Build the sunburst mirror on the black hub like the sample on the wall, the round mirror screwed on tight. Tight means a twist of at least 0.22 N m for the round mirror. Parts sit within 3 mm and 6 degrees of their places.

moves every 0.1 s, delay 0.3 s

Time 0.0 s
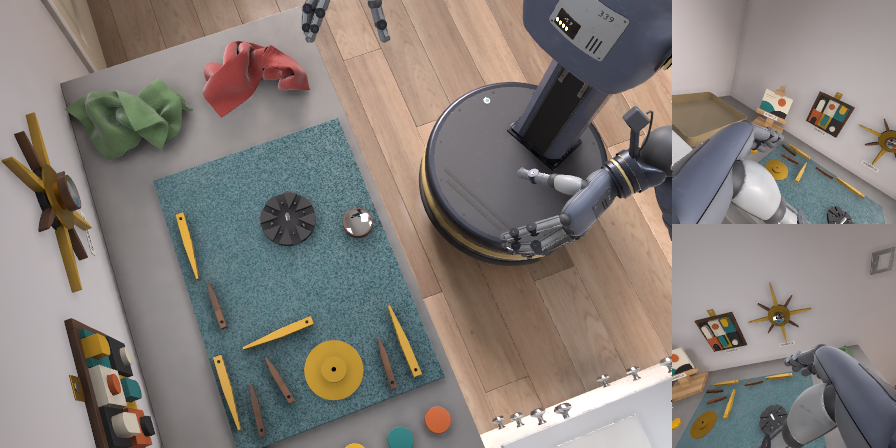C572 R502740407498563422400493497096t515488623i521606624m504606625r487607622l472604602e499756507 L565746337416551519530514594096t515512623i521394624m504394625r487393622l472396602e657787321

hold
R500497500 L500497500
R500490500e500491500 L500490500e500491500
R500482500e500481501 L500482500e501482500
R501476501e500477500 L501476501e500477499
R501474501e499478497 L501475501e497476498
R500477500e499480497 L500477500e498478499
R499482499e500481501 L499482499e501481501
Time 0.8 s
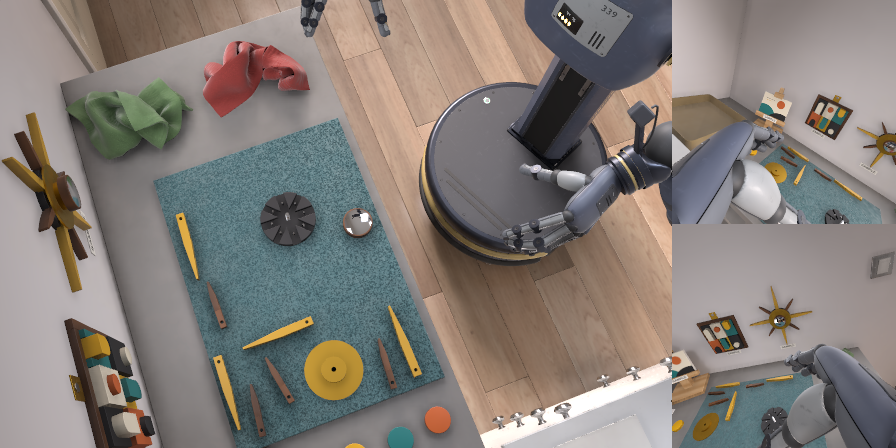C572 R502733407498563422400493497096t515488623i521606624m504606625r487607622l472604602e499749507 L565739337416551519530514594096t515512623i521394624m504394625r487393622l472396602e656780321

R500489499e502484505 L500489500e505487503
hold
hold
hold
hold
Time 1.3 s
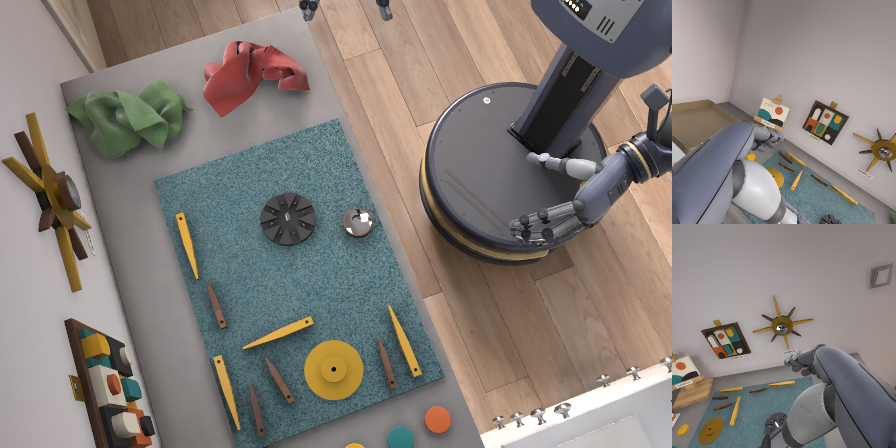C572 R502725407498563422400493497096t515488623i521606624m504606625r487607622l472604602e499740507 L565731337416551519530514594096t515512623i521394624m504394625r487393622l472396602e657772322

hold
B501500502
B505500509
R500500500 B510500520
L499501497 B515500531
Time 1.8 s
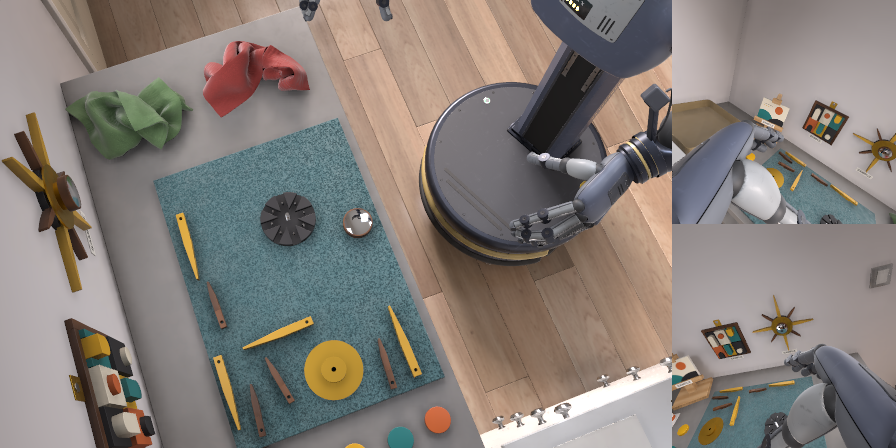C572 R502725406499562422400493496096t515488623i521606624m504606625r487607622l472604602e499741507 L565731337416551519530514594096t515512623i521394624m504394625r487393622l472396602e657772321

R499501496 B520501540
L501501498 B525501548
B529501556
B532502563
R500500499 L500500499 B536502570
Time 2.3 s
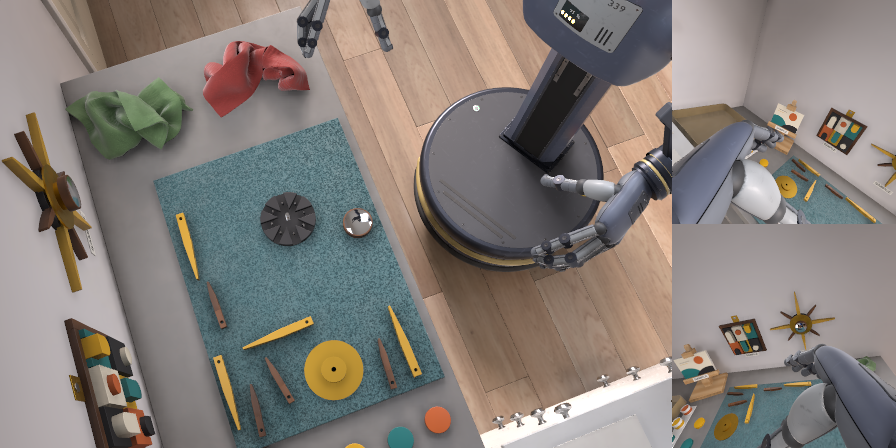C572 R502725385508562422401493485096t515488623i521606624m504606625r487607622l472604602e487741484 L573731323415551509519514597096t515512623i521394624m504394625r487393622l472396602e666772319

B538503574
R501500498 B540503577
B541503579
L502500500 B542503579
B541503580
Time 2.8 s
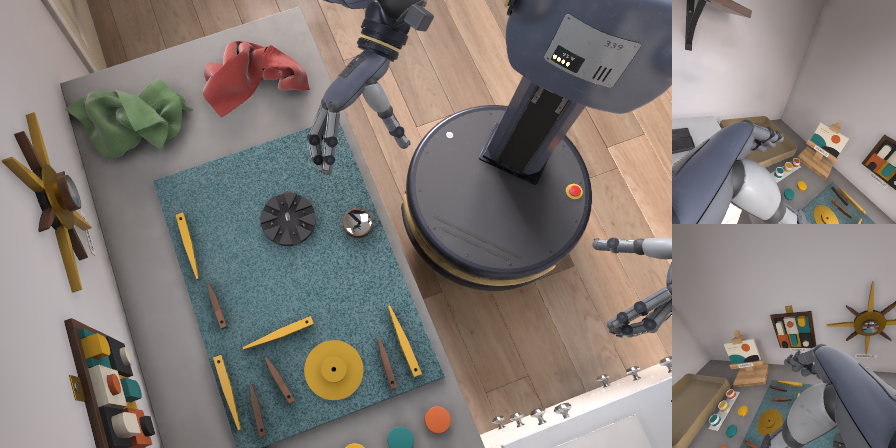C572 R510725338528563427409493459096t515488623i521606624m504606625r487607622l472604602e470741430 L596731298415551486492514599096t515512623i521394624m504394625r487393622l472396602e687772319

B540503579
B539503575
B537503571
B534503564
B530502557
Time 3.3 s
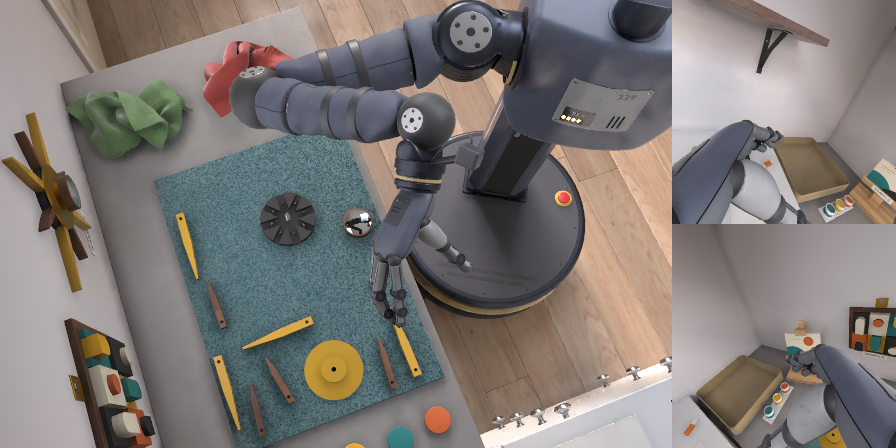C572 R534725291548563439425493434096t515488623i521606624m504606625r487607622l472604602e469741367 L628731278423551462464514592096t515512623i521394624m504394625r487393622l472396602e709772325

L499499501 B526502549
B522502542
R499499502 B517501533
B512501522
R498499502 B507501514
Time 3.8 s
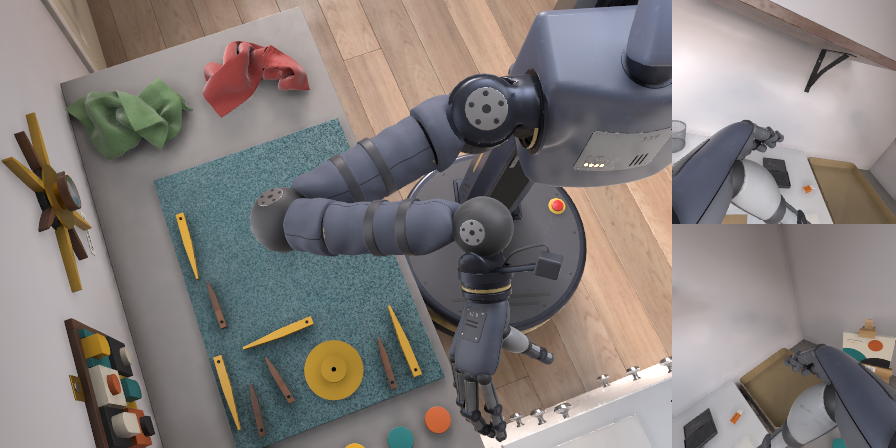C572 R560725263560563450441493420096t515488623i521606624m504606625r487607622l472604602e480741324 L654731269433551447445514582096t515512623i521394624m504394625r487393622l472396602e722772332

R497499503 L498499502 B503501505
B500501496
B499501488
R500500500 B500501480
B500501472
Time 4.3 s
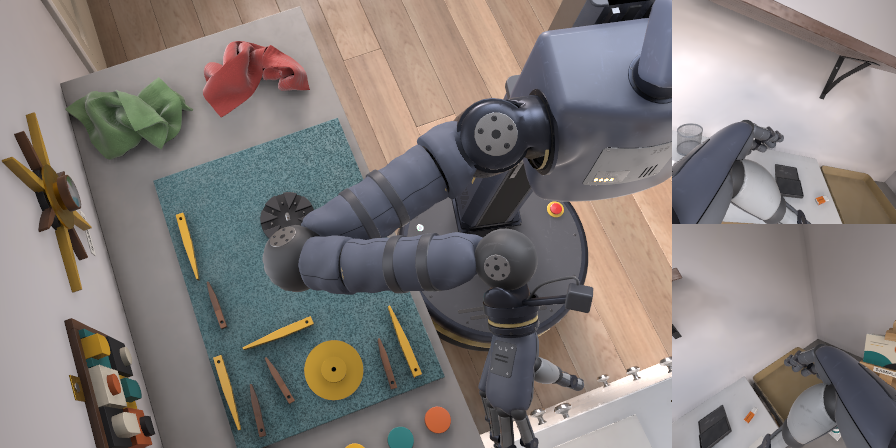C572 R564725258562563452443493418096t515488623i521606624m504606625r487607622l472604602e482741316 L658731268435551444442514580096t515512623i521394624m504394625r487393622l472396602e725772333

L499500499 B500501464
R499500501 B500501457
R498500502 B500501450
L499500500 B500501444
L499500500 B500501438
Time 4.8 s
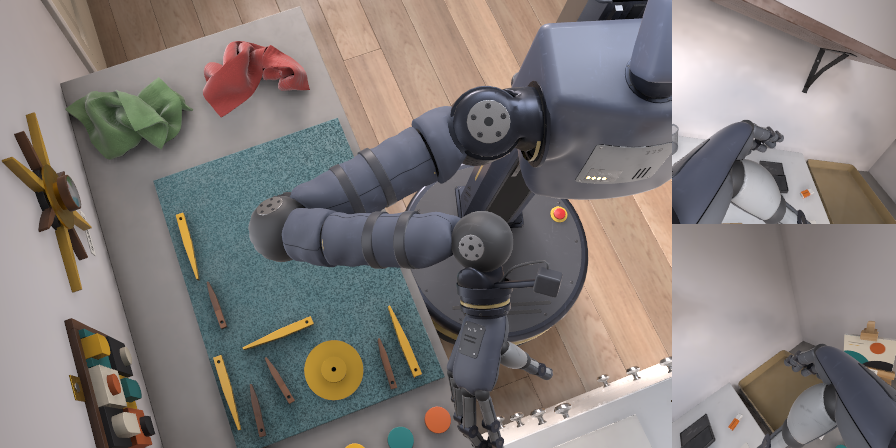C572 R550725264556563446435493425096t515488623i521606624m504606625r487607622l472604602e475741331 L645731263429551452452514586096t515512623i521394624m504394625r487393622l472396602e718772320

B500501433
B501501429
L499499501 B501501426
B501501422
B500501418
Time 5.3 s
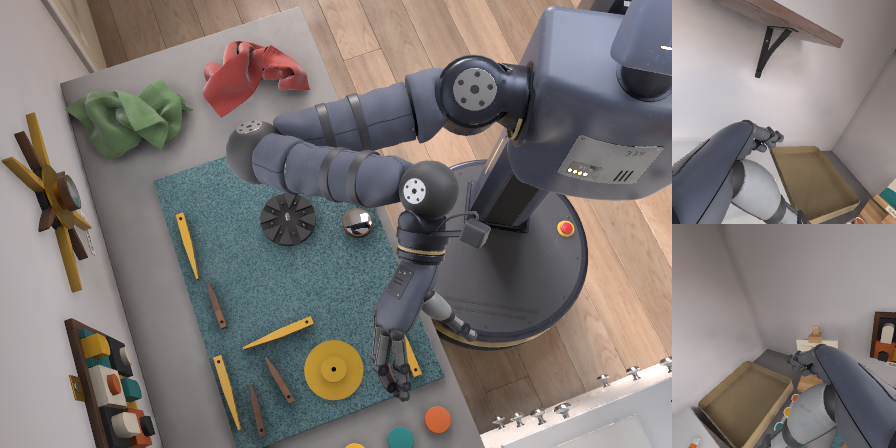C572 R520725283540563433417493444096t515488623i521606624m504606625r487607622l472604602e466741364 L611731257419551472476514596096t515512623i521394624m504394625r487393622l472396602e699772295

R499499501 B500501417
B501501416
B501501417
B501501416
B501501417
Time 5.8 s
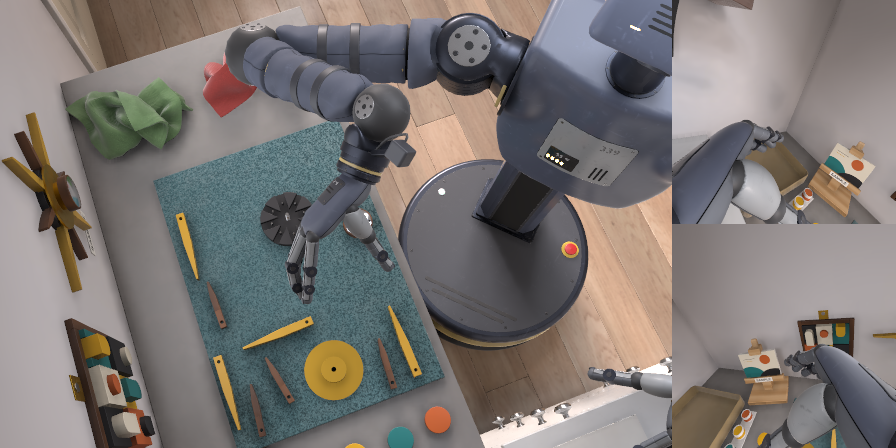C572 R493725314518563424404493472096t515488623i521606624m504606625r487607622l472604602e466740407 L572731262414551498506514599096t515512623i521394624m504394625r487393622l472396602e668772271

R501500501 B501501419
B501501422
B501501425
B501501429
B501502434
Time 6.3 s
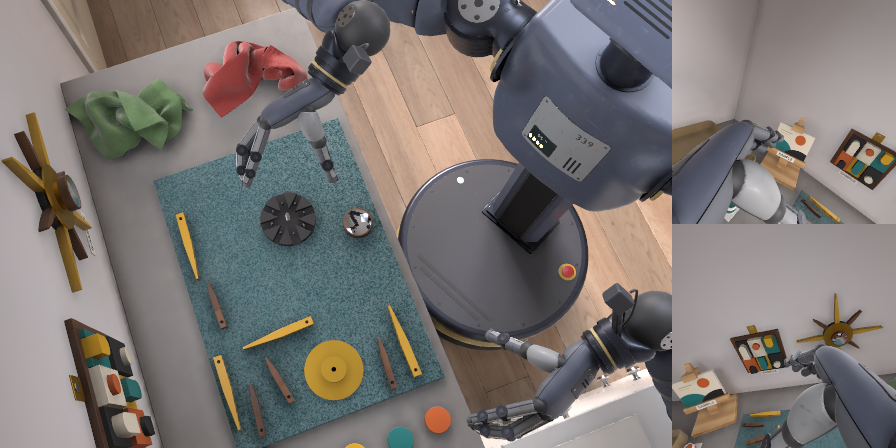C572 R478725348496563422400493500096t515488623i521606624m504606625r487607622l472604602e480740449 L540731276417551522533514593096t515512623i521394624m504394625r487393622l472396602e631772258

B501502439
B501502445
R500500499 L501500499 B501502451
B502502458
B502502464
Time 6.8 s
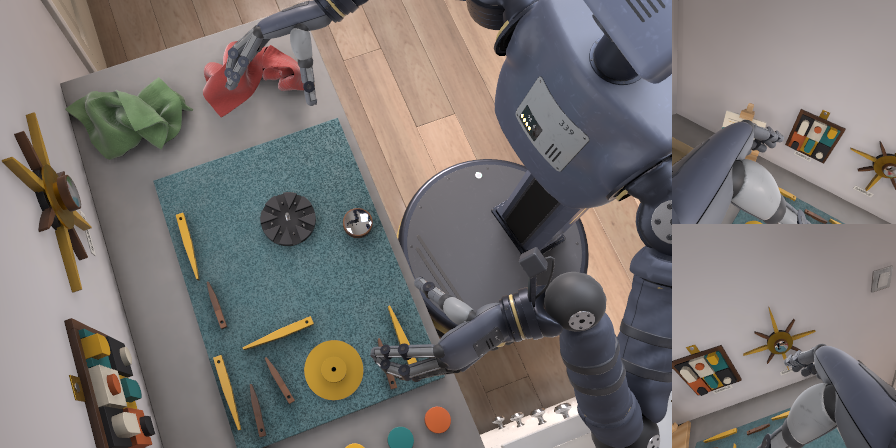C572 R474725380477563425403493524096t515488623i521606624m504606625r487607622l472604602e499740477 L515731295425551541555514583096t515512623i521394624m504394625r487393622l472396602e600772256

R500500498 B501502471
B500502479
R501499500 B501502488
R501499499 L502500499
hold
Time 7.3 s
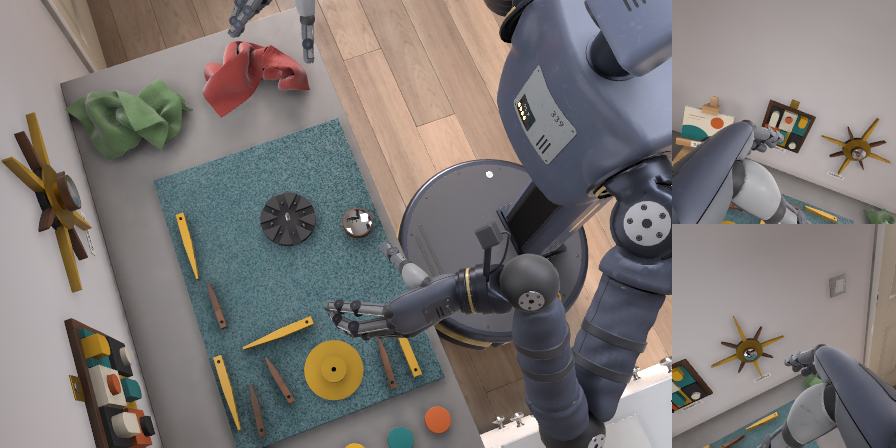C572 R474725396468563429407493536096t515488623i521606624m504606625r487607622l472604602e511741489 L505731307430551550565514575096t515512623i521394624m504394625r487393622l472396602e584772257

hold
hold
hold
hold
hold
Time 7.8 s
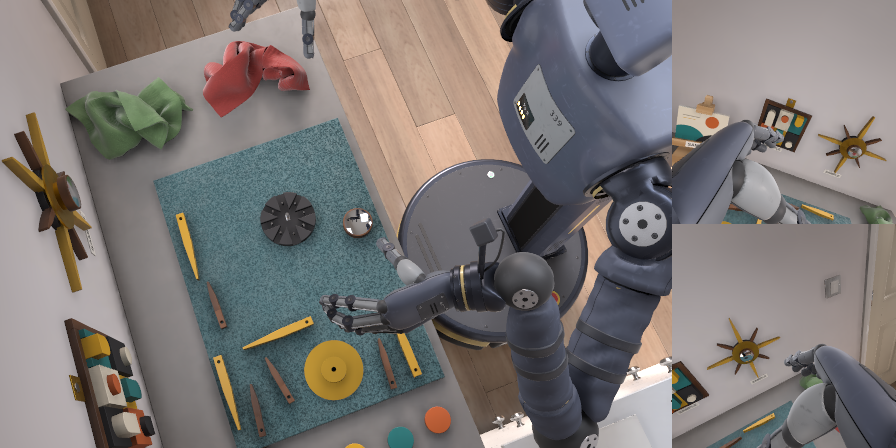C572 R474725397468563429407493536096t515488623i521606624m504606625r487607622l472604602e511741490 L504732307431551551565514575096t515512623i521394624m504394625r487393622l472396602e583772257

B500500500
Li499500500m500507500r500502500
Li497500500m500533494r500520501l501508504
Li495500500m501555473r501551487l503537506
Li495500500m502551457r502562458l507561486
Lm502528461r502542447l506553460
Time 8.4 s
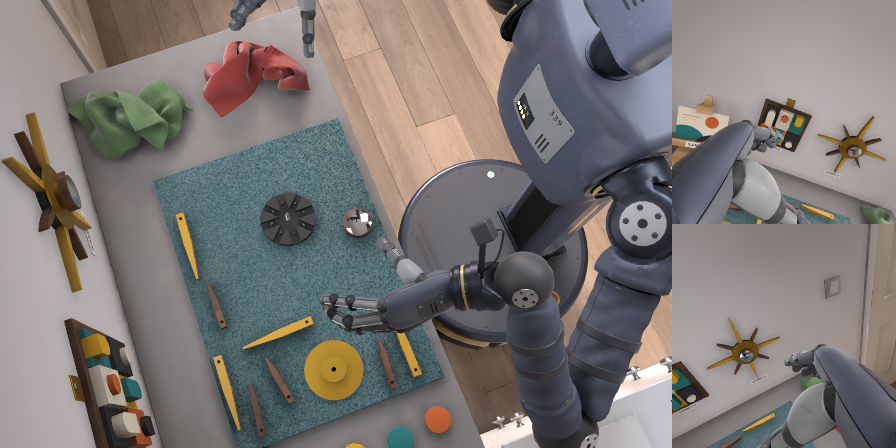C572 R474725397468563429407493536096t515488623i521606624m504606625r487607622l472604602e511741490 L504731307431551551565514575096t515512623i521394624m504399625r487395622l472396602e583772257

Lr502515462l505527456
Lm500503492l501504474
Lm500500494l500500491
Lt500499500i500502501r500500497l500499494
L493509496499501499500t500491502i500515502
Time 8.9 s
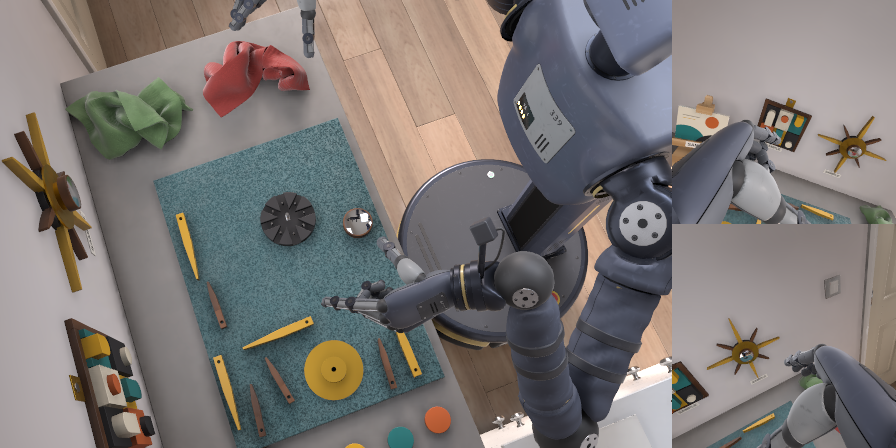C572 R474725397468563429407493536096t515488623i521606624m504606625r487607622l472604602e511741490 L504731307431551551565514575072t515512623i515395624m506456579r490460570l479462567e583772257

L482522491498503497500t500487501i500517501
L473533486498504495500t500485501i500513500
L470537484497504494500t500489500i500510500
L468539484496505493500t500489500i500513500
L468539484495506493500t500488500i500512500
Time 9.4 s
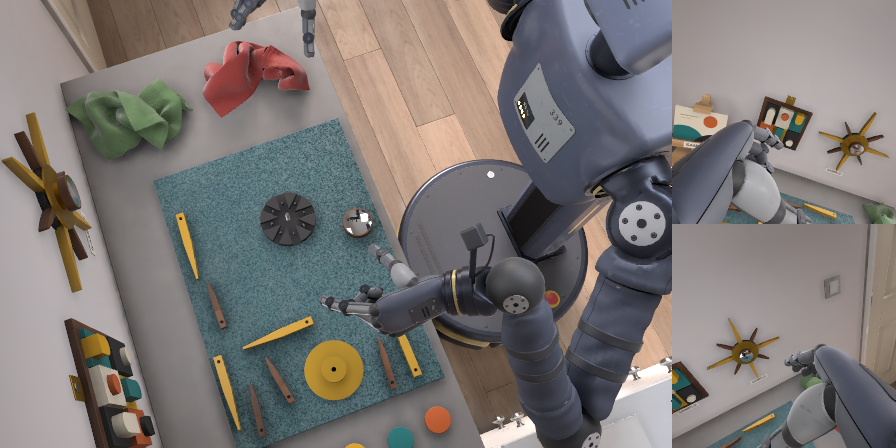C572 R474725397468563429407493536096t515488623i521606624m504606625r487607622l472604602e511741490 L499738305434554552568513572054t515502625i515410625m506456574r490460567l479461559e586776258

L468539484495506493500t500489500i500510500
L468539484494506493500t500490500i500505500
L468538484494506493500t500501500i500502500
L468538484494506493500t500492499i501512498m500500499r500499498l500500499
L468538484494507493500t500497500i500501500m500500501r500499500l500500501
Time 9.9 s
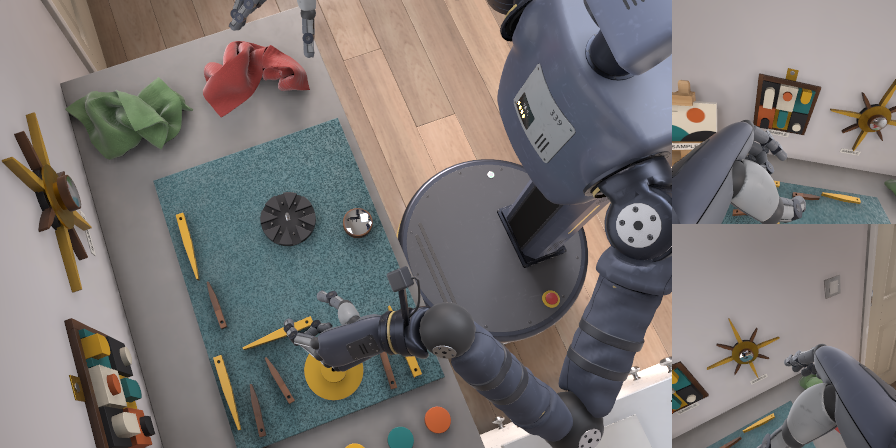C572 R474725397468563429407493536096t515488623i521606624m504606625r487607622l472604602e511741490 L483759296447566553576509564028t515484625i515426626m506456574r490460567l479461559e586779260

L467538485493507493500t500498500i499500500m500500501l500500501
L467538485493507494500t500499500i499495501m500500501r500500501
L468539485493507494500
L468539485493507494500
L468539485492506494500
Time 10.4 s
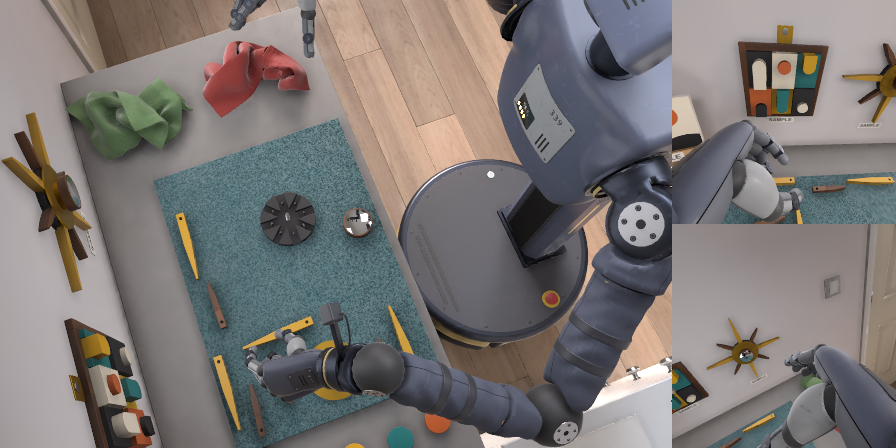C572 R474725397468563429407493536096t515488623i521606624m504606625r487607622l472604602e511741490 L464783287466580550586505551022t515479625i515429625m506456575r490459566l479461560e576778264

L471541487492506495500
L474543489493506495500
L479544491494506496500
L485543494494505497500
L491539497495504498500
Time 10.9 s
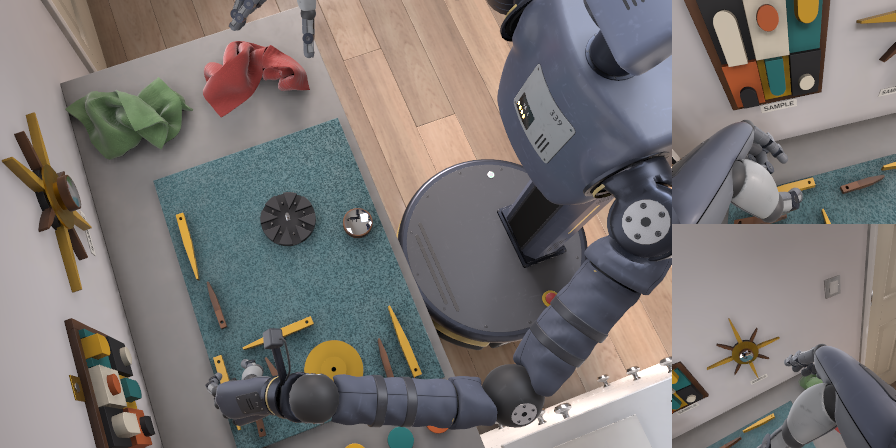C572 R474725397468563429407493536096t515488623i521606624m504606625r487607622l472604602e511741490 L450804280479588543591502540021t515478624i515428626m506456575r490459567l479461560e560775273

L496532499497502499500
L499520500498501499500
L500508501
hold
hold
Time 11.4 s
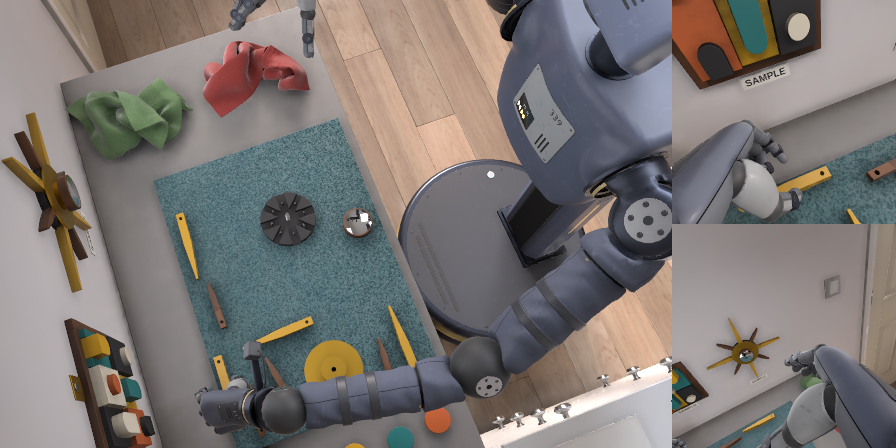C572 R473725397468563429407493536096t515488623i521606624m504606625r487607622l472604602e511741490 L445825277487592537594500533021t515478624i515428626m506456575r490459567l479461560e552775281

L500501499t500499500i500502500
L500506499t500495500i500506500
L500510500
L500512501t500495500i500506500
L500511501t499496500i500506500
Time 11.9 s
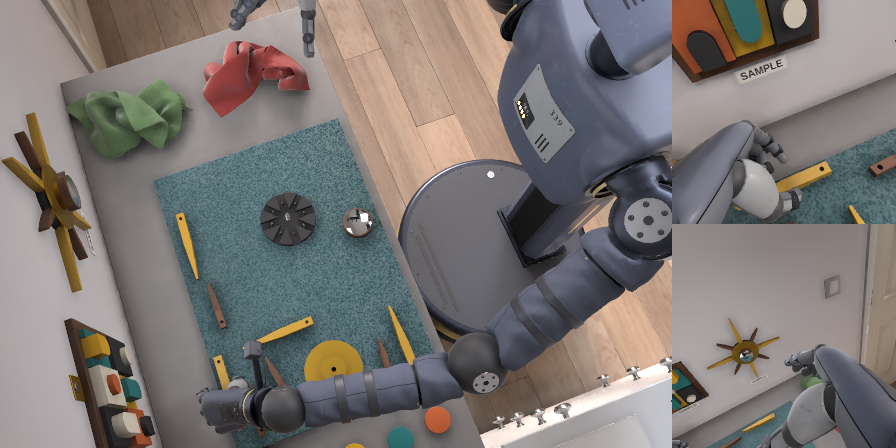C572 R474725397468563429407493536096t515488623i521606624m504606625r487607622l472604602e511741490 L445826277487592537594500533020t515478624i515429626m506456575r490459567l479461560e552775282

L500509501t499496500i500506500
L500507500t500496500i501507500
Lt500496500i501507500
Lt500496500i501507500
Lt500497499i500505498m500500499r500500499l500500499
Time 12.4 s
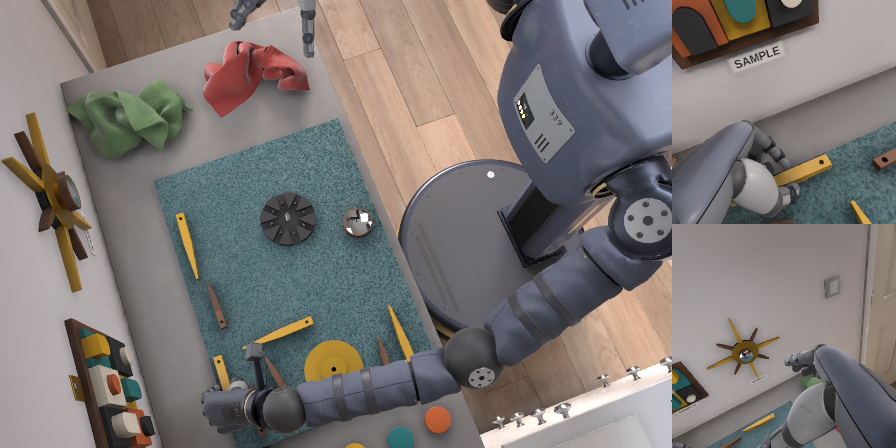C572 R474725397468563429407493536096t515488623i521606624m504606625r487607622l472604602e511741490 L444831278487592537594500533008t515470624i515439626m506457575r490459567l479461560e551776284

Lt501493497i501508496m500500497r500500497l500500497
Lt501491497i502509496l501500497
Lt501489497m500500497r500500497
Lt501490498m500500497r500500497l501499498
Lm500500497l501500498
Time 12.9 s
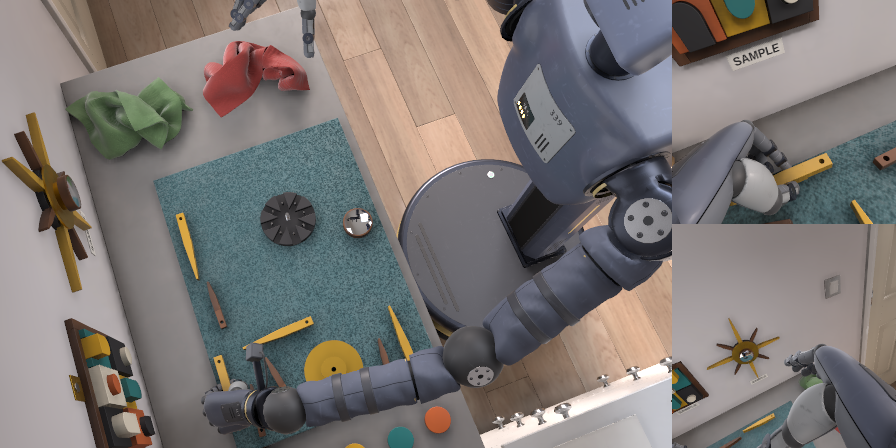C572 R474725397468563429407493536096t515488623i521606624m504606625r487607622l472604602e511741490 L444832277487592537594500533005t515470624i516443625m506456573r490459565l478461558e551776284

Lt501491498i501509497m500500497r500500498l501501499
hold
Ll501501500
hold
Ll501501500
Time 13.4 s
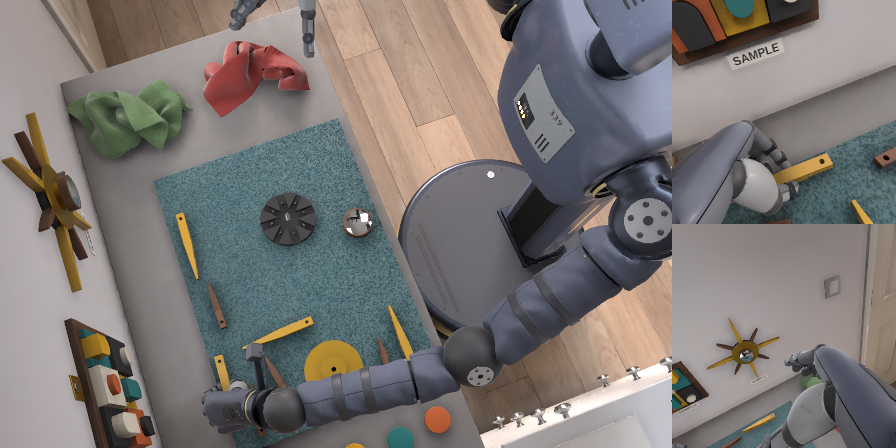C572 R474725397468563429407493536096t515488623i521606624m504606625r487607622l472604602e511741490 L445832277487592537594500533005t515469624i516442626m506456568r491460561l480461555e551776284

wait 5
L500487500
L501474501
L505463509499499500500e514498480
L511461520499499499500
L518469533499500499500
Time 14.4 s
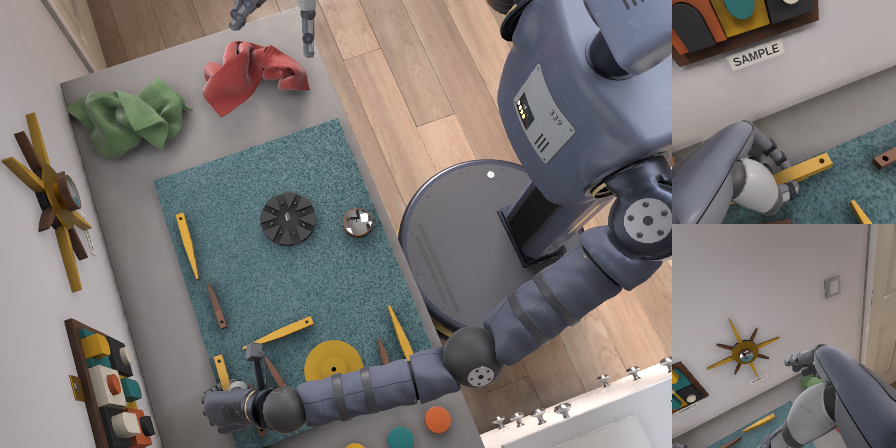C572 R473725397468563429407493536096t515488623i521606624m504606625r487607622l472604602e511741490 L444828278487592537594500533005t515469624i516442625m506456568r491460561l480462555e552775282

L522480543498500498500
L524490549498499498500
L525496550499499498500
L526500551499500498500
L525499551498500498500
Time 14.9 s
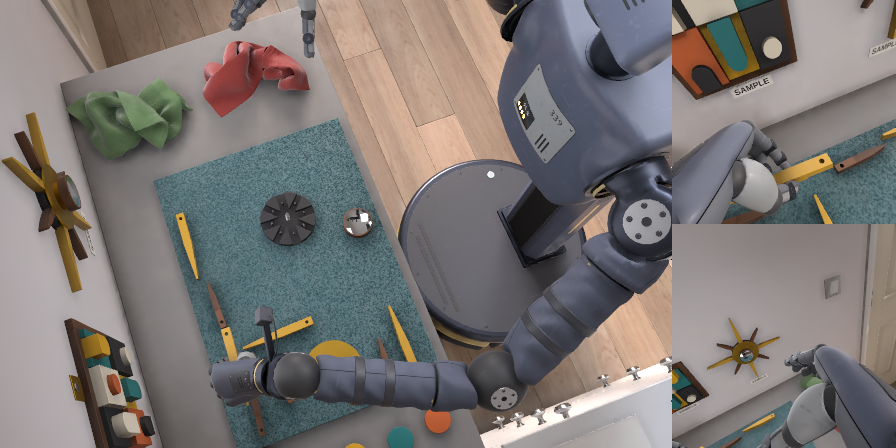C572 R474725397468563429407493536096t515488623i521606624m504606625r487607622l472604602e511741490 L454813296488594533594499535005t515469624i516442625m506456568r491460561l480462555e562779275

L525499550498500498500
L525501550498500498500
L525504550e499511514
L524508548499499498500e499512516
L521518541498499498500e500514517
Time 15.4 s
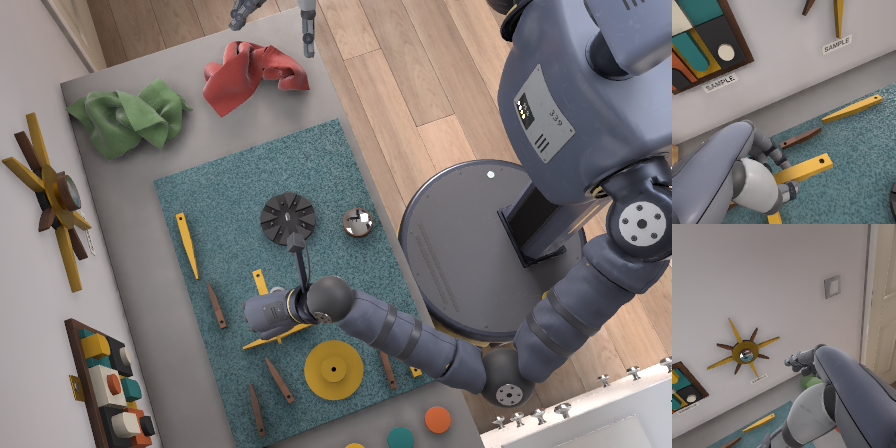C572 R474725397468563429407493536096t515488623i521606624m504606625r487607622l472604602e511741490 L467812320491595530593498536005t515469624i516442625m506456568r491460561l480462555e565787279

L515527531
L508529518
L503525506
L501515500
hold
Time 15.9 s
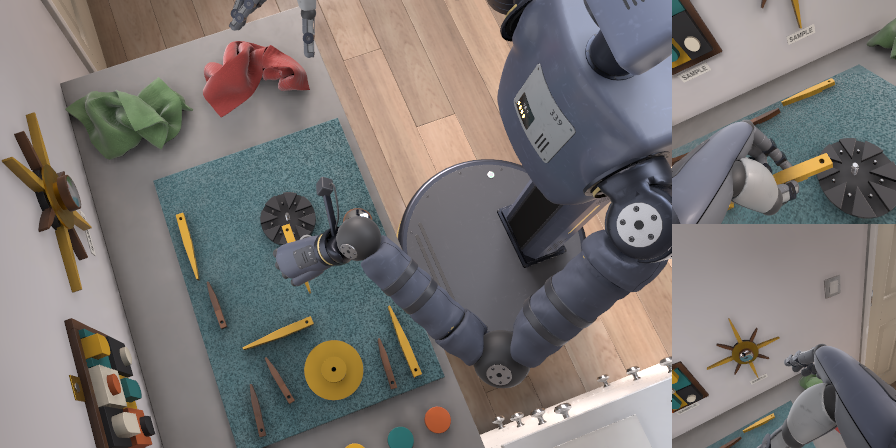C572 R474725397468563429407493536096t515488623i521606624m504606625r487607622l472604602e511741490 L478821341492596527593497537005t515469624i516442625m506456568r491460561l480462555e566794287

hold
hold
L500502500498500500500
L501504500497500501500
L502505500
L502505500
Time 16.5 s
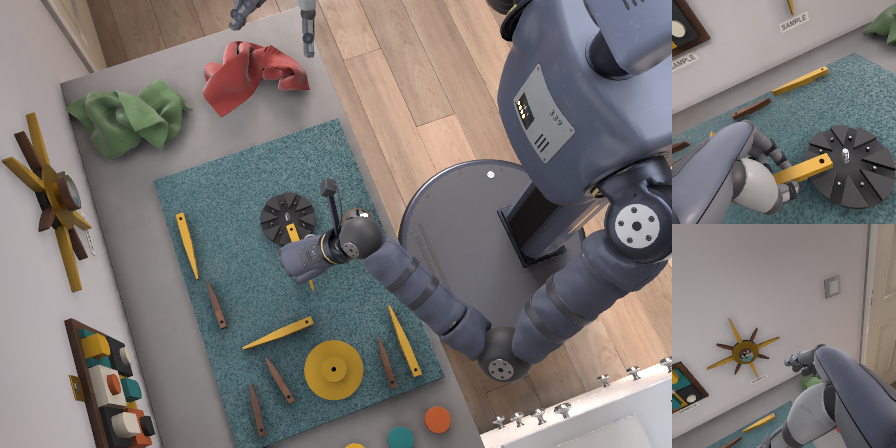C572 R474725397468563429407493536096t515488623i521606624m504606625r487607622l472604602e511741490 L478827341492596527593497537005t515469624i516442625m506456568r491460561l480462555e567795288

L502504501
L502504501
L501504500502500502500
L500505498505499503500
L500506497508500503500
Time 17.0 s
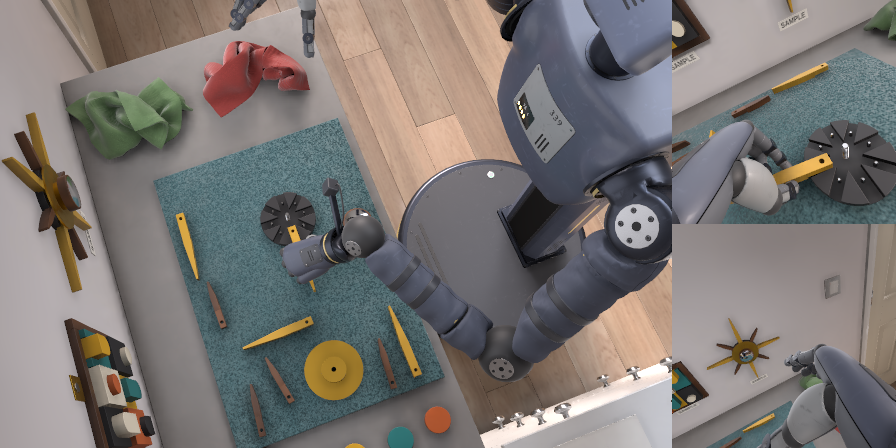C572 R474725397468563429407493536096t515488623i521606624m504606625r487607622l472604602e511741490 L479829342492597525593499537005t515469624i516442625m506456568r491460561l480462555e569796288

L501506498508500503500
L501503498505500502500
hold
hold
Lt501493498i501507498l500501501
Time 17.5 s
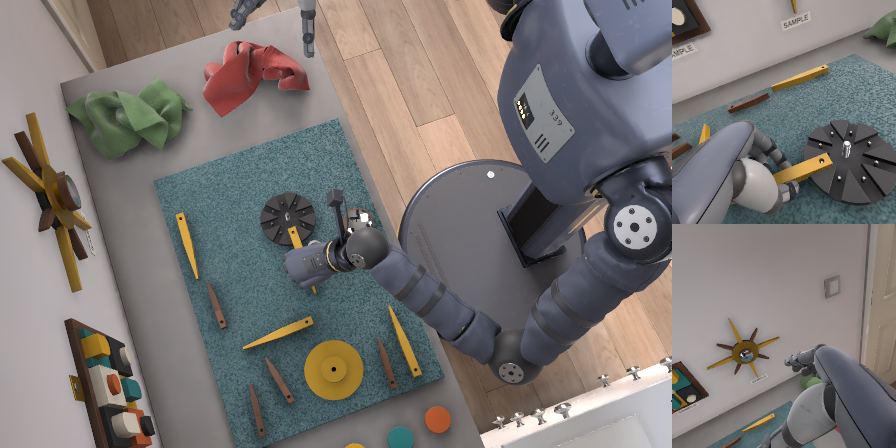C572 R474725397468563429407493536096t515488623i521606624m504606625r487607622l472604602e511741490 L479832341487593535593499537005t515469624i516442625m506456568r491460561l480462555e574798286

L500499500t500498499i500502499l500500501
L500498500t500501500i500499500l500499500
L500496500t500502500i500498500l500499499
L500489500t500503500i500497500
L499480499499500499500t500504500i499496500
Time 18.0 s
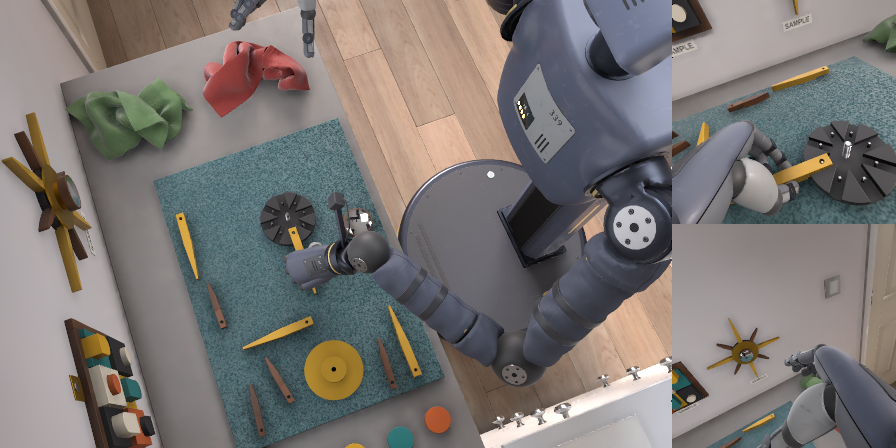C572 R474725397468563429407493536096t515488623i521606624m504606625r487607622l472604602e511741490 L479832341487593535593499537006t515470624i516442625m506456568r491460561l480462556e574798286

L497470493496500498500t500507500i499489500m500500502r500500502l500500502e485485492
L495466485492501497500t500504500i499491500m500501504
L491471471488502495500r500501503
L488480460485502494500m500501503r500500502l500500501
L487489454484502494500m500500502r499500502l500500501
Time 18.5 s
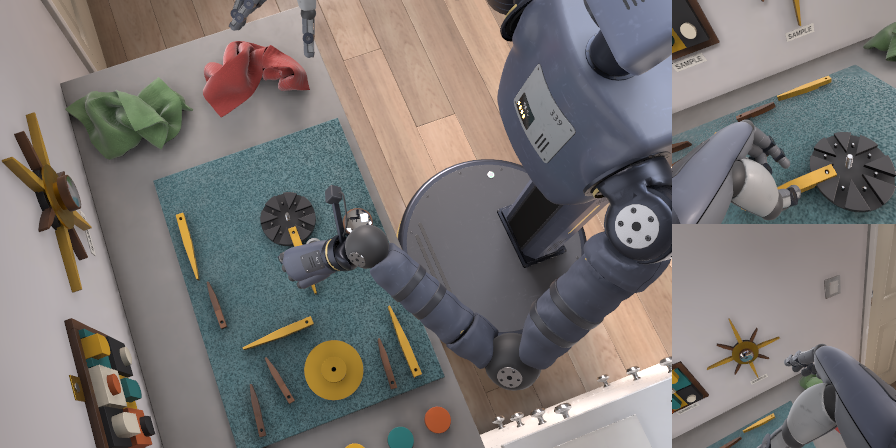C572 R474725397468563429407493536096t515488623i521606624m504606625r487607622l472604602e511741490 L477818336490596527593499536018t515477624i515431626m506457571r491460562l479462557e568793283

L487495454483502494500r499500502l500500501
L487498455483502494500m500499502
L487499457483502494500l500499501
L487500457483502494500
L487501457483503495500l500499501
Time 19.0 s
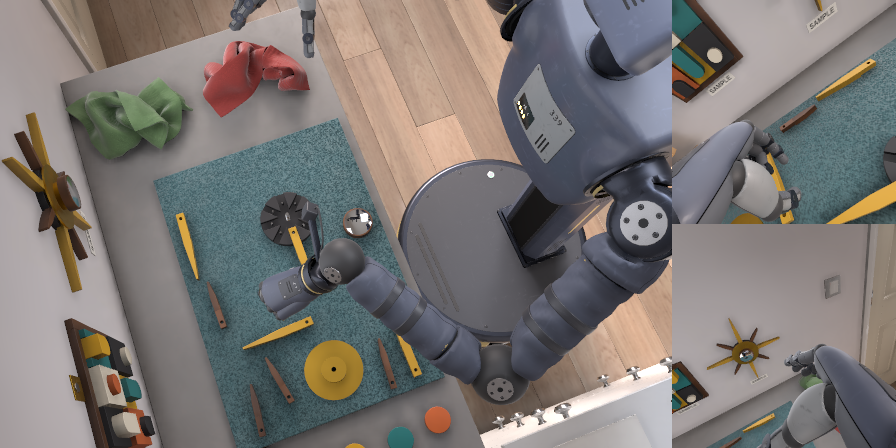C572 R474725397468563429407493536096t515488623i521606624m504606625r487607622l472604602e511741490 L471814314501600501594499533018t515477624i515430626m506457573r490460565l479462558e561781278

L487501456483503495500e491483495
L487501455483502495500e491484497
L487502455483502495500e491487500
L487506456484502496500e492491502
L488514459485502497500e493495504
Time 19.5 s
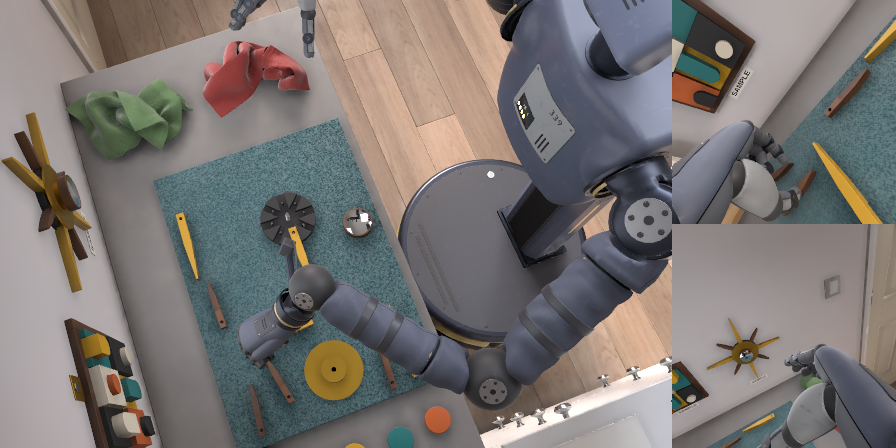C572 R474725397468563429407493536096t515488623i521606624m504606625r487607622l472604602e511741490 L464814288510595469596499530019t515477624i515430626m506457574r490460566l478461559e556772275

L491521465487501497500
L495525480491501498500
L498524493495501499500
L500515500
L500505501
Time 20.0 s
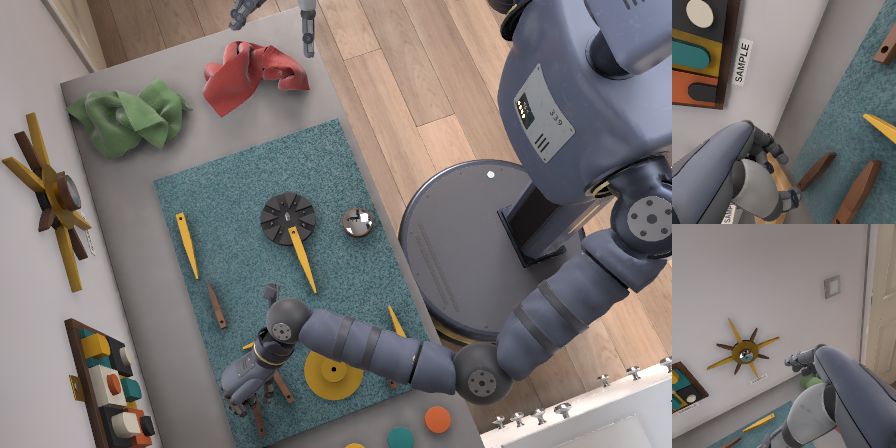C572 R474725397468563429407493536096t515488623i521606624m504606625r487607622l472604602e511741490 L459822268515583447596499527019t515477624i515430626m506457574r490460566l478461559e552770278

hold
hold
L500505500t500495500i500506500
L500510500
L500511501i500506500
L501510501t500496500i500506500
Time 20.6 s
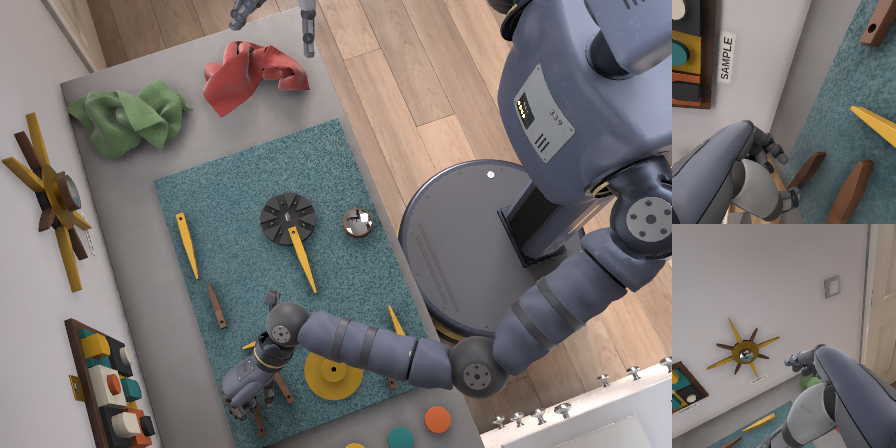C572 R474725397468563429407493536096t515488623i521606624m504606625r487607622l472604602e511741490 L459826268515582445596500527018t515476624i515430626m506457574r490460566l478461559e552772280

L501508501500501501500t500496500i500506500
L500506500t500496500i500506500
L500503499500500500500t500496500i501506500
L500501500t500496500i501506500
Lt500496500i501507499
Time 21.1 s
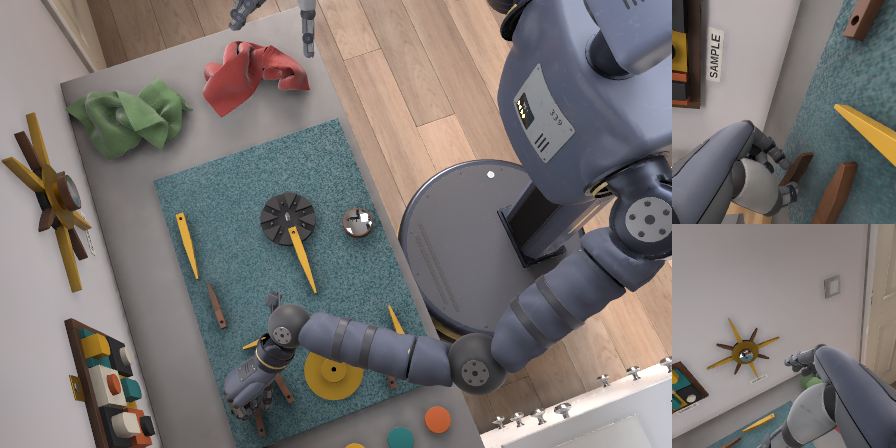C572 R474725397468563429407493536096t515488623i521606624m504606625r487607622l472604602e511741490 L459831268514582445597500526006t515469624i515440626m506456574r490460566l478461559e552774281

Lt501497499i501505498m500500499
Lt501493497i501509496m500500497r500499498l501500497
Lt501495498i501505498r500500497
Li501504499m500500497
Lm500500497r500500497l500499498
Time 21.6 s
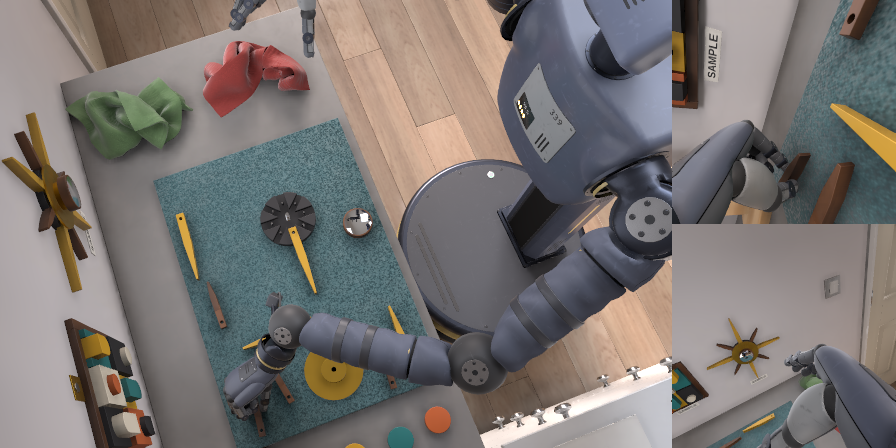C572 R474725397468563429407493536096t515488623i521606624m504606625r487607622l472604602e511741490 L459832268515582445597500526003t515468625i516444626m506456574r490460566l478461559e552774282

Lr500499498l501501499
hold
hold
Ll501501500
hold
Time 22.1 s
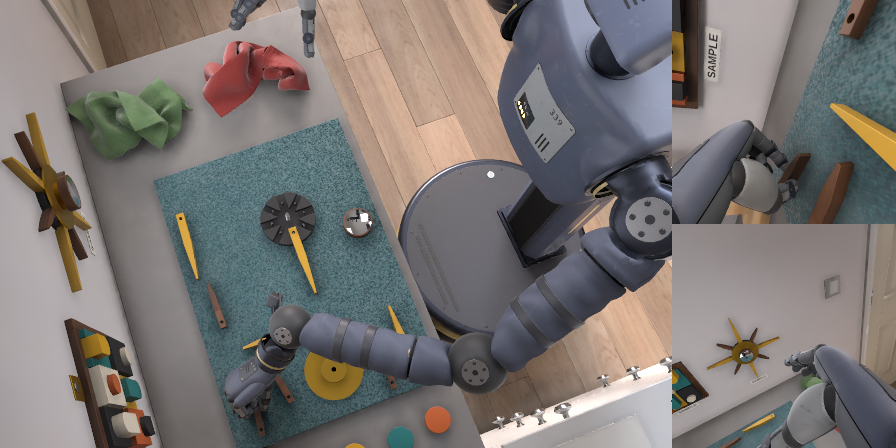C572 R474725397468563429407493536096t515488623i521606624m504606625r487607622l472604602e511741490 L459832268515582445597500526002t515467624i516444626m506456569r490459561l480462556e552774282

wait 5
L500487500500501500500
L501474501500504500500
L503466506501510501500
L507466512501516500500e516487473
L509470519501519500500
L510478525501519500500
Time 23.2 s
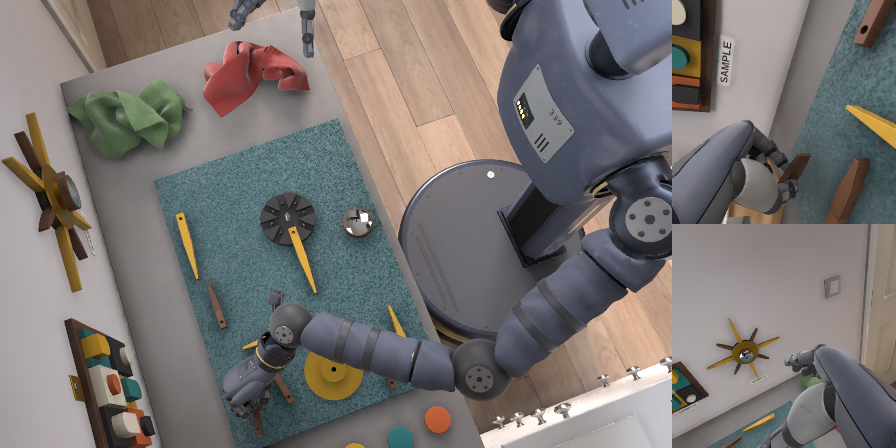C572 R473725397468563429407493536096t515488623i521606624m504606625r487607622l472604602e511741490 L459823269510583445598501519002t515467624i516444626m506456569r490459561l480462556e555772277

L512487529501519500500
L512493529501520500500
L512497528502520500500
L512498528502519500500
L511499527501519500500
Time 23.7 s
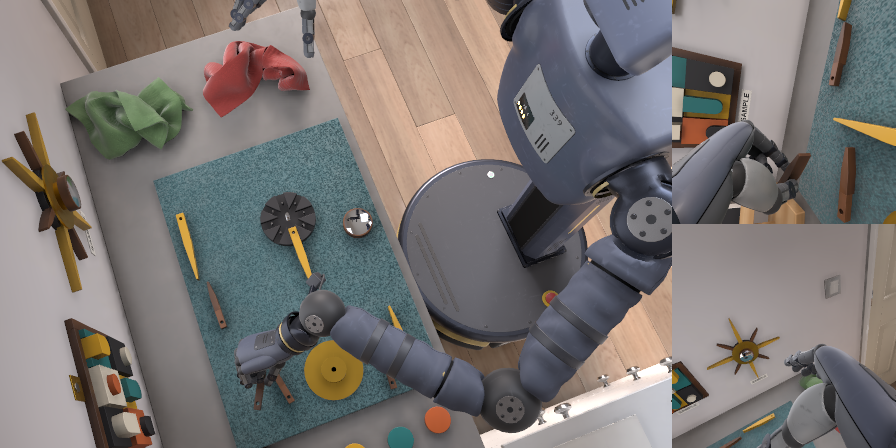C572 R473725397468563429407493536096t515488623i521606624m504606625r487607622l472604602e511741490 L464812283490583446599501483002t515467624i516444626m506456569r490459561l480462556e563768266

L511500527501519499500
L511500526502519499500
L510499526502519500500e507492492
L510500525501519500500
L510500525501520499500
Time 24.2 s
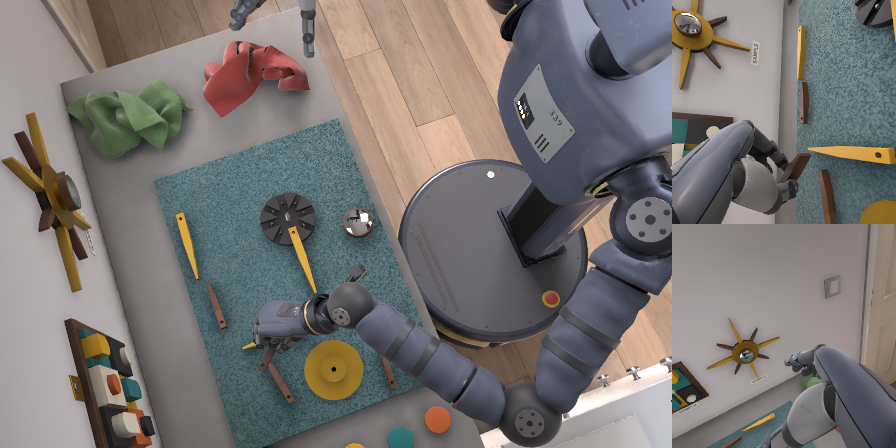C572 R474725397468563429407493536096t515488623i521606624m504606625r487607622l472604602e511741490 L469812298472585455586501449002t515467624i516444626m506456569r490459561l480462556e569768262

L511500525502520499500
L510500524502519499500
L510500524501519499500
L510500524501519499500
L509499525501519499500
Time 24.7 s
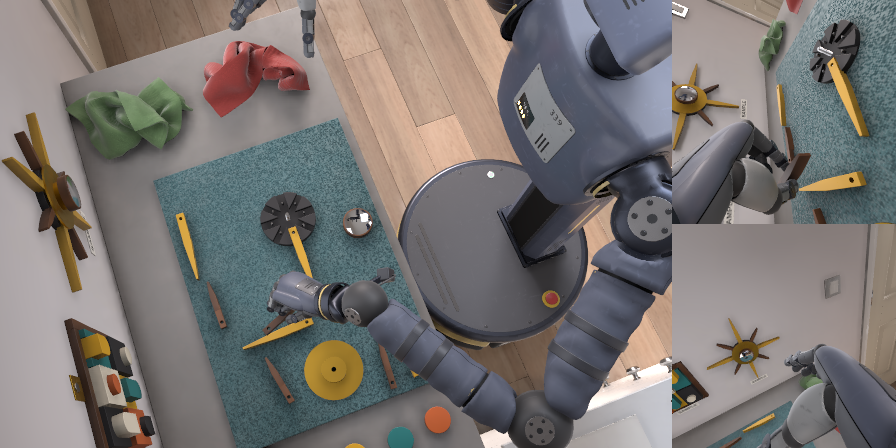C572 R474725397468563429407493536096t515488623i521606624m504606625r487607622l472604602e511741490 L475812312459586469562502422002t515467624i516444626m506456569r490459561l480462556e571764259

L509500525501519499500
L509500526501520499500
L510500526501520499500
L510500526501519499500
L510500526501519499500
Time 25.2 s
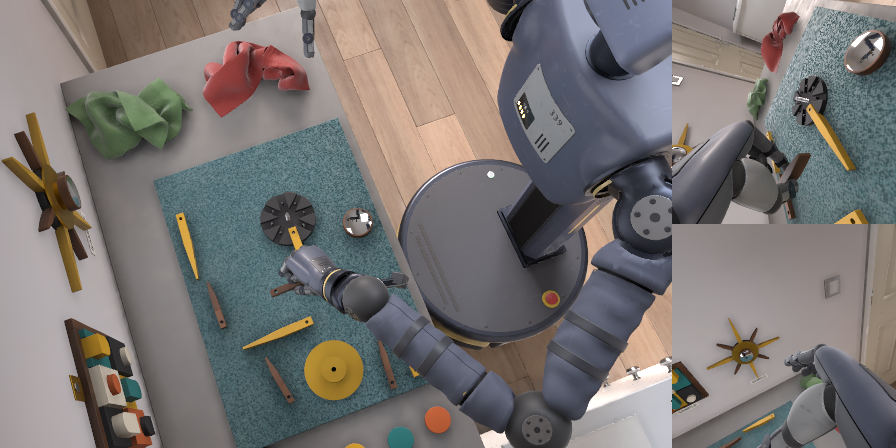C572 R474725397468563429407493536096t515488623i521606624m504606625r487607622l472604602e511741490 L480812326452587487531502405002t515467624i516444626m506456569r490459561l480462556e568760259

L510502528501520499500
L510504529500520499500
L510507529500519499500
L510510528500519498500
L509518525500519498500
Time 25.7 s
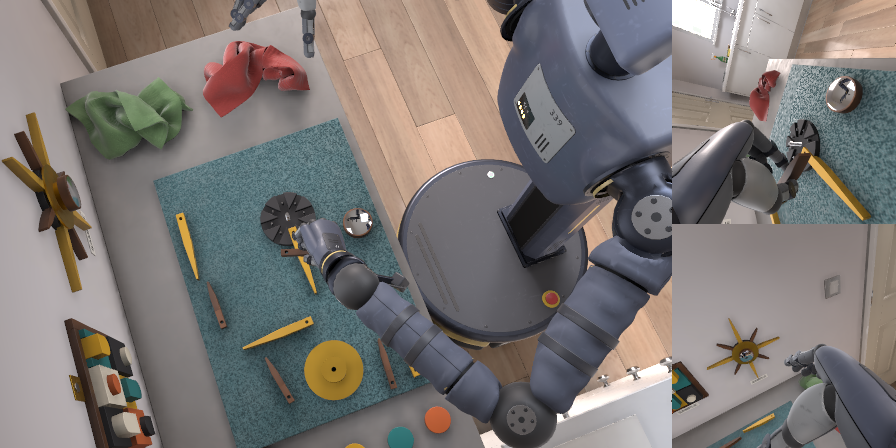C572 R474725397468563429407493536096t515488623i521606624m504606625r487607622l472604602e511741490 L485813341452588505495503400002t515467624i516444626m506456569r490459561l480462556e563761263

L507526520501519499500
L504528511501514499500e493515515
L501525504500508500500
L500515500
hold
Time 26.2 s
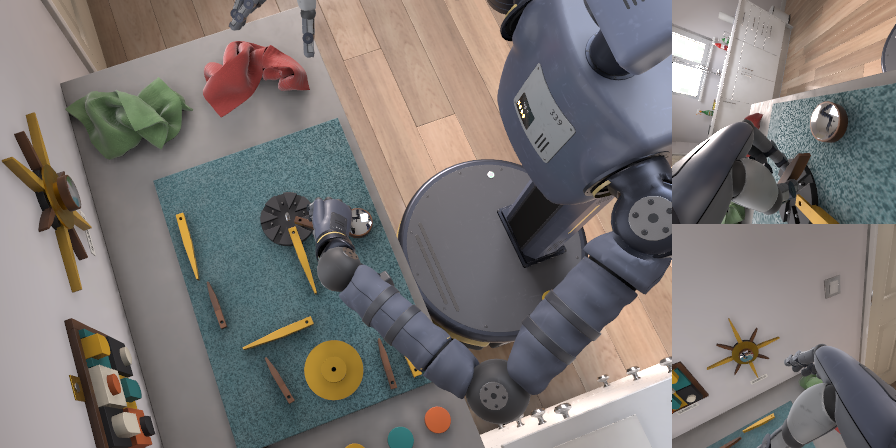C572 R473725397468563429407493536096t515488623i521606624m504606625r487607622l472604602e511741490 L489823354459589521463505407002t515467624i516444626m506456569r490459561l480462556e556768272

L500500499
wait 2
L500501500
L501503500501501500500
L500504500
L499504498
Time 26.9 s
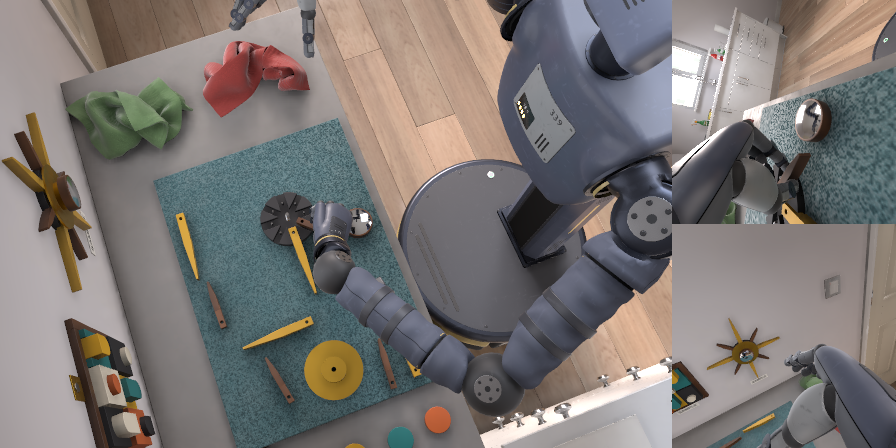C572 R474725397468563429407493536096t515488623i521606624m504606625r487607622l472604602e511741490 L489827354459588522461504408002t515467624i516444626m506456569r490459561l480462556e556770273

L499504498
L500504498
L501504499501500503500
L502505500502500506500
L502506500503500507500
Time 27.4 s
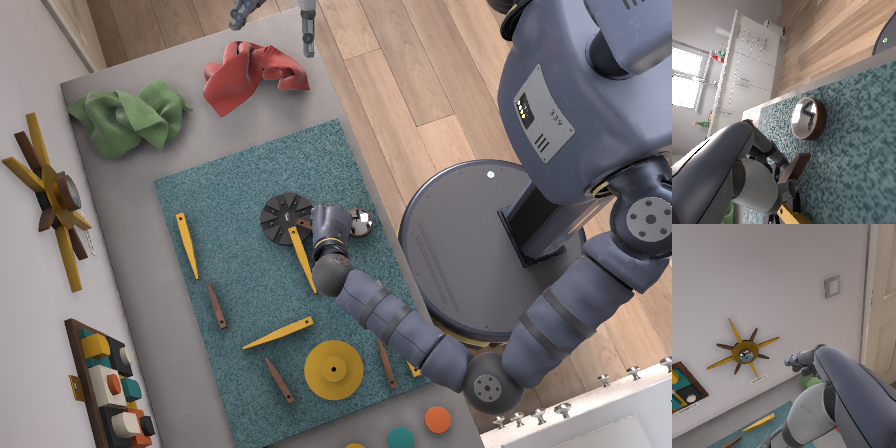C572 R474725397468563429407493536096t515488623i521606624m504606625r487607622l472604602e511741490 L489830353459588523460505409002t515467624i516444626m506456569r490459561l480462556e557772274

L502505499504500507500
L501503499503500505500
hold
hold
L500499501t501496499i501503499l500501500
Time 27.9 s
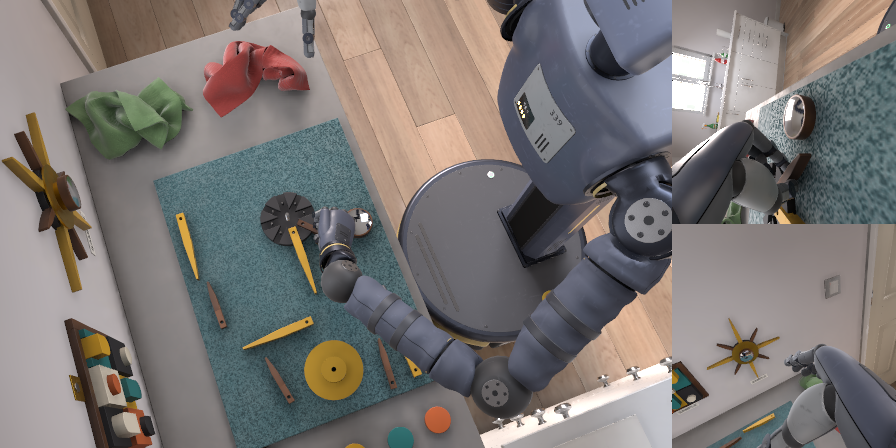C572 R474725397468563429407493536096t515488623i521606624m504606625r487607622l472604602e511741490 L490832353450582527459505409002t515467624i516444626m506456569r490459561l480462556e562776272

Lt500499500i500501500l500501500
L500498500t500501500i500499500l500499500
L500496500t500502500i500498500l500499500
L500488500t500504500i500497500
L500478498499501499500t500505500i499496500
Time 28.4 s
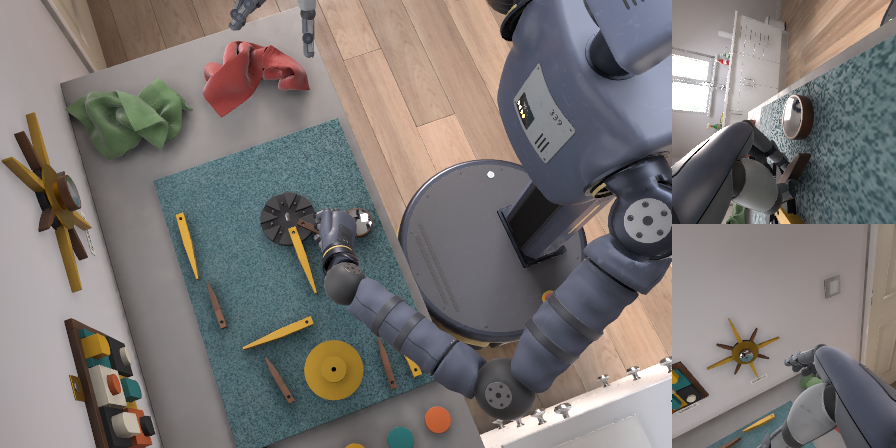C572 R474725397468563429407493536096t515488623i521606624m504606625r487607622l472604602e511741490 L490832353450582527459505409003t515468624i517443626m506456569r490459561l479463556e562776272

L503469490497505495500t500509500i499488499m500500502r500500502l501500502e492477492
L507466482495510491500t500505500m500501503r500501503l500499503
L511473473493512489500m500501503r500501503
L514483467492513488500i499497500m500500502r500500502
L515490465492513488500m500499502r500500502l500500501
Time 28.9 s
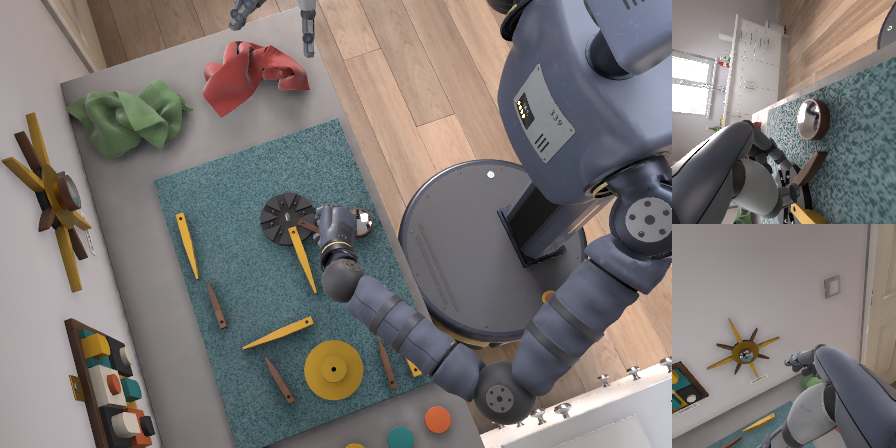C572 R474725397468563429407493536096t515488623i521606624m504606625r487607622l472604602e511740490 L491821351455585527455505411015t515475624i516435626m506456570r490459562l479462557e559767269

L514495466491513488500e493483498
L514498468490513489500i500501500e492484500
L514499469490514489500e492486502
L514500469489514490500
L514500469488513491500
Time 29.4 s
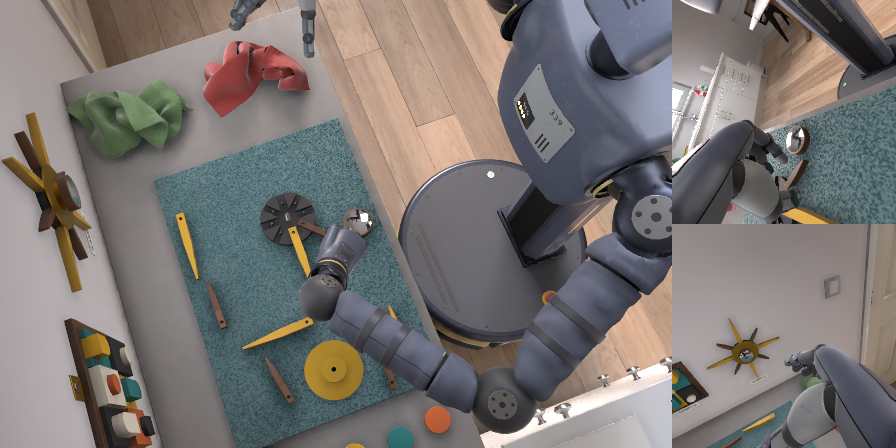C572 R474725397468563429407493536096t515488623i521606624m504606625r487607622l472604602e511741490 L499815333479595521436503423019t515476624i515429625m507456573r490460566l478461559e556758267

L514500469488513491500
L515500470488513491500
L515501469488513492500
L515501469487513493500e497490500
L516502468486513493500e498487499
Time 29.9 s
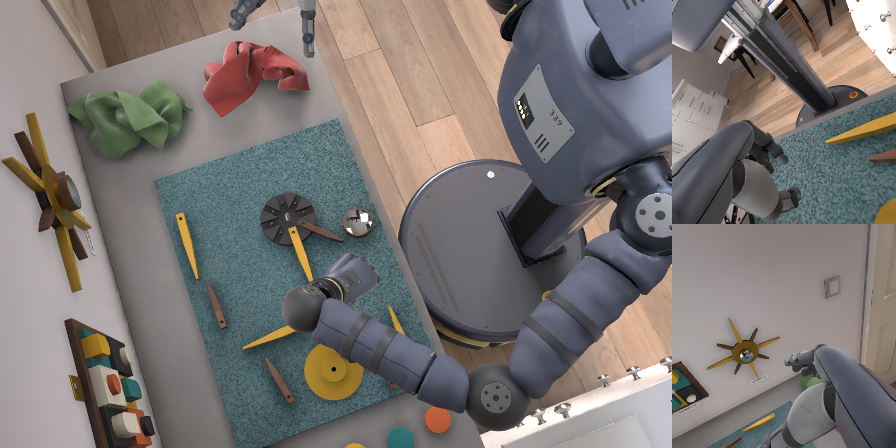C572 R474725397468563429407493536096t515488623i521606624m504606625r487607622l472604602e511741490 L507814316499600504419502441018t515476624i515430625m507456574r490460566l478461559e553753268

L517505467487513494500e498484498
L517512467487512495500e498483498
L516518469487511496500e499488499
L511523480490509497500e496500504
L505524491494506498500e496508506
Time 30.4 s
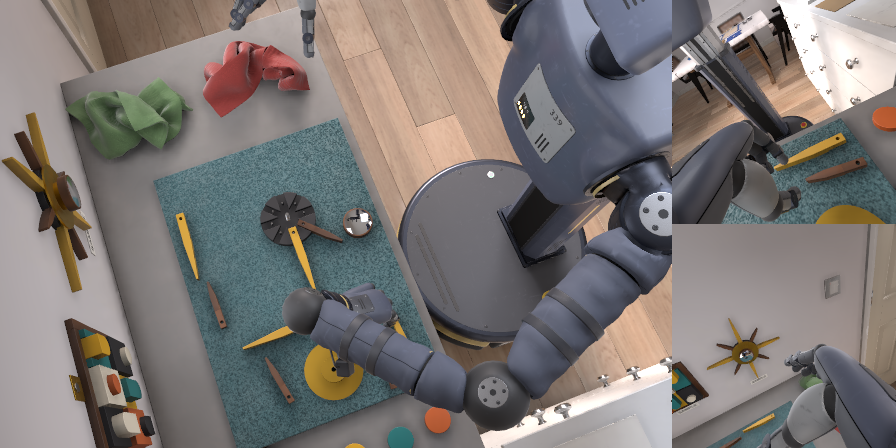C572 R474725397468563429407493536096t515488623i521606624m504606625r487607622l472604602e511741490 L516816297509597479408501462018t515476624i515430625m507456574r490460566l478461559e552746267

L501516498e497508505
Le497503503
hold
hold
L501505500t501496500i500504500
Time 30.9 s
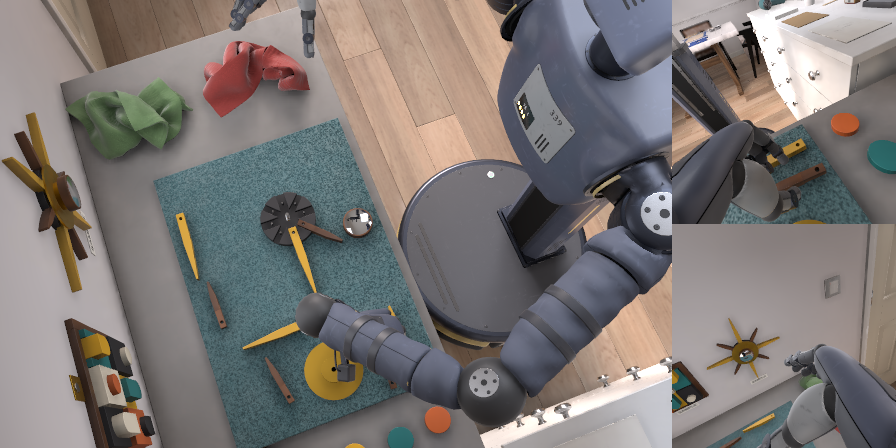C572 R473725397468563429407493536096t515488623i521606624m504606625r487607622l472604602e511741490 L520826289510593466404500472018t515476624i515430625m507456574r490460566l478461559e550748269

L500510500500499500500i500505500
L500512500t500496500i500505500
L500510500t500496500i500505500
L500508500500500501500i500505500
L501506500t500496500i500505500
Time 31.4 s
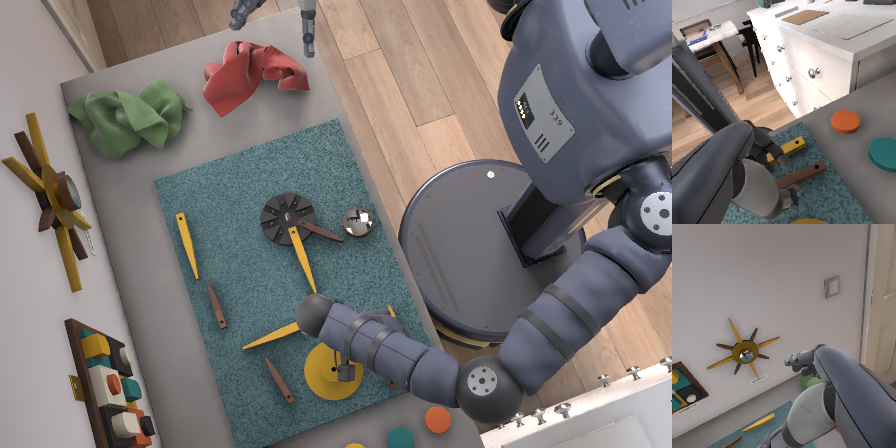C572 R474725397468563429407493536096t515488623i521606624m504606625r487607622l472604602e511741490 L520829289510593466404500472013t515473624i515434625m507456574r490460566l478461559e550750270

Lt500497500i501505500
Lt500496500i501505500
Lt500496500i501505500
Li500505500
Lt500498499i500504498
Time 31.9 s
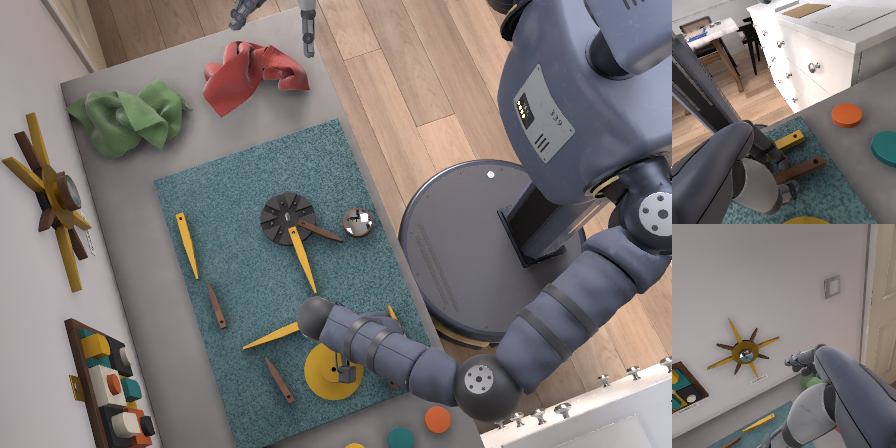C572 R474725397468563429407493536096t515488623i521606624m504606625r487607622l472604602e511741490 L520832289510594466404500471004t515468624i516441626m507456574r490460566l478461559e550751270

Lt500493498i501508497m500500498r500499498l501499498
Lt501492497i502508496m500500497r500500497
Lt501490497m500500497l501499497
Li501508497m500500497r500500498l501501499
Lt501492498
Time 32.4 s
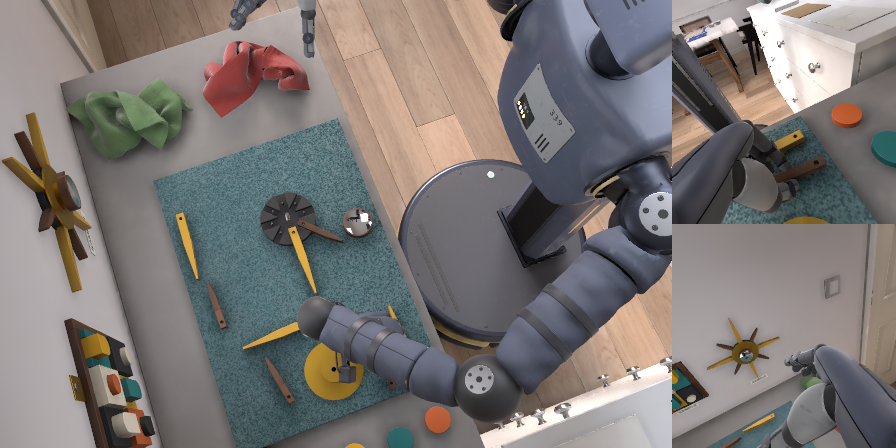C572 R474725397468563429407493536096t515488623i521606624m504606625r487607622l472604602e511741490 L520832289510594466404499471002t515467624i516444625m507456572r490459564l479461558e550751270

Ll501501499
Ll501501500
hold
hold
hold
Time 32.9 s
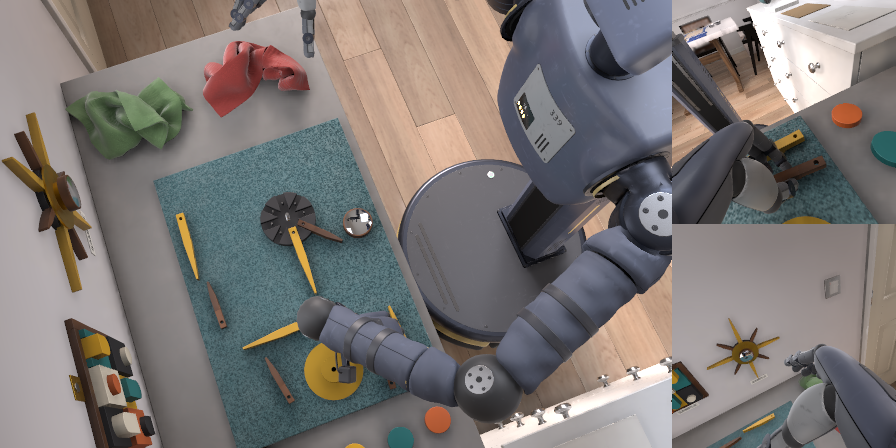C572 R474725397468563429407493536096t515488623i521606624m504606625r487607622l472604602e511741490 L520832289510594466404499471002t515466624i516444625m507456569r490460562l480462556e550751270

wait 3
L500487500500498500500
L499475501500495500500
L496469503500489500500
L493470506501484500500e501487496
L488475510501481500500e497489501
L484480514501480500500
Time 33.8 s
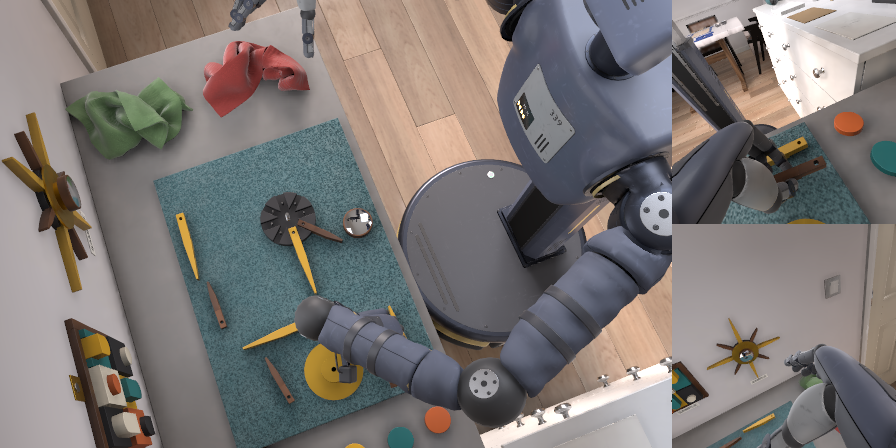C572 R474725397468563429407493536096t515488623i521606624m504606625r487607622l472604602e511741490 L519823290512594467407499464002t515466624i516444625m507456569r490460562l480462557e551747268

L482486516501480500500
L481491516501480501500
L482495516501481501500
L482497516501481501500
L482498516501480501500
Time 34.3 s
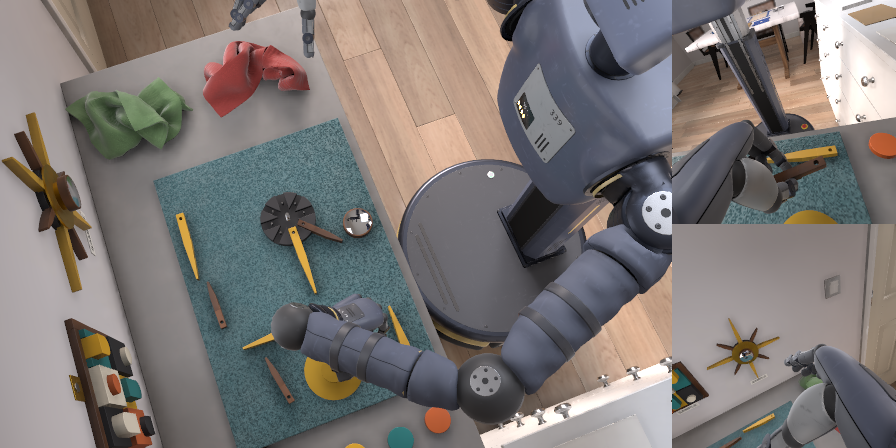C572 R474725397468563429407493536096t515488623i521606624m504606625r487607622l472604602e511741490 L511813298522594475426500433002t515466624i516444625m507456569r490460562l480462557e549745271

L482499516501480501500e494501506
L483499516500481501500
L483499515500481501500
L484500515501480502500
L484500514501480502500
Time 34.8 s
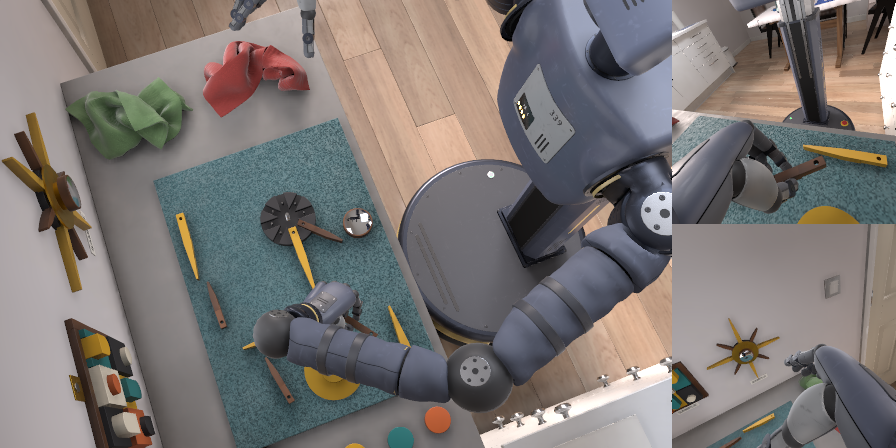C572 R474725397468563429407493536096t515488623i521606624m504606625r487607622l472604602e511741490 L502812307529595486455500411002t515466624i516444625m507456569r490460562l480462557e546746274

L484500514500480501500
L484500515500481501500
L484500515501481502500e503499497
L484500515500480502500
L484500514500480501500
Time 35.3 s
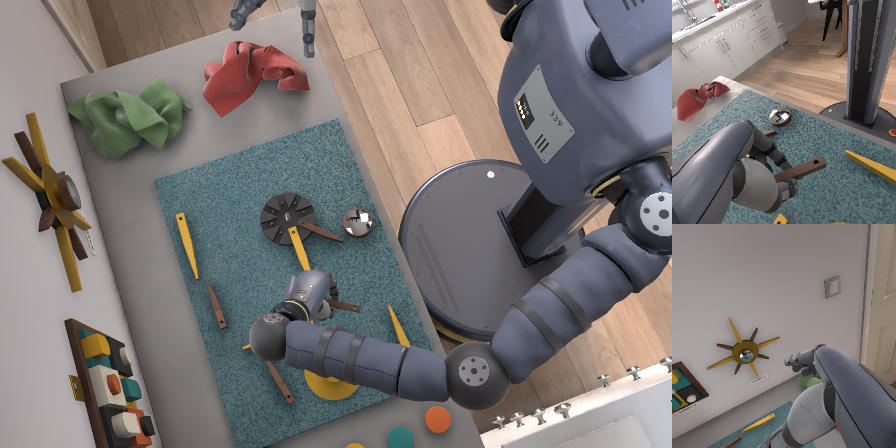C572 R474725397468563429407493536096t515488623i521606624m504606625r487607622l472604602e511741489 L493812315530595497490500400002t515466624i516444625m507456569r490460562l480462557e546748275

L485500515500481501500
L484500515500481502500
L484499515500480502500
L484499515500480501500e502495497
L484500515500480501500e499493499
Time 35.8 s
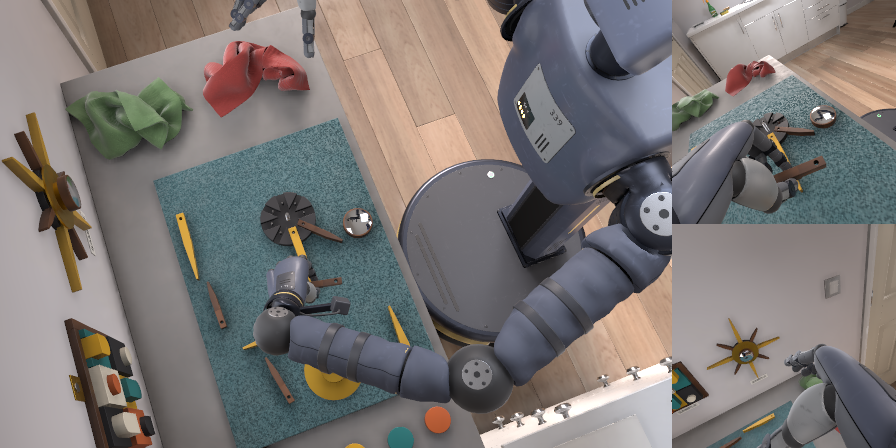C572 R474725397468563429407493536096t515488623i521606624m504606625r487607622l472604602e511741490 L484812324527596507527500404002t515466624i516444625m507456569r490460562l480462557e547748273

L483501516500480502500
L483501517500481502500
L483502517499481501500
L483504517499480501500
L482506518499480501500
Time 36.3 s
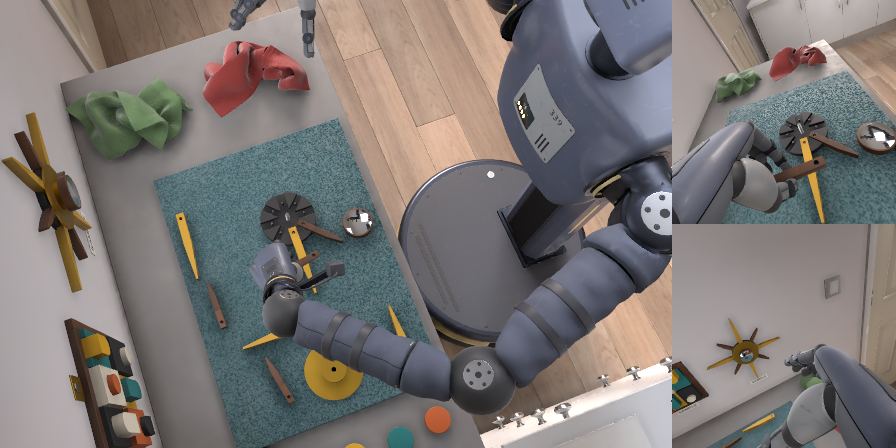C572 R474725397468563429407493536096t515488623i521606624m504606625r487607622l472604602e511741490 L475813333521596516560501420002t515466624i516444625m507456569r490460562l480462557e547746273

L483510518500480501500
L484516515500480501500e487486516
L488523512499481501500e486485519
L493525507499486501500
L498524503500491501500
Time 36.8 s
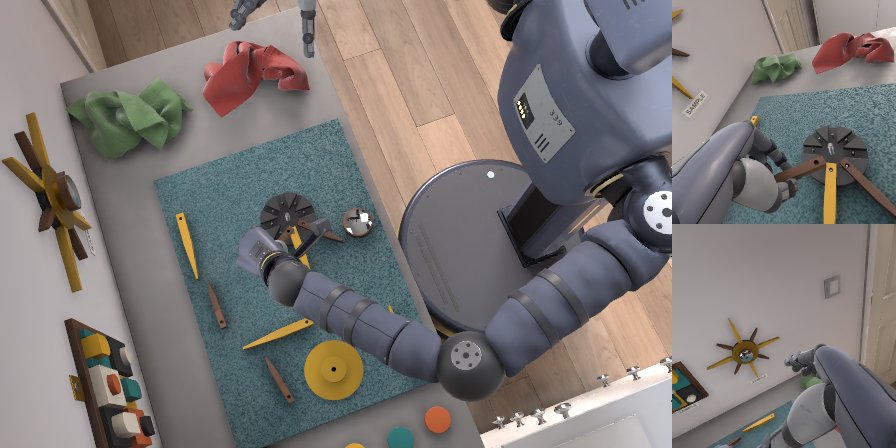C572 R474725397468563429407493536096t515488623i521606624m504606625r487607622l472604602e511741490 L466818342513597521585501447002t515466624i516444625m507456569r490460562l480462557e541741279

L500515500500495500500
hold
L500500499
hold
L500500500
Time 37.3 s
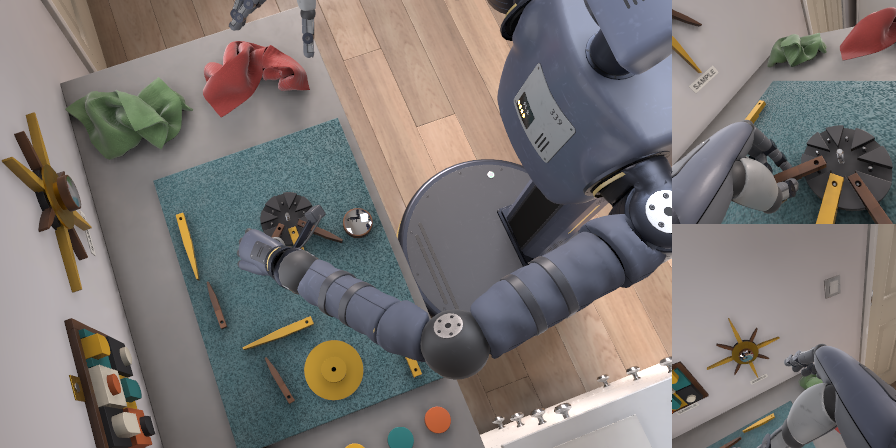C572 R474725397468563429407493536096t515488623i521606624m504606625r487607622l472604602e511740490 L464827344509597522592501461002t515466624i516444625m507456569r490460562l480462557e538740285

L500502500e501504499
L500504500e502508498
L501505499499500500500e502508498
L502504499e502506498
L503504500
L502504500501500500500
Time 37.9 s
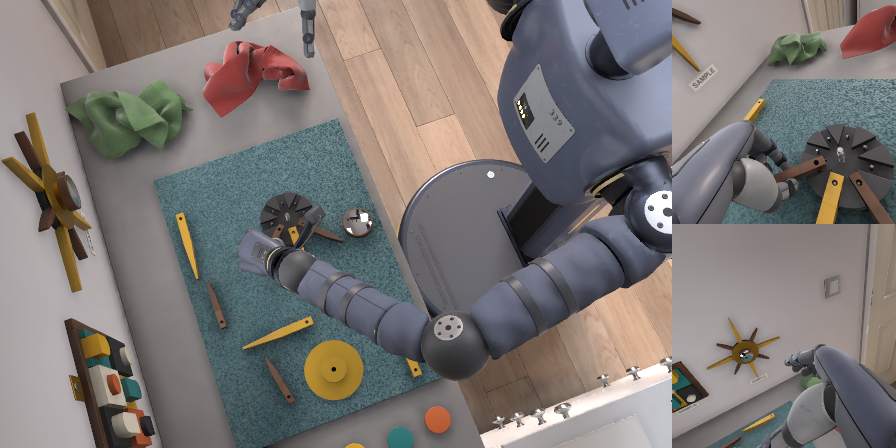C572 R474725397468563429407493536096t515488623i521606624m504606625r487607622l472604602e511741490 L464828344509597522592501461002t515466624i516444625m507456569r490460562l480462557e539743284

L500504499503500499500
L498505498505500498500
L498505498507500497500
L499505498508500497500
L500503499505500498500
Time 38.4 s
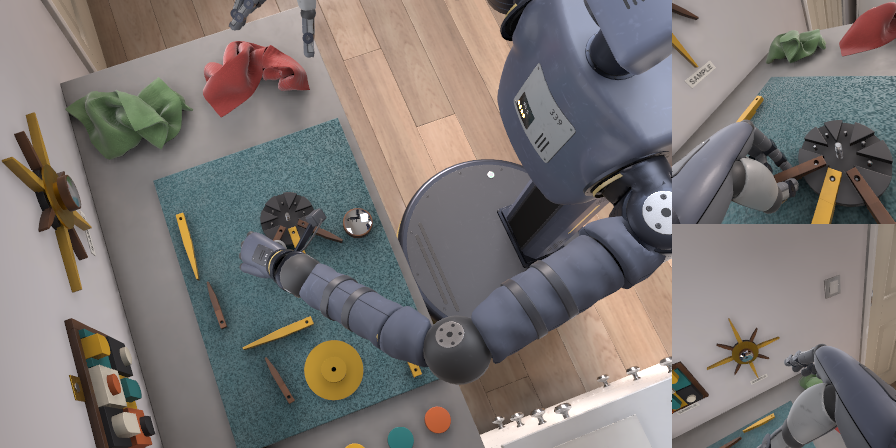C572 R474725397468563429407493536096t515488623i521606624m504606625r487607622l472604602e511741490 L464831344510596525592501461002t515466624i516444625m507456569r490460562l480462557e540748283

hold
Ll500501500
hold
Lt501494498i501506498
L500499500t500498499i500502499
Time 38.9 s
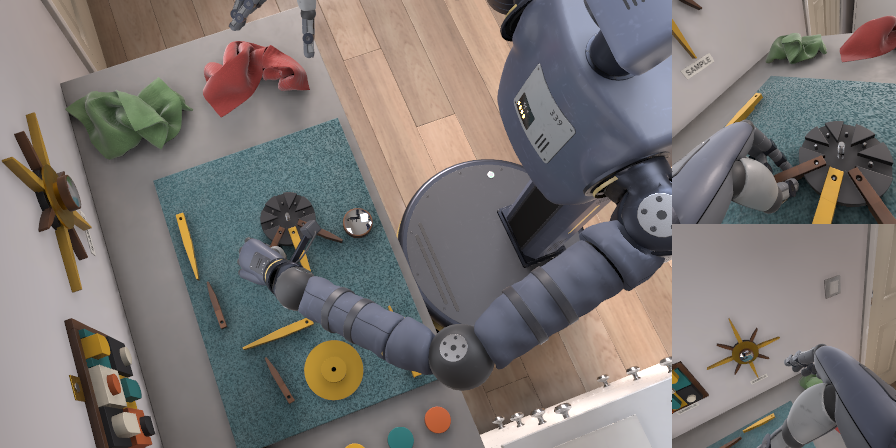C572 R474725397468563429407493536096t515488623i521606624m504606625r487607622l472604602e511741490 L464832344513594532592501461002t515466624i516444625m507456569r490460562l479463557e542755282

L500498500t500501500i500499500l500499500
L500498500t500502500i500498500
L500496499t500503500i499497500
L501488499t500504500i499496500
L501478499499499500500t500508500i499489500m500500502r500500502l500499501
L501471492494494502500t500506500l500500501e497454493
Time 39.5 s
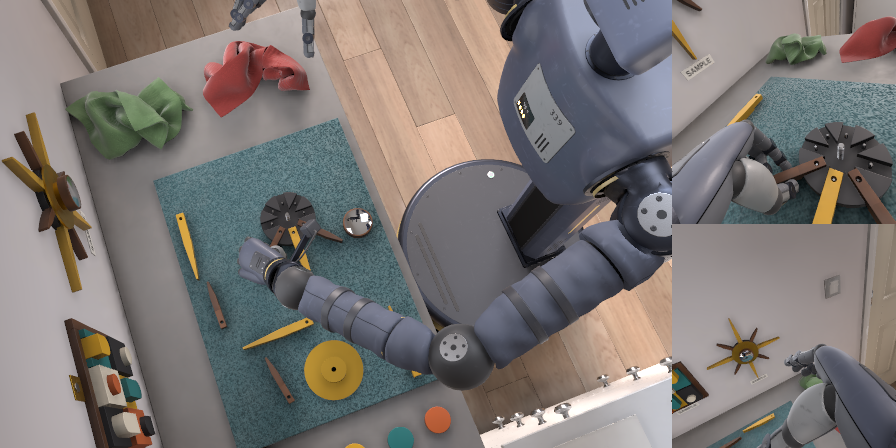C572 R474725397468563429407493536096t515488623i521606624m504606625r487607622l472604602e511741490 L464831344513594532592501461005t515469624i516442625m507456569r490459562l479462557e542754282

Re500499500 L502468484490489503500m500500502r500500502l500500501e493431499
L504475475488487503500m500500502r500500502l500500501e497434503
L505485470487486503500e503460499
L505492469487486502500m500500502l500499501e509488489
L503495468487486502500r500500501e511502485
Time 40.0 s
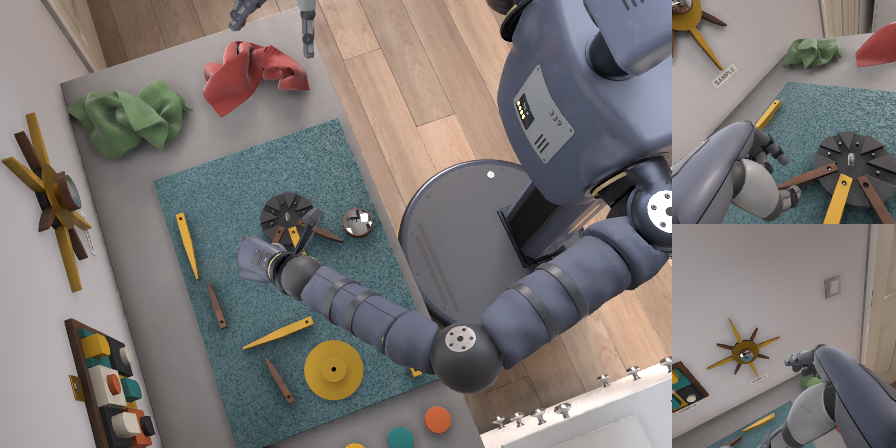C572 R474725397468562429407493536096t515488623i521606624m504606625r487607622l472604602e511740490 L465817335505598519597500475017t515476624i515431625m507456572r490460565l479462558e541729280

L502497469487486502500l500499501e507504490
L502498471486486501500
L502499472486486500500m499500501
L502500472486486499500e499506500
L501500472486486498500
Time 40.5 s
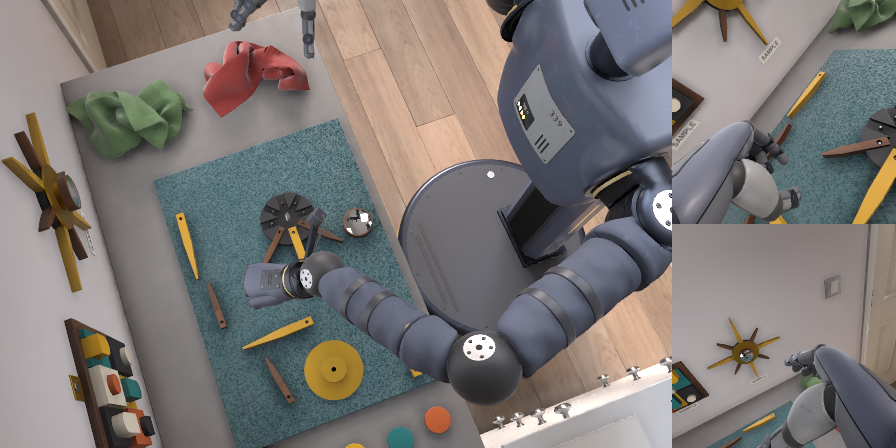C572 R474725396468563429407493536096t515488623i521606624m504606625r487607622l472604602e511740490 L466815319499600498600500499018t515476624i515430625m507456573r490460566l478461559e545726275

L502501470486486498500
L502501471487487497500
L501501470487486496500
L501503469487486496500e493512508
L501505468487486495500
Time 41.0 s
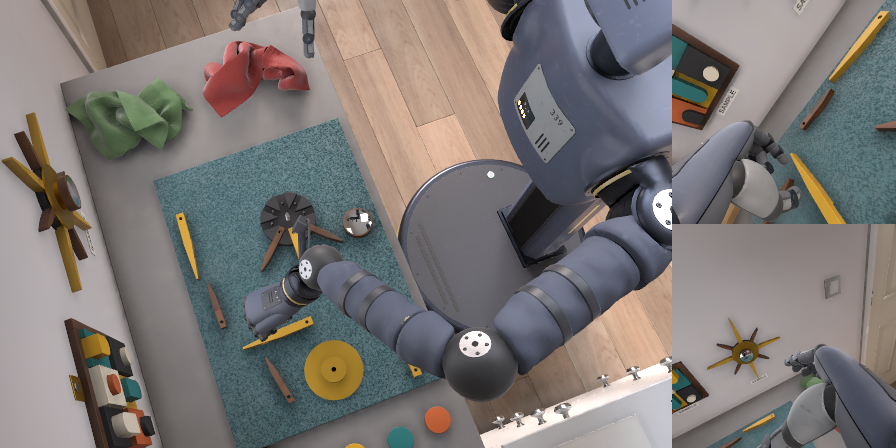C572 R474725397468563429407493536096t515488623i521606624m504606625r487607622l472604602e512740490 L467815301508595471596500527018t515476624i515430625m506456574r490460566l478461560e543728277

L502511466487487494500
L501516469488488494500
L501523480491490495500e493529513
L500524491494493497500e495534511
L500517497
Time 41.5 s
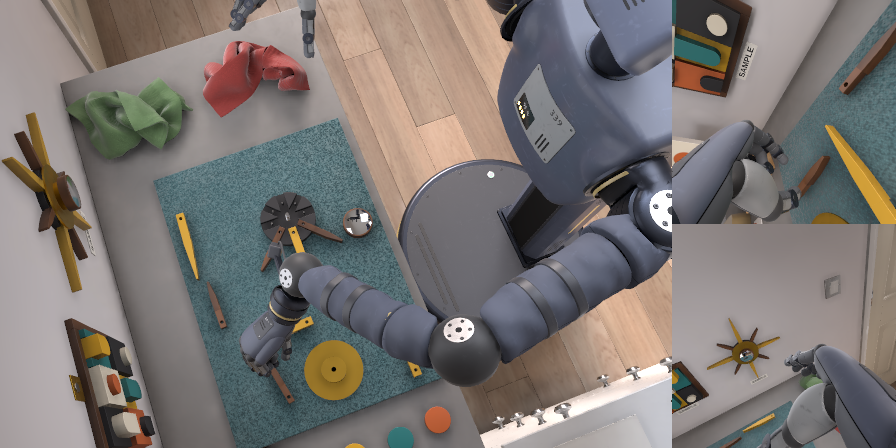C572 R474725397468563429407493536096t515488623i521606624m504606625r487607622l472604602e511740490 L468819284524586456588500548018t515476624i515430625m506456574r490460566l478461560e539735283

L500506499
hold
hold
L500505500t500497500i500503500
L500510500t500496500i500504500e501511501
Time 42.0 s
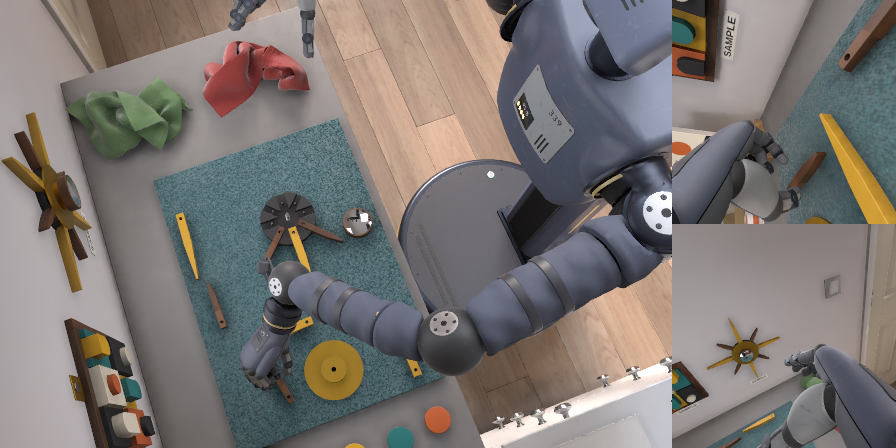C572 R474725397468563429407493536096t515488623i521606624m504606625r487607622l472604602e511740490 L468826282529583453585500553018t515476624i515430625m506456574r490460566l478461560e537744286

L500511500i500504500e501514501
L501509499t500497500i500504500e501513500
L501508500t500497500i500504500
L500506500t500497500i500504500
Lt500497500i500505500
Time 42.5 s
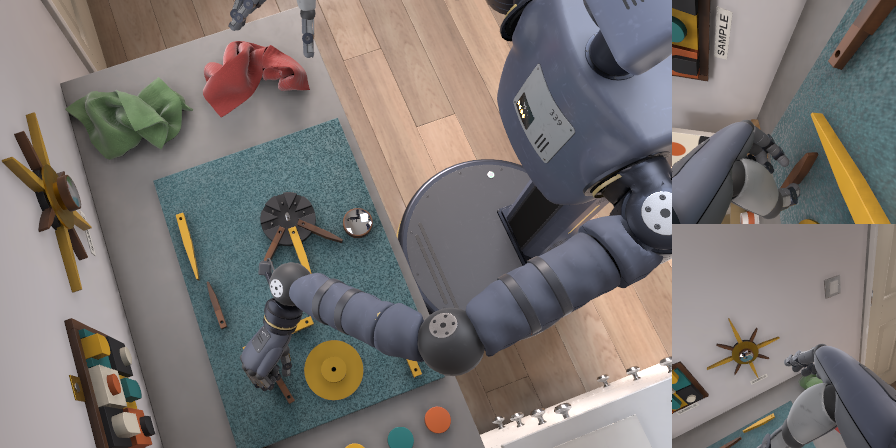C572 R474725397468563429407493536096t515488623i521606624m504606625r487607622l472604602e511740490 L469830282530583453585500553012t515472624i515434625m506456574r490460566l478461560e538749286

Lt500497500i500505500
Lt500497500i501505500
Lt500497500i501505500
Lt500497500i501505500
Lt500499500i500502499
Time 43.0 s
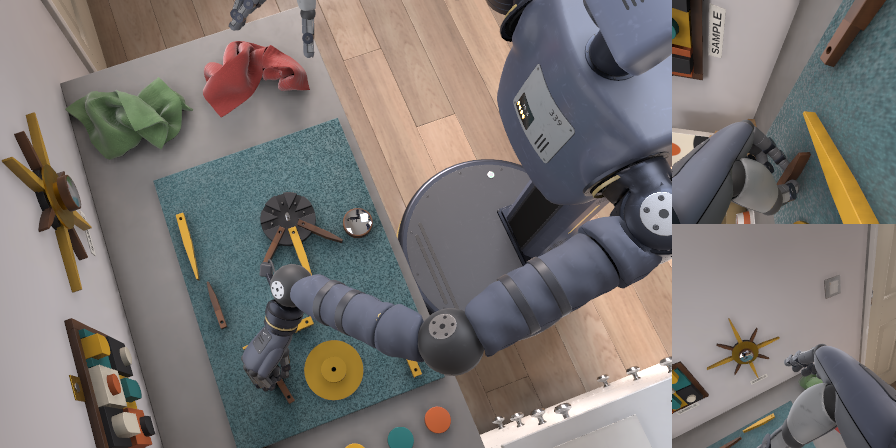C572 R474725397468563429407493536096t515488623i521606624m504606625r487607622l472604602e511740490 L468832282529583453585500553004t515467624i516442626m506456574r490460566l478461560e538750287

Lt500495499i500506498m500500498r500500499l501500499
Lt501492497i501508496m501500497r500500497l501500497
Li501507497l502501500
Ll501501500
Li501507498l501501500
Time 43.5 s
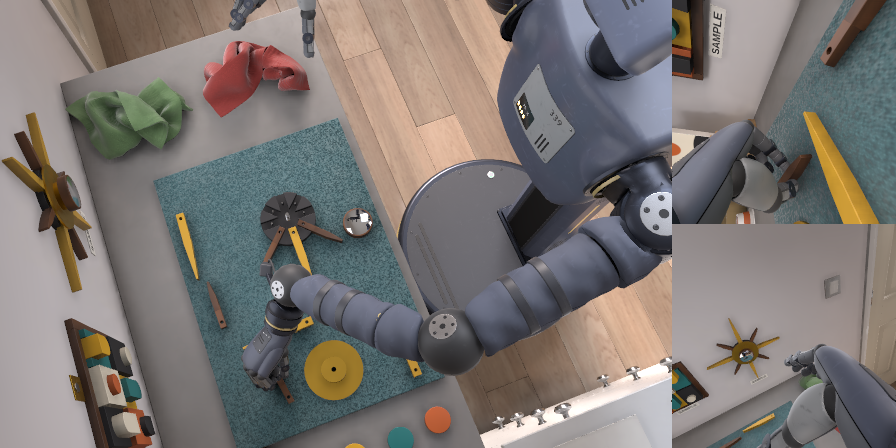C572 R474725397468563429407493536096t515488623i521606624m504606625r487607622l472604602e511740490 L468832282529583453585500553002t515467624i516444625m506456573r490460565l479461558e538750287

Ll501501500
Ll501501499
hold
hold
hold
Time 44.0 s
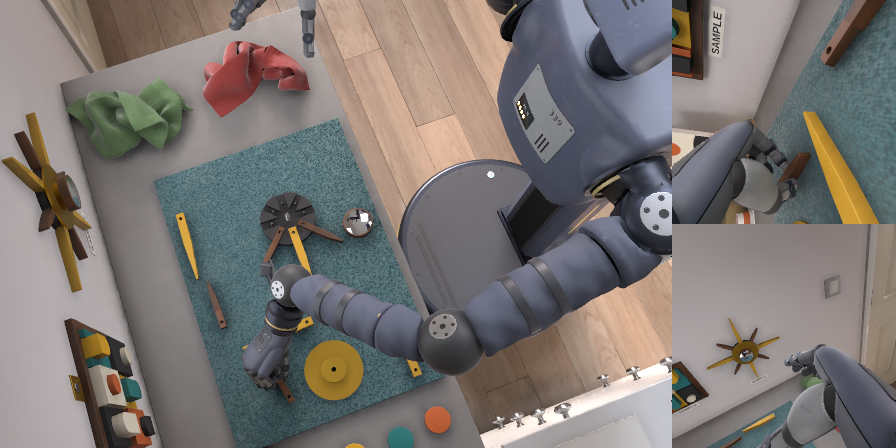C572 R474725397468563429407493536096t515488623i521606624m504606625r487607622l472604602e511740490 L469832282529583453585500553001t515466624i516443625m507456571r490460563l480463558e538750287

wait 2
L500487500500501500500
L501473502500502500500
L502461510500506500500
L503458521501509500500e505469488
Re500500499 L505466536501512501500e500474495
L506479549501513501500e496482504
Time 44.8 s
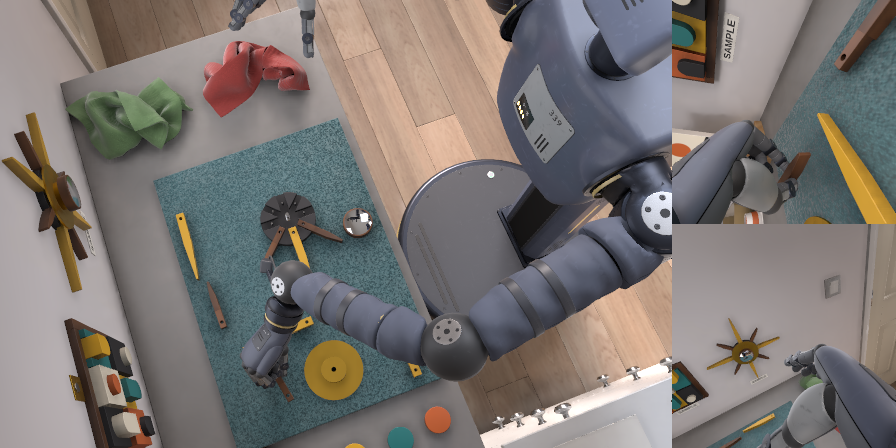C572 R473725397468563429407493536096t515488623i521606624m504606625r487607622l472604602e511740490 L469822284527583452587500549001t515466624i516443625m507456571r490460563l480463557e539744283

L507491555501514500500
L506495556502515500500
L507499556502515501500
L508500557502516501500e490499518
L508500557502516500500e489497520
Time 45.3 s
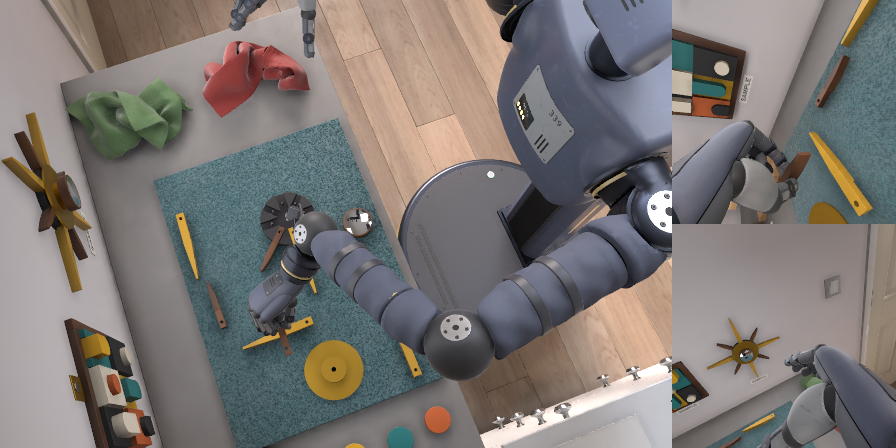C572 R473725397468563429407493536096t515488623i521606624m504606625r487607622l472604602e511741489 L471811309513585448596501526001t515466624i516443625m507456571r490460563l480463557e538735285

L507500556502516500500e490499521
L506501556503516500500e491503521
L507501556503516500500e491503523
L507500555502516501500e491505525
L507501556502516501500e494517520
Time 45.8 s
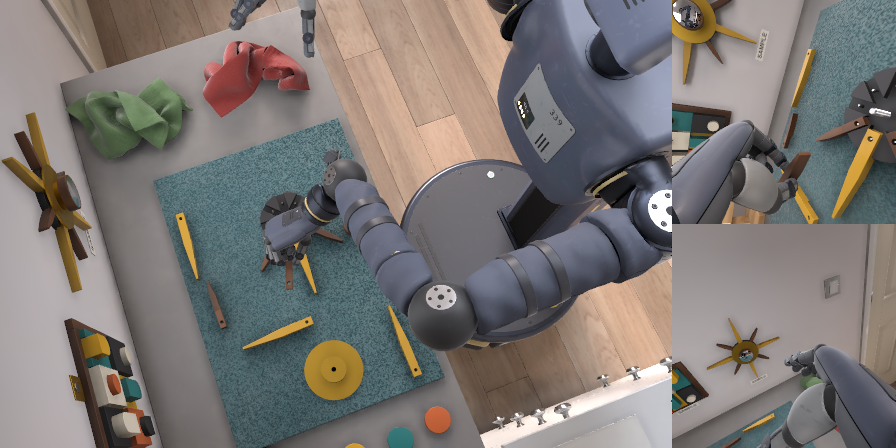C572 R473725397468563429407493536096t515488623i521606624m504606625r487607622l472604602e511741490 L475811339497587450600501497001t515466624i516443625m507456571r490460563l480463557e532735296

L507505556502515500500e497533518
L506510553502513500500e500544520
L505520543502512500500e505550517
L504529531502510500500e510551512
L503531517501507500500e512544507
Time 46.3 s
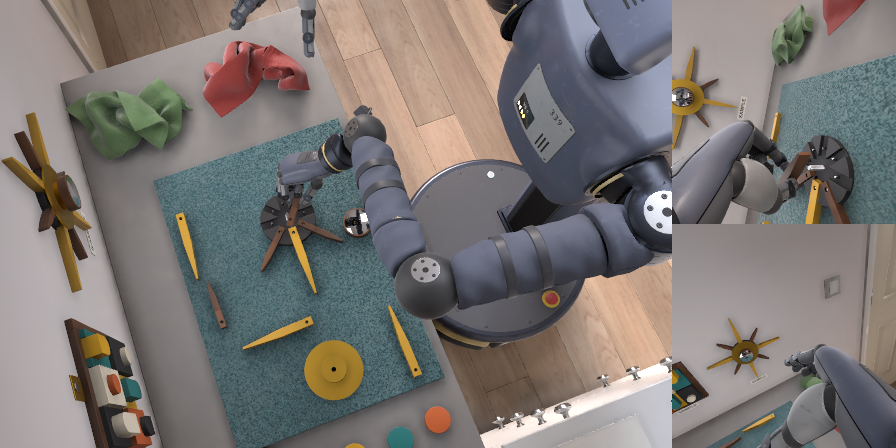C572 R474725397468563429407493536096t515488623i521606624m504606625r487607622l472604602e511741490 L478814370483588456595502469001t515466624i516443625m507456571r490460563l480463557e530748308

L501527505501504500500e512534502
L500516499
hold
hold
hold
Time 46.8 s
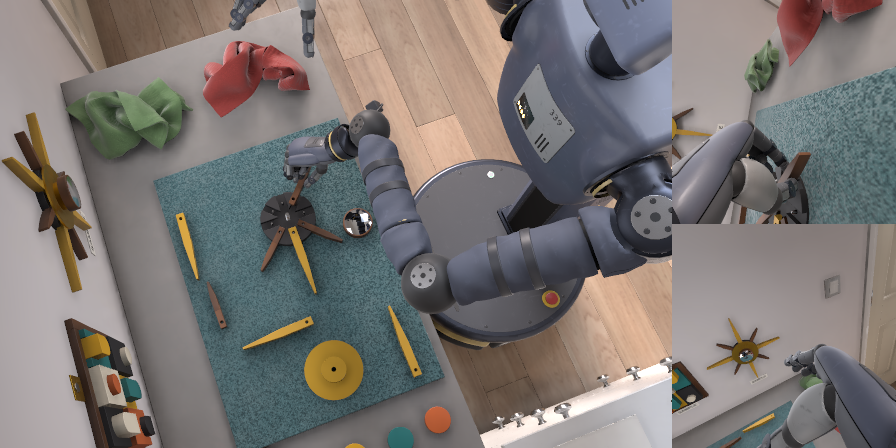C572 R473725397468563429407493536096t515488623i521606624m504606625r487607622l472604602e511741490 L479827378479589460591502459001t515466624i516443625m507456571r490460563l480463557e535768311

L501502501
L501504500500501500500e504509500
L501505500e506513499
L502505499e506511499
L502504499e506510499
L502504499500500501500e505510500
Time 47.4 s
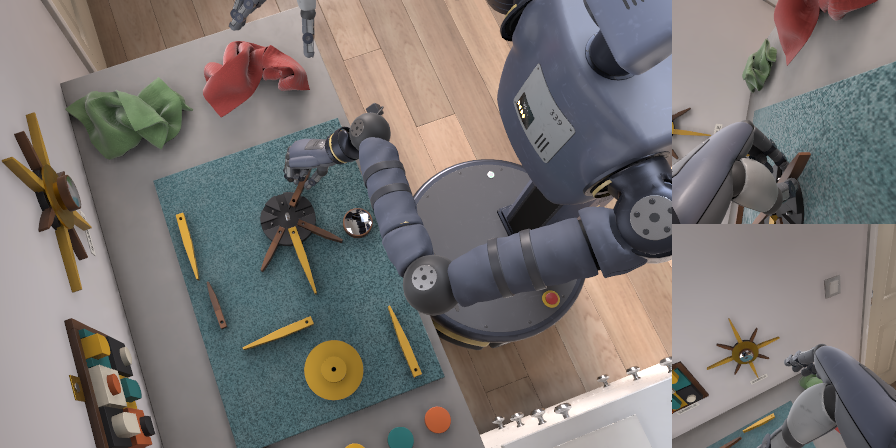C572 R474725397468563429407493536096t515488623i521606624m504606625r487607622l472604602e511741490 L479828378479589460591503458001t515466624i516443625m507456571r490460563l480463557e536771311

L501505500497500502500e504510504
L500505501495500503500e503509509
L500505502493500503500e503508512
L501505502492500503500e502507512
L501503502495500502500e501505508
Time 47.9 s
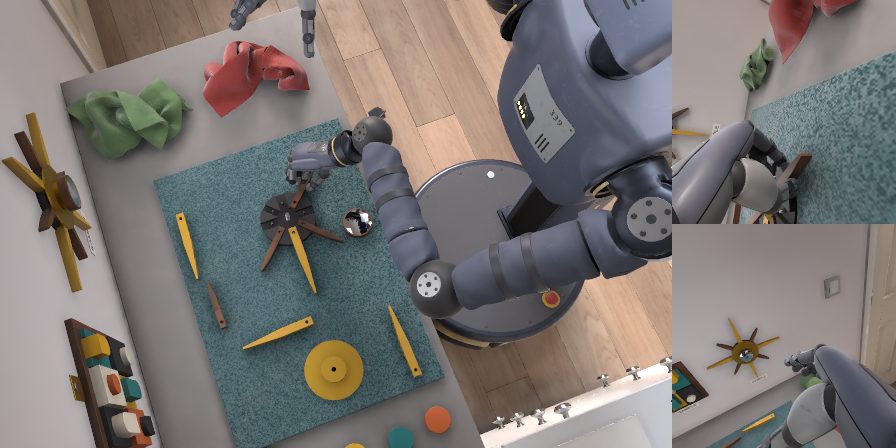C572 R474725397468563429407493536096t515488623i521606624m504606625r487607622l472604602e511741490 L480831378477587457591503458001t515466624i516443625m507456571r490460563l480463557e539776313

hold
hold
hold
Ri499500500m500493500r500499500
Ri497500500m500467494r500480501l501492504
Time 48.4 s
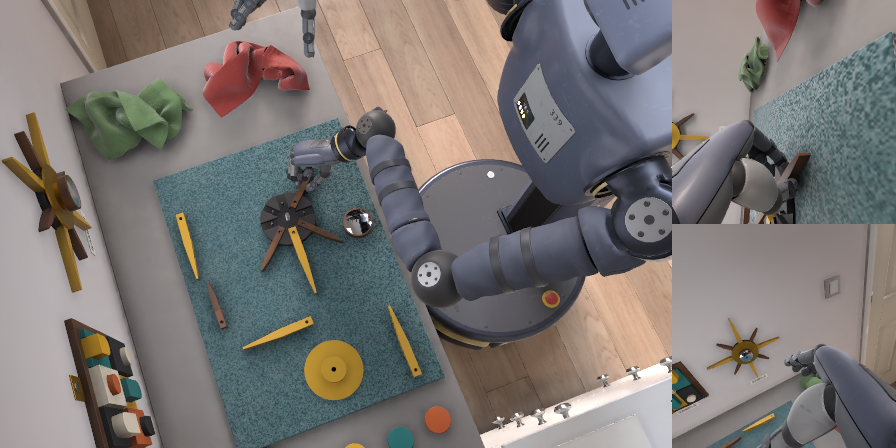C572 R474725397468563429407493536096t515488623i521606624m504606625r487607622l472604602e511741490 L480832379474583451590503458001t515466623i516443625m507456571r490460563l480463557e539778316

Ri495500500m501445473r501448487l503463506
Ri495500500m502449457r502437457l507439486
Rm502472461r502458447l506447460
Rr502486461l505473456
Rm500497492r501499487l501496474
Rm500500494r500500498l500500491
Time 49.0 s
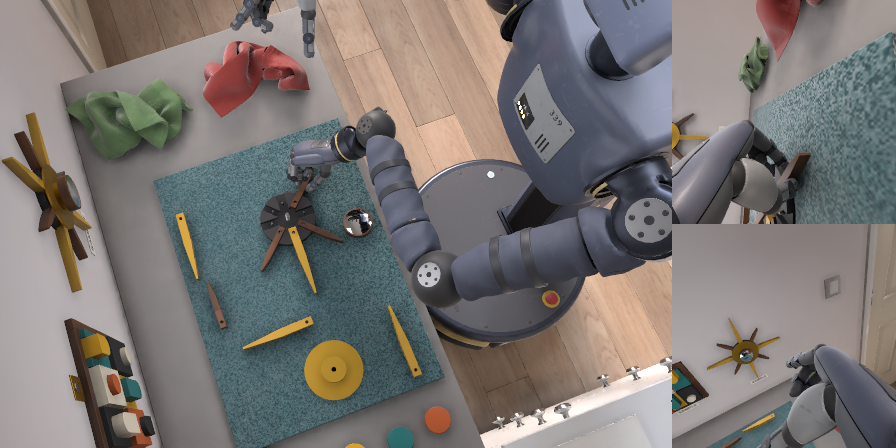C572 R474725397468563429407493536073t515488623i516605624m505547591r489544594l476552600e511741490 L480832379474583451590503458001t515466623i516443625m507456571r490460563l480463557e539778316

Rt500501500i500498501r500500497l500501494 Ll500501501
R494509494503499499500t500509502i500485502 Lt501497499i501503499
R485522486506497497500t500513501i500483501 L500499500t500501500i500499500l500499500e503504500
R477533479510495496500t500515501i500487500 Lt500502500i500498500l500499499e505507500
R474538475513493495500t500511500i500490500 L500498499t500503500i499497500e505508501
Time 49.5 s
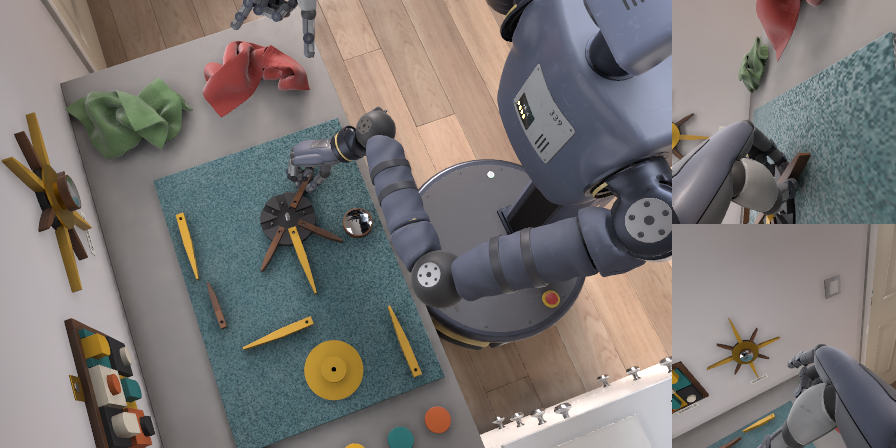C572 R473725397468563429407493536070t515489623i515604624m506544574r490540568l479539561e510741489 L480832379474583451590503458002t515466623i516443625m507456571r490460563l480463558e539778316

R474539474514493495500t500511500i500487500 L500492499t500504500i499496500e505507500
R474539475515493496500t500512500i500488500 L501482500t500508500i499490500m500500501r500500501l500500501e504506500
R474539475515492496500t500511500i500490500 L500472495t500506501i499490500m500500502r500500502l500499501e501500495
R475538475516492496500t500510500i500495500 L499463488i500493500e496491487
R475537475516492497500t500499500i500498500 L498461476i500497500m499500502r500500502l500499501
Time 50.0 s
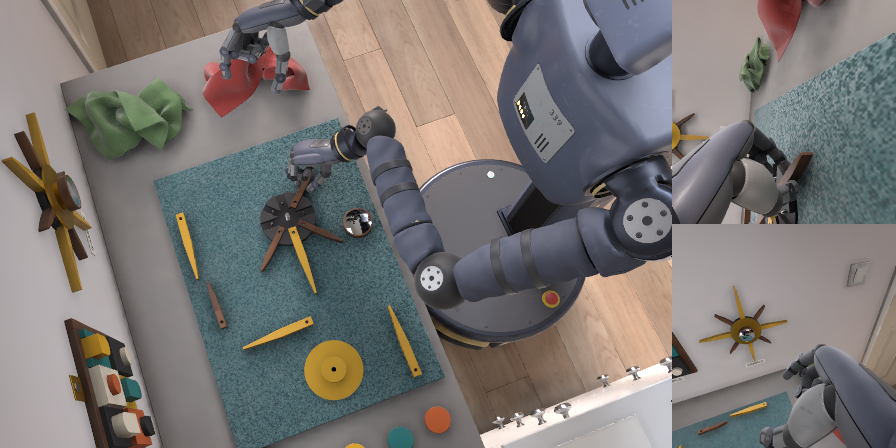C572 R460747384482581444403495523035t515511625i515577625m506544574r490540566l479539559e501748476 L480828379474583451590503458010t515472624i515438625m507456572r490460563l479463557e542781316

R476536475516492498500t500508499i501488498m500500499r500501498l500500499 L498465464
R477535475517492499500t500503500i500499500m500500501r500501500l500500501 L497471455
R477535476517492499500t500502500i499500500m500500501l500500501 L497476451
R477535476516492499500t500501500i499505501m500500501r500500501 L497480450e511486458
R477535476516492500500 L496481449e513484458
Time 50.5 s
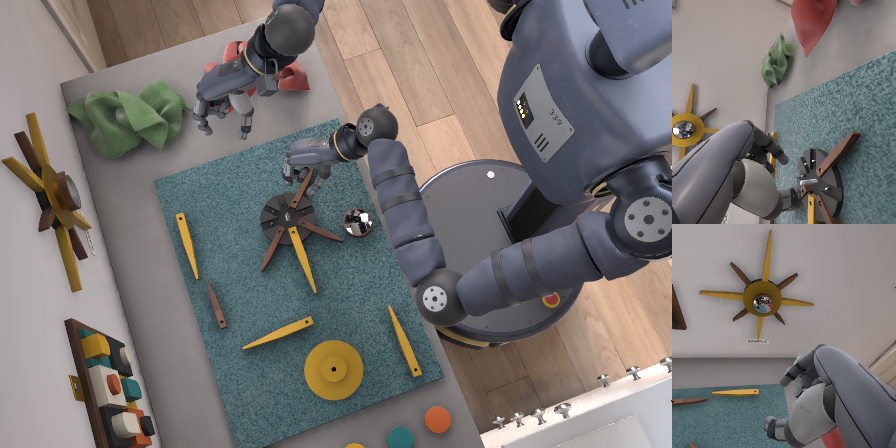C572 R448766373494594466400497508021t515520624i516568625m506544573r490540565l479539559e493751459 L479811367474583451590503457018t515476625i515431625m506456574r490460566l479461559e542776302

R477536476516492501500t500501500i500501500 L496482449e516485460
R477537476516492501500 L496482449e519486462
R477538476516492502500 L497483449e521486465
R477539475516492503500 L497483449e522485467
R479542477516492503500 L497483449t500501500e523485469
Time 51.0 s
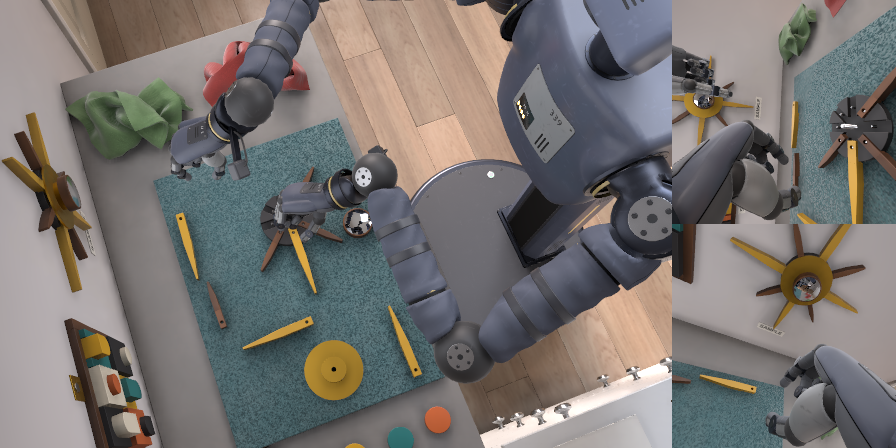C572 R436786361499600496400498491021t515522624i515572625m506544575r490540566l478539560e489753438 L477800339474583451590503457018t515476625i515431625m506456574r490460566l479461559e550768279

R481546479515492503500 L496482449e524485471
R485548483513492503500 L497482451e523485475
R490547488512493504500 L497484453e522485478
R495542494509495503500 L497486459
R499534498505497502500 L498488468
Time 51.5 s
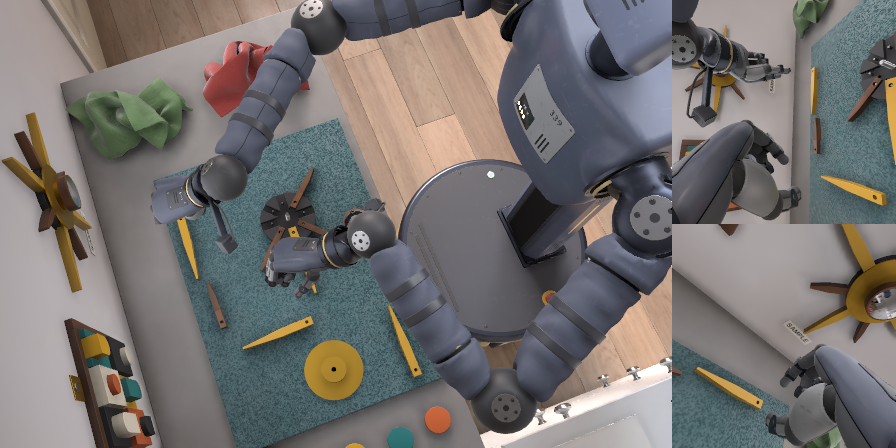C572 R424809351494597525403500476021t515522624i515572625m506544575r490540566l478539560e492756413 L475791312474583451590503457018t515476625i515431625m506456574r490460566l479461559e562760263

R500522500502498502500 L499492481
L499497492
hold
R500500500
Rt500501500i500499500
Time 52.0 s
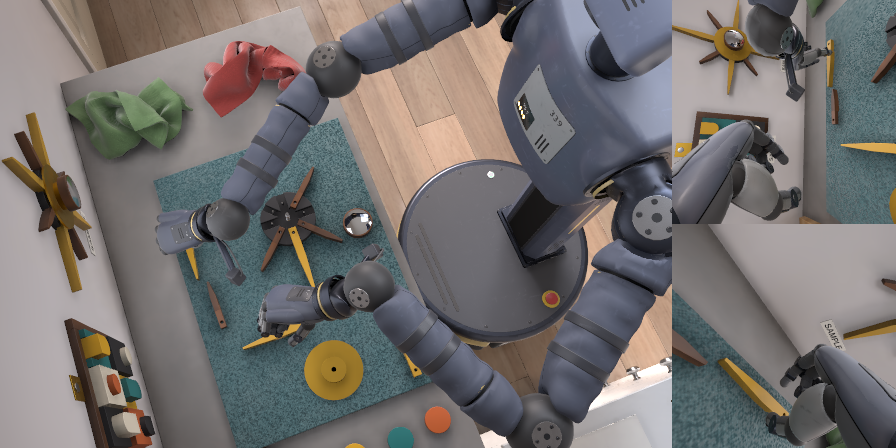C572 R422826349488592536405500469021t515522624i515572625m506544575r490540566l478539560e496762404 L474785295474583451590503457018t515476625i515431625m506456574r490460566l479461559e569756257

R500503500t500505500i500495500
R500508500
R500511500t500505500i500495500
R500510500t500505500i500495500
R500508500500501500500i500495500
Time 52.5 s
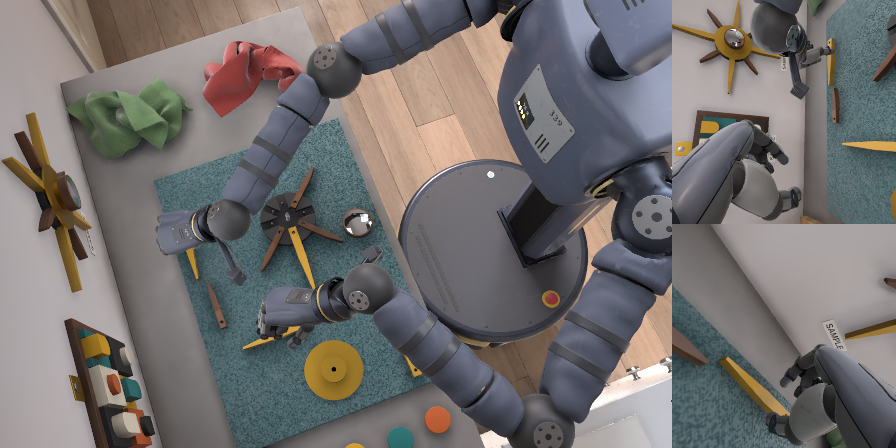C572 R422827349488593536405500469017t515524624i515569625m506544574r490540566l478539560e497763403 L474785295474583451590503458018t515476625i515431625m506456574r490460566l479461559e569756257

R500507500t500504500i500495500
R500504500500500500500t499504500i500495500
Rt499505500i500495500
Rt500505500i501494500 L500499500
Rt500503499i500496499l500500499
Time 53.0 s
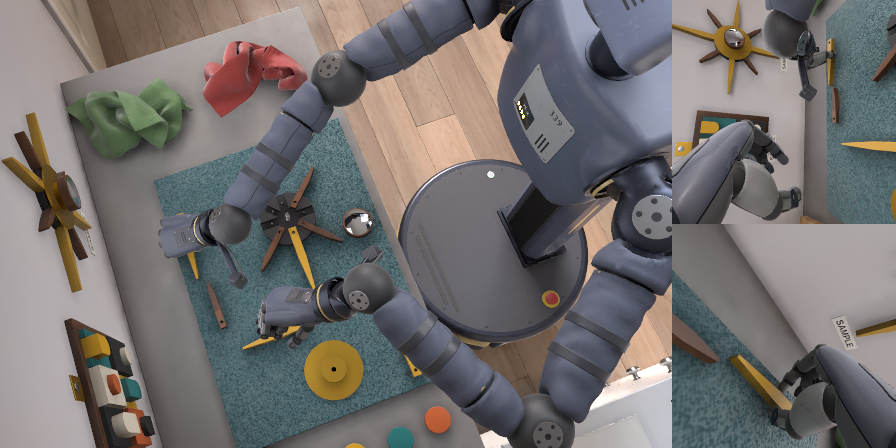C572 R422832348488593536405500469007t516531625i516562626m506544574r490540566l478539560e498765400 L474785295474583451590503458018t515476625i515431625m506456574r490460566l479461559e569756257

Rt501507497i501492497m500500497r500500498l500500498
Rt501509497i501491497r500500497l501500497
Rt501511497i502491497m500500497
Rm500500497r500500497l501501497
Rm500500497r500500497l501499499
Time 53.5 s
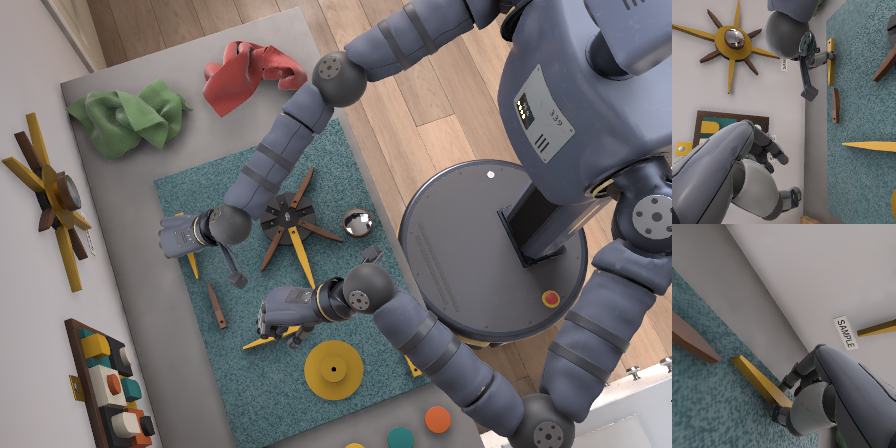C572 R422832349488593536405500469004t515532624i516559626m506544572r490540564l479539558e498765401 L474785295474583451590503458018t515476625i515431625m506456574r490460566l479461559e569756257

hold
Rt501509498l501499499
Rl501499500
hold
hold
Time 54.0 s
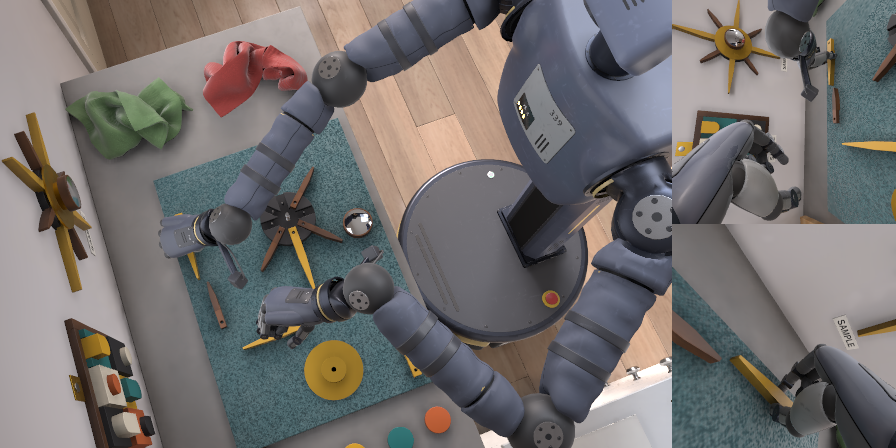C572 R422832349488593536405500469003t515533624i516559626m506544569r490540561l480539556e498765401 L474785295474583451590503458018t515476625i515431625m506456574r490460566l479461559e569756257

Rl501499500
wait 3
R500488500500499500500
R501475500500497500500
R507466503499491500500e482485534
R514465505499485499500
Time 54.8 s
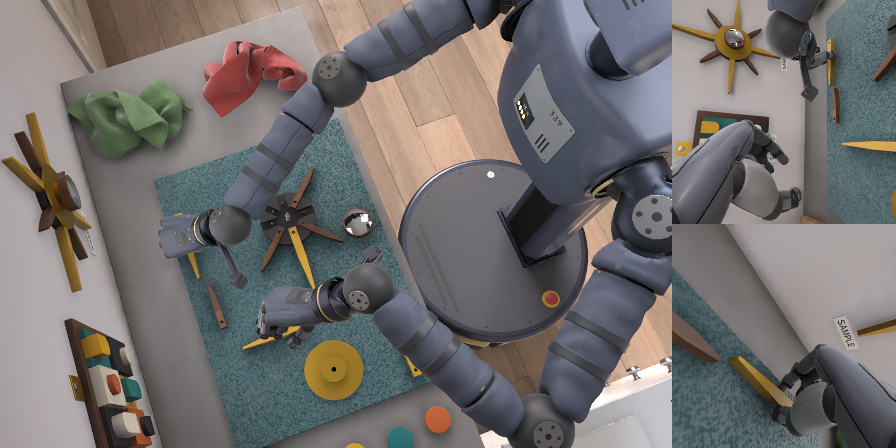C572 R422828348488593536405500468004t515533625i516559626m506544569r491540561l480537556e498764402 L474785294474583451590503458018t515476625i515431625m506456574r490460566l479461559e569756257

R523471508499482499500
R530479509499482499500
R534488510499482498500
R534493510499481498500
R533497510499481498500
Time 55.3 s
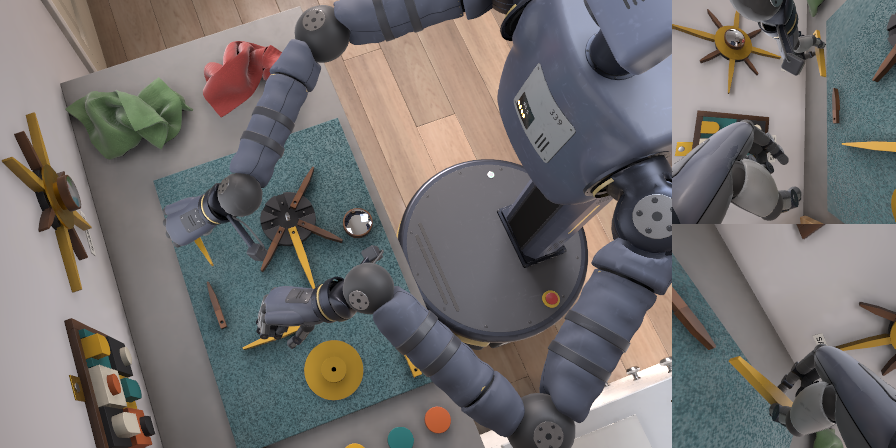C572 R430814351479593530416499445004t515533625i516559626m506544569r491540561l480537556e490758424 L474785295474583451590503457018t515476625i515431625m506456574r490460566l479461559e569756257

R532499509499481498500e501496533
R532500509499482498500
R531500509499482498500
R530500509499481498500
R530500509499481498500
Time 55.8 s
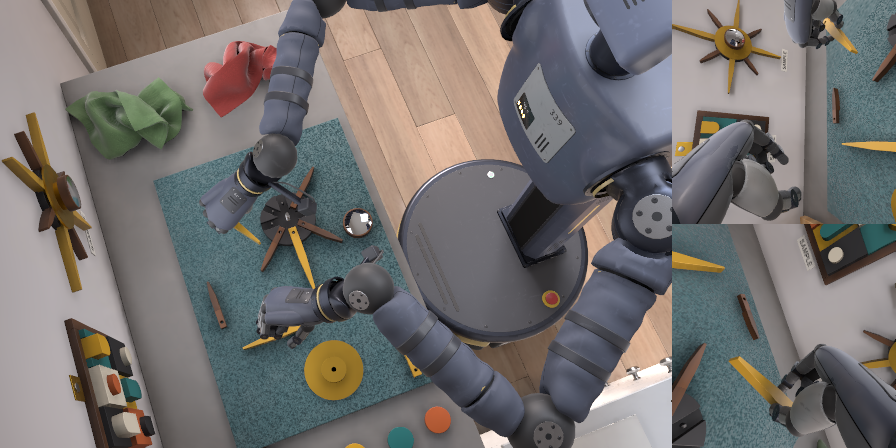C572 R448812355473594520440500420004t515533625i516559626m506544569r491540561l480537556e491757444 L474785295474583451590503458018t515476625i515431625m506456574r490460566l479461559e569756257

R530500509500482498500
R530500509500482498500
R530500509499481498500
R531501509499481498500
R532501510500482498500e505491518
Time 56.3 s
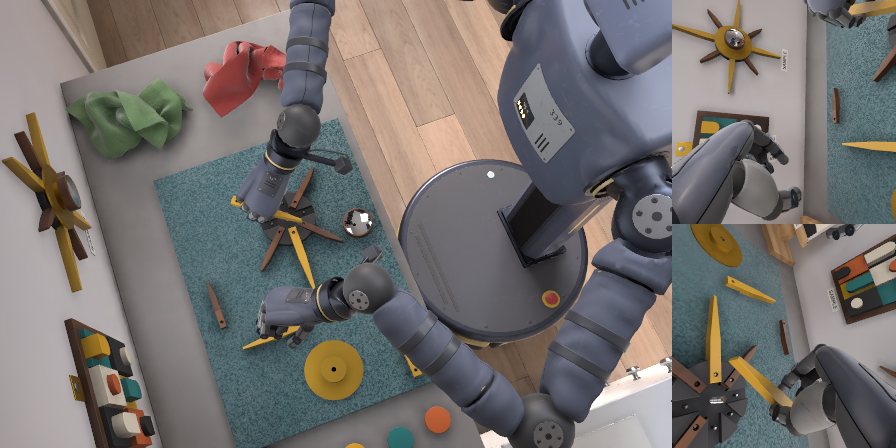C572 R464812360470595509471500404004t515533625i516559626m506544569r491540561l480537556e494756457 L474785295474583451590503457018t515476625i515431625m506456574r490460566l479461559e569756257

R532502510500482498500
R532505509500482498500
R533510509500482498500
R530518509500482498500
R524525508501483498500
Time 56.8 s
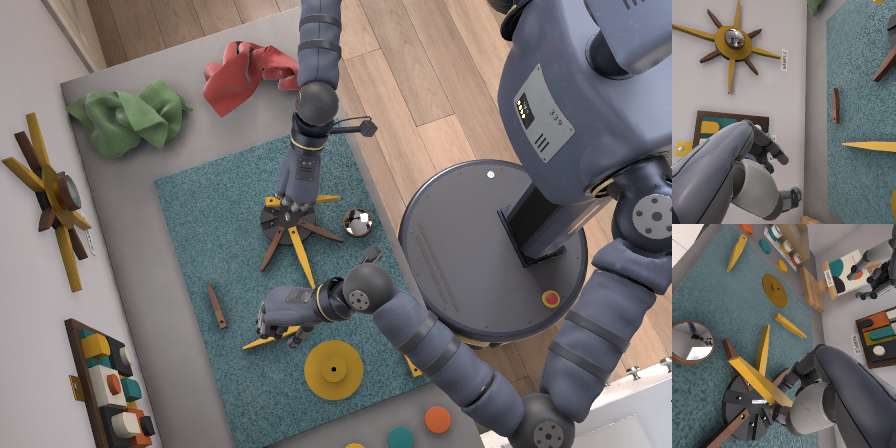C572 R481813364471596498505500400004t515533625i516559626m506544569r491540561l480537556e497753467 L474785295474583451590503458018t515476625i515431625m506456574r490460566l479461559e569756257

R513527504501488499500
R504524501500493499500
R500515500
hold
hold
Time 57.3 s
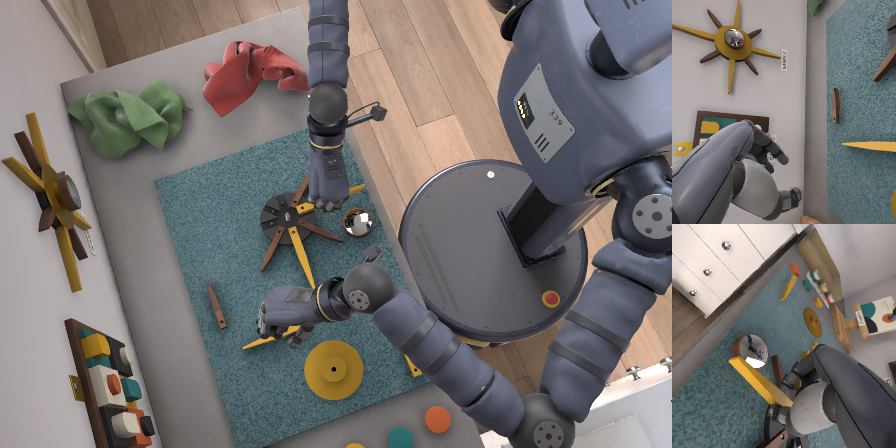C572 R492825367475596492530500405004t515533625i516559626m506544569r491540561l480537556e499756469 L474785295474583451590503458018t515476625i515431625m506456574r490460566l479461559e569756257

hold
hold
R500502501499500500500
R500504502498501500500
R500505503
R499504502
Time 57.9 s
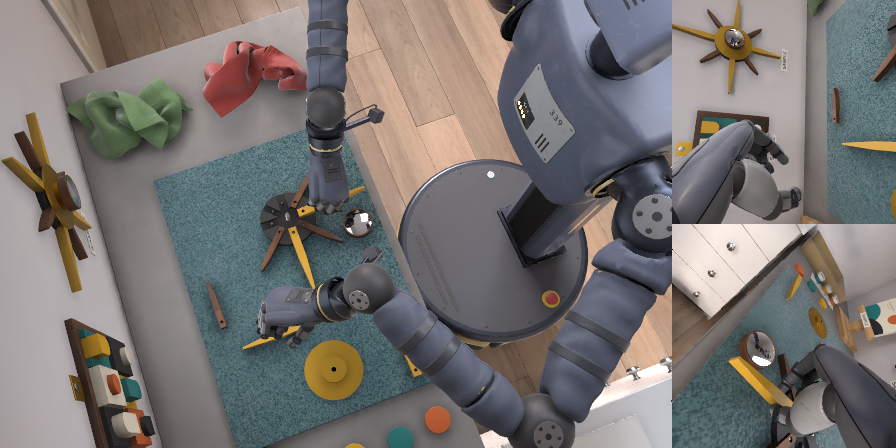C572 R491827367475597492530499405004t515533625i516559626m506544569r491540561l480537556e499756469 L474785295474583451590503458018t515476625i515431625m506456574r490460566l479461559e569756257

R499504502
R500504502
R501505501499500502500
R501506500498500505500
R502506500497500507500
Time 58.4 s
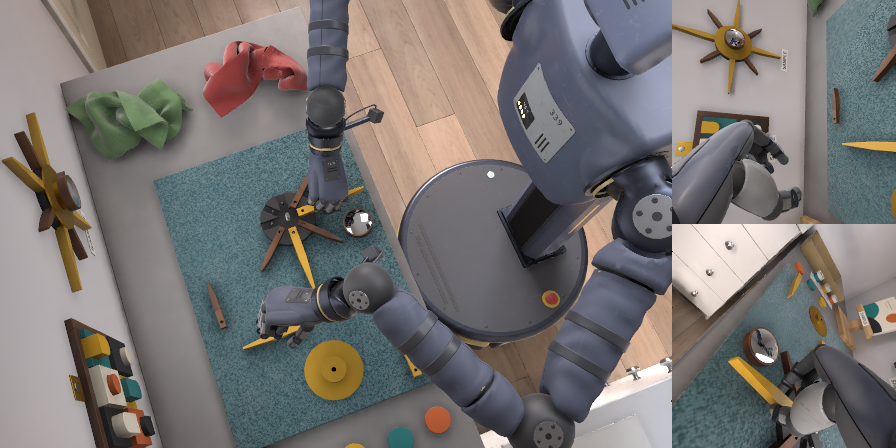C572 R491829368475596490529498404004t515533625i516559626m506544569r491540561l480537556e500757470 L474785295474583451590503458018t515476625i515431625m506456574r490460566l479461559e569756257

R502505500497500508500
R501502500498500506500e503504503
hold
hold
R500500500 L500500500
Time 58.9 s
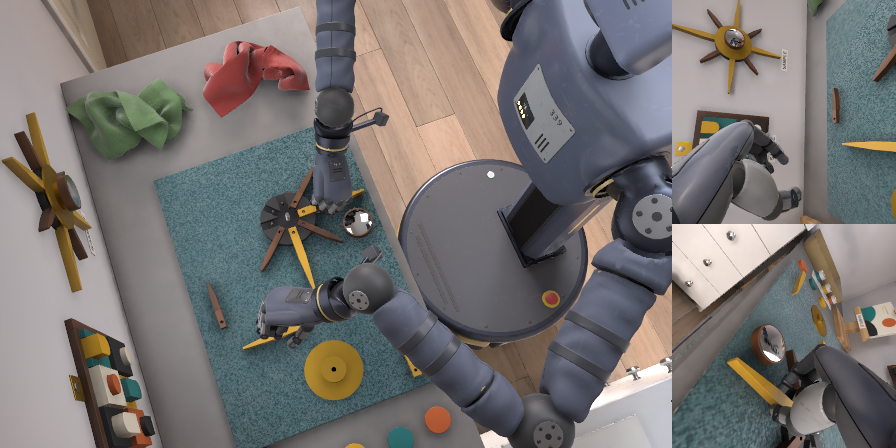C572 R492832368465593487530497405004t515533625i516559626m506544569r491540561l480537556e502761472 L474785295474583451590503458018t515476625i515431625m506456574r490460566l479461559e569756257

Rt501507498i501493498l500499501
Rt500502499i500498499l500500501
R500499500t500499500i500501500l500501500
R500498500t500498500i500502500l500501499
R500496500t500497500i500503500
R500489500t500496500i499504500
R500480499t500491500i499511500m500500502r500500502l500500502
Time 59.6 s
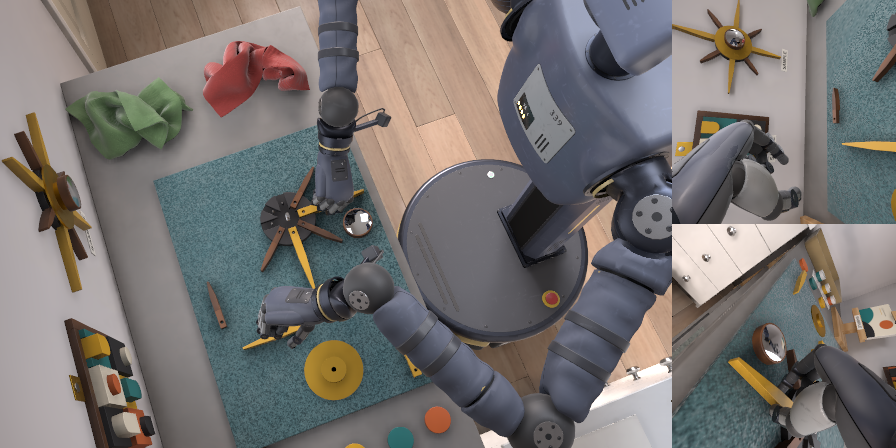C572 R492832368465592486530497405006t515531625i516561626m506544569r490540561l480537556e502761472 L474785295474583451590503458018t515476625i515431625m506456574r490460566l479461559e569756257

R498472492500499501500i499509500m500499503l500501503
R496468483500499502500m500499503r500499503
R492473469499499502500m500500502r500500502l500501502
R489482458499498503500m500500502r500500502
R487491453499498504500
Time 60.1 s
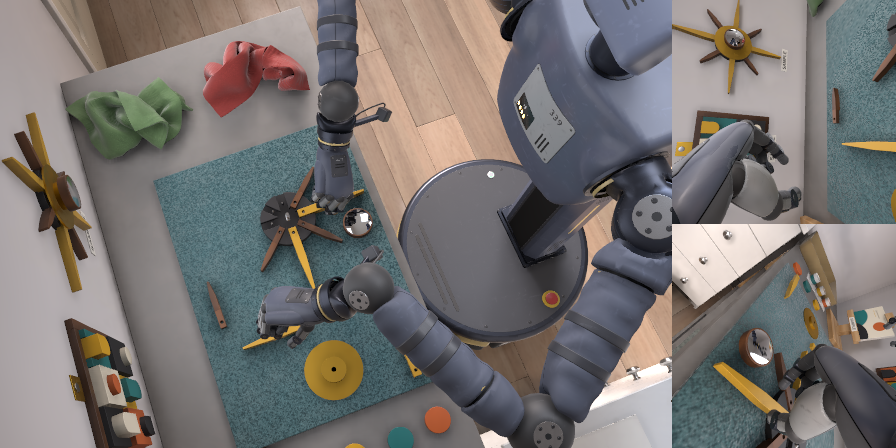C572 R491822366463592486531498405019t515523625i516571626m506543571r491540563l479538558e500756471 L474785295474583451590503458018t515476625i515431625m506456574r490460566l479461559e569756257

R486496451499499505500m500500502r500500502
R487498451499499505500
R487499451499498504500e491501453
R487500451499498504500e494500453
R487501452499498505500e497501453
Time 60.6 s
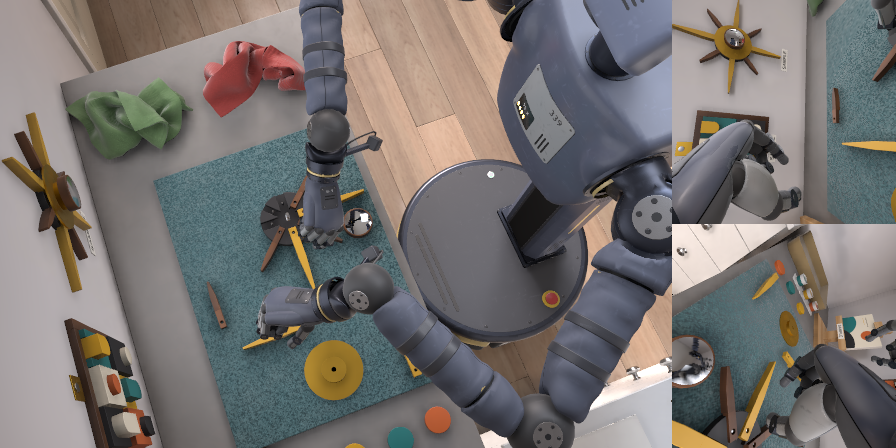C572 R484815342458589484533498406021t514521625i515572626m506543574r491540565l479539559e492758448 L474785295474583451590503458018t515476625i515431625m506456574r490460566l479461559e569756257

R487503452499498505500
R487506453498498504500
R488512457498498504500
R490518465
R494523479499499502500
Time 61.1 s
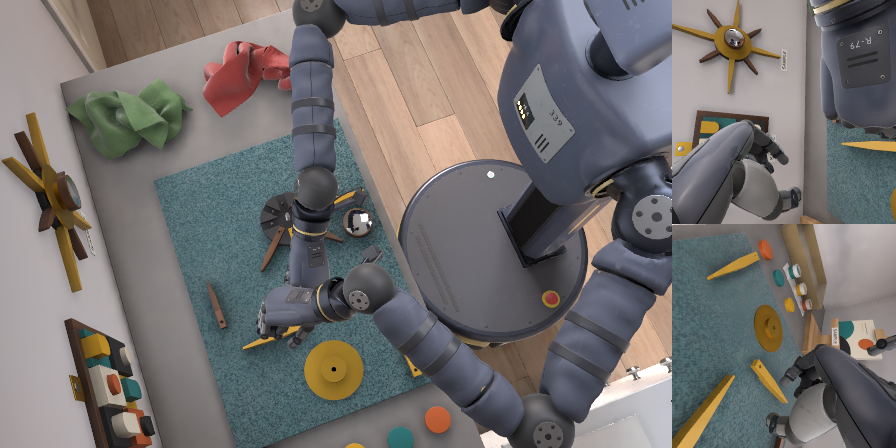C572 R476816316452586481537500407021t514521625i515572626m506543574r491540566l479539559e491759422 L474785295474583451590503458018t515476625i515431625m506456574r490460566l479461559e569756257

R497524492
R499516500
hold
R500500501500500501500
hold
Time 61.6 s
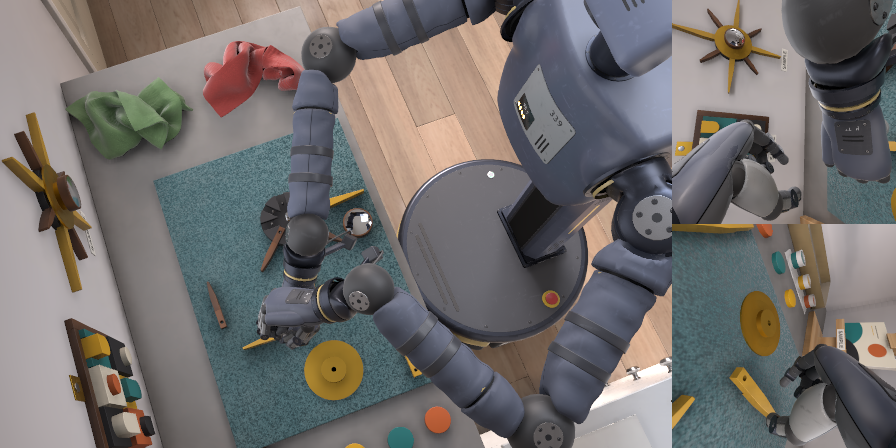C572 R473826303449584479538500408021t514521625i515572626m506543574r491540566l479539559e494764411 L474785294474583451590503458018t515476625i515431625m506456574r490460566l479461559e569756257

hold
R500505500t501505500i500495500
R500510501t501506500i500494500
R500511501t500506500i499494500
R500510500t500505500i500494500
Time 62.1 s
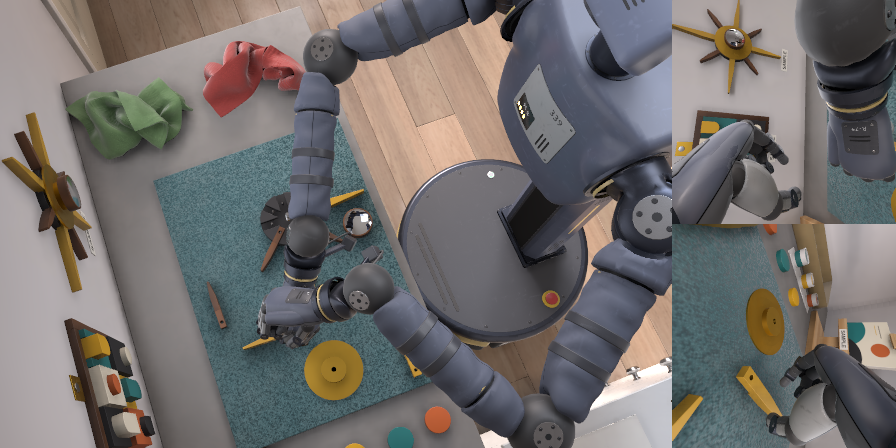C572 R473826303449583479538500408021t515522625i515572626m506543574r491540566l479539559e495764411 L474785295474583451590503458018t515476625i515431625m506456574r490460566l479461559e569756257

R501508500t500505500i500493500
R500506500t500505500i501493500
R500503500t500505500i501493500
Rt500505500
Rt500504499i500494498m500500499
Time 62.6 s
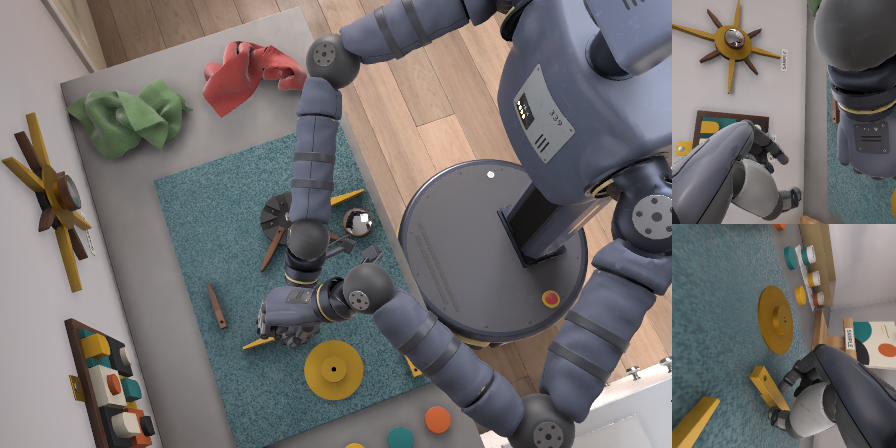C572 R473831303449583479538500408007t515530625i515562626m506543574r491540566l479539559e496767410 L474785295474583451590503458018t515476625i515431625m506456574r490460566l479461559e569756257

Rt501509497i501491496m500500497r499500497l500501498
Ri501490496l501500497
Rt502512497i502489497m500500497r500500497l501500497
Rt501511497m500500497r500500497l501501497
Rm500500497r500500497l501500497
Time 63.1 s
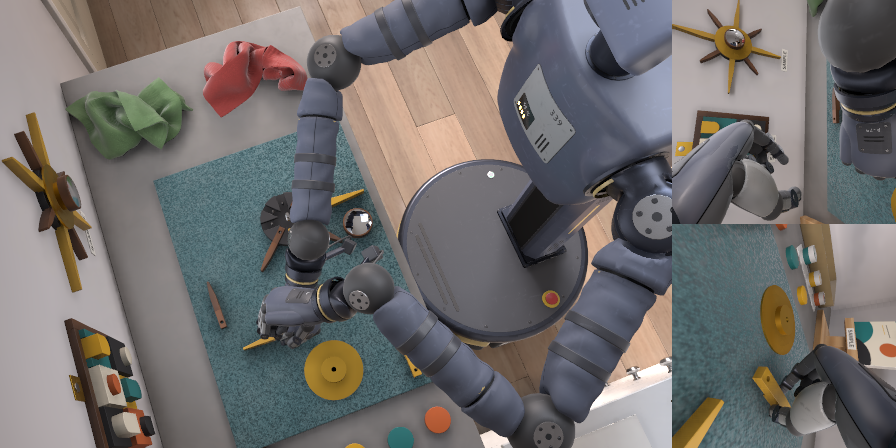C572 R473832303449583479538500408004t515532625i516558626m506543573r490540565l479539558e496767410 L474785295474583451590503458018t515476625i515431625m506456574r490460566l479461559e569756257

Rm500500497l501499499
Ri501491497
hold
Rt501509498
hold
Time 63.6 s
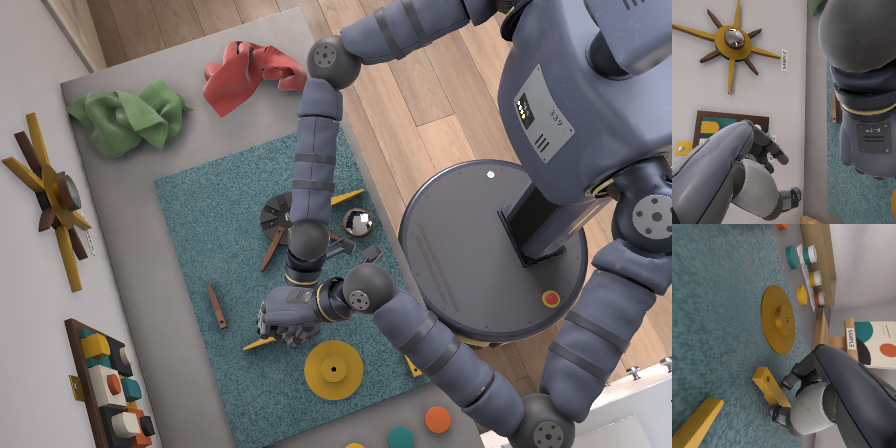C572 R473832303449583479538500408004t515532625i516558626m506543568r490540561l480538555e496767410 L474785295474583451590503458018t515476625i515431625m506456574r490460566l479461559e569756257

hold
hold
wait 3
R500489501 L494500484
R499477502 L488500468
R497467508499500501500e489481513 L486500460
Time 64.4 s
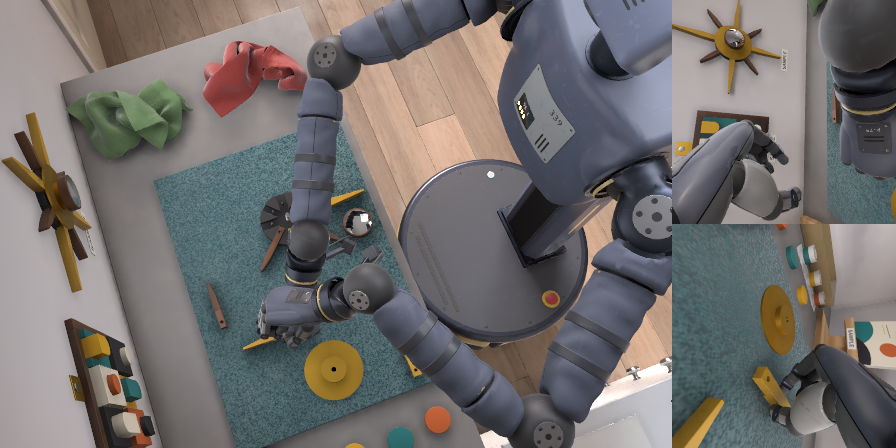C572 R473832303449583479538500408004t515532625i516558626m506543568r490540561l480538555e496767410 L474785295474583451590503458018t515476625i515431625m506456574r490460566l479461559e569756257

R495465516499501501500 L486500462
R489470530500501502500 L488499468
R486479540499501503500 L491499477
R484489546499501503500 L495499488
R483496547499502503500
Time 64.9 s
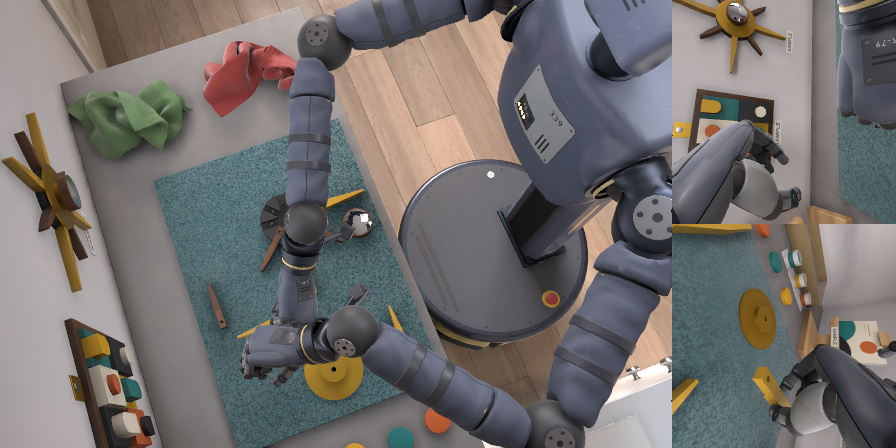C572 R470817310447582479538500407004t515532625i516558626m506543568r490540561l480538555e491759420 L467785276474583451591503458018t515476625i515430625m506456574r490460566l479461559e572754255

R483499547
R484502547500501502500 L501500500
R483505547499501503500
R484510546499501503500e507496537
R487518538500501503500e507499527
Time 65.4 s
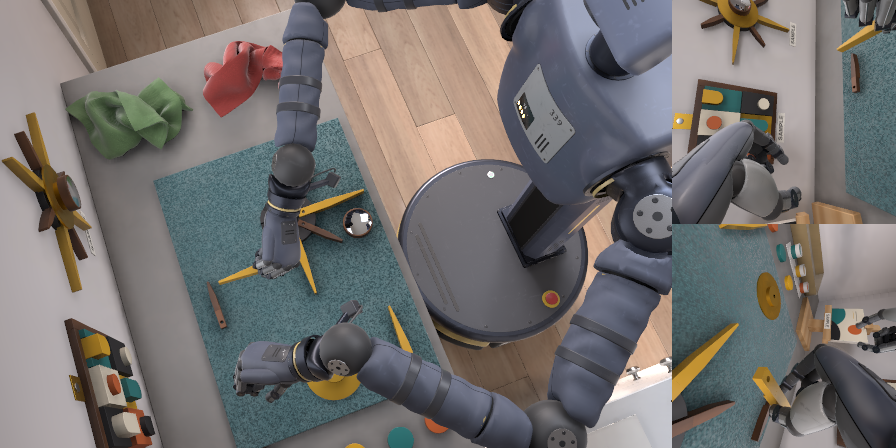C572 R461814336442579479535501406004t515532625i516558626m506543568r490540561l480538555e490756444 L465785273474583451590503457018t515476625i515430625m506456574r490460566l479461559e572753255

R491525527500501502500
R495527514
R498522504
R500513500
L500500500
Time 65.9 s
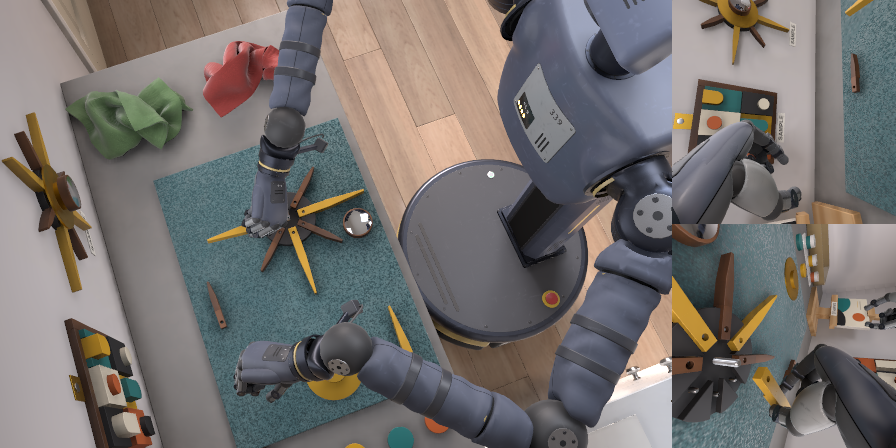C572 R455824353439576479534501406004t515532625i516558626m506543568r490540561l480538555e494758457 L465785273474583451590503457018t515476625i515430625m506456574r490460566l479461559e572753255

R500500500
hold
hold
R499502500499501500500
R499503501498501500500
R499504502
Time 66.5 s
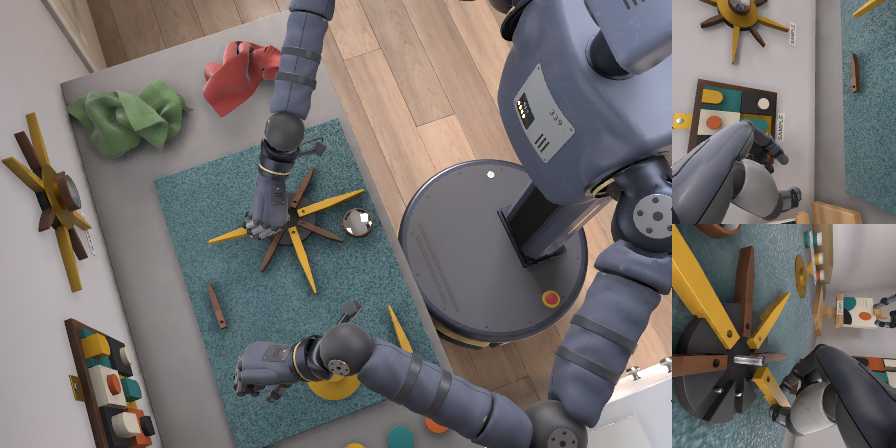C572 R455827353439576479534501406004t515532625i516558626m506543568r490540561l480538555e495760457 L465785273474583451590503458018t515476625i515430625m506456574r490460566l479461559e572753255

R500504502
R500505502
R500505501500500499500
R500504500501500497500
R499504499502500495500
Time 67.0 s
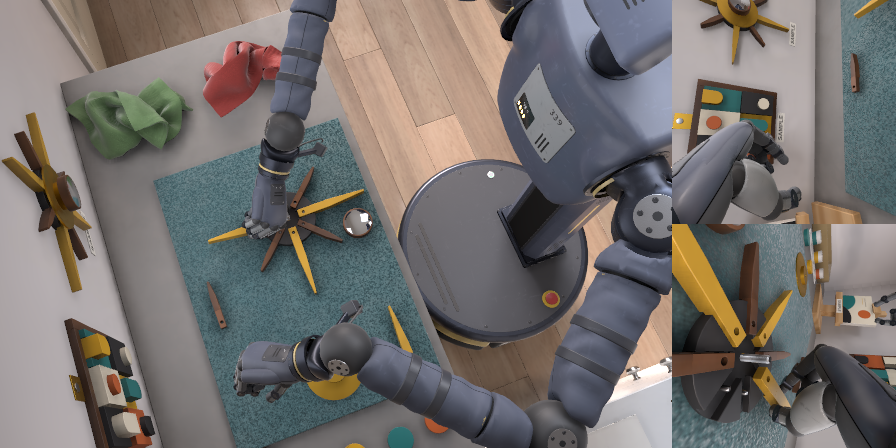C572 R454830354438576478533499406004t515532625i516558626m506543568r490540561l480538555e495761457 L465785273474583451590503457018t515476625i515430625m506456574r490460566l479461559e572753255

R500505498503499493500
R499503499503500492500
R498501500
hold
hold
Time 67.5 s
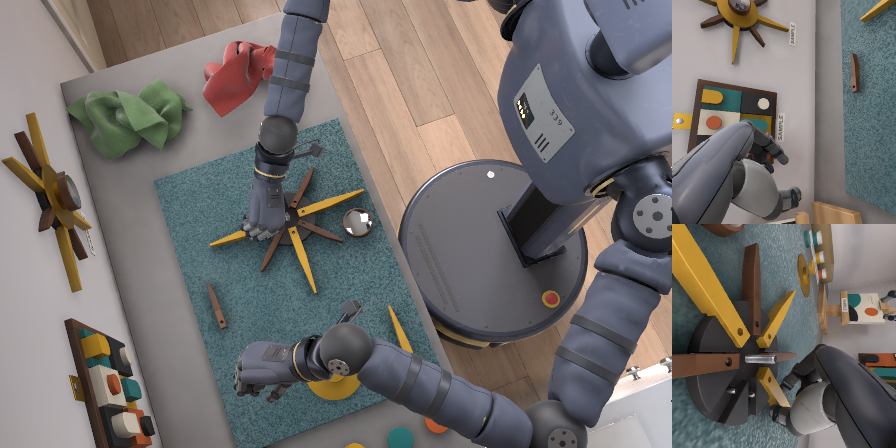C572 R455832354446582481533499406004t515532625i516558626m506543568r490540561l480538555e492754452 L465785273474583451590503458018t515476625i515430625m506456574r490460566l479461559e572753255

hold
R500499500t501507498i501493498l500499500
Rt500502499i500498499l500499500
R500498500t500499500i500501500l500501500
R500496500t500498500i500502500l500501500
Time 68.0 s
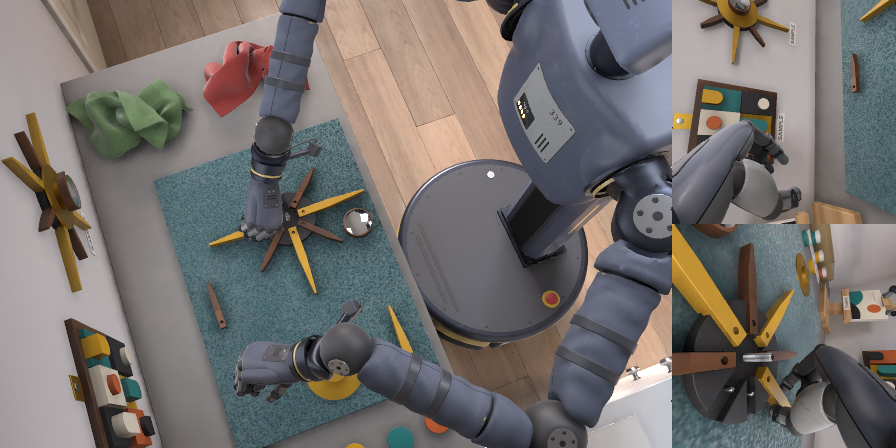C572 R454832354447583481533499406004t515532625i516558626m506543568r490540561l480538555e491753451 L465785273474583451590503458018t515476625i515430625m506456574r490460566l479461559e572753255

R500487500500500499500t500497500i500503500
R501478499500501498500t500496500i499504500
R507469494501507495500t500490500i499512500m500500502r500500502l501500502
R513465489503512492500t500493500
R520470482503515489500i500507499m500500502r500500502l500500502e496492490
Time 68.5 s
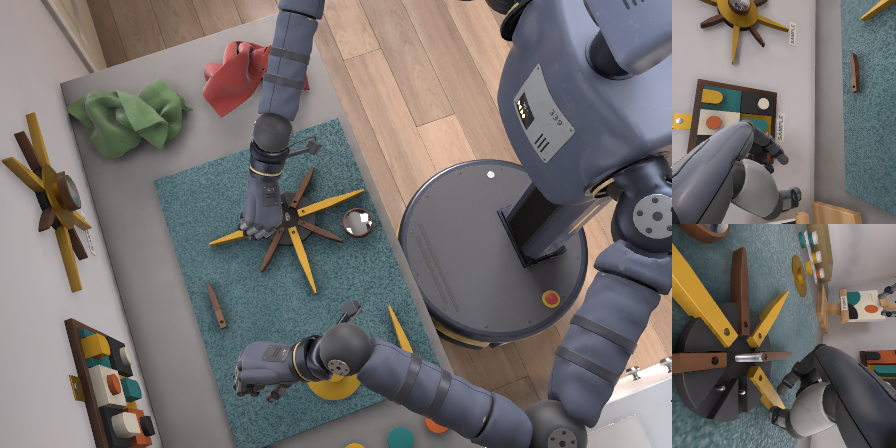C572 R454827354448584481532499405009t515528625i516562626m506543568r490540560l479539555e491750453 L465785273474583451590503458018t515476625i515430625m506456574r490460566l479461559e572753255

R525479477502515488500m500500502r500500502l500500502
R528488476502515489500m500500502r500500502
R528494477501516489500m500500502r500500502l500500502
R528498478500516488500m500500502r500500502
R526499479499516488500m500500502
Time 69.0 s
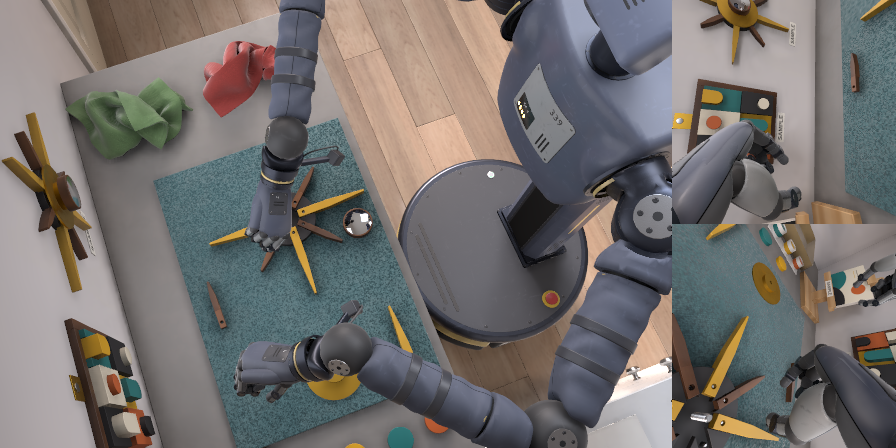C572 R467813343464593498504500400021t514521625i515572625m506543571r490540564l479538558e489748447 L465785273474583451590503458018t515476625i515430625m506456574r490460566l479461559e572754255

R526499479499515488500m500500502l500501501
R526499479498515488500
R525500480497515489500e501508480
R525500480497515489500
R524500481496515489500
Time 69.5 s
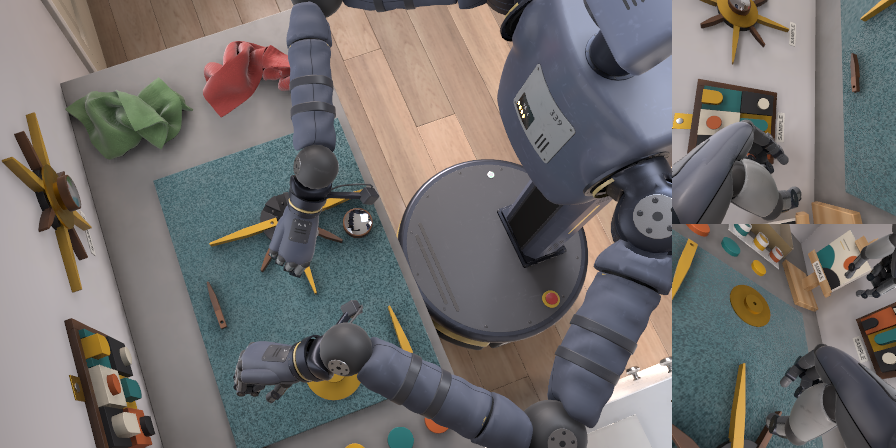C572 R481813333484599503478500402021t514521625i515572625m507543574r490540566l478539560e489754435 L465785273474583451590503458018t515476625i515430625m506456574r490460566l479461559e572753255

R524500481495516489500
R524500482495516489500
R524500482494515490500
R525500481493515491500
R526500481493515491500
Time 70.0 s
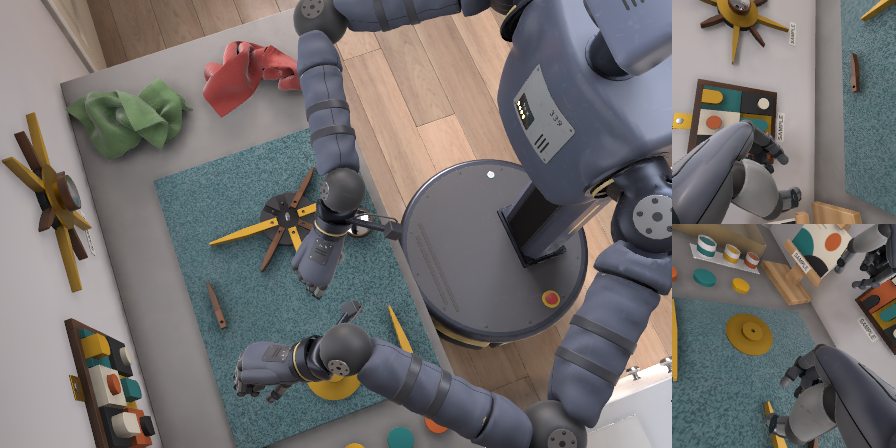C572 R495813323504600497451500413021t514521625i515572625m507543574r490540566l478539560e491761425 L465785273474583451590503458018t515476625i515430625m506456574r490460566l479461559e572754255

R526500482493515491500
R526500482492515491500e512518484
R527501481491515492500e514519483
R528502480491516492500e517522482
R530504480491516493500
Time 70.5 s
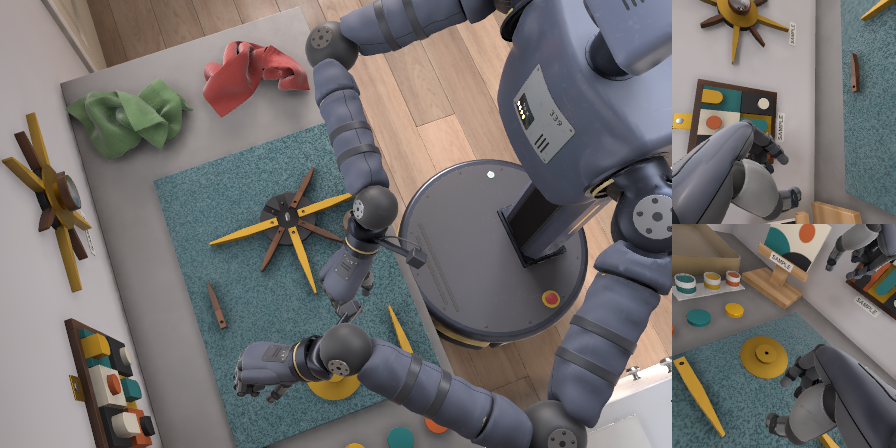C572 R509813312518596481428500430021t514521625i515572625m507543574r490540566l478539560e496771417 L465785273474583451590503458018t515476625i515430625m506456574r490460566l479461559e572754255

R530507479490515493500
R530514480490515494500
R527521482491514495500
R518526489492511497500e524523493
R507527496495507498500e515516501
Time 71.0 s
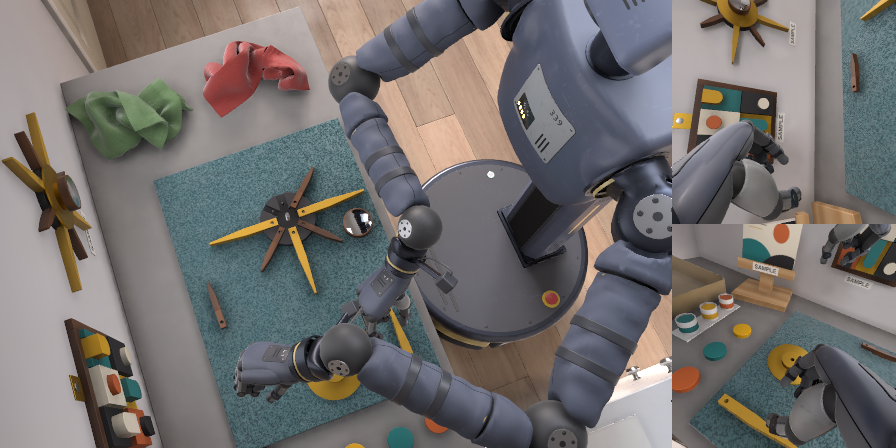C572 R524816300522588458411500454021t514521625i515572625m507543574r490540566l478539560e508785407 L465785273474583451590503458018t515476625i515430625m506456574r490460566l479461559e572753255

R501518500
R500506501499501500500
hold
R501500500500500500500
R500501500t501506499i500497500
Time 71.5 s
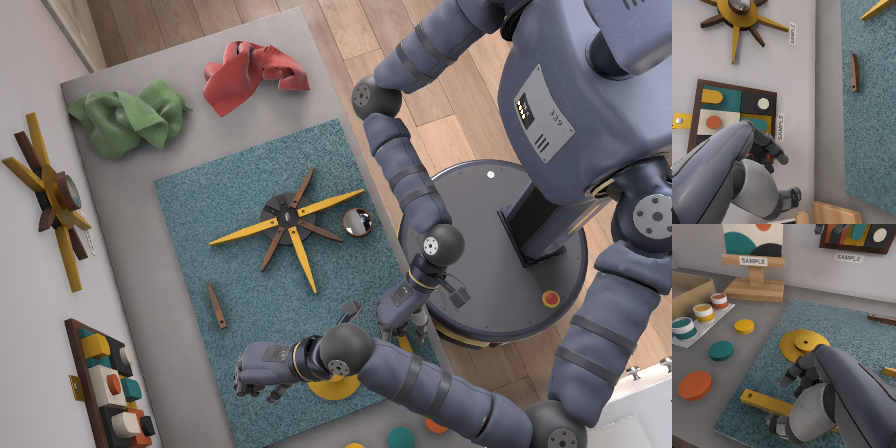C572 R529826296519584449407500464021t514521625i515572625m507543574r490540566l478539560e516793406 L465785273474583451590503457018t515476625i515430625m506456574r490460566l479461559e572754255

R500505500t501507499i500496500
R499509501i500496500
R500510501t500504500i500496500
R500509501i500496500
R500507500t500503500i500496500
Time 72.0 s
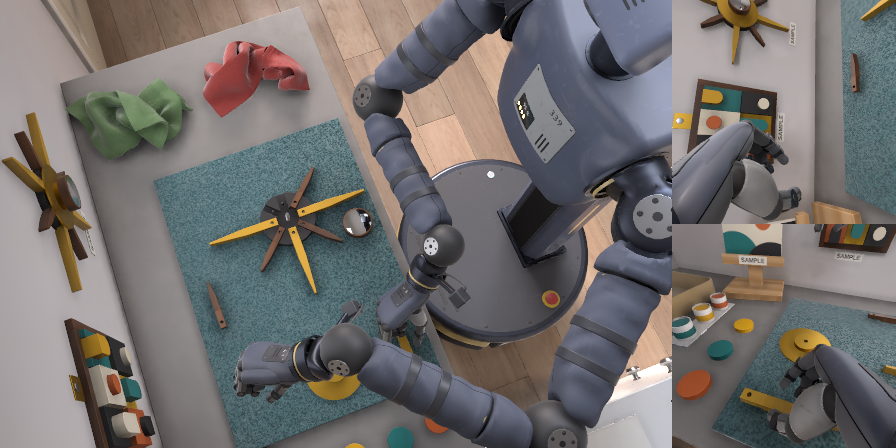C572 R529828296519584449407500464014t515527624i515569625m507543574r490540566l478539560e517794407 L465785273474583451590503458018t515476625i515430625m506456574r490460566l479461559e572754255

R499506500t500503500i500496500
Rt500503500i500496500
R500501501t499503500i500496500
Rt499504500i500495500
Rt500504500i501495500
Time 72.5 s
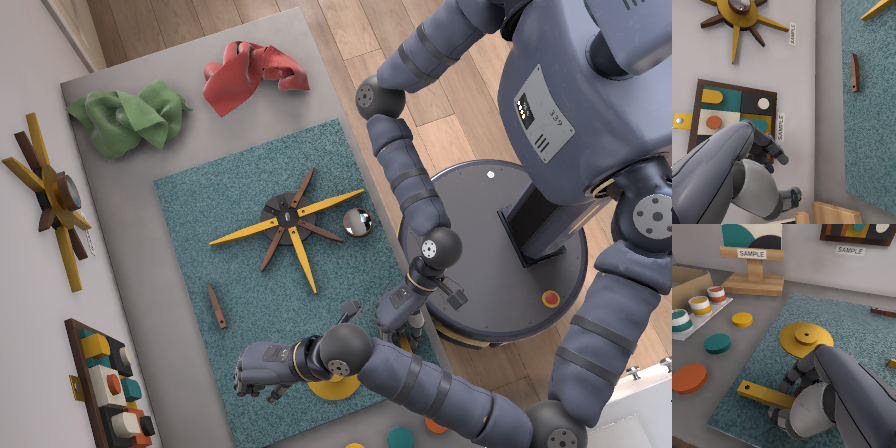C572 R529832296519584449407500464007t515531624i515563625m507543574r490540566l478539560e518795407 L465785273474583451590503458018t515476625i515430625m506456574r490460566l479461559e572754255

Rt500502499i500497499
Rt501506498i501493497m500500498r500501498l501500498
Rt501508497i501492497m500500497r500500497
Rt501509498i501492498m500500497l501500497
Rm500500497r500500497
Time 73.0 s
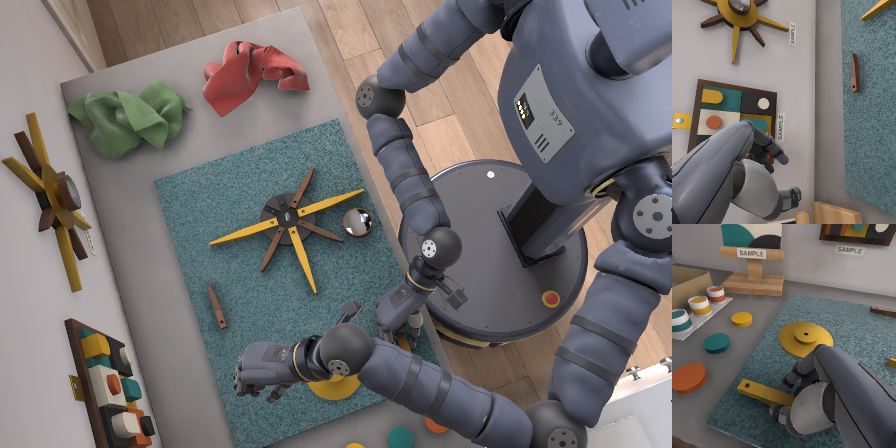C572 R529832297519584449407500464004t515533624i516560625m507543574r490540565l479539559e518795407 L465785273474583451590503458018t515476625i515430625m506456574r490460566l479461559e572754255

Rm500500497r500500497l501500497
Rm500500497r500500497
hold
Rm500500497r500501497l500500498
hold
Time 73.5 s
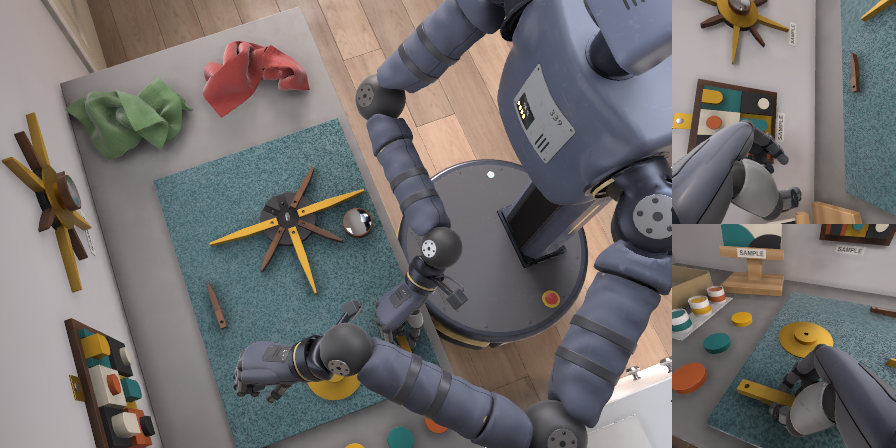C572 R529832297519584449407500464003t515533624i516560626m507544568r490540560l479539555e518795407 L465785273474583451590503458018t515476625i515430625m506456574r490460566l479461559e572754255

hold
Rm500500498l501499500
hold
hold
Rl501499501
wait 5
R500487500e494494498
R500473501e490490497
R495463507501500500500e486487500
R488459515e482485507
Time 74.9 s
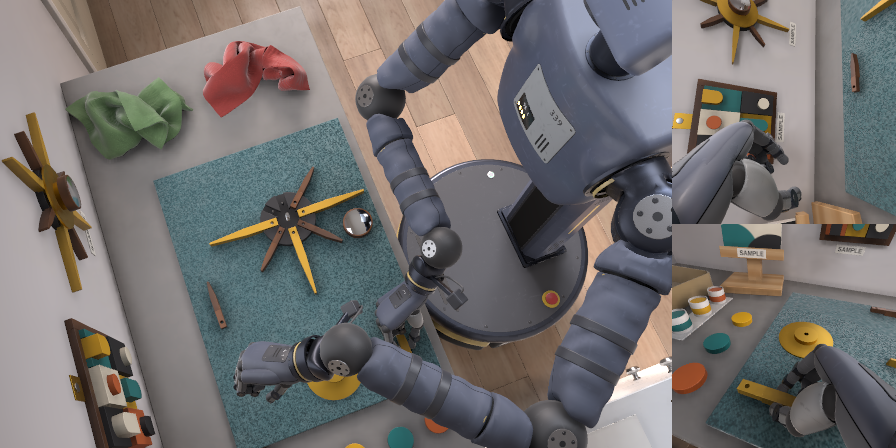C572 R529830297519584449407500464003t515533624i516560626m507544565r491541558l480538554e517794407 L465785273474583451590503458018t515476625i515430625m506456574r490460566l479461559e572754255

R479465526501500501500e479486521
R472477536501500501500e478487533
R468488541502500501500
R466494543
R466499543e487488550
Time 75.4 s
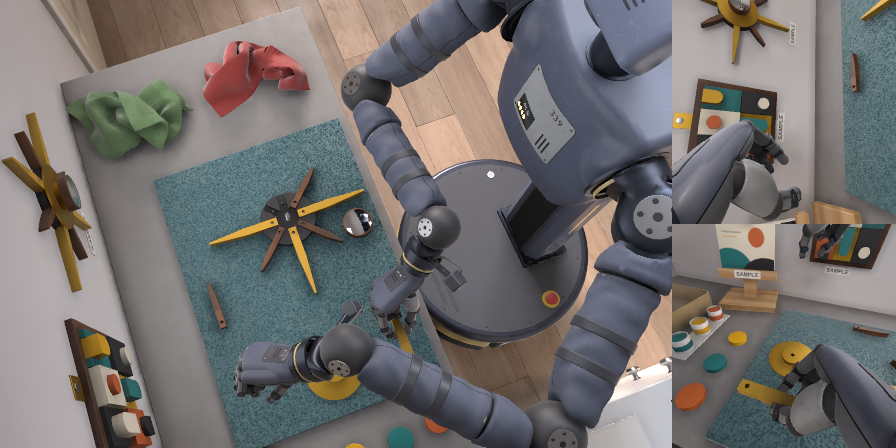C572 R522813305518585450407499464003t515533624i516560626m507544565r491541558l480538554e507787415 L465785273474583451590503457018t515476625i515430625m506456574r490460566l479461559e572754255

R466500543502500501500
R466500543
R466500543502500501500
R466500544e499480549
R466499544502500501500e501477547
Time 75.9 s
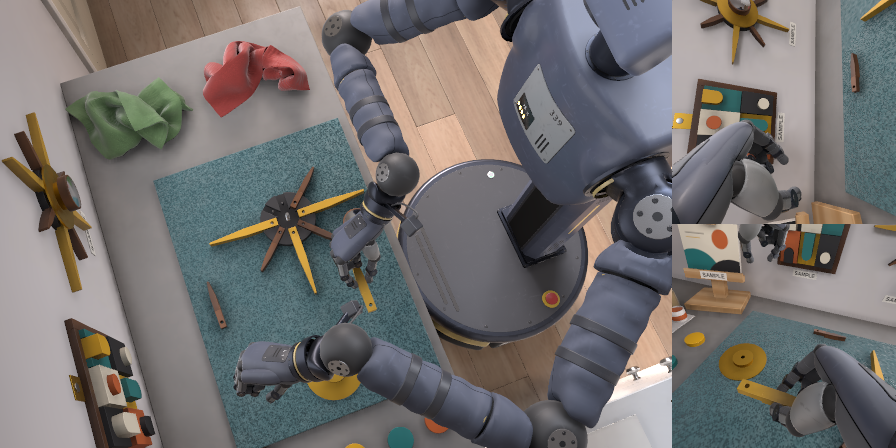C572 R504811328517586453407499465003t515533624i516560626m507544565r491541558l480538554e501781441 L465785273474583451590503457018t515476625i515430625m506456574r490460566l479461559e572754255

R466500544e504477544
R466500543502500501500e507478542
R466500543e509478539
R466501543502500501500e510478535
R466505543e512481531
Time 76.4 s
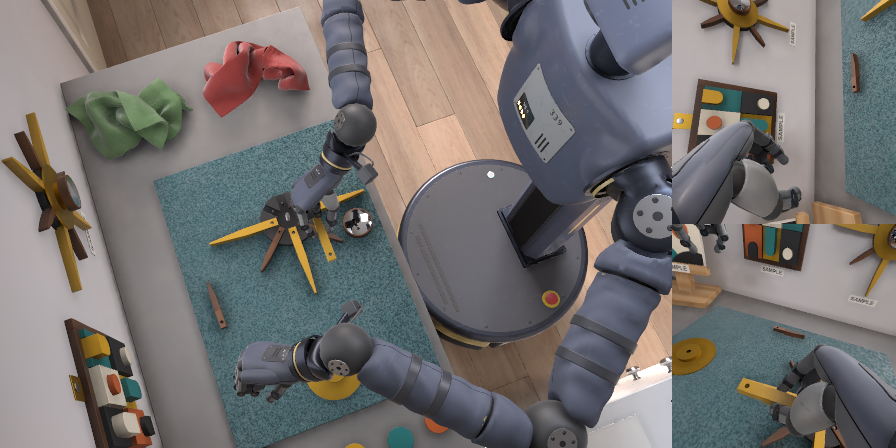C572 R484811355516588455406499465003t515533624i516560626m507544565r491541558l480538554e503769466 L465785273474583451590503457018t515476625i515430625m506456574r490460566l479461559e572754255

R468511541501501501500e512484526
R474522533501501501500
R482530524
R491531512501500500500
R497526504
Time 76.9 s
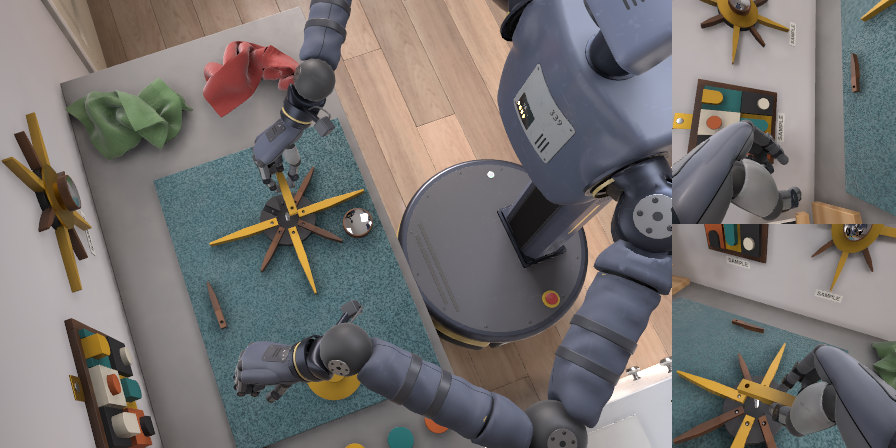C572 R468815375514589457406498465003t515533624i516560626m507544565r491541558l480538554e509760481 L465785273474583451590503457018t515476625i515430625m506456574r490460566l479461559e572754255

R500515500
hold
R500500500
hold
hold
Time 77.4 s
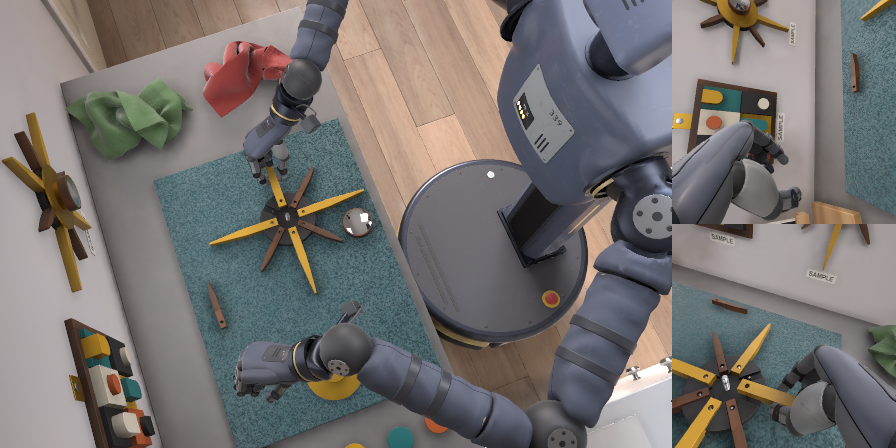C572 R465827380514590458406498465003t515533624i516560626m507544565r491541558l480538554e510764481 L465785273474583451590503458018t515476625i515430625m506456574r490460566l479461559e572754255

R500502500
R500503501
R501504501
R502505501
R503504500
R502504501
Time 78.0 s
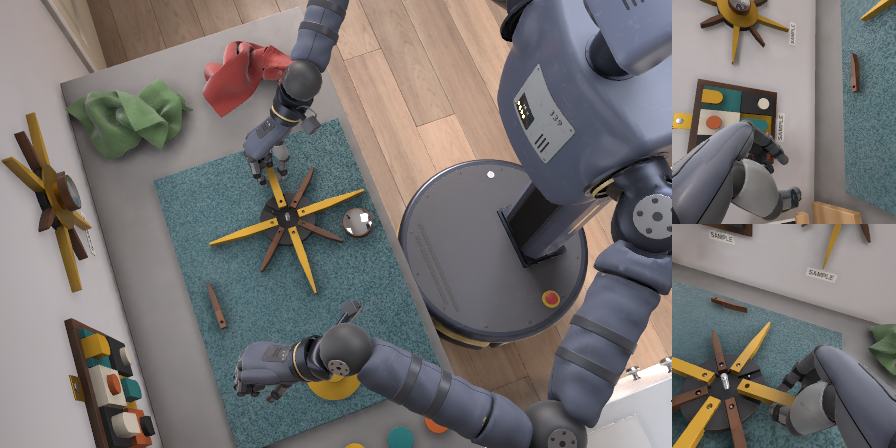C572 R465828380514590458406498465003t515533624i516560626m507544565r491541558l480538554e510764481 L465785273474583451590503458018t515476625i515430625m506456574r490460566l479461559e572754255

R500504501497499500500
R499505501495499498500
R499506502493500497500
R499506502492500497500
R499503501495500498500
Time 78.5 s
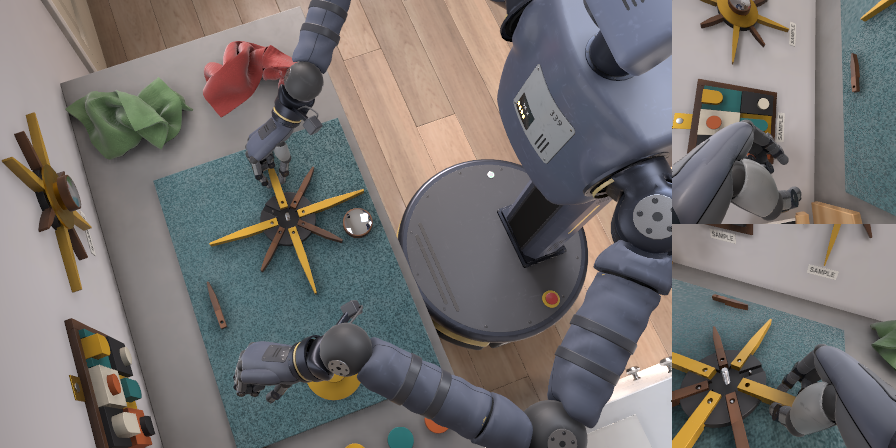C572 R465831380515588455407498464003t515534624i515560626m507544565r491541558l480538554e511765482 L465785273474583451590503457018t515476625i515430625m506456574r490460566l479461559e572754255

hold
R500500500
hold
Rt500506498i501494498l500500501
R500499500t500502500i500498500l500500501
Rt500499500i500501500l501500500
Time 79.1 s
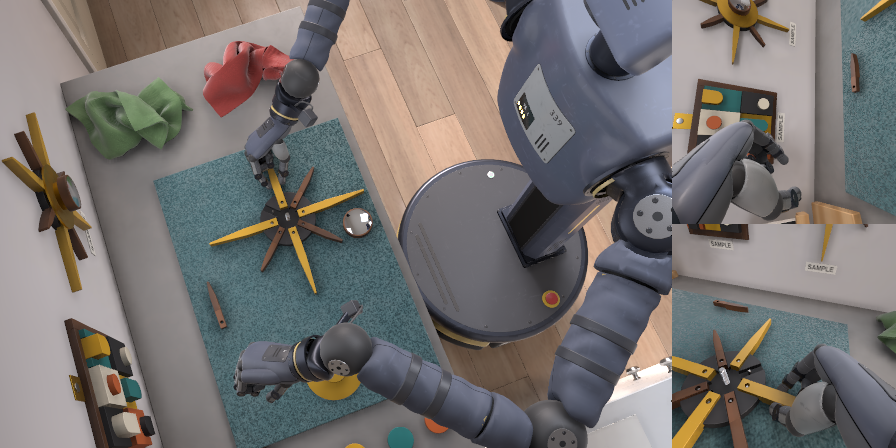C572 R465832381518584449406498465004t515533624i515560626m507544565r491541558l479538554e512766482 L465785273474583451590503458018t515476625i515430625m506456574r490460566l479461559e572754255

R500498500t500498500i500502500l501500500
R501496500t500497500i499503500
R501488500t500496500i499504500
R500480498t500492500i500508500m500501503r500500503l500500502
R496472492m500500504r500499504l500500503
R493468483
R487472470m499500506r500499503e481495479
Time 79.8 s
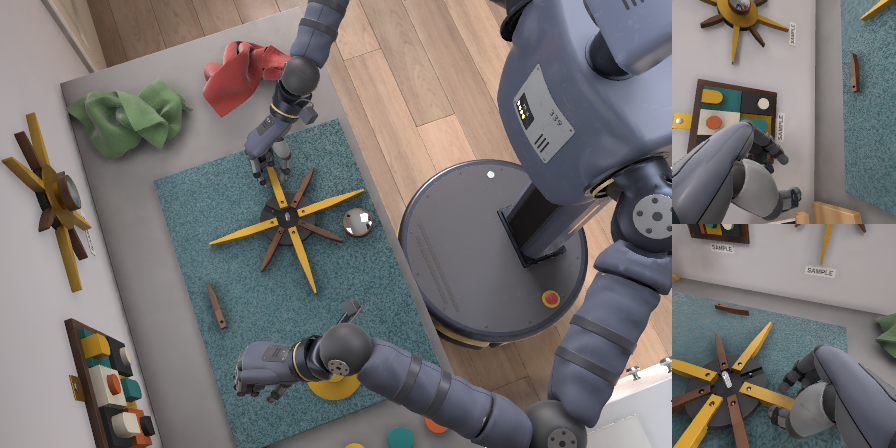C572 R465826380518584449406498465015t515526625i515568626m507544566r491540559l479538555e512763483 L465785273474583451590503458018t515476625i515430625m506456574r490460566l479461559e572754255

R482482459499499499500m499500506l500500501e476500468
R480491454m500500502r499500502
R479496453m500500502r499500502l500501501
R479498453500500500500
R480499453499500500500r500500502l500501501
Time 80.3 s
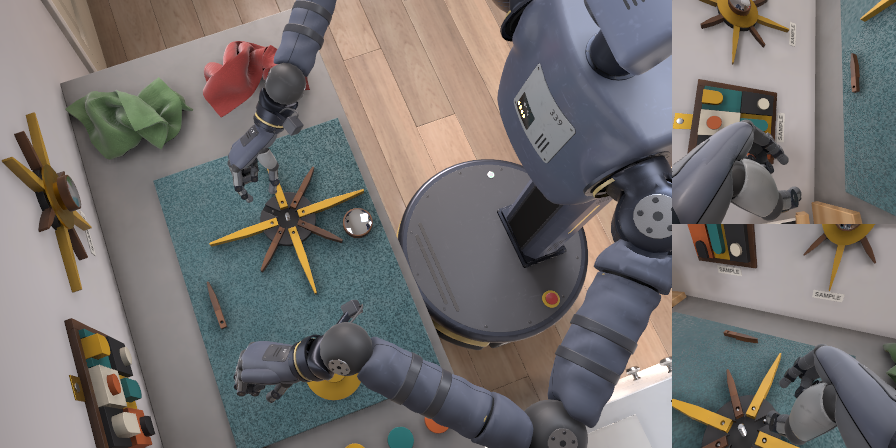C572 R458815363519583448407499464019t515523625i515571626m506544573r491539563l479538558e502762471 L465785273474583451590503458018t515476625i515430625m506456574r490460566l479461559e572754255

R480500452499499500500m500500501r500501501
R479500452r500501501l500500501
R479502453500500499500l500500501e491498446
R480505454e496498445
R482512459499500500500e501502446
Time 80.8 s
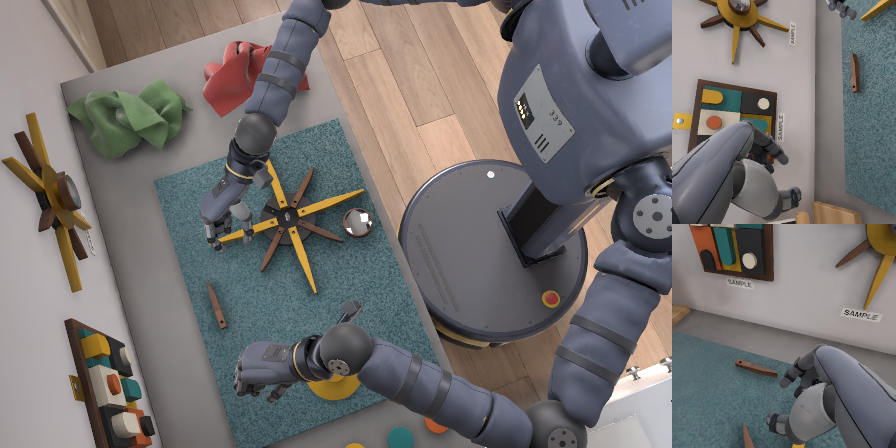C572 R446815338520583448407499463019t515523625i515571626m506543574r490540565l479539559e494765444 L465785273474583451590503458018t515476625i515430625m506456574r490460566l479461559e572754255

R485519466
R490524480
R496525492
R498517500
hold
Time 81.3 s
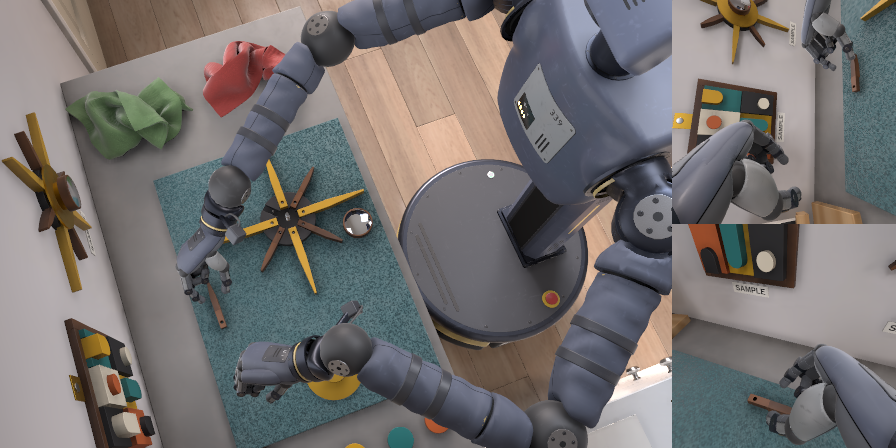C572 R438822318522582447408500462019t515523625i515571626m506543574r490540566l478539560e494767418 L465785273474583451590503458018t515476625i515430625m506456574r490460566l479461559e572753255

hold
hold
R500505501t500505500i500494500
R500510501i500493500
R500511500t500505500i500493500
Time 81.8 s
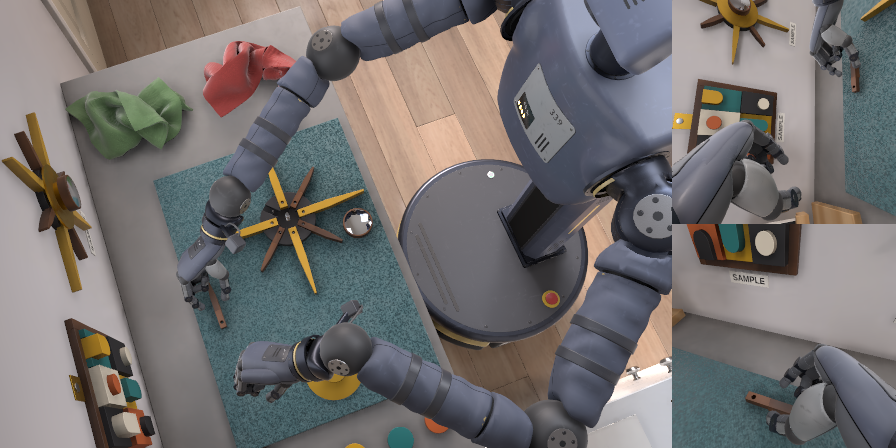C572 R437826318521582447407500462019t515523625i515571626m506543574r490540566l478539560e496769416 L465785273474583451590503457018t515476625i515430625m506456574r490460566l479461559e572753255

R499509500t500505500i500492500
R500508500t500504500i501493500
R500506501t500504500i501492500
R500503501t500505500i501492500
Rt500505500i501493499
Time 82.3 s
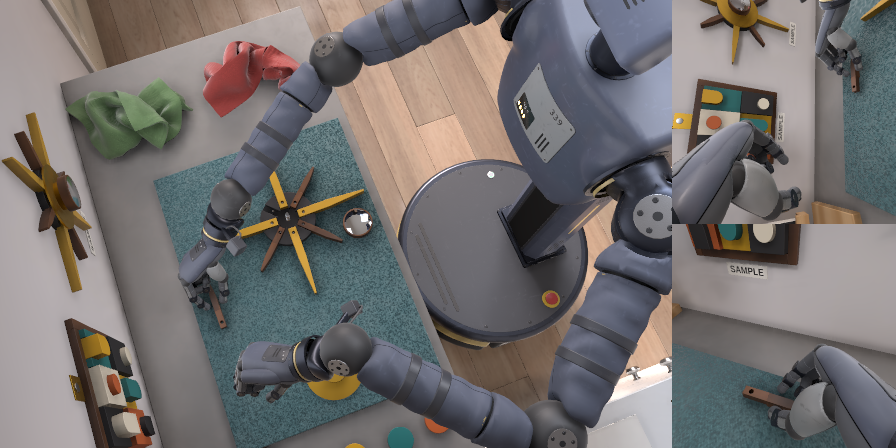C572 R437831318521582447407500462006t515531625i516560626m506543574r490540566l478539560e497771414 L465785273474583451590503458018t515476625i515430625m506456574r490460566l479461559e572753255

Rt500503499
Rt500507497i501491496m500500498r500500498l501501498
Rt500509497i501489496m500500497r500500497
Rm500500497l501500497
Rt501510497i502491497m500500497r500500497l501500497
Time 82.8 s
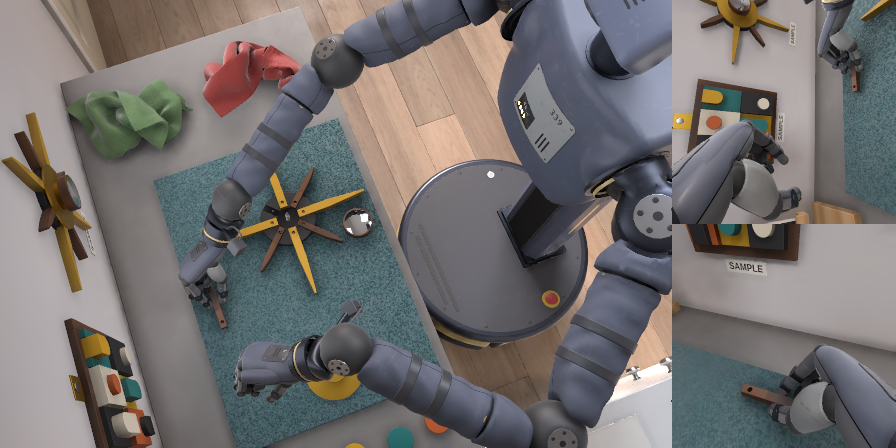C572 R437832318521582447407500462002t515532624i516555626m506543573r490540565l479539559e497772414 L465785273474583451590503458018t515476625i515430625m506456574r490460566l479461559e572753255

Rm500500497r500500497
Rt501509498m500500497l501499499
hold
Rl501499500
hold
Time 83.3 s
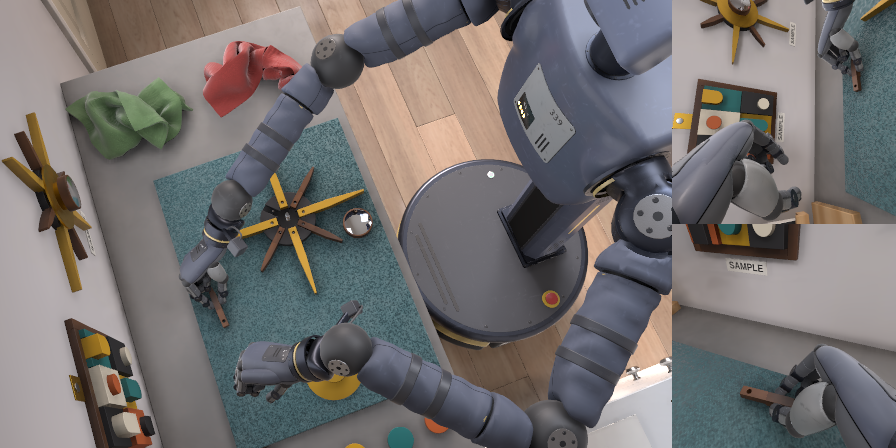C572 R437832318521582447407500462001t515533624i517555626m506544569r490540561l479539555e497772414 L465785273474583451590503458018t515476625i515430625m506456574r490460566l479461559e572753255

Rl501499500
hold
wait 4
R500489500
R501477501500499500500
R502467508501494500500
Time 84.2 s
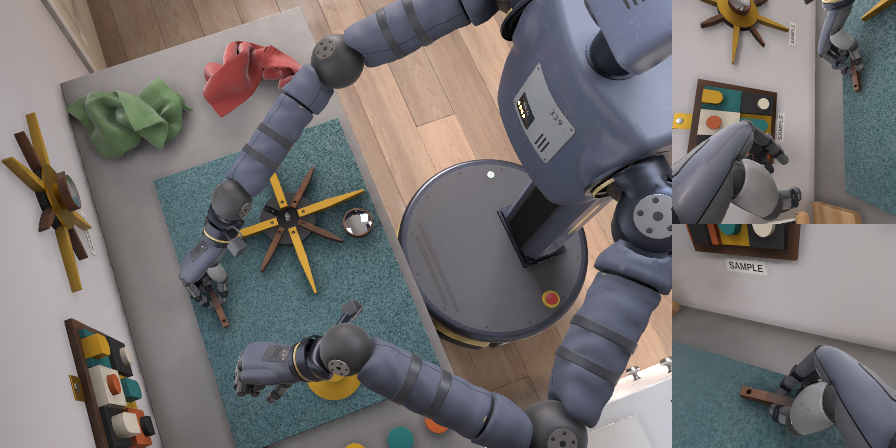C572 R437832318521582447407500462002t515533625i517555626m506544568r490540561l480538555e497772414 L465785273474583451590503458018t515476625i515430625m506456574r490460566l479461559e572753255

R506464517502490500500e487482527
R509469529502486501500
R513479540503484501500
R515489546503483500500
R516495547503482501500
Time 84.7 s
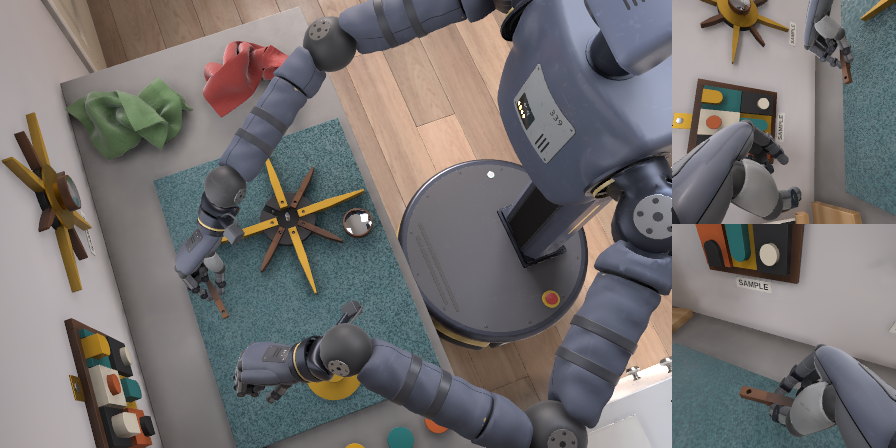C572 R439818323526583451411500454002t515533625i517555626m506544568r490540561l480538555e492765426 L465785273474583451590503457018t515476625i515430625m506456574r490460566l479461559e572753255

R516499546502482501500
R516501546502482501500
R516505547502482501500
R515509545502483501500e508501529
R513518537502486501500
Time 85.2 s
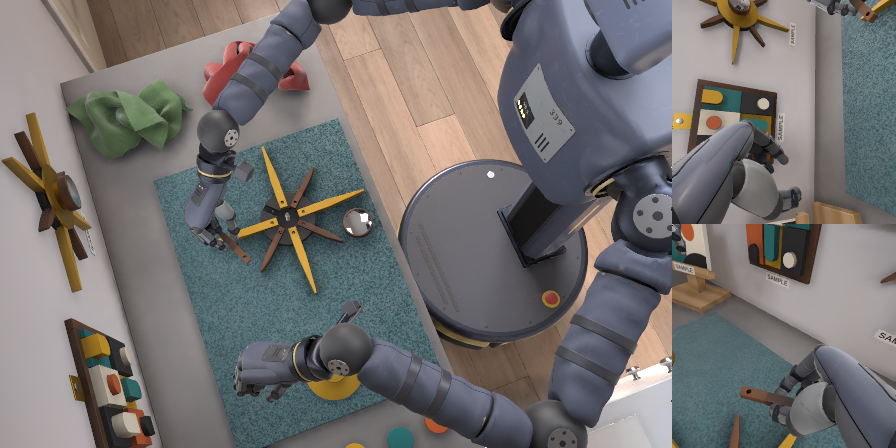C572 R447814347537586465430501429002t515533625i517555626m506544568r490540561l480538555e494765447 L465785273474583451590503457018t515476625i515430625m506456574r490460566l479461559e572753255

R510525527502488501500
R506526515501492500500
R501522505500496500500
R500514500
hold
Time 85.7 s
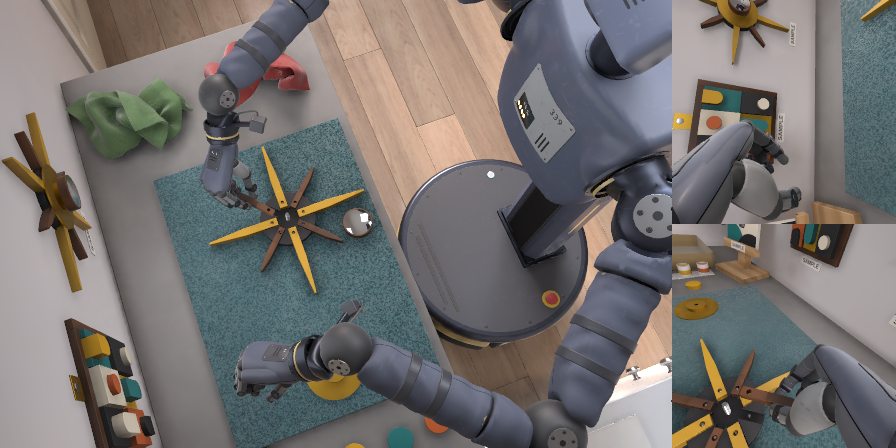C572 R454824368542588479451502413002t515533625i517555626m506544568r490540561l480538555e498768456 L465785273474583451590503458018t515476625i515430625m506456574r490460566l479461559e572753255

hold
hold
hold
R500501500
R500503500501500501500
R500505501
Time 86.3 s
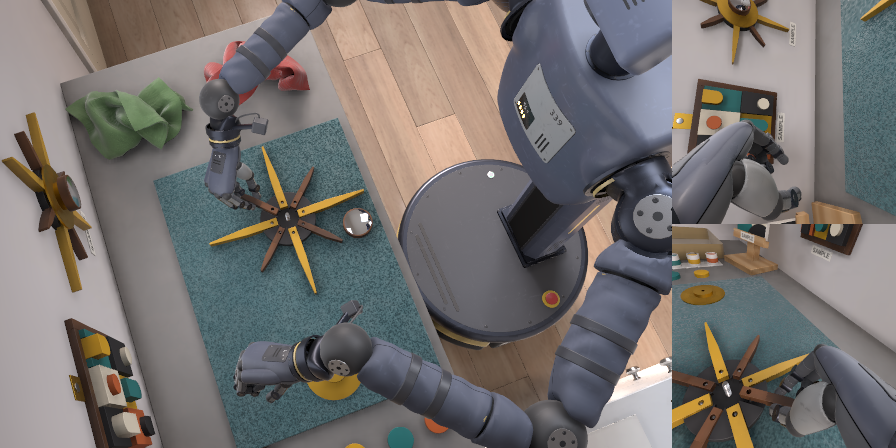C572 R454827368542588479452502412002t515533625i517555626m506544568r490540561l480538555e498770455 L465785273474583451590503458018t515476625i515430625m506456574r490460566l479461559e572753255

R501505501
R501504502
R501504502
R499504501498500497500
R499505500497500494500
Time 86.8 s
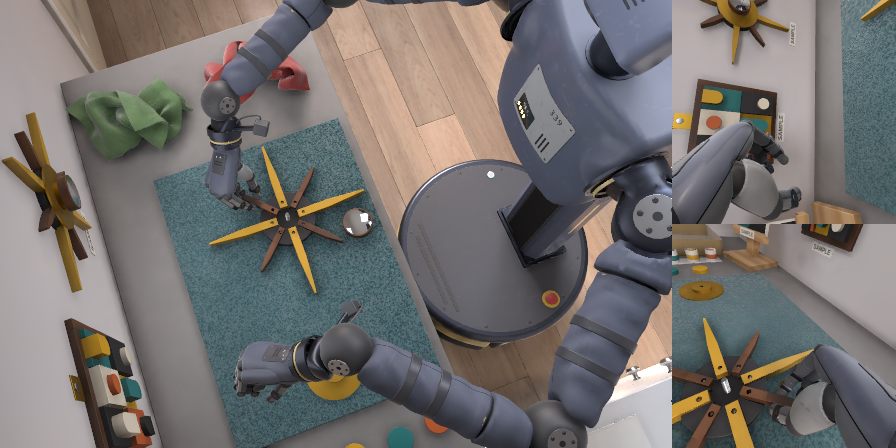C572 R454829368542589480452503412002t515533625i517555626m506544568r490540561l480538555e499771455 L465785273474583451590503458018t515476625i515430625m506456574r490460566l479461559e572753255

R498506500497500493500
R498505501497500493500
R499503500498500495500
hold
hold
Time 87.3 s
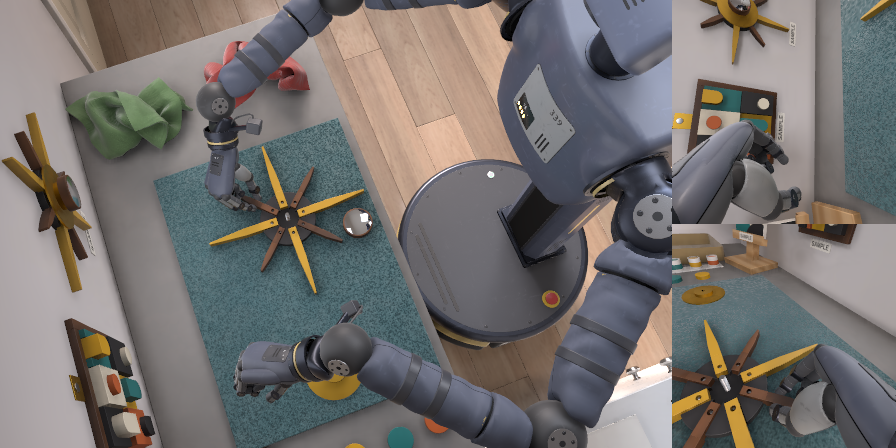C572 R454832368551583476453503412002t515533625i517555626m506544568r490540561l480538555e499773451 L465785273474583451590503458018t515476625i515430625m506456574r490460566l479461559e572753255

hold
Lt500501500i499498500
Lt500508502i499489502
Lt500521502i499479502
Lt500529499i500470498
Lt501527496i501476496
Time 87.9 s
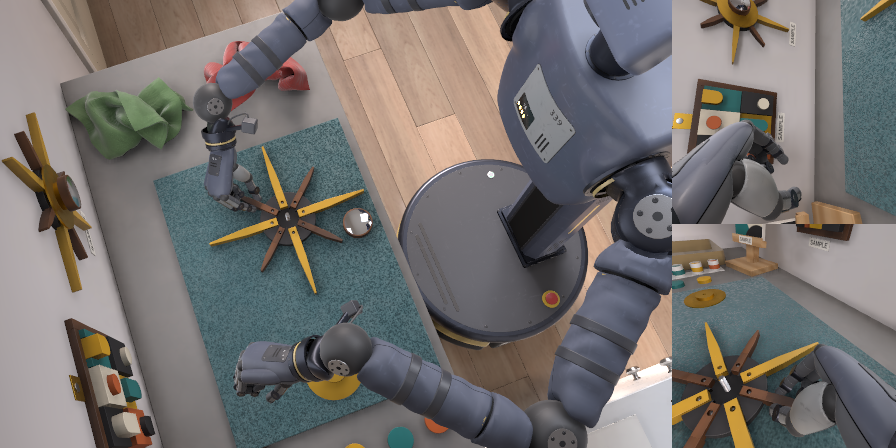C572 R454832368551582476453503412002t515533625i517555626m506544568r490540561l480538555e499774450 L465785273474583451590503458022t515479625i515427626m506456574r490460566l479461559e572753255

Li501485497
hold
hold
Lt500501500
Rt501506499i501493498l500499501 L503502501t500489502i500511502
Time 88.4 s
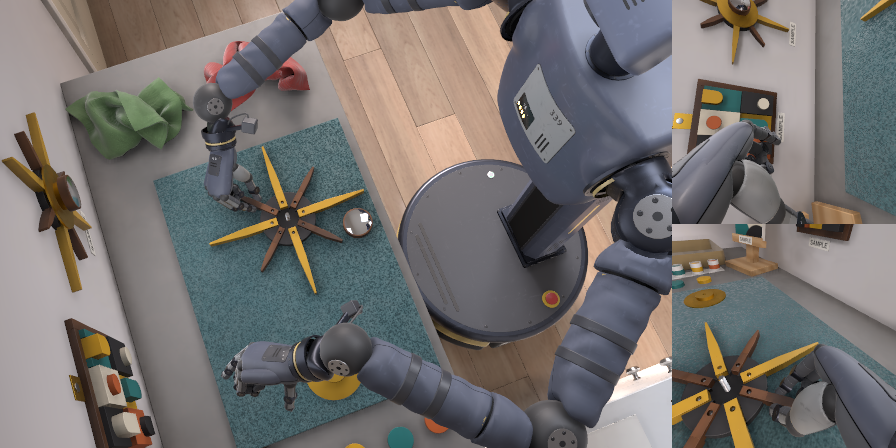C572 R454832368551582476453503412002t515533625i517555626m506544568r490540561l480538555e499774450 L465785273474583451590503458071t515511623i515394624m506456574r490460566l479461559e572753255

R500499500t500502500i500498500l500500501 L514512506500502500500t500483501i500518499
R500498500t500499500i500501500l500501500 L526522510500504500500t500484498i500516497
R501498500t500498500i500502500l500501499 L533528512499506499500t500488492i500513488
R501496500t500497499i500503499 L535530514499507499500i500505492
R500488500t500496499i499505499l501500500 L535533514500508499500i500503493
R499479501499500502500t500490499i499513499m500500503r500500502l500500502 L533535514500508499500t500497495i500499500e529505493
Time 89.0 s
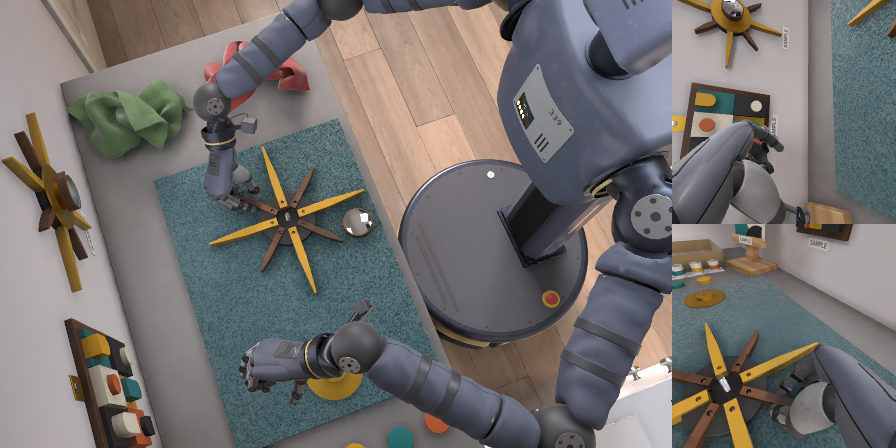C572 R454832368551582476453503412004t515531625i517556627m506544568r490540561l479538556e499774450 L473791276472583452589503454046t515495623i515413622m506456574r490460566l479461559e580757252

R498472501497500508500t500494500m500499503l500500503 L530537512499508499500t500496498i500503499m500500499r500500499
R498469501496500513500i499508500m500499504r500499503e502486526 L526539510499508499500t500498496i500501499m501500500r499500500
R498469502495501516500m500500502r500500502l500501502 L519540507500507499500t499498500i500503499m500500499
R498471502495501517500t500501500m500500502r500500502 L511539504500506500500t500496500i501505499m500500497r500500497l500499498
R498474502495502517500m500501502r500500502 L504533501t500501498i500499499m500500501r500500501l500500501
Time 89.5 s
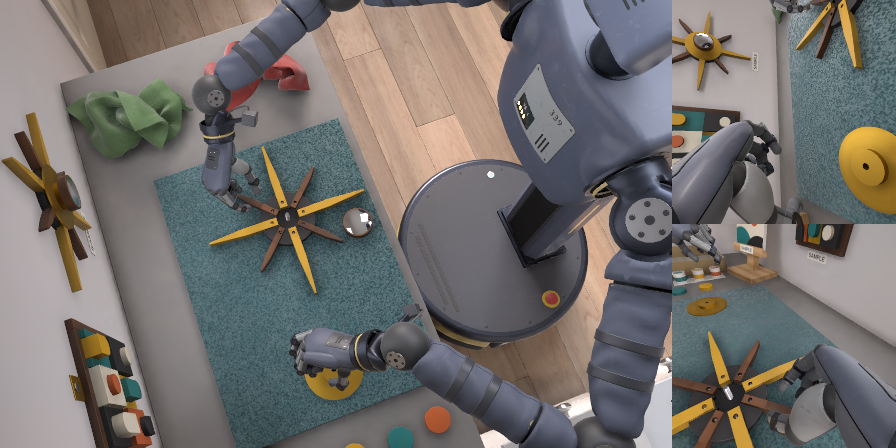C572 R453822368545586473453497412018t515523624i516569625m506543571r490540562l479538557e499769458 L490810283467583455581501441036t516488614i515419614m506456574r490460565l479461559e594761249

R497475501495503516500r500500502l500500501 L501525501500502500500t500502498m500500501r500500501l500500501
R498475502495503516500 L500513501m500500502r500500502
R498475502495503516500 L500504500
R498475502494504516500
R497475501494505516500
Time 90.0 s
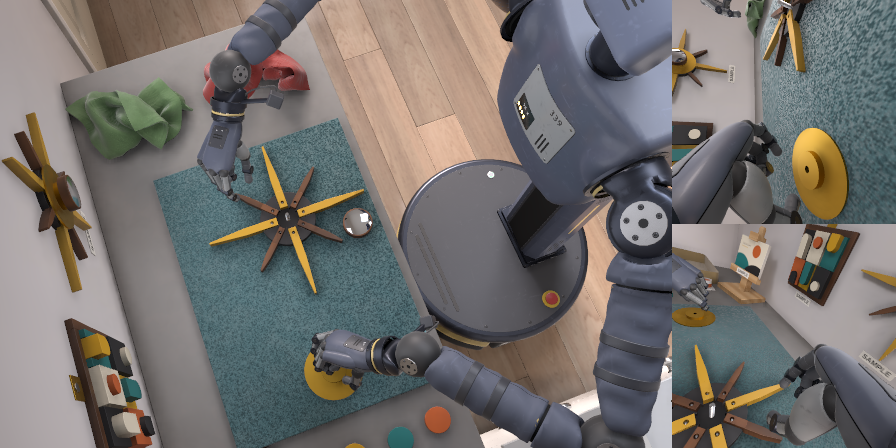C572 R451807369515592465454475415018t515524624i515570625m506543574r490540566l478539559e502764470 L494827285463583457576500435035t515488612i515419613m506456574r490460566l478461559e596767251

R497473501494505516500
R497472501495505515500
R497473501496504511500
R497477501497503507500
R497487501
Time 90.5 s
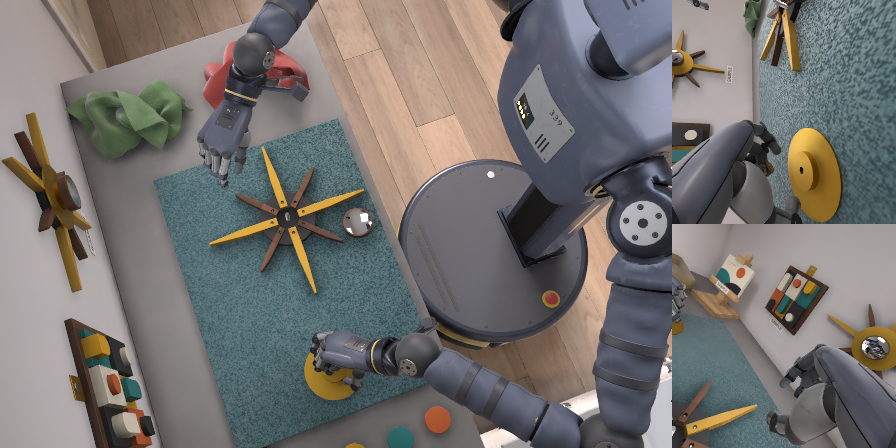C572 R448791370481588455458452423018t515524624i515570625m506543574r490540566l478539560e506760478 L494828285463583457576500435036t515488612i515418613m506456574r490460566l478461560e596767251

hold
R499500500500500500500
hold
L500501500
L500507500
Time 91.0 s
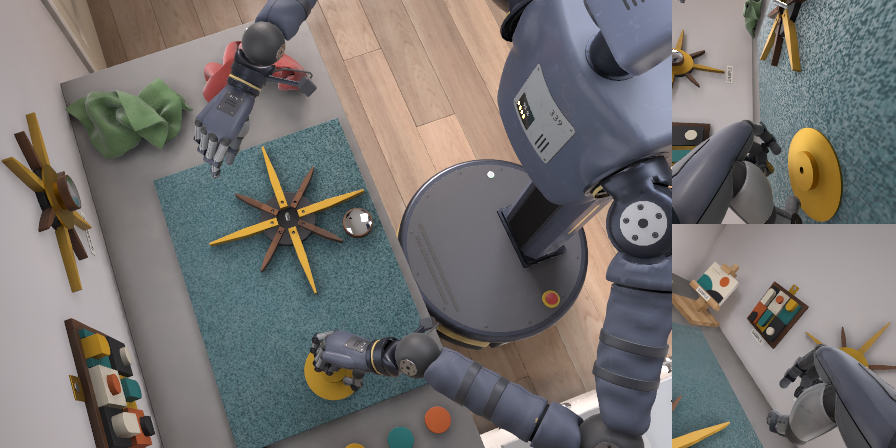C572 R446785370475585454460447425018t515524624i515570625m506543574r490540566l478539560e507759480 L494828285463583457576500435036t515488612i515418613m506456574r490460566l478461560e596767251

L500513500
L501514500
L501512499
L501510499
L500507500
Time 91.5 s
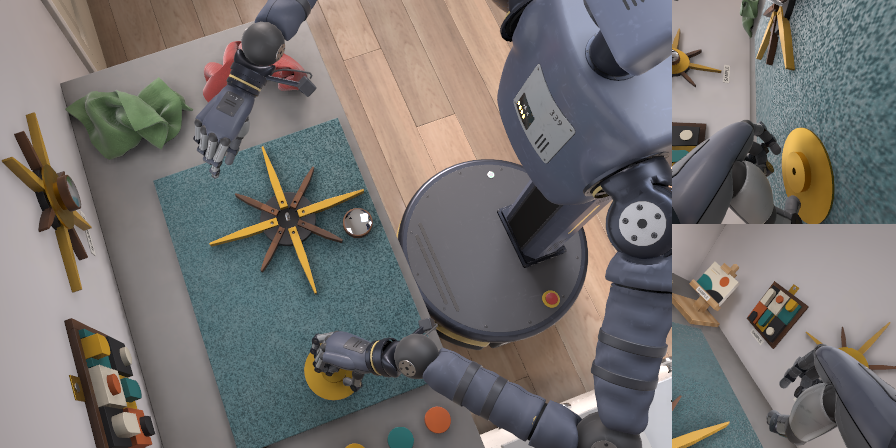C572 R446785370475585454460447425018t515524624i515570625m506543574r490540566l478539560e507759480 L494832285463583457576500435036t515488612i515418613m506456574r490460566l478461560e596769252

L500504500500500499500
hold
hold
hold
L500504499t503494495i501505495
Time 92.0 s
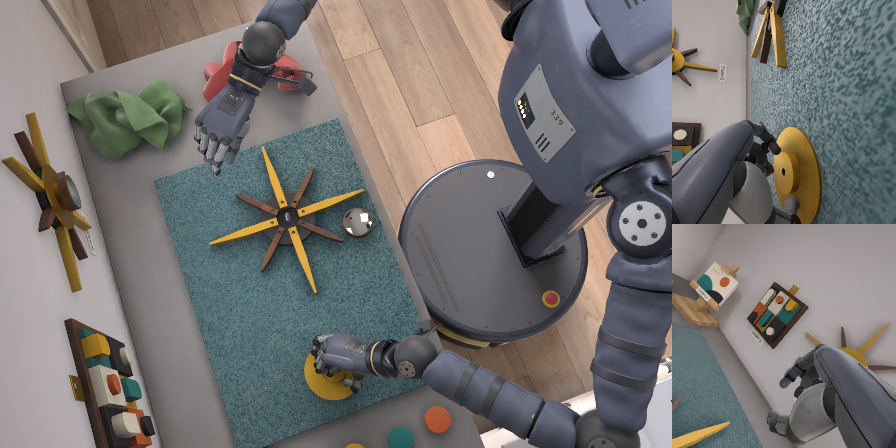C572 R447785370475585454460447425018t515524624i515570625m506543574r490540566l478539560e507759480 L494834285464583457576500435036t514488611i515419612m506456574r490460566l478461560e596770252

Lt502494495
hold
Lt501499499i500499500
Lt500496500i500504500m500500499r500500499l501500499
Lt501491499i501509498m500500497r500500497l501500497
R500500500 Lt501488498i502513496
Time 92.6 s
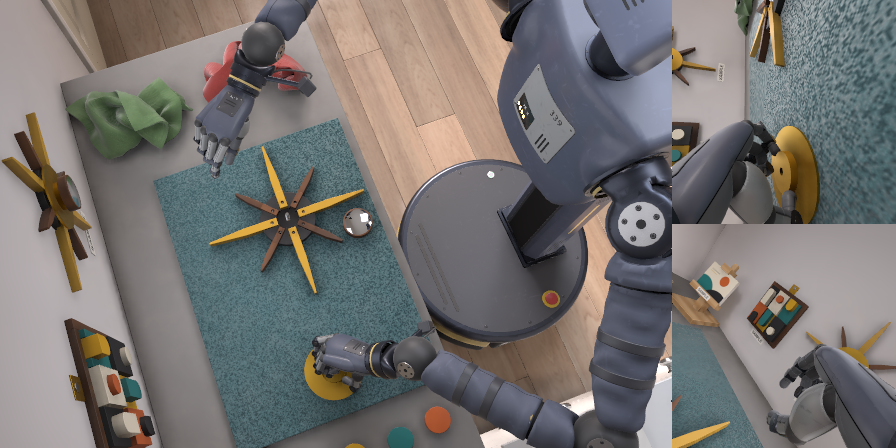C572 R446785370475585454460447425018t515524624i515570625m506543574r490540566l478539560e507759480 L494835284464583457576500435029t515483607i516423607m506456574r490460566l478461560e596770252

Li502511497m500500497r500500497l501500497
Lt502486496i502513496m500500497r500500497l501499497
Lm500500497
Lm500500497r500500497l500500498
L500497500m500500497r500500497l500500498
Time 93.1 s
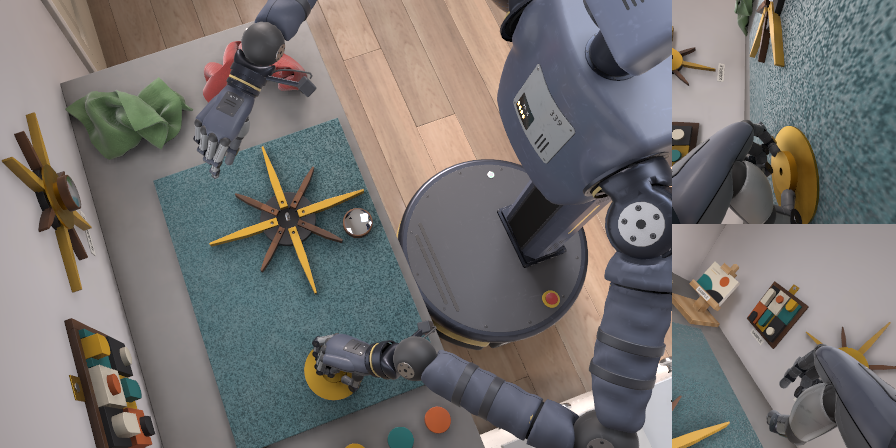C572 R447785370475585454460447425018t515524624i515570625m506543574r490540566l478539560e507759480 L494835284464583457576500435026t515481607i516425607m506456570r490460562l479461555e596770252

L500487500
L499474501m500500497r500499497l500499498
L497463507500501501500
L496458516500503500500
L491464529500504500500m500499498r500499499l500499499e482490500
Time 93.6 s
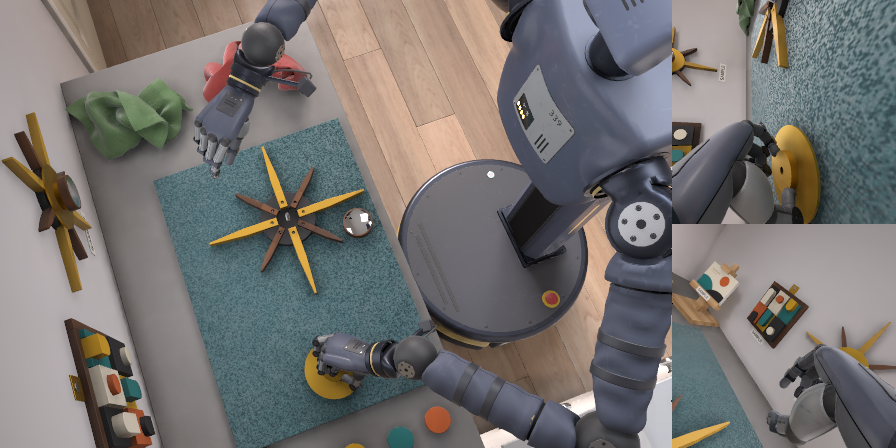C572 R446785370475585454460447425018t515524624i515570625m506543574r490540566l478539560e507759480 L494830285464583457576500435026t516481607i516424607m506456566r490460558l479460552e596768251

L487474540500504500500e472499506
Re499497501 L485486547500505499500e467508512
L484494550500505499500r499499499l500499500e464512517
L484497551500505500500e464514521
L485499550500505501500e465513523
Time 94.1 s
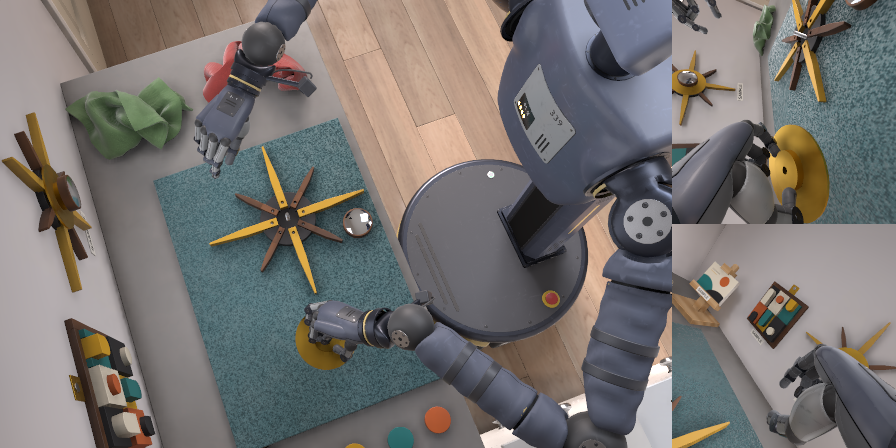C572 R447785370475585454460447425018t515524624i515570625m506543574r490540566l478539560e507759480 L489814301461583460571500430026t516481607i516425607m506455563r490458556l478459551e586766253

L485500550500505500500
L484499550500505500500
L484499550500505500500
L484500550500504500500
L485502550501504500500
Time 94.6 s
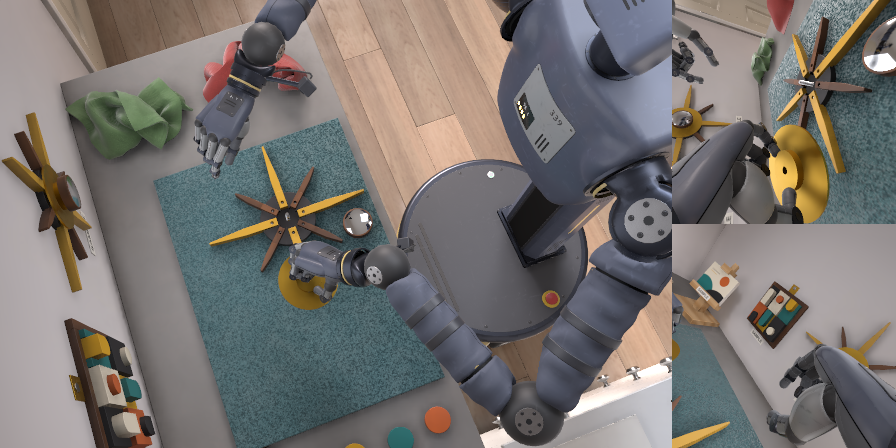C572 R447785370475585454460447425018t515524624i515570625m506543574r490540566l478539560e507758480 L480814328458583463565499424026t516481607i516425607m506455563r490458556l478458551e566772266

L486505549501504500500e473506534
L487512543500504500500e478506532
L489518534500504501500e486509528
L495522519e496511517
L499520507
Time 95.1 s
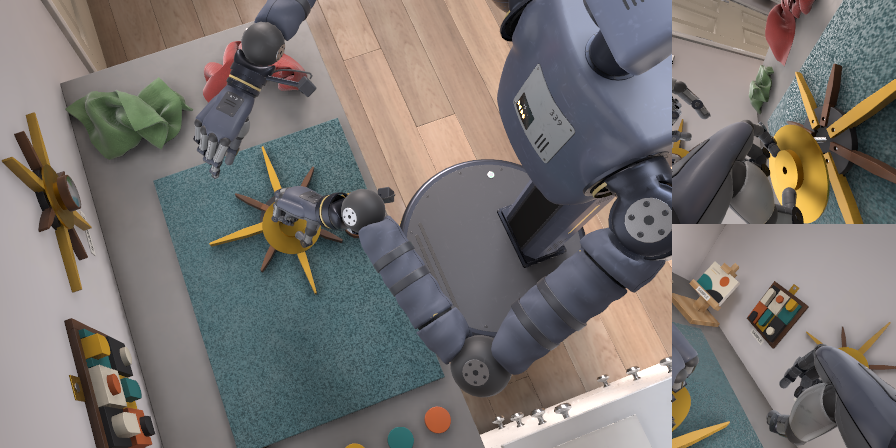C572 R446785370475585454460447425018t515524624i515570625m506543574r490540566l478539560e507759480 L472817355456583467559499419026t516481607i516425607m506455563r490458556l478458551e551776284

L501512500
hold
hold
L500499500
L500499500500500499500
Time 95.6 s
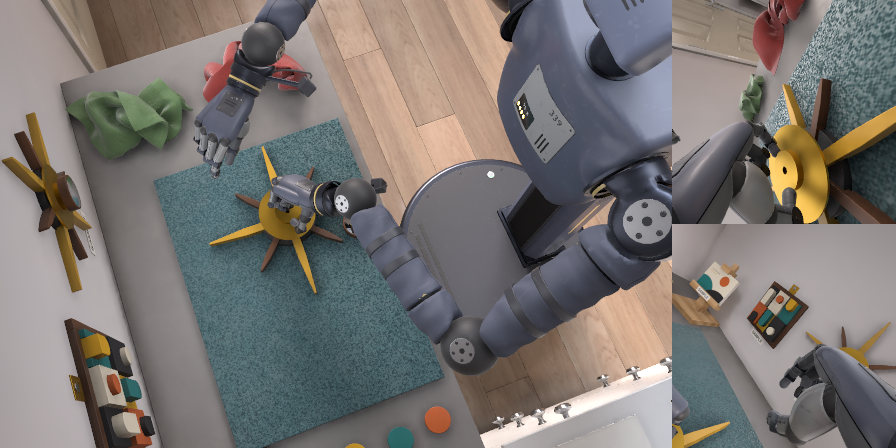C572 R447785370475585454460447425018t515524624i515570625m506543574r490540566l478539560e507759480 L471825360454583468557500418026t516481607i516425607m506455563r490458556l478458551e551780289

L499500500498500495500
L498501500496500492500
L498501500496500491500
L499501500496500492500
L500503500498500495500
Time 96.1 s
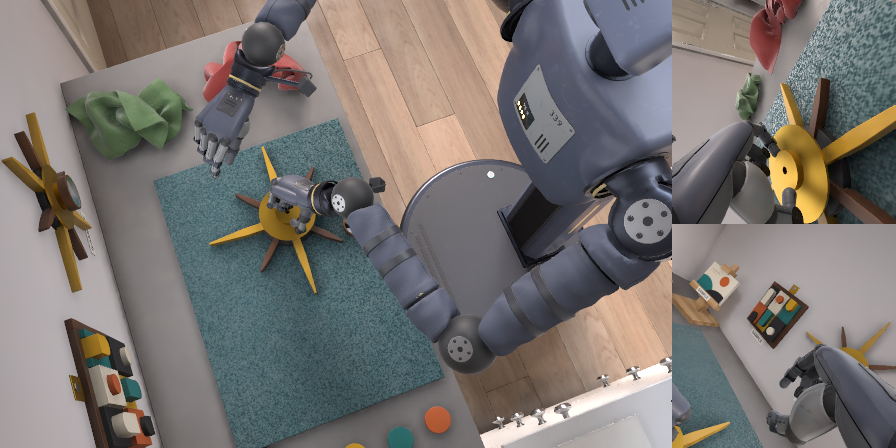C572 R447785370475585454460447425018t515524624i515570625m506543574r490540566l478539560e507759480 L470825360460585465557494418026t516481607i516425607m506455563r490458556l478458551e548778291

L500506500499500498500
L500508500
L500507500t499487496r500499500
L500507500
L500506500
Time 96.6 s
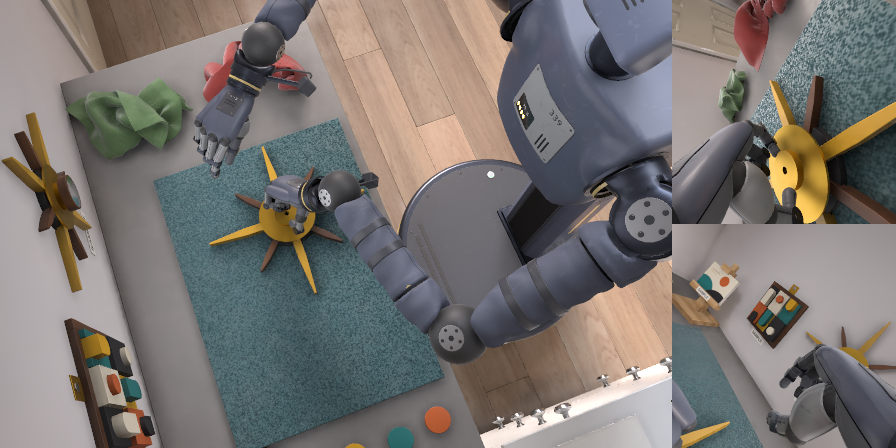C572 R447785370475585454460447425018t515524624i515570625m506543574r490540566l478539560e507759480 L470828359467586462556486419026t516481607i516425607m506455563r490458556l478458551e546777294

hold
L500501500
hold
hold
hold
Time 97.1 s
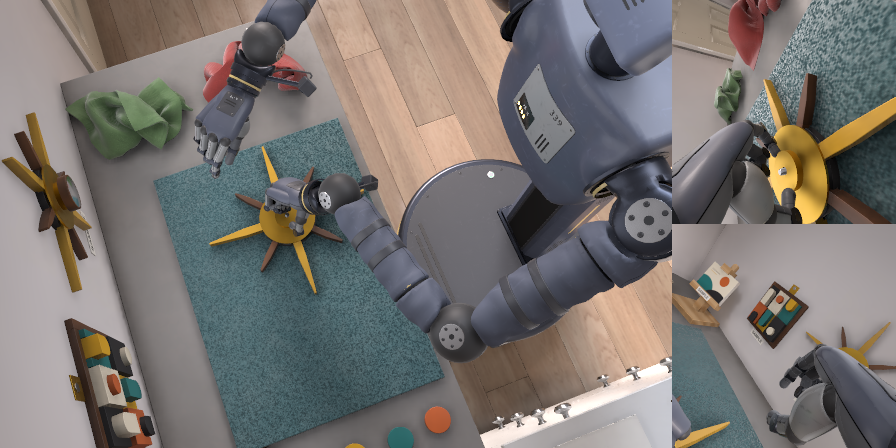C572 R447785370475585454460447425018t515524624i515570625m506543574r490540566l478539560e507759480 L470830360466586462556486418026t515481607i516425607m506455563r490457556l478458551e546778294

Rt500495501i500506501m499500506
Rt500484502i500518502m499503522
Rt500473501i504525501m498525544
Rt500472499i505527498m498557544
Rt500479497i506518497m501558527
Ri505510497m502533506
Rm502515499
hold
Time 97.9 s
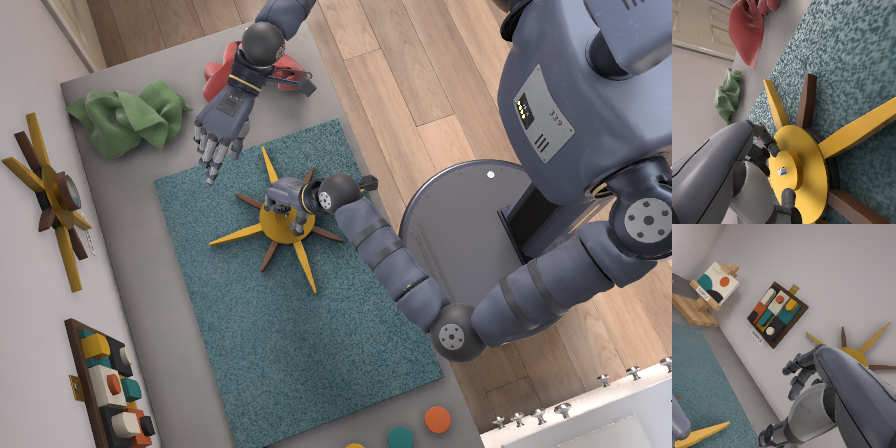C572 R447785370475585454460447425080t515495625i519600626m504581624r490540566l478539560e507759480 L470830360466586462556486418026t515481607i516425607m506455563r490457556l478458551e546778294

Rt500505501i501496500m500495500 Lt500491497i501508498
Rt500509501i501491500m500488500 L500499500t500497499i500503499
L500497500t499501500i500499500
Rt500506500 L500496500t499502501i500498500
Rt500505500 L500493499t499504502i499496501
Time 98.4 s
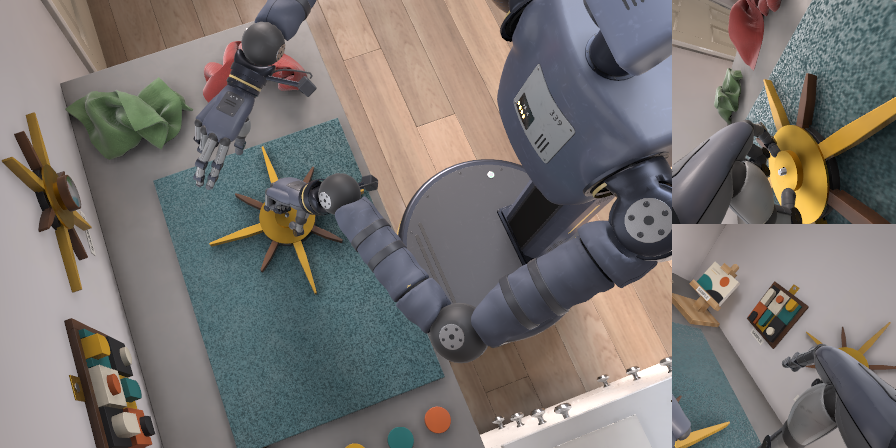C572 R447785370475585454460447425094t515491624i523598627m506601625r490540566l478539560e507759480 L470830360466586462556486418026t515481607i516425607m506455563r490457556l478458551e546778294

Rt500506501m500497500 L500486499t500505504i499495504m500500501
Rt500510501i499497500m500495500r500500497l501501498 L499478497502500500500t500505503i499495505m500501505r500500503l500500503
Rt500501500i499500500m501500500r500501500l501500500 L494473490508500500500m500502507r500502506l501502505
R503501499500498500500t500498500m500502500r500500501 L490473481514499499500m500501508r500501504l501503506
R515505497503492499500i500501500l500500501 L487477475518499499500m500500506r500502505l500501503
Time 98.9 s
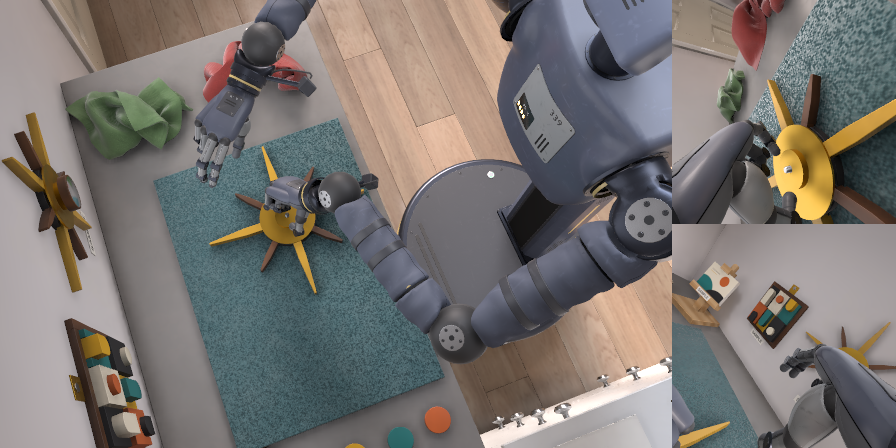C572 R447785370475585454460447425076t515502625i524593625m506592625r490540566l478539560e507759480 L470826359466586462556486418033t514486610i515420610m506455563r490457556l478458551e545776292

R526510495505485498500m500501500 L486482472519500500500r500502503l500500502
R530511494506482498500 L485487472518501500500t501500500m500500502r500502503l500500502
R528510494505481498500 L485489473518502499500r500500502
R526509494505481499500 L485491473518502499500m500500501r500500502
R525510494506481499500 L485493472519502500500l501500501
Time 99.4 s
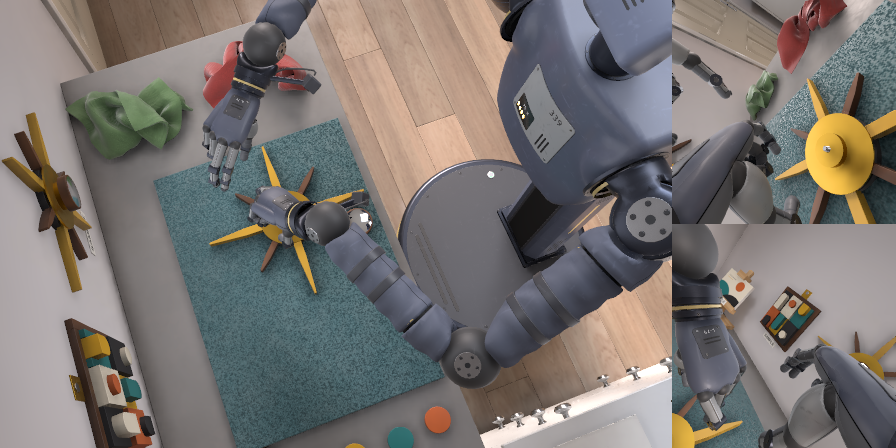C572 R454788368483588455470452418076t515501625i523593626m506593625r490540566l479539560e506758480 L464814349467594488557509418036t515488611i515418612m506456573r490460564l478460557e552773280

R525509494506482499500 L485493472519503500500r500500501
R524508495506482500500 L485493471518503500500
R523509495506482500500 L483492470517504501500l500501501
R523509495506482500500 L483493470516505501500
R523509495506481501500 L484493473513504501500
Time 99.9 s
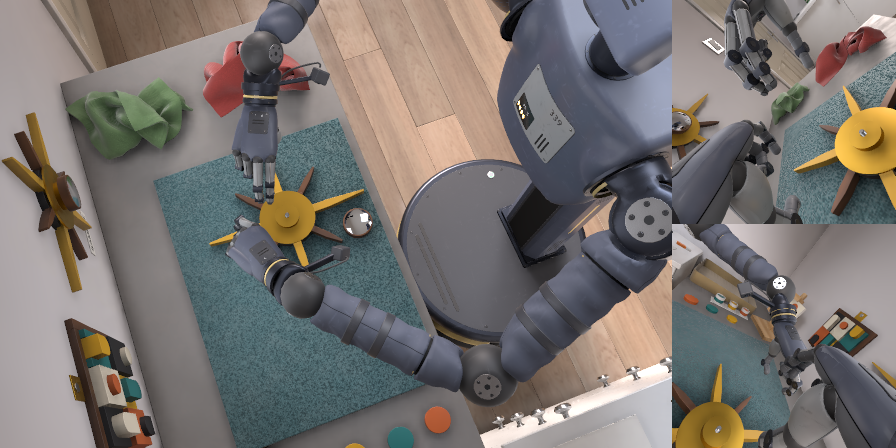C572 R469793365500592461500461408076t515501625i523592626m506593625r490540566l479539560e504761475 L456809335469593521553535423036t515488611i515418612m506457574r490460566l479460559e555775278

R523508495506481502500 L487494478508502501500
R523508494506482502500e491498484 L493496488503501500500
R523508494506482502500
R523508495506482502500
R523509495506482503500
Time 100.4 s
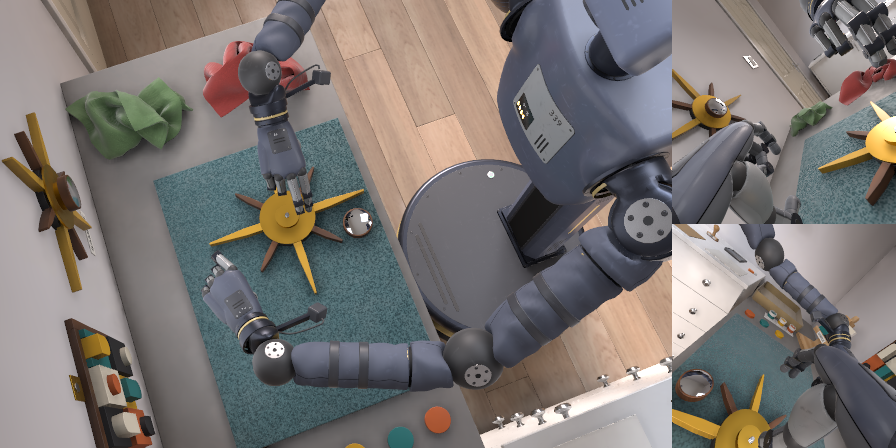C572 R482798363509596473533472410076t515501625i523592626m506593625r490540566l479539560e500762467 L447805322470585544548553430036t515488611i515418612m506456574r490460566l478461560e549774285

R523510495505482503500
R523511495505482504500
R523513495504482504500
R523515495504482504500
R521519495504482504500
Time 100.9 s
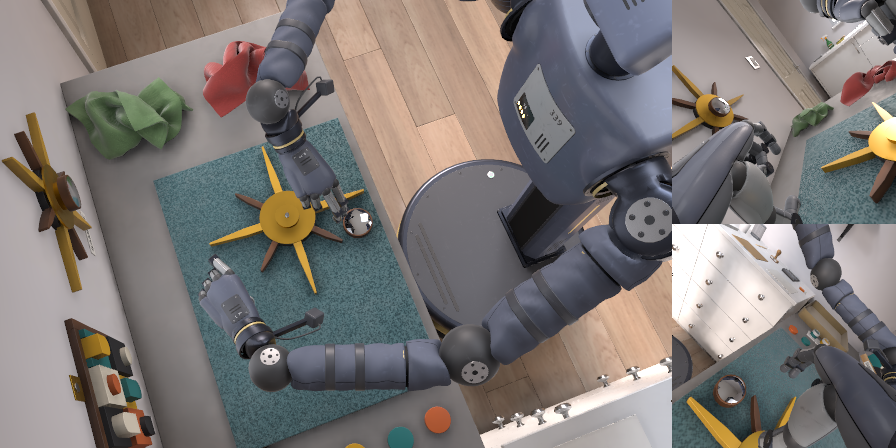C572 R494804361511599487563483424076t515501625i523592626m506593625r490540566l479539560e496763456 L447805322470585544548553430036t515488611i515418612m506456574r490460566l478461560e549773285

R519522496504482505500
R516526497503482505500
R512529497503482505500e499506479
R507530498502486504500e500506483
R502526499501491503500
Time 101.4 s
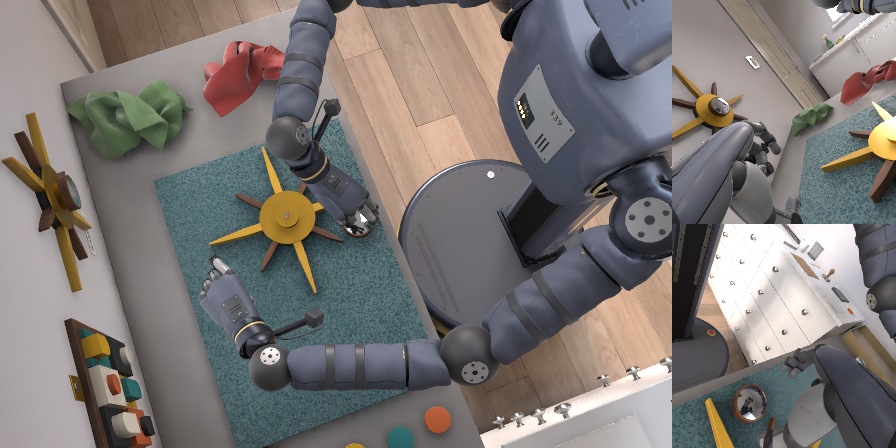C572 R506815358504600498587495452076t515501625i523592626m506593625r490540566l479539560e494767445 L447805322470585543548553430036t515488611i515418612m506456574r490460566l478461560e549773285

R500516501
hold
R500500500500500500500
hold
R500501500t500503500i500496500m500495500
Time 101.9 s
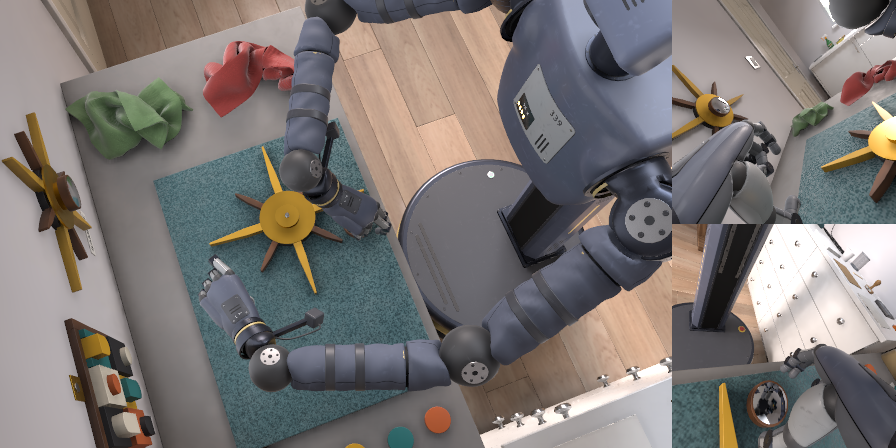C572 R507826358500600500594500465076t515501625i523592626m506593625r490540566l479539560e495770440 L447805322470585543548553430036t515488611i515418612m506456574r490460566l478461560e549773285

R500505501
R500509501i500496500m500495500
R500510500t500503500i500496500m500495500
R500509500i500496500m500495500
R500507500t500503500i500496500m500495500
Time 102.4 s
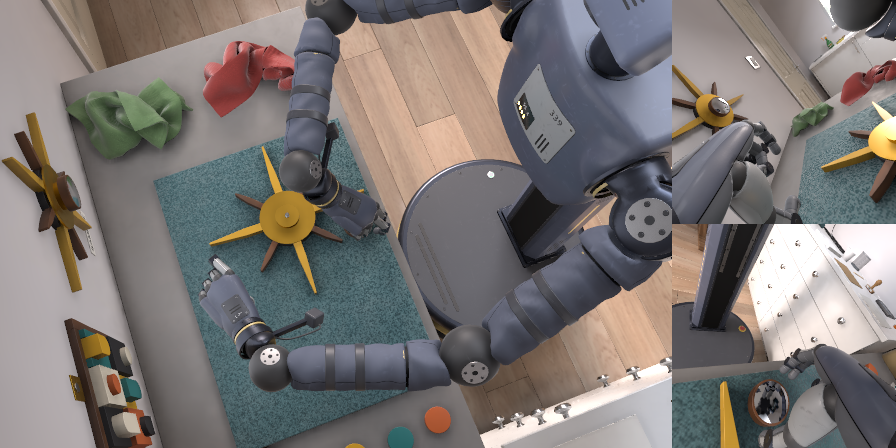C572 R507827358500600500594500465070t515503625i523589625m506589625r490540566l479539560e495771440 L447805322470585543548553430036t515488611i515418612m506456574r490460566l478461560e549773285

R500506500i500496500m500495500
Rt500503500i501495500m500495500
Ri501495500m500500499
Rt500503500i500495500m500502500
Rt500503500i500495500m500502500
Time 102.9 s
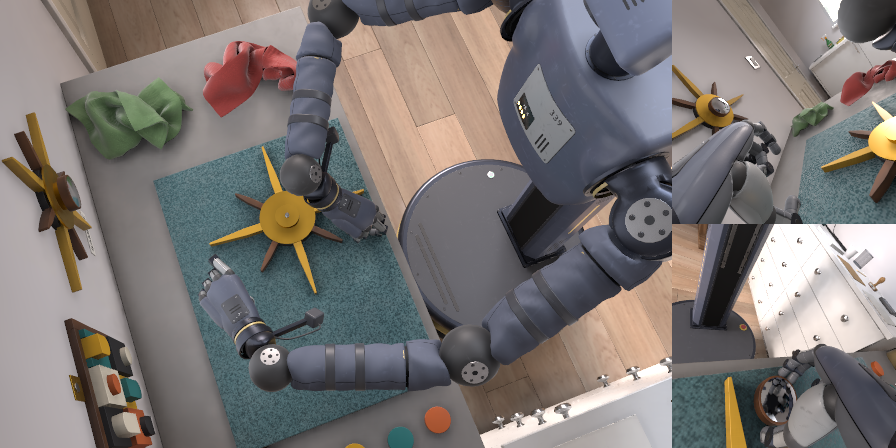C572 R507832358500600500594500465059t515507625i523582625m506581626r490540566l479539560e496772439 L447805322470585543548553430036t515488611i515418612m506456574r490460566l478461560e549773285

Rt500501500i500499500m500498500
Rt501507499i499497499m500495499r500501498l500500499
Rt501513499i499494499m500493499r500500497l500500497
Rt501514499i499493499m500494499r500500497l501500497
Rr500500498l502498499
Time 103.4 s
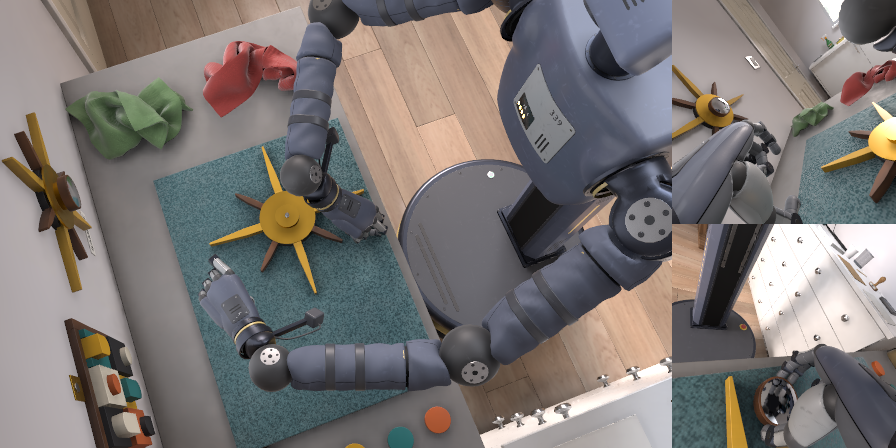C572 R507832358500600500594500465057t515508625i524579626m506581625r490540566l479539560e496772439 L447805322470585543548553430036t515488611i515418612m506456574r490460566l478461560e549773285

hold
hold
Rl501499501
Rt500512499
Rl501499501
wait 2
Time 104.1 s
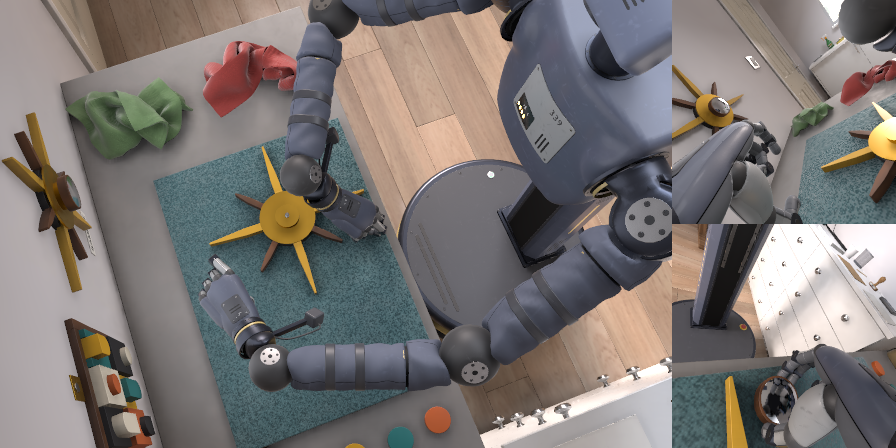C572 R507832358500600500594500465054t515510624i524579625m506579625r490540563l480537558e496772439 L447805322470585543548553430036t515488611i515418612m506456574r490460566l478461560e549773285

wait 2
R500488500500499500500
R499475500500498500500
R491465501500493500500
R482463501500487500500
R469470501500483500500e490478482
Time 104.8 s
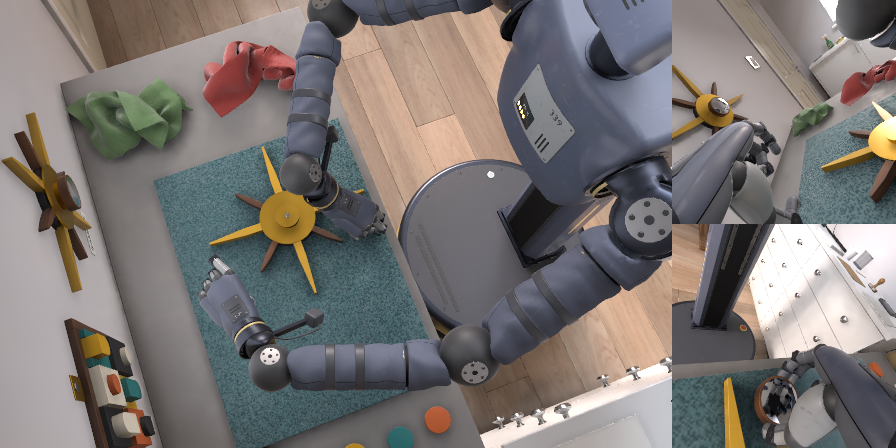C572 R507827358500600500594500466054t515510624i524579625m506579625r490540563l481536558e495770439 L447805322470585543548553430036t515488611i515418612m506456574r490460566l478461560e549773285

R460482502500482500500e492481477 L500500499
R455492503501482500500e495485473
R454499503501482500500e497487469
R455505503500483500500e499489467
R460511502500486501500
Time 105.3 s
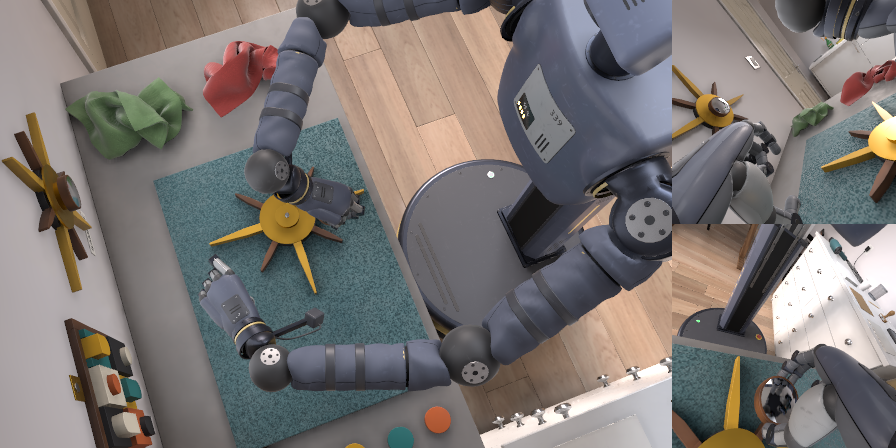C572 R490814360500600500600500495054t515510624i524579625m506579625r490540563l481536558e491761430 L447805322470585543549553430036t515488611i515418612m506456574r490460566l478461560e549773285

R474516502501491501500
R488519501501495501500
R496513501
R499505500
hold
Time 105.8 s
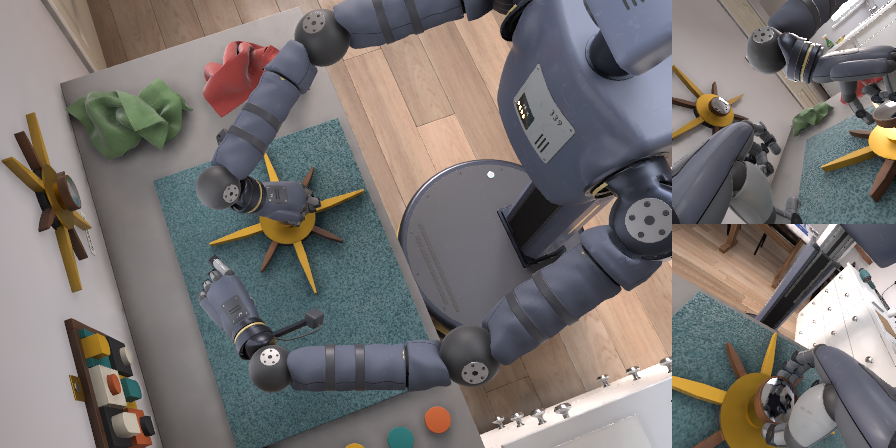C572 R473820361501600500599499516054t515510624i524579625m506579625r490540563l481536558e492758415 L447805322470585543549553430036t515488611i515418612m506456574r490460566l478461560e549773285

hold
hold
Lt514493504i500493502m500500506r500500501
Lt540474501i502471503m498489532r500499517l500500504
Lt553453488i504450493m497446551r497473548l496491530
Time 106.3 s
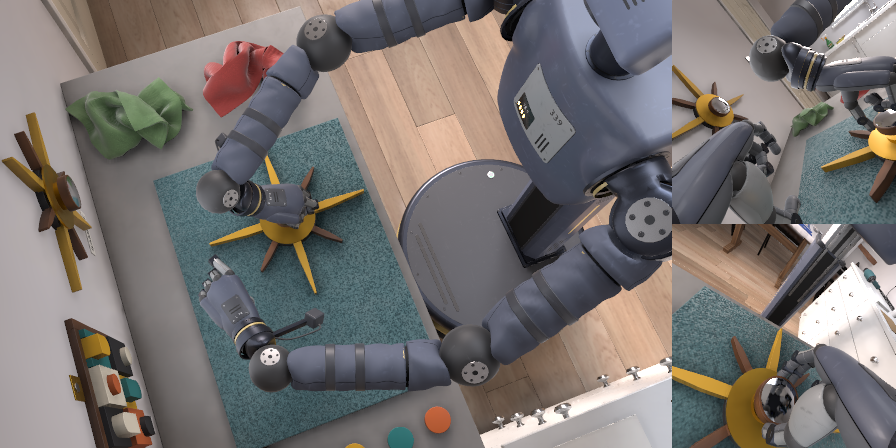C572 R473821361500600500599500517054t515510624i524579625m506579625r490540563l481536558e492759415 L447805322470585543548553430036t515488611i515418612m506456574r490460566l478461560e549773285

Lt541437471i508454487m498403528r493421546l487457544
Lt508435463i508473487m500403493r493402515l480425525
Lt487452472i507490492r496424484l485427495
Lt487475483i504494494m501489492r500476488l494463486
Lt493495498i499506506m500507506r500497497l499487490
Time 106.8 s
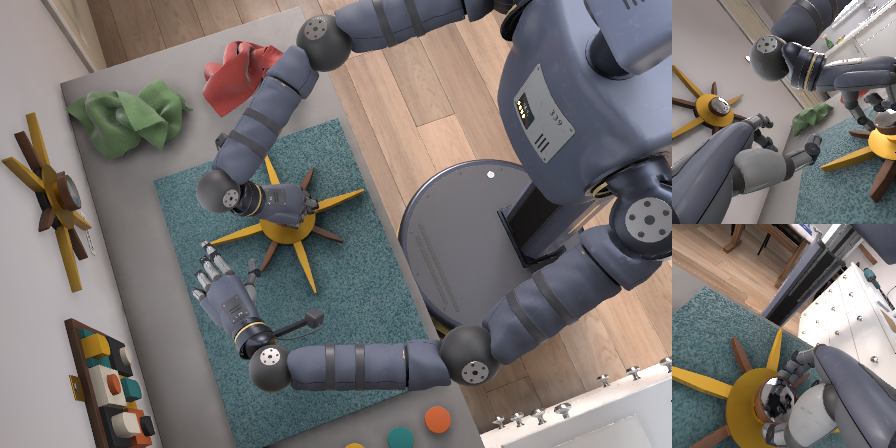C572 R473821361500600500599500517054t515510624i524579625m506579625r490540563l481536558e492759415 L447805322470585543549553430043t575423589i522363604m503367618r484390620l465422606e549773285

Lt496514510i492536524m499546521r501521512l500503503
Lt487530515i491570528m500588500r504569509l506535514
Lt475541509i495576516m502589467r506592475l515572499
Lt467541496i499556501m503556453r506570450l516569469
Lt475530492r503528454l505541457
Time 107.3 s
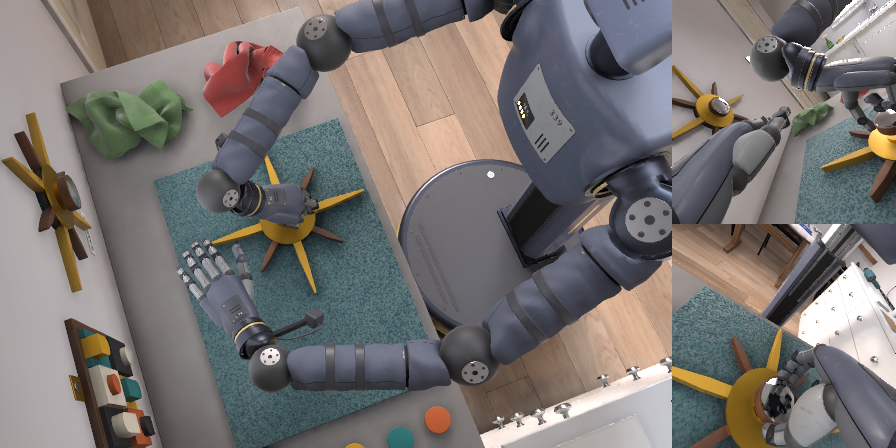C572 R473821361500600500599500517054t515510624i524579625m506579625r490540563l481536558e492759415 L447805322470585543548553430000t556412586i518394624m503401626r484390618l461392598e549773285

Lt487516495l505510471
Li501506498m500501494r500500494
L503500502t497503499m500500495l502500497
R500502500 L517503509501503501500l501500498
R500504500500500501500 L533506515501505501500i500502500e526517482
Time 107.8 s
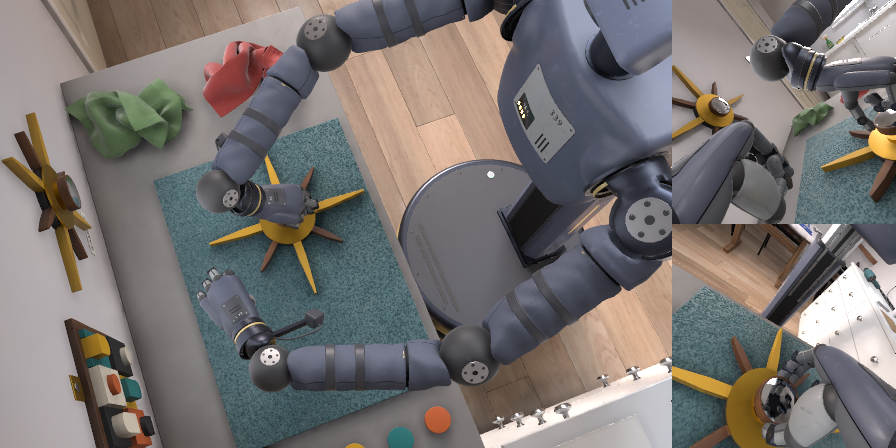C572 R473821361500600500599500517054t515510624i524579625m506579625r490540563l481536558e492759415 L447805322470585543548553430000t523454582i517451625m506457578r490460567l477461562e549773285

R501504500 L543508519501507501500e532519480
R501503500 L547509521502509501500i500500501e531518484
R500504500 L546515522502510501500i500498501
R500504500500501500500 L542521521502510500500
R500502500500509500500 L532530516502509500500
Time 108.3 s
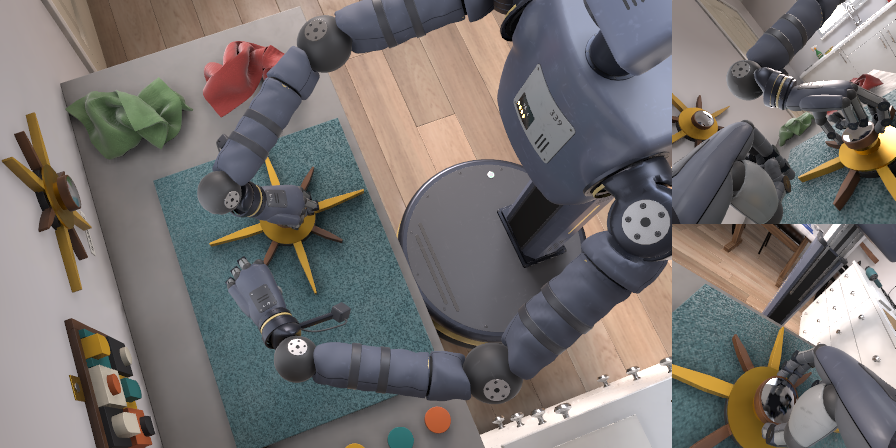C572 R473823361499600501599501517054t515510624i524579625m506579625r490540563l481536558e492760415 L465808330473584548540555427000t521456581i517454624m506456574r490460566l478461560e562781277

R500500500499521500500 L522536511502508500500
R500501500499536500500 L511535506502506500500
R499501500499548500500e498509547 L503529502501503500500
R499500500499553500500 L500519500
R499500500499555500500 L500511500500501500500
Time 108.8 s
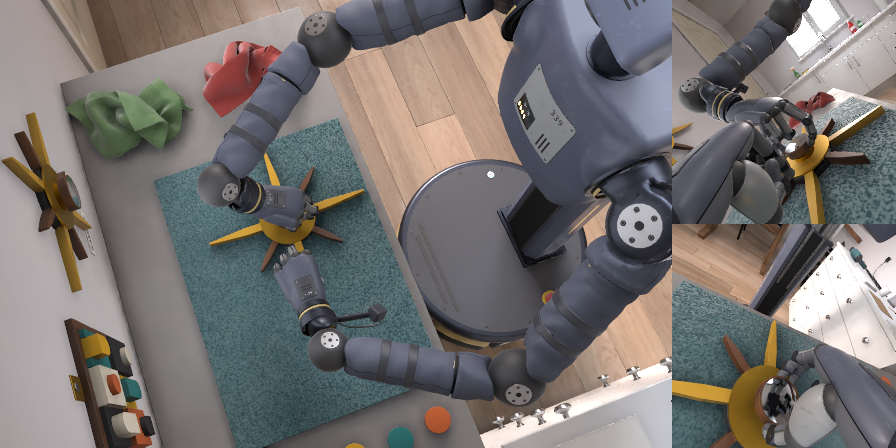C572 R473824361499600500599501487054t514510624i524579625m506579625r490540563l481536558e492762422 L480824337480582554529557423000t521456581i517452625m506456574r490460566l478461560e570791280

R499500500499555500500e508505554 L500506500
R499500500499554500500 L500505500i500501500
R499500500499549500500 L500505500
R500500500499544500500 L500505500
R499501500499541501500
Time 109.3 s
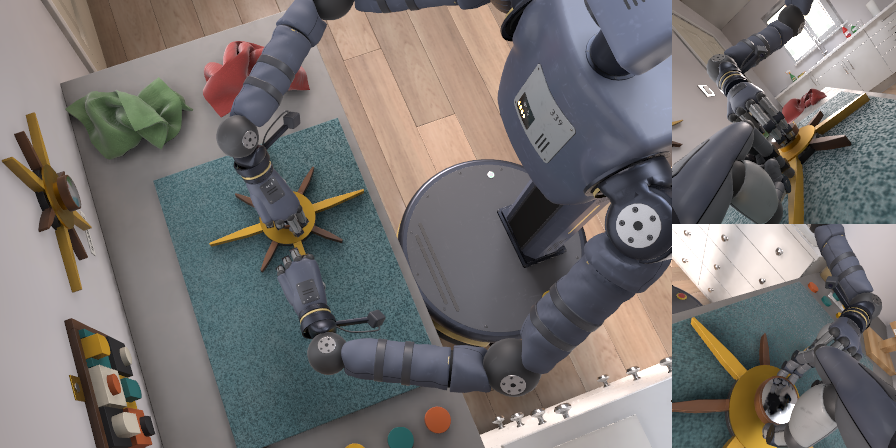C572 R472824360499600501543501410053t514510624i524579625m506579625r490540563l481536558e495765450 L480830337481581555527558423000t521456581i517451625m506456574r490460566l478461560e569792282

R499501500499540501500e508505516 Li500501499
R500500500500539500500
R500500500500541500500
R499500500499544501500 Li499500500
R499500501499547501500 Li499499500
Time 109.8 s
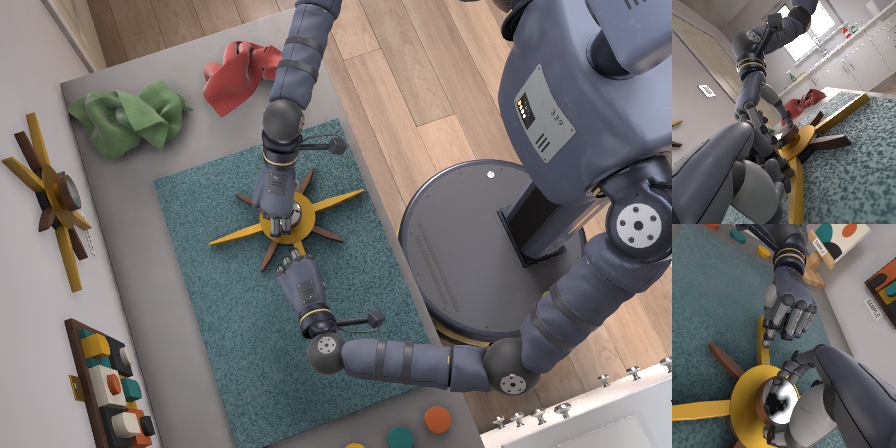C572 R472824361499600501468501405053t513511624i524579625m506580625r490540563l481536558e499767460 L480829337481581555527558423000t521456581i517452624m506456574r490460566l478461560e569792282

R499500500500550500500
R499500500500553500500 Li499500500
R499500500500555501500e504523456 Li499499500
R499500501500556501500
R499500501501556501500 Li500501500
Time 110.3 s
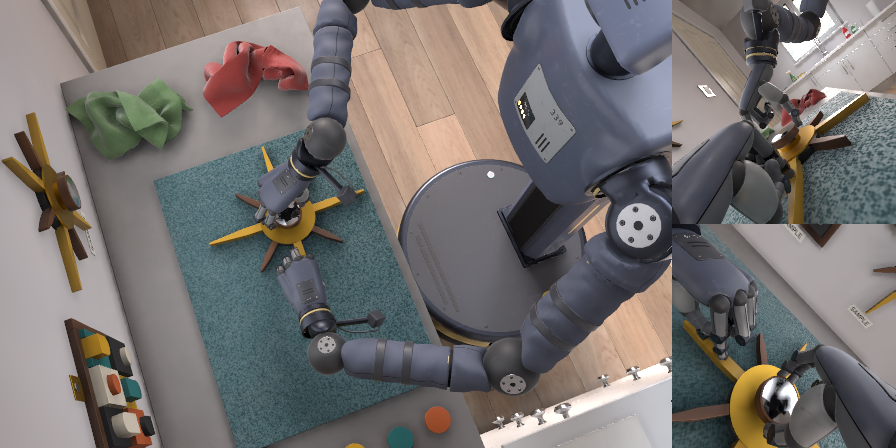C572 R472824361500600500406500465054t514511624i524579625m506580625r490540563l481536558e502779451 L480829338481581555527558423000t521456581i517452625m506456574r490460566l478461560e569792282

R500500501501550500500e508513450
R500500500501531500500
hold
hold
hold
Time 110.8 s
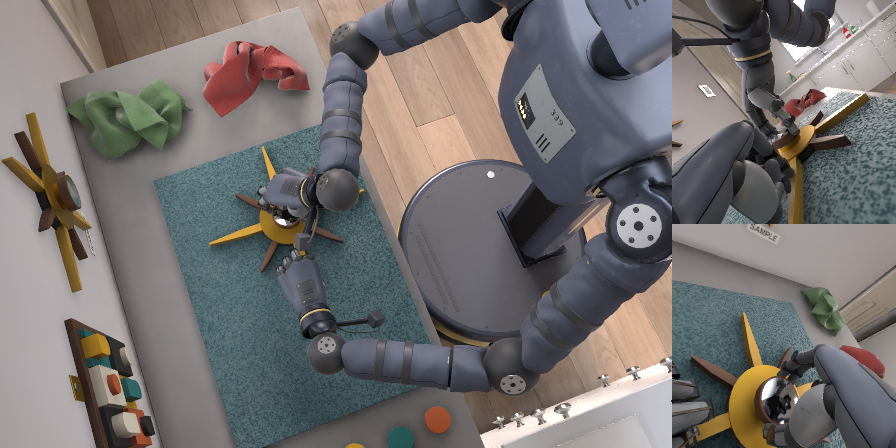C572 R472824361499600500413500549054t514510624i524579625m506579625r490540563l481536558e506787428 L480830337481581555527558423000t521456581i517451625m506456574r490460566l478461560e569792282

R500500500501498500500t501508499i499495499m500496499l500499501 Li500502499
R500500500500495499500t500502500i500499500m500499500l500500501 Li500503499
R499500500500490499500t500499500i500501500m500501500l500501500
R499500500500484500500t499498500i500502500m500502500l500501499
R499500499500468500500t499497500i500503500m500504500
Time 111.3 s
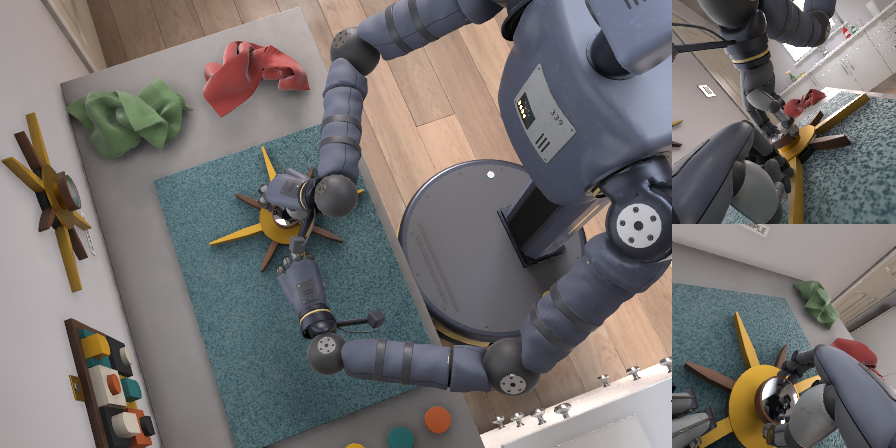C572 R472824361500600500411500546055t514510624i524580625m506580625r490540563l480536559e505787428 L480830337481581555527558423000t521456581i517451625m506456574r490460566l478461560e569792282

R499500499500453500500t499496500i500505500m500506500e491484545 Li500503499
R499500500500446500500t500496500i500507500m500507500r500500502l500501501
R500500500500445500500t501498500i500506500l500501500 Li500504499
R500500499499445500500l500501500e495474541
R500501499499445499500r500500502l500501500
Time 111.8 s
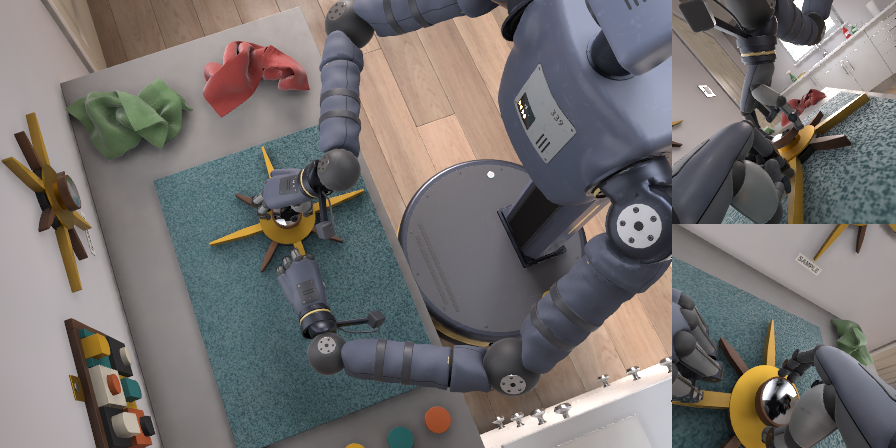C572 R472824361500600501401500484065t514505624i524585625m506586625r490540563l480537558e502781445 L480830337481581555527558423000t521456581i517452625m506456574r490460566l478461560e569792282

R500500499500449499500e490466522
R500500499499453500500e484457510
R500500499499458500500l500501501e482454501
R498499501499463499500e486465495
R498499500500465499500 Li500504499
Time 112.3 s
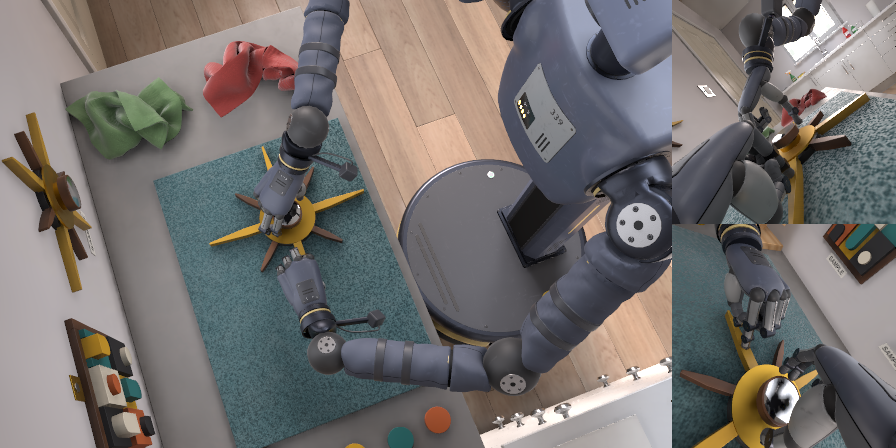C572 R473824360500600501457501410069t515505624i524589625m506588625r490540566l479538559e497764460 L480829338481581555527558423000t521456581i517452625m506456574r490460566l478461560e569792282

R498500500500465500500
R499500500500461500500e495503481
R501500499499458499500
R500500498499454499500
R501501500500449500500e493504455
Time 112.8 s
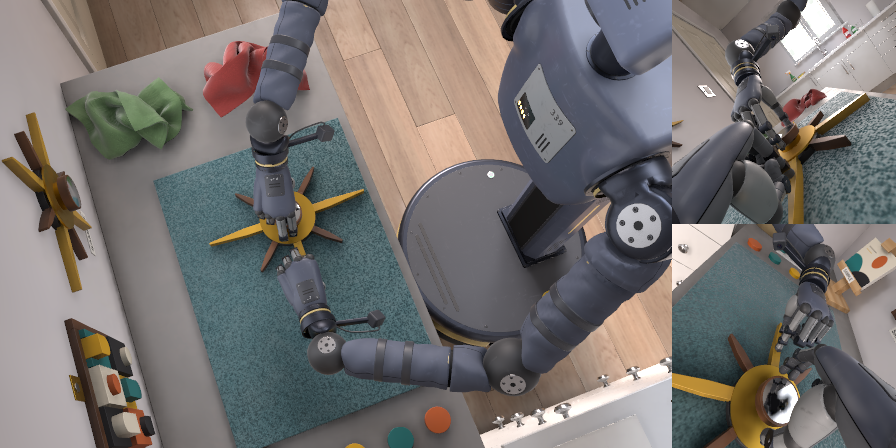C572 R472824361499600501524501403069t515505624i524589625m506588625r490540566l479539560e493756454 L480829338481581555527558423000t521456581i517453624m506456574r490460566l478461560e569792282

R500500500500445500500 Li500502499
R500500500501444500500
R500500500501445501500e500494442 Li500501500
R500501501501446501500 Li500502499
R499500501501461501500
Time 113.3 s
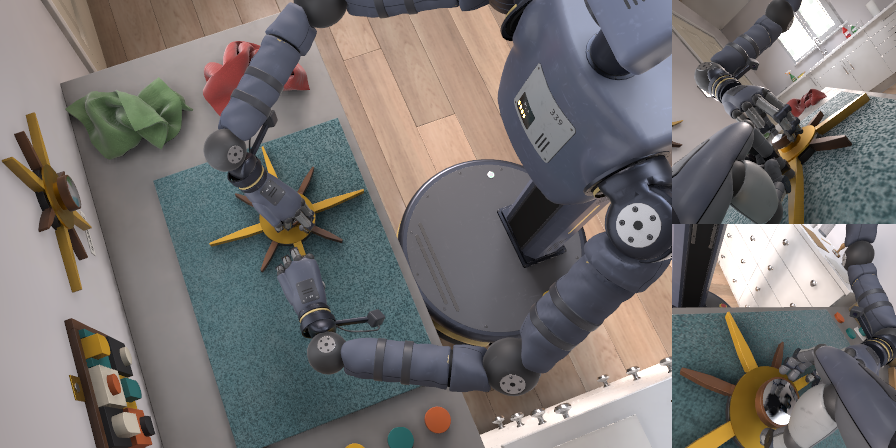C572 R473824361500600499593500462069t515505624i524589625m506589625r490540566l479539560e490758430 L480829338481581555527558423000t521456581i517453624m506456574r490460566l478461560e569792282

R499501501501482500500 Li500501500
Li500502499
Li500501499
hold
R499500499
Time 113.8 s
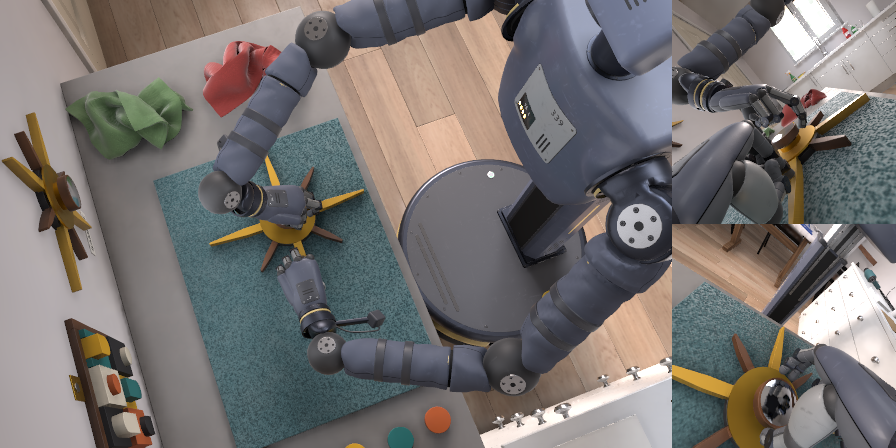C572 R473824361500600499598500517069t515505624i524589625m506589625r490540566l479539560e491756414 L480829338481581555527558423000t521456581i517453624m506456574r490460566l478461560e569792282

Rt500506500i500494500m500495500
R499501499500503501500
R498501499500505501500t500506500i500495500m500495500
R499501500500505500500t501500500i500495500m500495500
R500500500500506499500t501501500i500499500m500499500
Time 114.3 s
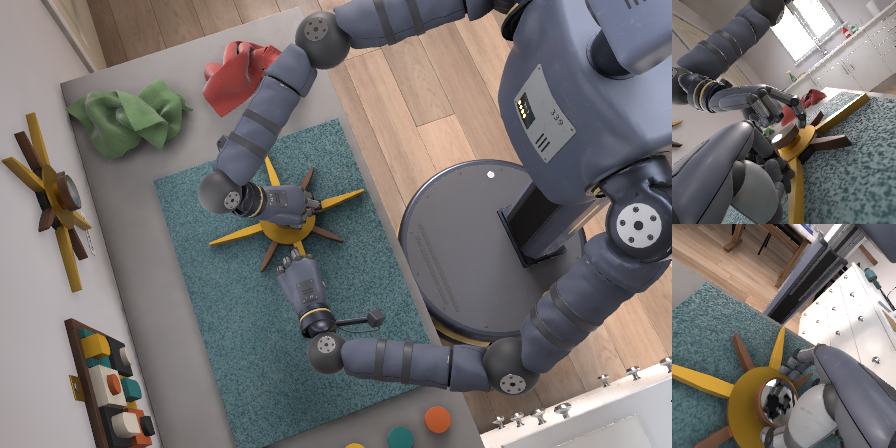C572 R473824361500600500599501516062t515508624i524584625m506585625r490540566l479539560e491756415 L480829338481581555527558423000t521456581i517453624m506456574r490460566l478461560e569792282

R500500500500511500500t501505500i500498500m500499500r500500499l500500499
R500501500500521500500t501510500i500497500m500498500r500500497l500500498e496500519 Li500500499
R499501500500536500500t501513500i499496500m500496499l501500497
R499501499500548500500r500500497
R500501499499554500500t502513499i499494499m500495499r500500497l501501497e500504556 Li500499500
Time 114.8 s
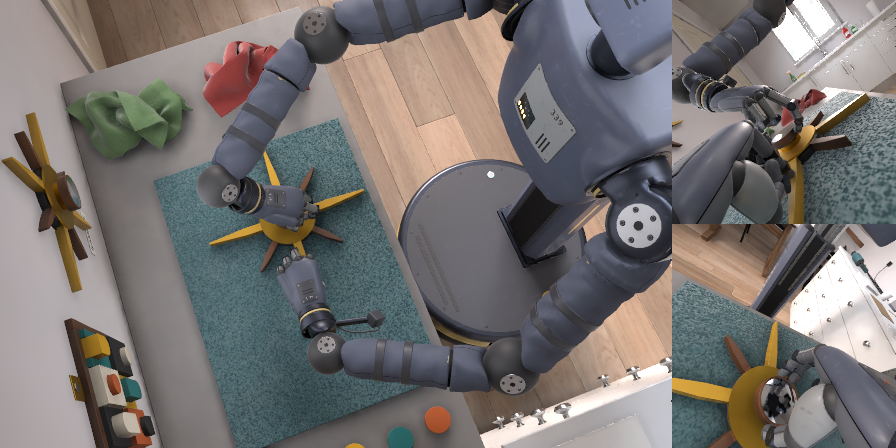C572 R472824361499600500599501488055t514510624i524580625m506581625r490540564l479539558e490757420 L480829338481581555527558423000t521456581i517453624m506456574r490460566l478461560e569792282

R500500499499555500500
R500500499499555500500i500493500r499500497l500500498 Li499498500
R499500499499552500500r499500497l500500498e506490544 Li499497500
R499500499499544500500e503483531 Li499497500
R499500499499537500500r500501497l500501498 Li499496501
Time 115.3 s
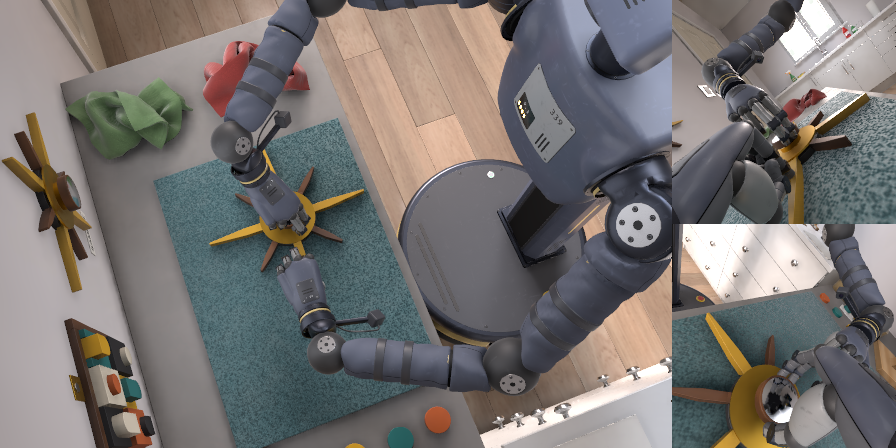C572 R472824360499600501554502416053t514512624i524580625m506580625r490540561l479540555e491758446 L480829338481581555527558423000t521456581i517453624m506456574r490460566l478461560e569793282

R499501499499534500500
R499501499499532500500e499484507 Li499496501
R500501499499531500500t501513499i499494499r500501499l500501499 Li499496501
R500501499500530499500 Li499495501
R499501499500532499500 Li499494501
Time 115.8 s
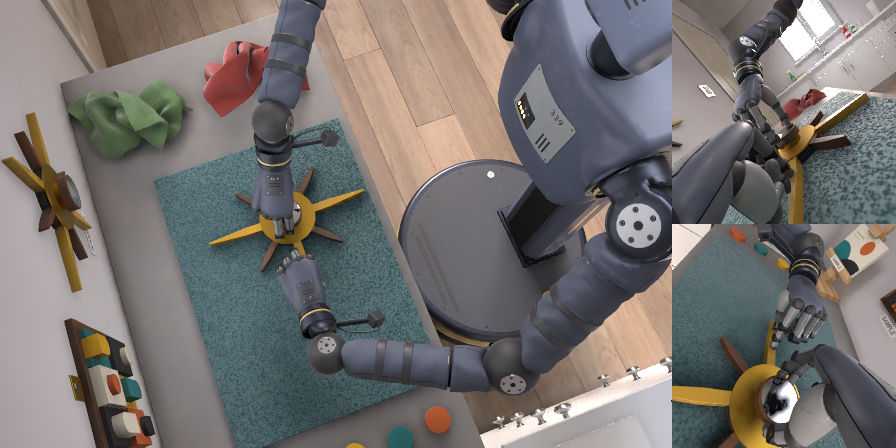C572 R472824360499600501487500401053t515511624i524579626m506580625r490541557l479540552e492750457 L480830337481581555527558423000t521456581i517451625m506456574r490460566l478461560e569792282

R499501500500538500500t503513499r500501499l500501499
R498500500500543501500e502521490
R498500500500548500500
R498500500500552500500
R498501500500555501500e499523460
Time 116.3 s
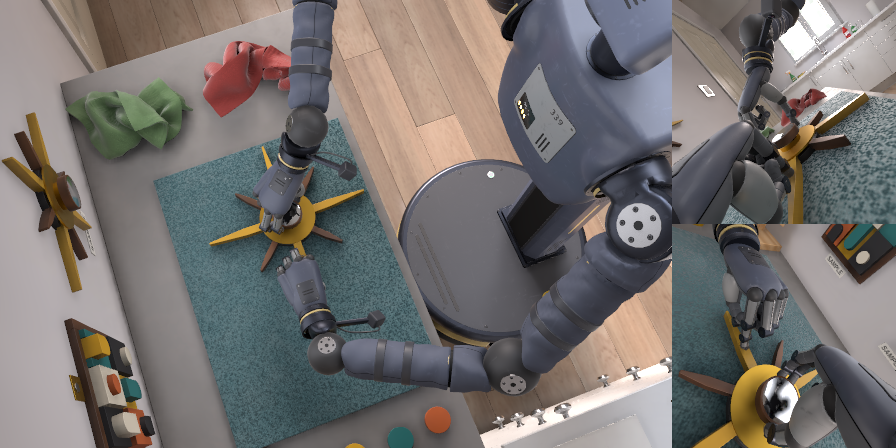C572 R472824361500600500430500429053t514512624i524580625m506580625r490542556l478542551e493756456 L480830337481581555527558423000t521456581i517450625m506456574r490460566l478461560e569792282

R498500500500556501500 Li499494501
R498500501501556500500e502520452
R499500501501554500500
R499500501501537500500
R499500501501516500500
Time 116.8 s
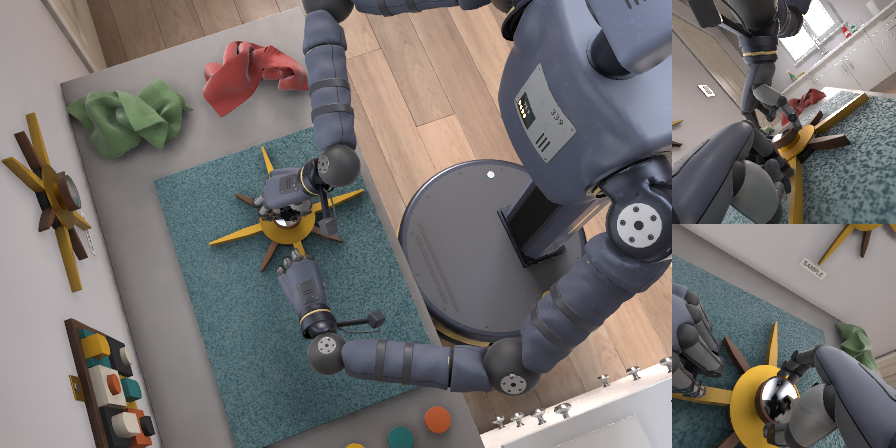C572 R472824361500600499402500519053t514511624i524579625m506580625r490542556l478542551e493767437 L480830337481581555527558423000t521456581i517450625m506456574r490460566l478461560e569792282

hold
Li499496501
Rt503511499i499495499m500496499
R499500500501499500500t501505500i500498500m500498500 Li499496500
R499500500501497500500t500499500i500501500m500501500 Li499498500
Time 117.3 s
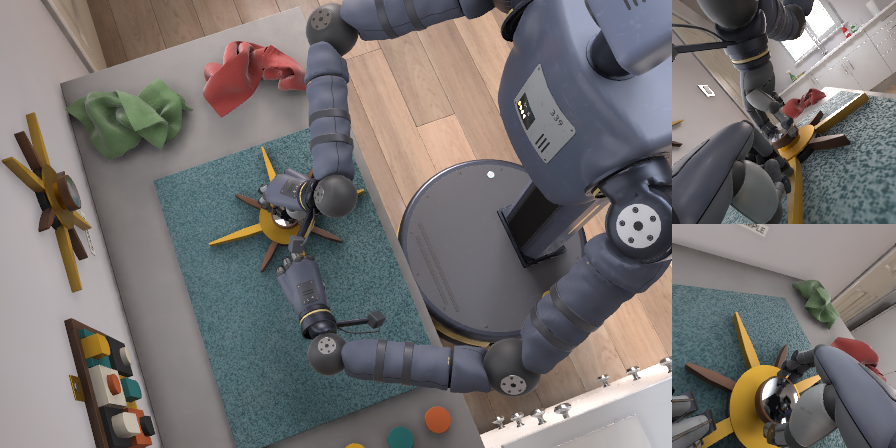C572 R472824361499600499413500550053t514511624i524580625m506580625r490542556l478542551e495771429 L480830337481581555527558423000t521456581i517449625m506456574r490460566l478461560e569793282

R499500500500492500500t500498500i500502500m500502500
R499500500500486500500t500497500i500503500m500503500
R499501500501471500500t499496500i500504500m500504500e495487524
R500501500501455499500t500494500i500507500m500507500r500500503l500498503
R500500500500447499500t500497500r500499504e496478546
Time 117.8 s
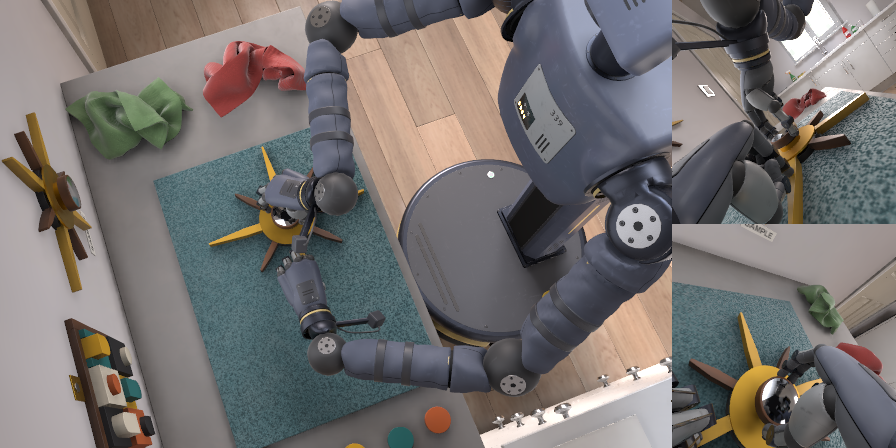C572 R471824361499600500408499540058t514509624i524582625m506582625r490542556l478542551e494770431 L480830337481581555527558423000t521456581i517450625m506456574r490460566l478461560e569793282

R500501500500445499500t501499500r500498507l501498506
R501501500500445500500l501500504
R501501499500445499500r500500504l501500502e501475533
R501500499499451499500r500500502l500500502e497468519
R500499500499460499500r500500502
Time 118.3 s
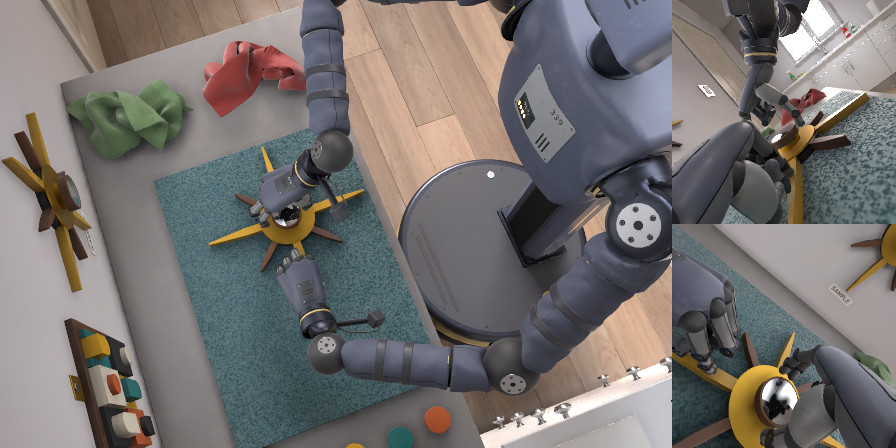C572 R472824360499600501413500450069t514504624i524589625m506589625r490540562l479540556e493760452 L480830337481581555527558423000t521456581i517450625m506456574r490460566l478461560e569792282

R500500500499464499500
R499500500499467499500r500500502l500500501
R498500500500470500500l500500501
R499500500500472500500
R500500499500472500500e501515496
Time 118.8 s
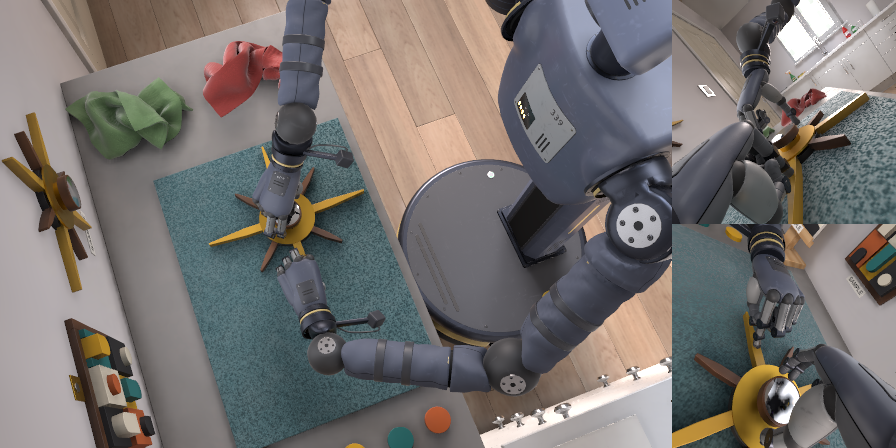C572 R472824360500600501472501404069t515505624i524589625m506589625r490540565l478540558e491746456 L480830337481581555527558423000t521456581i517450625m506456574r490460566l478461560e569792282

R500501500500468500500l501499501
R501501500500462500500
R501500499500458499500
R501500500500453499500
R500500500500448500500e495507453
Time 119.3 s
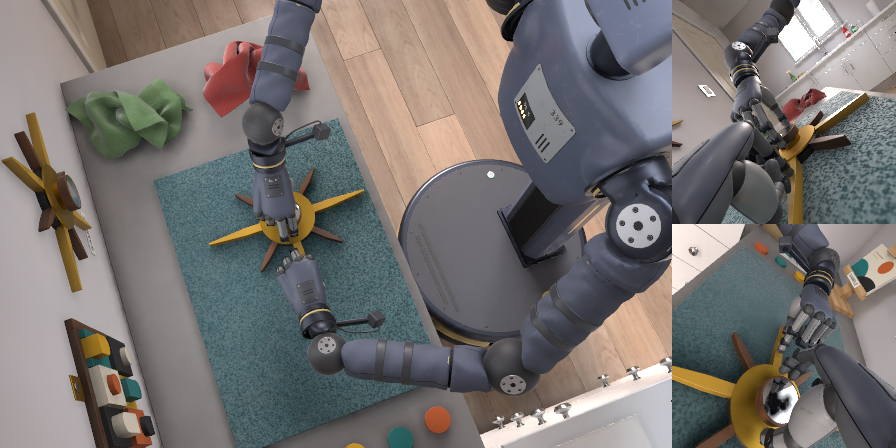C572 R472824360499600501529501404069t515505624i524589625m506589625r490540566l479539560e491752452 L480830337481581555527558423000t521456581i517450625m506456574r490460566l478461560e569793282

R500501500500445500500
R500500501500445500500e499497443
R500500501501445500500
R499500501501448501500
R499501501501467501500
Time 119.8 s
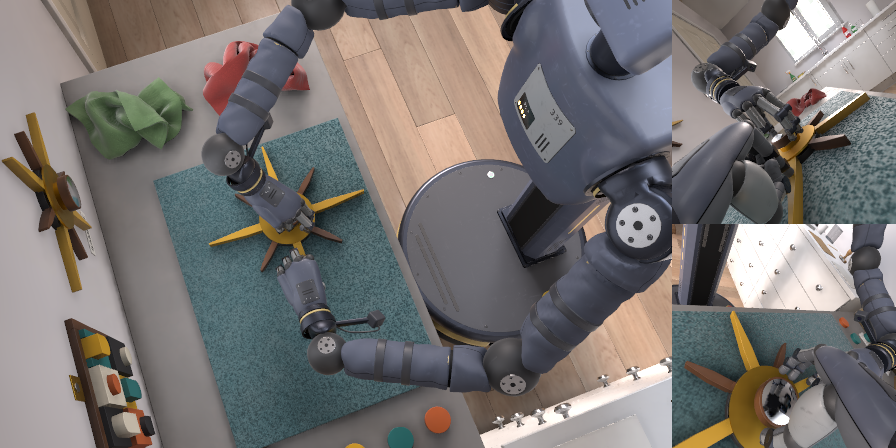C572 R473824360500600499595499467069t515505624i524589625m506589625r490540566l479539560e489756427 L480830337481581555527558423000t521456581i517450625m506456574r490460566l478461560e569792282

R499500501501488501500
Li499497500
hold
hold
R499501500
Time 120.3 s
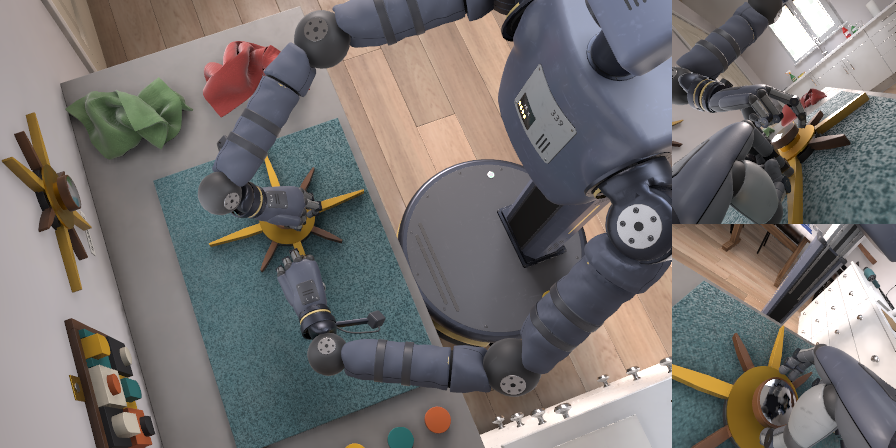C572 R473824361500600500599500516069t515505624i524589625m506589625r490540566l479539560e491755414 L480830337481581555527558423000t521456581i517450625m506456574r490460566l478461560e569792282

R498502500
hold
hold
hold
R500500500500501500500t500504500i500495500m500496500
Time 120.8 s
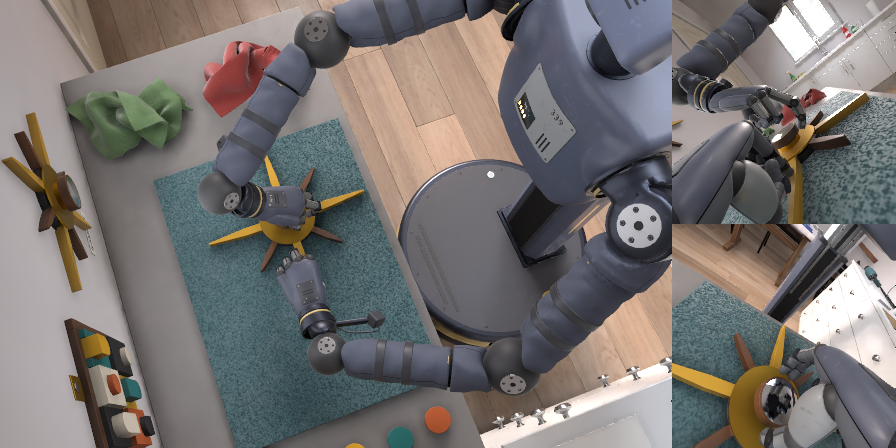C572 R472824361500600500599500516069t515505624i524589625m506589625r490540566l479539560e491755414 L480830337481581555527558423000t521456581i517450625m506456574r490460566l478461560e569792282

R500500501500503500500t500510500m500495500
R499500501500504500500t500505500i500495500m500495500
R499501500500506500500t500499500i500495500m500495500
R500501499500511499500t501498500i500495500m500495500e498498507
R500500500500518500500t501502500i500499500m500499500r500500499
R499500500500533500500t501509500i499498500m500498500r500500498l500501498
R499501500499546500500t501514499i499496500m500496499r500500497l500500497
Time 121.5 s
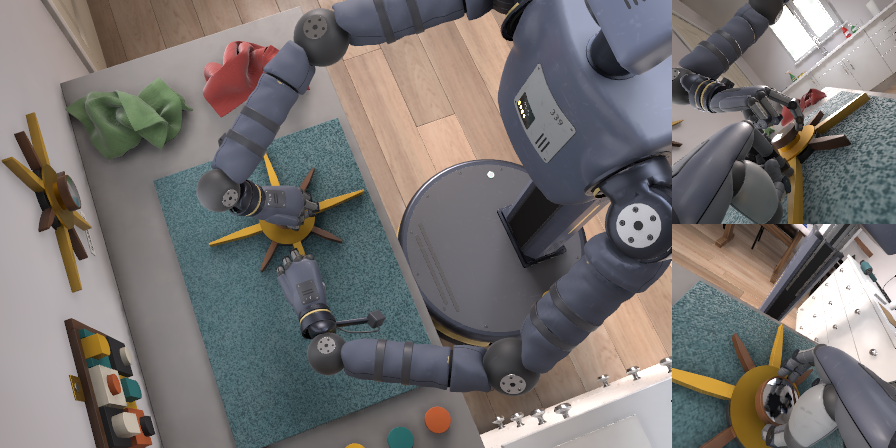C572 R472824361500600500600500508059t514508624i524581625m506582625r490540566l479539560e490755416 L480830337481581555527558423000t521456581i517449625m506456574r490460566l478461560e569792282

R499500500499553500500t501513499r500500497l501500497e498501555
R500500500500555500500t502513499i500494499m500495499r500500497l501500497
R500500499499555500500i500493499m500494499r500500497
R500500499499553500500r500500497l500500498e505490545
R500500499499543500500r499500497l500500498e501479528
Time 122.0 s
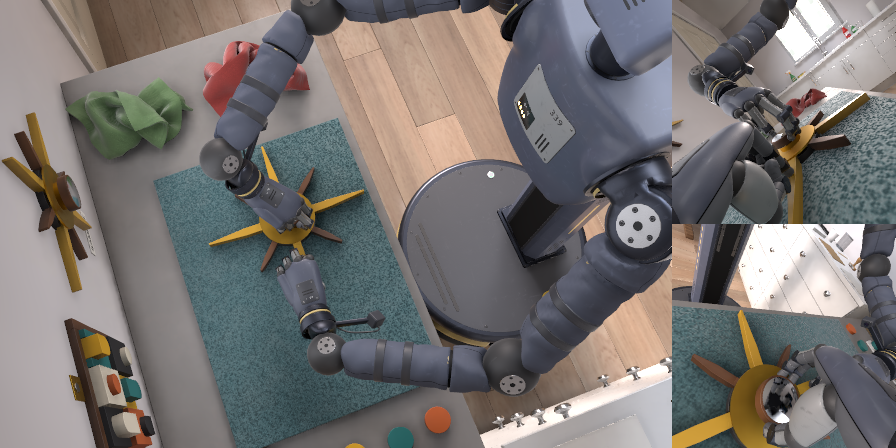C572 R472824361499600501579501439053t514512624i523580625m506580625r491540563l479539557e490755439 L480830337481581555527558423000t521456581i517450625m506456574r490460566l478461560e569792282

R499500499499533500500l500500498e498469515
R499500499500529501500t503513499r500501497l500501498e495461502
R499500500500528501500
R500500500499525500500
R500500500499523499500r499501498l500501499
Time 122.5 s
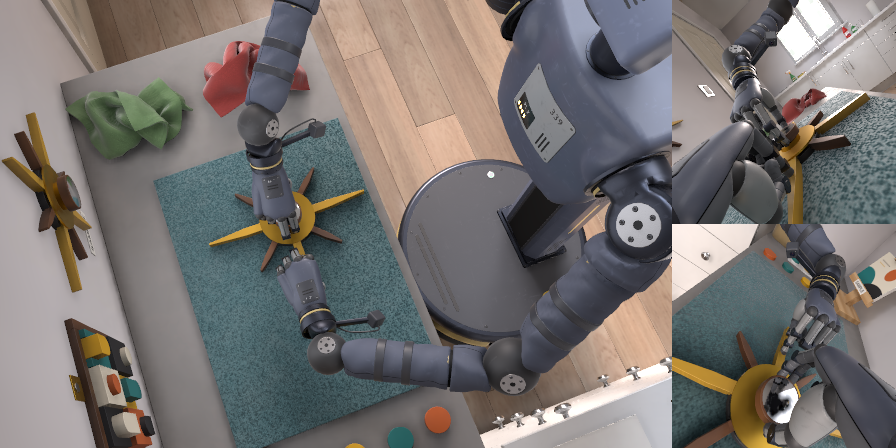C572 R472824360499600501505501400053t514512624i524579625m506579625r490540559l479540553e490743452 L480830337481581555527558423000t521456581i517450625m506456574r490460566l478461560e569792282

R500500500500522499500
R500500499500522500500
R500500499500524500500r500502499l500501499
R499500500500533500500
R498500500500542500500e502528497
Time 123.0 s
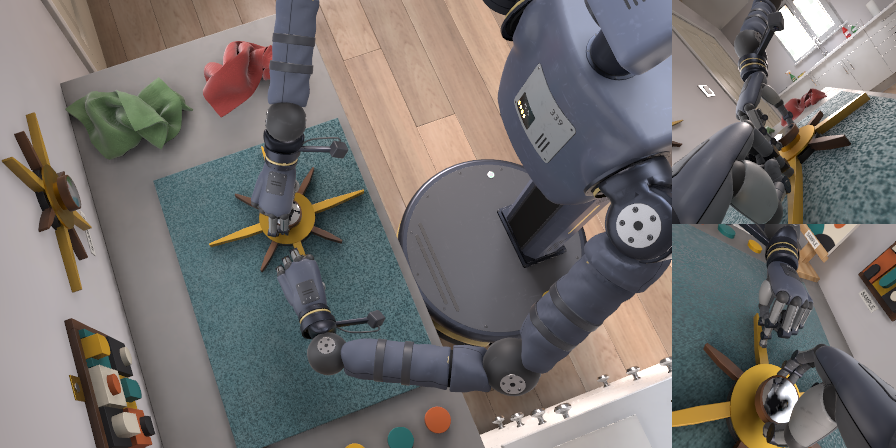C572 R472824361500600501464500407053t514512624i524579625m506579625r490542556l478541551e489737452 L480830337481581555527558423000t521456581i517450625m506456574r490460566l478461560e569792282

R498500500500549500500
R498500500500553500500e498524473
R498500500500555501500
R498500500500555501500e498518457
R499500500501555500500
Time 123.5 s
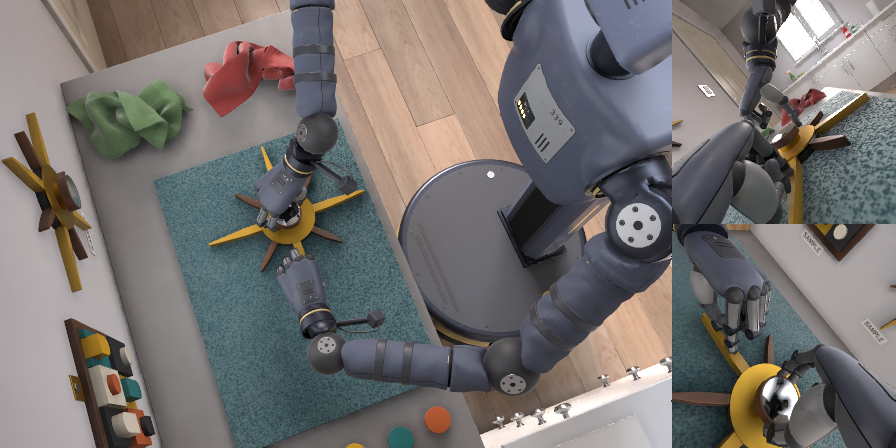C572 R472825361501600500409501458053t514512624i524579625m506579625r490543556l478542551e490750448 L480830337481581555527558423000t521456581i517450625m506456574r490460566l478461560e569792282

R499500501501555500500
R499500501501540500500
R499499501501518500500t504513499i499494500
hold
R499500501
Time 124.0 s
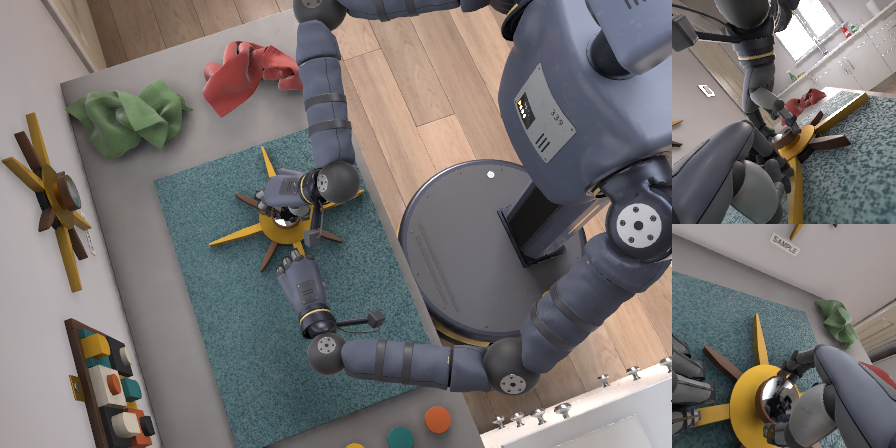C572 R472825361499600499410500543053t514512624i524579625m506579625r490543556l478542551e491761428 L480830337481581555527558423000t521456581i517449625m506456574r490460566l478461560e569792282

Rt503512499i499494499m500496499
R499500500501499499500t501505500i500498500m500498500
R499500500501497499500t500499500i500501500m500501500
R499500500500493499500t500498500i500502500m500502500e498494505
R499500500500487500500t500497500i500503500m500503500
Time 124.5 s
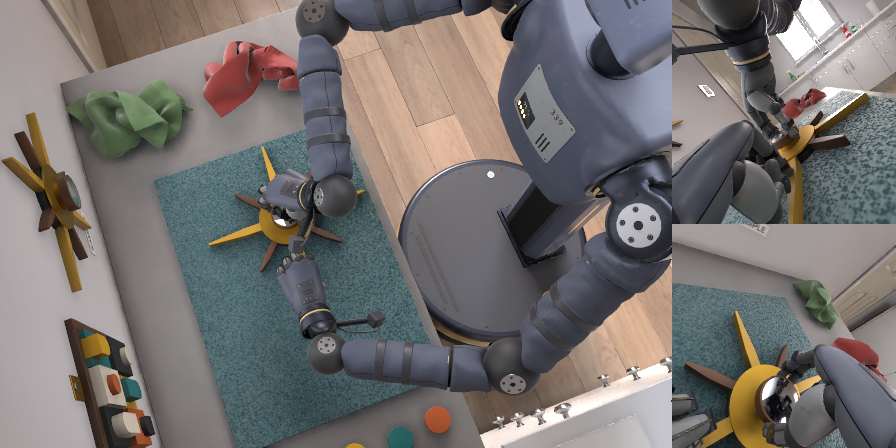C572 R472824361499600500413499550053t515511624i524579625m506579625r490543556l478542551e491761427 L480830337480581555527558423000t521456581i517449625m506456574r490460566l478461560e569792282

R499500500501473500500t500496500i500504500m500504500
R499500500501457499500t500494500i500507500m500507500r500499502l500499501e496484534 Li500498500
R500500501500448499500t500496500r500498506l501498505
R500500501500446499500t501499500r500498504l500498504e501481544
R500501500500445500500r500497504l501498504
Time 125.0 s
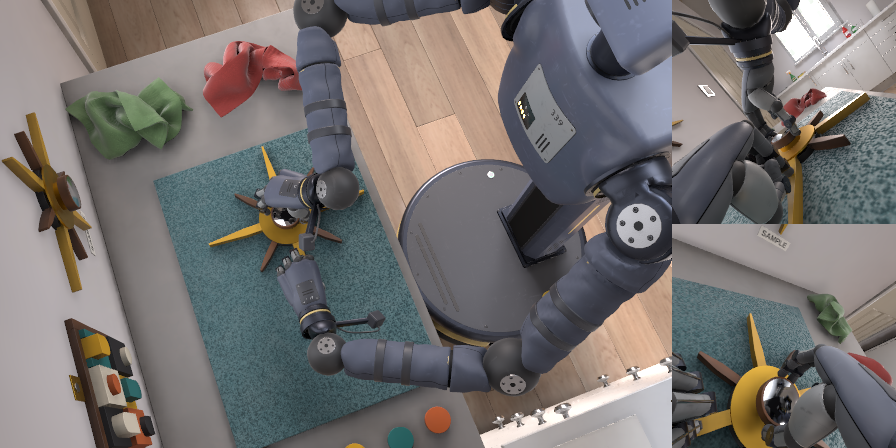C572 R471824360499600500402499520062t514507624i524584626m506584625r490543556l478542551e489756436 L480830337481581555527558423000t521456581i517449625m506456574r490460566l478461560e569792282

R501500499500445500500r500498504l501499504e503477532
R501501500500452499500
R500500500499461499500l500500503e499475507 Li499497500
R500500499499467499500r500500502
R499499499500470499500
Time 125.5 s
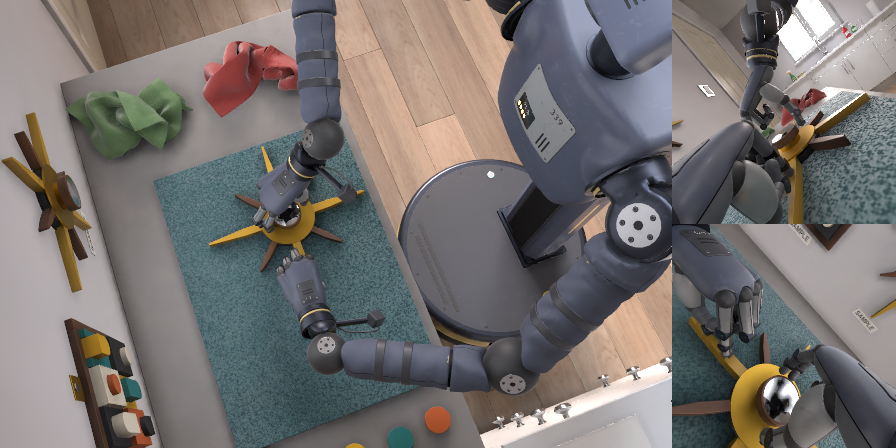C572 R472824360499600501430500428068t515505624i524588626m506588625r490539563l479539557e490745453 L480830337481581555527558423000t521456581i517450625m506456574r490460566l478461560e569792282

R498500499500475500500r500501501
R497500500499479501500r500501501e498496496
R499500500500480500500e502517507
R500500501500480499500
R501500500500479499500e504530507
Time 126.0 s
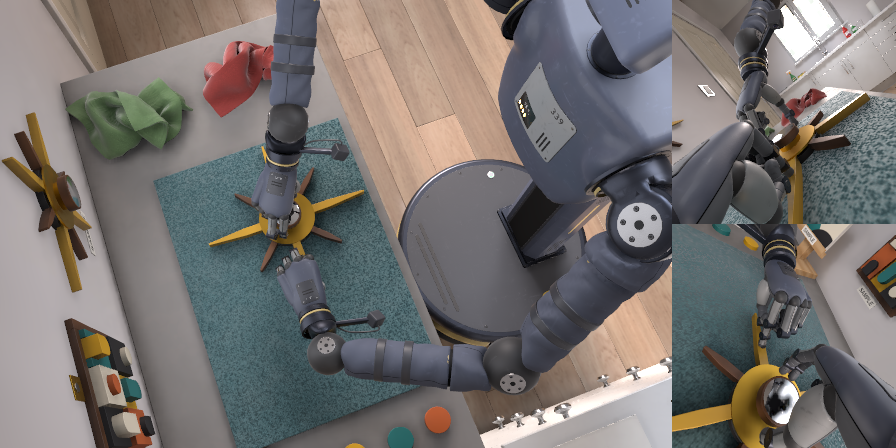C572 R472824360499600501479501402068t515505624i524588626m506588625r490540565l478539559e489734450 L480830337481581555527558423000t521456581i517450625m506456574r490460566l478461560e569792283

R501501500500472500500e504537500
R500501500500463500500e505542492
R500501500500456500500
R501501501500450500500
R501499500500446500500
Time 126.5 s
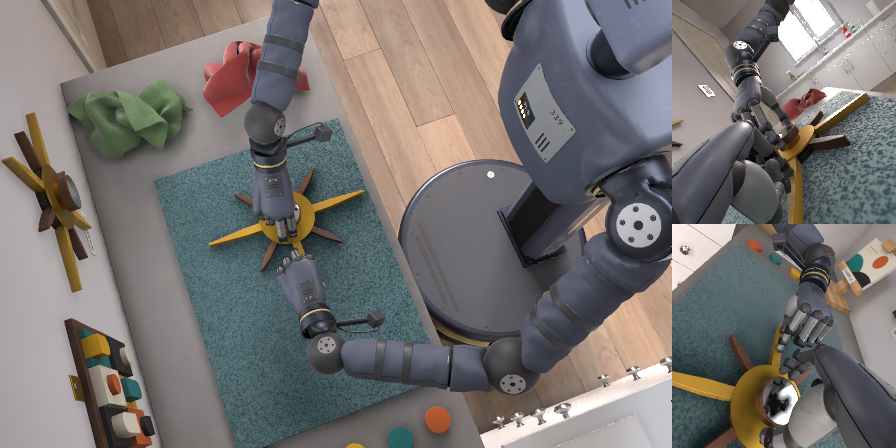C572 R472824360500600501531501405068t515505624i524588626m506588625r490540566l478539559e491752451 L480830337480581555527558423000t521456581i517450625m506456574r490460566l478461560e569792282

R501500500500445500500
R500500500500445500500
R499500501501444501500e502490441
R499500501501451501500
R498499500501472501500
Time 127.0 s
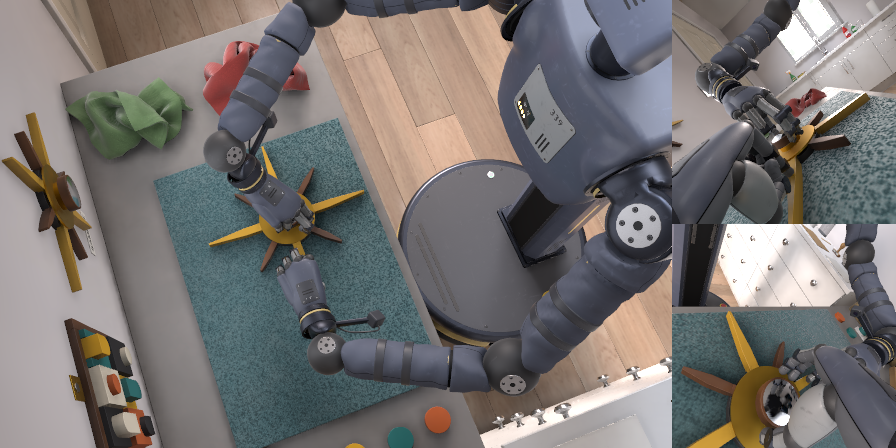C572 R473824361500600499592499462068t515505624i524588626m506588625r490540566l478539559e490757427 L480830337481581555527558423000t521456581i517450625m506456574r490460566l478461560e569792282

hold
R498500501501498501500
hold
hold
hold
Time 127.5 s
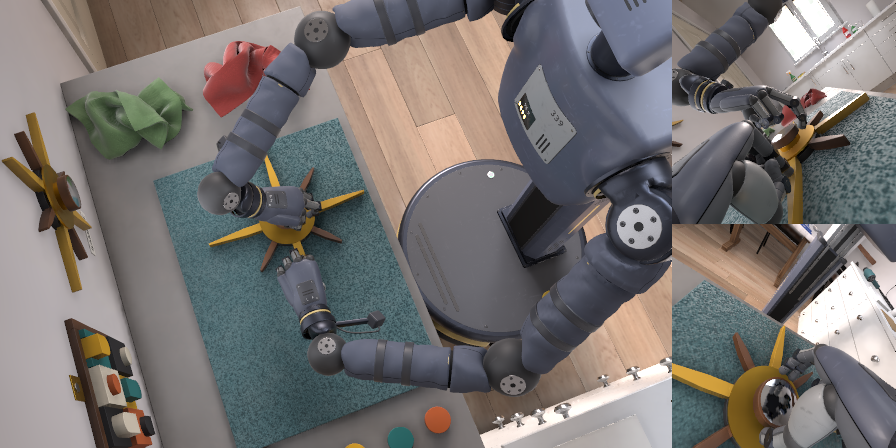C572 R473824361500600500599500517068t515505624i524588626m506588625r490540566l478539559e491755413 L480830337481581555527558423000t521456581i517449625m506456574r490460566l478461560e569792282

hold
hold
hold
R500499500500503500500t500505500i500495500m500495500
R500499500500505500500i500490500
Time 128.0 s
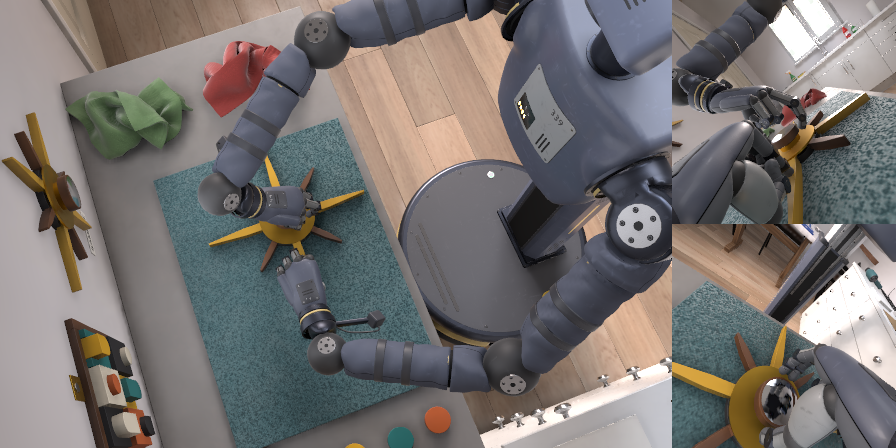C572 R473824361500600500598500517068t515505624i524588626m506588625r490540566l478539559e491754413 L480830337481581555527558423000t521456581i517449625m506456574r490460566l478461560e569792282

R499500500500505500500t500505500i500496500m500495500
R500501500500505500500t500499500i500495500m500495500
R500501500500510500500t500501500i500499500m501500500
R500500500500518500500t500505500i500497500m500499500r500500499e497499517
R499501500500533500500t501511500i500496500m500498500r500500497l501501498
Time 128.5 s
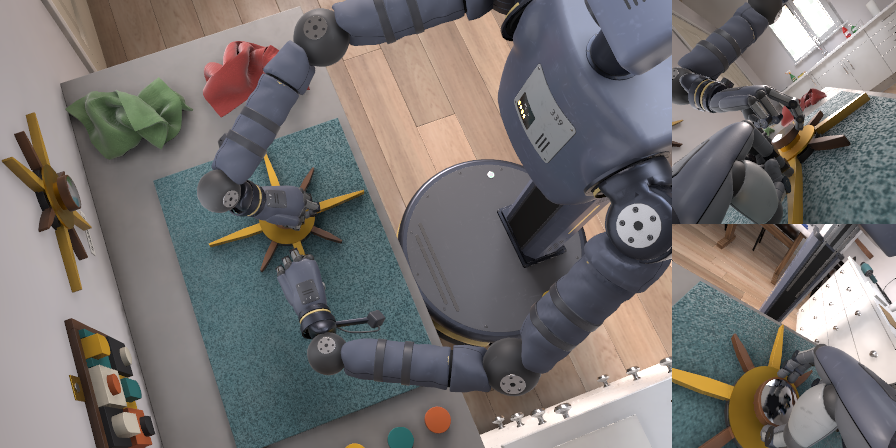C572 R472824361500600500599500511059t515508624i524581626m506583625r490540566l478539559e491755415 L480830337481581555527558423000t521456581i517449625m506456574r490460566l478461560e569792282

R499501500499547500500t501512499i500495499m500496499l501501497
R500500500499553500500r500500497e498501556
R500500500499554500500t502513499i499493499m500495499r500500497l501500498
R500500500499555500500t503512499i499492499r500500497l500500498
R500500499499553500500r500500497l500500498e505488545
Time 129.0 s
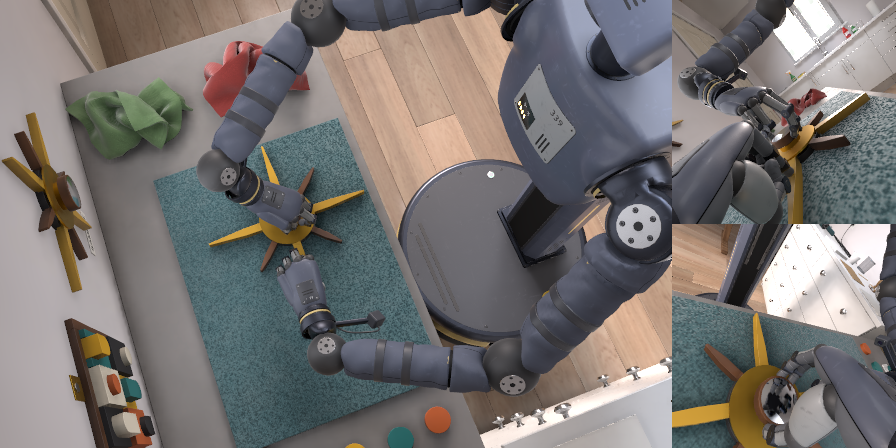C572 R472824360499600501585501447054t513511624i524579625m506580625r490540563l479540557e489755434 L480830337481581555527558423000t521456581i517450625m506456574r490460566l478461560e569792282

R500500499499544500500r500500497l500500498e501476529
R500499499499534500500t504512499l500501498e498469515
R500500499499529500500r500501497l500501498e496462504
R500500499500527500500
R500500500500525500500
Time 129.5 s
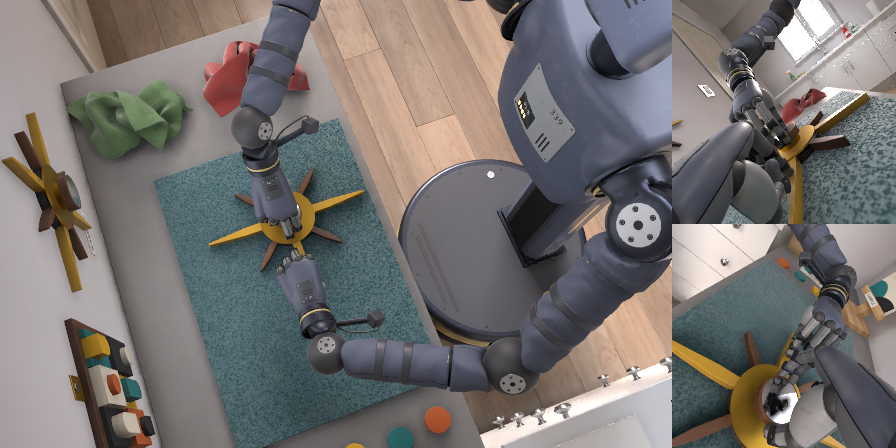C572 R472824360499600501521501402053t513511624i524579625m506579625r490540559l479540554e490747452 L480830337481581555527558423000t521456581i517450625m506456574r490460566l478461560e569792282

R500500500500522500500r499501499l500501499
R501500500500520500500
R501500499500521500500
R500500499500522500500r500502499l500500499
R500500500500530500500
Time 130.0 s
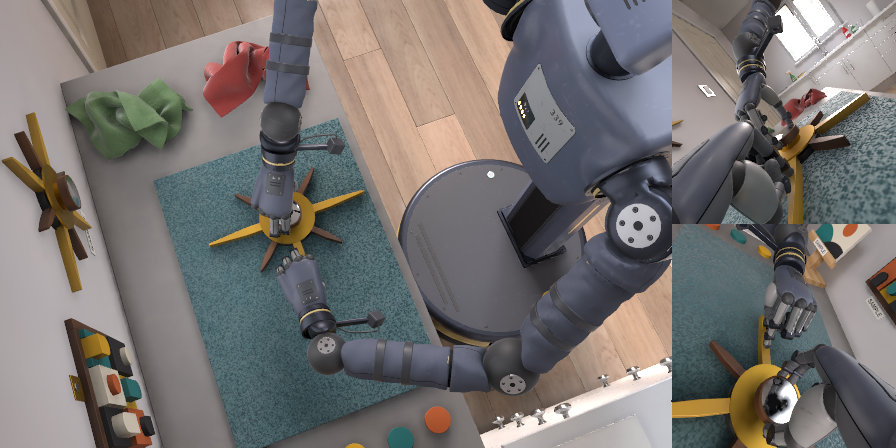C572 R472824360500600501475501403053t514511624i524579625m506579625r490541557l478541552e489734451 L480830337481581555527558423000t521456581i517450625m506456574r490460566l478461560e569792282

R500500500500539501500
R499500499500547501500e500526488
R499500499500552501500
R499499499500554501500
R499499499500554501500e498520459
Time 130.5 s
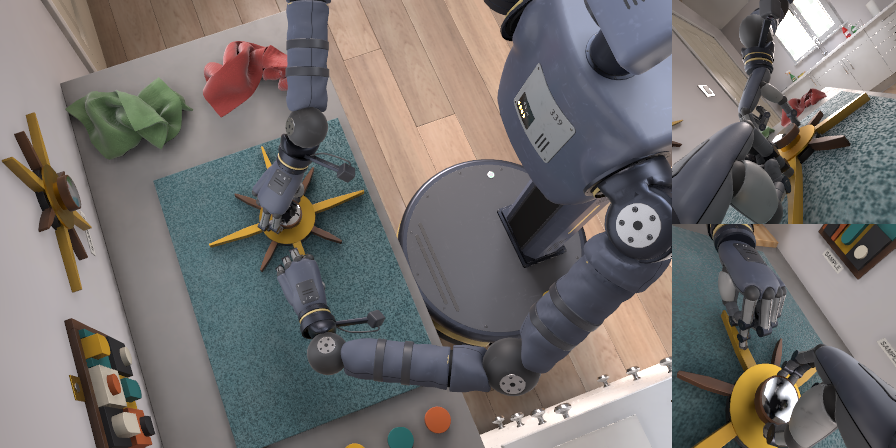C572 R472824361501600500427501432053t514511624i524579625m506579625r490543556l478542551e490747452 L480830337481581555527558423000t521456581i517450625m506456574r490460566l478461560e569792282

R499500500501555501500
R499500500501555501500e503518454
R500499499501543501500
R500499499501521500500
R499499500501506500500
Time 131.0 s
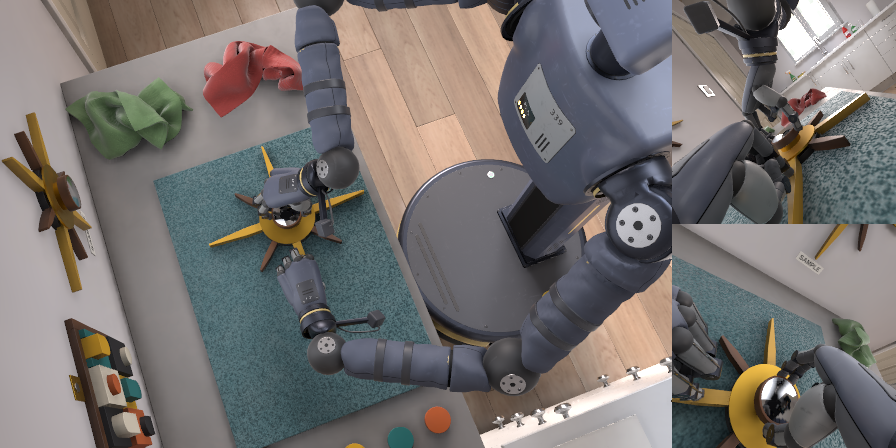C572 R472825361500600499403501524053t514511624i524579625m506579625r490543556l478542551e490758432 L480830337481581555527558423000t521456581i517450625m506456574r490460566l478461560e569792282

hold
hold
hold
hold
R498498499
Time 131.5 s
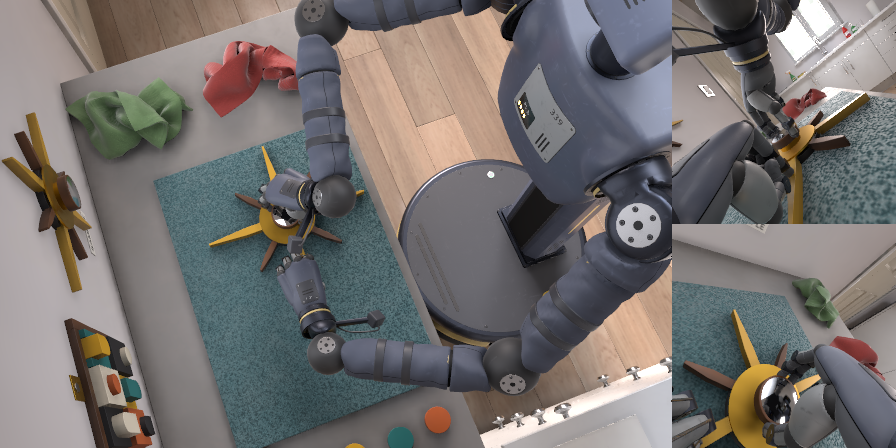C572 R472824361500600500414500551053t515511624i524579625m506579625r490543556l478542551e491760427 L480830337481581555527558423000t521456581i517450625m506456574r490460566l478461560e569792282

hold
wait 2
R499498499499498500500t501506500i500496500m500498500
R499498499499495500500t501500500i500499500m500499500
R499498499500491501500t500498500i500501500m500501500
R499499499500484501500t500497500i500503500m500503500
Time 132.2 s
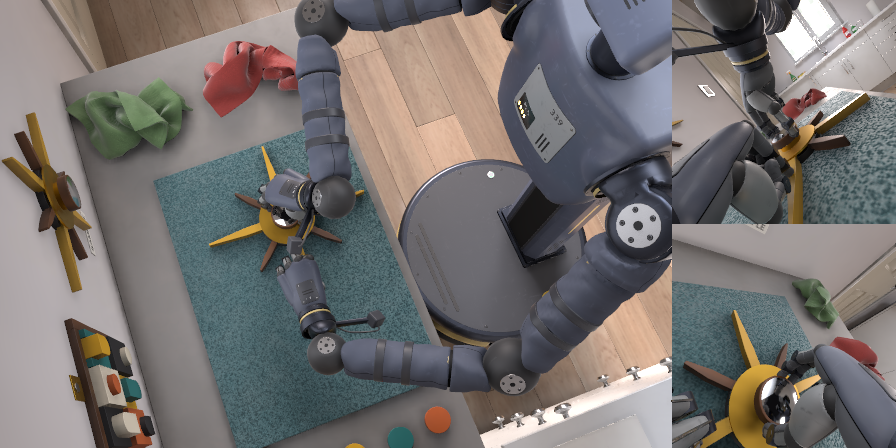C572 R472824361500600500413500550053t515511624i524579625m506579625r490543556l478542551e491760427 L480830337481581555527558423000t521456581i517449625m506456574r490460566l478461560e569792282

R499500499500468500500t500497500i500504500m500504500e496487524
R500500500500453499500t500494500i500508500m500508500r500499502l500499501
R500500500500446499500t500496500r500496504l501497503e499481543 Li500498500
R500501500500445500500t500499500r500499505l501498505
R501501500500445500500r500499503e503479537
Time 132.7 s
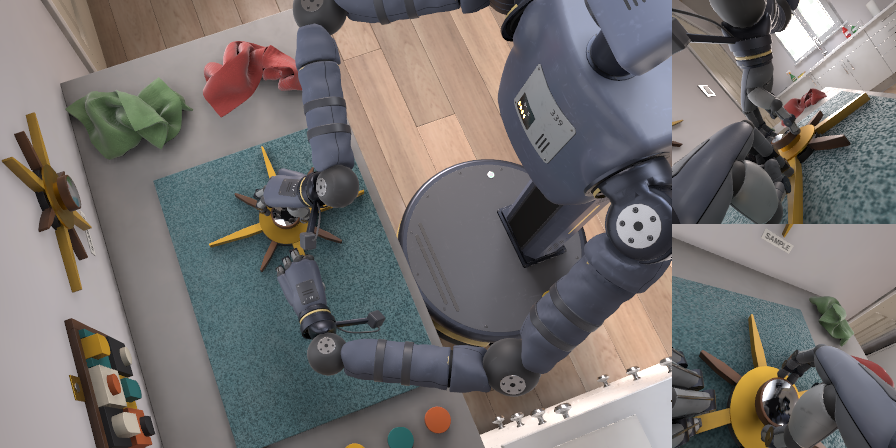C572 R471824360500600500401500515061t515507624i524583625m506582625r490543556l478542551e489755438 L480830337481581555527558423000t521456581i517449625m506456574r490460566l478461560e569793282

R501501500500446500500r500501505
R500500499499454500500l500501503
R500500500499463499500e498474503
R501500500500468499500r500500502l500500502 Le500499498
R500500499500471499500
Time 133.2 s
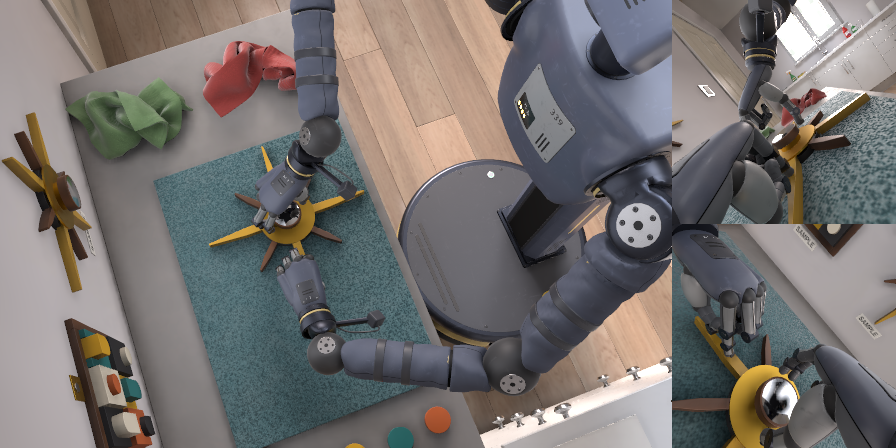C572 R472824360499600501434500425069t515504624i524588625m506588625r490541562l478539556e490744454 L480830337480581555527558423000t521456581i517449625m506456574r490460566l478461560e569792282

R499500499500476500500r500499501l501500501e498483490
R498500500500480501500r500499501l501500501
R499500501500481500500e502520508
R500500500500480499500l500499501 Li499499500
R501501500500479499500e504533507
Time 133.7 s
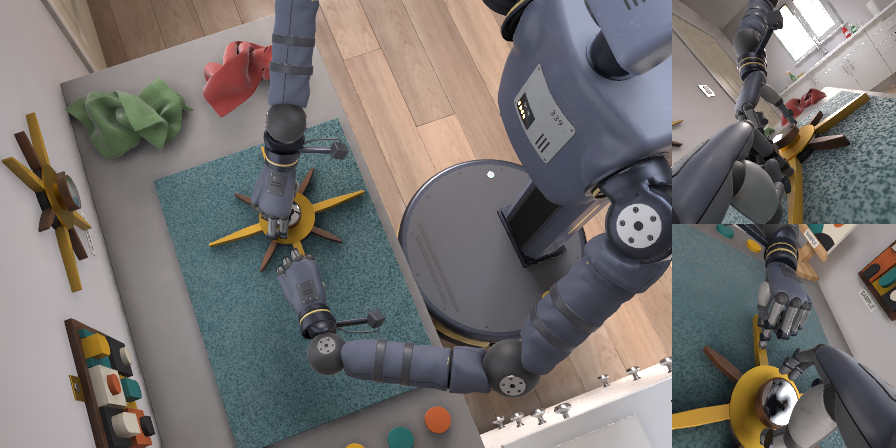C572 R472824360499600501481501402069t515505624i524588625m506588625r490541565l479540559e489733450 L480830337481581555527558423000t521456581i517449625m506456574r490460566l478461560e569792282

R501500499500471500500e505540501
R500501501500462500500e505543490
R500501501500454500500
R500500500500449500500
R501500499500446500500
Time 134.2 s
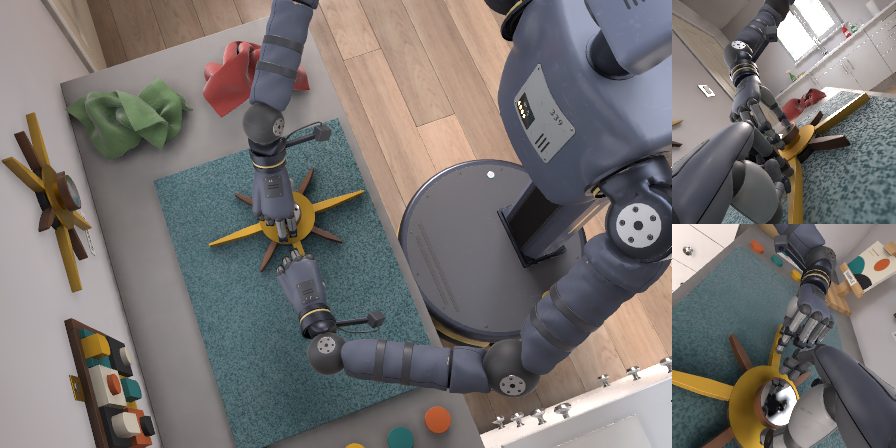C572 R472824360500600501526501403069t515505624i524588625m506588625r490540566l478539560e491752451 L480830337481581555527558423000t521456581i517449625m506456574r490460566l478461560e569792282

R501500500500445500500
R500500501501444500500e500495441
R499499501501444501500e502488442
R499499500501455501500
R498499500501476501500
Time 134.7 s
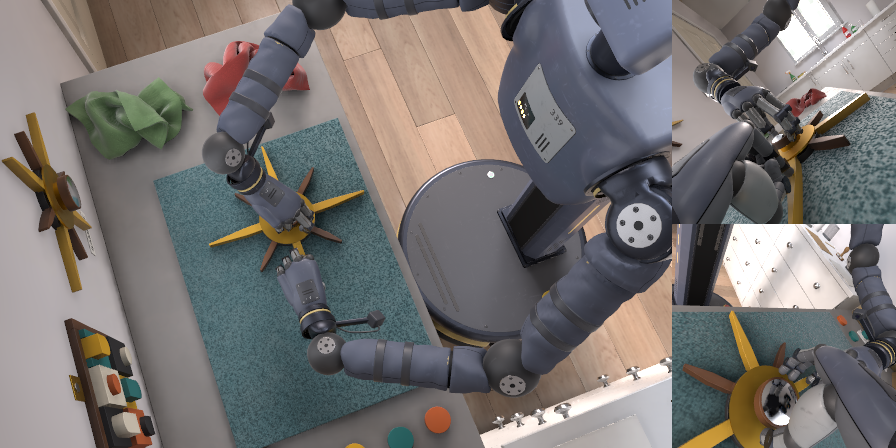C572 R473824361500600499594499465069t515505624i524588625m506588625r490540566l478539560e490756425 L480830337481581555527558423000t521456581i517449625m506456574r490460566l478461560e569792282

hold
hold
hold
hold
hold
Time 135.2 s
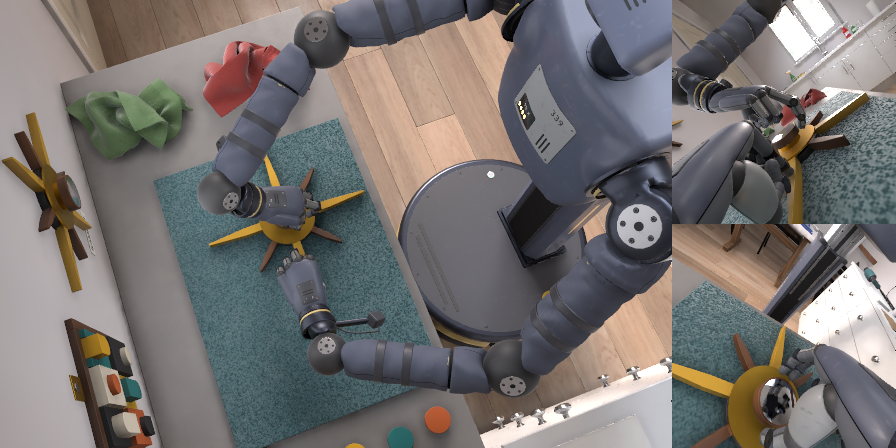C572 R472824361500600500599500517069t515505624i524588625m506588625r490540566l478539560e491754414 L480830337481581555527558423000t521456581i517449625m506456574r490460566l478461560e569792282

R500501500
R501501500 Li500499500
hold
hold
R499501500
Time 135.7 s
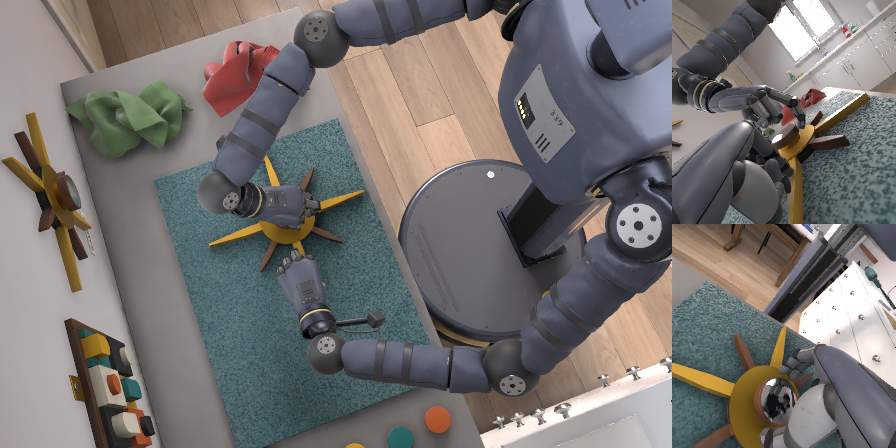C572 R473824361500600500599500517069t515505624i524588625m506588625r490540566l478539560e491754414 L480830337481581555527558423000t521456581i517449625m506456574r490460566l478461560e569792282

Rt500505500i500496500m500497500
R499501500500502500500t500506500i500495500m500495500
R499500500500503500500t500506500i500495500m500495500
R500500500500504499500t500501500i500495500m500495500
R500500500500505499500i500495500m500495500
R500501500500510500500t501503500i500499500m500499500
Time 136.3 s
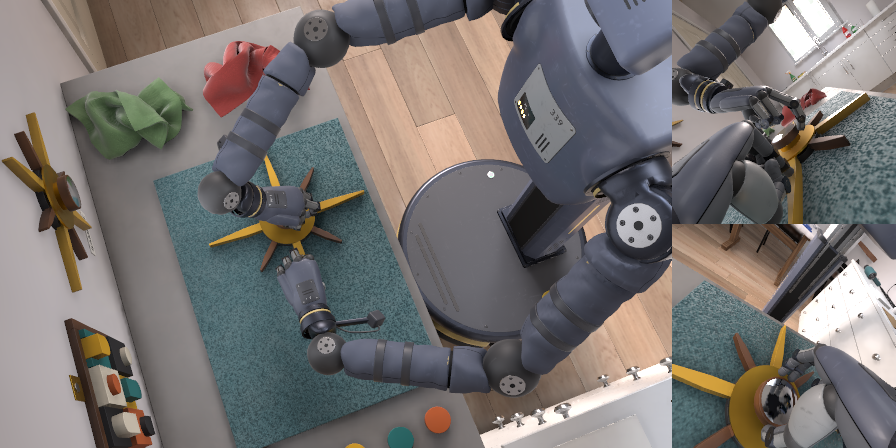C572 R472824361500600500599500514060t515509624i524583625m506584625r490540566l478539560e491754414 L480830337481581555527558423000t521456581i517449625m506456574r490460566l478461560e569792282

R500501500500517500500t501508500i499499500m500499500r500500498l501501498
R500501500500532500500t501513500i499497500m500498500r500500497e495500530
R500501500500546500500m500497499r500500497l501500497
R500500500500553500500t502514499i500494500m500495499r500500497l501500497
R500500500499554500500r500500497e501500556
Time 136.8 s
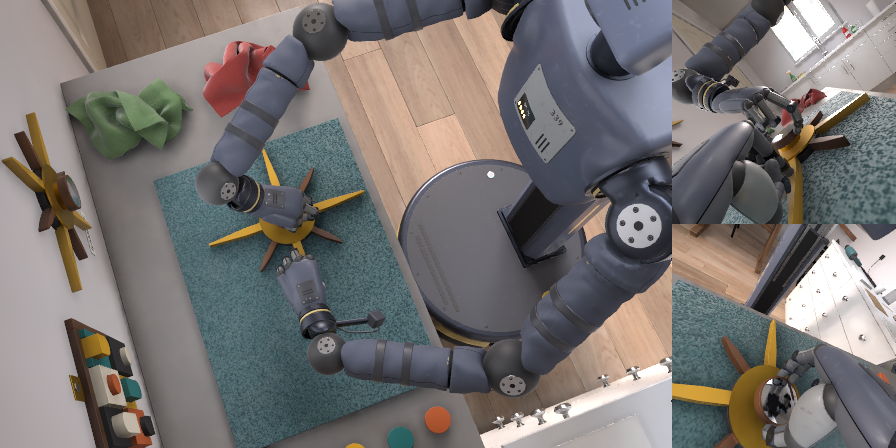C572 R472824360500600500599500485055t514510624i523580625m506580625r490540564l479540558e490755422 L480830337481581555527558423000t521456581i517449625m506456574r490460566l478461560e569792282

R500500499499555500500r500500497l500500498 Li499499500
R500500499499554500500r500500497l500500498e505489547
R501500499499545500500l500500498e502480531
R501500499499534500500i499494499r500501497l500501498e498470515
R501500498499529500500e495462502
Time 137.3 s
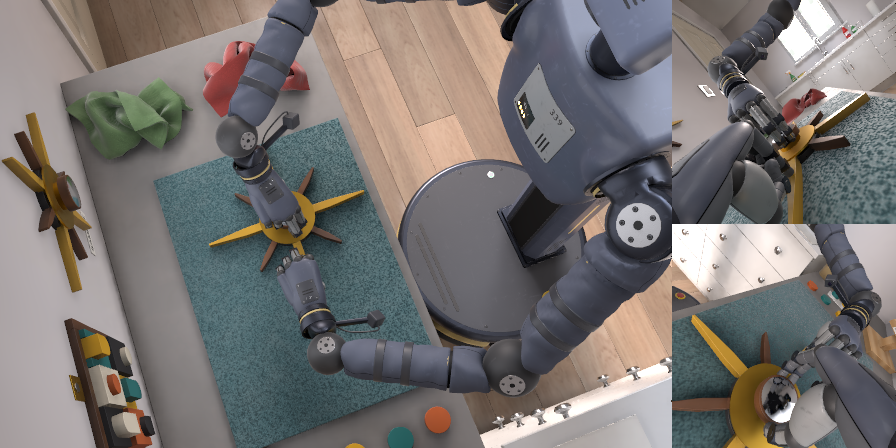C572 R472825361499600501542501409053t513512624i524580626m506579625r490540560l479539554e491753449 L480830337481581555527558423000t521456581i517450625m506456574r490460566l478461560e569792282

R500500499500528500500
R500500499500525500500t503513499r499501499l500501499
R500500499500522500500
R501500499499520500500
R501500499499520500500r500501499l500501499
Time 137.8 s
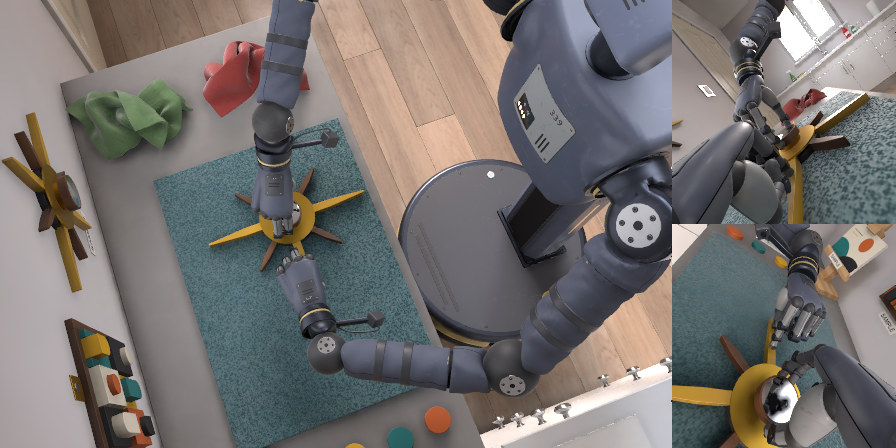C572 R472825361500600501483501401053t513511624i523579625m506579625r490541557l478541552e489736451 L480830337481581555527558423000t521456581i517450625m506456574r490460566l478461560e569792282

R500500499500521500500
R500500499500528500500 Li499498500
R500500499500538500500e503529502
R499500499500545501500
R499500499500550501500e498523477
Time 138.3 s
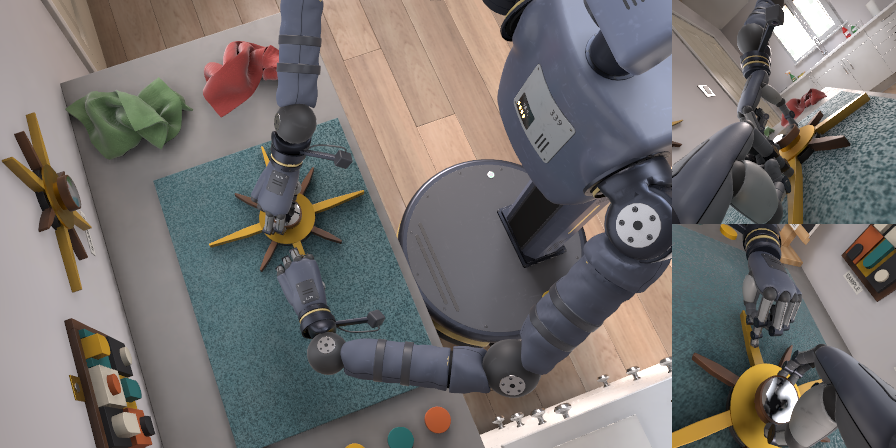C572 R472825361501600500448501414053t513512624i523580625m506579625r490542556l478542551e490741453 L480830337481581555527558423000t521456581i517450625m506456574r490460566l478461560e569792282

R499500499500554501500
R499500499500555501500e498521458
R499500499501555501500t504513499r500501500
R499500499501555500500e503520454 Li499498500
R499500500501547500500
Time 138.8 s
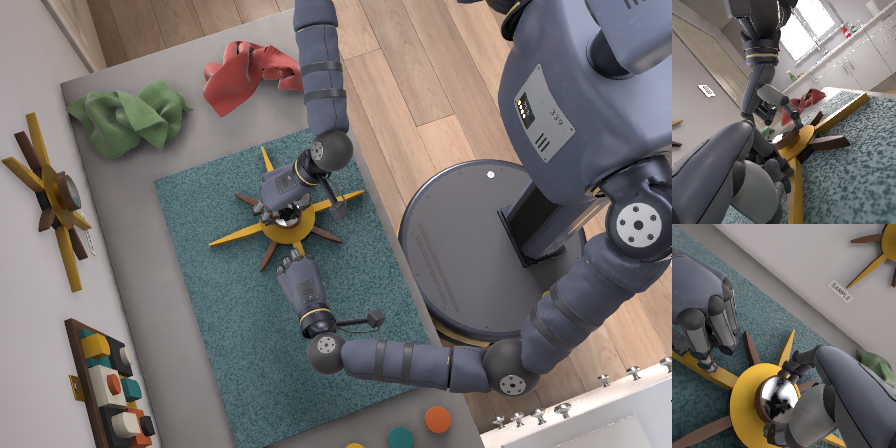C572 R472825361501600499401501490053t513512624i523580625m506579625r490542556l478542551e489753442 L480830337481581555527558423000t521456581i517450625m506456574r490460566l478461560e569792282

R499500500501526501500
hold
hold
hold
R499500499500498500500t502508500i500496500m500498500
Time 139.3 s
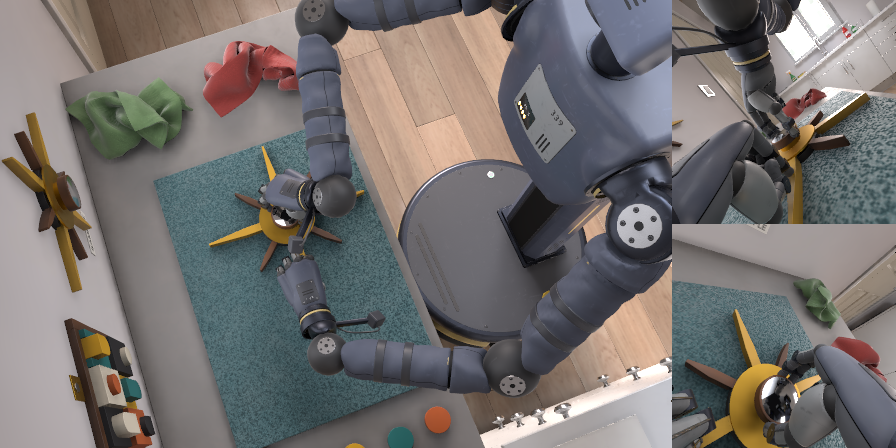C572 R472825361500600500414500550053t514512624i523580625m506579625r490543556l478542551e491760427 L480830337481581555527558423000t521456581i517449625m506456574r490460566l478461560e569792282

R498500499500496500500t500501500i500499500m500499500
R498499499500491500500t500499500i500501500m500501500
R499500499501483500500t500498500i500503500m500503500e496489511
R499500499500468500500t500497500i500504500m500504500
R499500500500453500500t500494500i500507500m500507500r500499501l500499501
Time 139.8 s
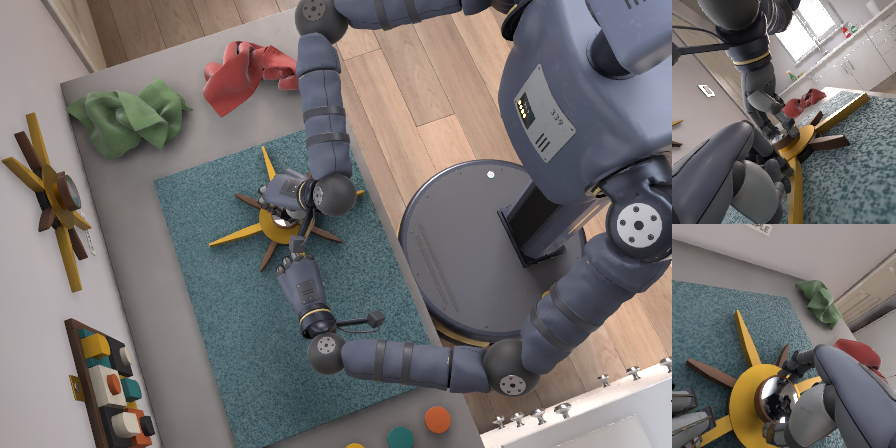C572 R471825361500600500410500544055t514510624i523580625m506580625r490543556l478542551e490760429 L480830337481581555527558423000t521456581i517449625m506456574r490460566l478461560e569792282

R500500500500446500500i500506500m500507500r500500503l500500503e499481543
R501500500500445500500t500497500r500499504l500499504
R501500499500444500500r500497505l501498506e503479537
R501501499500446499500t500501500r500498506
R500500499499454499500l500499502e501477516
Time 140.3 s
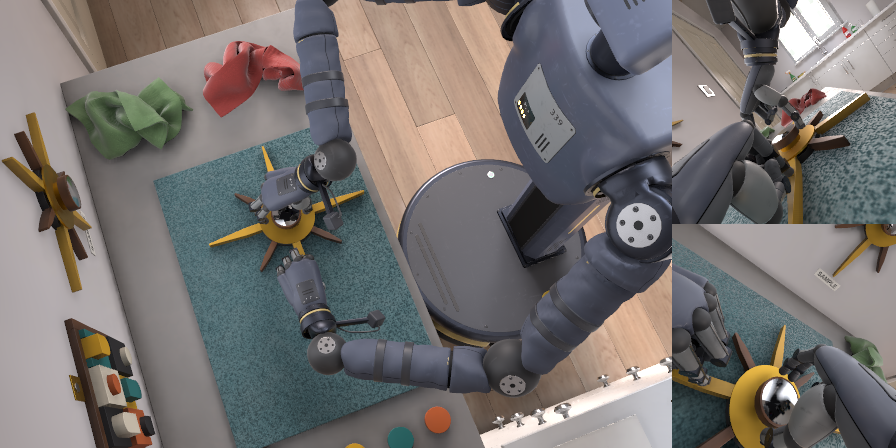C572 R471824361500600501406500465069t515504624i523588625m506588625r490542559l478542554e489751446 L480830337481581555527558423000t521456581i517450625m506456574r490460566l478461560e569792282

R500500500499463499500r500501503l500500502
R500500500499467500500r500500502e496470493
R500500499499471500500
R498499499500477500500e497478487 Le501501500
R498499499500481500500l501499501
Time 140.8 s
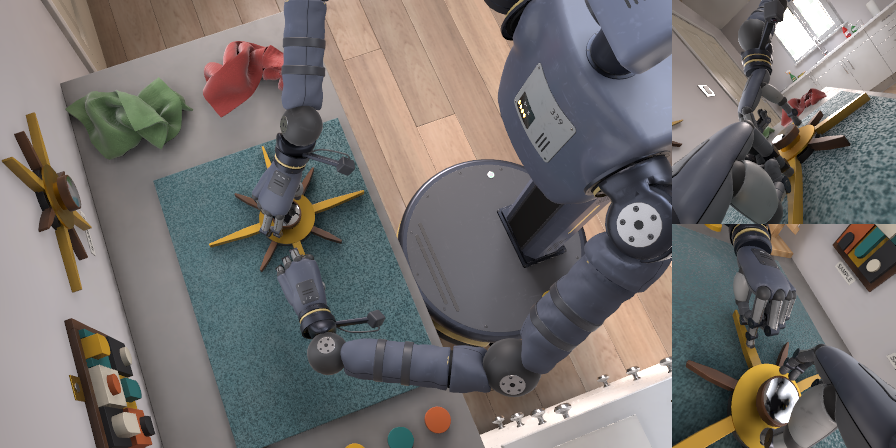C572 R472825361500600501461501408069t515505624i523589625m506589625r490541565l478540559e489737452 L480830337481581555527558423000t521456581i517450625m506456574r490460566l478461560e569792282

R500501500500482500500e502518507
R501501501500482500500
R501501501500481499500e504530510
R500500499500474500500e505537505
R500500499500464500500e505544494
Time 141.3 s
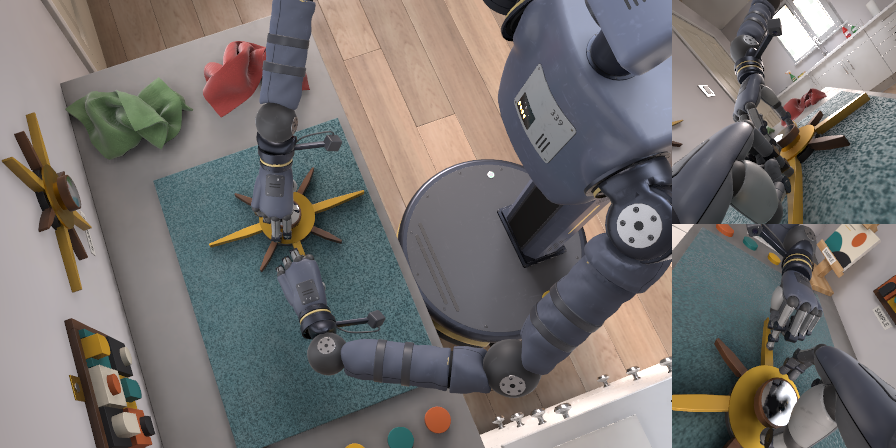C572 R472825360500600500497500400069t515505624i523589625m506589625r490540566l479539560e489738451 L480830337481581555527558423000t521456581i517449625m506456574r490460566l478461560e569791282

R500501501500457500500e503537481
R501501501500451500500
R500500500500446500500
R500500500500445500500
R500500500501445500500e499495441
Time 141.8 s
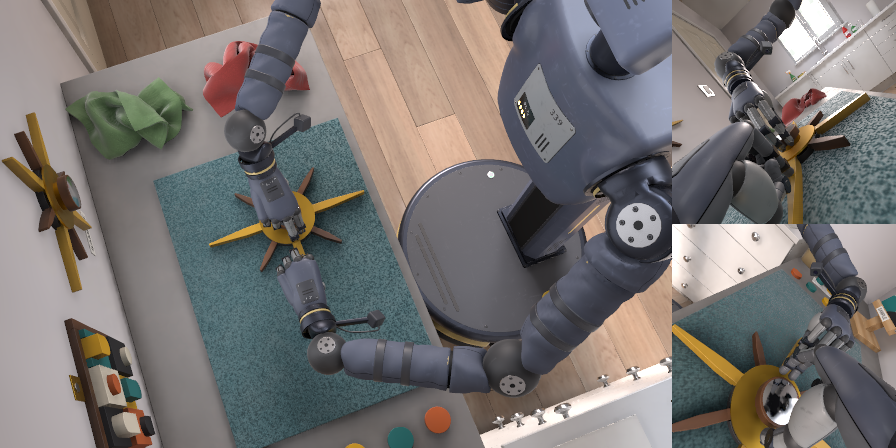C572 R472825361500600500568500427069t515505624i523589625m506589625r490540566l479539560e490756444 L480830337481581555527558423000t521456581i517450625m506456574r490460566l478461560e569792282

R500500501501444501500e502490442
R499499501501449501500
R499499500501469501500
Li500499500
hold
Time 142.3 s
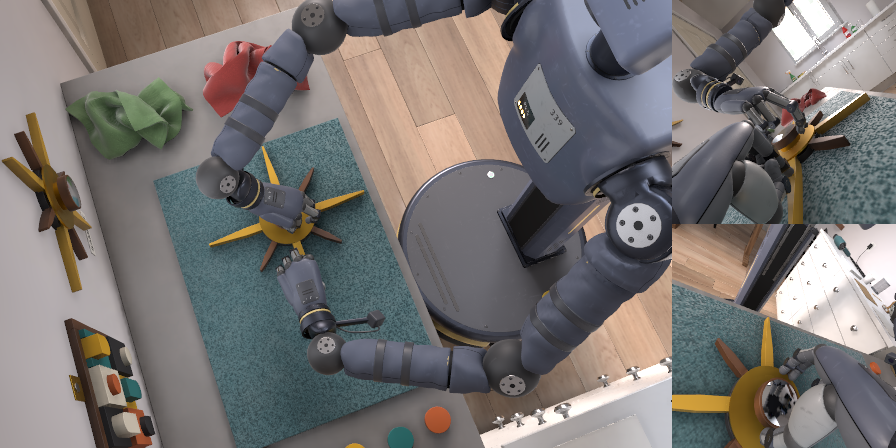C572 R473825361501600499600499507069t515505624i523589625m506589625r490540566l479539560e491755416 L480830337481581555527558423000t521456581i517449625m506456574r490460566l478461560e569792282

hold
hold
R499500500i500499500m501499500
R499500500500502500500t500509500i500495500m501491500
R499501500500504500500t500510500m500490500e498497500
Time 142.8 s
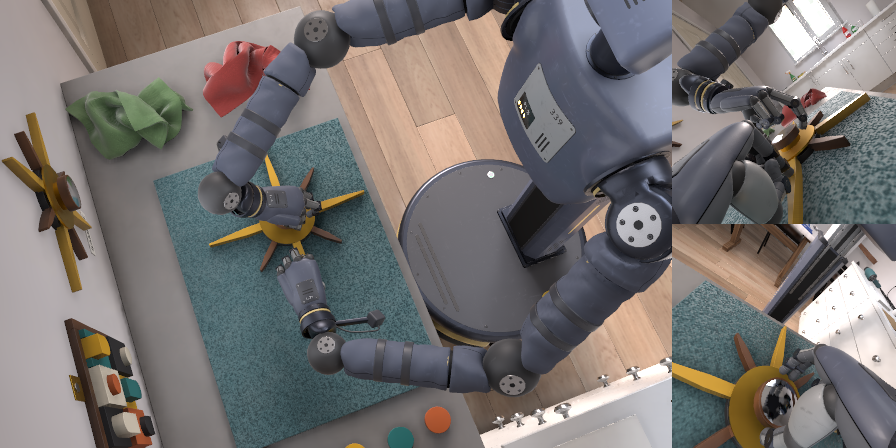C572 R473824361500600500599500516069t515505624i523589625m506589625r490540566l479539560e491755414 L480830337481581555527558423000t521456581i517450625m506456574r490460566l478461560e569792282

R499501500500504500500t500504500i500495500m500495500
R500500500500505500500t501498500i500495500m500497500
R500500500500511500500t501499500i500499500m500499500
R500500500500518500500t501505500i500499500m500498500r500500499l500500499
R500500500500533500500t501511500i500498500m500496499r500500497l500500498
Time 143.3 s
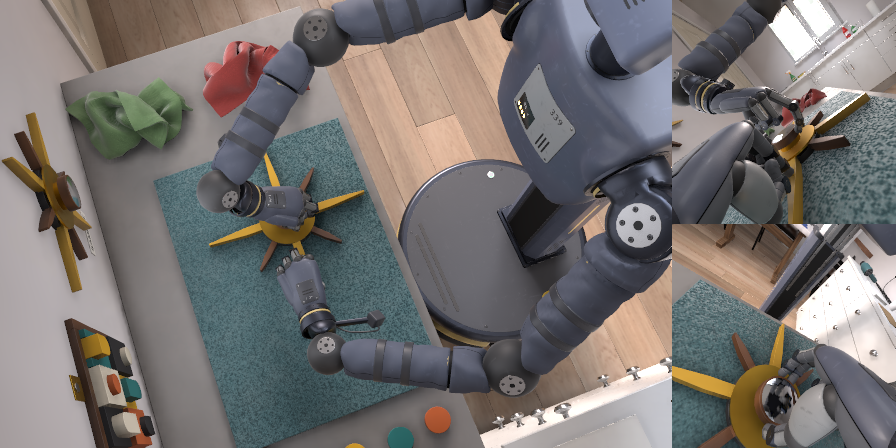C572 R472825361500600500599500510058t514509624i523582625m506581625r490540566l479539560e490754415 L480830337481581555527558423000t521456581i517450625m506456574r490460566l478461560e569792282

R499501500500547500500t501514499i500496500m500495499l501500497e496502548
R499501500500553500500r500500497
R500500500500554500500t502513499i500495500m500493499r500500497l501501497
R500500500499555500500r500500497e504495553
R500500499499553500500r500500497l500500498 Li499498500
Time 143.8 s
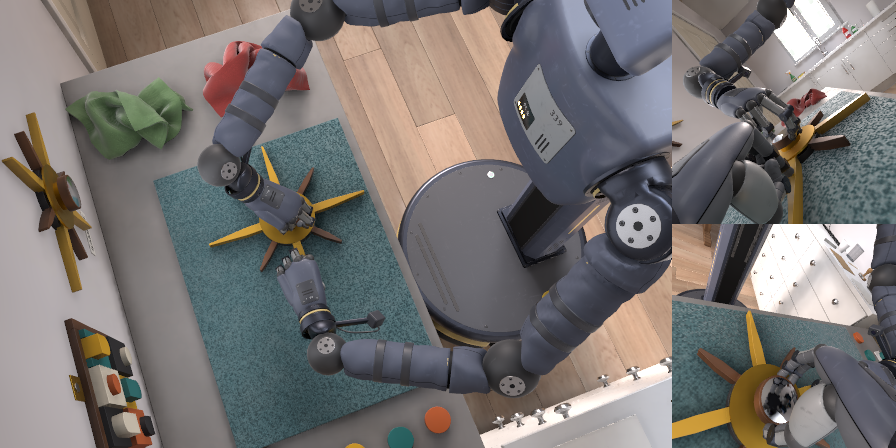C572 R472825360499600501585501447054t513511624i524580625m506579625r490540563l479539557e489755433 L480830337481581555527558423000t521456581i517450625m506456574r490460566l478461560e569792282

R500500500499545500500r500500497l500500498e502480531
R500501500499536500500
R500501499500531500500r500501497l500501498
R500500499500529500500
R500500499500527501500e497476498
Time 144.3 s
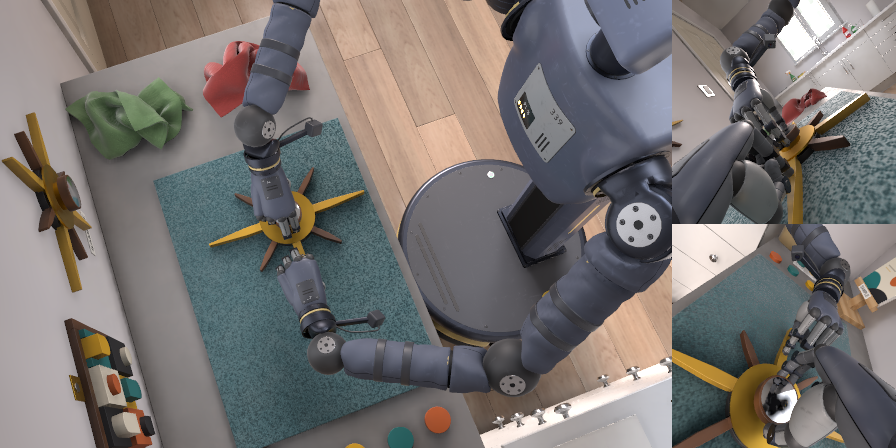C572 R472825360500600501514501401053t514511624i524580626m507579625r490540559l479540554e491748453 L480830337481581555527558423000t521456581i517450625m506456574r490460566l478461560e569792282

R501501499500525500500i499496499r499501499l500501499
R501501499500523500500
R501501499500524500500
R500501499500531500500t504513499r500502499l500501499
R500500499500539501500e502523496
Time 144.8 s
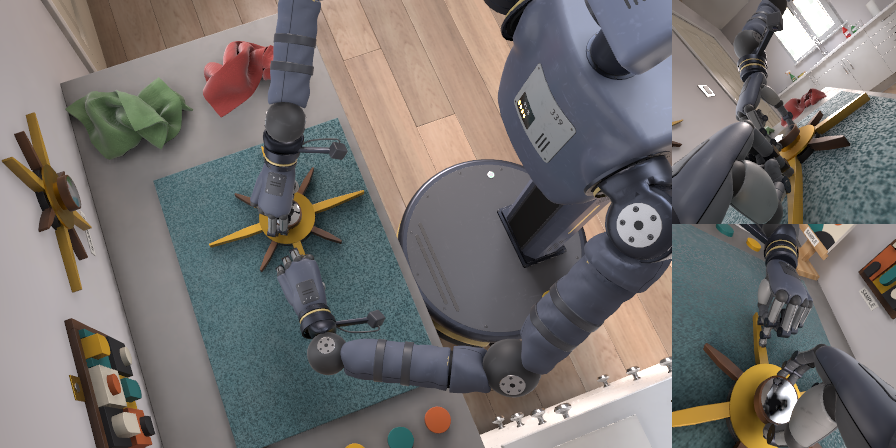C572 R472825361500600501466501406053t513511624i523579625m506578625r490541557l478541552e490741454 L480830337481581555527558423000t521456581i517449625m506456574r490460566l478461560e569792282

R499500499500545501500
R499500499500550501500
R499500499500554501500e498523465
R499500499500555501500
R499500499501555501500e500519454
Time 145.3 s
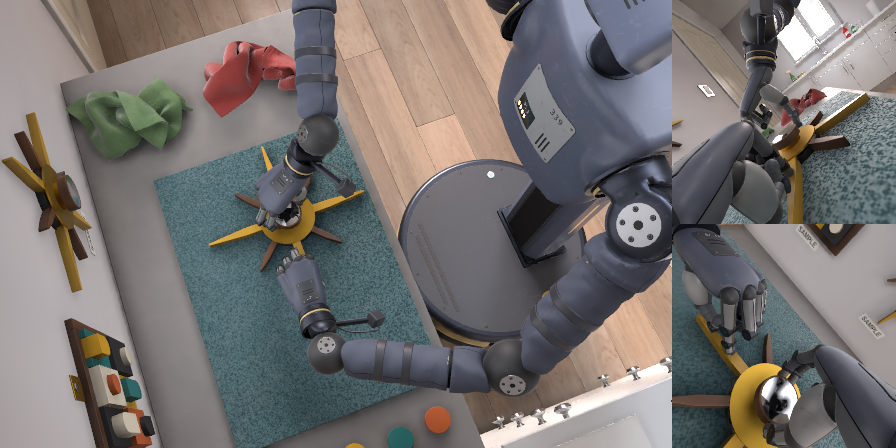C572 R471825361501600500412501453053t514511624i523580625m506578625r490543556l478542551e491753451 L480830337481581555527558423000t521456581i517450625m506456574r490460566l478461560e569792282

R499500499501555501500
R500500499501544501500
R500500499501523500500
R499500500501507500500
hold
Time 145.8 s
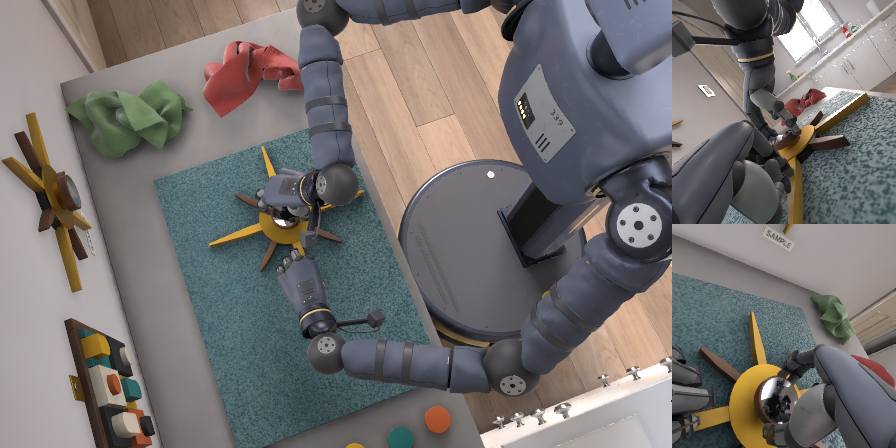C572 R472825361500600500411500545053t514511624i523580625m506578625r490543556l478542551e492764430 L480830337481581555527558423000t521456581i517449625m506456574r490460566l478461560e569792282

R499500499
Rt501507500i500498500m500497499
R499500499500498500500t500501500i500499500m500499500e498495500
R499500499500493500500t500499500i500501500m500501500
R499500499500488500500t500497500i500503500m500503500
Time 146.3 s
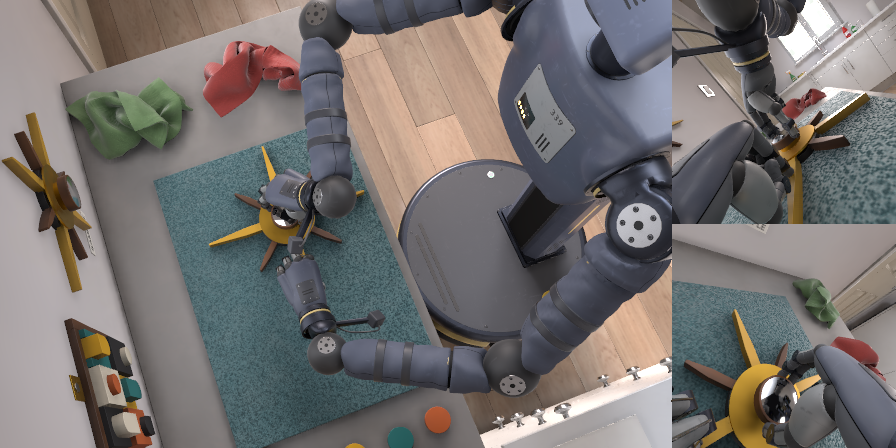C572 R472825361500600500414500550054t514511624i523580625m506579625r490543556l478542551e492765428 L480830337481581555527558423000t521456581i517449625m506456574r490460566l478461560e569792282

R499500499500478500500t500497500i500504500m500504500
R499500499500462500500t500494500i500507500m500509500r500499502l500499501
R499500500500450500500t500496500i500506500r500498504l501498503e497481541
R500500500500445500500t501498500m500505500r500497505l501498506
R501500500500444499500r500499506l500499503e502479541
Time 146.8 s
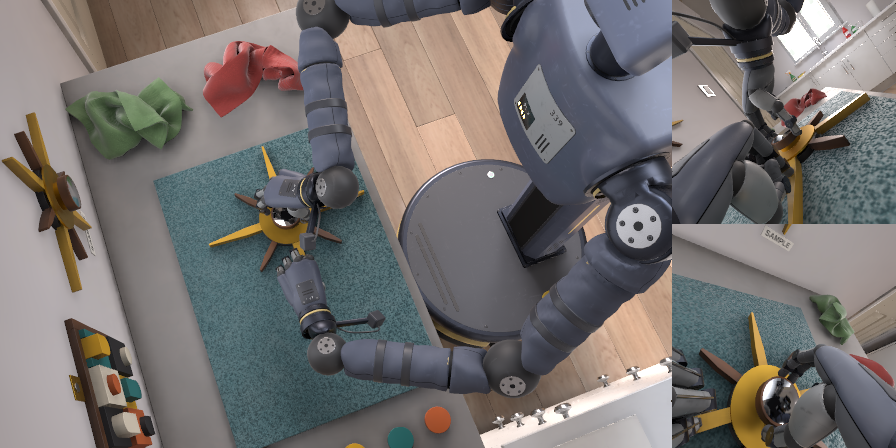C572 R471825360500600500401500517063t514506624i523585625m506584625r490543556l478542551e491760436 L480830337481581555527558423000t521456581i517449625m506456574r490460566l478461560e569792282

R501501500500444499500l500500502
R500500499500449500500r500500504l500500502e501475524
R500500499499459500500r500500502e497470508
R500500499499466499500r500500502
R500500500500469499500l500500502
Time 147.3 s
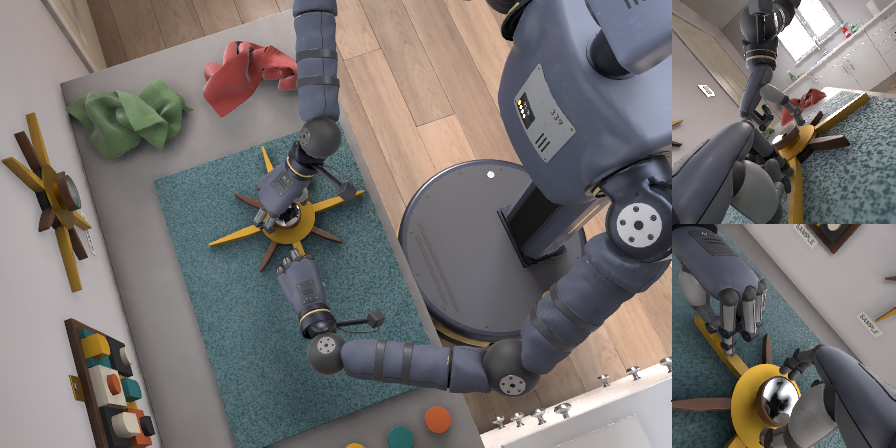C572 R472825361500600501433501426069t515504624i523589625m506589625r490541564l478540556e491749454 L480830337481581555527558423000t521456581i517449625m506456574r490460566l478461560e569792282

R499500500500472499500
R498500500500476500500
R499500500499478500500l501499501e500509499
R501500499500478500500e503525507
R501500500500477500500e504533505
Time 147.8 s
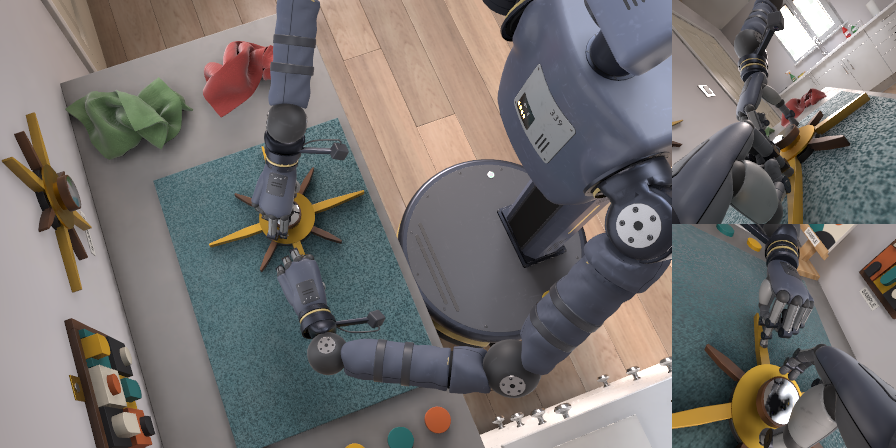C572 R472825360500600501482501402069t515504624i523589625m506589625r490541566l478540559e489736451 L480830337481581555527558423000t521456581i517449625m506456574r490460566l478461560e569792282

R500500500500469500500e505539499
R500501500500461500500e505541489
R501501501500455499500
R501501501500449500500
R500500500500445500500
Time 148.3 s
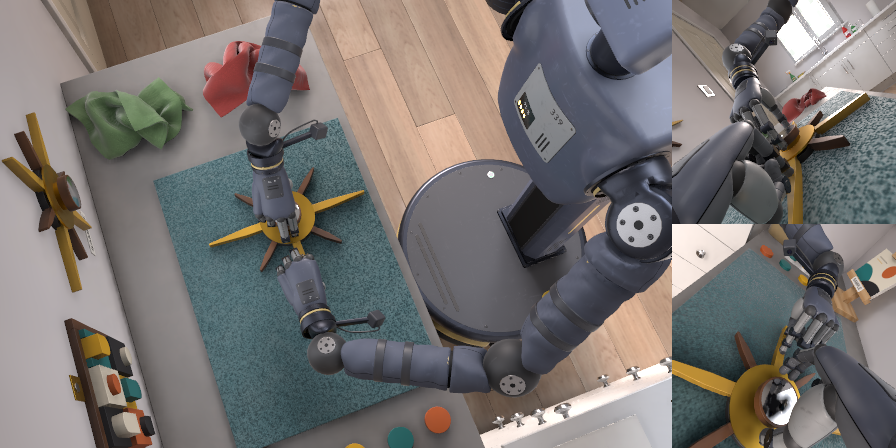C572 R472825360500600501541501409069t515504624i523589625m506589625r490541566l479539560e491753450 L480830337481581555527558423000t521456581i517449625m506456574r490460566l478461560e569792282

R500500500500444500500
R500500500501445500500e500494441
R500500500501445501500
R498499500501455501500e505489455
R498499501501476501500
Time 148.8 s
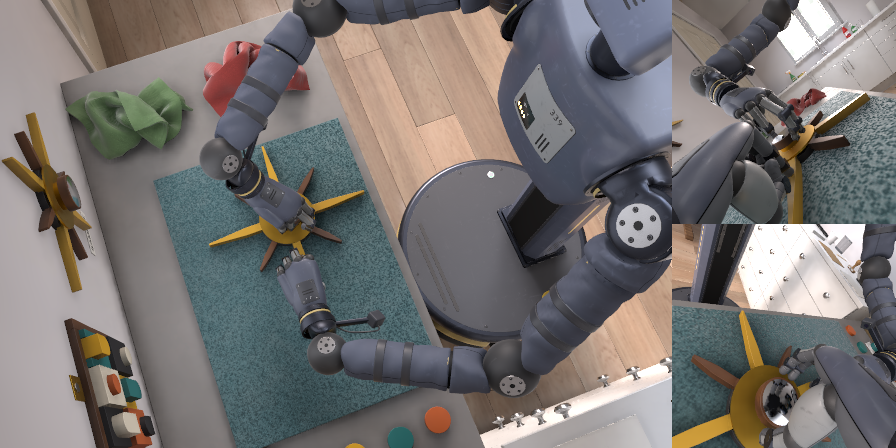C572 R473825361501600499597499475069t515504624i523589625m506589625r490541566l479539560e490757425 L480830337481581555527558423000t521456581i517449625m506456574r490460566l478461560e569792282

Li500499500
hold
R499500500501500500500
hold
hold
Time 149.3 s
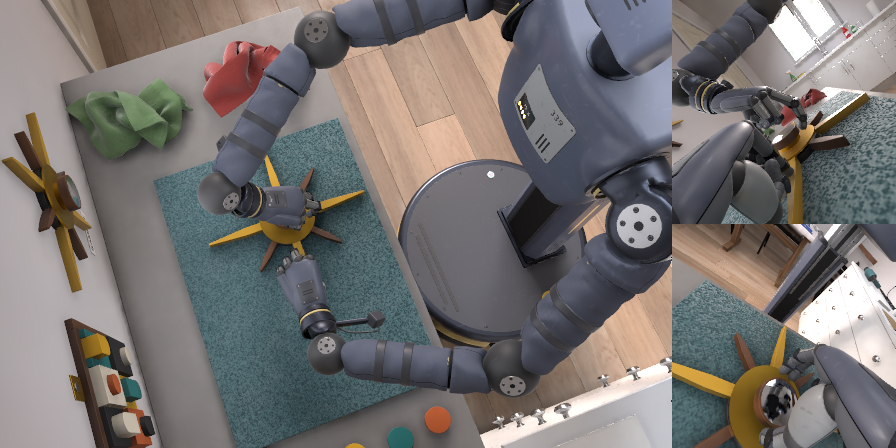C572 R473825361500600500599500516069t515504624i523589625m506589625r490541566l479539560e491754414 L480830337481581555527558423000t521456581i517450625m506456574r490460566l478461560e569792282

R500501500500502500500t500508500i500495500m500492500
R500501500500504501500t500511500m500490500
R500501500500504501500t500505500i500495500m500495500
R500500500500505500500t500498500i500495500m500496500
R500500500500511499500t500501500i500499500m500499500
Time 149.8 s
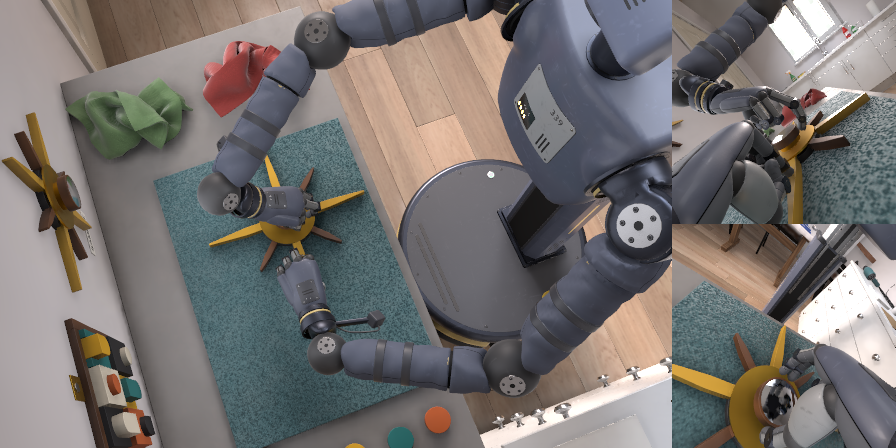C572 R473825361500600500599500514060t515508624i523585625m506583626r490541566l479539560e491755414 L480830337481581555527558423000t521456581i517449625m506456574r490460566l478461560e569792282

R500500500500519500500t500506500i500499500m500497499r500500499l500500499
R499501500500533500500t501511500i500498500m500496499r500500497l500500497
R499501500499546500500t502513499i500496500m500495499l501500497e496502548
R500501500499553500500r500500497
R500501500500555500500t502513499i500495500m500493499r500500497l501501497
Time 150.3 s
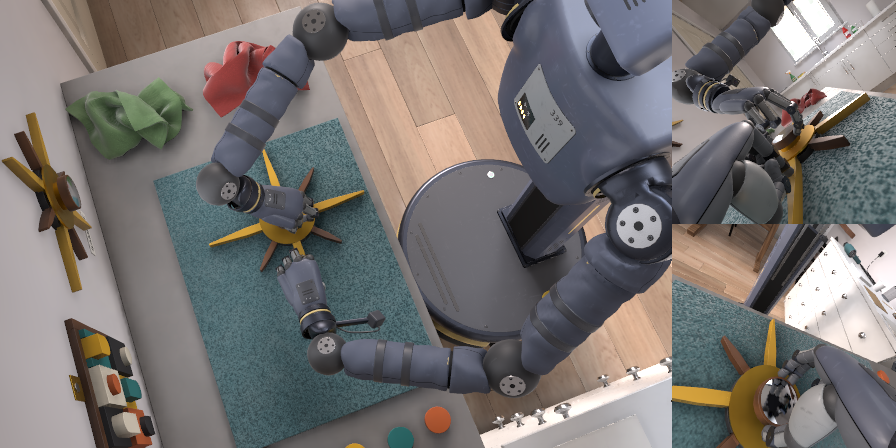C572 R472825360500600501597500474055t514510624i523581625m506579625r490540564l479539558e490756422 L480830337481581555527558423000t521456581i517449625m506456574r490460566l478461560e569792282

R500500500500555500500e504495553
R500500499499553500500r500500497l500500498
R500500499499544500500r500500497l500500498e502479531
R500500499499534500500e497469513 Li499499500
R500501499500529500500e495461503
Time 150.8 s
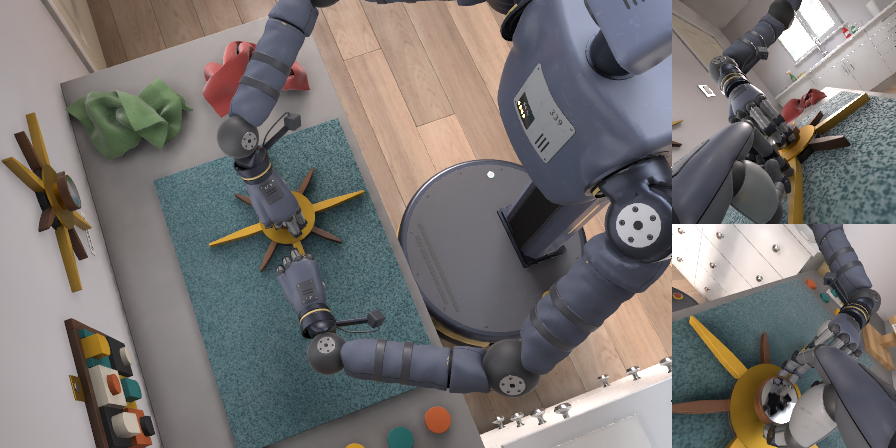C572 R472825360500600501540501409054t514510624i524580625m506579625r490540560l479540554e491754449 L480830337481581555527558423000t521456581i517450625m506456574r490460566l478461560e569792282

R500500500500527501500r500501498l500501499
R500500500500524501500e496467492 Li499498500
R500501500500521500500e497472490
R501501499500520499500r499501499l500501499
R501501499500520500500
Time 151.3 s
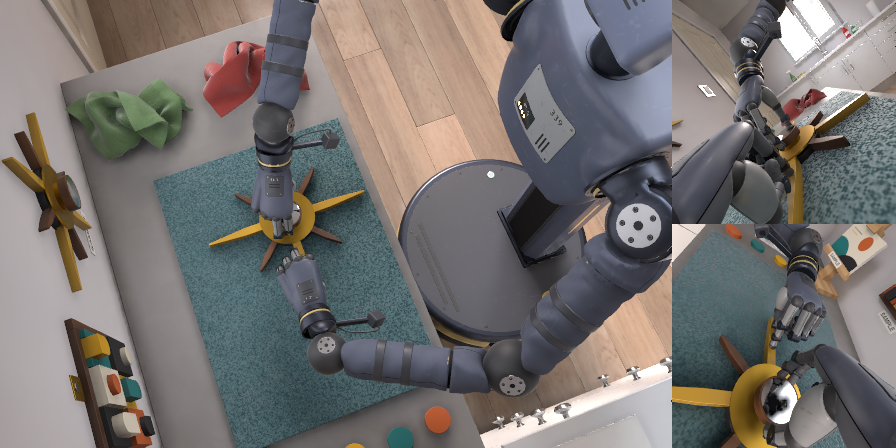C572 R472825360499600501487501401053t514510624i524580626m506578625r490541557l479540552e489737451 L480830337481581555527558423000t521456581i517450625m506456574r490460566l478461560e569792282

R500500499500520500500
R500501500500526500500t504513499r500502499e503523508
R500501500500537500500
R500500499500547501500e501529491
R499500499500552501500
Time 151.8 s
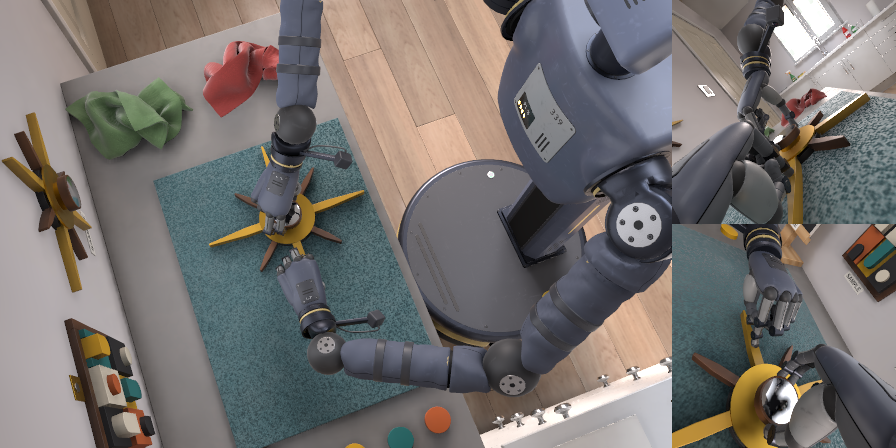C572 R472825361500600500449501414053t513511624i524579626m506579625r490542556l478541551e490740453 L480830338481581555527558423000t521456581i517450625m506456574r490460566l478461560e569792282

R499500499500554501500e497522466
R499500499500555500500
R499500499501555500500e500519455
R499500500501555500500 Li499498500
R500500500501546501500
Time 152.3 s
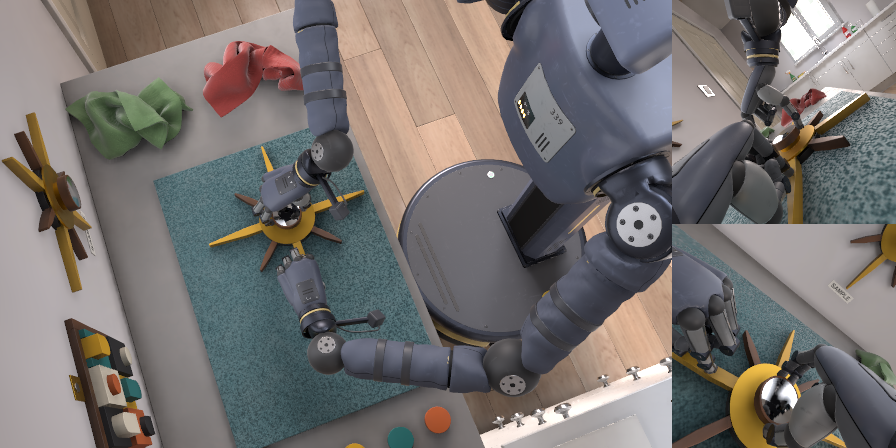C572 R471825361500600499401500490053t514510624i524579626m506578625r490543556l478541551e489753441 L480830337481581555527558423000t521456581i517450625m506456574r490460566l478461560e569792282

R500500499501526500500
hold
hold
hold
R499500499501498500500t502507500i499498500m500496499 L500506500
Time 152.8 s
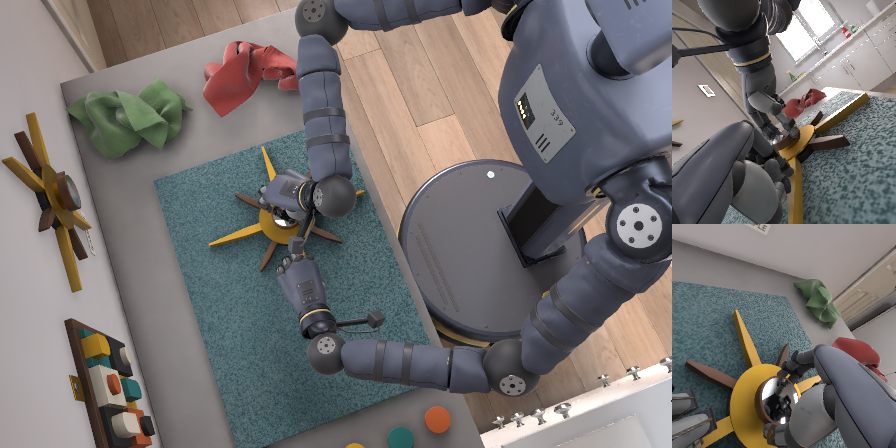C572 R472825361500600500414500551053t513511624i524580626m506579625r490543556l478541551e491760427 L480830337481581555527558423000t521456581i517449625m506456574r490460566l478461560e569792282

R499500499500495500500t500501500i500499500m500499500e498495502 L500508500
R499500499500490500500t500499500i500501500m500501500e497493506
R499500499500484500500t500498500i500502500m500502500
R499500499500473500500t499497500i500504500m500504500
R499500500500462500500t500494500i500507500m500508500r500499501l500499501e497485530
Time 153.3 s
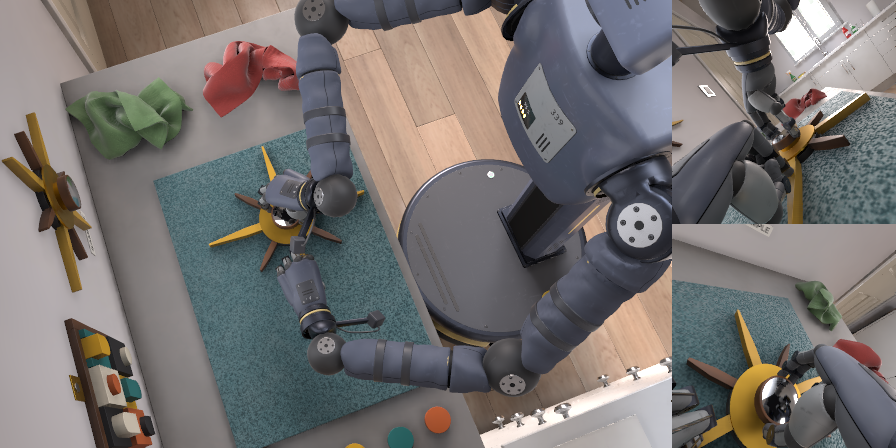C572 R472825361500600500410500544055t514510624i524580626m506580626r490543556l478541551e490759428 L480830337480581555527558423000t521456581i517449625m506456574r490460566l478461560e569792282

R499501500501456499500t500496500i500507500m500508500r500499502l500499504
R499501500501455499500t501498500m500505500r500498506l500499503
R500501500500456500500r500499504l501499506e501483533
R499500500499456500500r500498506l501499504
R499501500500455499500r500499505l501499504
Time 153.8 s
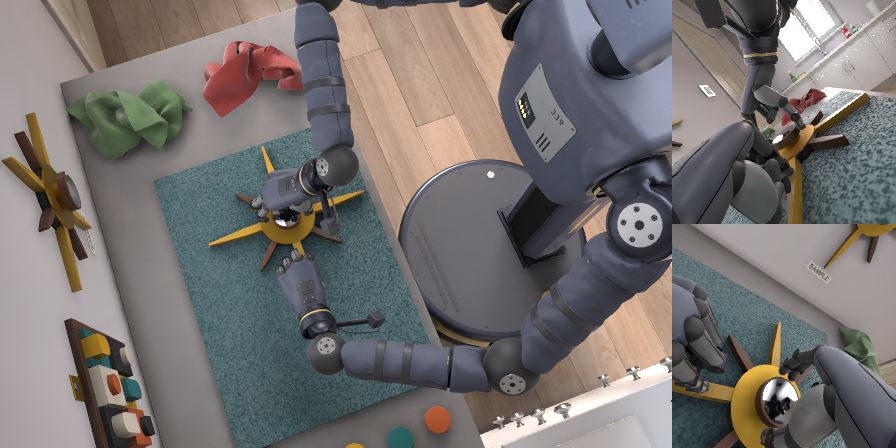C572 R472825361500600501403500478069t514505624i524589626m506589626r490542558l478540554e489752443 L480830337480581555527558423000t521456581i517449625m506456574r490460566l478461560e569792282

R499501500500458499500r500499503e501479515
R499500499499474500500r500500502
Li500499500
R499501500500499499500
hold
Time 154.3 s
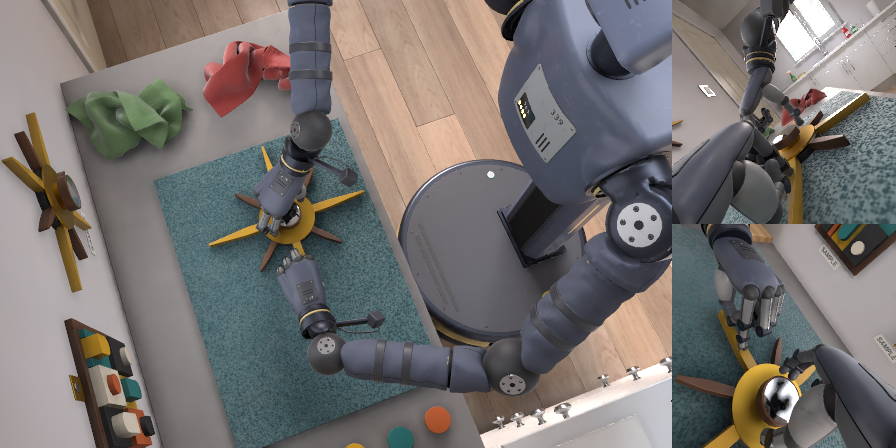C572 R472825360499600500441500419069t515505624i524589626m506589626r490540565l479539559e490742453 L480830337480581555527558423000t521456581i517449625m506456574r490460566l478461560e569792282

Li500500499
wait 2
R499501500500502500500t500506500i500497500m500495500
R499501500500503500500
Ri500496500m500495500
R499501500500501500500t500505500i500496500m500495500
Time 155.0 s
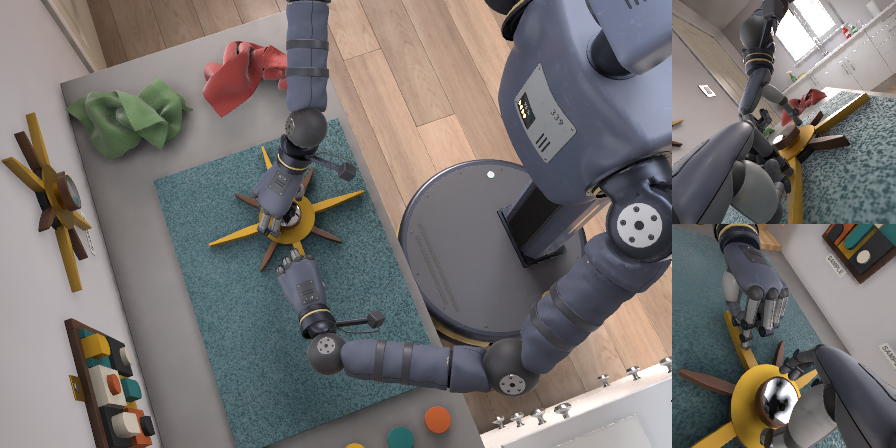C572 R472825360500600500442500419069t515505624i524589626m506589626r490540566l479539559e490742453 L480830337480581555527558423000t521456581i517449625m506456574r490460566l478461560e569792282

Rt501500500i500496500m500495500
R499500499500501500500t500499500i500496500m500495500
R499500499i500496500m500499500
Ri500496500
R500501500500501500500i500495499
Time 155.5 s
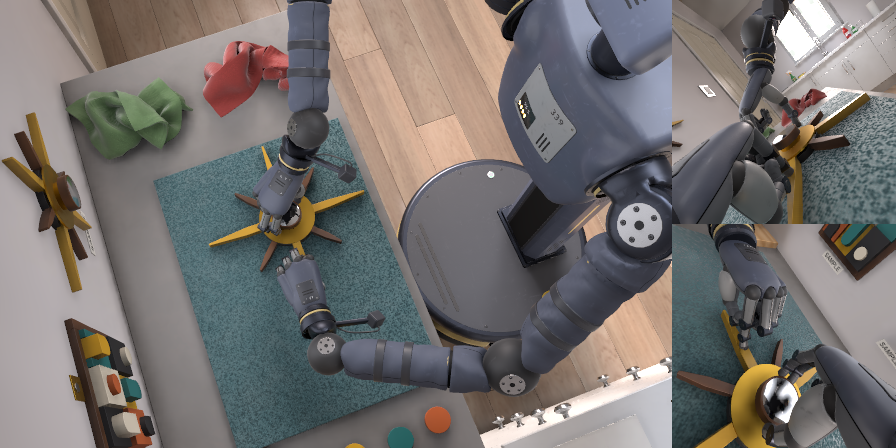C572 R472825361500600500439500420057t515510624i524583626m506581626r490540566l479539559e490743453 L480830337480581555527558423000t521456581i517449625m506456574r490460566l478461560e569792282

Rt500502500i500499499m500498499
Rt501512499i500495499m500494498r500500499l500500499
R499500500500502500500t502523497i499490499m500489497r500500497l500500498
R499500500500508500500t502529495i499486498m500486496l501500497
R499500500500515500500t502527496m500486497r500500497
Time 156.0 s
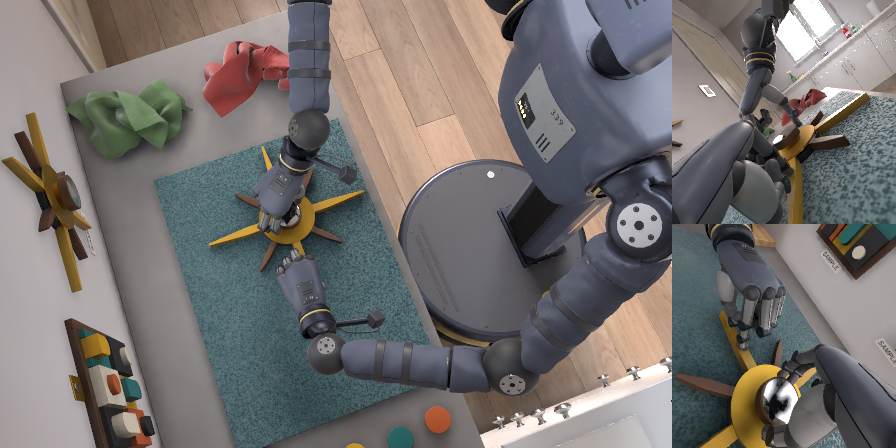C572 R472825360499600500438500421056t515509624i524580625m506580625r490540566l479539559e490744453 L480830337480581555527558424000t521456581i517449625m506456574r490460566l478461560e569792282

R499500500500522500500t503528495i498485498m500484497r500500497l501501497
R499500500500526500500e498508487
R499500500500527500500r500500497l500500498
R499500500500526500500t504528495r500501497l500500498
R498500501500524499500t508528495m499484496l500500498
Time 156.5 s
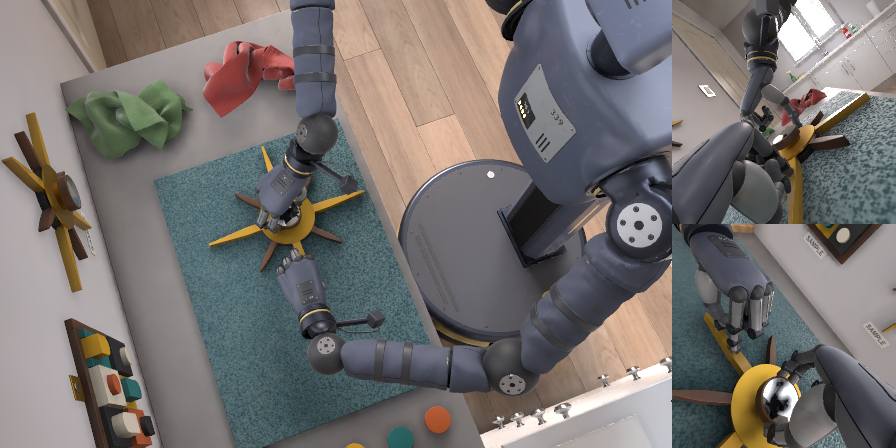C572 R472825360499600500420499440052t514512624i524579625m506579625r490540561l479540555e490748450 L480830337480581555527558423000t521456581i517449625m506456574r490460566l478461560e569792282

R498500501501520499500
R499500500501512500500t512529495r499501498l500501499
hold
hold
R499499500500509499500t514529495r500501499l500501499
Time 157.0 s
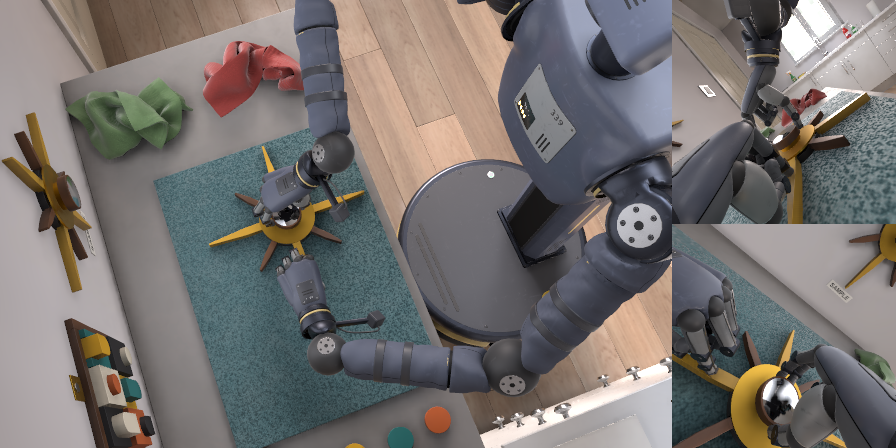C572 R471825361500600500403500476051t509512624i524577625m506578625r490541558l479540553e489752444 L480830337480581555527558423000t521456581i517449625m506456574r490460566l478461560e569792282

R499500500500517499500
R499500500500519500500e499504484
R500499499500517500500t515529494m499486496r500501499
R499500499500511500500
Rt518530495
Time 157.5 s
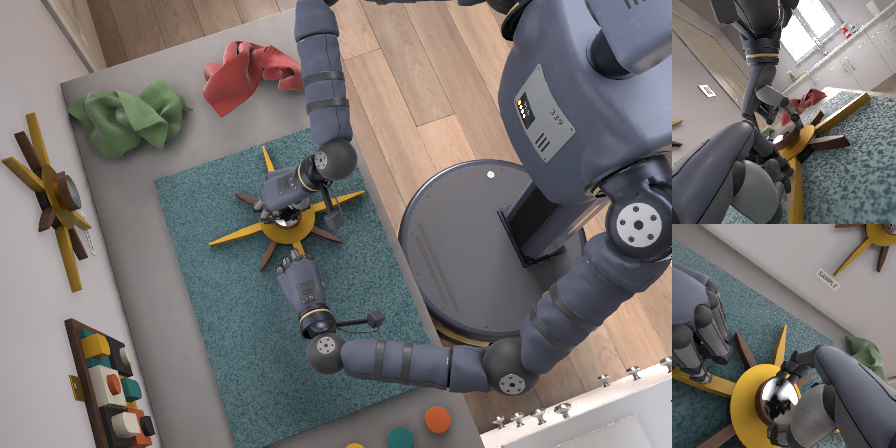C572 R471825361500600500400500494051t509512624i525577625m507578625r490542556l478541551e489754440 L480830337480581555527558423000t521456581i517450625m506456574r490460566l478461560e569792282

hold
Rt520530494i496486497
Rt514523497i497489498m499489497
R499499499t506508500i499496500m500496499 L501507500
R499498499t500499500i500501500m500501500 L501506500
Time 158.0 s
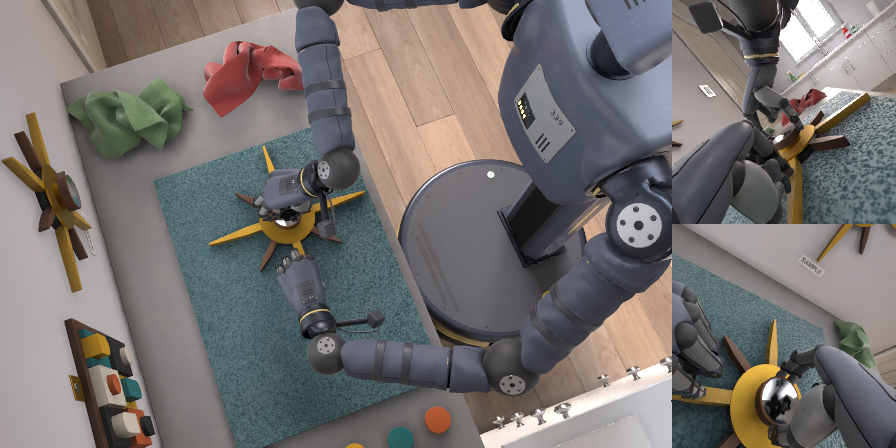C572 R471825361499600500400499501051t508512624i525577625m507578625r490543556l478542551e489755438 L480830337480581555527558423000t521456581i517449625m506456574r490460566l478461560e569792282

Rt500498500i500502500m500502500 L501505500
R500496500t500497500i500503500m500503500 L500503500
R500488500t501497500i500504500m500504500 L500494500
R499480501t504491500i499512500m500511500r500498504l500500503 L500483500
R498471503501498503500t506488500i499516500m500515500r500499503l500499503 L499467499499498500500
R496465506500495507500r500498507l501498506e497478511 L498457498498495499500i500498501
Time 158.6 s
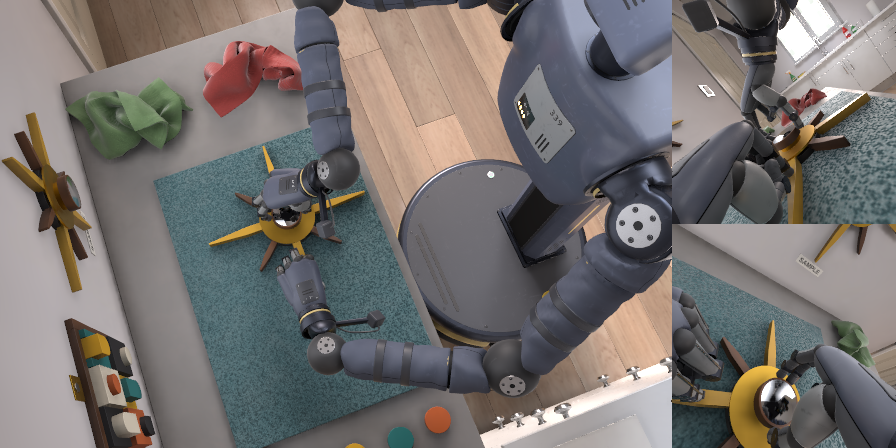C572 R471822361500600500400500503059t507508624i525581625m507582626r490543556l478542551e489754438 L480829337481582555527558423000t521456581i517451625m506456574r490460566l478461560e569792281

R491467511500493511500t504496500r500499504 L495452495497494499500
R486472516500491513500l500500503 L490452491496493499500i500499500e496475480
R483479520499490513500r500500502l500500502 L483458486496492498500
R481483521498490513500r500500502l500500502 L479466483497493498500
R481487522498490513500r500500502 L480476484498495499500i500501500
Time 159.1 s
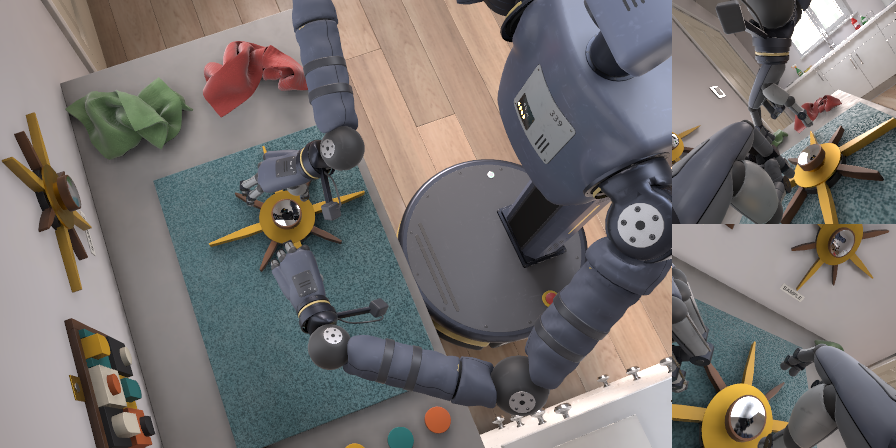C572 R467806365485599499401485494085t514496624i524597626m507596626r490540562l478540557e488744446 L478807335478584549535554423000t521456581i517451625m506456574r490460566l478461560e570784272

R480488522498490513500r500500502 L483483486499496499500i500502499
R479490523497490513500r500500502 L490492491i500501500
R478490524496490513500e517496537 L497497497i500499500
R480493523497492510500
R484493518497494508500
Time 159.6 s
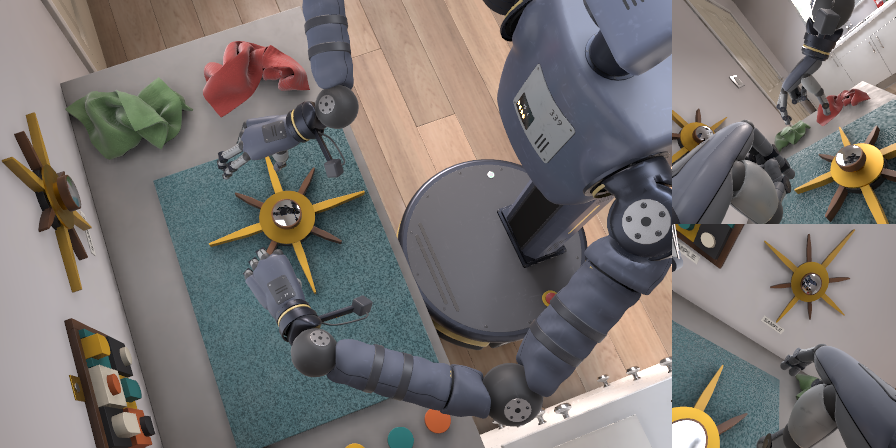C572 R455798376462592491411461477085t515497624i524597625m507596626r490540565l478540559e494741465 L468795327476587544543550425000t521456581i517454624m506456574r490460566l478461560e564775270

R491496510 Li500498501
Li500498501
hold
hold
hold
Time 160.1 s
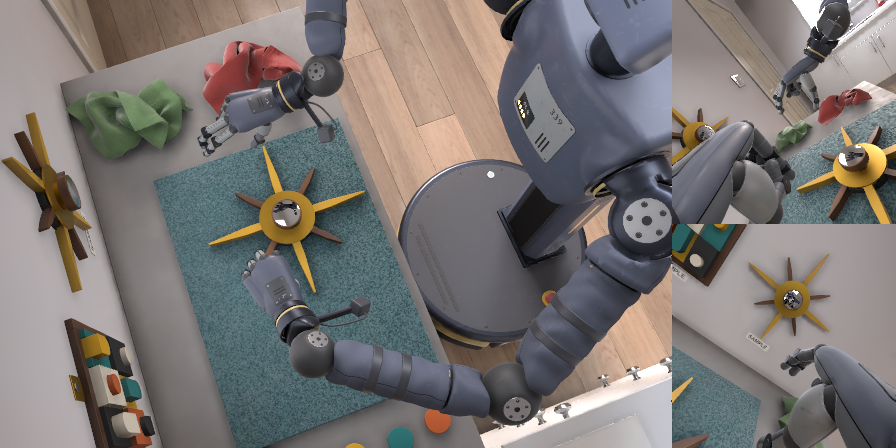C572 R448795384453587483419450471085t515497624i524597625m507596626r490540566l478540559e500740476 L468795327476587544543550425000t521456581i518453624m506456574r490460566l478461560e564775270

hold
hold
hold
hold
hold
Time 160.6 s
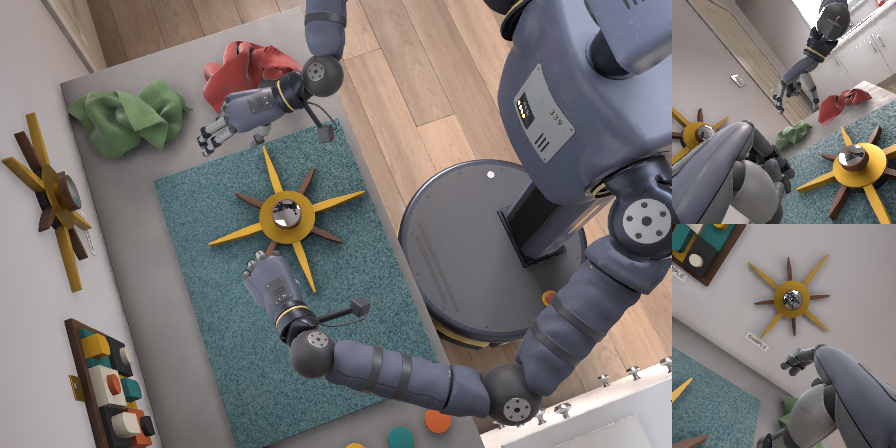C572 R448795384453587483418450471085t515497624i524597625m507596626r490540566l478540559e500740476 L468795327476586544543550425000t521456581i518452624m506456574r490460566l478461560e564775270

hold
hold
hold
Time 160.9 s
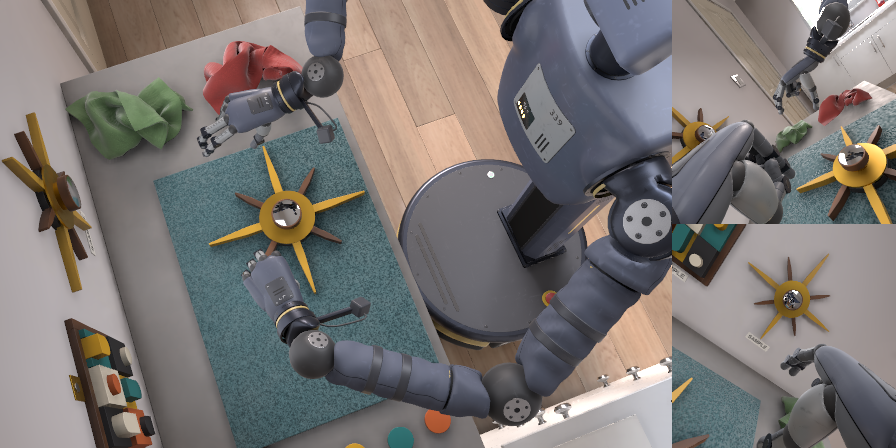C572 R448795384453587483418450471085t515497624i524597625m507596626r490540566l478540559e500740476 L468795327476586544543550425000t521456581i518452624m506456574r490460566l478461560e564775270

R500500500
done
